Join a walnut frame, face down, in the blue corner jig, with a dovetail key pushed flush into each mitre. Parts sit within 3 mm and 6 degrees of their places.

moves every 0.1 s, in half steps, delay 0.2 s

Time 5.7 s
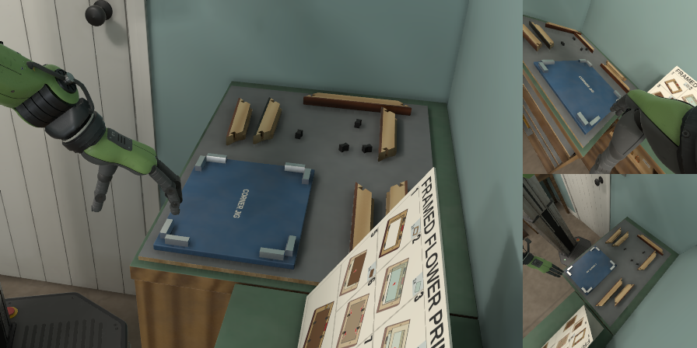C532 R454641451500600500599500517096t515488623i521606624m504606625r487607622e393543407

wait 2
Ri501500500r500489501
Ri502500500m501500500r500458494
Ri502500500m502500500r502437467
Rm502500500r503450448
hold
Rr501496479
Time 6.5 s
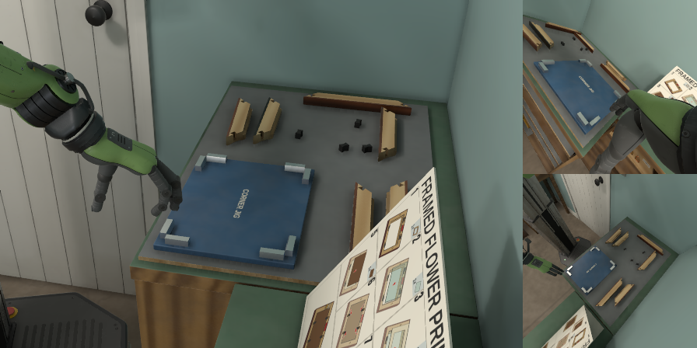C532 R454641451500600500599500517096t515488623i523605624m505606625r488550602e393543407

Rr500499493
Rt500501500i501498501m500499500r500500495
R493502501499500501500t500509501i500488501m500491500
R480508503497502503500t500511501i500486501m500488500r500501498
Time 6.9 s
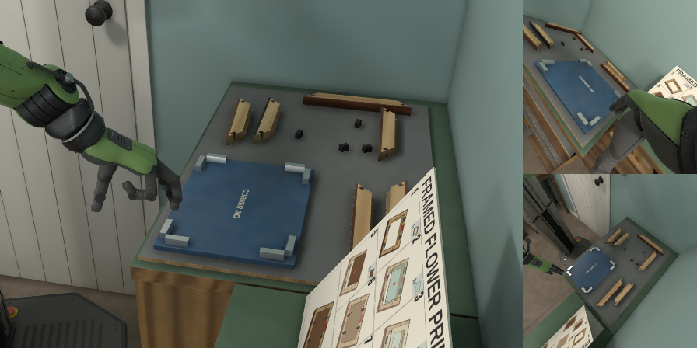C532 R454641451500600500599500517096t515488623i523606624m506606625r490539569e393543407

R465514504496504504500t500514501i500489500m500488500
R452516505494506506500t500512500i500490499m500488500
R456514504496506507500t500513500i500489500m500488500
R472508502t500506500i500495500m500489500
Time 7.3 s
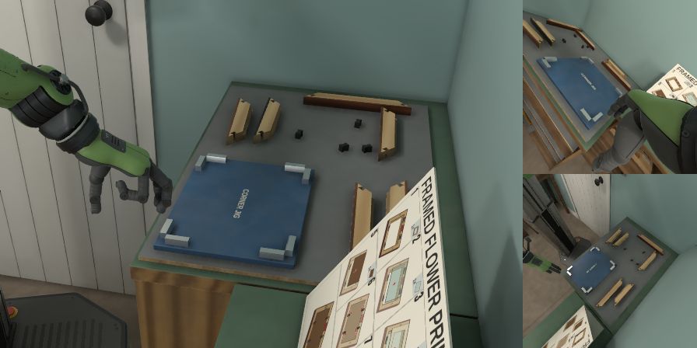C532 R449643451498600498599503514076t515501624i523591626m506593625r490540566e388546407

R487506501t500506500i500495500m500495500
R496502501499500501500t500501500i500499500m501500500
Rt501512499i500493500m500496499r500500499
Rt500502500i500499500m500498500r500500501
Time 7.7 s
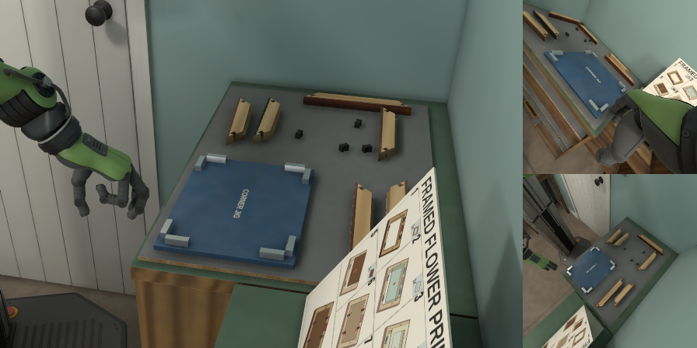C532 R443645452495600496599505512056t515511624i523582625m506582625r490540566e384548407

Rr500500501
B500500502
B501500508
Rr500500499 B503500516
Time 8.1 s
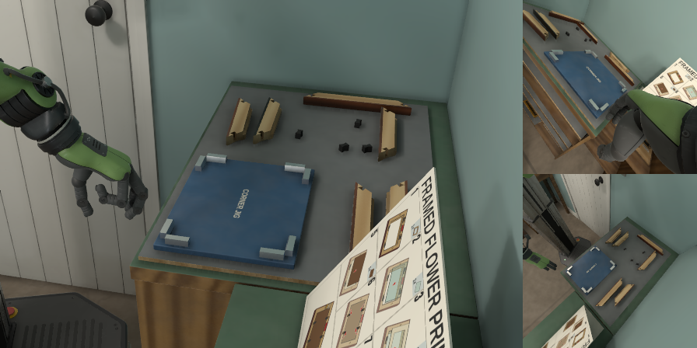C532 R443645452495600496599506512050t515515624i523580625m506580625r490540567e385547407

B504500524
B505500532
R503500503 B507500539
B508500546
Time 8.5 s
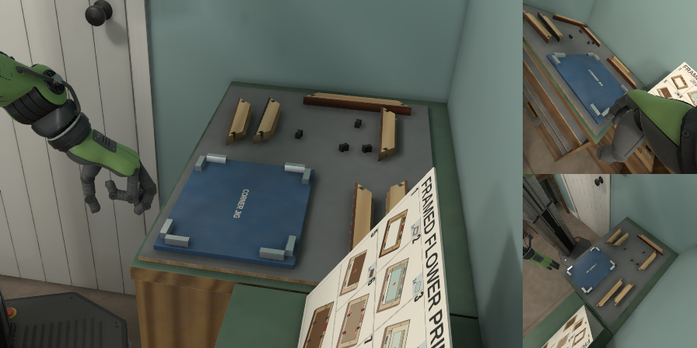C532 R448645457495600496598506518052t515514624i523580625m506580625r490540566e394547410

B509500552
B510501558
B511501563
B511501568
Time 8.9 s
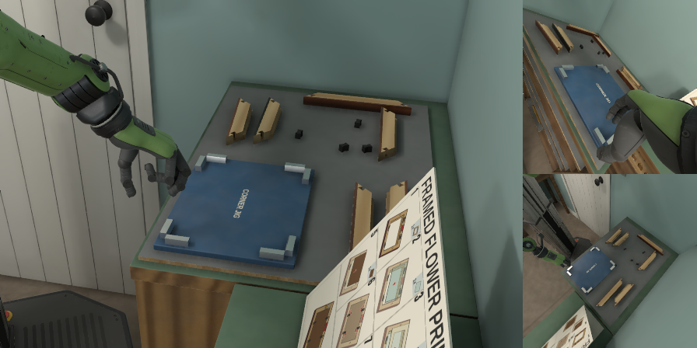C532 R462645472496600495595506532052t515514624i523580625m506580625r490540566e417547418

R501500501 B512501572
B513501576
B514501578
B514501580
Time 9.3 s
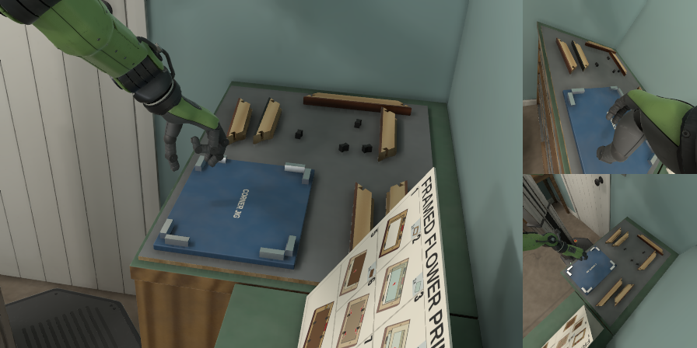C532 R477645497497600494586506551052t515514624i523580625m506580625r490540566e446547435

R500498503 B514501582
B514501583
B514501582
B514501581
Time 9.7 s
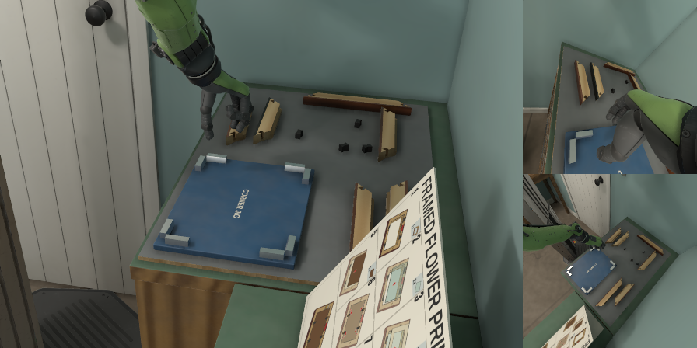C532 R487645529498600493570506571052t515514624i523580625m506580625r490540566e472547462

B513501580
B513501578
B513501574
B512501569
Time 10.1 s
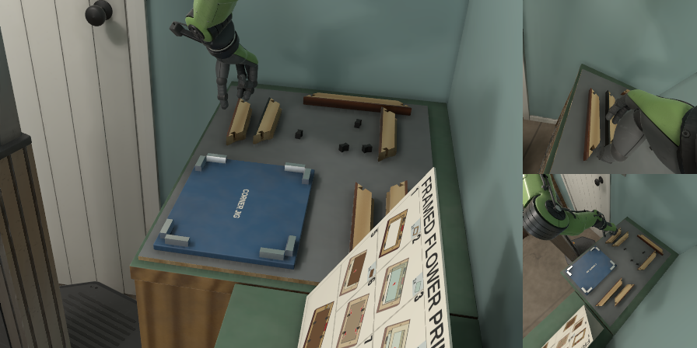C532 R489645563500600493551506586052t515514624i523580625m506580625r490540566e491547494

B511501565
R499500499 B510501560
B509501554
B508501548
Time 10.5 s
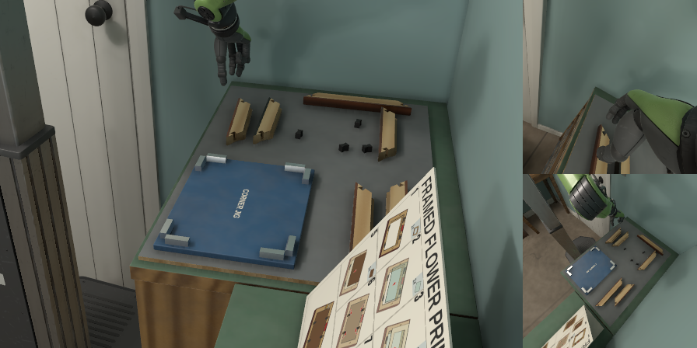C532 R484645591501600493532506595052t515514624i523580625m506580625r490540566e501547523

B507501541
B506501534
B505501527
B503500519
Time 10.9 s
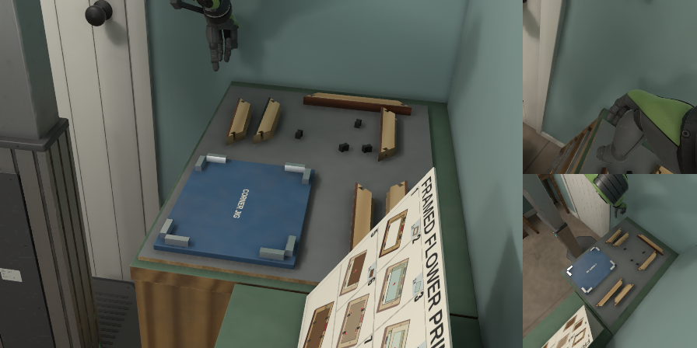C532 R478645609502600493518506598052t515514624i523580625m506580625r490540566e503547543

B502500511
R500500497
hold
hold
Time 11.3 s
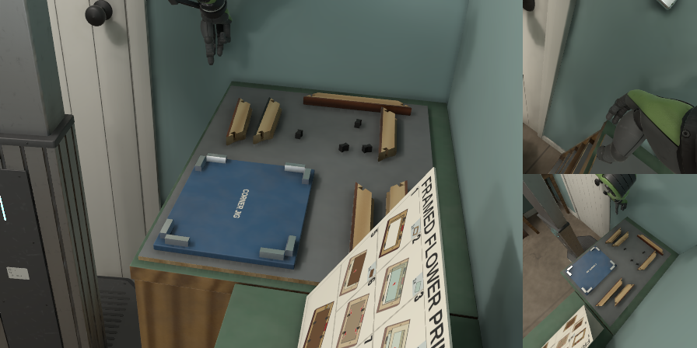C532 R475645615503600494513506599052t515514624i523580625m506580625r490540566e504547548

hold
hold
R520506500499500496500
R542512501497500489500
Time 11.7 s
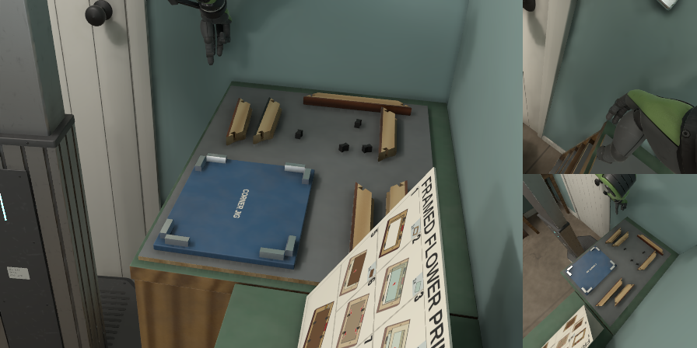C532 R475645615503600494513506599052t515514624i523580625m506580625r490540566e504547548

R567516497493500482500
R585518493492502477500
R592520489492504477500
R592516486492504477500
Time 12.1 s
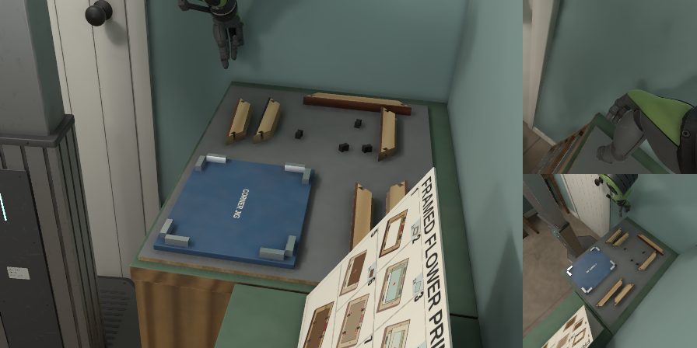C532 R489648614515598489514508599052t515514624i523580625m506580625r490540566e504545550

R594512484492504477500
R594510482492504477500
R594508482493504479500
R594506482495502480500
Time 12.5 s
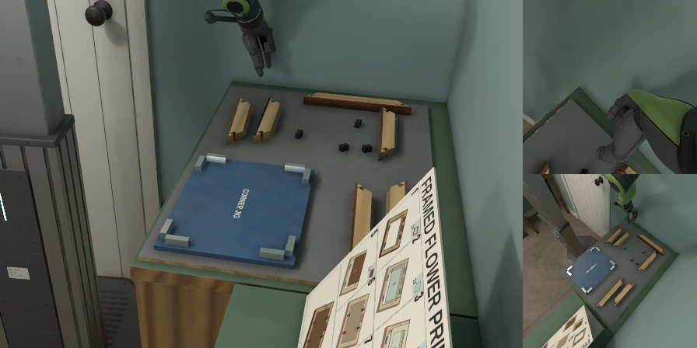C532 R510651610531594483519512597052t515514624i523580625m506580625r490540566e505544552

R595502483496502482500
R595500483496500484500
R595500483497500486500
R595500483500498486500
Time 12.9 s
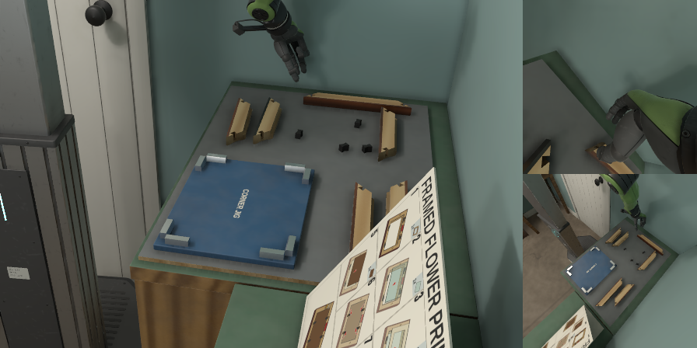C532 R532652606542588479522513597052t515514624i523580625m506580625r490540566e504546551

R596504482503496489500
R594508479506496492500
R581516474510496493500
R561522474510496496500
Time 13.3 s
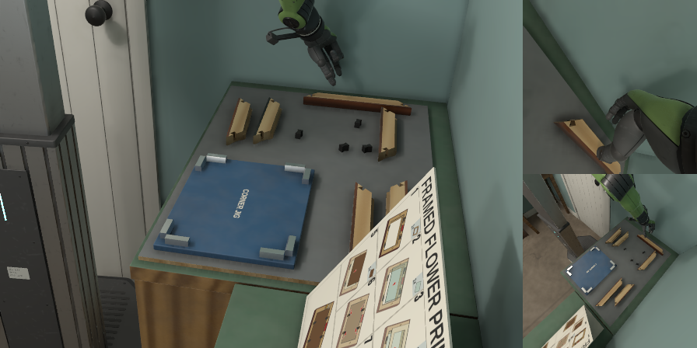C532 R553653602550585481521509597052t515514624i523580625m506580625r490540566e502553546

R536520482509496497500
R516514490
hold
R501502501
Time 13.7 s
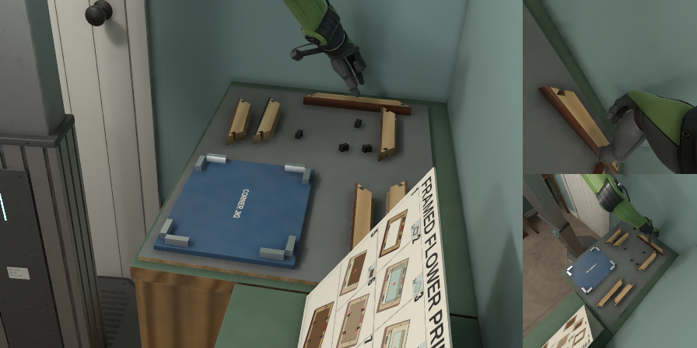C532 R562657597552585488518503598052t515514624i523580625m506580625r490540566e497563543

hold
R500500500
hold
R501508499501500499500
R500518497
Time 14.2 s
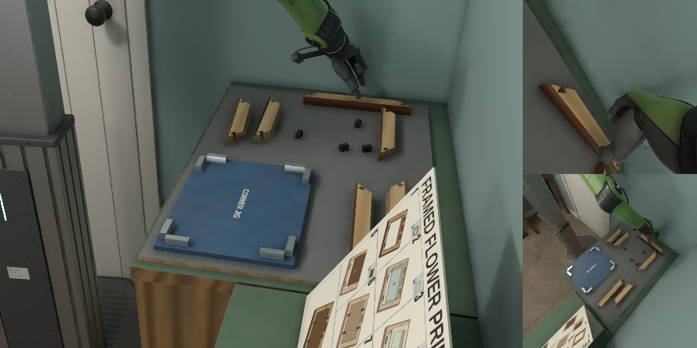C532 R563657598552585488519503598052t515514624i523580625m506580625r490540566e497564543

R500524497503500497500
R501524499503500497500
R500522500504500499500
R497520500
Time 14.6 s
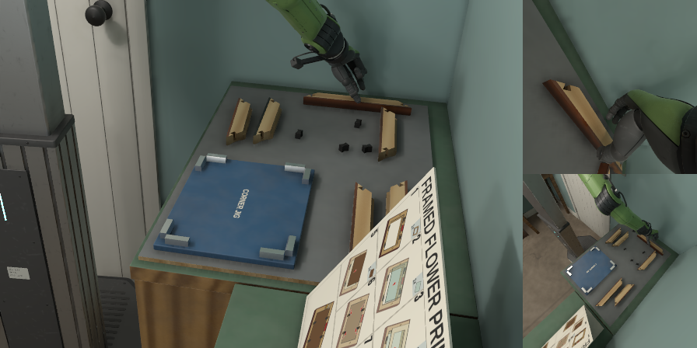C532 R563661597553584489519501598052t515514624i523580625m506580625r490540566e494571543

R499514501501500499500
R499508501
hold
hold
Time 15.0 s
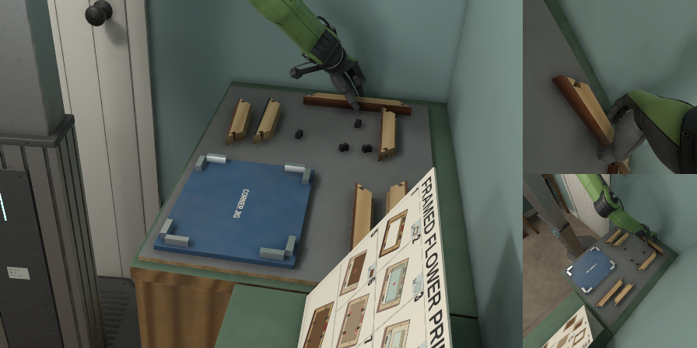C532 R563665597554584491519499598052t515514624i523580625m506580625r490540566e492575544

Rt500504500i500496500m500496500
Rt500512500i500488500m500488500
Ri500488500m500488500
Rt500511500i500489500m500489500
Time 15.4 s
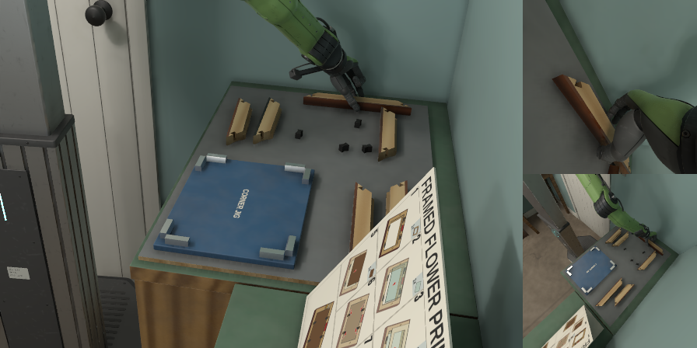C532 R563665597554584491519499598043t515518624i523576625m506576625r490540566e492575544

Rt500498500i500500499
Rt500505499i500496499m500499499
Rt501516496i499492498m500495497r500500498
Rt502526493i499488498m500491496r500500497
Rt503527492i498487497m499489496r500500497
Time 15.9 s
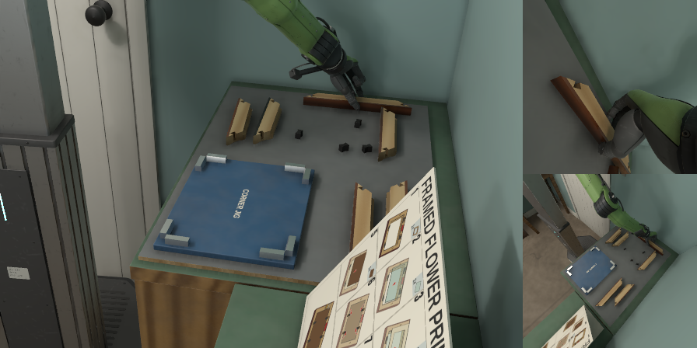C532 R563665597554584491519499598033t515521625i524570625m506567625r490540566e492575544

Ri498485496m499487495r500500497
Rr500500497
Rr500500497
Rr500501497
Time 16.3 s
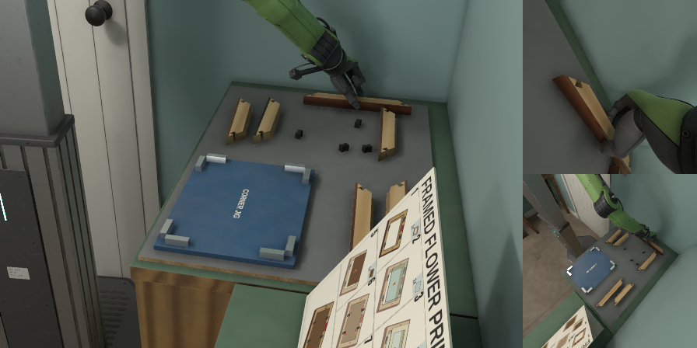C532 R563665597554584491519499598031t514523624i523570626m506568625r490540562e492575544

hold
R500494500r500501497
R500486500499500501500
R501472499496500501500
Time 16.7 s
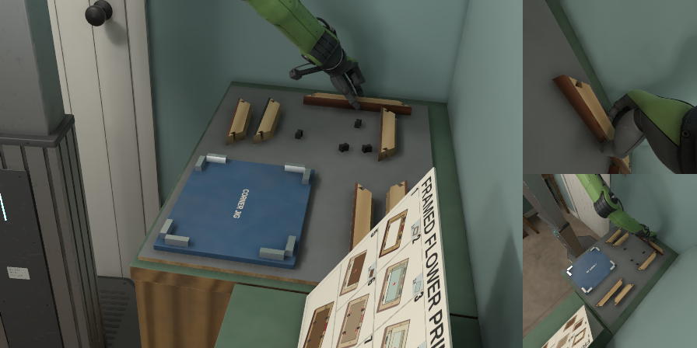C532 R563665597554584491519499598031t514523624i523570626m506568625r490541558e492574544

R504458499494500503500r500501499
R504448501494490506500
R501448504494478508500
R500454503493472513500
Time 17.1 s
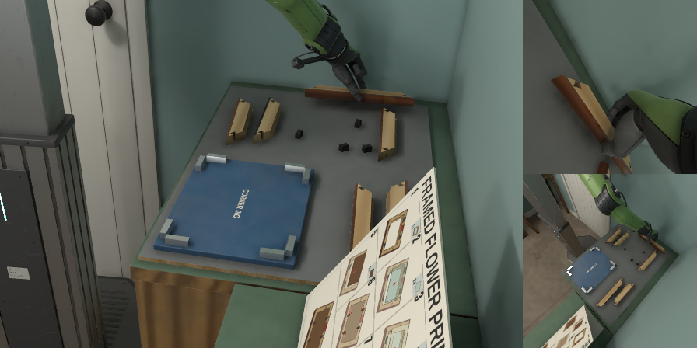C532 R564657597552585489516503599031t515523624i523570626m506568625r490542556e497563543

R497460500494468514500
R493466496495468518500
R486466491495470521500
R479468490494472523500
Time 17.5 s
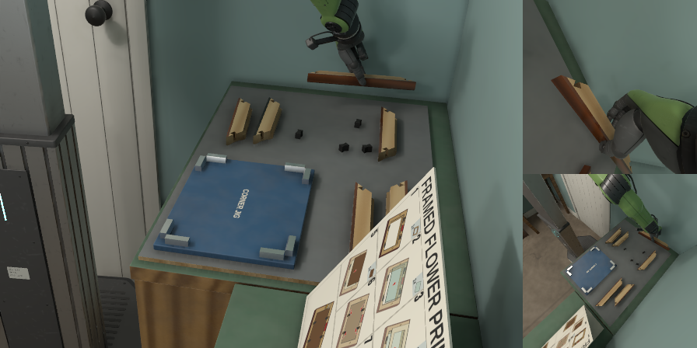C532 R563648597544590497492507599031t515523624i523570626m506568625r490543556e502551547

R473470490494472523500
R468470490495474524500
R462470490495474527500
R456472492495476527500
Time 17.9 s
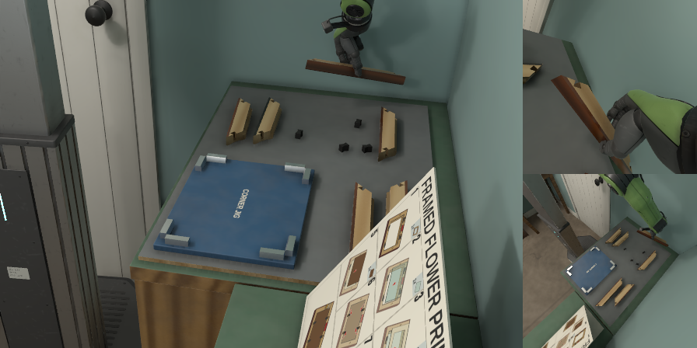C532 R557642595528596501469508595031t515523624i523570626m506568625r490543556e505545552

R452472494495476527500
R449470494495474527500
R449470496495474527500
R448470498494476525500
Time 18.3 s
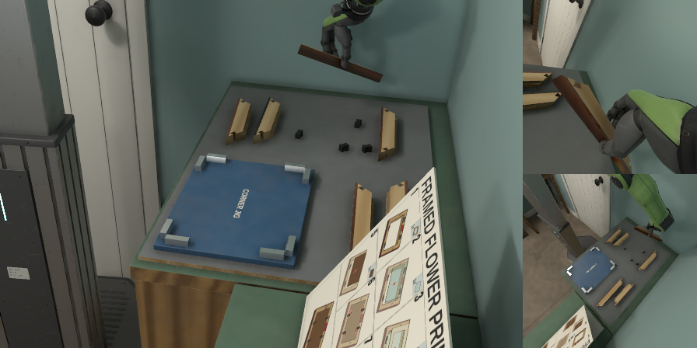C532 R546636594507600501450503587031t514523624i523570626m506568625r490543556e506541556

R453472501495478524500
R466478500497484517500
R480486500498490510500
R492494500
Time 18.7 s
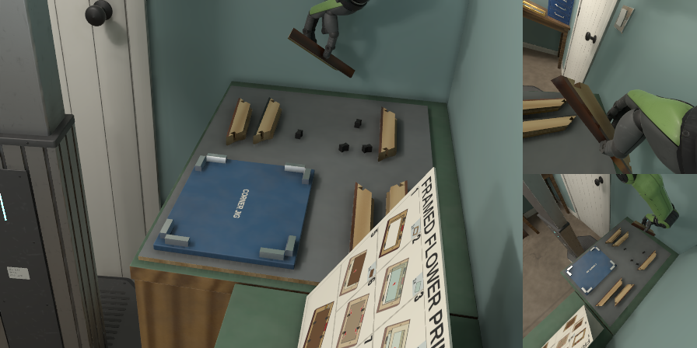C532 R536630594491600498437496578031t514523624i523570626m506568625r490543556e506539560

hold
hold
hold
B494500494
R497498500500498500500 B484500483
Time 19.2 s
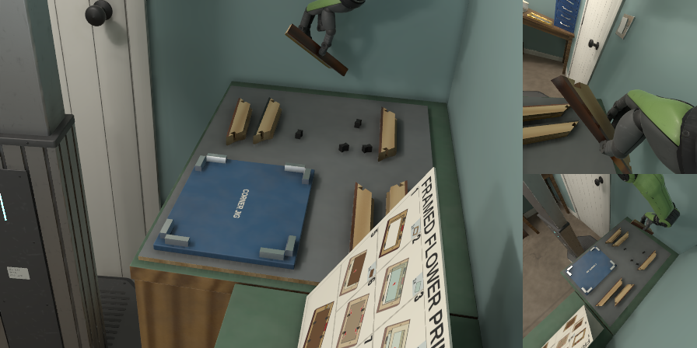C532 R535630594489599498436495577031t514523624i523570626m506568625r490543556e506538560

B472501470
R500498486 B461501460
B451502451
B444503444
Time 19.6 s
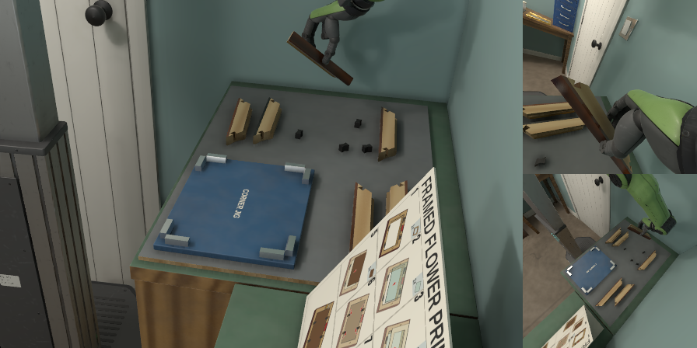C532 R536630570489599498442495581031t514523624i523570626m506568625r490543556e505538539

R497496497500502500500 B440503438
R497496497 B437504437
B435504434
B437504436
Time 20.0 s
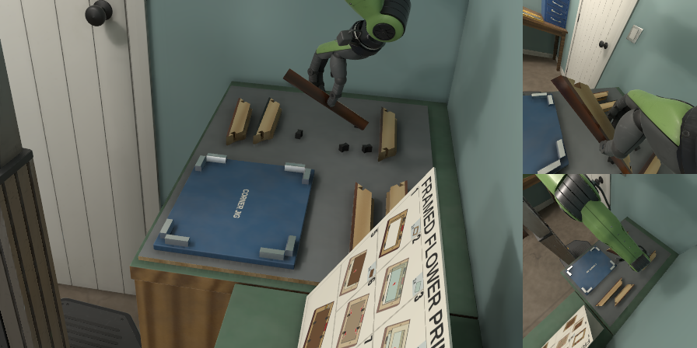C532 R532630514488599500458495591031t514523624i523570626m506568625r490543556e496538490

R497498500 B441504440
Rt505526492m500486494r500501500 B446503446
B453502455
B462502463
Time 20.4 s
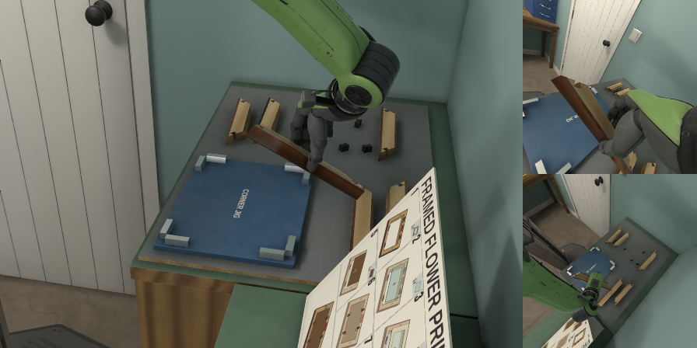C532 R519630464489599503475495597031t515523624i523570626m506568625r490543556e482539452

R503500509 B473501472
B485501486
R504500510
hold
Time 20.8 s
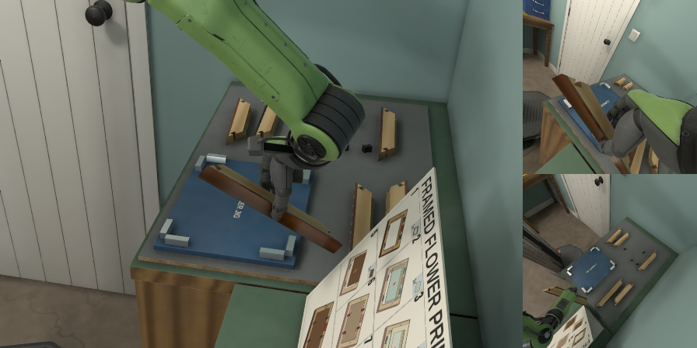C532 R507630435490599504485495599031t516523624i524570626m506568625r490543556e466539422

hold
Rt502526492
hold
hold
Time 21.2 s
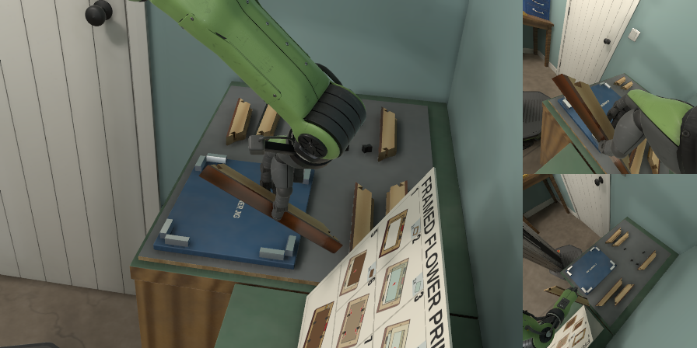C532 R508630437489599503484495599031t516523624i524570626m506568625r490543556e466538423

hold
hold
hold
hold
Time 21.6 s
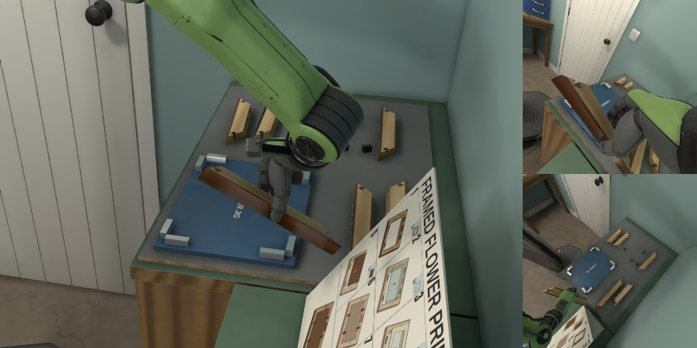C532 R507630436489599503485495599031t515523624i524570626m506568625r490543556e466538422

R500492508503494497500
R504484518507486496500
R508474534510478493500
R509468541513472490500
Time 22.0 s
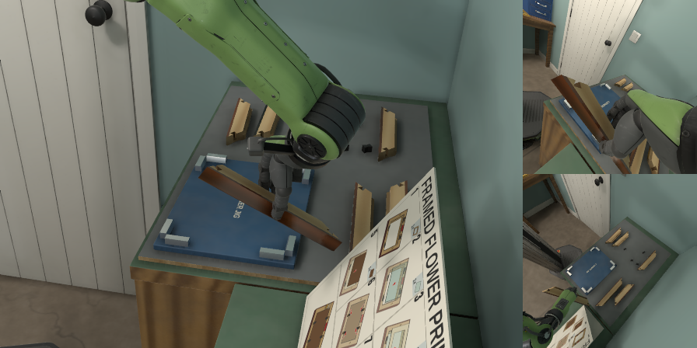C532 R508628438491599505480493598031t515523624i524570626m506568625r490543556e467538423

R509466544514468489500
R508464543514468489500
R508462543516470490500
R506462544516470490500
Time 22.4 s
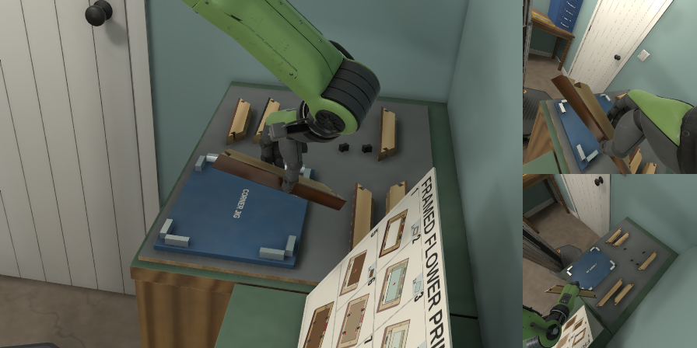C532 R510621448496599514457486589031t515523624i524570626m506568625r490543556e470535427

R506462544516468487500
R508462543516468487500
R506462541516470487500
R505462543516472487500
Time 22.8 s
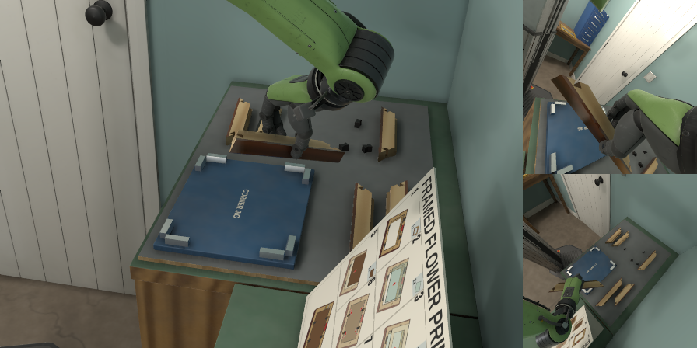C532 R512613458500597525436481574031t515523624i524570626m506568625r490543556e472531432

R505460543516470487500
R505460543514470486500
R506460541514470486500
R504458541514470486500
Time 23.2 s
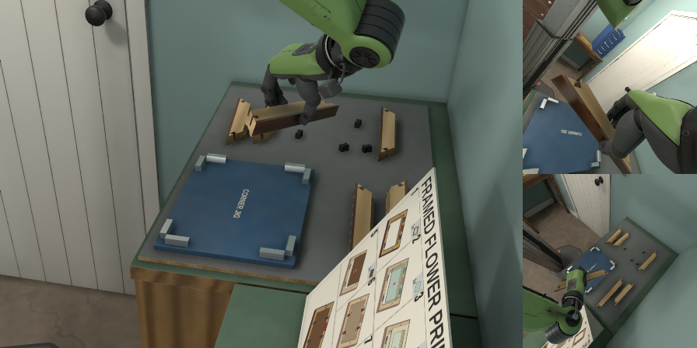C532 R514604467502593537419480555031t515523624i524570626m506568625r490543556e474527437

R504458541516472487500
R504458541517472486500
R504458538514472486500
R504462535513474487500t504525493
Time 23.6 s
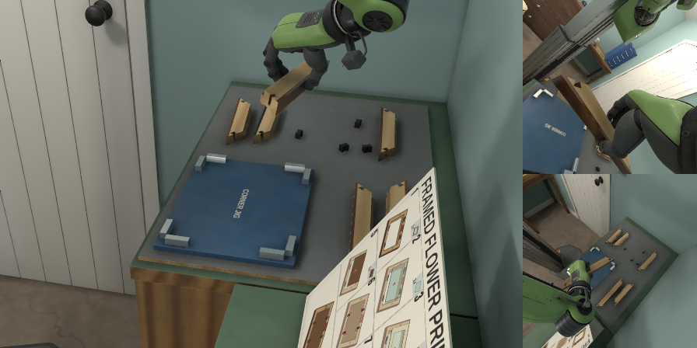C532 R515595477503588548407485534031t515523624i524570626m506568625r490543556e476523442

R502472525510482490500
R501484516506490494500
R500494506503496497500
R499498501
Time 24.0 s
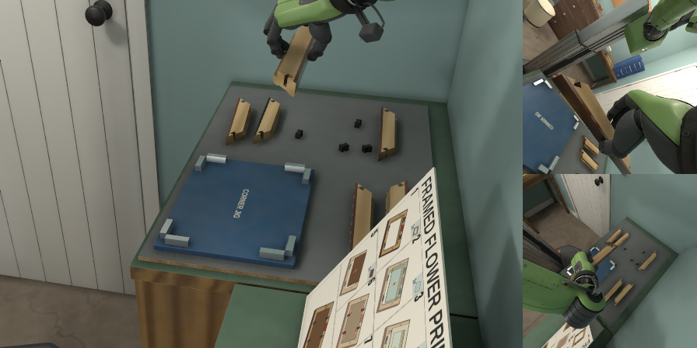C532 R516589483502584554402490519031t516523624i524570626m506568625r490543556e477519446

hold
hold
hold
hold
hold
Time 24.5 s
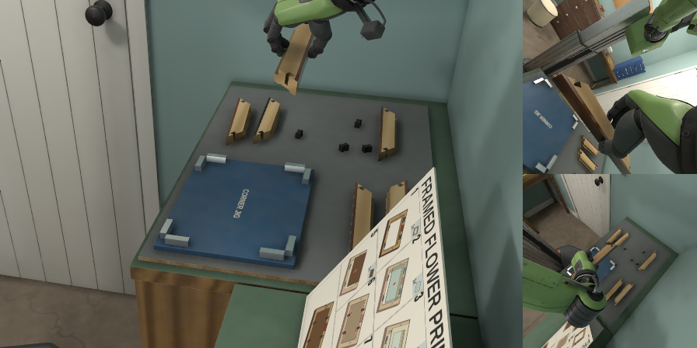C532 R516589483502584555402490518031t516523624i524570626m506568625r490543556e477519446

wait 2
R499506501e501508501
R499518501e501518501
R500526500e501528501
R500534500e501536501
R500542500e500540500
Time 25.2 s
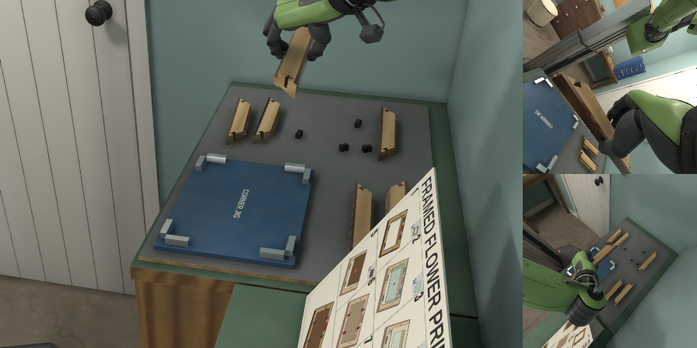C532 R516592483502584555402490519031t516523624i524570626m506568625r490543556e477523446

R500548500e500544500
R500548500e500544500
R500550500t502525492e500544500
R500544500e501544501
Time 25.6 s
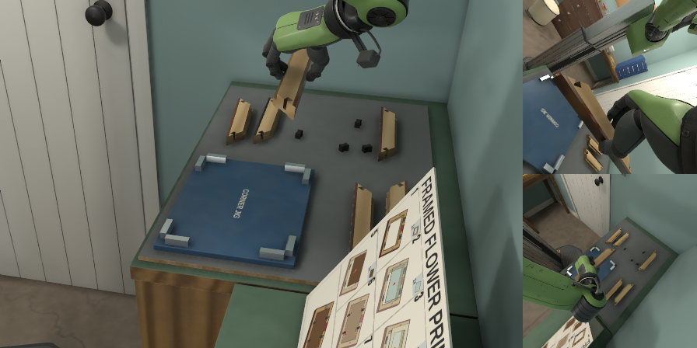C532 R516601483502584555402491519031t516523624i524570626m506568625r490543556e477532446

R500544500e501544501
R501544501e501542501
R501544501e501542501
R501542501e501542501
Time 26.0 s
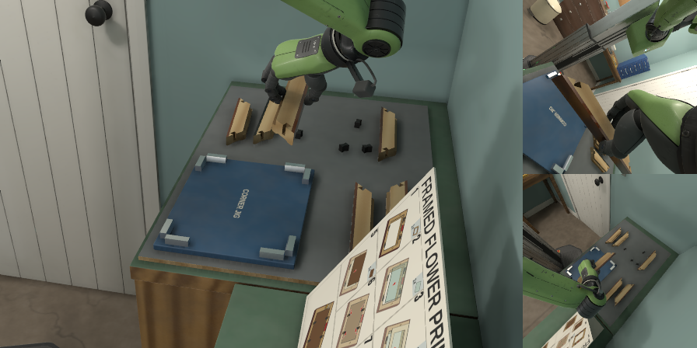C532 R516612483502584555402491519031t515523624i524570626m506568625r490543556e477542446

R500542500e501542501
R500542500e500544500
R500544500e500544500
R500544500e501542501
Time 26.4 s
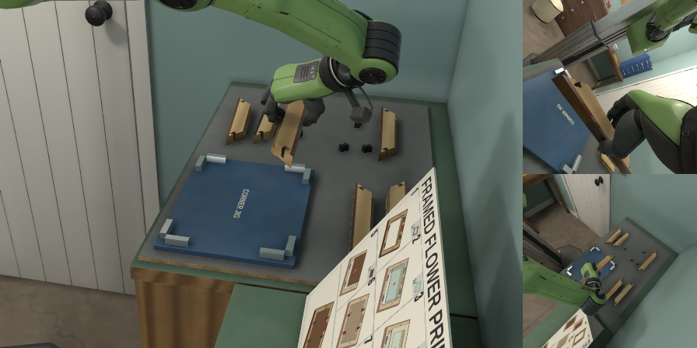C532 R516620483502584555402491519031t515523624i524570626m506568625r490543556e477550446

R500546500e501544501
R501544501e501544501
R501544501e501544501
R500544500e501544501
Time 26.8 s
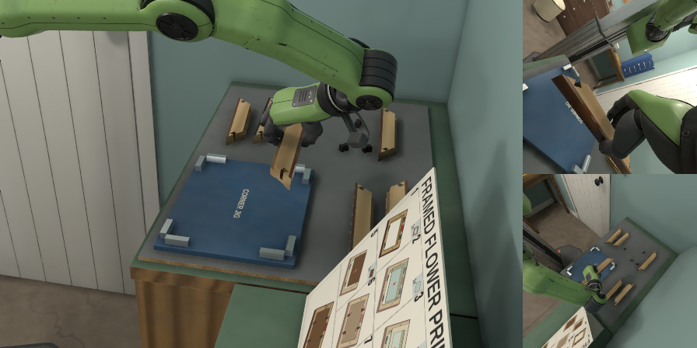C532 R516632483502584555402491519031t515523624i524570626m506568625r490543556e477562446

R500544500e500544500
R500544500e500544500
R500544500e501544501
R500544500e501544501
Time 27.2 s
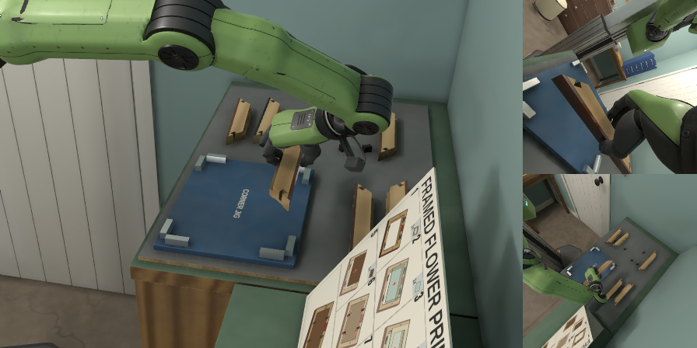C532 R516642483502584555402491519031t515523624i524570626m506568625r490543556e477572446

R501540501e501542501
R501534501e500540503
R500524500e500532503
R499514501e501518501
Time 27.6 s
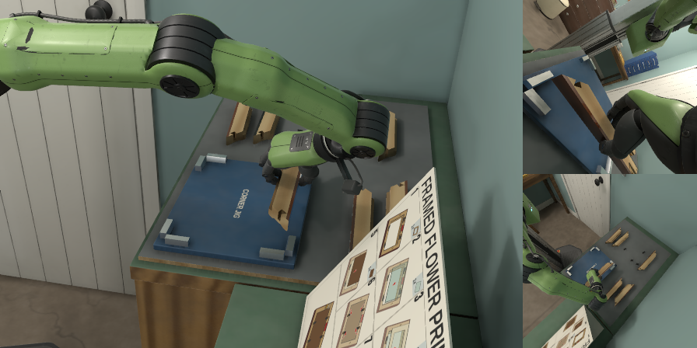C532 R516651483502584555402490519031t515523624i524570626m506568625r490543556e477582446

hold
Rt502525493m499485493
R499500499
hold
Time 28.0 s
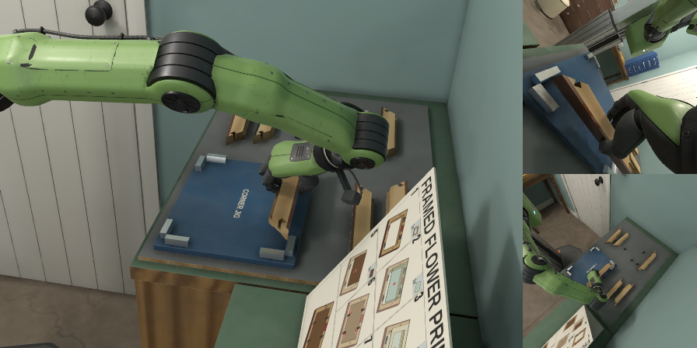C532 R516654483502584555402490519031t515523624i524570626m506568625r490543556e477584446

hold
hold
R500504500499500499500
R500508500496498499500
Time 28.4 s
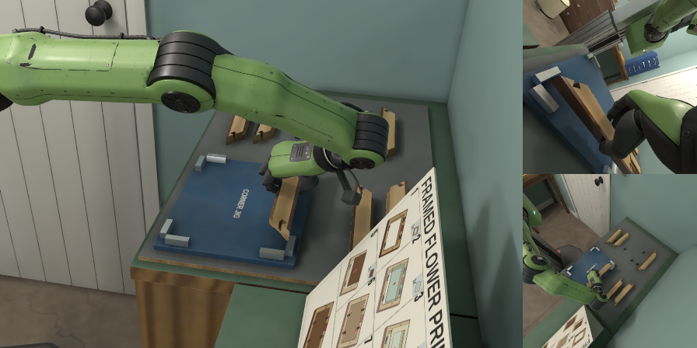C532 R516654483502584555402490518031t515523624i524570625m506568625r490543556e477584446

R501510501
R500510503497500497500
R499510501
R497510500
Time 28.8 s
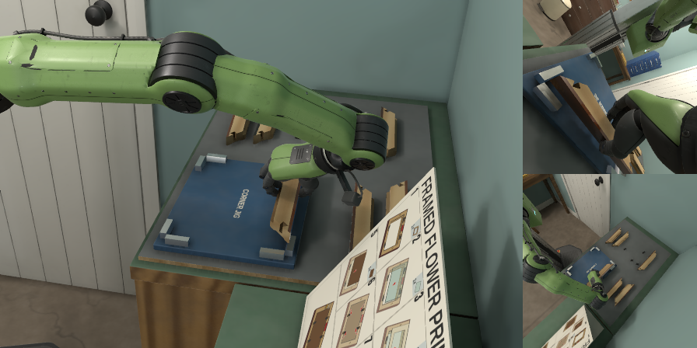C532 R516656483503585553402492518031t515523624i523570625m506568625r490543556e477585447

R496510499
R497508500
R496508501
R493508501
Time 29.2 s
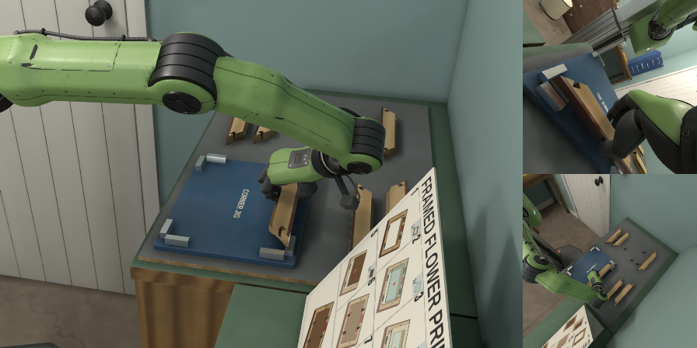C532 R516658483503585553402492518031t515523624i523570625m506568625r490543556e477585447

R496508501
R499510501500500497500
R499510501
R497510500500500497500
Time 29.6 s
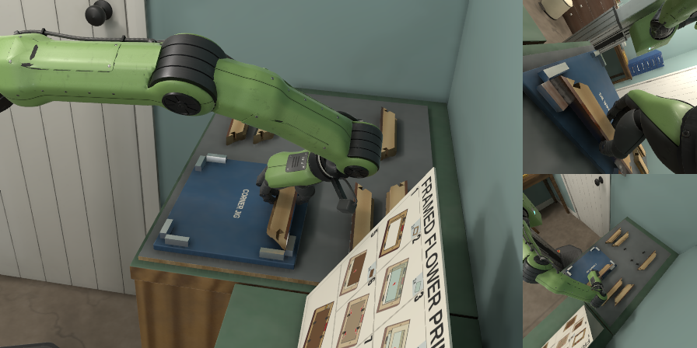C532 R515660483503585553402493518031t515523624i523570625m506568625r490543556e477586447

R499510499
R499510499
R499506501499500499500
Rt505525493
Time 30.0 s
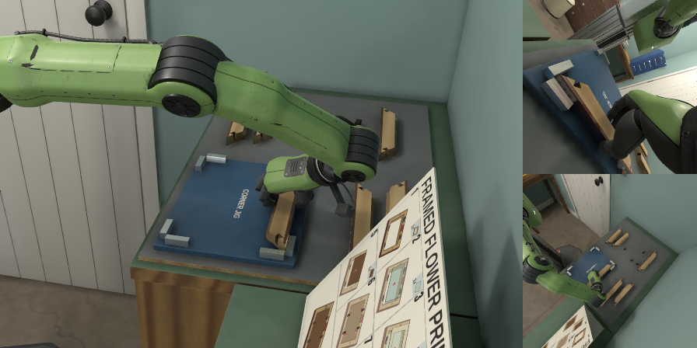C532 R515662483505585553402494518031t514523624i523570625m506568625r490543556e477586447

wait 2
R500502500t502513497i499493498m500492497
R500500500t499500500i500499500m499500500
Rt500498500i500501500m500501500
Rt500497500i500502500m500503500
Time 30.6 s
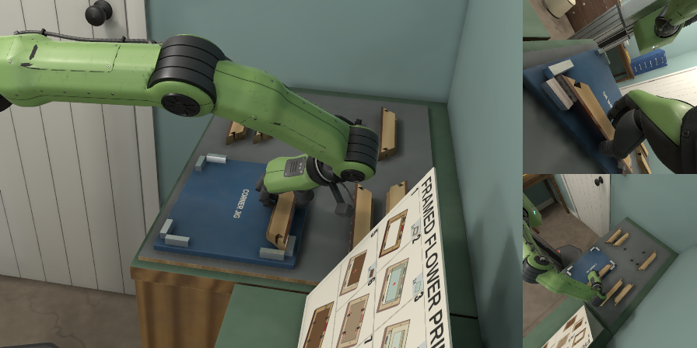C532 R515662483505585553402494518032t514522624i523571626m506568625r490543556e477586447

R497498500500500500500t500496500i500503500m500504500
Rt500493500i500507500m500509500r500499502
Rt501493500i500508500m500510500r500499505
Rm501507500r500499505
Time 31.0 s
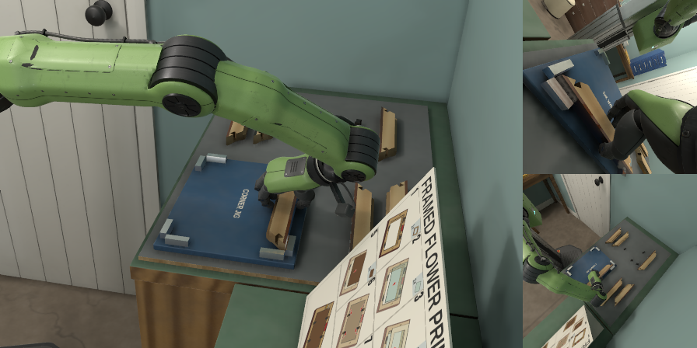C532 R515662483504585553402494518041t514518624i523575626m505573625r490543556e477586447

Rt501498500i500502500r500499505
Rr500499505
Rr500498504
Rr500499503
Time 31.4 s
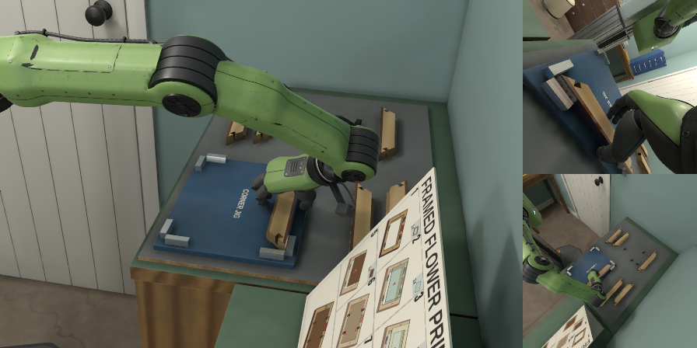C532 R515662483504585553402494518052t515513624i523580626m506580625r490541563e477586447

R500494500500500500500
R500484500500500503500t500503500i500497500m500498500
R501468501500500506500t500507500m500497500
R504458501503504506500t500503500m500498500
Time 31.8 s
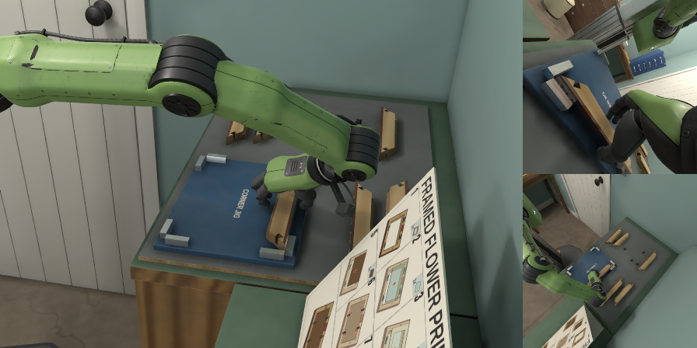C532 R515661483503585553402493518051t515513624i523580626m506579625r490540566e477586447

R520464506507516499500t500508499i500495499m500496499r500500499
R534478509507526490500t500499500i500499500m499500500r500499500
R544488511509532486500i500501500m500501500
R545496512509534486500r500500501
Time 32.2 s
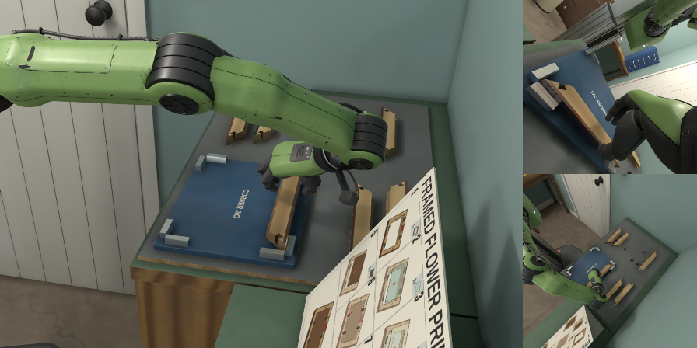C532 R519653484510583555404493528040t515520624i523575625m506576625r490540565e476584444

R545500512510534487500
R545500512510532487500
R544500511511532489500
R545502509511534489500
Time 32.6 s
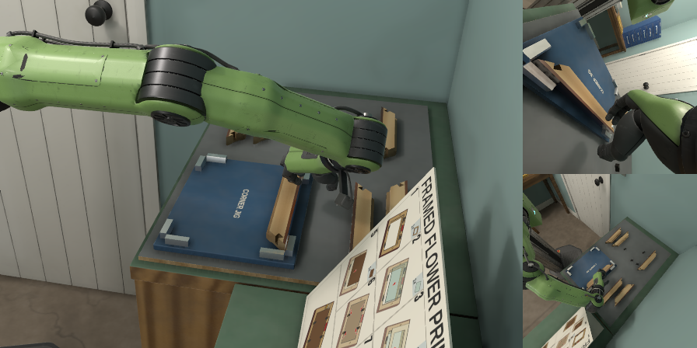C532 R530653487532577556414499551046t515517624i523577625m506578625r490540566e474586437

R547502511511534489500
R544502511511534489500
R542502509513534490500
R542502509511534492500
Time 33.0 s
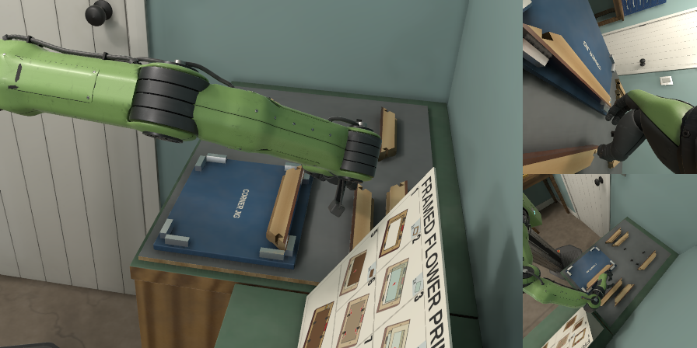C532 R541653489551569551429500571046t515517624i523577625m506578625r490540566e472590432

R542504506511534492500
R541504505511534492500
R538504505511534492500
R537502503511534492500
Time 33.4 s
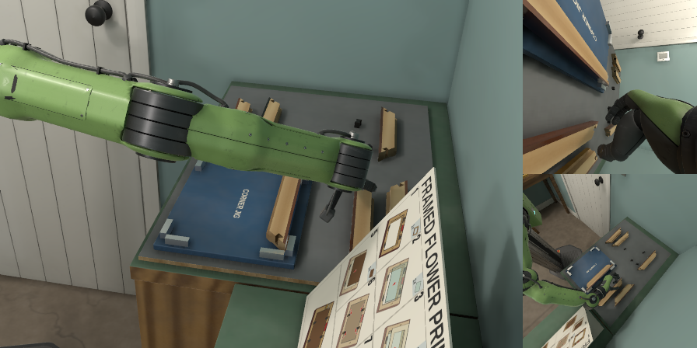C532 R551653490567561542450496586046t515517624i523577625m506578625r490540566e470595428

R535502502513534493500
R534502500511534495500
R533502499511536495500
R530500496511536495500
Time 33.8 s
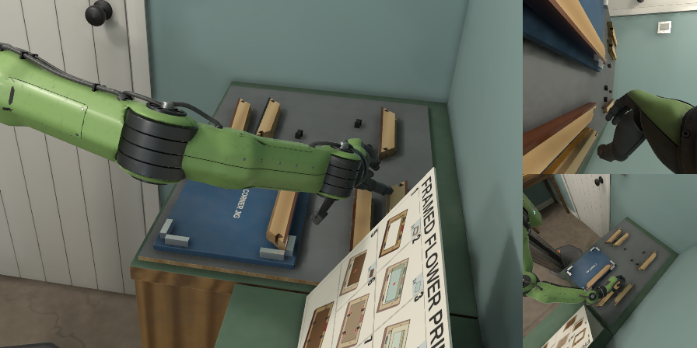C532 R559654490579555527474490596046t515517624i523577625m506578625r490540566e468602425

R527500496510534496500
R524500493510534496500
R523500492510534496500
R521498490510536496500
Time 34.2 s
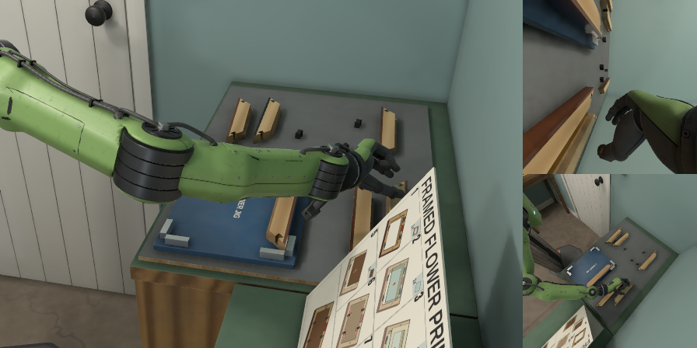C532 R566654488586551510500482598046t515517624i523577625m506578625r490540566e467608424

R517500489510536499500
R514500489508536500500
R512498486508536500500
R509498486508534500500
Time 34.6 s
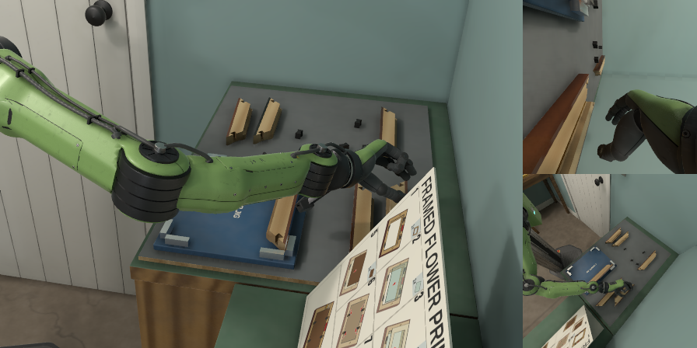C532 R570653485586550490526475593046t515517624i523577625m506578625r490540566e465616425

R507498485508534503500
R503498483508536503500
R502496482508536503500
R499496482508534506500
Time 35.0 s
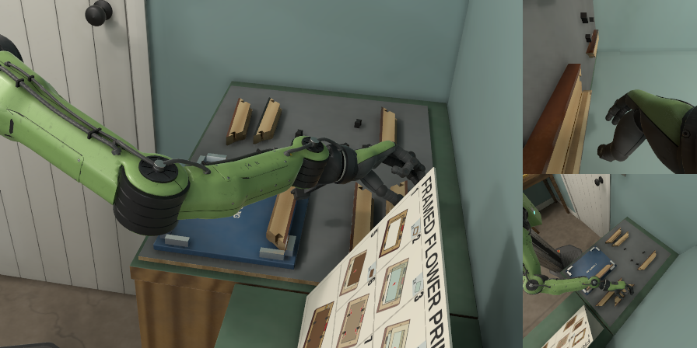C532 R571653480580553471550470581046t515517624i523577625m506578625r490540566e465622428

R496498482508534506500
R495498480507536507500
R492496480508536509500
R489496480508534509500
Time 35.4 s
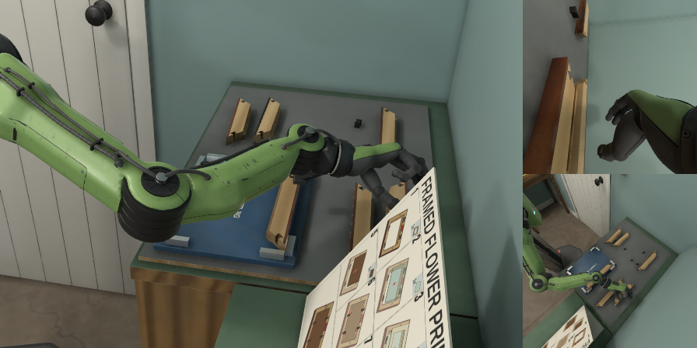C532 R570653475567559455571468563046t515517624i523577625m506578625r490540566e465628433

R488496479507534510500
R486496477508534511500
R485498479508534511500
R483496480508532514500
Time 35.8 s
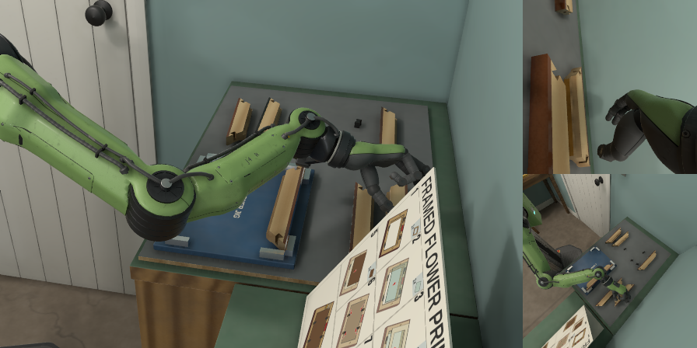C532 R566653470548567444587471540046t515517624i523577625m506578625r490540566e466632439

R482496479508532514500
R482496479508532514500
R481496477510532516500
R479496478508532517500
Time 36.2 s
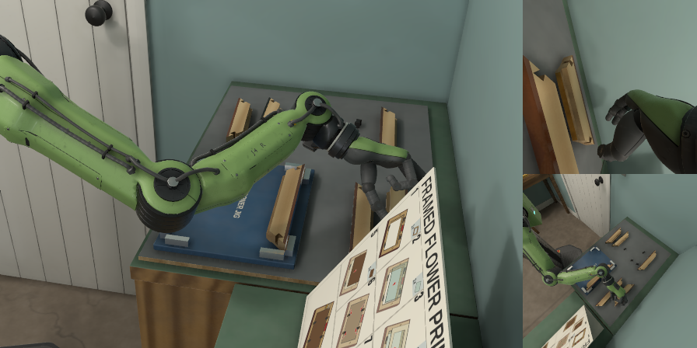C532 R562653466526576440597479516046t515517624i523577625m506578625r490540566e469633445

R478496480510530519500
R480496480510530519500
R480496480511530517500
R479496481510526516500
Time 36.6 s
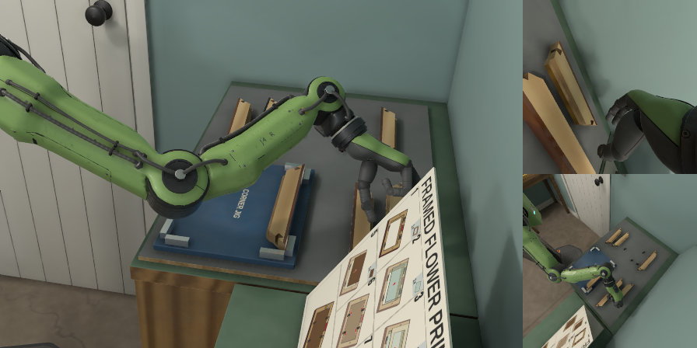C532 R557653462501582443599493492046t515517624i523577625m506578625r490540566e471631452

R483496486507518513500
R489498491503512509500
R494498497501506504500
hold
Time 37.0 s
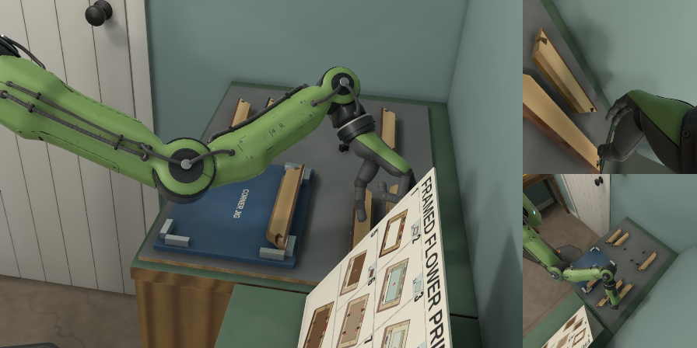C532 R553652459485584448597503476046t515517624i523577625m506578625r490540566e473629455

hold
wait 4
R501500499
hold
hold
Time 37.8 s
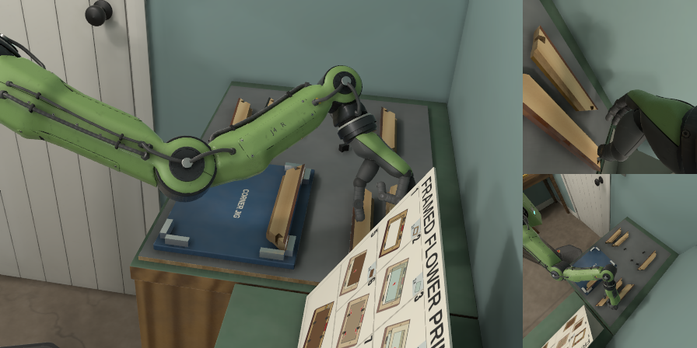C532 R552652459484584449597504476046t515517624i523577625m506578625r490540566e473629456

R499498501
B501500500
B509500501
B524500503
B539500500
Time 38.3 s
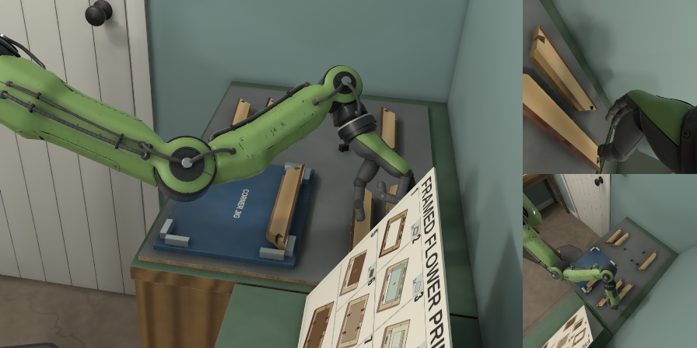C532 R553652459484584449597504476046t515517624i523577625m506578625r490540566e475629458

B546499496
B545499497
B536499498
B520499497
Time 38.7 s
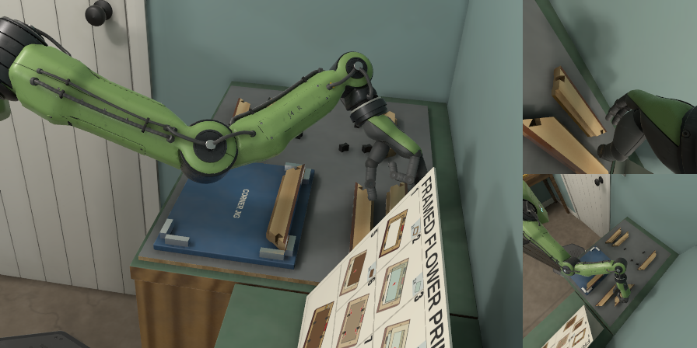C532 R563652479485584448598504479046t515517624i523577625m506578625r490540566e485629476

hold
hold
hold
hold
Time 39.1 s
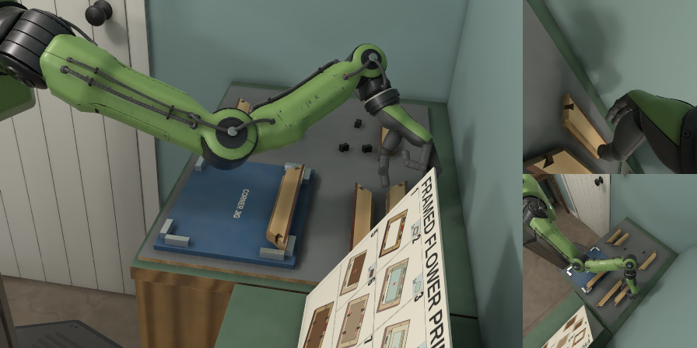C532 R567652483485584448597504478046t515517624i523577625m506578625r490540566e488629478

R503502506500500500500
hold
hold
hold
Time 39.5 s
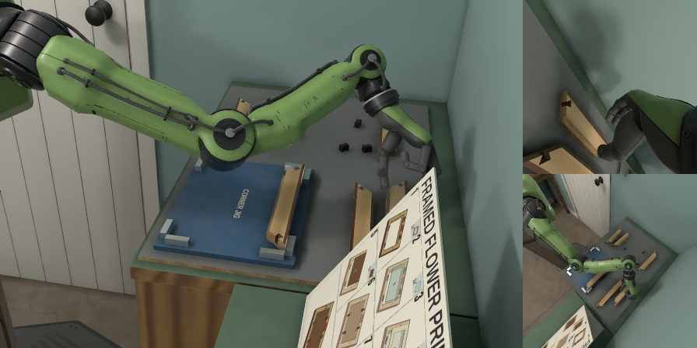C532 R567652484485584448598504478046t515517624i523577625m506578625r490540566e488629479

hold
R500512500 B500500500
R501526499500500503500
R500538497
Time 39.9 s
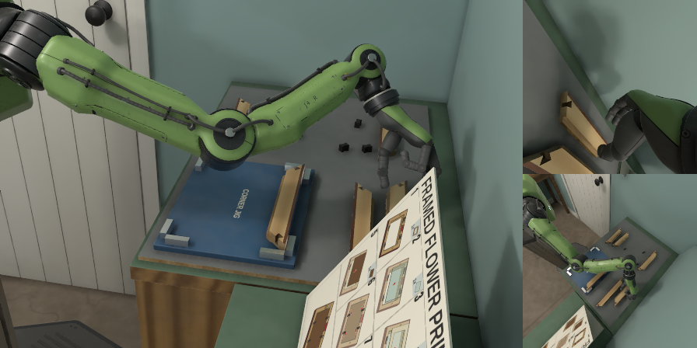C532 R567652484485584448598504478046t515517624i523577625m506578625r490540566e488629479

R500544497500500503500
R500538500
R499528501
R499518501
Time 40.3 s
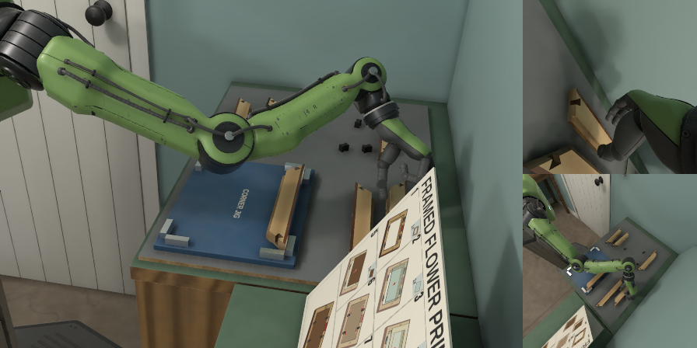C532 R567661484483584448597506478046t515517624i523577625m506578625r490540566e487631480

R500510500
R500504500
hold
Rt500505500i500496500m500496500
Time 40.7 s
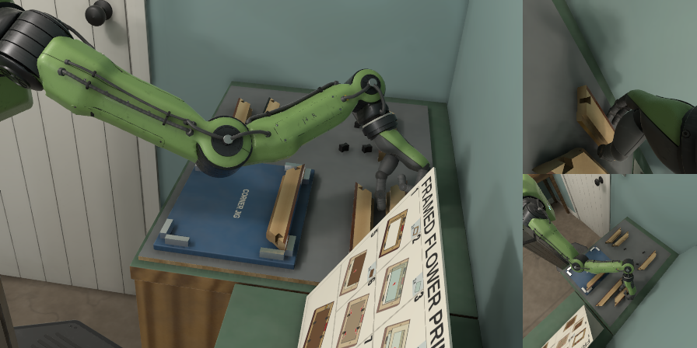C532 R567664484483584448597506478046t515517624i523577625m506578625r490540566e486633480

Rt500512500i500488500m500488500
Rt500512500i500488500
Rt500511500i500489500m500488500
Rt501504499i500498499m500499499r500500499
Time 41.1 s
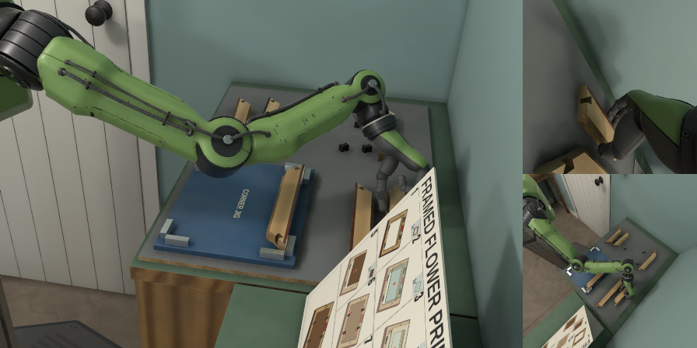C532 R567664484483584448597506478032t515523624i524570626m506570625r490540566e486633480

Rt501508497i499498498m500499498r500500497
Rt502513497i499495498m500496498
Rt501515497i499490498m499491498r500500497
Rt501515497r500500497
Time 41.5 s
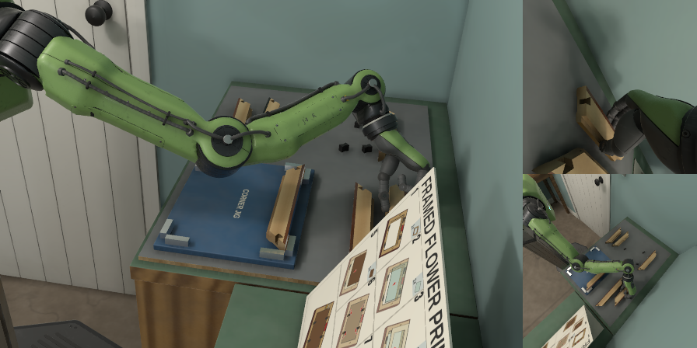C532 R567664484483584448597506478029t515525624i524569625m507569625r490540564e486633480

Rt502516496i499489498m499490497r500500497
Rt502518496r500500497
Rt502519495r500501497
R500496500t502520494i499489497m500490496
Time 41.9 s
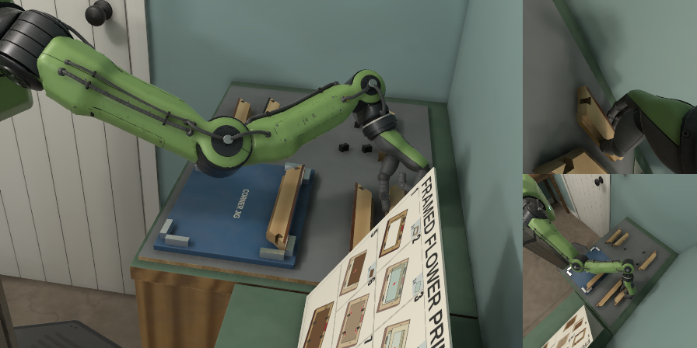C532 R567664484483584448597506478027t514525625i524567626m506568626r490540560e486633480

R500492500t502521494r500501498
R500484500
R499478499r500501498
R497472500
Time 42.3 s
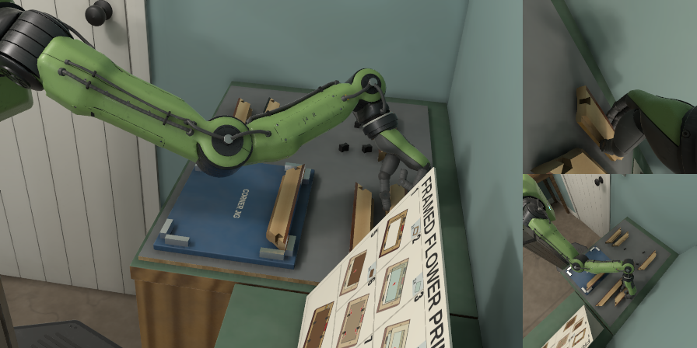C532 R567663484484584448597506478027t515525625i524567626m507567625r490542558e487632480

R499468501t503522494i498488497r500501499
R500472500t503525492i498487496m499488495
R499480499t503527491i498485496m499487495
R499488501t503528490m499486495
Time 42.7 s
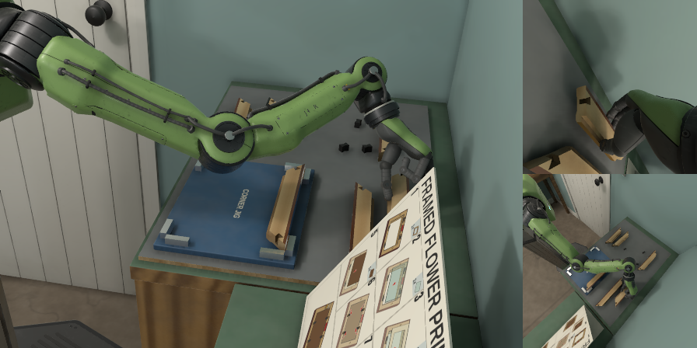C532 R567657484484584448597506478027t515526625i524567626m506567625r490543556e488630480

hold
Rt503528491i497485495
R499500499
hold
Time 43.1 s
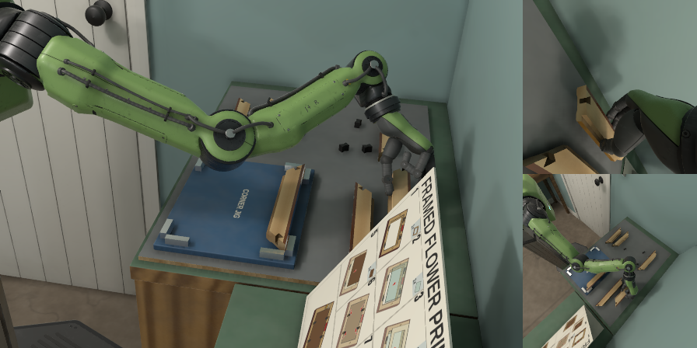C532 R567655484484584448597506478026t515526624i524567626m506567626r490543556e488629480

hold
R500496500
R500490500e500492500
R500480500e500480500
R499470501e500470500
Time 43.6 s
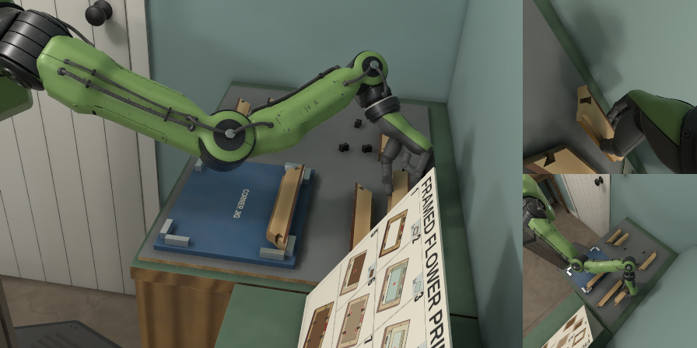C532 R567655484484584448597506478026t515526625i523567626m506567625r490543556e488629480

R499462501e500464500
R499456501e500460500
R500448500e501456499
R500452500e501458499
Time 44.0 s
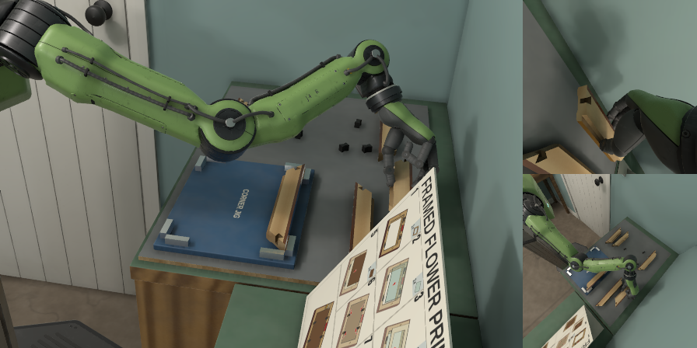C532 R567648484484584448597506478026t515526625i523567626m506567625r490543556e488621480

R500458500e500460500
R499460501e500460500
R499458501e500460500
R499462501e500462500
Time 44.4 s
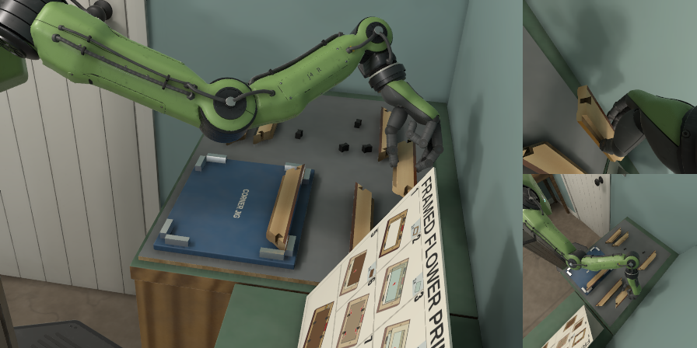C532 R567638484484584448597506478026t515526625i523567626m506567625r490543556e488612480

R500460500e500460500
R500460500e500460500
R500458500e500460500
R500460500e500460500
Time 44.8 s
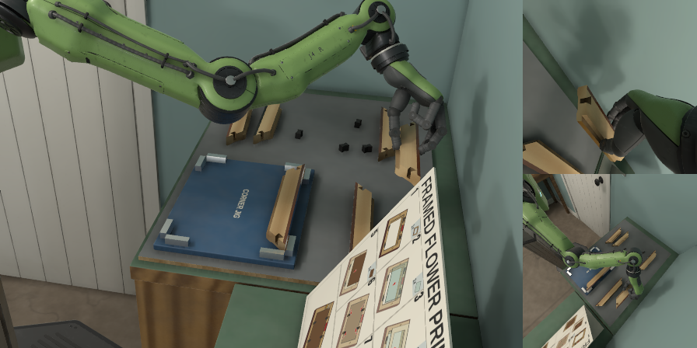C532 R567629484484584448597506478026t515526625i523567626m506567625r490543556e488603480

R500458500e500460500
R499460501e500462500
R499462501e499462499
R499458501e500458500
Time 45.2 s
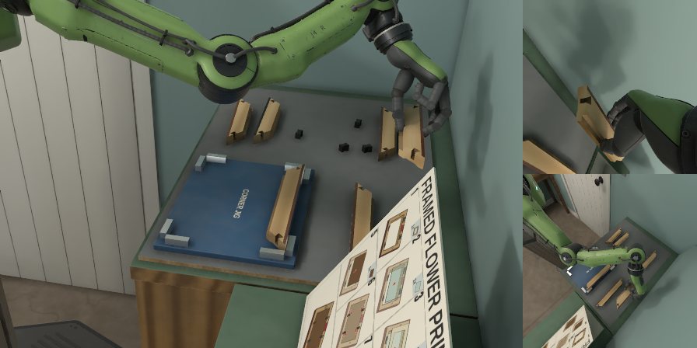C532 R567620484484584449597506478026t515526625i523567626m506567625r490543556e488594480

R500456500e500456500
R500456500e500458500
R499458499e500460500
R499460501e500462500
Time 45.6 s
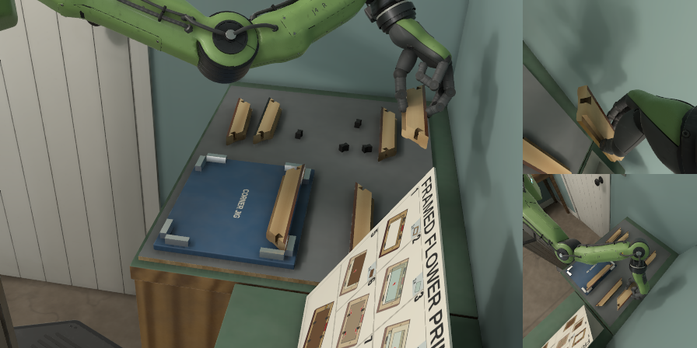C532 R567611484484584448597506478026t515526625i523567626m506567625r490543556e488585480

R499460501e500460500
R499458501e500458500
R500460500e500458500
R500466500e499462499
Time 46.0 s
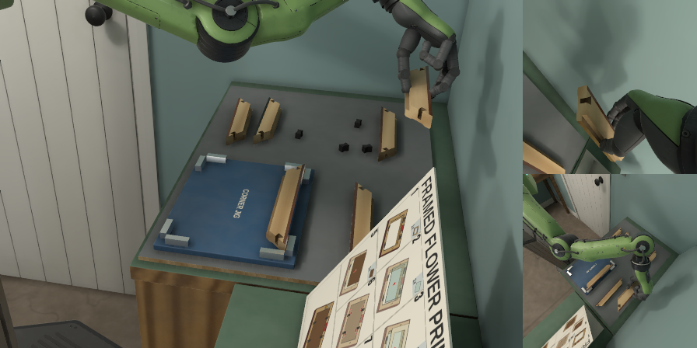C532 R567602484484584448597506478026t515526625i523567626m506567625r490543556e488576480

R500476500e499470499
R500486500e499484499
Rt502528491i499485496
hold
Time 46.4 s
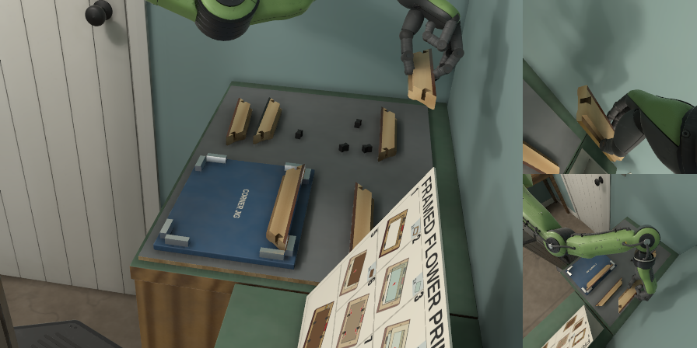C532 R567596484484584448597506478026t515526625i523567626m506567625r490543556e488569480

hold
hold
B500500501
B500500507
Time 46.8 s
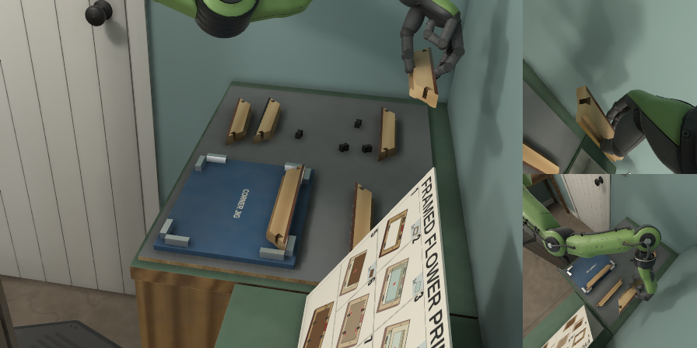C532 R567596484484584448597506478026t514526625i524567626m506567626r490543556e488569480

B500500512
B500500510
hold
R497498500
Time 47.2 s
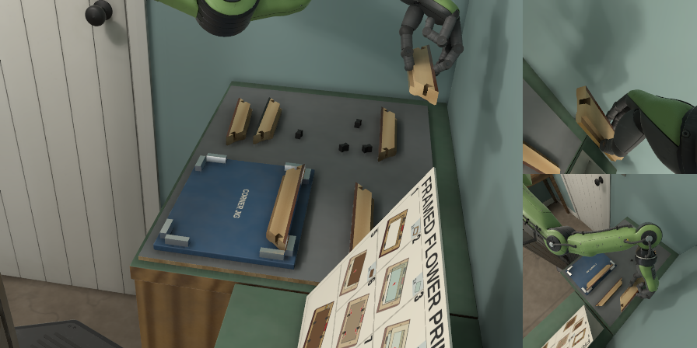C532 R568596488485584448598506480026t514525625i524567626m506567626r490543556e488569483

hold
hold
hold
hold
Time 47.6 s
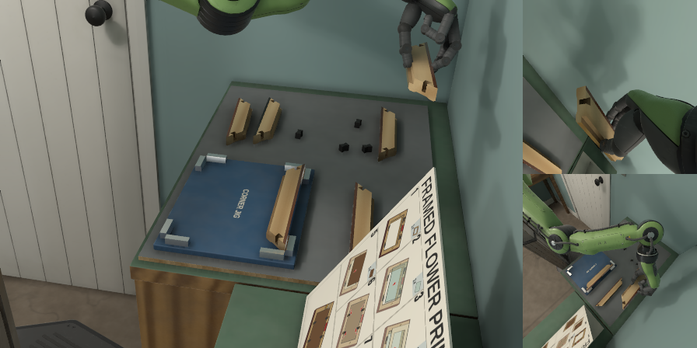C532 R567595488485584448598506481026t514525625i524567626m506567626r490543556e488569483

R493512510496494499500
R484528518490486498500
R473544526487478498500
R466556533484472498500
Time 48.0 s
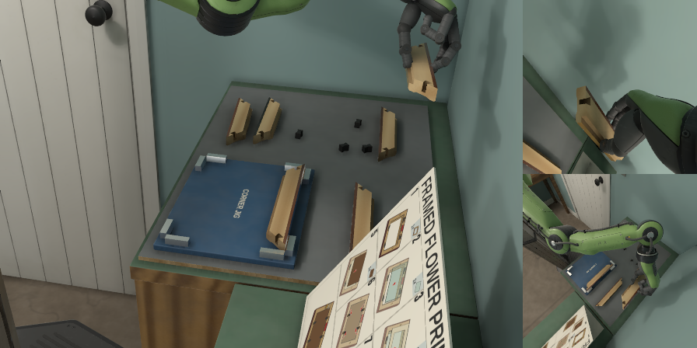C532 R567597490487583446599505484026t514525625i524567626m506567626r490543556e487572481

R460560536486468497500
R457560533487466498500
R456558532490464498500
R451556530492464500500t503525492i498487496m500488495r500501499
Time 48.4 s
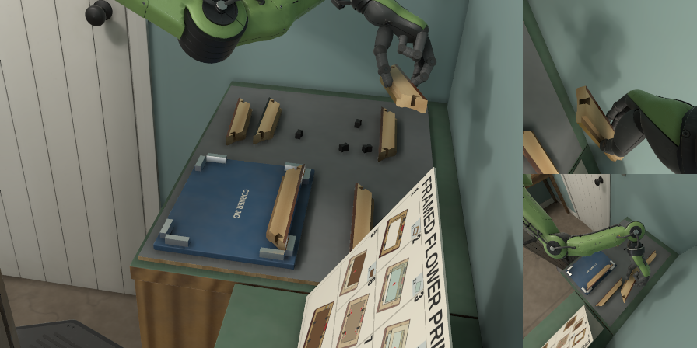C532 R560609496502577436600502505026t514526625i524567626m506567626r490543556e480582474

R450554529494466500500t503527491i497486496m500487495
R449552528496466501500t504528491i497485496
R447552526497464503500
R446550525500464503500
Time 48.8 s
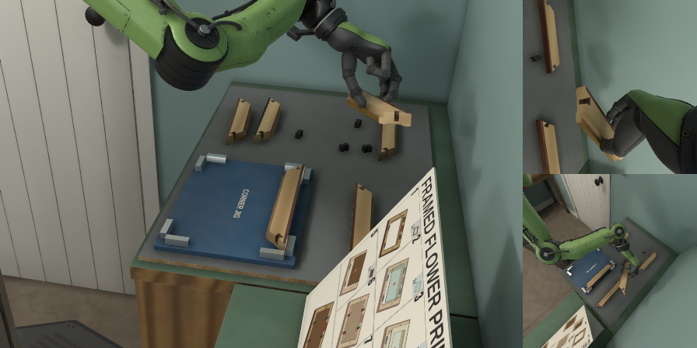C532 R550621502520572434595502532026t514526625i524567626m507567626r490544555e473587465

R443546525500464503500
R442544523501464504500
R437544522503466506500
R436542520503466506500
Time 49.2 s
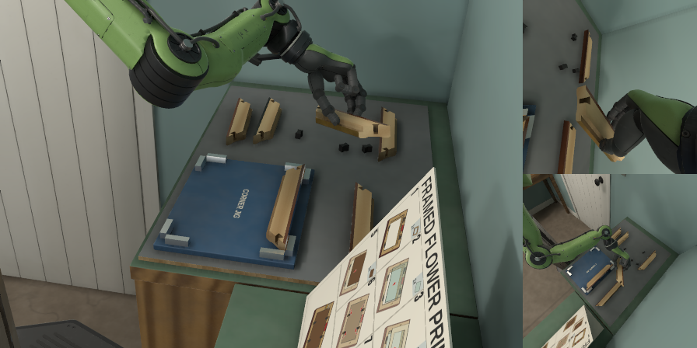C532 R538632508537572441582505557026t515526625i523567626m507567626r490544555e467588455

R435540519503464509500
R433538517503464509500
R432538516506466509500
R432536513507466510500
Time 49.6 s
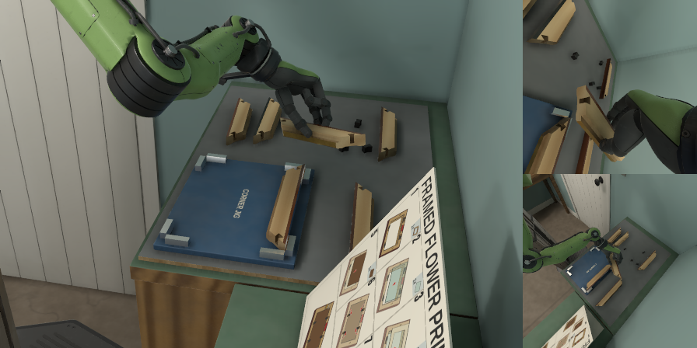C532 R525641512547575454563507577026t515526625i523567626m507567626r490544555e461586446

R429534510507466510500
R429532507507466510500
R433528506507470510500
R442524503506474509500
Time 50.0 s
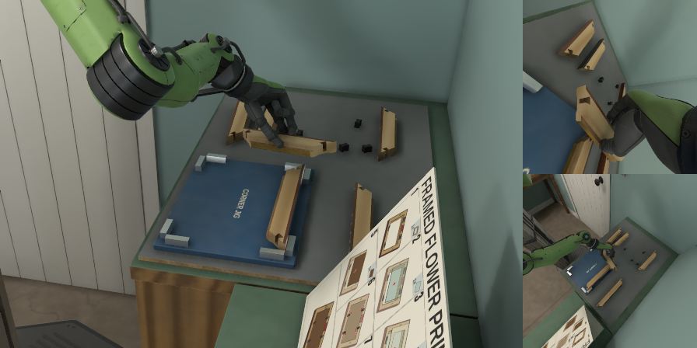C532 R510648516552580471541507591026t515526625i523567626m507567626r490544555e457583439

R459516501504482507500
R477508500504490504500
R490502498
hold
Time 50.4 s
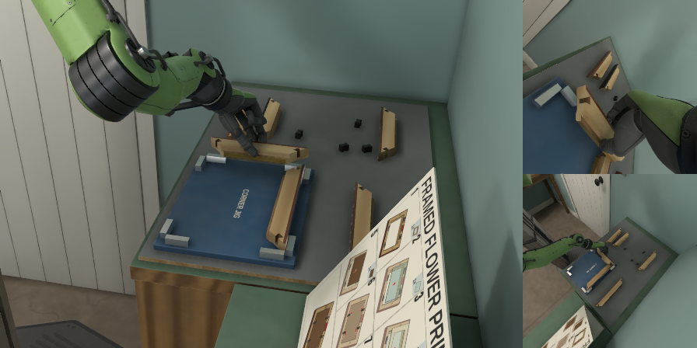C532 R500653517551584483524505597026t515526625i523567626m507567626r490544555e454581436

R500500500500500500500t502528491i499485495
hold
hold
R500502500500498500500
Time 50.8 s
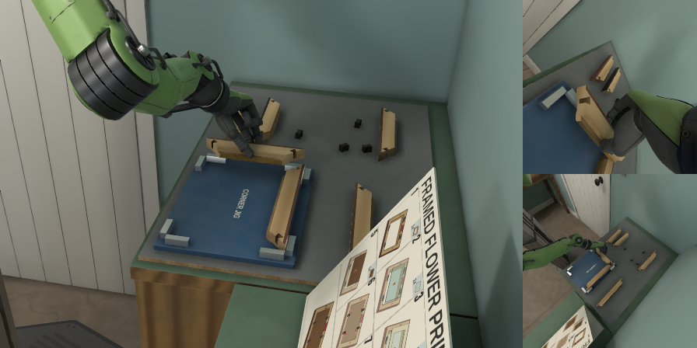C532 R499653517551585484523504597026t515526625i524567626m507567626r490544555e454581435

R503506500503496500500
R503510500
R503510500503498500500
R500510500
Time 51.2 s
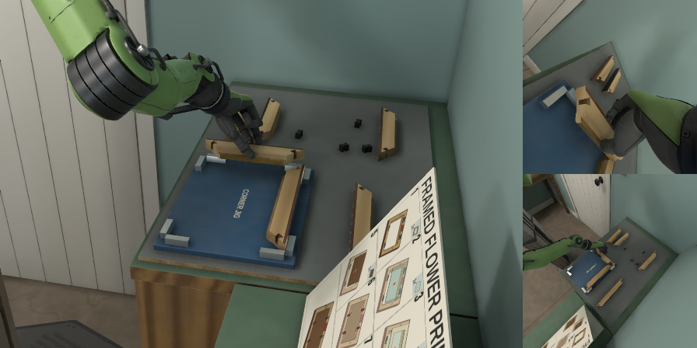C532 R500654517551585486521503598026t514525625i524566626m507567626r490544555e454581435

R500510500
R499510499
R499508496
R499508496
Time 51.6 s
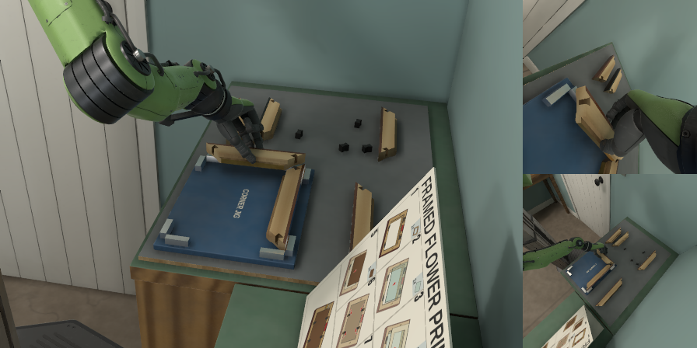C532 R500656517551585487521502598026t514525625i524566626m507567626r490544555e452583436

R499508496
R500508497
R499510499t504528491
R499510499
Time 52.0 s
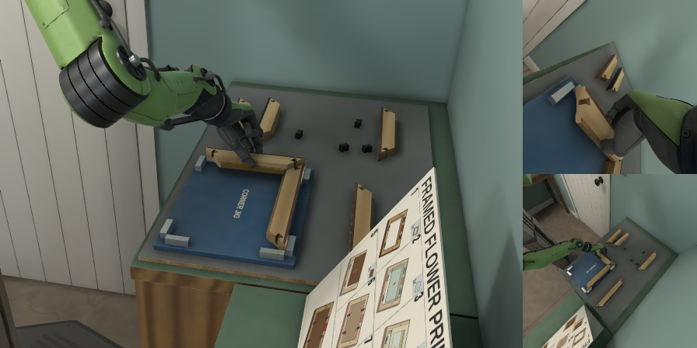C532 R500658516551585487521503598026t514525625i524566626m507567626r490544555e451584436

R499510499
R500510500
R499510501
hold
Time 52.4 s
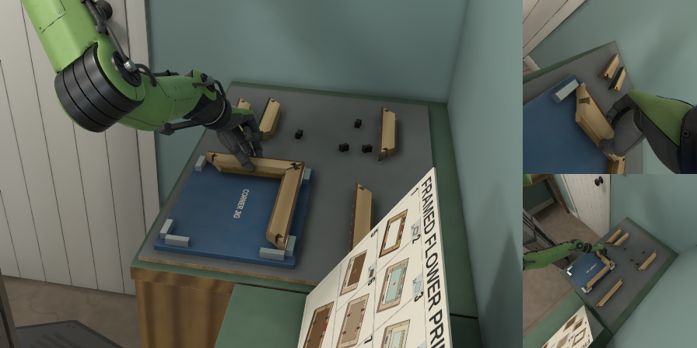C532 R500661516551585487521503598026t515525625i524567626m507567625r490544555e449587436

hold
R500504500
hold
Rt504522494i498489497m499490496
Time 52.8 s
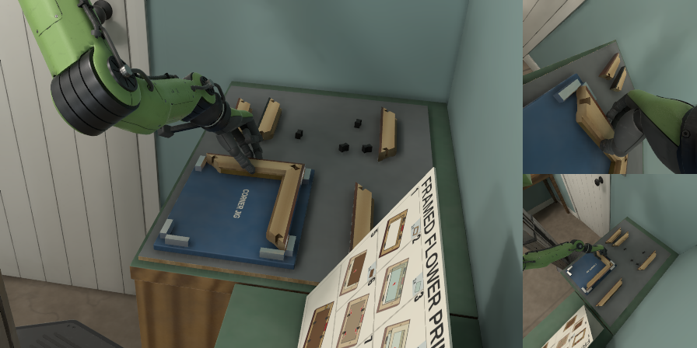C532 R499661516551585487521503598026t514526625i524567626m507567626r490544555e448588436

R500500500t501507499i499496499m500496499
R500498500t500499500i500501500m500501500
Rt500498500i500502500m500502500
Rt500497500i500503500m500503500
Rt500496500i500504500m500504500
Rt501491500i500509500m500509500r500498504
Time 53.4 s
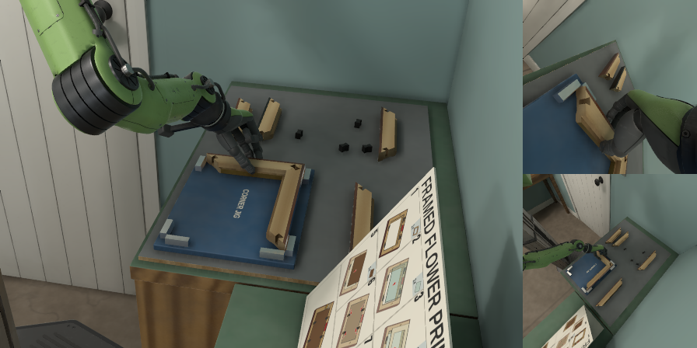C532 R499661516551585487521503598031t514523625i524569626m507569626r490544555e449587436

Rt501492499m500507499r500499505
Rt501496499r500499505
Rt501500500r500499506
R500498500i500500499
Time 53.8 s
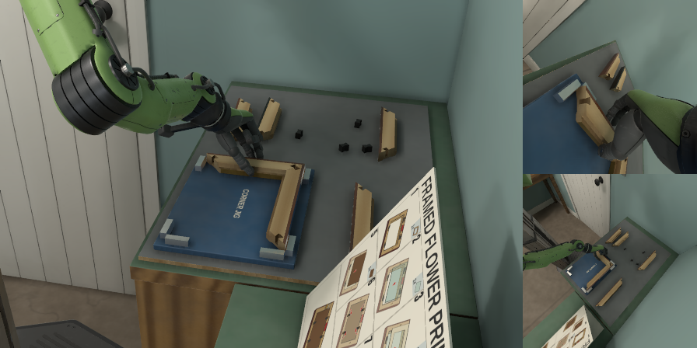C532 R500661516551585487521503598047t515515624i524577626m507577625r490542559e449587436

R500492500t500501500m499500500r500499504
R500484500r500499502
R500470500497500500500
R504460496496502501500
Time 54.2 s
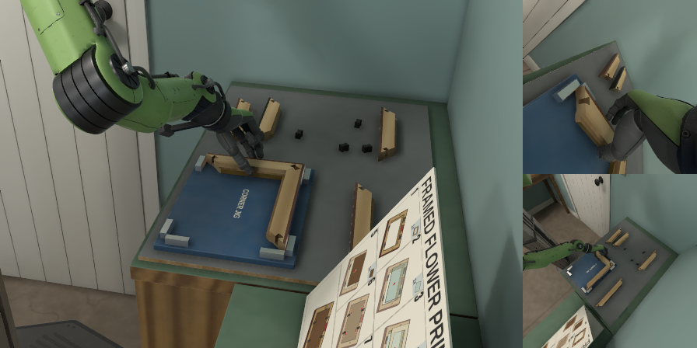C532 R500660516551585487521502598047t515516624i524578625m506578625r490541565e450585436

R524468490494514500500
R544482482494528497500
R554492475496534499500
R554496472497536497500
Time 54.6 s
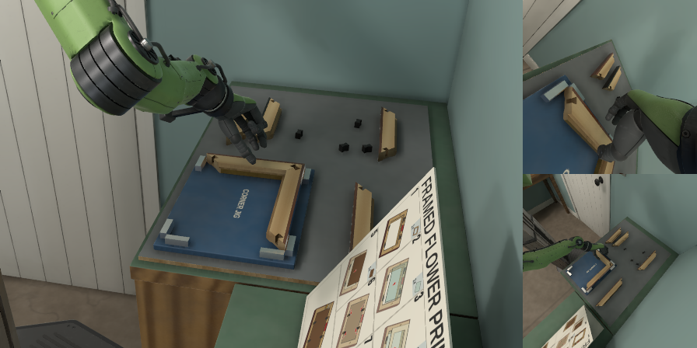C532 R503653514550584481528505596047t515516624i524578625m506578625r490540566e457579436

R554500472496536496500
R553500471499536496500
R553500471499536496500
R551498470499536496500
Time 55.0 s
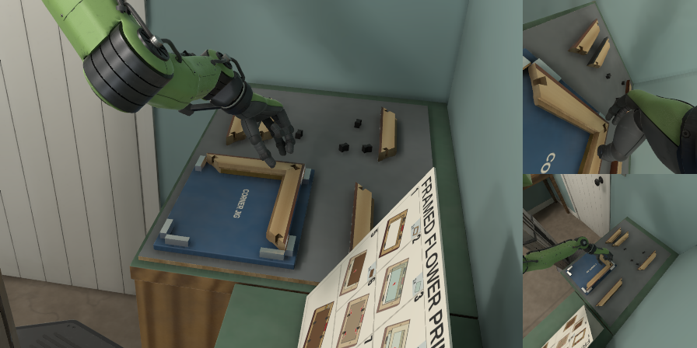C532 R515653507545583466553507585047t515516624i524578625m506578625r490540566e459581439

R549498470499536496500
R549496470499534496500
R547496468500534494500
R547496465500536494500
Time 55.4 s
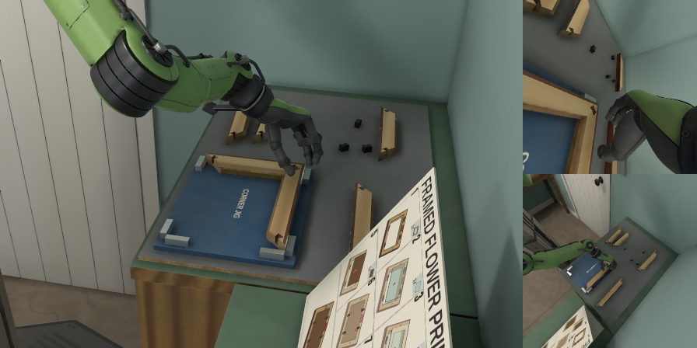C532 R525653500536581454574505567047t515516624i524578625m506578625r490540566e460585444

R546496464500536494500
R543496464500536494500
R540498464501536496500
R540498464501536496500
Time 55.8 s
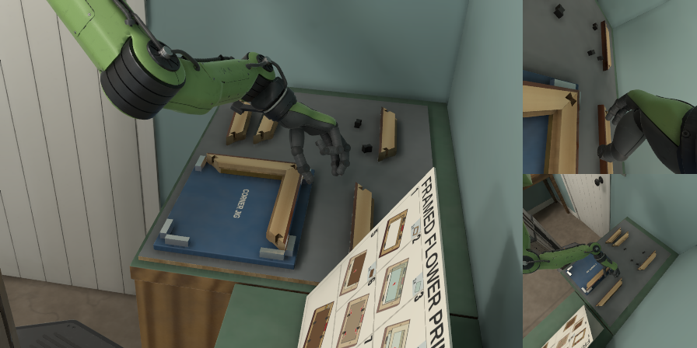C532 R534653493526581447588502547047t515516624i524578625m506578625r490540566e462587448

R539498462500534497500
R535500461500534497500
R532504461503536497500
R529508461503536497500
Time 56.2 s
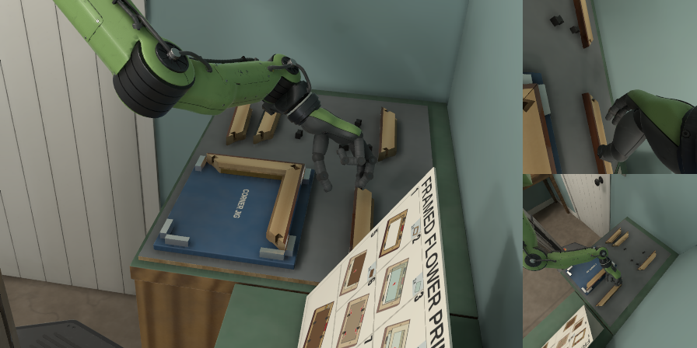C532 R543653484511580442598500519047t515516624i524578625m506578625r490540566e465590456

R523512461504534499500
R518516463504530499500t500497500i500503500m500503500
R512514472503522500500
R506508483503514500500
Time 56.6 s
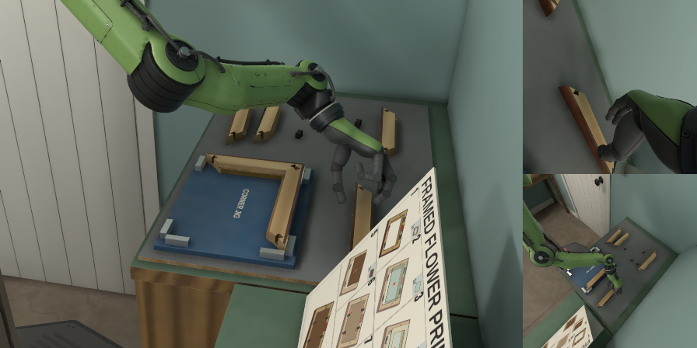C532 R548656475497582443600498492047t515516624i524578625m506578625r490540566e468592464

R502504493
hold
R499498499500500500500
R499498499
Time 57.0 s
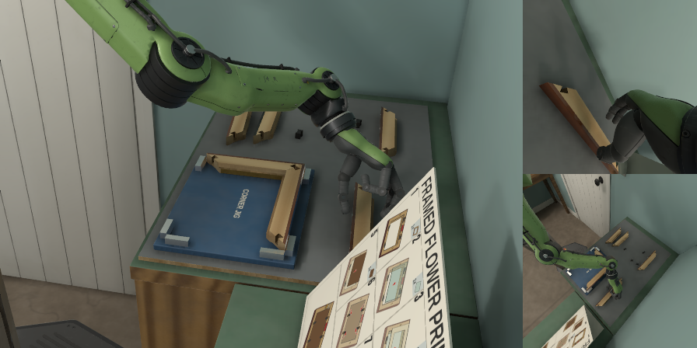C532 R549658472491583445598499483052t515513624i524580625m506581625r490540566e469592466

R499500499
R499508499
R499514499501500501500
R499520499503500503500
R499522501503500503500
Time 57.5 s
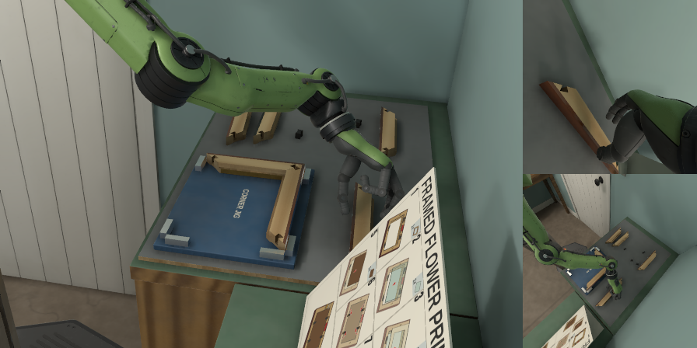C532 R549659472491583445598499483052t515513624i524580625m506581625r490540566e469592467

R499520501503500503500
R500516500
R500512500503500500500
R500508500
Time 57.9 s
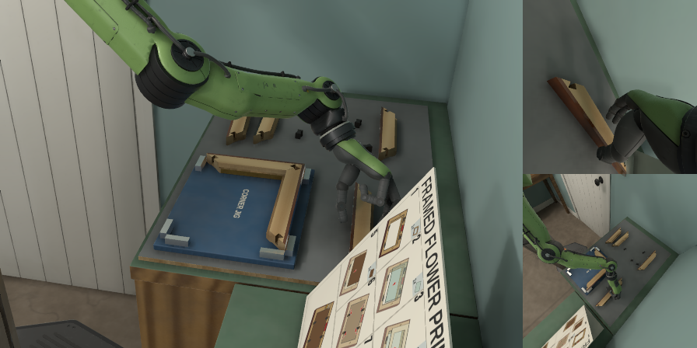C532 R549663472489584447598502482052t515513624i524580625m506581625r490540566e469594469

hold
hold
Rt500505500i500496500m500496500
Rt500513500i500488500m500488500
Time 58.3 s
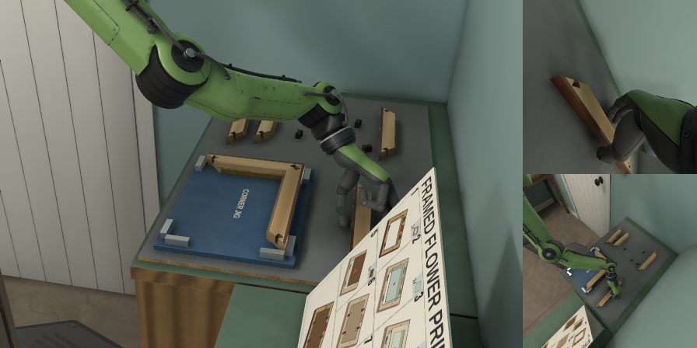C532 R549665472489585448598502482052t515513624i524580625m506581625r490540566e469594469

hold
Rt500511500i500488500m500488500
Rt500503500i499499500m500501500
Rt501512497i499495498m500498498r500500498
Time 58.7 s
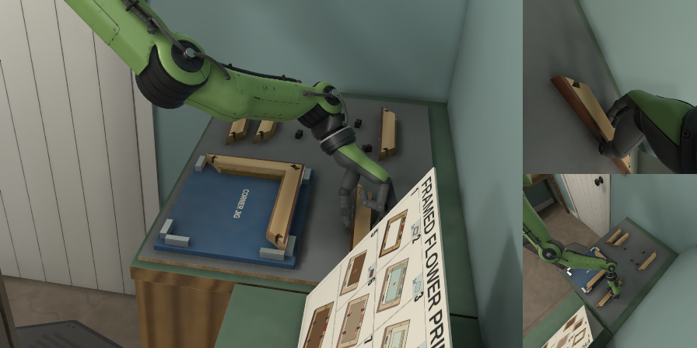C532 R549665472489585448598502482033t515522625i524572626m506569625r490540566e469594469

Rt502522493i498491497m500494496r500500497
Rt502523493i498488497m500492497r500500497
Rt503524493i498485497m500488496r500500497
Rt503523493r500500497
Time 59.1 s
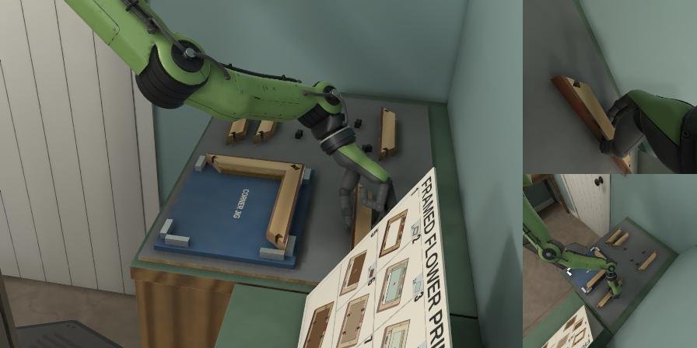C532 R549665472489585448598502482031t515525624i524572625m506570625r490540563e469594469

hold
Rr500500497
hold
hold
Rr500501498
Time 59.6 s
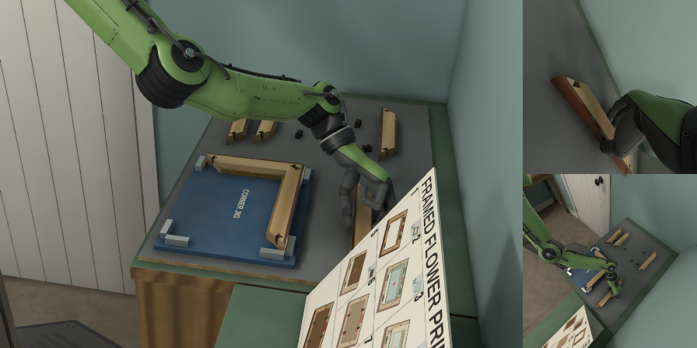C532 R549665472489585448598502482031t514525624i524572625m506570625r490540558e469594469

hold
hold
Rm499488496r500501499
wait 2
R499496501
R499492501
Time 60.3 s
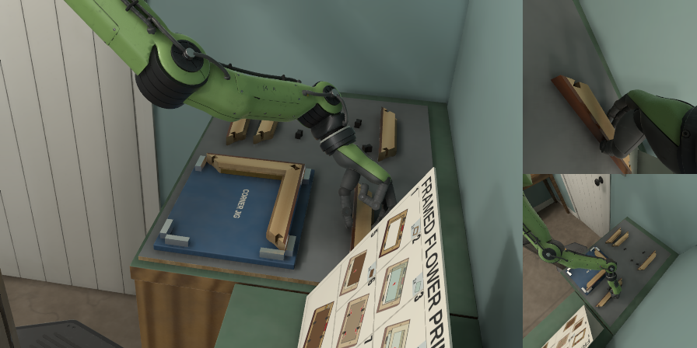C532 R549665472489585448598502482031t514525624i523572625m506569625r490542556e469594469

R500484500497500500500
R500478500496500499500
R499472501496500496500
R499470501496502496500
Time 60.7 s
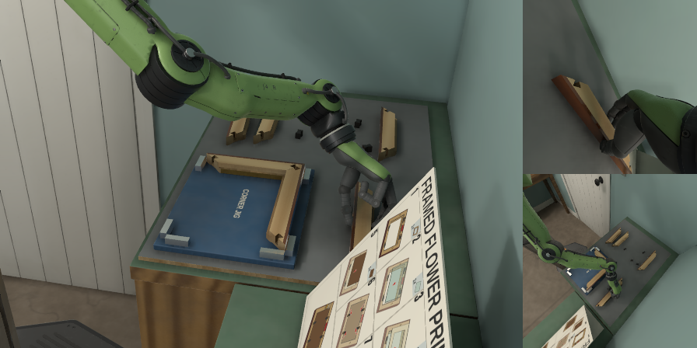C532 R549662472489584447598501482031t514525624i523572626m506569625r490542556e469593468

R500472500497502497500
R499480501497500497500
R499490501
R500496500
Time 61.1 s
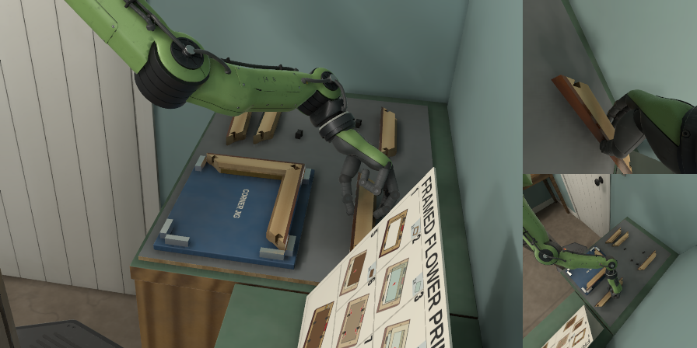C532 R549657472492583445598498482031t514525624i523572626m506569625r490542556e469591465

hold
hold
R499498501
R499488501e500490500
R500472500e501474501
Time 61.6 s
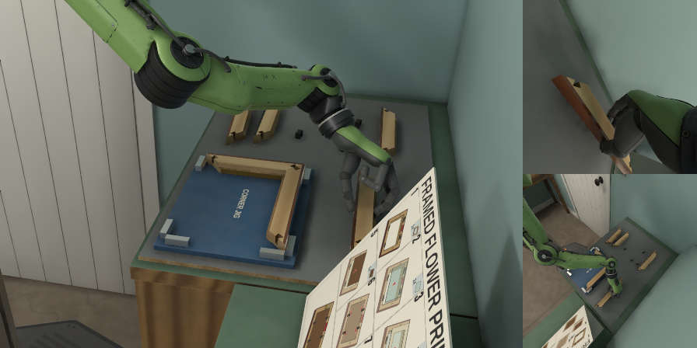C532 R549656472492583444598497482031t514525624i523572626m506569625r490542556e469591465

R500456500e500460500
R499448499e501454499
R497448500e501454499
R497456500e500456500
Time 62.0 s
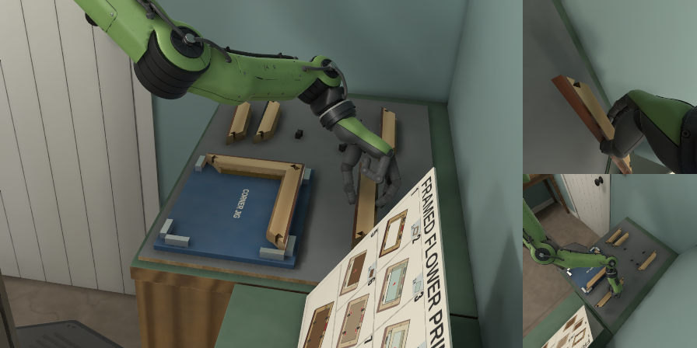C532 R549649472492582444598497482031t514525624i523572626m506569625r490542556e469583465

R499468499e500464503
hold
hold
hold
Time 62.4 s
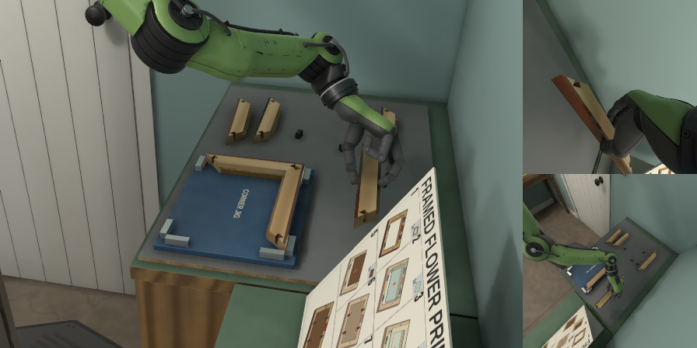C532 R549641472492583444598497482031t514525624i523572626m506569625r490542556e469576465

hold
hold
B500500501
B500500508
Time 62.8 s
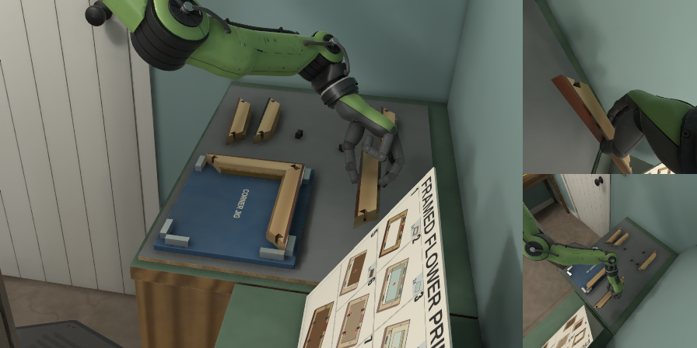C532 R549641472492583444598497482031t514525624i523572626m506569625r490542556e469576465

B500500521
R500498503 B500500537
R500498506 B500500549
B500500559
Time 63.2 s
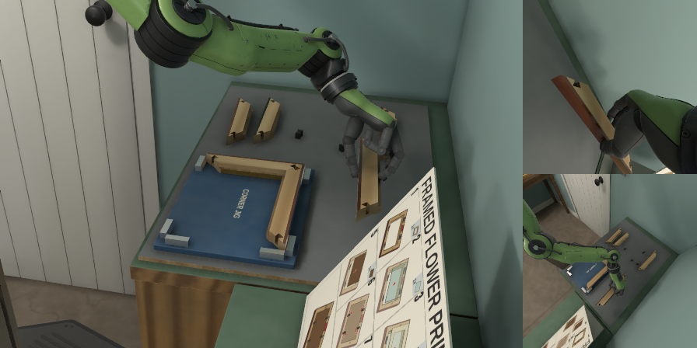C532 R550641482495583444599497488031t514525624i523572626m506569625r490542556e471576471

R499498504 B500500567
B500500571
B500500571
B500500568
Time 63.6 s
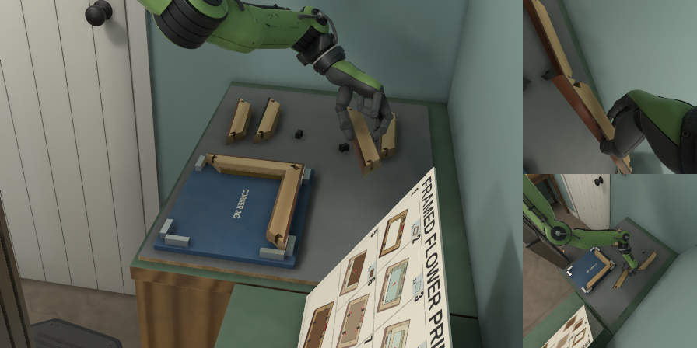C532 R550641520506583444600498508031t514525624i523572626m506569625r490542556e475576493

B500500563
B500500554
B500500542
B500500528
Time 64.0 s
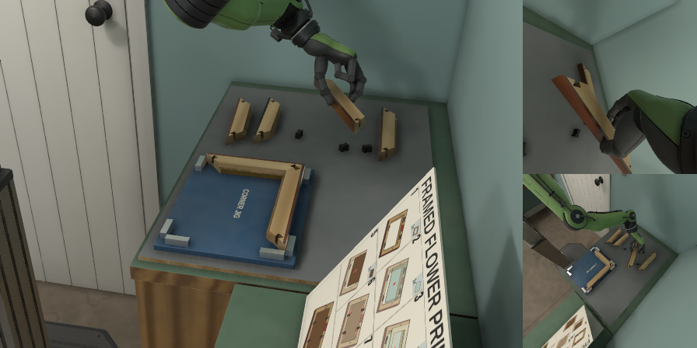C532 R543641555517583446596498527031t514525624i523572626m506569625r490542556e475576514

R500500497 B500500513
R501500496
hold
hold
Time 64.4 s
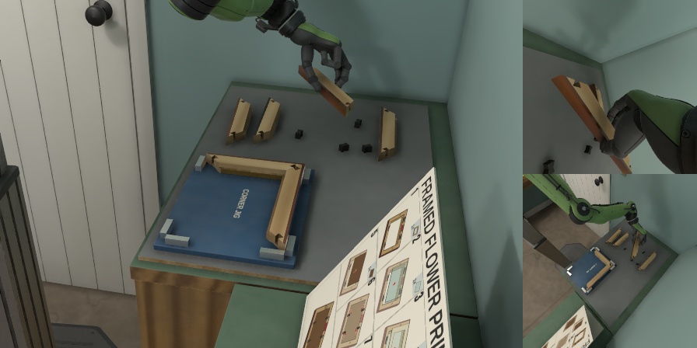C532 R540641564520583447595497532031t514525624i523572626m506569625r490542556e474576519

hold
hold
R486504486499502499500
R469510468497506497500
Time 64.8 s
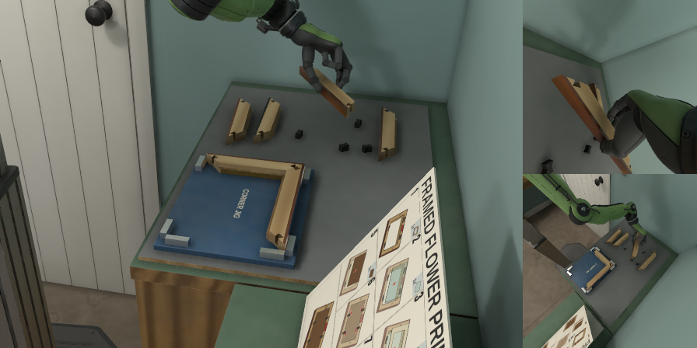C532 R540641564520583447595497532031t514525624i523572626m506569625r490542556e474576519

R453516448499510496500
R440520435499512496500
R436522431499514496500
R436522431499514496500
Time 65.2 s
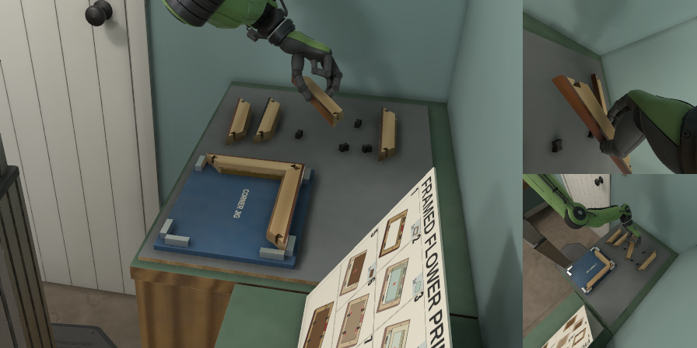C532 R531644554519581445597495526031t514525624i523572626m506569625r490542556e473577509

R433520431500514497500
R433518431500514497500
R433514431503514497500
R432510430503512497500
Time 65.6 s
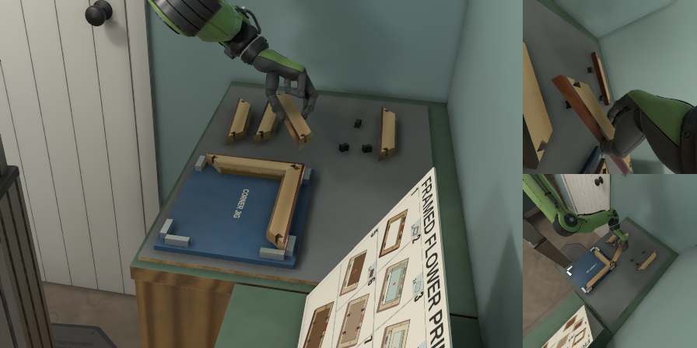C532 R516648538516581443598492515031t514525624i523572626m506569625r490542556e471576496

R432508430501512499500
R433506431503512500500
R432504433503512500500
R430504431504514501500
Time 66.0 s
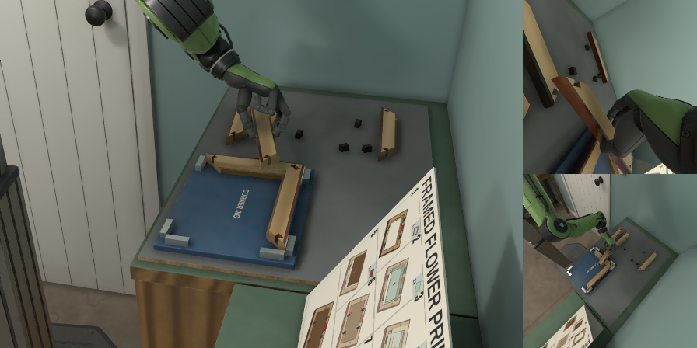C532 R502650523513582444599489506031t514525624i523572626m506569625r490542556e469573484

R432504430504514501500
R435504430503516503500
R435506430503518503500
R437510433501518504500t504523494i499485496r500501500
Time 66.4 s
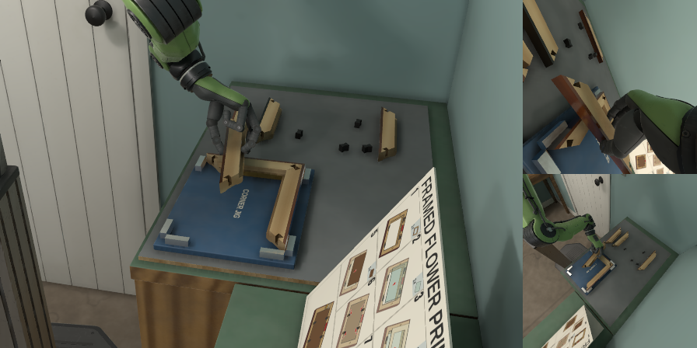C532 R487651507506584446599490496031t514525624i523572626m506569625r490542556e464570473

R448510444501514504500
R460510458501512504500
R475508474500508503500
R486506486500504503500
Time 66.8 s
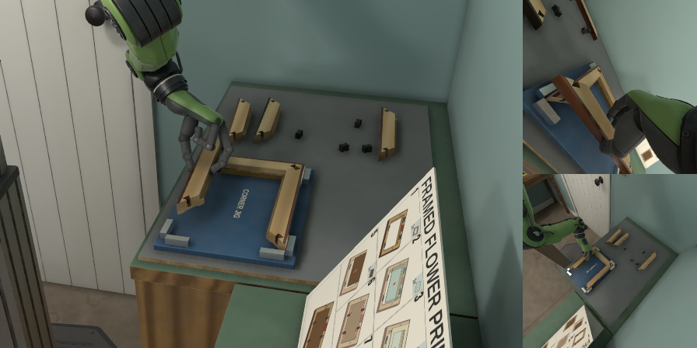C532 R475652495498585447598493484031t515524624i524571625m506569625r490543556e459568465

hold
R496502499500502500500
R497500500
hold
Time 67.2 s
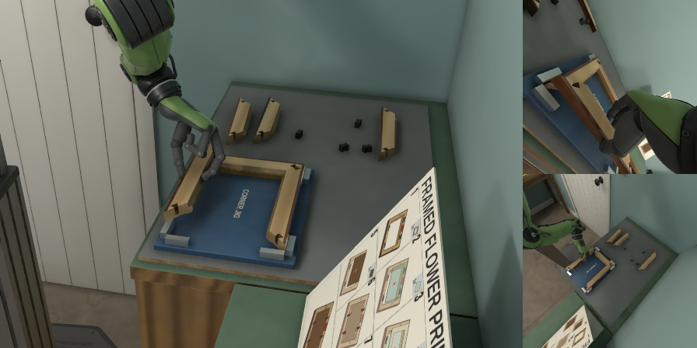C532 R473653493496585447598494482031t515524624i524571625m506569625r490543556e457568464

R500500500
R500504500
R501508499501498501500
R501510499503498503500
R501510499
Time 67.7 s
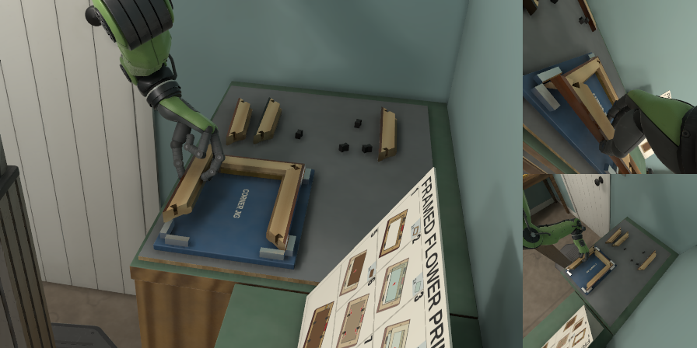C532 R473654493496585448598494482031t515524624i524571625m506569625r490543556e457569464

R500510500500500503500
R500510500
R503508500
R503506500
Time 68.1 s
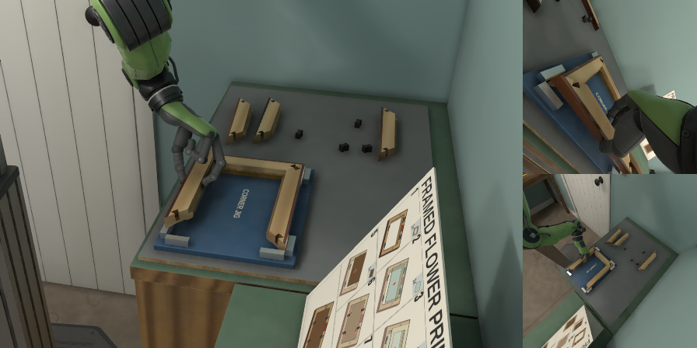C532 R474657492495585448598496483031t515524624i524571625m506569625r490543556e456569464

R503508500
R504510499
R503510500501500501500
R500508500
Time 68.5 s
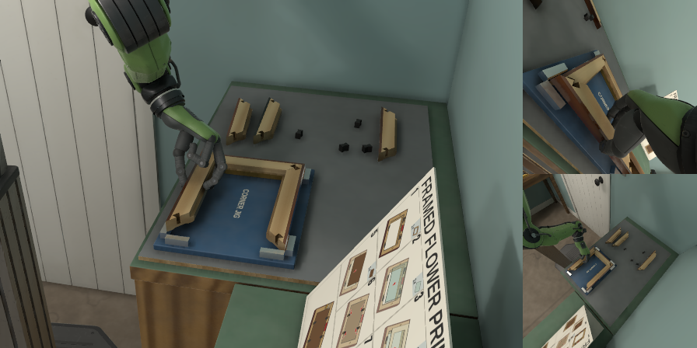C532 R475658492494585448598496483031t515524624i524571625m506569625r490543556e456570464

R500508500
R500510500
R500510500500500503500
R500510500
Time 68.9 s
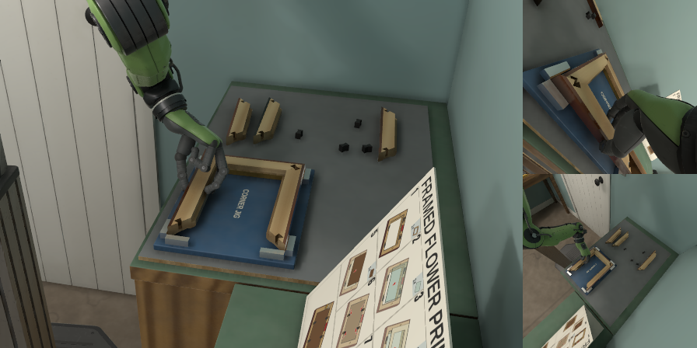C532 R475661492493586449598497482031t515524624i524571625m506569625r490543556e455571465

hold
hold
hold
R500500500t501512497i499493498m500494498
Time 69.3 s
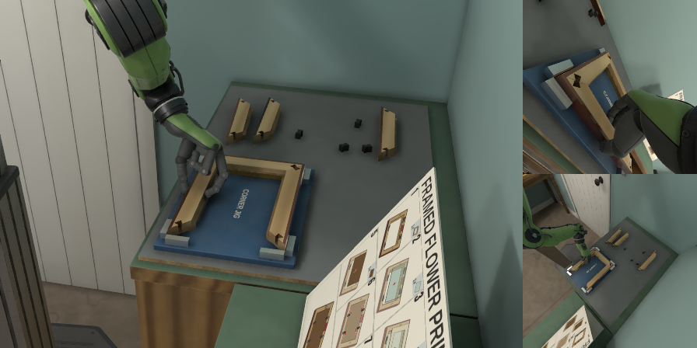C532 R475662492492585448598498482031t515524624i524571625m506569625r490543556e455572465

R500498500t500501500i500501500m500500501
R500498500t500498500i500501500m500502500
Rt500497500i500502500m500503500
Rt500496500i500503500m500504500
Rt500492500i500507500m500508500r500499502
Rt501492500i500507500m500508500r500499505
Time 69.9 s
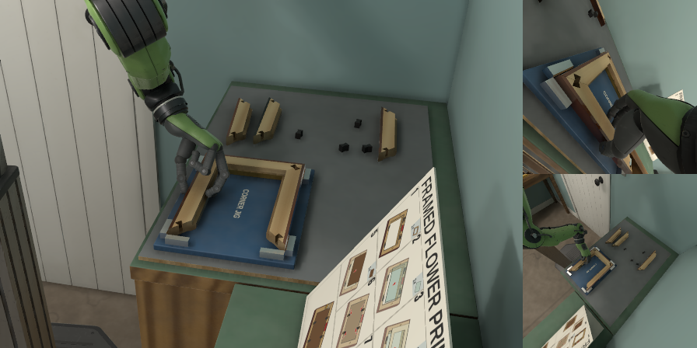C532 R475662492493586449598498483038t514521624i524575625m506572625r490543556e455572465

Ri500503500r500499505
Rr500499506
R500498500m501501500r500499505
R500492500499500499500r500499504
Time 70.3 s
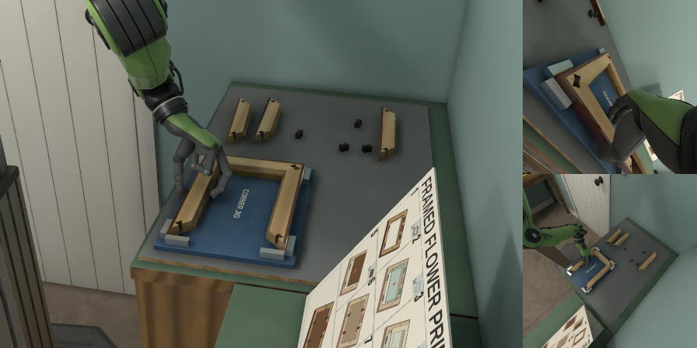C532 R475662492493586449598498483052t515513624i524580625m506580625r490542562e455572465

R500484500500500497500
R499472501500500494500
R500462506499500493500
R516468534496498493500
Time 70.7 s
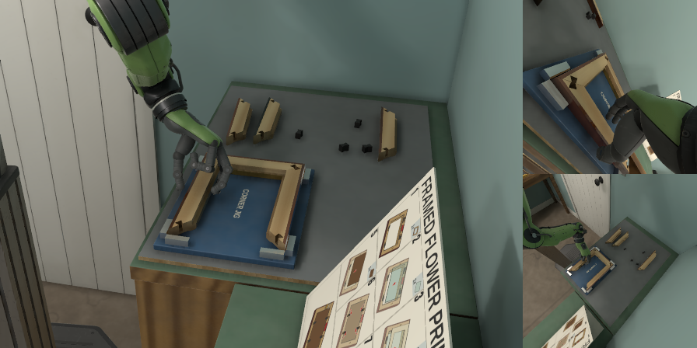C532 R475658492495586449598496483052t515513624i524580625m507580625r490541566e456570464

R532482567496498493500
R543494587494498494500
R547498591494498497500
R545498593496500499500
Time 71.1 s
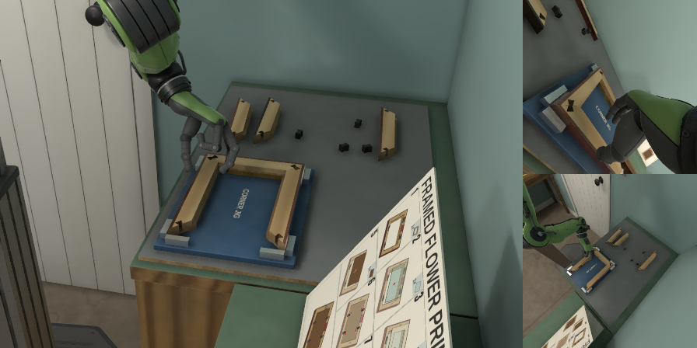C532 R481654504500584446598490484052t515513624i524580625m507580625r490541566e460574472

R544498591497500500500
R543496587497500503500
R538494577497502503500
R526496553
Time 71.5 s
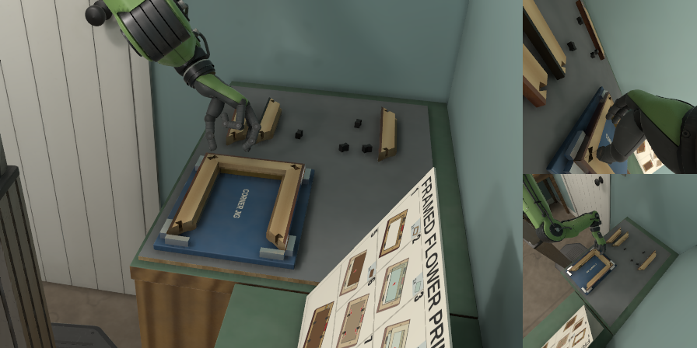C532 R491653524499582443598490485052t515513624i524580625m507580625r490541566e461583489

R514496526
R504498507
hold
R499500499500500500500
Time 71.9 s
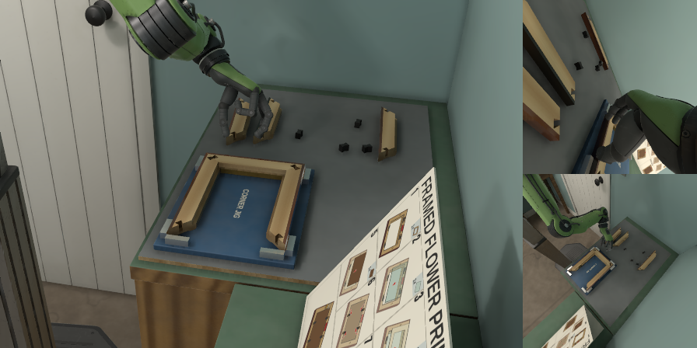C532 R495653532498582443598491483052t515513624i524580625m507580625r490541566e462585496

hold
B501500501
B509500503
B524500508
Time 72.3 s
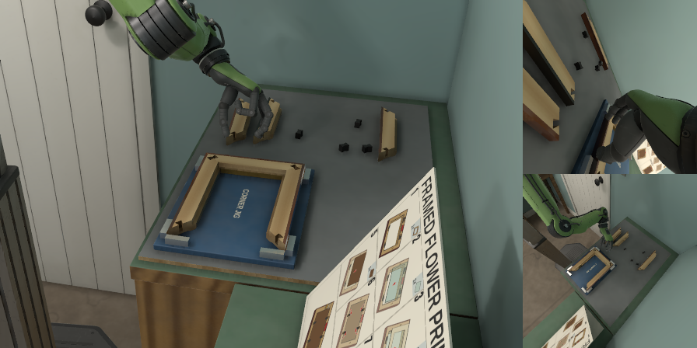C532 R495653532498582443598491483052t515513624i524580625m507580625r490541566e462585496

B540500514
B549501518
B551501519
B545501516
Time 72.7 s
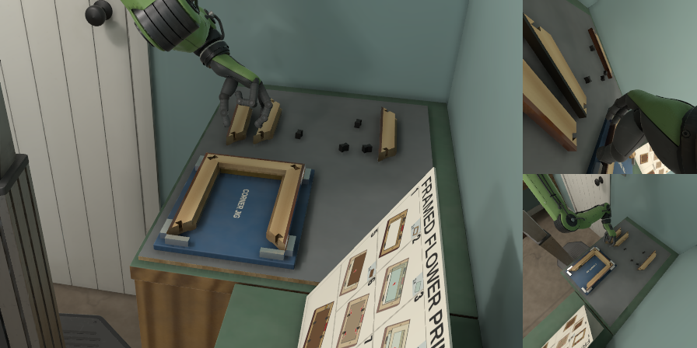C532 R494653551500582443599491487052t515513624i524580625m507580625r490541566e463585514

B533500511
B516500505
hold
hold
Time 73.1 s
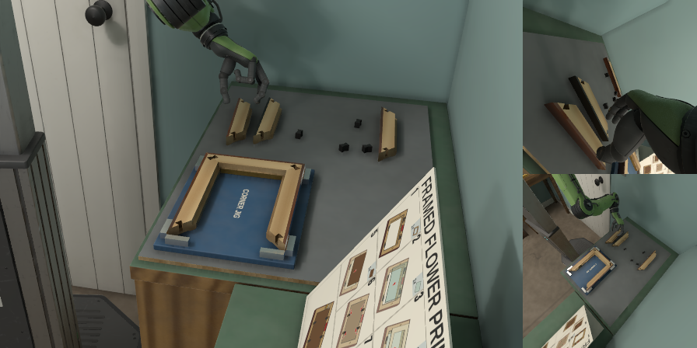C532 R493653572502582443599491491052t515513624i524580625m507580625r490541566e463585533

hold
hold
hold
hold
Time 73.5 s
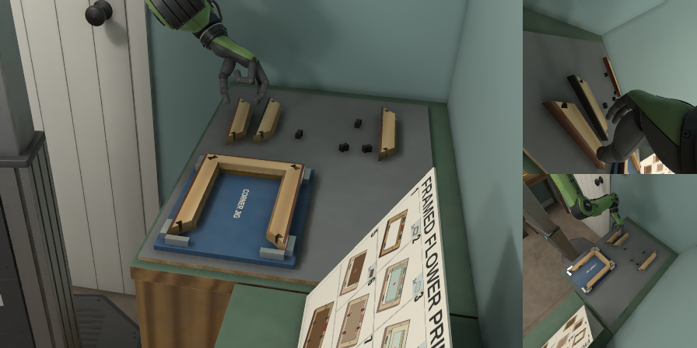C532 R493653570502582443599491491052t515513624i524580625m507580625r490541566e463585532

hold
R497508497501500501500
R497518500501500504500
R496530501503502506500
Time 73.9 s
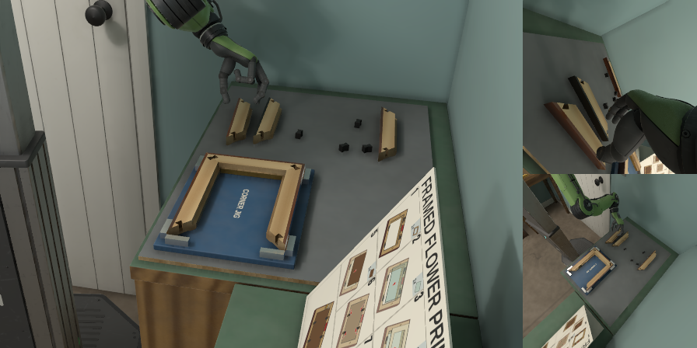C532 R493653571501582443599492491052t515513624i524580625m507580625r490541566e463585532

R493536501501502507500
R493534498501500507500
R496526499503500506500
R492514500
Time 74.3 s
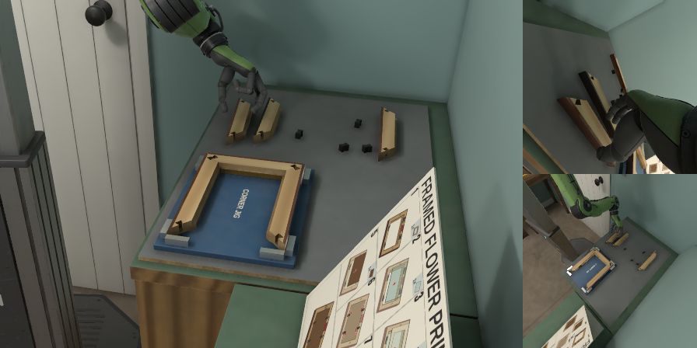C532 R492660571497583444599497490052t515513624i524580625m507580625r490541566e460588534

R486508503503502503500
R489510503
R496512501500500503500
R499512499
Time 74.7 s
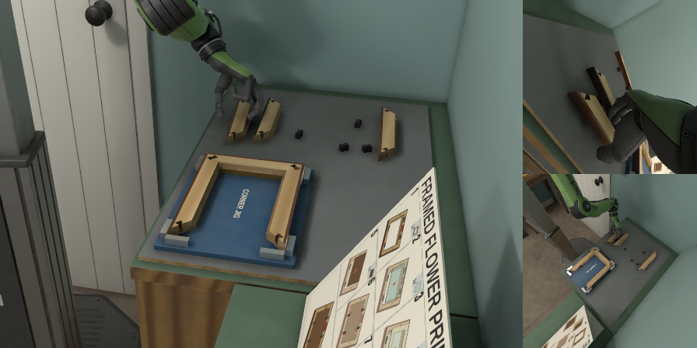C532 R490663571495584445599499489052t515513624i524581625m507580625r490541566e458589534

R499510499501500501500
R497508500
hold
hold
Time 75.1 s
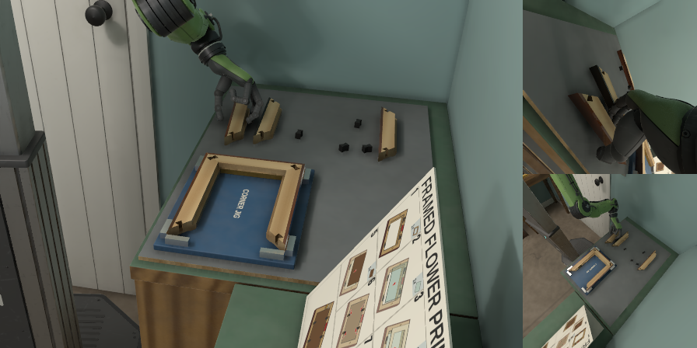C532 R490665571494584446599500489052t515513624i524580625m507580625r490541566e458589534

Rt500504500i500496500m500496500
R500500500t500512500i500488500m500488500
Rt500512500i500488500m500488500
Rt500511500i500501500m500489500
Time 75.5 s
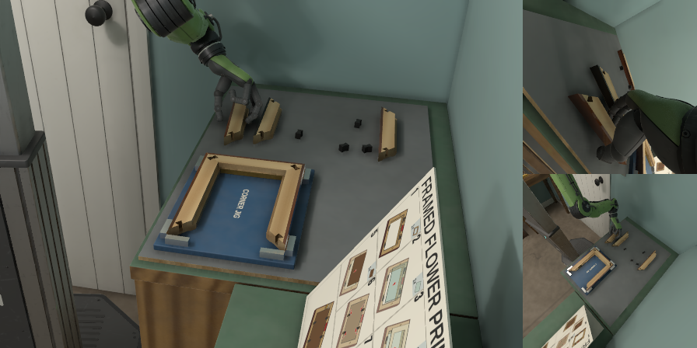C532 R489665571494584446599500489044t515517624i524577626m507576625r490541566e458590534

Rt500498500
Rt500504499i499494499m500498499
Rt501514496i499487498m499493497r500500498
Rt502524493i498483497m499490495r500500497
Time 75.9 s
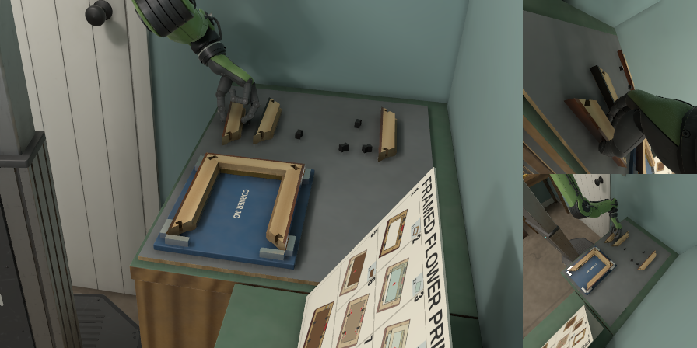C532 R490665571494584446599500489035t515521625i524575626m507568626r490541566e458590534

Rt502525493m499488495
Rt502525493i499486497m500487495r500500497
Rm500486495r500500497
hold
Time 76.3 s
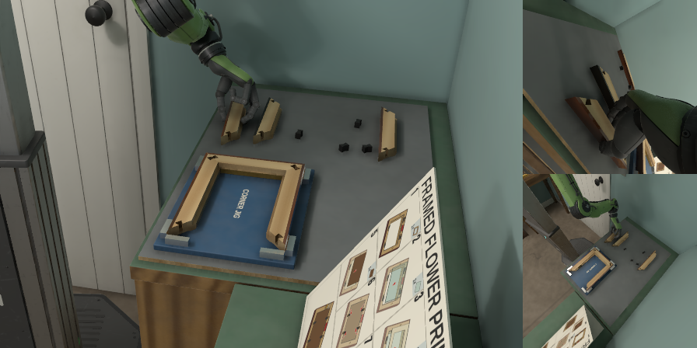C532 R490665571494584446599500489031t515523624i523570626m506568626r490541562e458590534

Rr500500497
hold
R500496500
R500490500499500499500r500501498
R500480500497498497500
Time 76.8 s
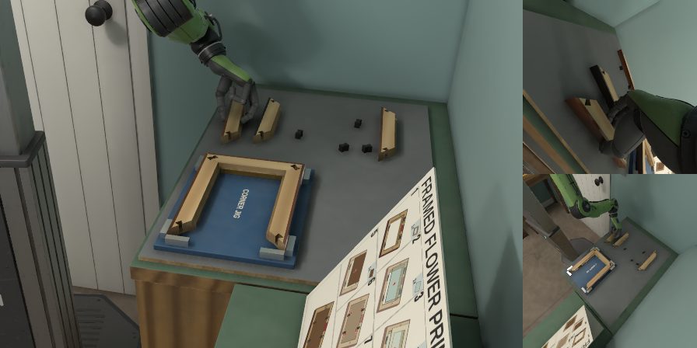C532 R490665571494584446599500489031t515523624i524570626m507568626r490541558e458589534

R499470501499498496500
R499458501499498493500t504526492r500501499
R497452503499498493500
R497458503499498493500
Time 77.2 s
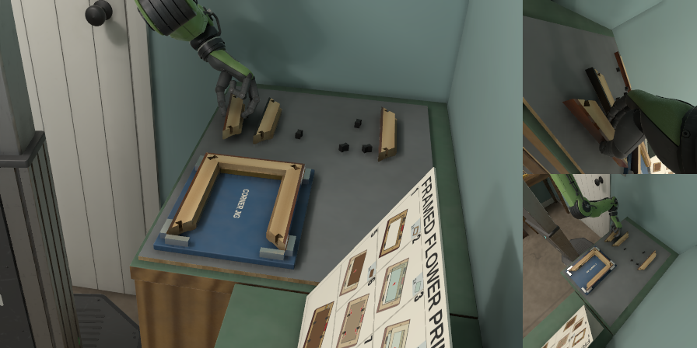C532 R490660571497583445599497490031t514523624i524570626m507568626r490542557e460587532

R497470503500498494500
R499482501
hold
hold
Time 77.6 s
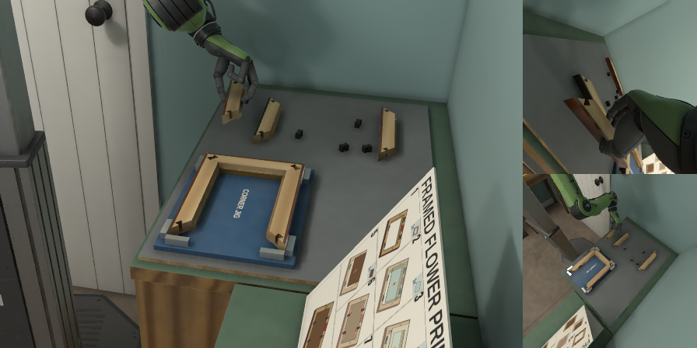C532 R489652572501583445599493491031t515523624i524570626m507568626r490542556e463585531

hold
B498500498
Rt504525493i497485496r499501499 B490500492
B480500483
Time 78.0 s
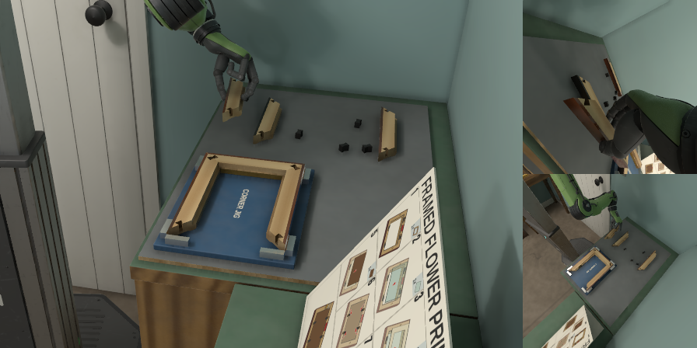C532 R489651571502583445599492491031t515523624i524570626m507568626r490542556e463585531

B469501474
B460501466
R500500492 B452502460
R499500496 B445502454
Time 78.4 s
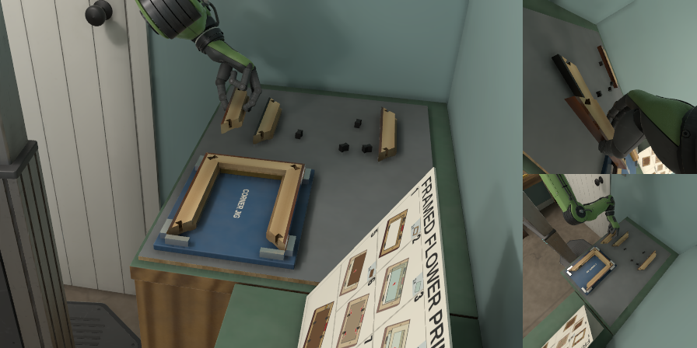C532 R492651550498583444598492484031t516523624i523570626m507568626r489543555e462585512

B439503450
B436503448
B434503446
B433503446
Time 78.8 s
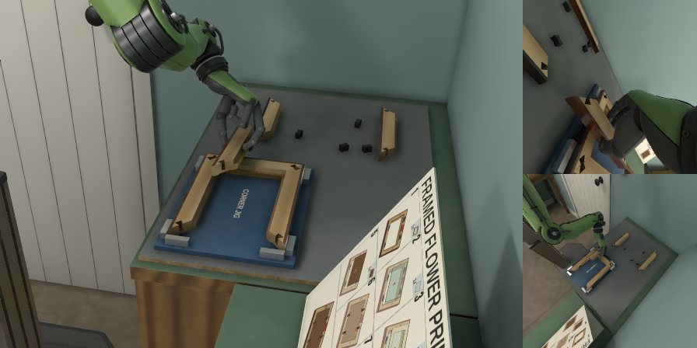C532 R491652505489583446595493470031t516523624i523570626m507568626r489543555e456585471

Rt502525493 B434504446
B438503449
B443503455
B449502460
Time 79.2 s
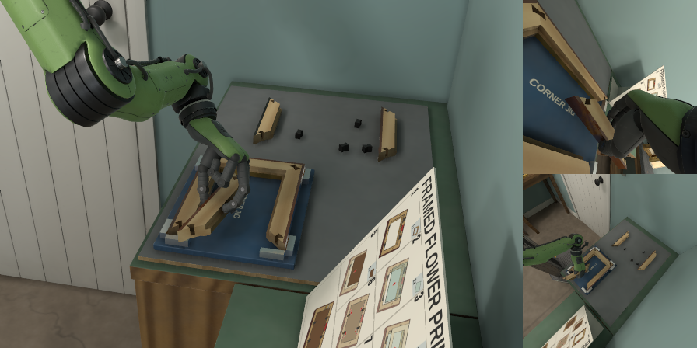C532 R484652461481583448589493456031t516523624i523570626m507568626r489543555e446585438

B456502465
B465502472
B474501480
B485501490
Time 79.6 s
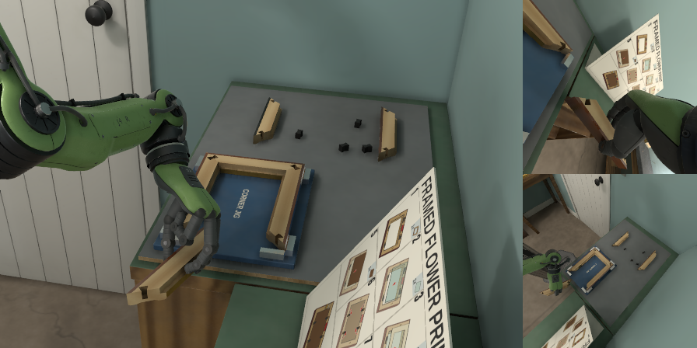C532 R472651423475583451583493445031t516523624i523570626m507568626r489543555e429585401

hold
hold
hold
hold
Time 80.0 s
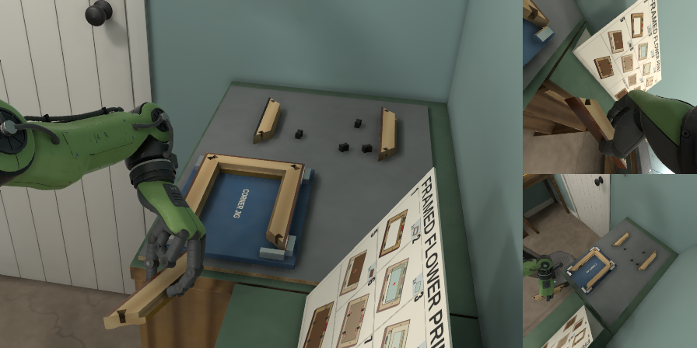C532 R470651418474583451582492443031t516523624i523570626m507568626r489543555e426585396

R497498497
hold
hold
hold
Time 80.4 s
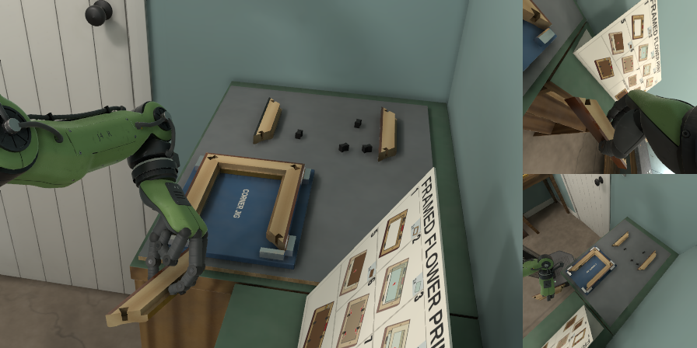C532 R470651418474583451582492443031t516523624i523570626m507568626r489543555e426585396

hold
Rt501525493i499486496
R500498500500498500500 B500500500
R503500506503492503500
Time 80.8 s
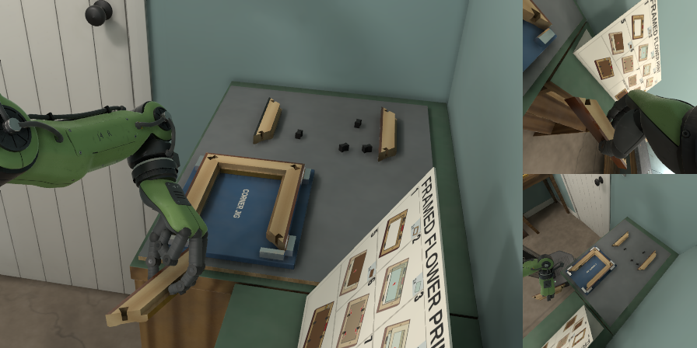C532 R470651418474583451582492443031t515523624i523570626m507568626r489543555e426585396

R508500514504484507500
R514498520506476509500
R517498523507468510500
R517500523507466510500
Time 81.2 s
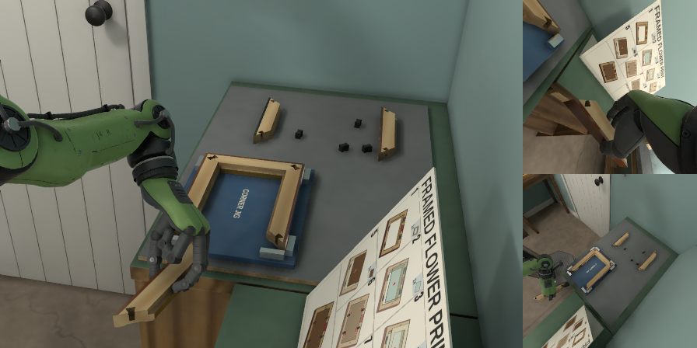C532 R472651421476584451588497453031t514523624i524570626m507568626r489543555e427584396

R519500523507466507500t504525493
R519498523506466506500
R517498523504466507500
R517498523504466507500
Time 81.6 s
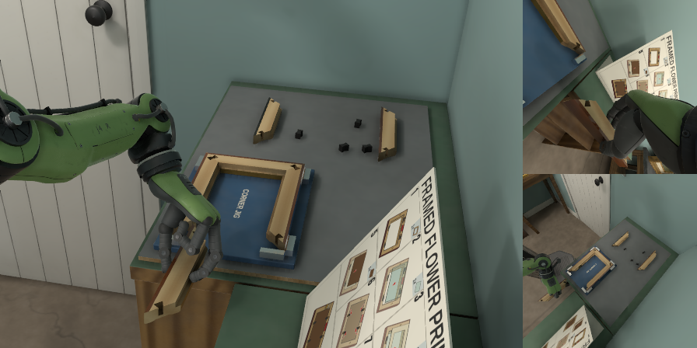C532 R476651425484585449597505477031t515523624i524570626m507568626r489543555e428582393

R517498523504464504500
R517498523504464504500
R515498524501466504500
R515498524501466504500
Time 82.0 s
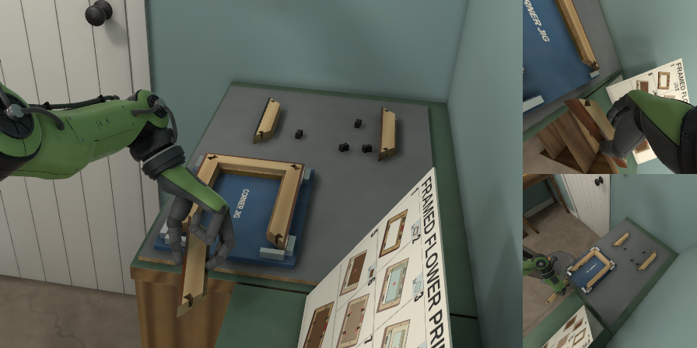C532 R480651430494585448599510504031t515523624i524570626m507568626r489543555e430579391

R514498526503464503500
R511498526503464503500
R511498526501466501500
R510498527501466501500
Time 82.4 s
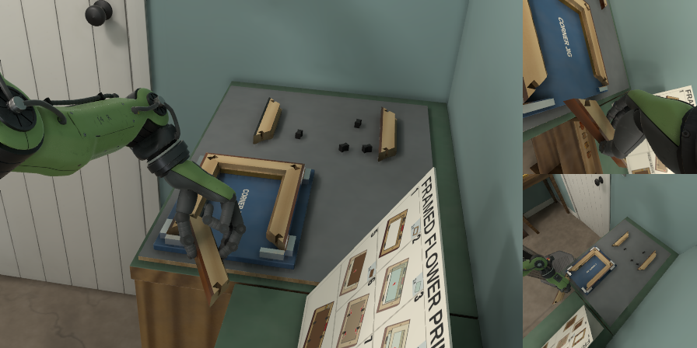C532 R484650436506586449594512531031t515523624i524570626m507568626r489543555e431576389

R508498528501464501500
R508500528503464500500
R505500528501464499500
R505498528501466499500
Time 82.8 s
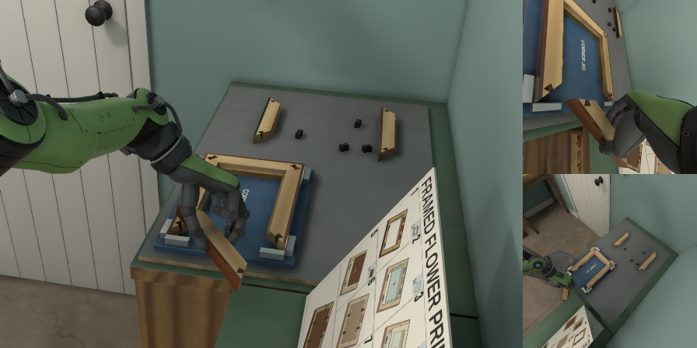C532 R487650442518587453582512555031t515523624i524570626m507568626r489543555e432574388

R504498530501466499500t505525493i498486496
R502500528501464499500
R502502528503464497500
R501504527503464497500
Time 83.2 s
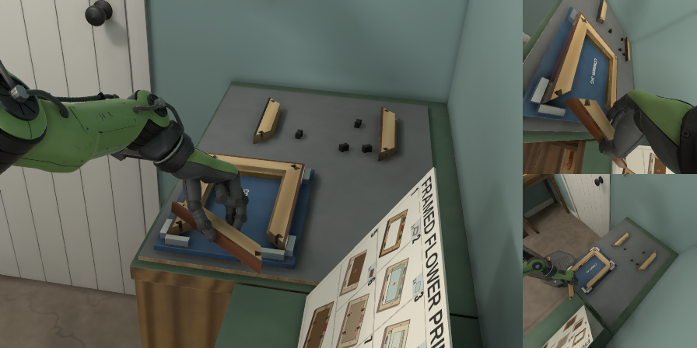C532 R488650449531586461565511575031t516523624i524570626m507568626r489543555e433573387

R500504528503466494500
R500504528503466494500
R500506525506466494500t502526492
R498510518507468493500
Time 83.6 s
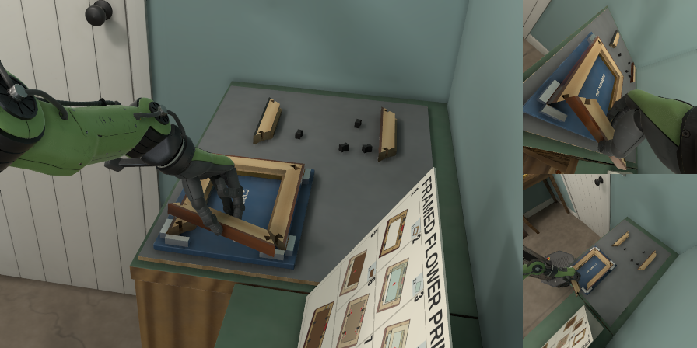C532 R489651455544586472543507590031t517523624i524570626m507568626r489543555e433573387

R497512514507470493500
R496510507506478494500
R497506503503488497500
R499502501
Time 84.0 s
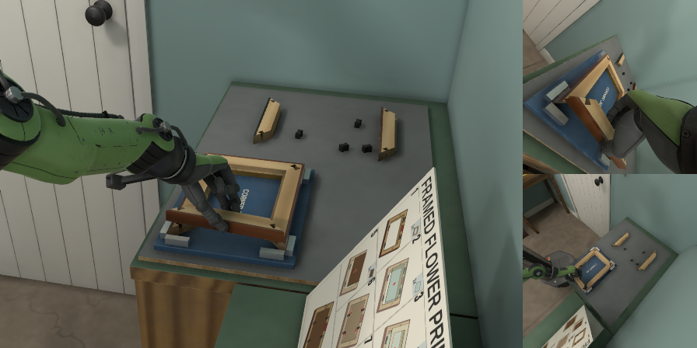C532 R489653459552584487523501597031t516523624i524570626m507568626r489543555e432573386

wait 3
Rt502525493
hold
R499498499
hold
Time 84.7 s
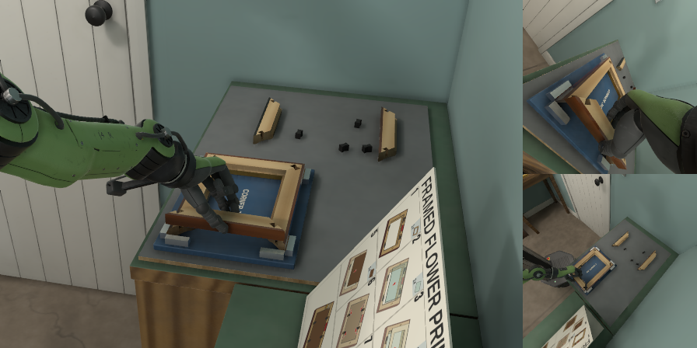C532 R489654459552584488521501598031t516523624i524570626m507568626r489543555e431573386

hold
hold
R499502501
R500506503501498499500
R501510501
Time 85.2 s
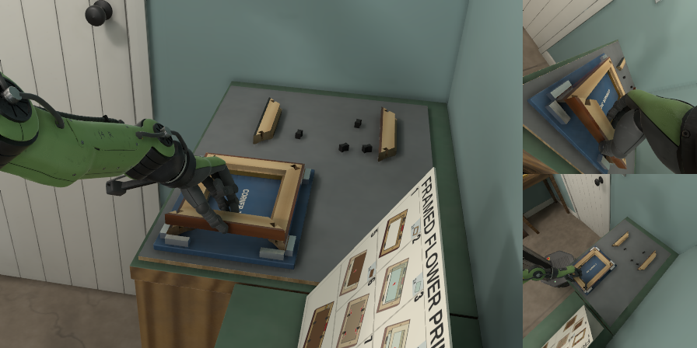C532 R489654459552584488521501598031t516523624i524570626m507568626r489543555e431573386

R501510501
R499510501
R499510501
R501510501501500499500
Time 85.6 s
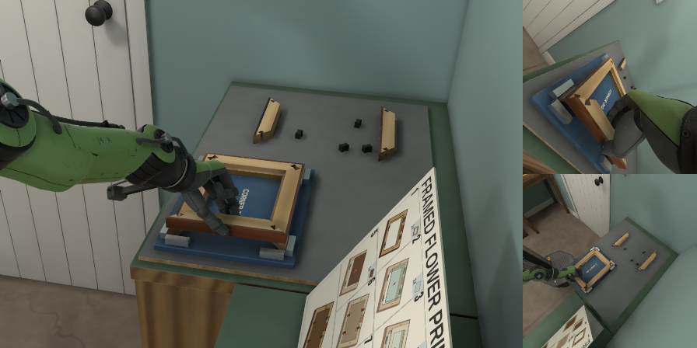C532 R489656460553584489520500598031t516523624i524570626m507568626r489543555e430575387

R501508504
R500508506
R499508504
R500508503503500500500
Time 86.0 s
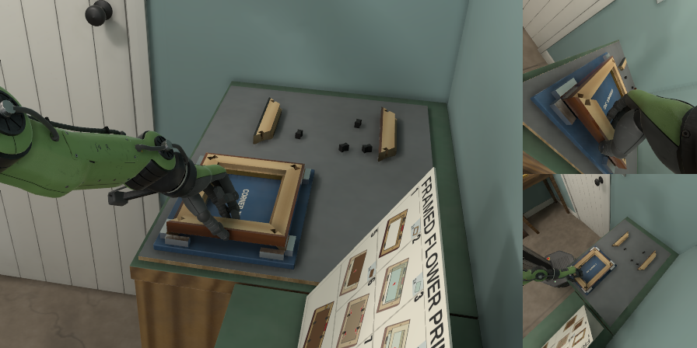C532 R489658460553584490520499598031t516523624i524570626m507568626r489543555e428578388

R500510503
R499510501
R500510500
R500510500
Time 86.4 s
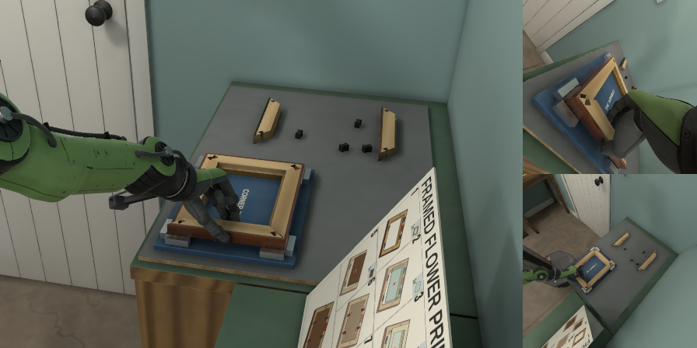C532 R489660461554584491520498598031t516523624i524570626m507568626r489543555e427580389

R500510500500500500500
R500506500
hold
R500504500
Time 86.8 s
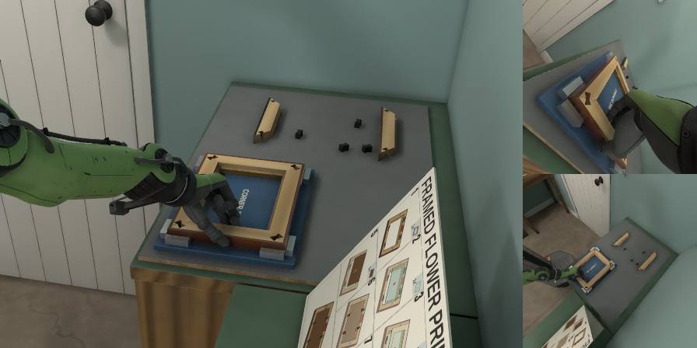C532 R489662461554584491520498598031t516523624i524569625m507567626r489543555e426581391

hold
Rt501523494i499488497m499489495
R499502499t500510498i500494499m500495498
R499498499t500499500i500501500m500501500
Rt501498500i500502500m500502500
Rt500497500i499503500m500503500
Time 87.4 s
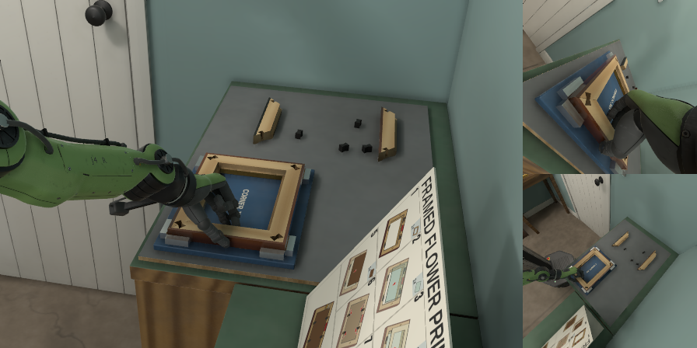C532 R489662461554584491520498598032t515522624i524570626m506568626r489543555e426581390

Rt500496500i500503500m500505500
Rt500492500i500508500m500511500r500498503
Rr501497506
Rt500496500r501498507
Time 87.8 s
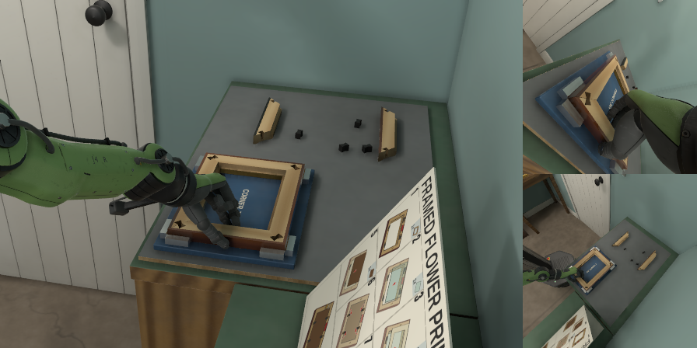C532 R489662461554584491520498598040t515518624i524574626m507572626r489543555e426581390

Rr500499506
Rr500500505
R500494500
R501488501r500500502
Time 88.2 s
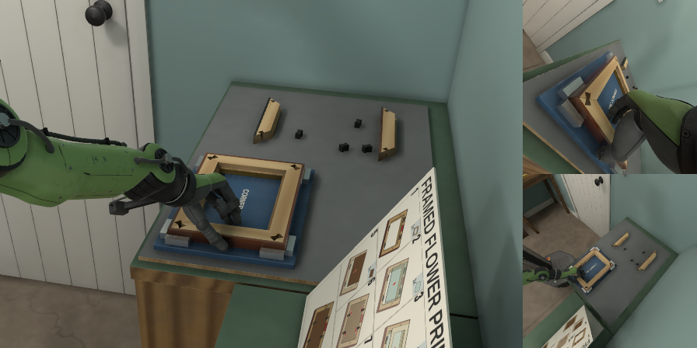C532 R489662461554584491520498598053t515513624i524580626m507580626r490540563e426581390

R501478501497500500500t500501500
R500466500
R500466500499500501500
R500474500
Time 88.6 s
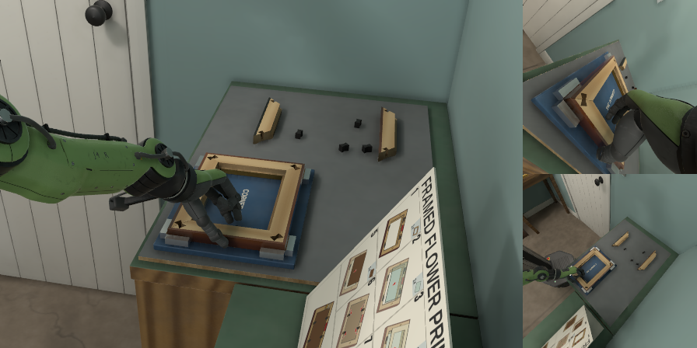C532 R489658461554584490520499598052t515513624i524580626m507580626r490540566e429577388

R499484499
hold
hold
hold
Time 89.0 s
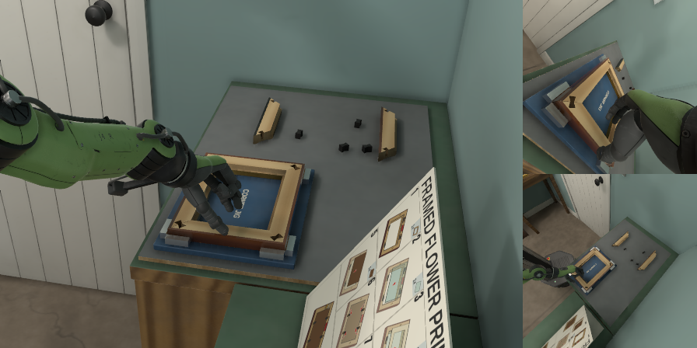C532 R489653461553584489520499598052t515513624i524580626m507580626r490540566e431574386

Rt500499500i500502500m500498499
Rt500492501i498510501m499484492
Rt500483500i495518500m499468474
Rt500478499i494519499m499470461
R499500501t500482498i494515497m503481460
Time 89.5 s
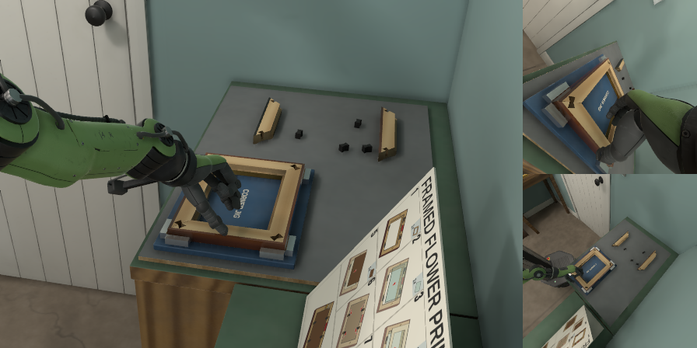C532 R489653461553584489520500598056t515505625i522591627m504562615r490540566e431574386

Rm502494476
Ri498503499m500499491
Rm500500496
Rt500502501i499499500
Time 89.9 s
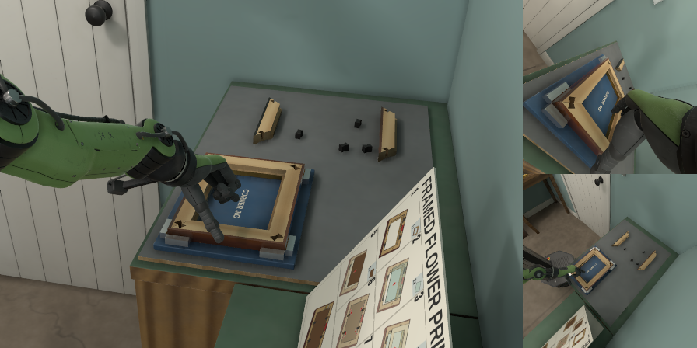C532 R489653461553584489520500598070t515488623i516603625m507544576r490540566e431574386

R500498500t500514501i499489501
R500496500t500516501i500487501
R500494500t500513501i500486501
R500494500i500487500
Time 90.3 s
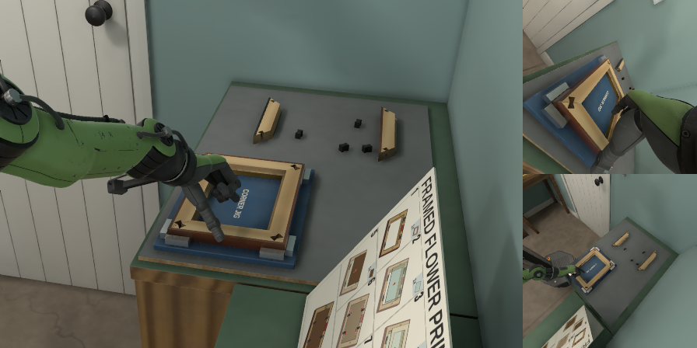C532 R489653461553584490520499598057t515497624i515595625m506544574r490540566e432573386

Ri500488500
R499498501500500500500t500501498i500489500
Rt500506499i500488500
R500500500t500509499i500489500
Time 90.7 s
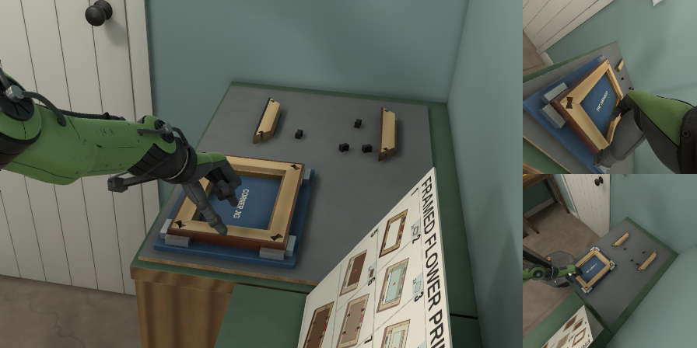C532 R489652461553584490520500598042t515505625i515579625m506544574r490540566e432573386

Rt500510500i500494500
Rt500511500i500496500
Rt500511500 B500500504
Rt500500499i500497500 B500500517
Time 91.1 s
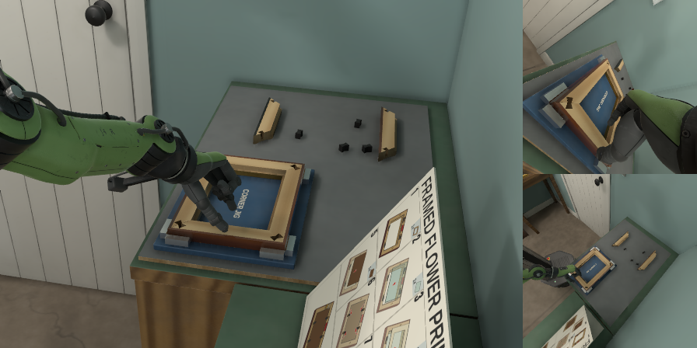C532 R489652461553584489520500598026t515516625i515570626m506544574r490540566e432573386

R499500501t500507499i501490498m500500499r500500499 B500500535
R499500504t500504500i499500500m500500501r500499500 B500500549
Rt500504500i500503500m500500501r500500501 B500500552
Rt500502501r500500501 B500500544
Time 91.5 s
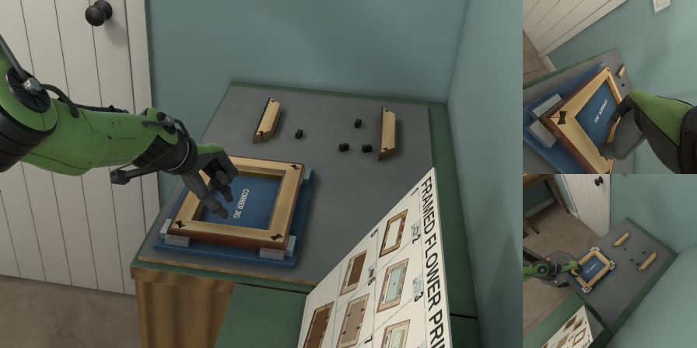C532 R487652474554584495511499599015t515523624i516563625m507544574r490540565e437573394

Ri500502500 B500500528
B501500510
R501500496 B507500500
B515500499
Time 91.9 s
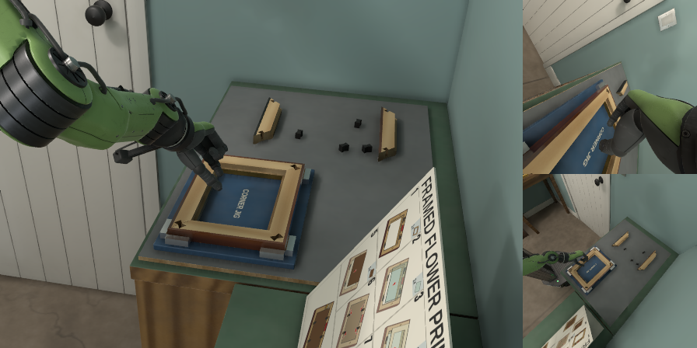C532 R484652488554584499502500600016t515525625i515568625m507544575r490540566e441573404

B525500502
R501502507 B533500504
B541500505
B548500506
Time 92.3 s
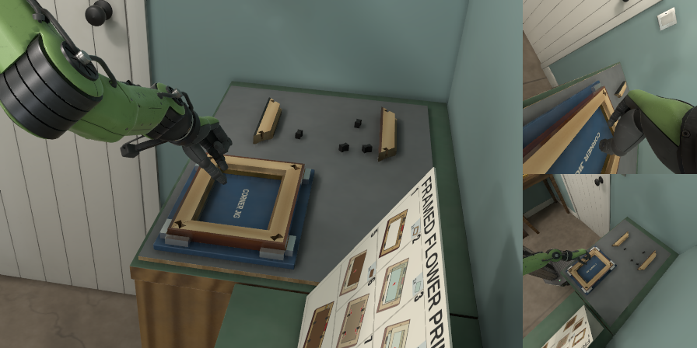C532 R487652497554584500501499600015t515525625i515568625m507544575r490540566e445573413

B555500507
B560500508
B563501508
B566501509
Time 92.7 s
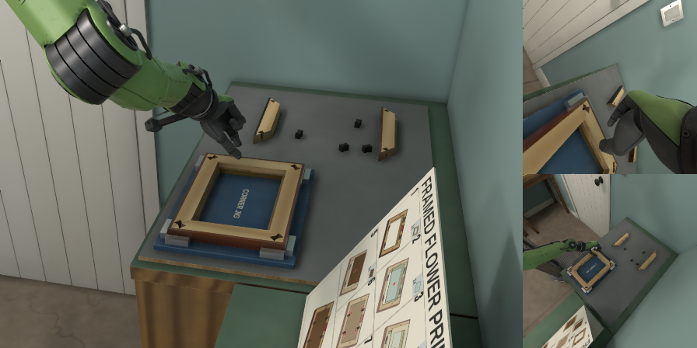C532 R494652522554584501499499600015t515525625i515568625m507544575r490540566e453573437

B568501507
B569500507
B569500507
B566501509
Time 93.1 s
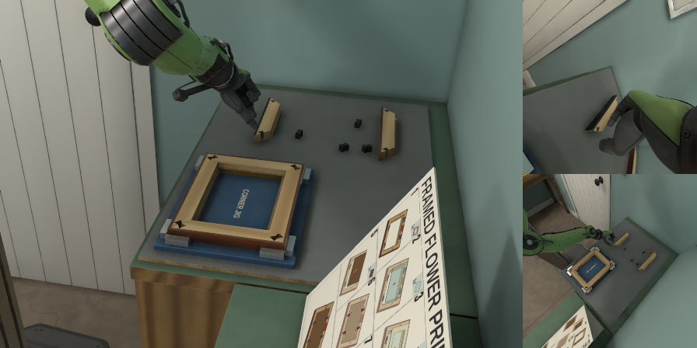C532 R501652554554584502497500600015t515525625i515568625m507544575r490540566e463573468

B563501509
B559500506
B554500505
B547500507
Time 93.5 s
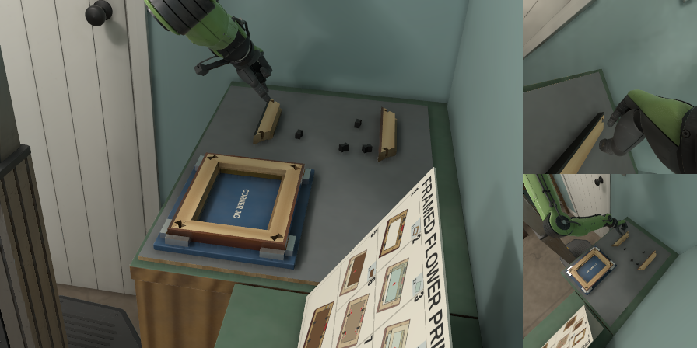C532 R508652585554584503495500600015t515525625i515568625m507544575r490540566e471573498

B539500506
B532500504
B523500503
B515500502
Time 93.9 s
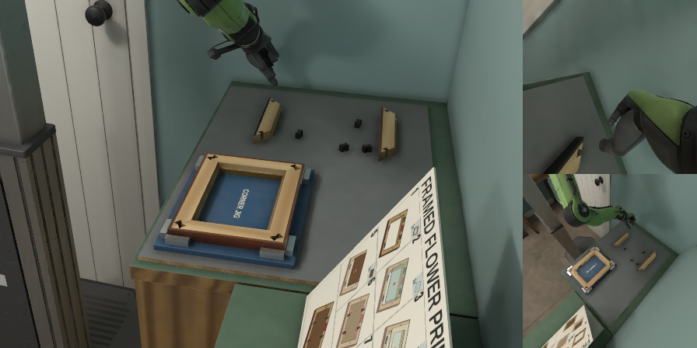C532 R512652605554584504493500600015t515525625i515568625m507544575r490540566e477573517

hold
hold
hold
R517498489499504499500 B501500500
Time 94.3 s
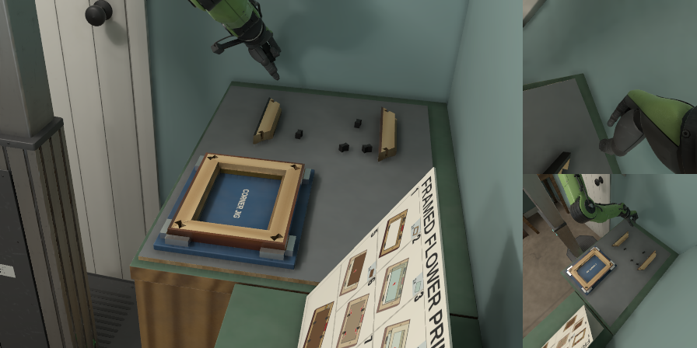C532 R512652609554584504493500600015t515525625i515568625m507544575r490540566e478573521

R540500481497508500500
R564502468494512500500
R581502455494516500500
R586500447496520499500
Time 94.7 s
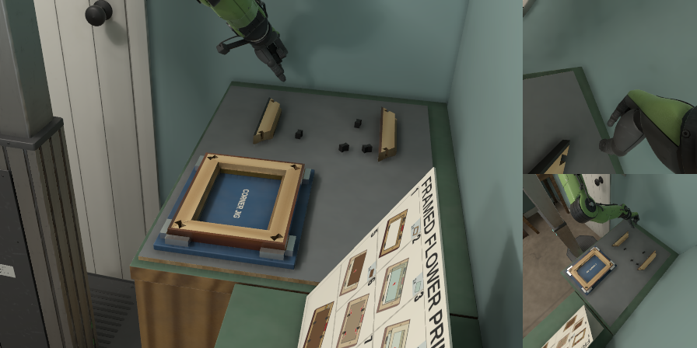C532 R520652604554584499498502600015t515525625i515568625m507544575r490540566e481569522

R584500443496522499500
R583500445496522499500
R580498445497522497500
R580496442497522497500
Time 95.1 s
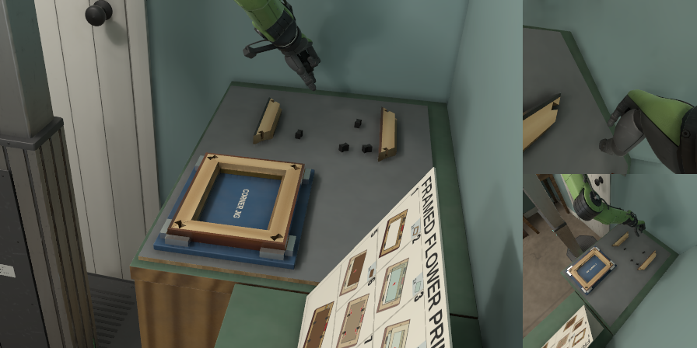C532 R539652591553584488514505599015t515525625i515568625m507544575r490540566e487562523

R577498439499524496500
R566504439500524497500
R552508444501522499500
R532508461501514499500
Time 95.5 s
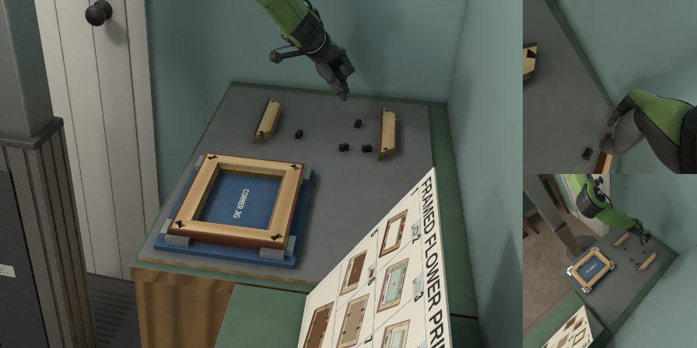C532 R555652578552583478531505595015t515525625i515568625m507544575r490540566e489560524

R514504480500508500500
R506502494
hold
hold
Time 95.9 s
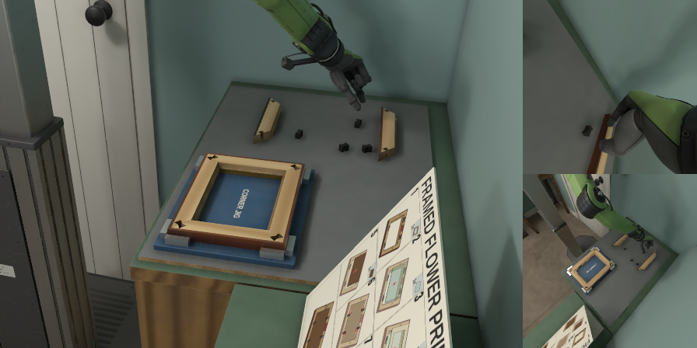C532 R560654572550583475538505592015t515525625i515568625m507544575r490540566e489561525

hold
R500510500500500500500
R501522501500498497500
R501532501
R500536503501498499500
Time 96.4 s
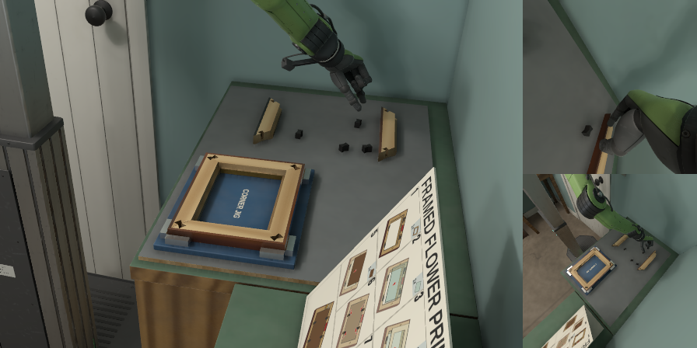C532 R560655572550583475538504592015t515525625i515568625m507544575r490540566e487564526

R499532501
R499524501501500499500
R499518501
R499514501
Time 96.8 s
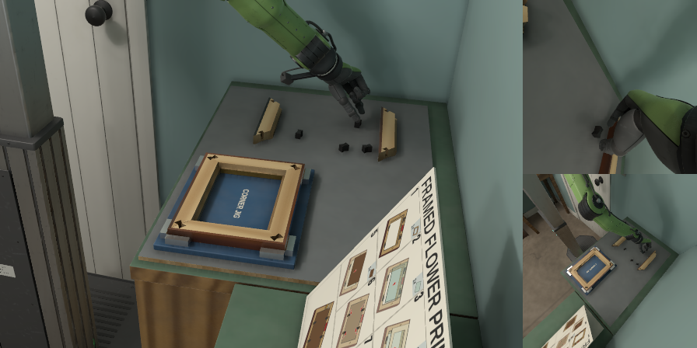C532 R560662572552582476537503593015t515525625i515568625m507544575r490540566e483572530

R500510500
R500506500
hold
hold
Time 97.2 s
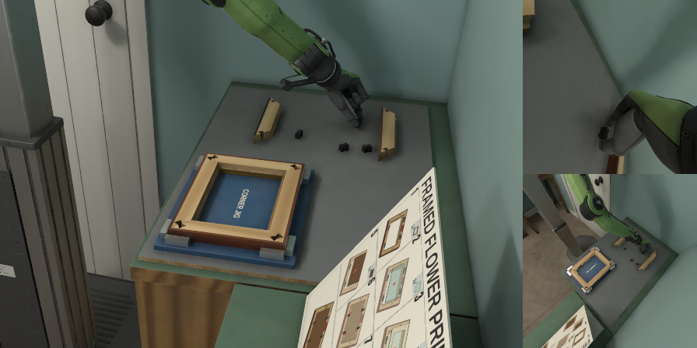C532 R560665572552582477537503593015t515525625i515568625m507544575r490540566e482575531

Rt500506499i500497500
Ri500496500
Rt500506500i500496500
Ri500495500
Rt499503500i500496500
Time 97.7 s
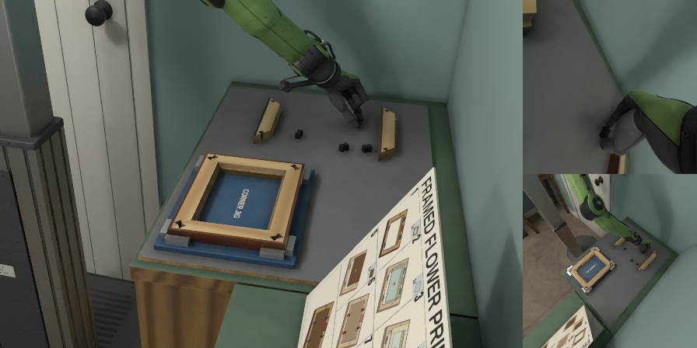C532 R560665572552582477537503593009t515530624i515565625m507544575r490540566e482575532

Rt499505500i500495500
Rt500503499i500497499m500500499r500500499
Rt501506498i501495498m500500497r500500497
hold
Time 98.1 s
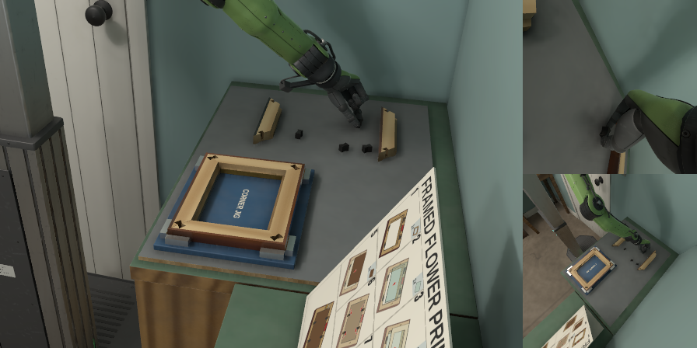C532 R560665572552582477537503593006t515532625i515562626m507544575r490540566e482575531

Rt501508498i501493498m500500497r500500497
Rm500500497r500500497
Rm500500497
Rm500500497r500501497
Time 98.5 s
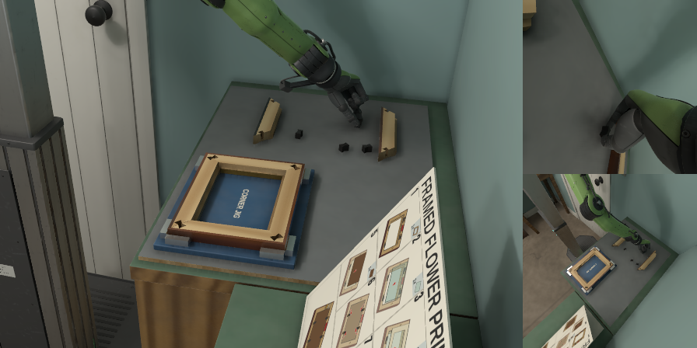C532 R560665572552582477537503593005t515533624i515562625m507544571r490540562e482575531

hold
R500494500m500500497
R500488500
R501478499
R500470500499500501500
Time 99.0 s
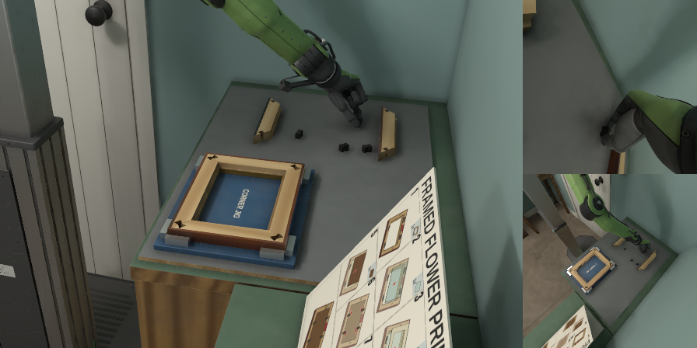C532 R560664572552582477537503593005t515533624i515562625m507544567r490541559e483573531

R497458511497498500500
R491452525
R478460549499496499500
R465474567500494497500
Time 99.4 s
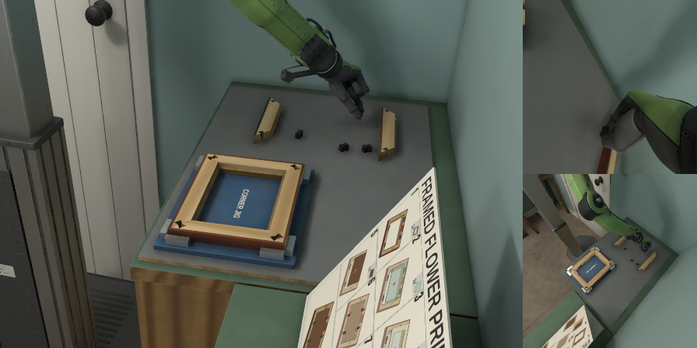C532 R560657574552582476536504593005t515533624i515562625m507544566r490541559e487565526

R457488573501494499500
R455496566503496500500
R468498545503496500500
R484498524
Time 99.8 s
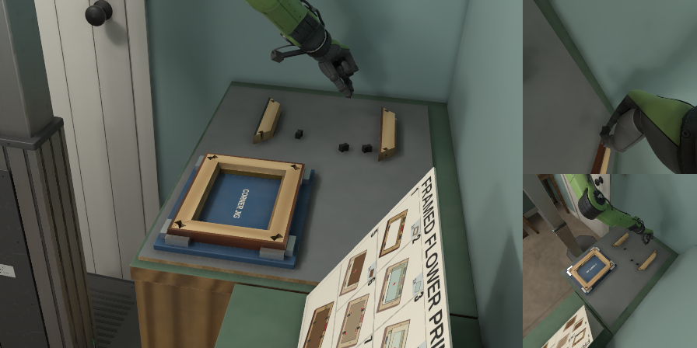C532 R552652588554581478533503594005t515533624i515562625m507544566r490541559e486567528

R493500507
R497500503501500501500
hold
hold
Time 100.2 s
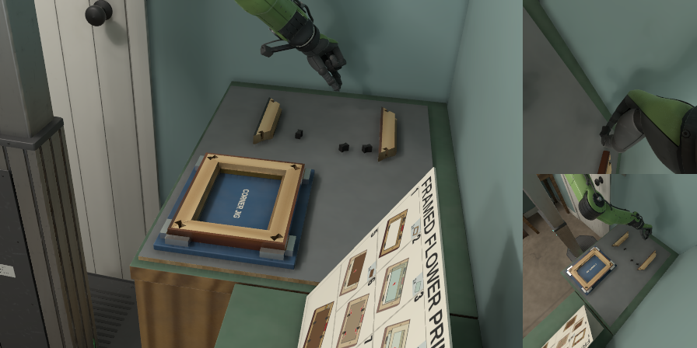C532 R549652593554582480532502595005t515533624i515562625m507544566r490541559e486568528

hold
B497500494
B492500483
B487500470
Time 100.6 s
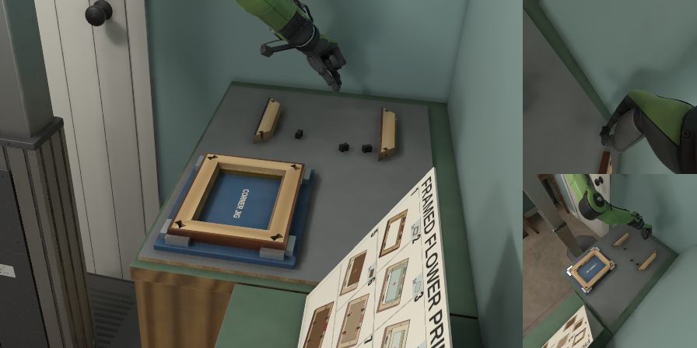C532 R549652592554582480532502595005t515533624i515562625m507544566r490541559e485568527

R500498492 B482501459
B478501448
B474501441
R499498499 B471502434
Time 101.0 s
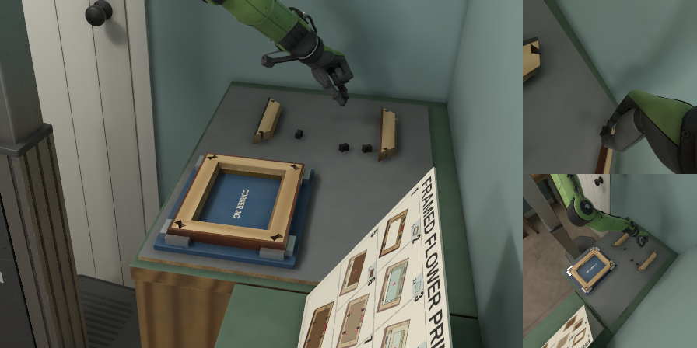C532 R550652563551582473544502590005t515533624i515562625m507544566r490541559e479568507

R499498499 B468502428
B467502426
R499498499 B467502425
B467503424
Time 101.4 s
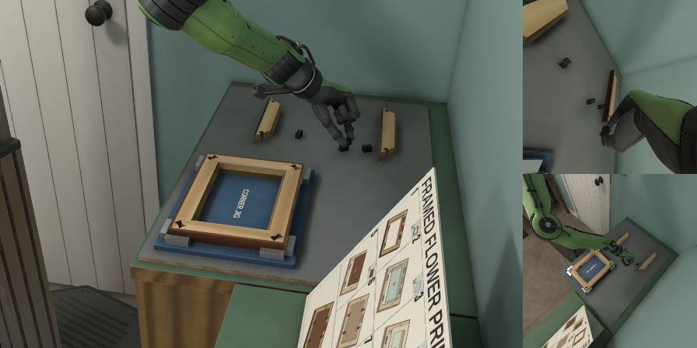C532 R544652513544582463561502579005t515533624i515562625m507544566r490541559e463568473

B468502427
B470502433
B473502439
B476502446
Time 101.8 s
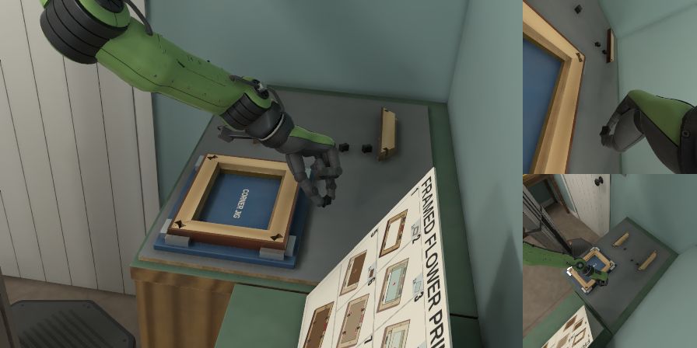C532 R526652463535582455578502563005t515533624i515562625m507544566r490541559e438568443

R501500504 B480501457
B485501469
R503500506 B491501479
B496501490
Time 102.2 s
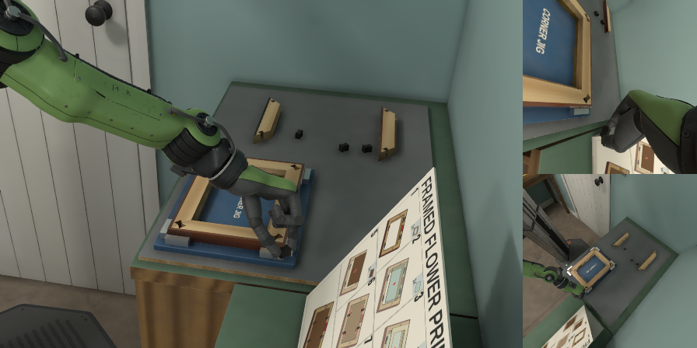C532 R509652435528582450586502552005t515533624i515562625m507544566r490541559e419568427

R503500506t502507499r500501499
hold
R501500501
hold
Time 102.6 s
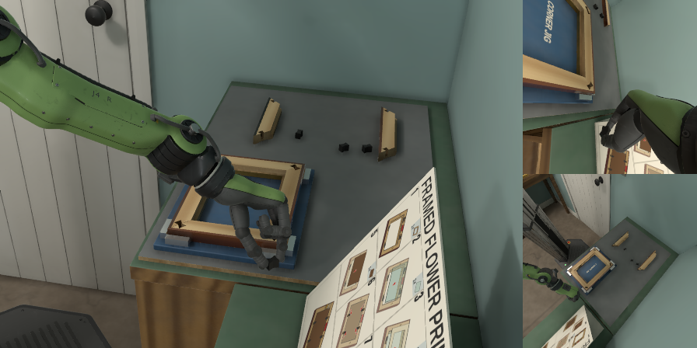C532 R507652433527582450586502550005t516533625i515562625m507544566r490542559e417568425

hold
hold
hold
R500502520500498500500
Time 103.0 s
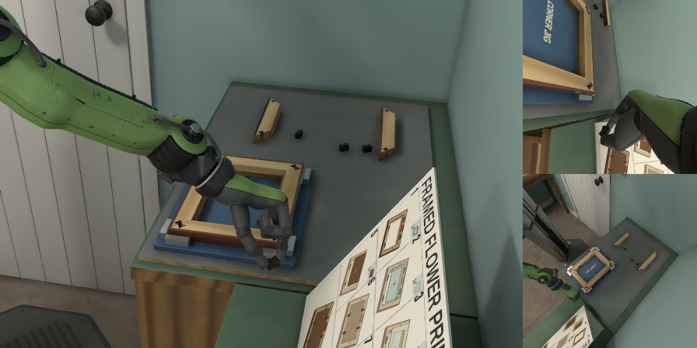C532 R507652432528582450587502550005t516533625i515562625m507544566r490542559e417568425

R498504541499496501500
R505500562497494500500
R513500577496492499500
R513506582497492500500t499507498
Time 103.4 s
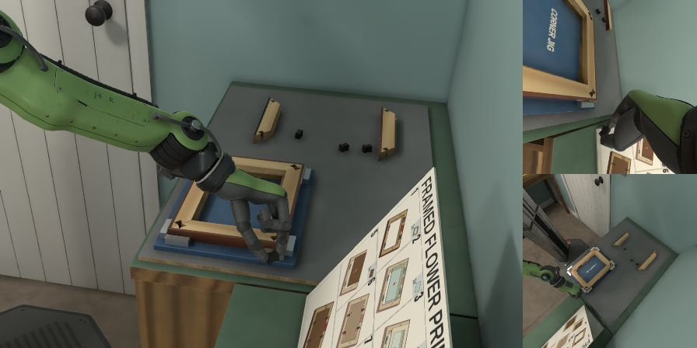C532 R507652440529581449585502552005t516533625i515562625m507544566r490542559e416572428

R507514576499494501500
R502514551
R500510525501498501500
hold
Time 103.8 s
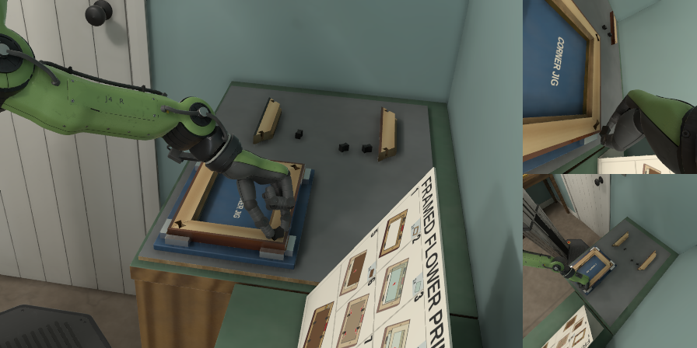C532 R510655456531581449583504556005t515533625i515562625m507544566r490542559e416582437

R499502501
R500502500500500500500
hold
hold
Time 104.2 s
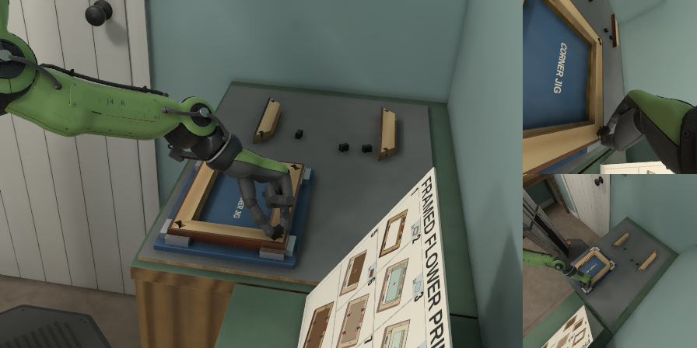C532 R509656457531581450582504556005t515533625i515562625m507544566r490542559e416583438

R499502501499504501500
R499504501500508503500
R501506501
R501508501
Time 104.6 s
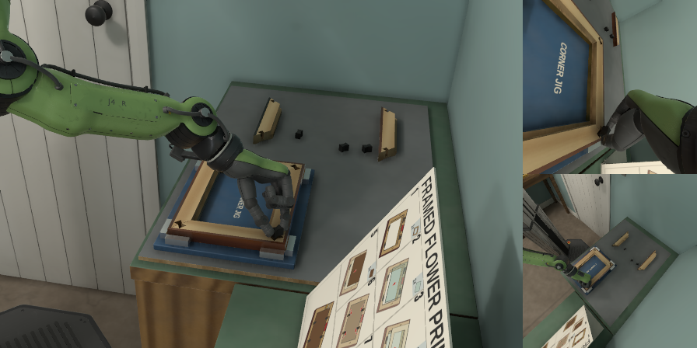C532 R509656457528581449584505554005t515533625i515562625m507544566r490542559e416583439

R500506500
R500504500500500500500
R500504500
hold
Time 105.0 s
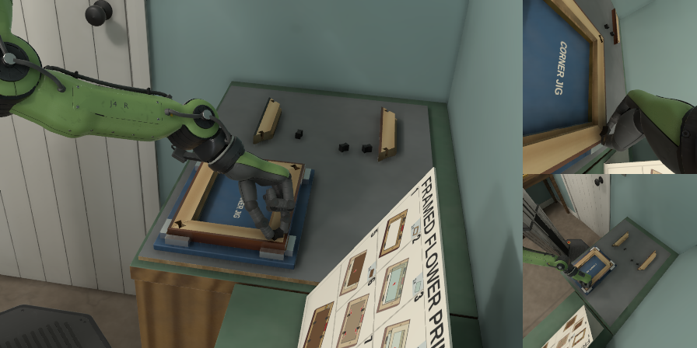C532 R509657457528581449584505554005t515533625i515562625m507544566r490542559e416584440

hold
hold
hold
hold
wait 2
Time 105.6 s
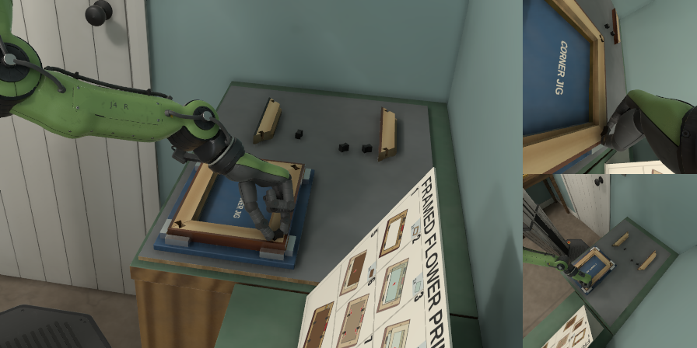C532 R510658457528581449584505554005t515533625i515562625m507544566r490542559e416584441

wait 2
Rt501505498i501496499
Rt500501500i500499500
Rt500499500i500501500
Rt500498500i500503500
Rt500497500i500504500
Rt500493500i500506500m500500501r500500501
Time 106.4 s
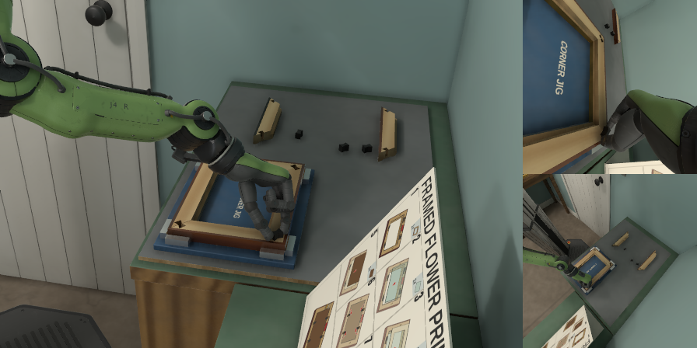C532 R510658457528581449584505554007t515532625i515563625m507544566r490542559e416584441

Ri500507500m500499503r500499504
Ri499507500m500498504r500499505
Rt500499499i499506500m499500506r500499505
Ri499500500
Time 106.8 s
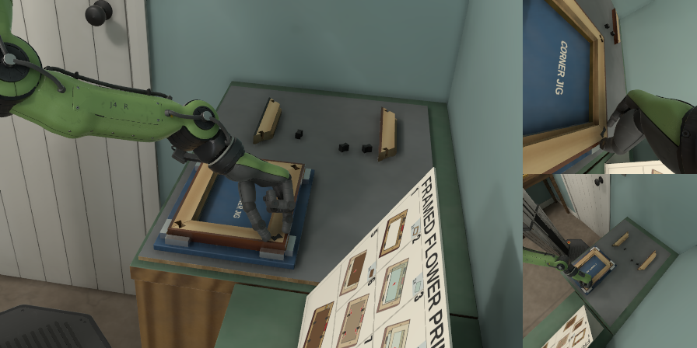C532 R510658457528581449584505554016t515525625i515569625m507543568r490541561e416584441

Ri500496500m500500502r500499502
R500494500m500500502
R499488499
R494482497r500500501
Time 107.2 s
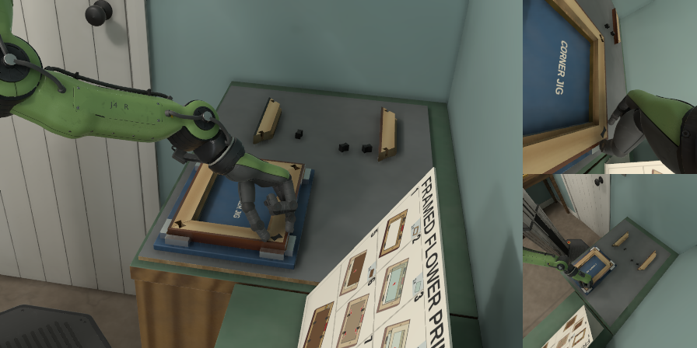C532 R510658457528582449584505554016t515525624i515570625m506543572r490540565e416584440

R490482493m500501501
R485488490
R485494490
R487498493
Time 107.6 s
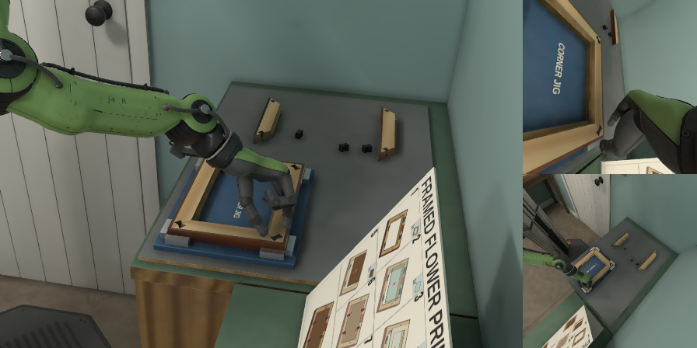C532 R508654456528581449584505553016t515525624i515569625m506543574r490540566e415581436

R492500494
hold
hold
hold
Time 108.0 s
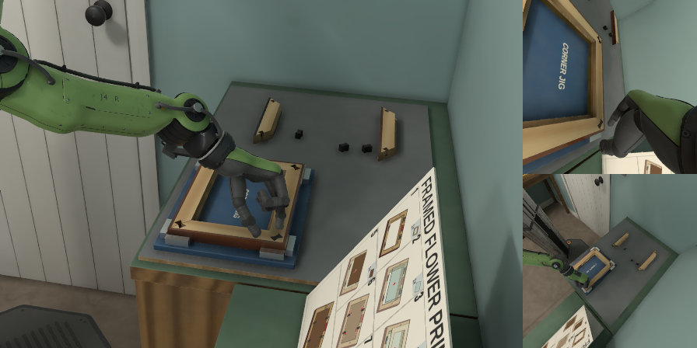C532 R506654454528582449584505554016t515525624i515569625m506543574r490540566e414579434

R500504500
R500508500
R500510500500500500500
R499510501
R499512501
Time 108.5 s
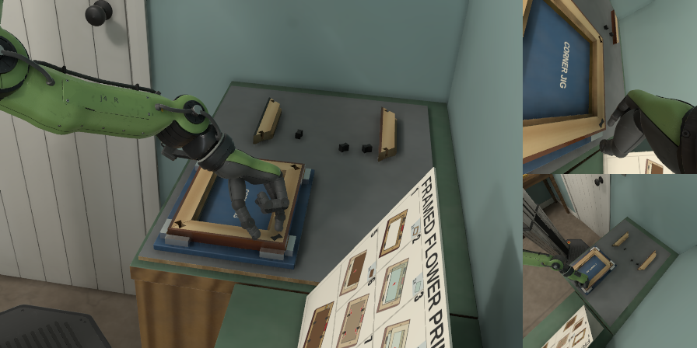C532 R506655454527582449584505554016t515525624i515569625m506543574r490540566e414580435

R500512500500500500500
R500510500
R500510500500500500500
hold
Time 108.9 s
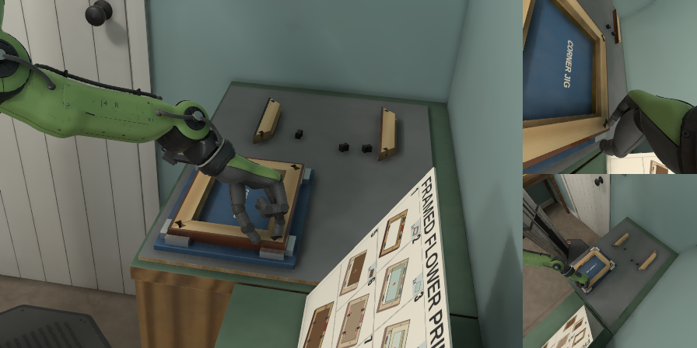C532 R506658454527582449584506554016t515525624i515569625m506543574r490540566e414582437

R499506501
hold
hold
R497498500
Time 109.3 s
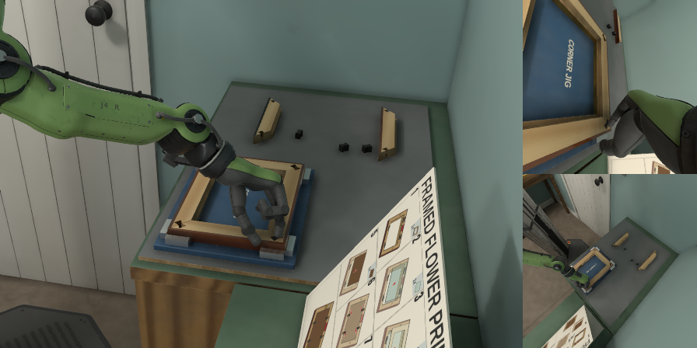C532 R506658454527582450584505554015t515525624i515567625m506543574r490540566e414582437

R497490500i501501501
R500472500499502499500
R504458499500504497500
R521470493503514497500
R541492488506528497500i499500499
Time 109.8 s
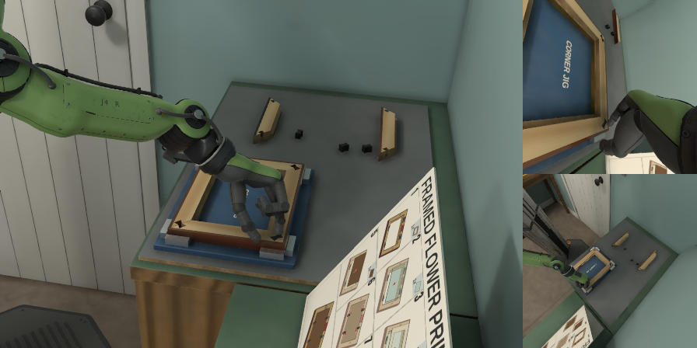C532 R506654454527582449585505553016t515525624i516569626m506544574r490540566e415579434

R551504487509534497500
R551504487510534499500
R550502485508534500500
R545498484508534500500
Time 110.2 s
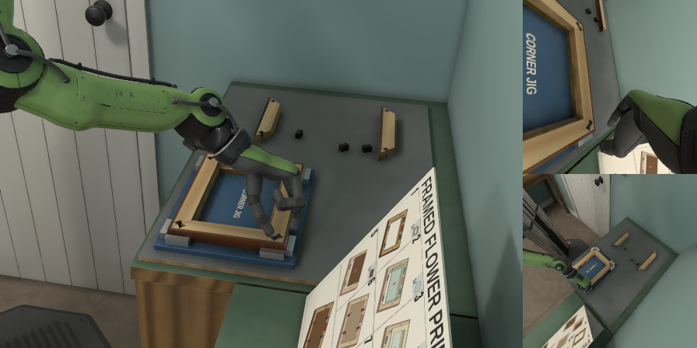C532 R514652451518584449594501535016t515525624i515568625m506544575r490540566e422583442

R543498484508532500500
R540496486508530500500
R530496491507522502500
R517496495506514500500
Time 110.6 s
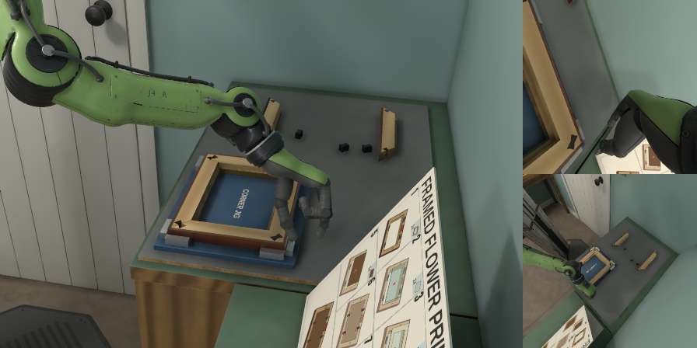C532 R524653448505587452599500510016t515525624i515568625m506544575r490540566e432584452

hold
hold
hold
R500500500500500500500
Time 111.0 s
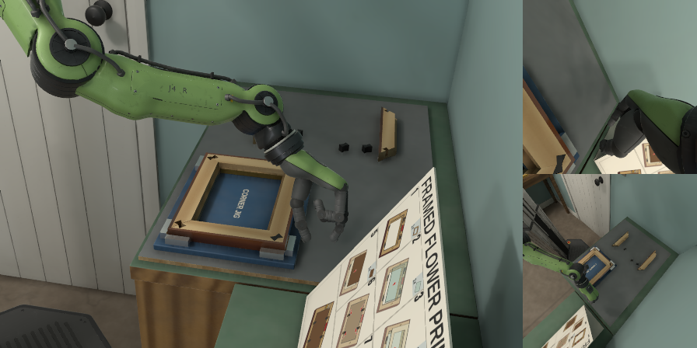C532 R527653448501589454600500501016t515525624i515568625m506544575r490540566e434584454

hold
B500500501
B502500508
B505500522
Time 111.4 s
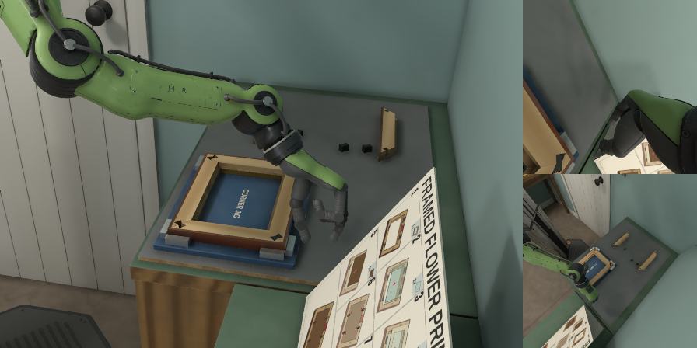C532 R527653447501589454600500501016t515525624i515568625m506544575r490540566e434584454

B508500536
R504500507 B511500547
B514501556
B515501562
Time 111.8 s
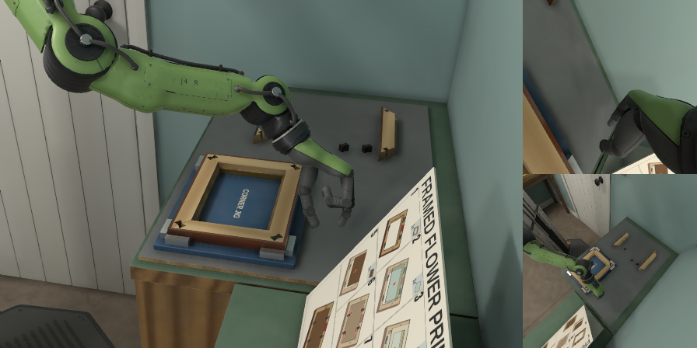C532 R532652461504589455600499508016t515525624i515568625m506544575r490540566e440584461

B516501564
B515501565
R499498501 B514501561
B512501554
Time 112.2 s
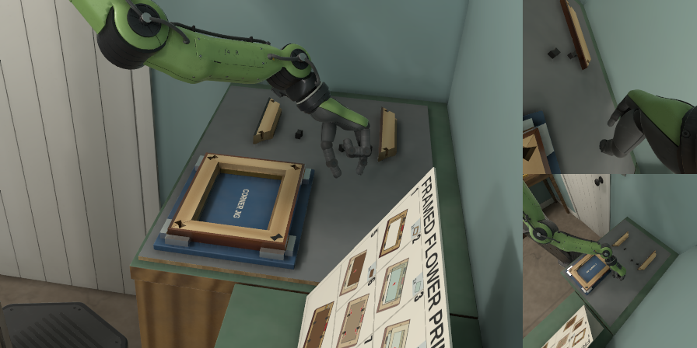C532 R546653509514589456595500530016t515525624i515568625m506544575r490540566e457584491

B509500544
B506500531
R499500496 B503500518
R499500493
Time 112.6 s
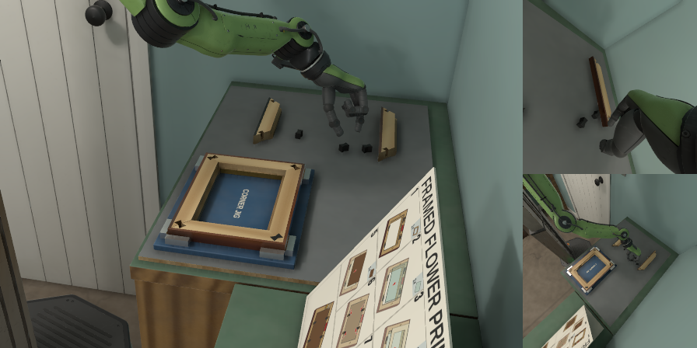C532 R549652540520589459590500543016t515525624i515568625m506544575r490540566e463584506

R500500494
hold
hold
hold
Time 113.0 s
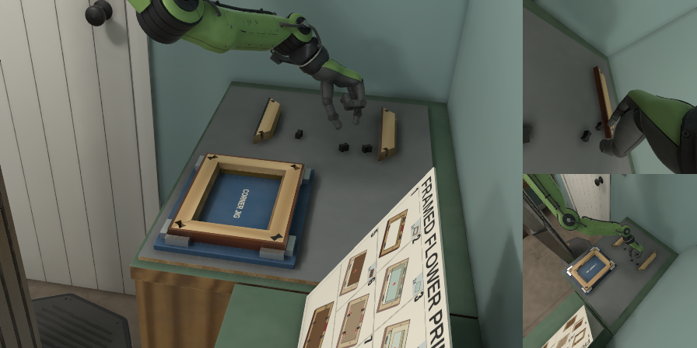C532 R549652545521589459589500546016t515525624i515568625m506544575r490540566e463584510

hold
hold
hold
R499510499
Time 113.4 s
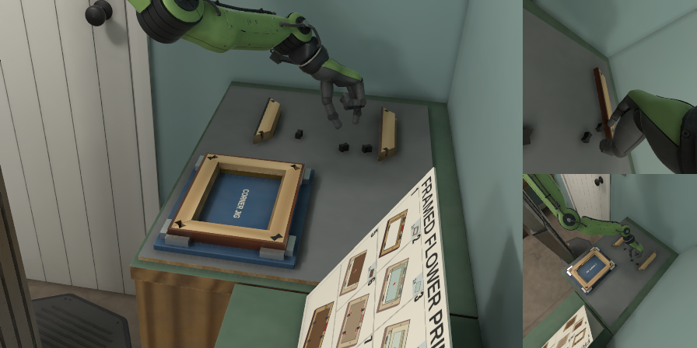C532 R549652546522589459589500546016t515525624i515568625m506544575r490540566e464584510

R499524496501500501500
R497534494501498504500
R499538493
R500534494501500504500
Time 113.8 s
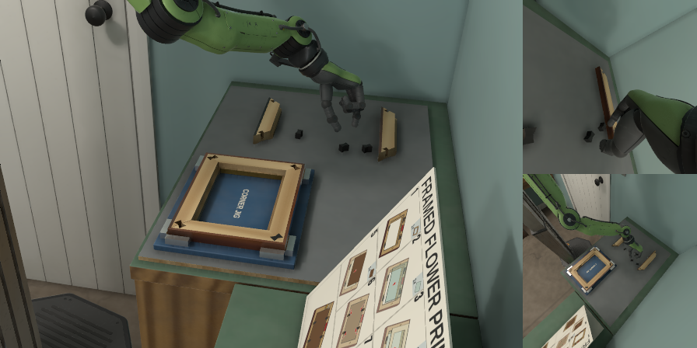C532 R549656545521589460589500546016t515525624i515568625m506544575r490540566e463584512

R500526497
R500520500501498501500
R500516500
R500510500501500501500
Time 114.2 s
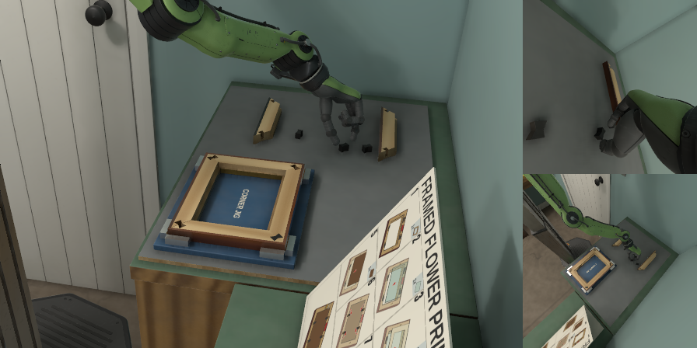C532 R549663544518590461588502547016t515525624i515568625m506544575r490540566e463585517

R500506500
hold
R500500500
Rt500503500i500498500
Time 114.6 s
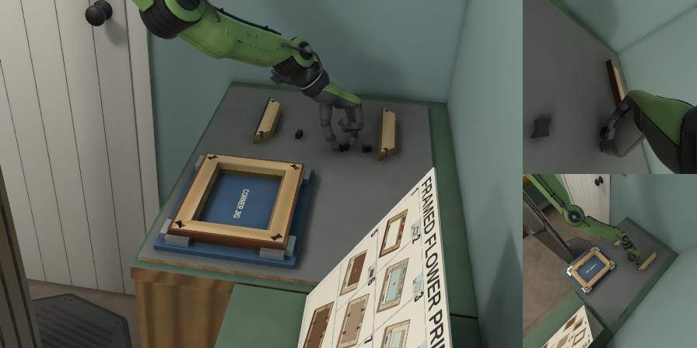C532 R549665544518591462588503547016t515525624i515568625m506544575r490540566e463585518

Rt500504500i500497500
hold
Rt500504500i500497500
Rt500503500i500497500
Rt500503500i500497500
Rt500503500i500496500
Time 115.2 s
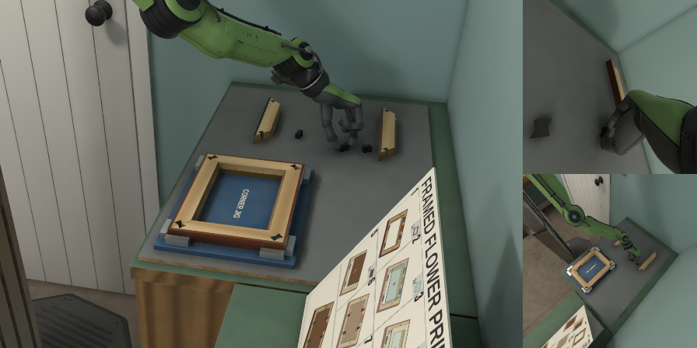C532 R549665544518591462588503547009t515530624i515565625m506544574r490540566e463585518

Rt500503500
Rt500499500i500501500
Rt500503499i500497499m500500499r500500499
Rt500505499i501495499m500500497r500500497
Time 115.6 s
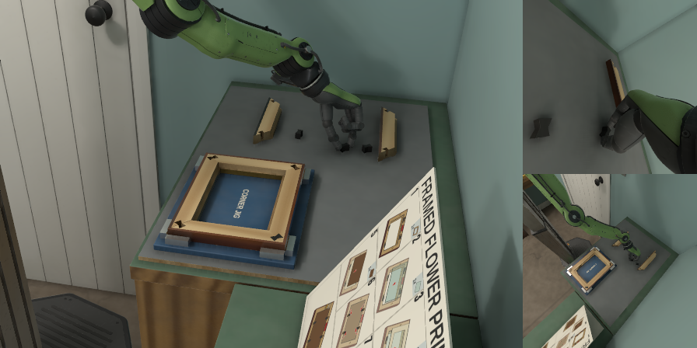C532 R549665544518591462588503547006t515532624i515563625m506544574r490540566e463585518

Rt500505499i501495499
Rt500505499i501495499m500500497r500500497
Rt500505499m500500497r500500497
Rm500500497
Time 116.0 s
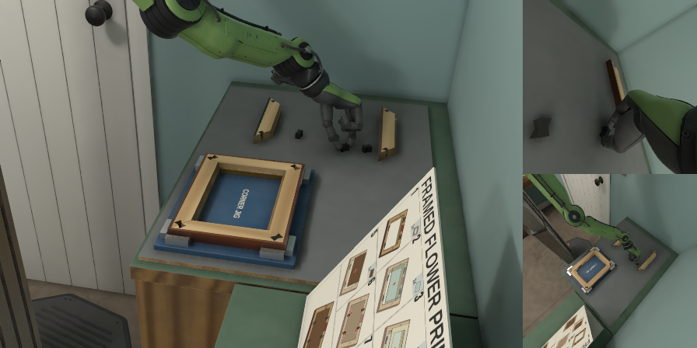C532 R549665544518591462588503547005t515532624i516562625m506544572r490540563e463585518

Rm500500497r500501497
R500494500
R500486500499500499500
R500474500499500496500t501505499m500500498r500501499
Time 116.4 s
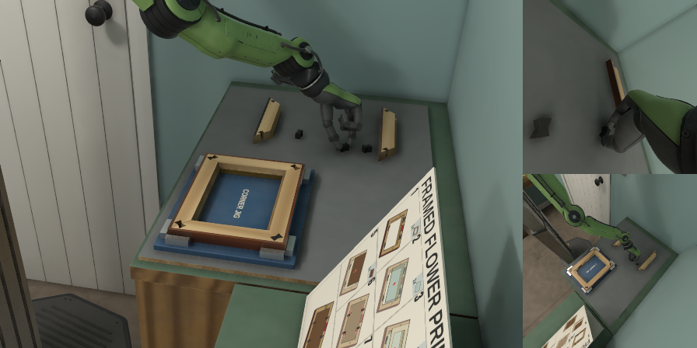C532 R549665544518590461588503547005t515533624i516562625m506544568r490541560e463585518

R497464500499502496500
R494458497499512499500
R489460494501522501500
R482470493503528503500
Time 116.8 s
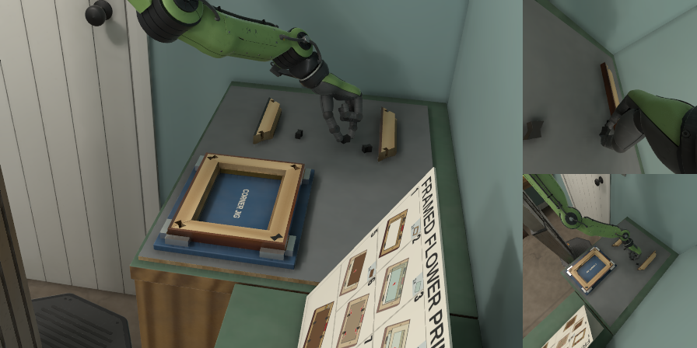C532 R549657544518590460590501544005t515533624i516562625m507544566r490542559e463584512

R479482490503532506500
R476490487503534506500
R472494485503536506500
R468496484501536504500
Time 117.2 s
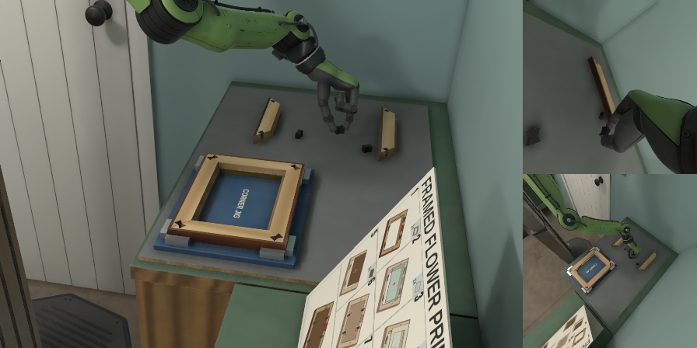C532 R544653542506591459598503522005t515533624i516562625m507544566r490542559e463584510

R465496484501534504500
R465498484500534503500
R465500484500536503500
R462500484500536503500
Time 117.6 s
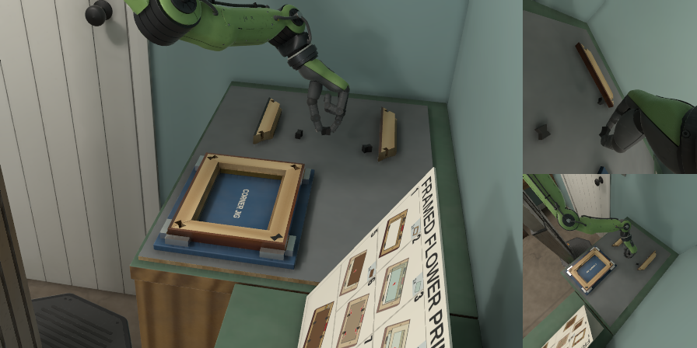C532 R536652538493592461600506495005t515533624i516562625m507544566r490542559e462585509

R461500485499534501500
R459500484497534500500
R459500484497536500500
R459498484496536499500
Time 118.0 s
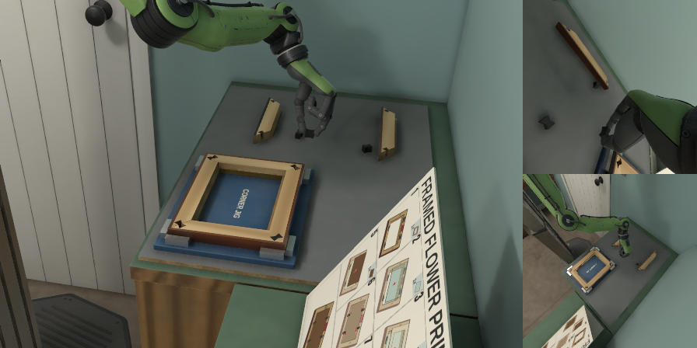C532 R527652535482591464595506469005t515533624i516562625m507544566r490542559e461586509

R459498484496534499500
R459498484493532498500
R463498485493530498500
R473498490494524497500
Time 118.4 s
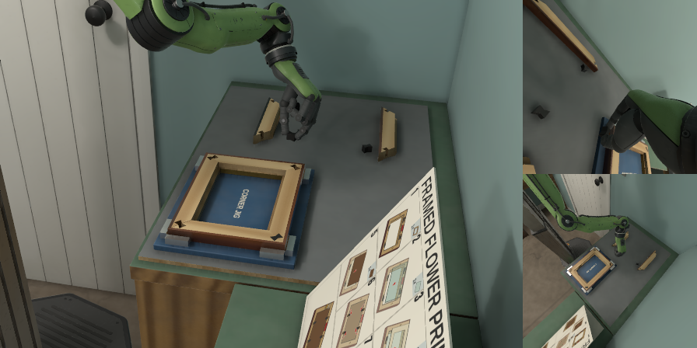C532 R518652531474591466584504445005t515533624i516562625m507544566r490542559e459587509

R483498494496516499500
R492498497
hold
hold
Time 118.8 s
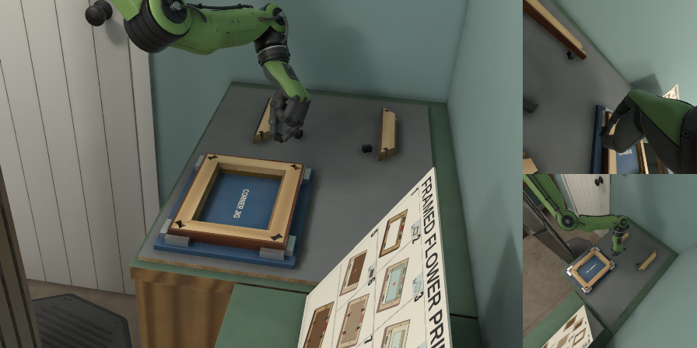C532 R513652530471590467576501435005t515533624i516562625m507544566r490542559e458588510

B501500500
B509500497
B524500491
B539499485
B548499480
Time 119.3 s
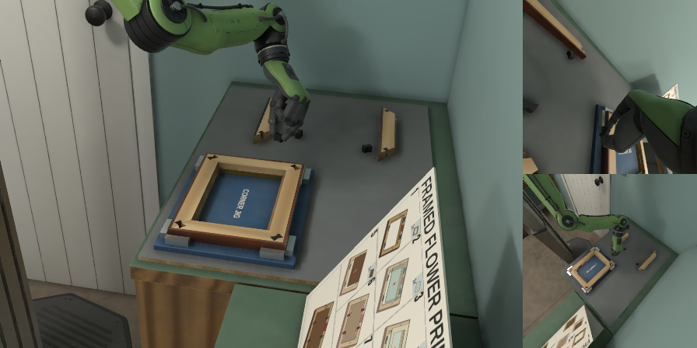C532 R514651531471590468576501435005t515533624i516562625m507544566r490542559e460588513

B549499482
B542499484
B530499489
B514500494
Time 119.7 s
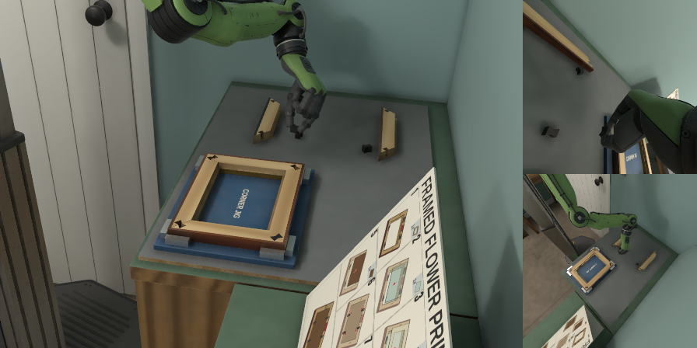C532 R525652542469590469572501431005t515533624i516562625m507544566r490542559e469588526

R494496494501500499500 B502500491
B498500475
R497500494 B499500458
B500500447
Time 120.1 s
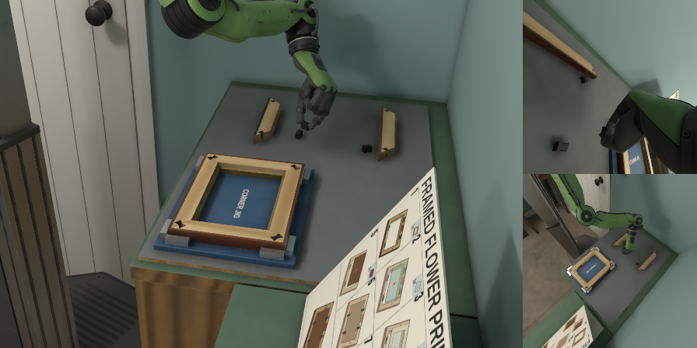C532 R527652541468590470570501428005t515533624i516562625m507544566r490542559e470588524

B500500447
B500500455
B500500472
hold
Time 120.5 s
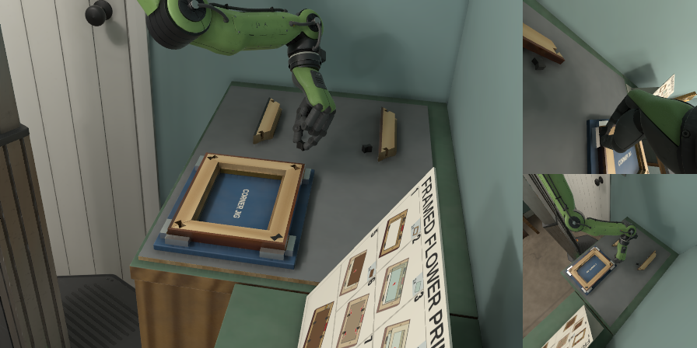C532 R524652520464590475559501420005t515533624i516562625m507544566r490542559e466588513

R500498506
hold
hold
Rt501506499
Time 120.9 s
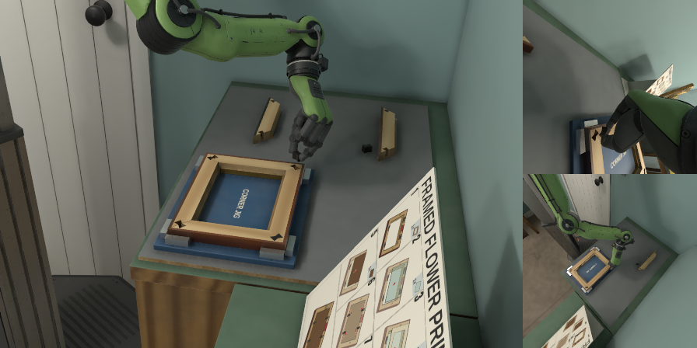C532 R522652513463590477555501417005t515533624i516562625m507544566r490542559e464588509

hold
hold
hold
R497508500500500503500
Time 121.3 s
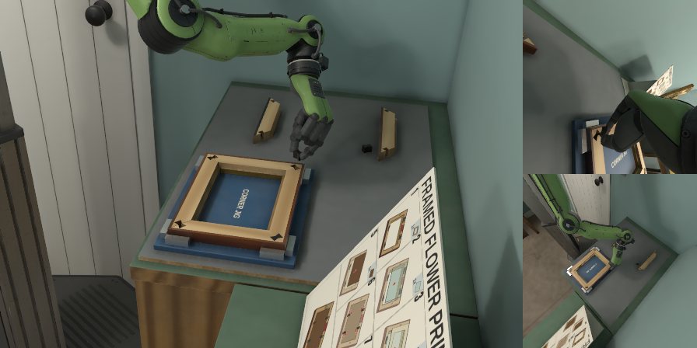C532 R522652513463590477556501417005t516533625i516562625m507544566r490542559e464588509

R494516497501502504500
R494518497
R496514499501500501500
hold
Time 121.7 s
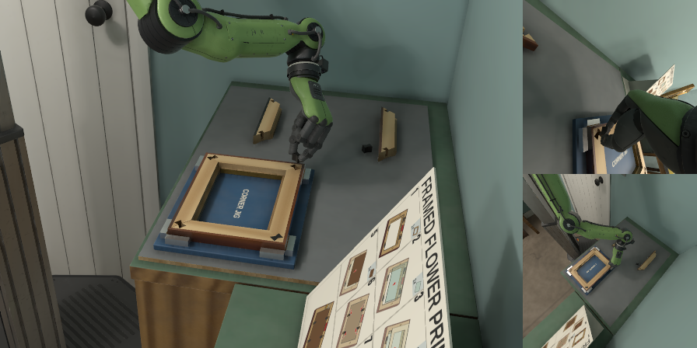C532 R522654512461589477555502416005t516533625i516562625m507544566r490542559e464589510

hold
hold
R500502500
R500504500500502500500
R500504500
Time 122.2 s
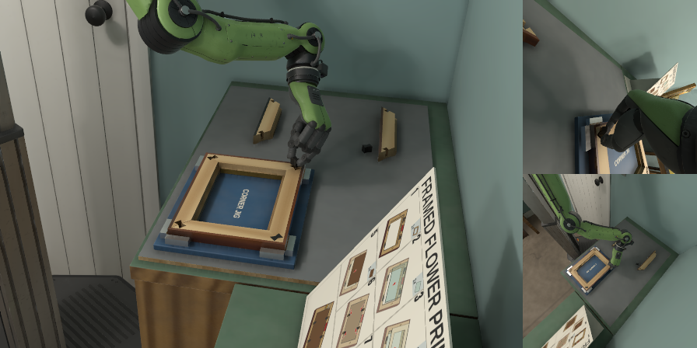C532 R521655512461589477555503417005t516533625i516562625m507544566r490542559e464589510

R500504500
R500506500
R500506500501500499500
R499506501
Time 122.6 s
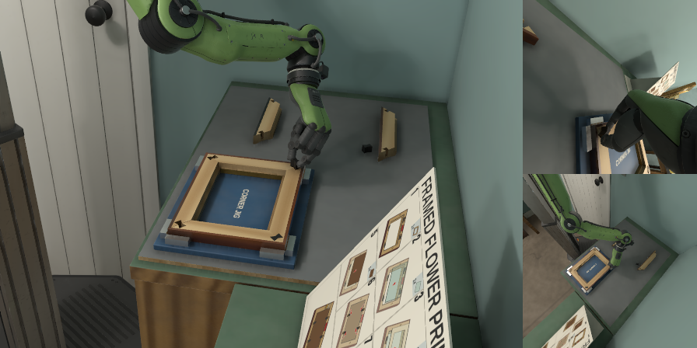C532 R521656512461589478554503416005t516533625i516562625m507544566r490542559e464589511

hold
R500500500
hold
hold
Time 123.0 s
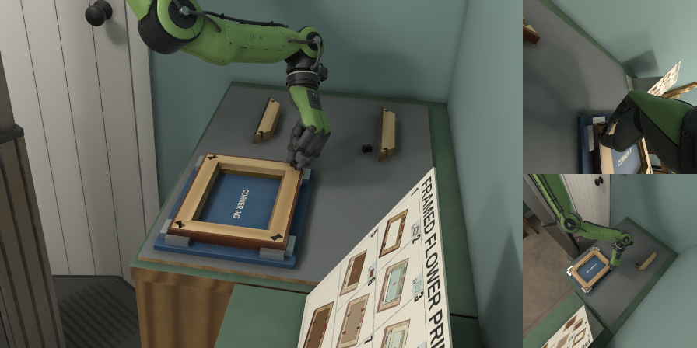C532 R521657512461590479554503416005t516533625i516562625m507544566r490542559e463589511

Rt500503499i500498499
Rt500501500i500500501
Rt500498500i500501500
Rt500497500i500502500
Rt500496500i500504500
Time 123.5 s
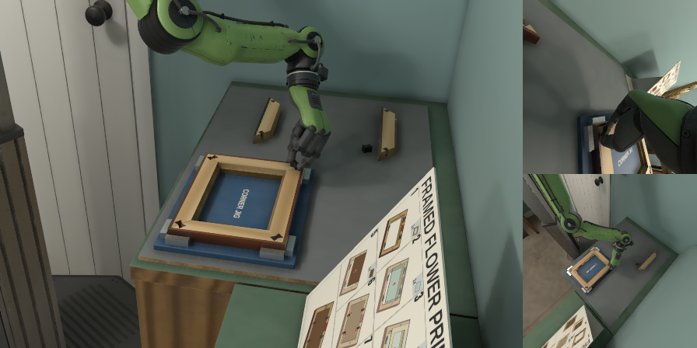C532 R521657512461590478554503416006t516533625i515563626m507544566r490542559e463589511

Rt500493500i500506500m500500502r500499502
Rt500495500i500503500m500501503r500499504
Ri500502500m500501504r500499505
Ri499501500m500501504r500499505
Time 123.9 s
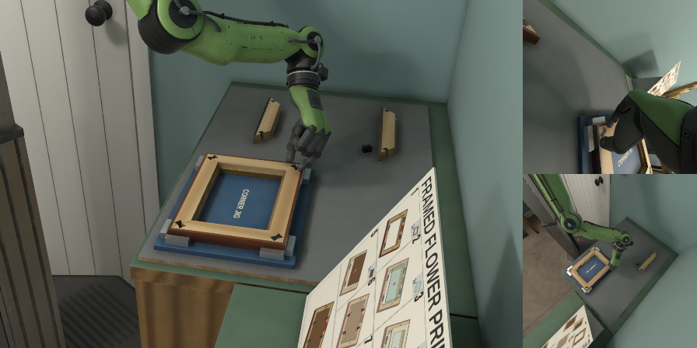C532 R521657512461590478554503416014t516527625i516567626m507544567r490541560e463589511

Ri499500500m500500502
R500498500m500500502
R499492501r500500501
R497486503499500501500m500500502
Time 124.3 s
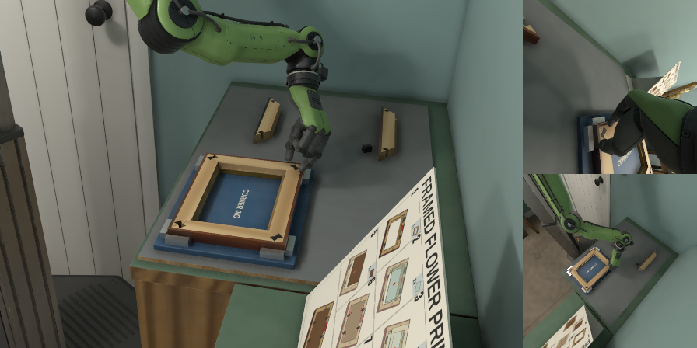C532 R521657512461590478554503416017t515525625i515569626m507545571r490540565e463589511

R494482506
R491486511
R488492514m499499501
R488496514
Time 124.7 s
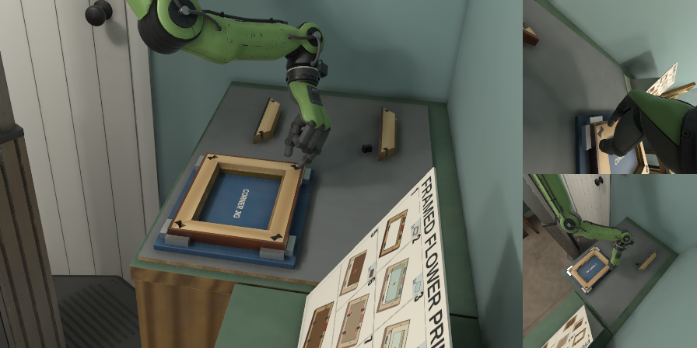C532 R521654513461589477554503416016t515525625i515569626m507545573r490540566e463589510

R491498511m500499501
R496500507
hold
hold
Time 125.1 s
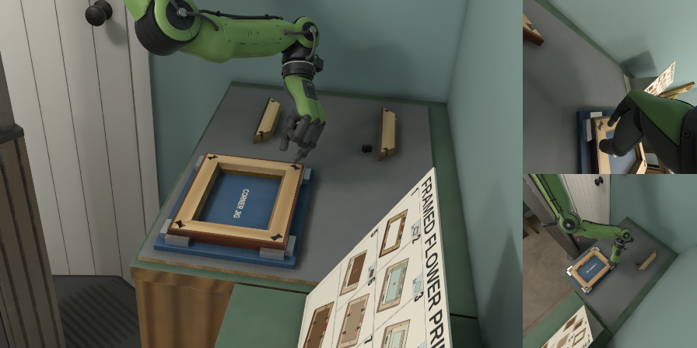C532 R518654516461589478554503416016t515525625i515568626m506543574r490540566e462590510

R501502501
R500506500501500499500
R500508500
R500510500
R500510500501500501500
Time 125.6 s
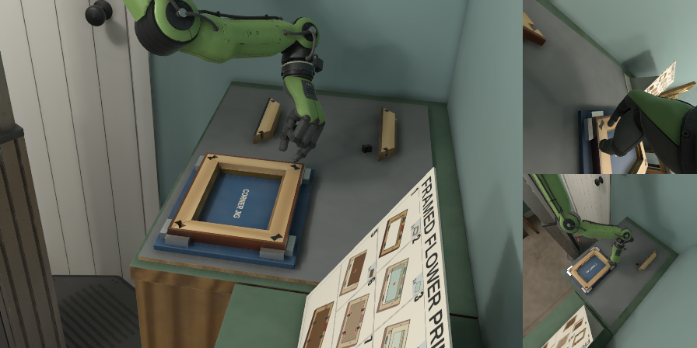C532 R518655516461590479554503416016t515525625i515568626m507543574r490540566e462590510

R500510500
R500510500
R499510501501500499500
R499510501
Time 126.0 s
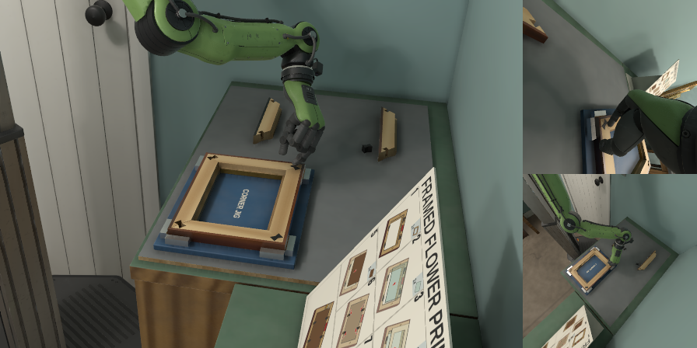C532 R519657516461590479554505416016t515525625i515568626m507543574r490540566e462590511

hold
R499508501501500501500
Ri501500500
hold
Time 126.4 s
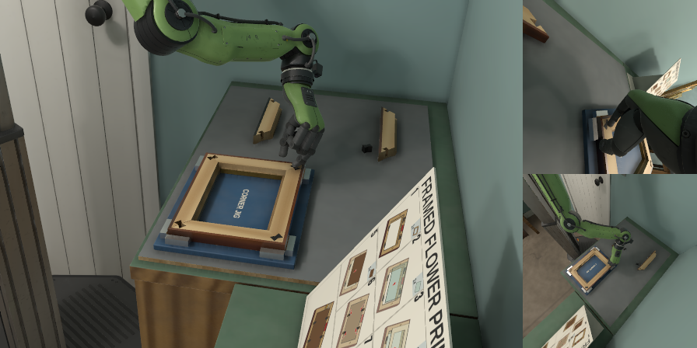C532 R519658516461590480554505416016t515525625i514568626m507543574r490540566e462590511

R499506501
R499502501500500500500i501500500
R499492501
R500474503497498500500
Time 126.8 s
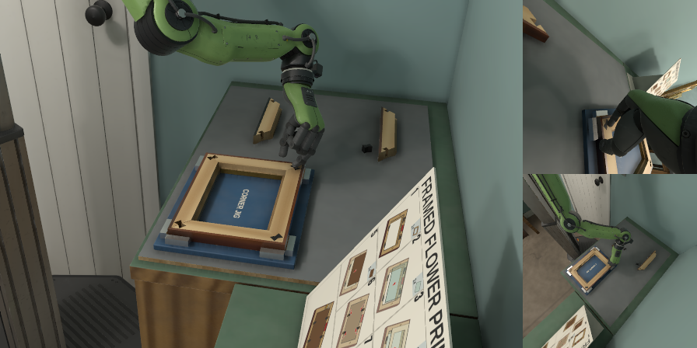C532 R518657516461590480554504416016t515525625i515568625m507543574r490540566e462590511

R501458504496494501500
R504470507500482503500i499500500
R507490510506470503500
R508500511507464502500
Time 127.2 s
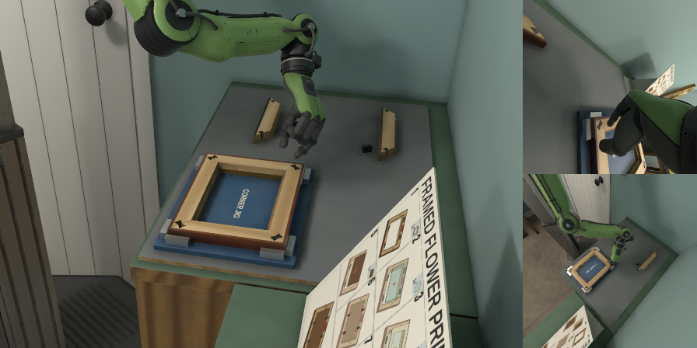C532 R519651517462589476560504420016t515525625i516568625m507543574r490540566e462589508

R510502513507464502500
R507504513506466503500
R505504514506466503500
R505502514504464501500
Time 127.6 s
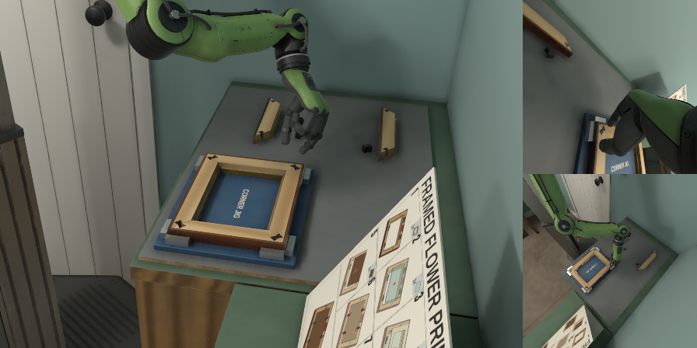C532 R521652519467590471579509439016t515525625i515568625m507543574r490540566e459589504

R505502514504464501500
R505502514503464500500
R505502514503464500500
R504502516503464500500
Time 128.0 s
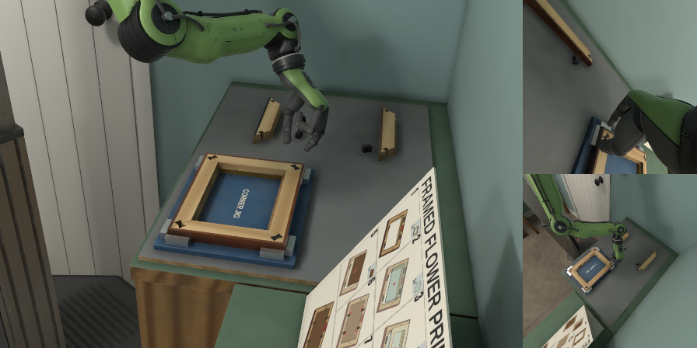C532 R523652522475590465592511463016t515525625i515568625m507543574r490540566e456589500

R503502514501466499500
R503502514501466499500
R503502517501464499500
R501502516499464499500
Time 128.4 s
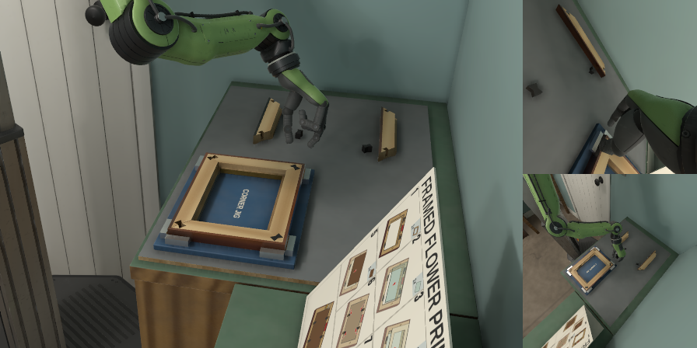C532 R524652524486591461599511489016t515525625i515568625m507543574r490540566e454588496

R501500516499464499500
R501502516500464497500
R500502517499464496500
R498500516497464497500
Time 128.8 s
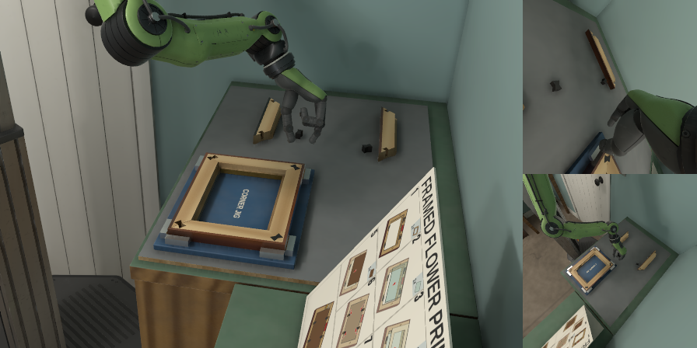C532 R525652527497591458599510513016t515525625i515568625m507543574r490540566e452587493

R498500516499466496500
R497502514499466496500
R496502515497464494500
R496500515496466496500
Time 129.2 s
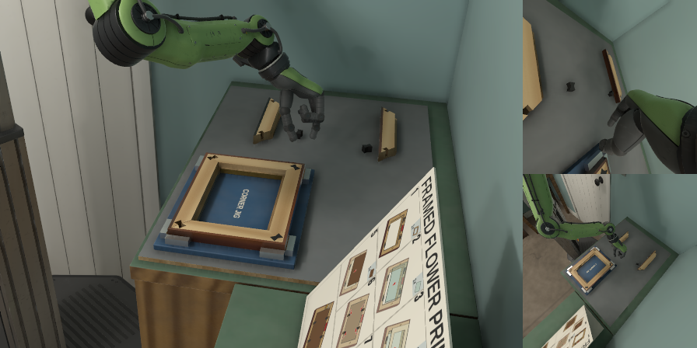C532 R525653531513590458590507542016t515525625i515568625m507543574r490540566e449585488

R497500514496466493500
R497500514496466493500
R496500515496466493500
R493500515497466491500
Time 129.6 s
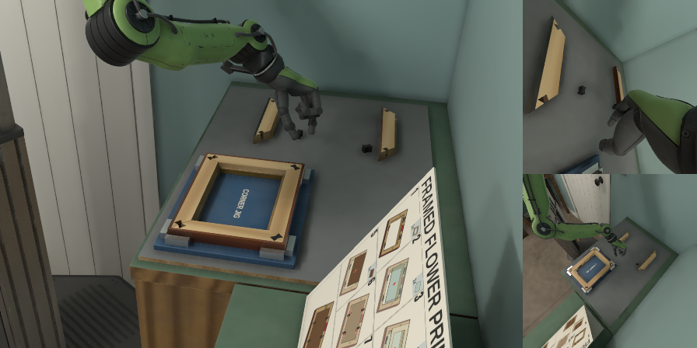C532 R525652534528587460576505564016t515525625i515568625m507543574r490540566e448584485

R493500513497466491500
R493500513496466490500
R493498513496470490500
R494498508496478493500
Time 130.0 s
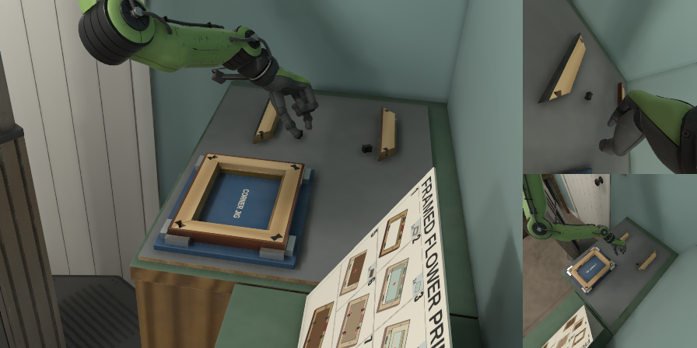C532 R525652538543584467557502582016t515525625i515568625m507543574r490540566e446582482

R497500506499486496500
R497500503
R499500501500498500500
hold
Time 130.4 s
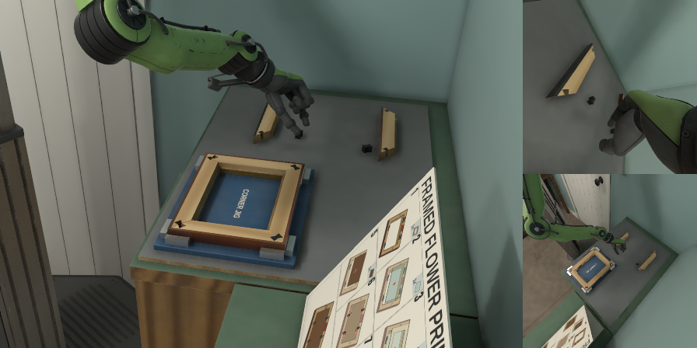C532 R524652539550582471548502588016t515525625i515568625m507543574r490540566e445581481

R500500500
B500500502
B500500511
B500500528
R500500503 B500500541
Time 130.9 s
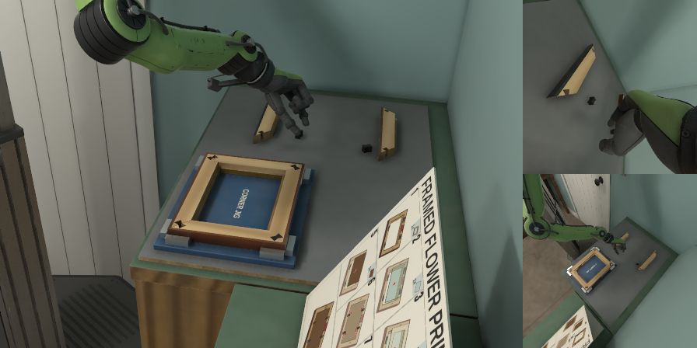C532 R524652540550582472547502588016t515525625i515568625m507543574r490540566e446581482

B500500542
B500500530
hold
R499498496
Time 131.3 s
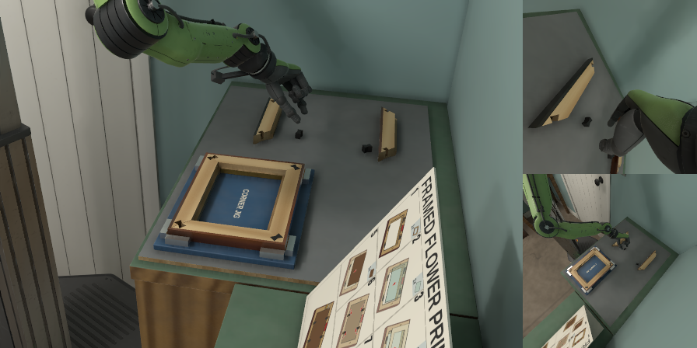C532 R525652557553581477537502593016t515525625i515568625m507543574r490540566e453582490

hold
hold
hold
hold
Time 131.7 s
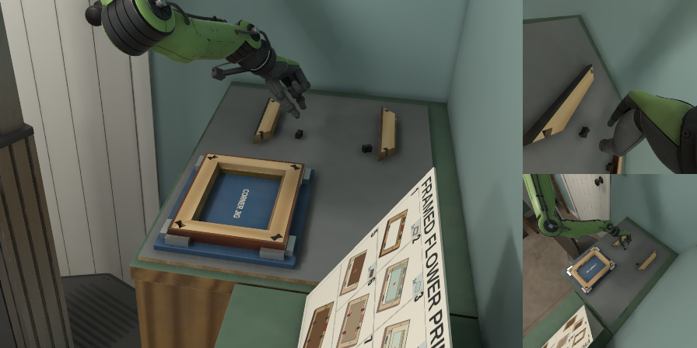C532 R524652558553582478536502593016t515525625i515568625m507543574r490540566e454581490

R501512501
R503524500
R501536501
R500540503
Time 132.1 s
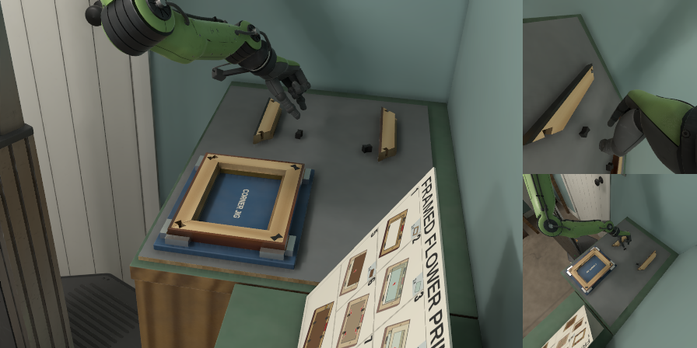C532 R525654558554581478536502593016t515525625i515568625m507543574r490540566e452583492

R500538503499500501500
R501528501
R500522500
R500516500
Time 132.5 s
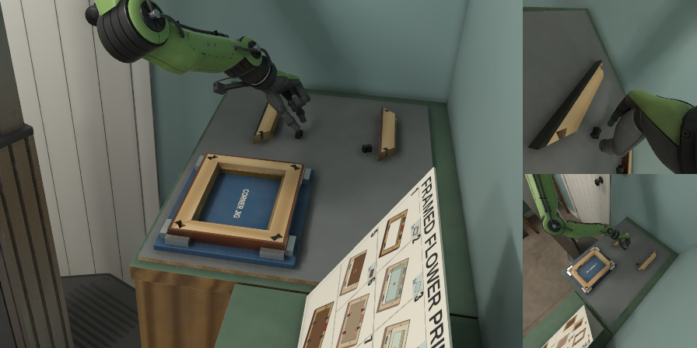C532 R525662558553582477536503593016t515525625i515568625m507543574r490540566e450588497

R499512499
hold
R500502500
Rt499506500i500496500
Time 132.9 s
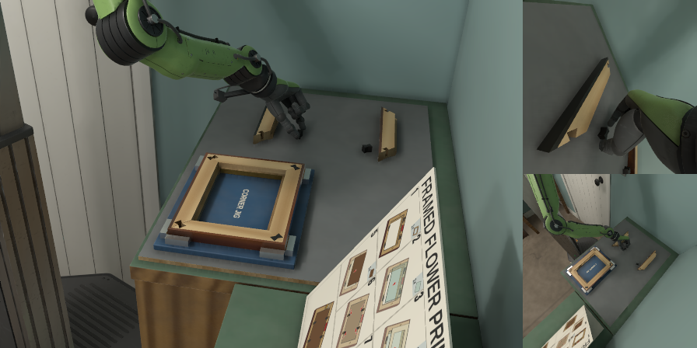C532 R525665558553582477536503593016t515525625i515568625m507543574r490540566e449589498

Ri500495500
Rt500506500i501495500
Rt500506500i500495500
Rt500506500i500495500
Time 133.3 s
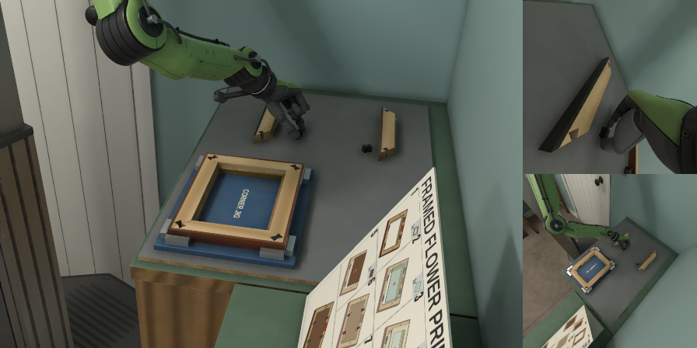C532 R525665558553582477536503593009t515530625i515565625m507543574r490540566e449589498

Rt500502499i500498499
Rt501505498i501494498m500500499r500500499
Rt501506498m500500497r500500497
Rt501507498i501494499
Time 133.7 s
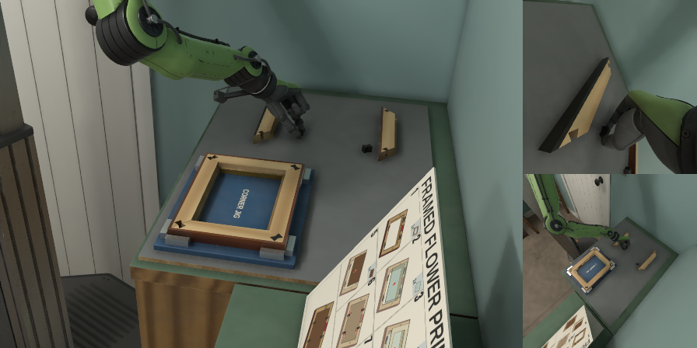C532 R525665558553582477536503593006t515532625i515563626m507543574r490540566e449589498

Rm500500497r500500497
Rm500500497r500500497
Rm500500497
hold
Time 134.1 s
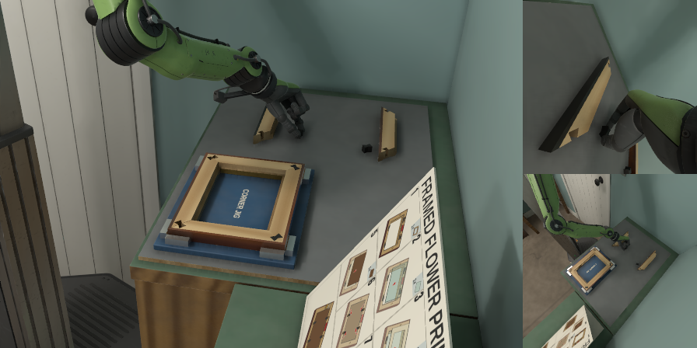C532 R525665558553582477536503593005t515533624i515562626m507544571r490540562e449589498

Rm500500497r500501498
R500494500
R500486500
R500474500
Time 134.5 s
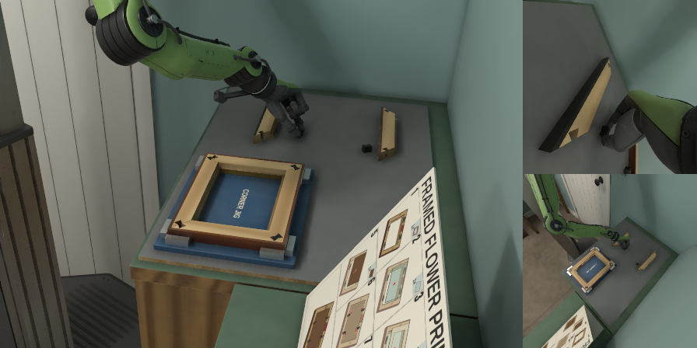C532 R525665558553582477536503593005t515533624i515562626m507544567r490541559e449589498

R499462499500502500500
R497458494501512504500
R497460489500522508500
R496470482500528511500
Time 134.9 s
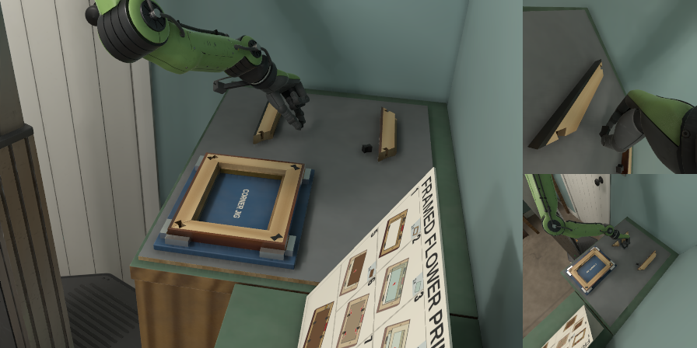C532 R525658557551582476539503592005t515533624i515562626m507544566r490541559e451585494

R495480477500534511500
R493488473500536511500
R491492470498536510500
R488496467498534510500
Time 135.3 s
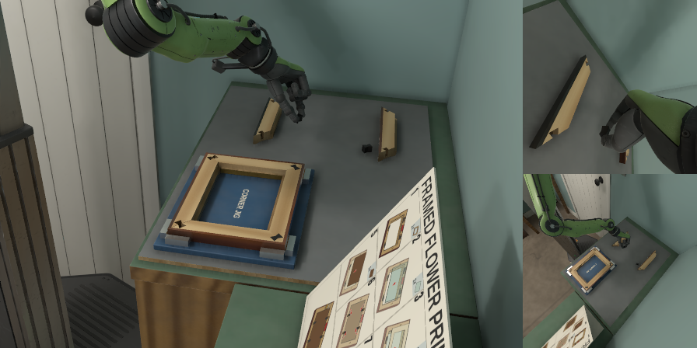C532 R523653552537586465560507580005t515533624i515562626m507544566r490541559e454582491

R489496466498534507500
R489496466498536507500
R486498466497536506500
R485500464497536506500
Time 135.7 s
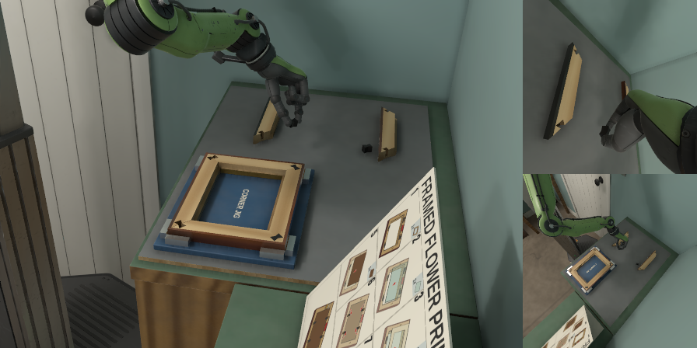C532 R520652544521588457579511561005t515533624i515562626m507544566r490541559e455581491

R485500464497536503500
R485500464497536503500
R482500464496536501500
R482500464496536501500
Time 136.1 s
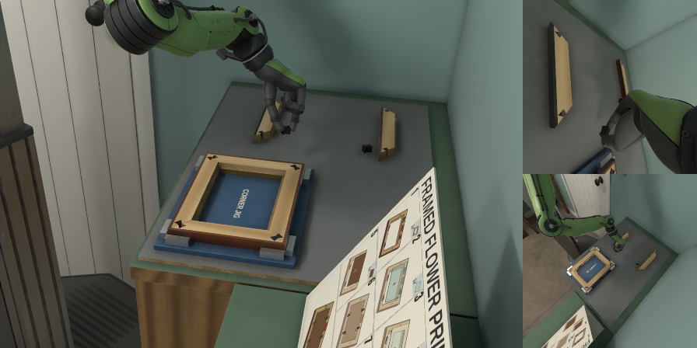C532 R516652536506587451592515537005t515533624i515562626m507544566r490541559e455581490

R482500464494536500500
R482500464496536499500
R481500466494536497500
R479498464494536497500
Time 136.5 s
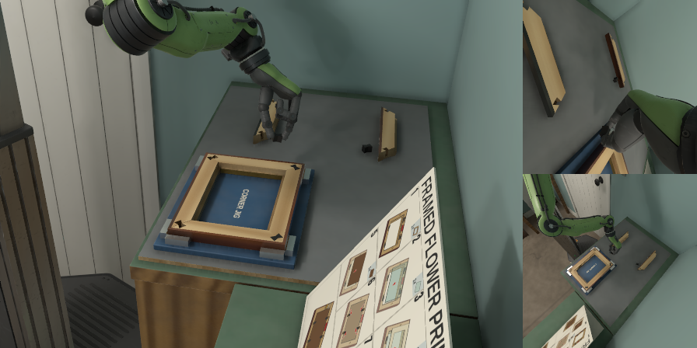C532 R511652528492586449598515510005t515533624i515562626m507544566r490541559e454581490

R479498464493536496500
R479500464493536496500t500505499i501493498
R479500467492534494500
R479498467492534494500
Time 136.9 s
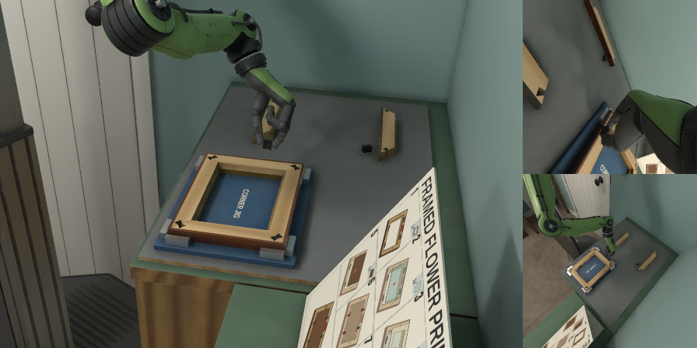C532 R506652520480584449598512482005t515533624i515562626m507544566r490541559e453582491

R478498466490534493500
R476500467490534493500
R479500470490530493500
R485498479493522493500
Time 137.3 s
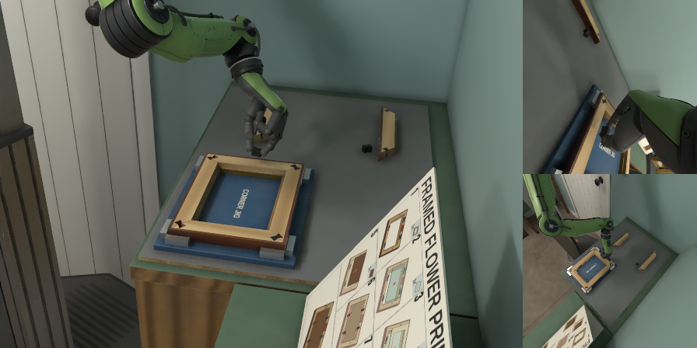C532 R501652513471582450590505456005t515533625i516562626m507544566r490541559e452583491

R490498487496514496500
R493500493
hold
R500498500499500501500
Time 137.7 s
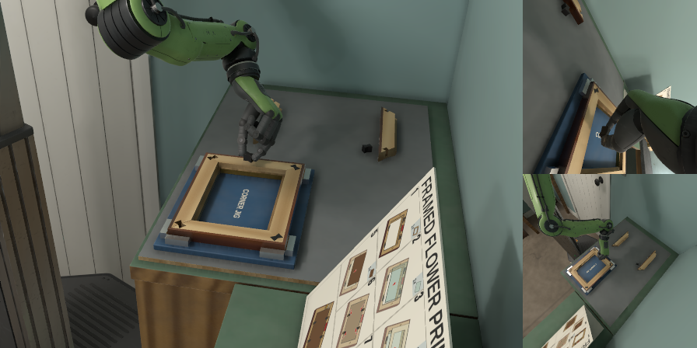C532 R498652510468581451584500446005t515533625i516562626m507544566r490541559e452584492

hold
R500500500500500500500
B500500499
B500500491
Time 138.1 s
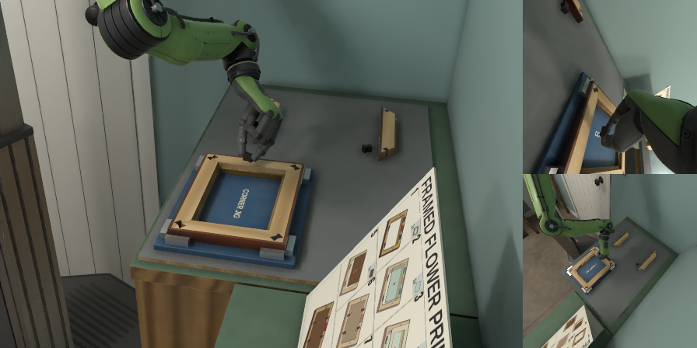C532 R498652510468581450584500446005t515533625i516562626m507544566r490541559e452584492

B500500477
B500500460
B500500447
R499500496 B500500437
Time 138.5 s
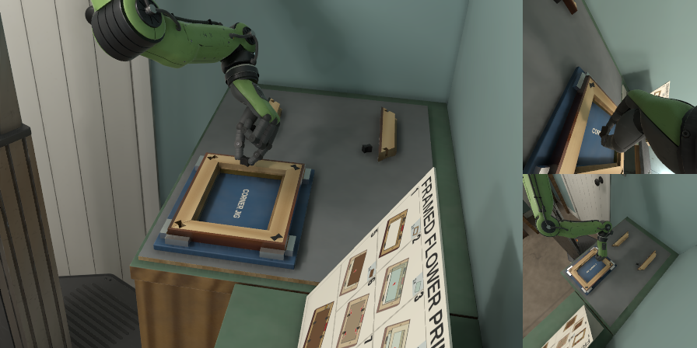C532 R495652502465581452581500441005t515533625i516562626m507544566r490541559e448584487

B500500432
B500500432
B500500436
B500500444
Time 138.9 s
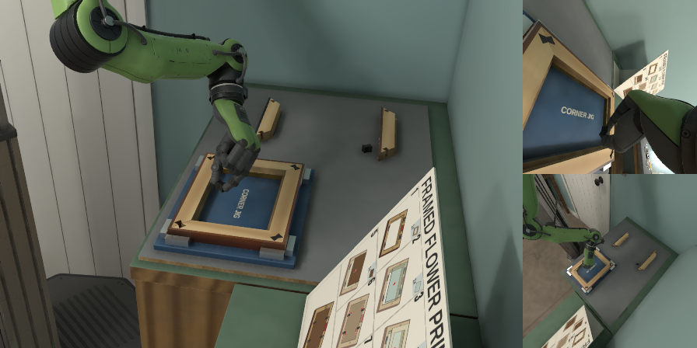C532 R483652479456581460567500426005t515533625i516562626m507544566r490541559e433583474

B500500456
B500500470
B500500486
R503498503
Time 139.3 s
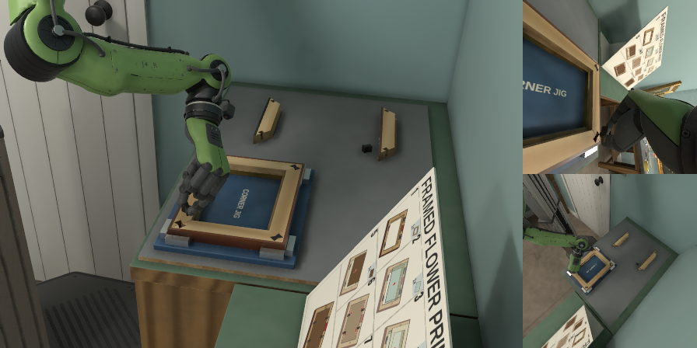C532 R471652464451581467556500417005t515533625i516562626m507544566r490541559e422583466

hold
hold
hold
hold
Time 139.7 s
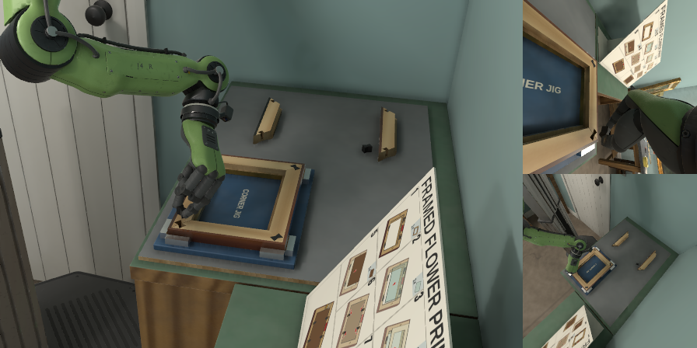C532 R471652464451581467556500417005t515533625i516562626m507544566r490541559e421584466

R494508500
R493518501503502500500
R493518501
R496514501503502500500
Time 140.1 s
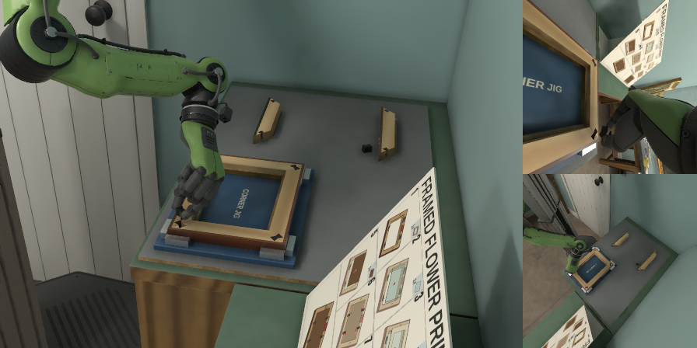C532 R470654464451581468555501417005t515533625i516562626m507544566r490541559e421584467

R497508500
hold
hold
R501500501t502506498
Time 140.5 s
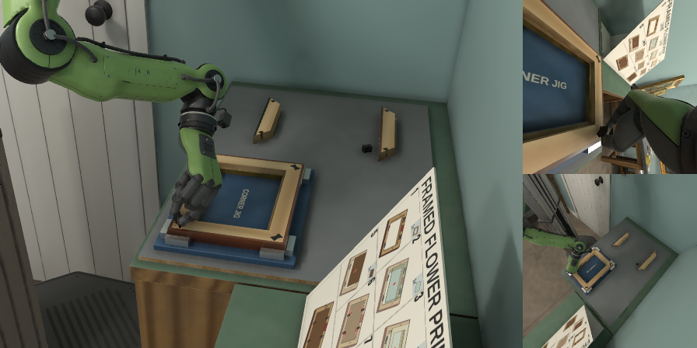C532 R470656464450581470554502416005t515533625i516562626m507544566r490541559e420585468

R503502500
R501504499
R500506500
R500506500
R500506500500500500500
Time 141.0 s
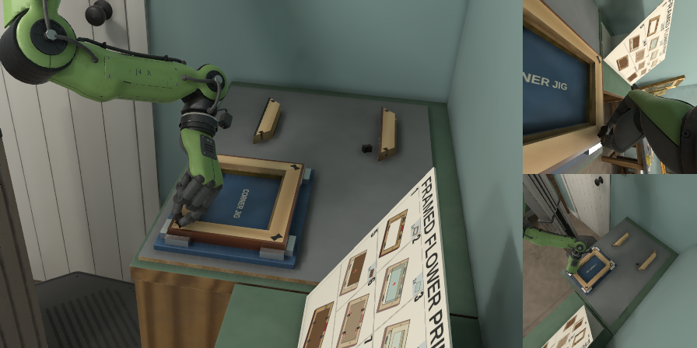C532 R470656464450581470554502416005t516533624i516562626m507544566r490541559e420585468

R499506501
R499504501500500500500
Rt500506499
R500500500
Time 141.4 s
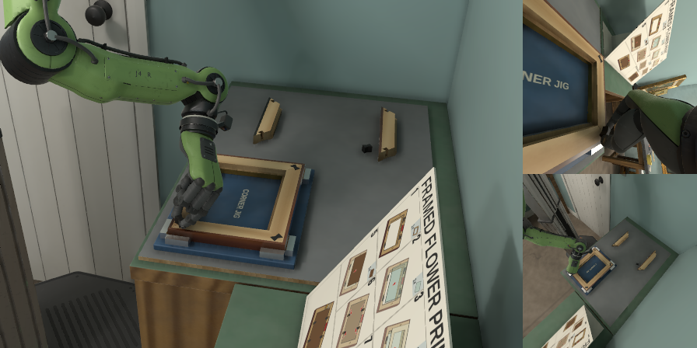C532 R470658464450581471554503416005t516533624i516562626m507544566r490541559e420586468

hold
Rt500503499i500497499
Rt500500499i500500501
Rt500498500i500502500
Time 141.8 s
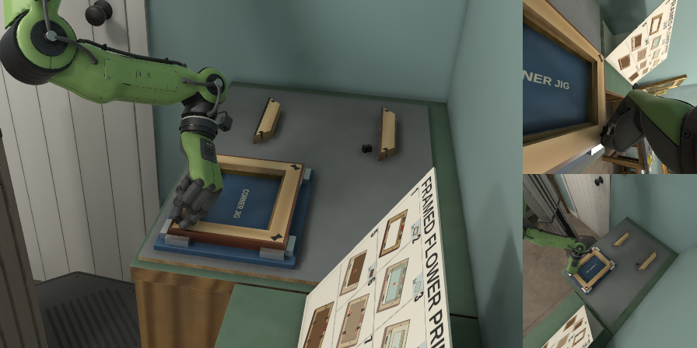C532 R470658464450581471554503416005t516532625i516562626m507544566r490541559e420585468

Rt500497500i500503500
Rt500496500i500504499
Rt500495500i500505500m500500502r500500502
Rm500500505r500499504
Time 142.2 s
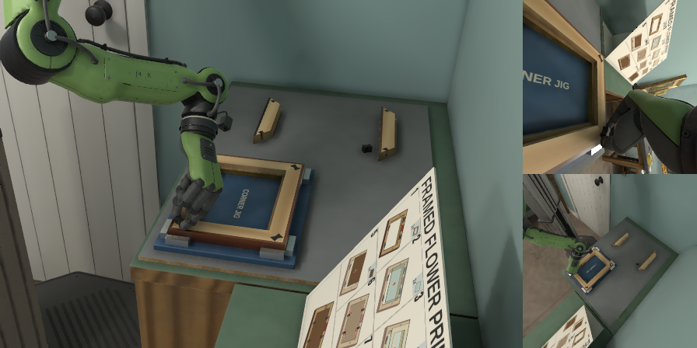C532 R470658464450581470554503416009t515530625i516564626m507544566r490541559e420585468

Rr500499505
Rm499500505r500499504
Rm499500502r500500503
R499496501m500500502
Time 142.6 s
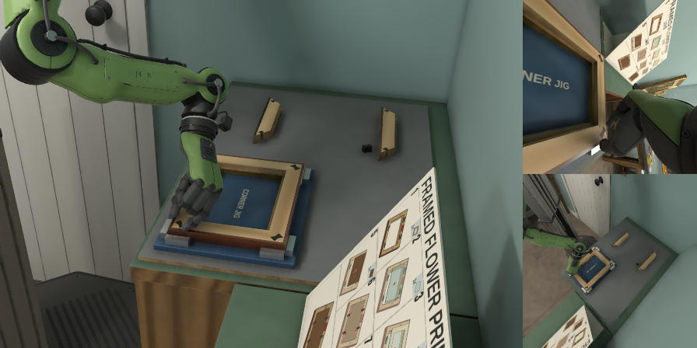C532 R470658464450581470554503416015t515526624i516568626m507543571r490540564e420585468

R499492501m500500502
R497486503
R494482508497500500500
R493484513500500500500
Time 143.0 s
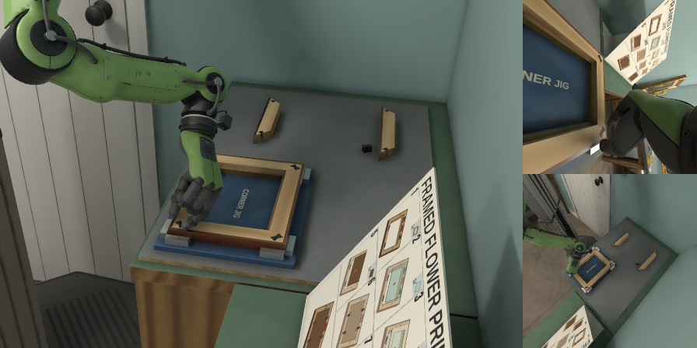C532 R470657464450581470554502416015t515526624i516568626m506543574r490540566e420585468

R491492517
R491498517503500500500
R493500513
R496500507
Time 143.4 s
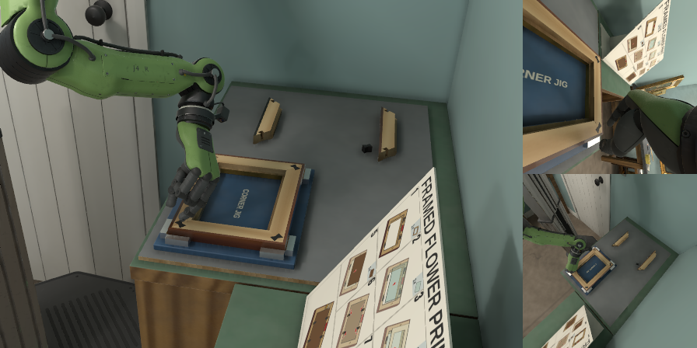C532 R468654467450581470554502416015t515526624i516568626m506543574r490540566e419585467

hold
hold
R499502501500500500500
R499506501
R500508500501500501500
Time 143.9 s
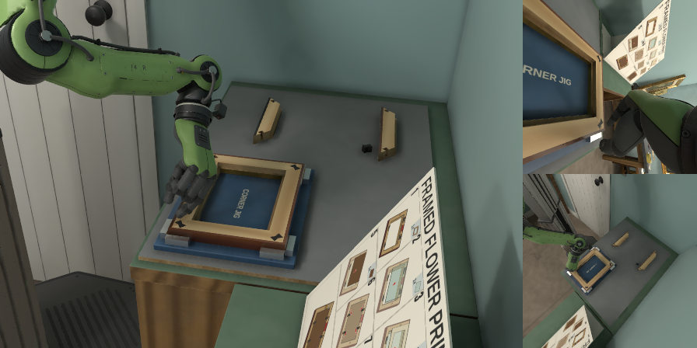C532 R467654468450582471554503416015t515526624i516568626m506543574r490540566e419585468

R500510500
R500510500
R500510500501500499500
R501510501501500499500
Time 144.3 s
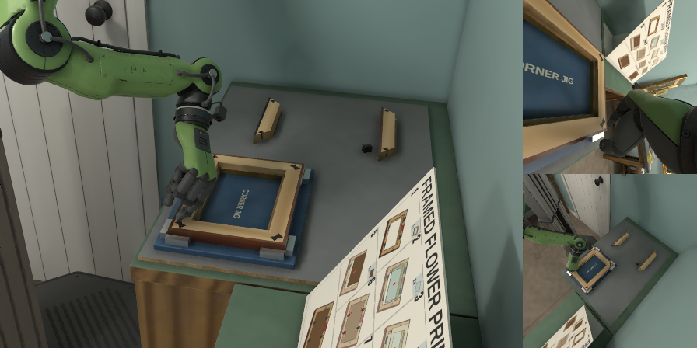C532 R467656468450582472554504416015t515526624i516568626m506543574r490540566e418586469

R500510500
R500510500501500501500
hold
hold
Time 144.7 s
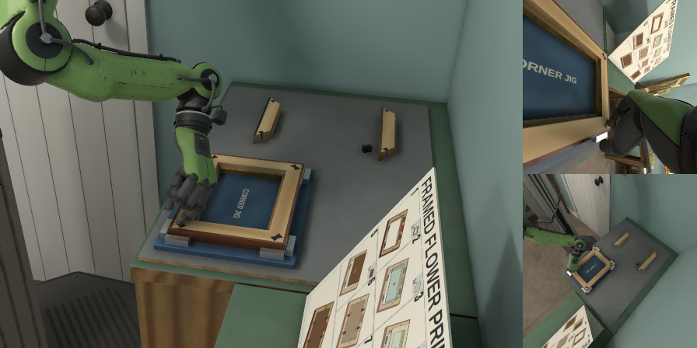C532 R467658468450582473554505416015t515526624i515568626m506543574r490540566e418586469

R500506500
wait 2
R499500501500500500500
R499490501499500499500
R503472503496498499500i500500499
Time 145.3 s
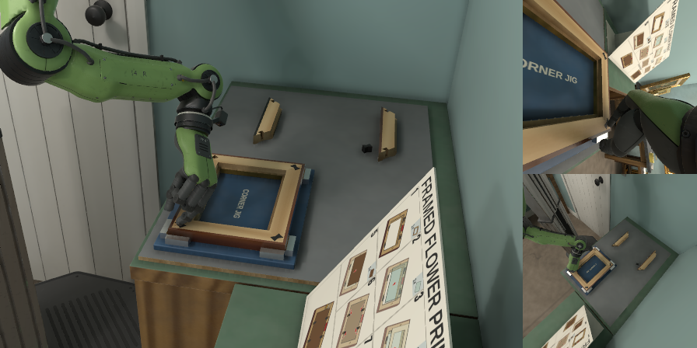C532 R467658468449582473554505416015t515526624i515568626m506543574r490540566e418586469

R511460509496496499500
R538472527504488501500
R567490546516478502500
R581500555518472502500i500500501
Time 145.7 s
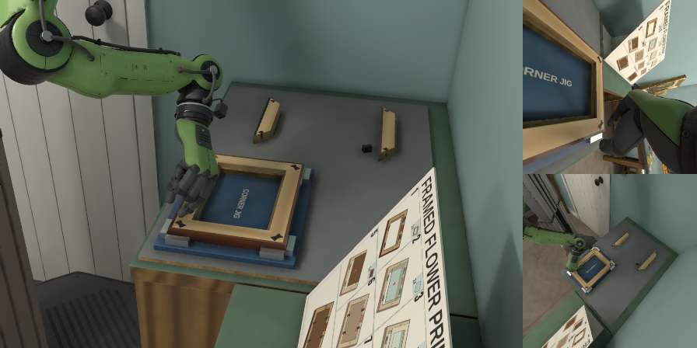C532 R469652470451582470556503417015t515526624i516568625m506543574r490540566e421585468

R583502559520472500500
R583502559518472499500
R580500559518470499500
R578500561517470497500
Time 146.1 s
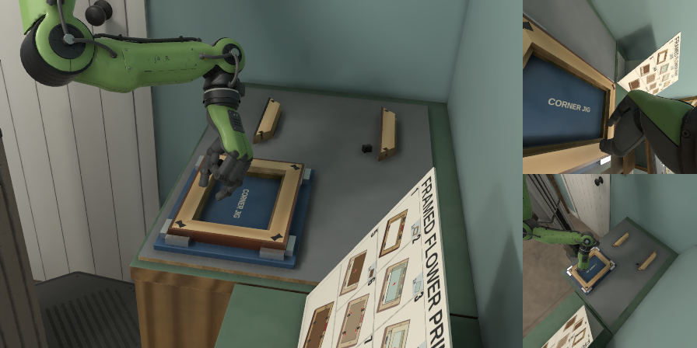C532 R487652482456585472571515432015t515526624i516569626m506543574r490540566e429590476

R580500562516470496500
R580498562516468496500
R580498562514468495500
R578496563511470495500
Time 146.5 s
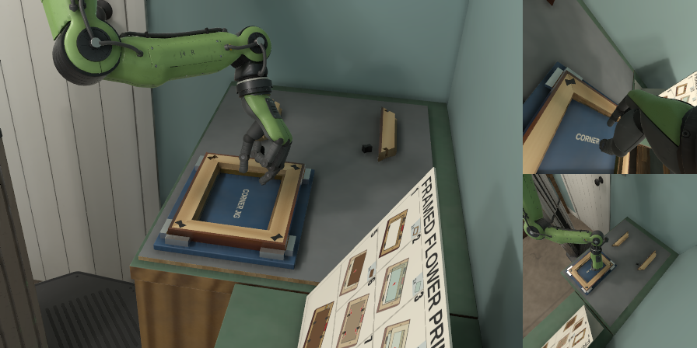C532 R503652493462589474584521449015t515526624i516568626m506543574r490540566e435592483

R578496563511468495500
R577496565510468493500
R575494566509468492500
R574492565509468492500
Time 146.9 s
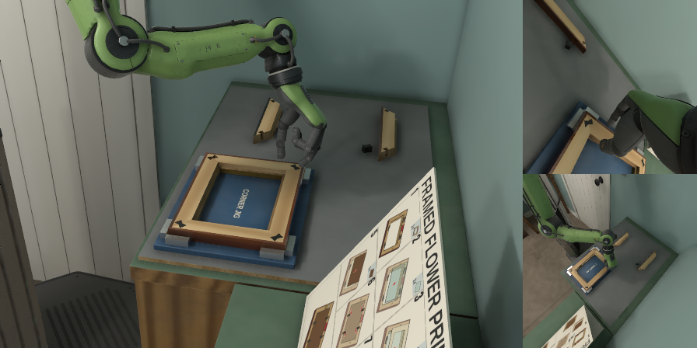C532 R523651509473593474595521476015t515526624i516568626m506543574r490540566e447594497

R573490566507468490500
R571490568506468489500
R571490570504468490500
R570488569503468489500
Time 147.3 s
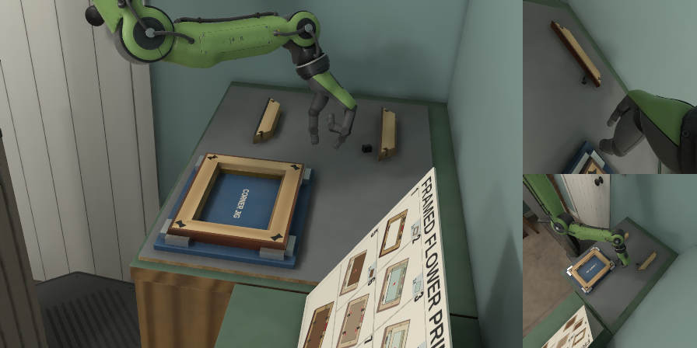C532 R540650523485595474599516501015t515526624i516568626m506543574r490540566e456592509

R567486569502470487500
R553486557502476487500
R539488543502482490500
R524494527500488494500
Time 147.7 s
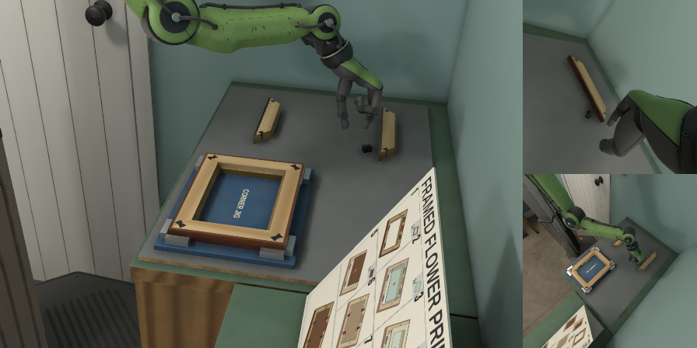C532 R556647538499597474597507524015t515526624i516568626m506543574r490540566e465587521

R514494514499492496500
R504498507
R501500504
hold
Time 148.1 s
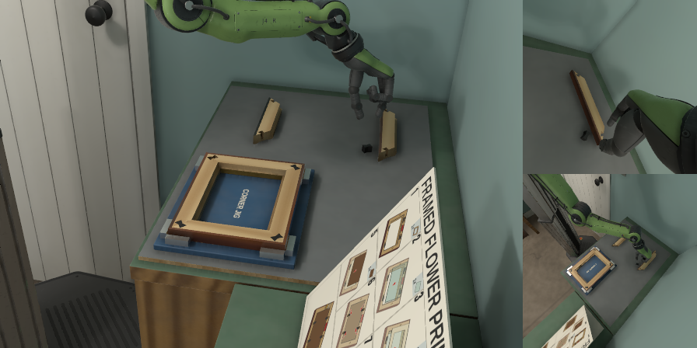C532 R561645543505596474595504532015t515526624i516568626m506543574r490540566e467586524

hold
hold
R500510500e499512499
R500526500e499528499
R500536500e499538499
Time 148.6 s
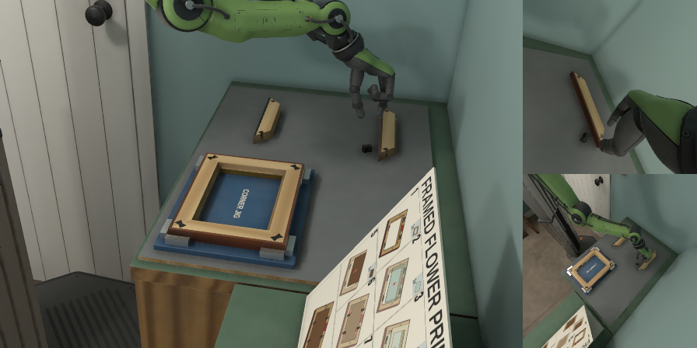C532 R561646544505596474595503532015t515526624i516568626m506543574r490540566e467586524

R500534500e499536499
R500524500e500522500
hold
hold
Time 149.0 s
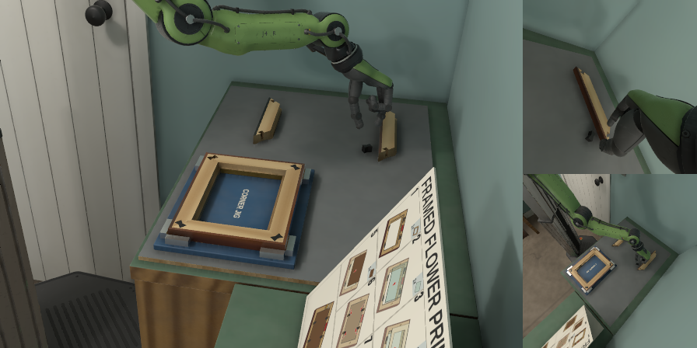C532 R561653544505596474595504532015t515526624i516568626m506543574r490540566e467594524

hold
hold
R500510500500500500500
R501522499
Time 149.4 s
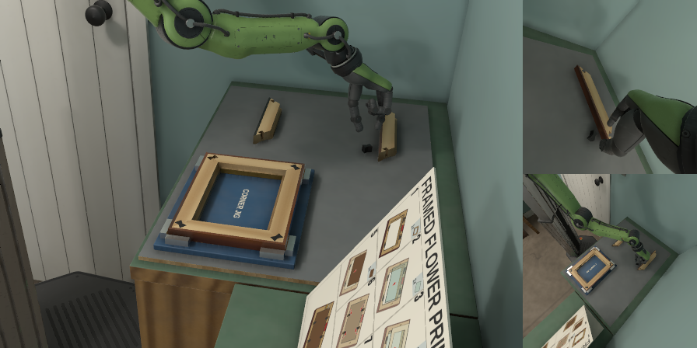C532 R561653544505596474595503532015t515526624i516568626m506543574r490540566e467593524

R503532500503500500500
R501536501
R500530500
R500522500
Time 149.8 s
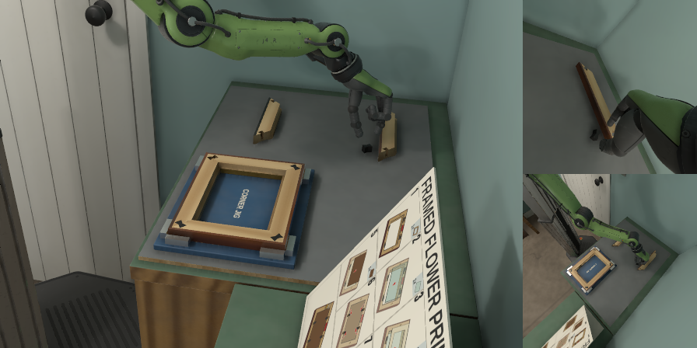C532 R561659543505597475595503532015t515526624i516568626m506543574r490540566e469592526

R500518500
R500516500500500500500
R500510500
R500506500500500500500i499500500
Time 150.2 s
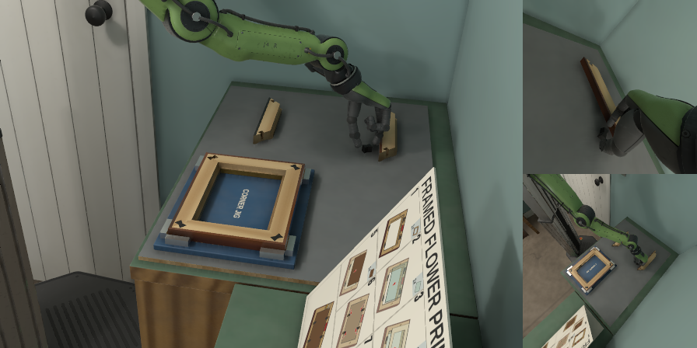C532 R561664543505597476594503533015t515526624i516568626m506543574r490540566e471590528

hold
hold
Rt500505500i500495500
Ri500494500
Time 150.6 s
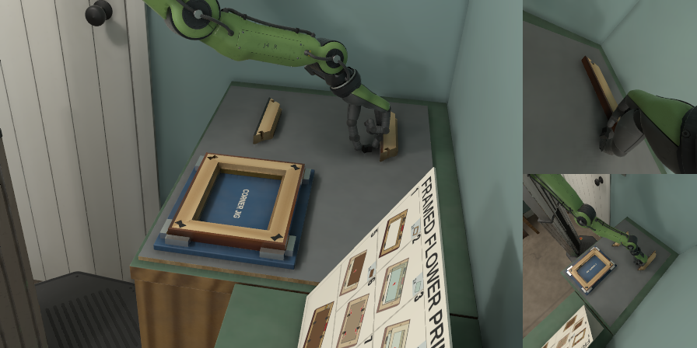C532 R561665544505597476594503533015t515526624i515567626m506543574r490540566e471590528

Rt500505500i501494500
Rt500505500i501493500
Rt500505500i501494500
Rt500503499i500496499
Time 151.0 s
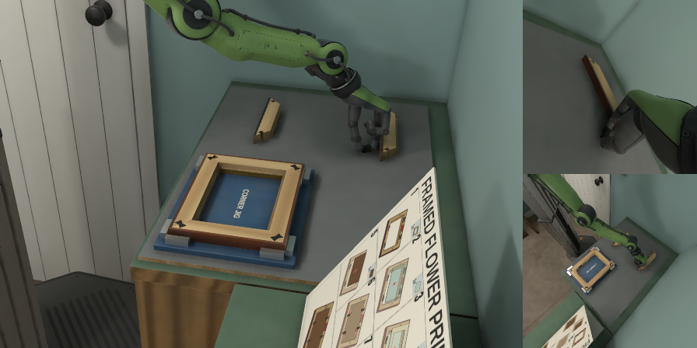C532 R561665543505597476594503533007t515531625i516561626m506543574r490540566e471590528

Rt500506498i500494497m500500497r500500498
Ri501494497r500500497
Rt500509498i501492498m500500497
Rm500500497r500500497
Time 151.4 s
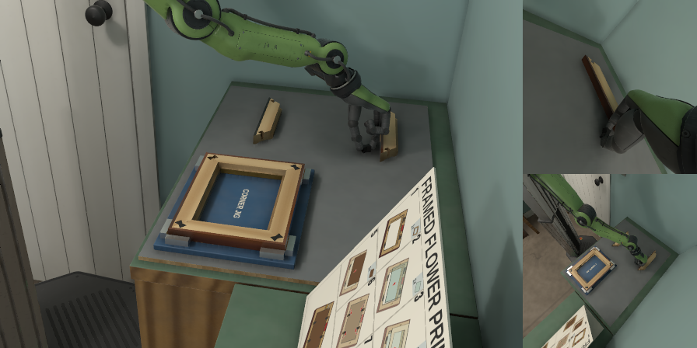C532 R561665543505597476594503533006t515531625i516560625m506544572r490540564e471590528

hold
Rt501508498m500500497r500500497
R500494500
R500488500m500500497r500501498
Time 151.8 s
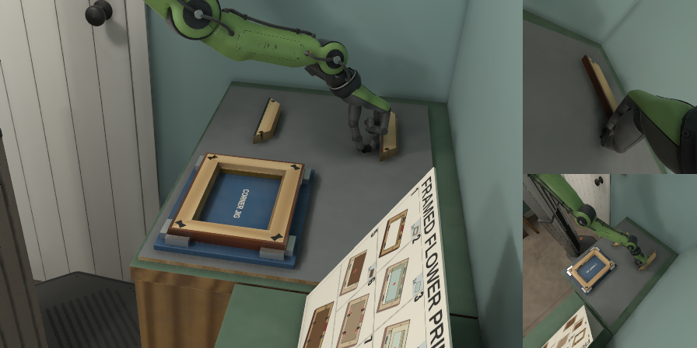C532 R561665543505597476594503533005t515531625i515560626m506544569r490540561e471590528

R500474500
R499462501499500499500
R490458496497500497500
R476462490497498494500
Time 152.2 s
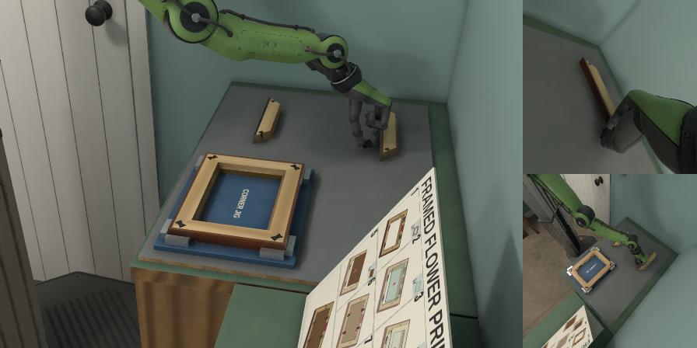C532 R561660543506597475595503532005t515531625i515560626m506544566r490541559e469592526

R459470487497496491500
R442480484499496490500
R427488479499494490500
R414494478499494493500
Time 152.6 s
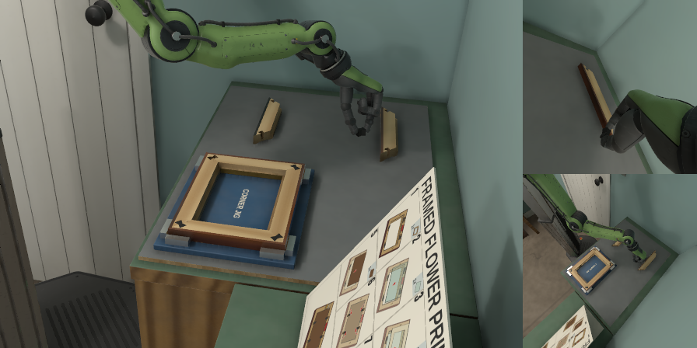C532 R553653540512596474594498534005t515531625i515560626m506544566r490541559e457601516

R407498473500494494500
R404500470499492496500
R401502470497492497500
R401502470499492499500
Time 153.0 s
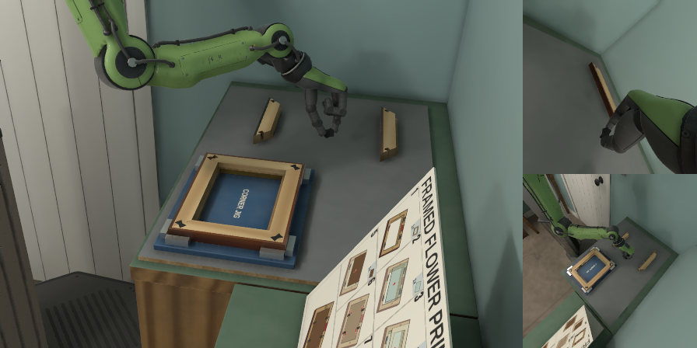C532 R533652534518595473592494539005t515531625i515560626m506544566r490541559e439606501

R401500473500490500500
R401500473499490501500
R401500476499490504500
R400500477500490506500
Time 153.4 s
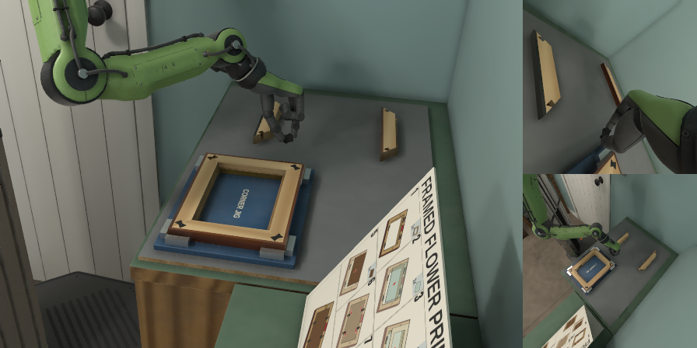C532 R512652528521594474589493546005t515531625i515560626m506544566r490541559e422604484

R400502477501488507500
R401506479500490508500
R414514480501492510500
R432518482500494508500
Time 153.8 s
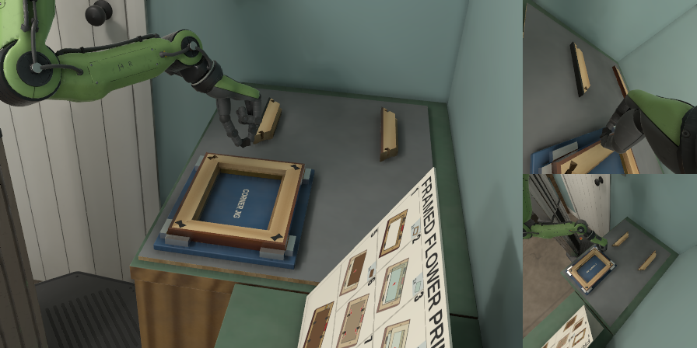C532 R490652523518595476585497553005t515531625i515560626m506544566r490541559e409596470

R456516487501498507500
R477510494501500504500
R492504497
R496502499
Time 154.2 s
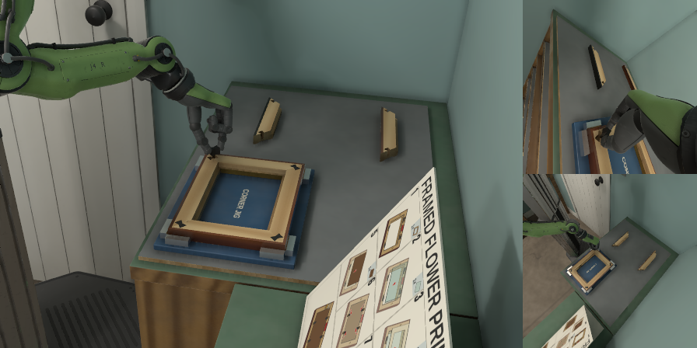C532 R480655520514596477583501555005t515531625i515560626m506544566r490541559e403591466

hold
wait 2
R500502503
R501504504501502501500
R501506504
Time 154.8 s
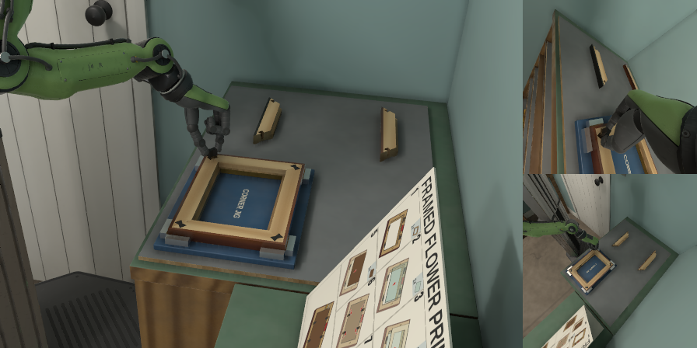C532 R479655520514596477583501555005t515531625i515560626m506544566r490541559e403591466

R501506501
R500506500t502508498
R500506500
R500504500
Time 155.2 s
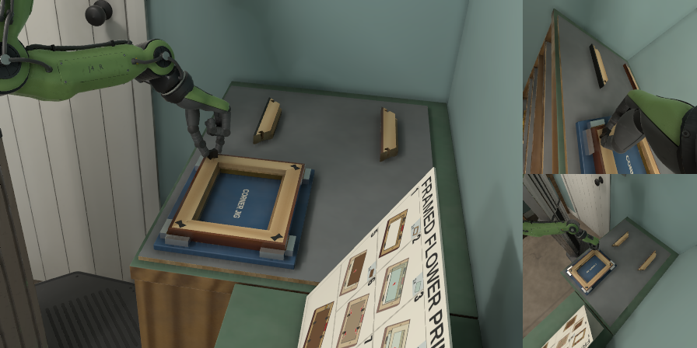C532 R480656520513596477584501554005t515531625i515560626m506544566r490541559e402592467

hold
hold
R500500500t501506498i501493498
Rt500502499i500497499
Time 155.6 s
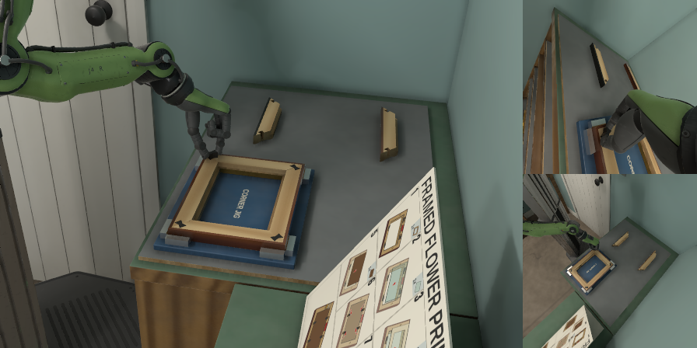C532 R480657520513596477584501554006t516531625i515560626m506544566r490541559e402593467

Rt500499500i500501500
Rt500498500i500502500
Rt500497500i499503500
Rt500496500i499505500
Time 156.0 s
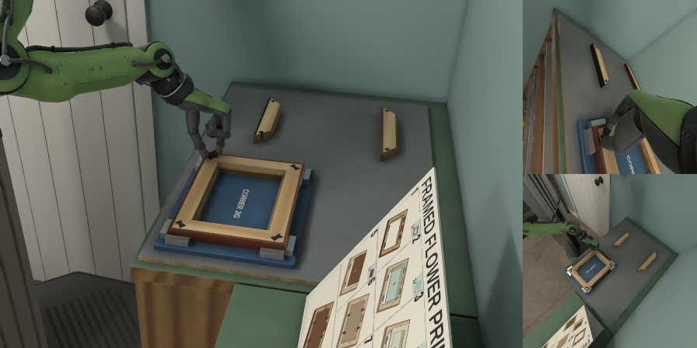C532 R480657520513596477584501554007t516530625i515561626m506544566r490541559e402592467

Rt500495500i499509500m500500502r500499503
Rt500497500i500506500m500498504r500499505
Rt500499500m500498504r500499505
Rm500499504r500500504
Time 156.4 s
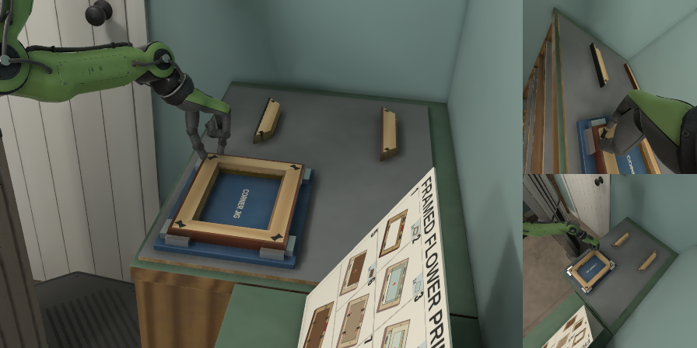C532 R480657520513596477584501554015t515525625i515568626m506544567r490541560e402592467

Ri500499499
R500496500
R499490499m500501502r500500501
R494484497
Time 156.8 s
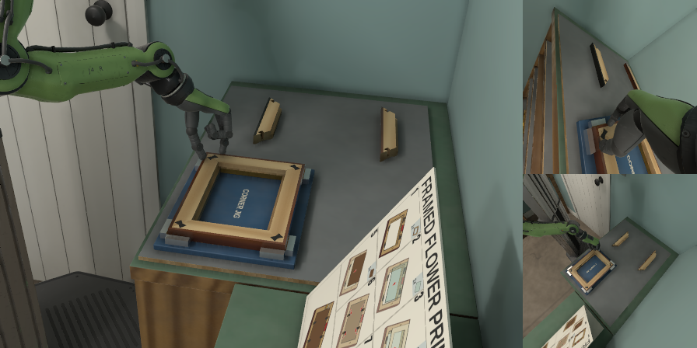C532 R480657520513596477584501554015t515525625i515569626m506542572r490540565e402592467

R490484493
R486488488m500501501
R485494487500500503500
R486500491
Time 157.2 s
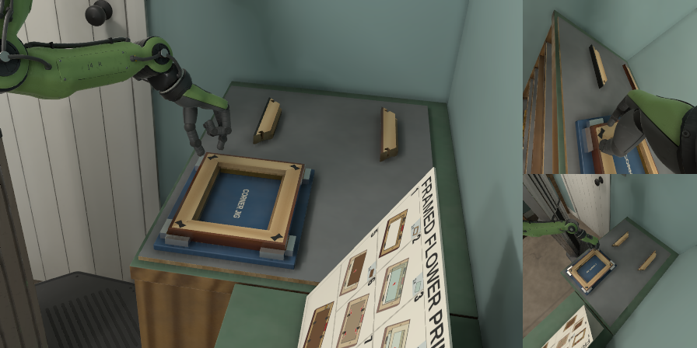C532 R478654519513597477584501554016t515525625i515568625m507543573r490540566e403589463

R492500494
R494500497
R497500500500500500500
hold
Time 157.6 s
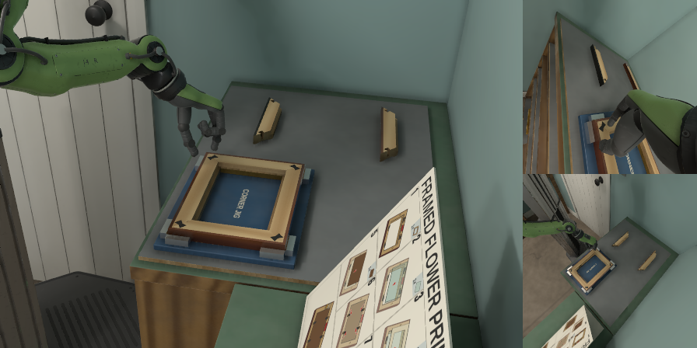C532 R476654517512597477584503554016t515525625i515568625m507543574r490540566e403586461

R500500500
hold
R500504500
R500508500
R500510500
R500512500
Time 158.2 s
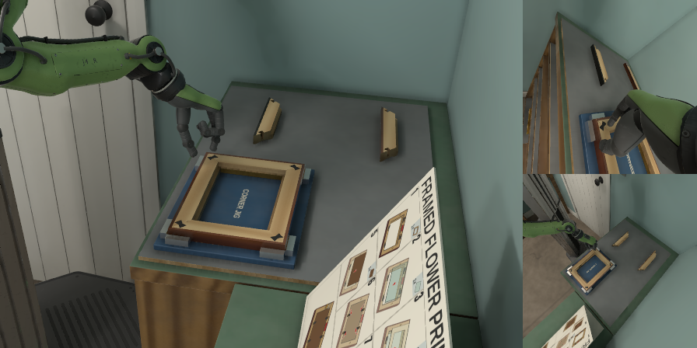C532 R476655517511597477584503555016t515525625i515568625m507543574r490540566e402587461

R500512500500500500500
R500510500
R500510500
R499510501
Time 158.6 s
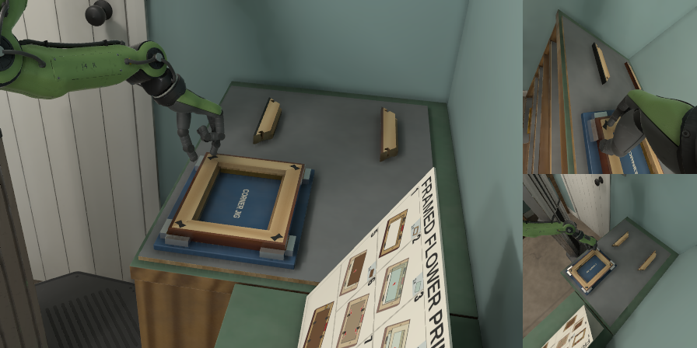C532 R476657517511597478584503555016t515525625i515568625m507543574r490540566e401588463

hold
R499508499i500501501
hold
Ri500502501
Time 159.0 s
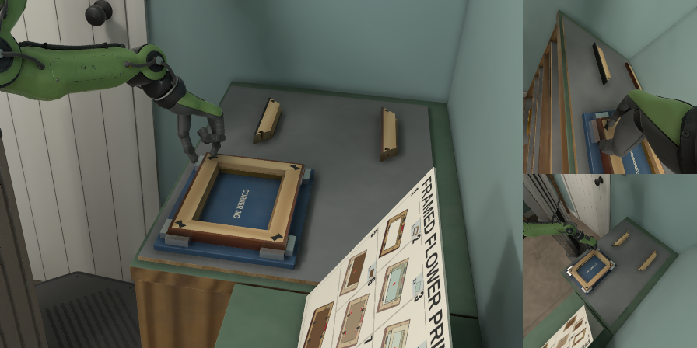C532 R476658517512597478584502555015t515525625i515567625m507543574r490540566e401589463

R500500500500500500500i500503501
hold
R500502500i500503501
Ri500501500
hold
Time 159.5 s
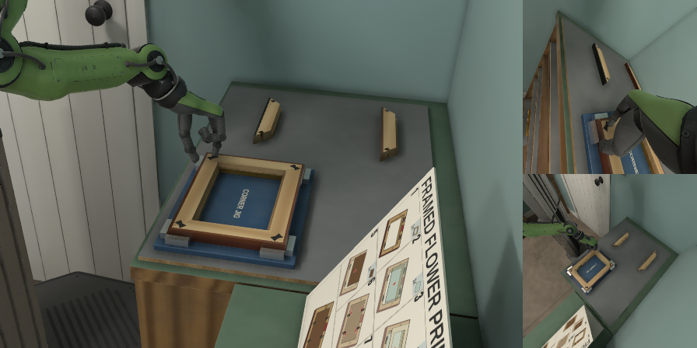C532 R476658518512597479583501555016t515525625i515568626m507543574r490540566e401589463

Ri500501500
hold
R500496500
R499488499
R499472499
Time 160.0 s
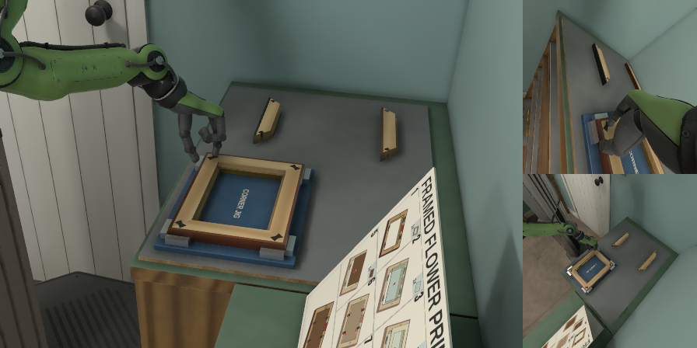C532 R476657518512597478584502555016t515525625i515569626m507543574r490540566e402588463

R500456506501500499500t500497500i500503500
R501444527507496496500t500488500i500511500
R502436551514494492500t500487500i500513500
R500434564517492489500
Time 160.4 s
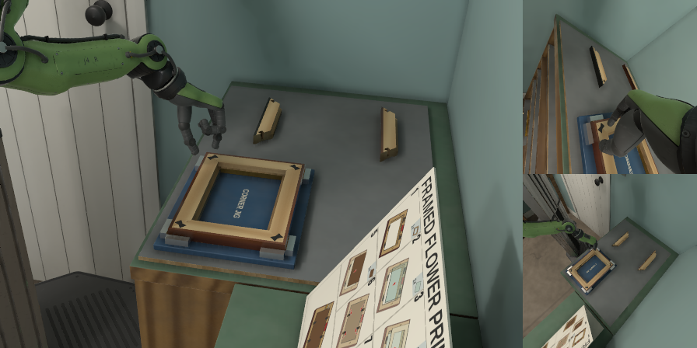C532 R476650519513597480583500555019t515523625i515571626m507543574r490540566e405584459

R502432568521492488500
R500434564521494488500
R499440557520494489500
R501458538514496492500
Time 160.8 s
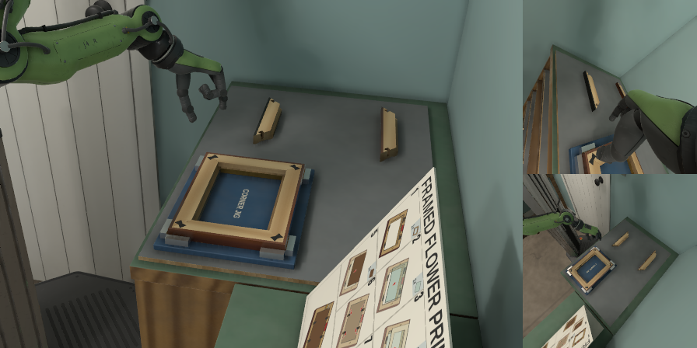C532 R477635533523597494580485559036t515512625i515582626m507543574r490540566e404587461

R500478520509498494500
R500492508
hold
hold
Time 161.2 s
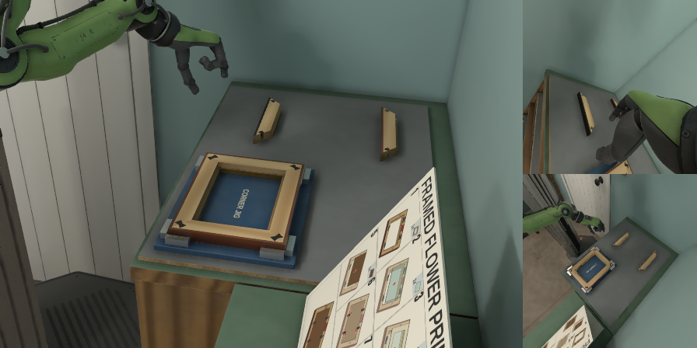C532 R477628540528596504577475559036t515512625i515582626m507543574r490540566e403589463

hold
hold
hold
hold
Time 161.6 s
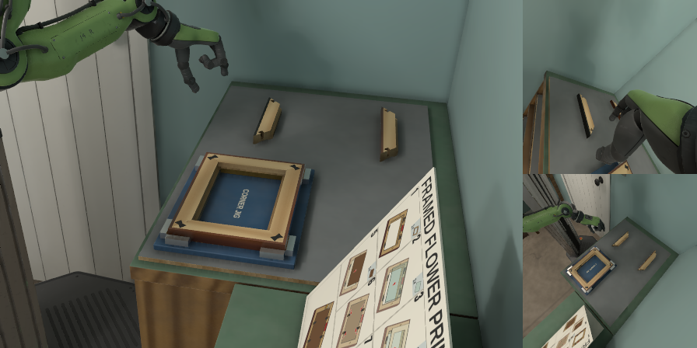C532 R477628540528596504577475559036t515512625i515582626m507543574r490540566e403589463

hold
hold
hold
hold
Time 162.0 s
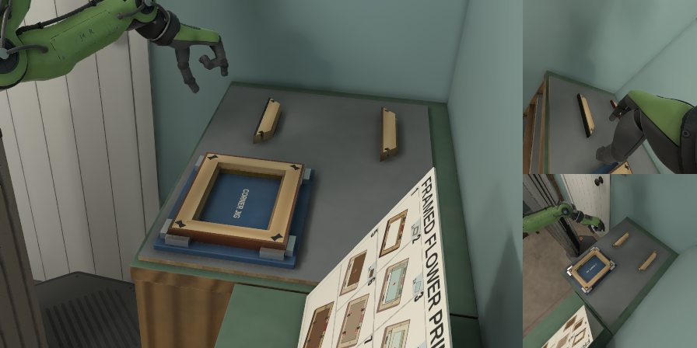C532 R477628540528596504577475559036t515512625i515582626m507543574r490540566e403589463

done
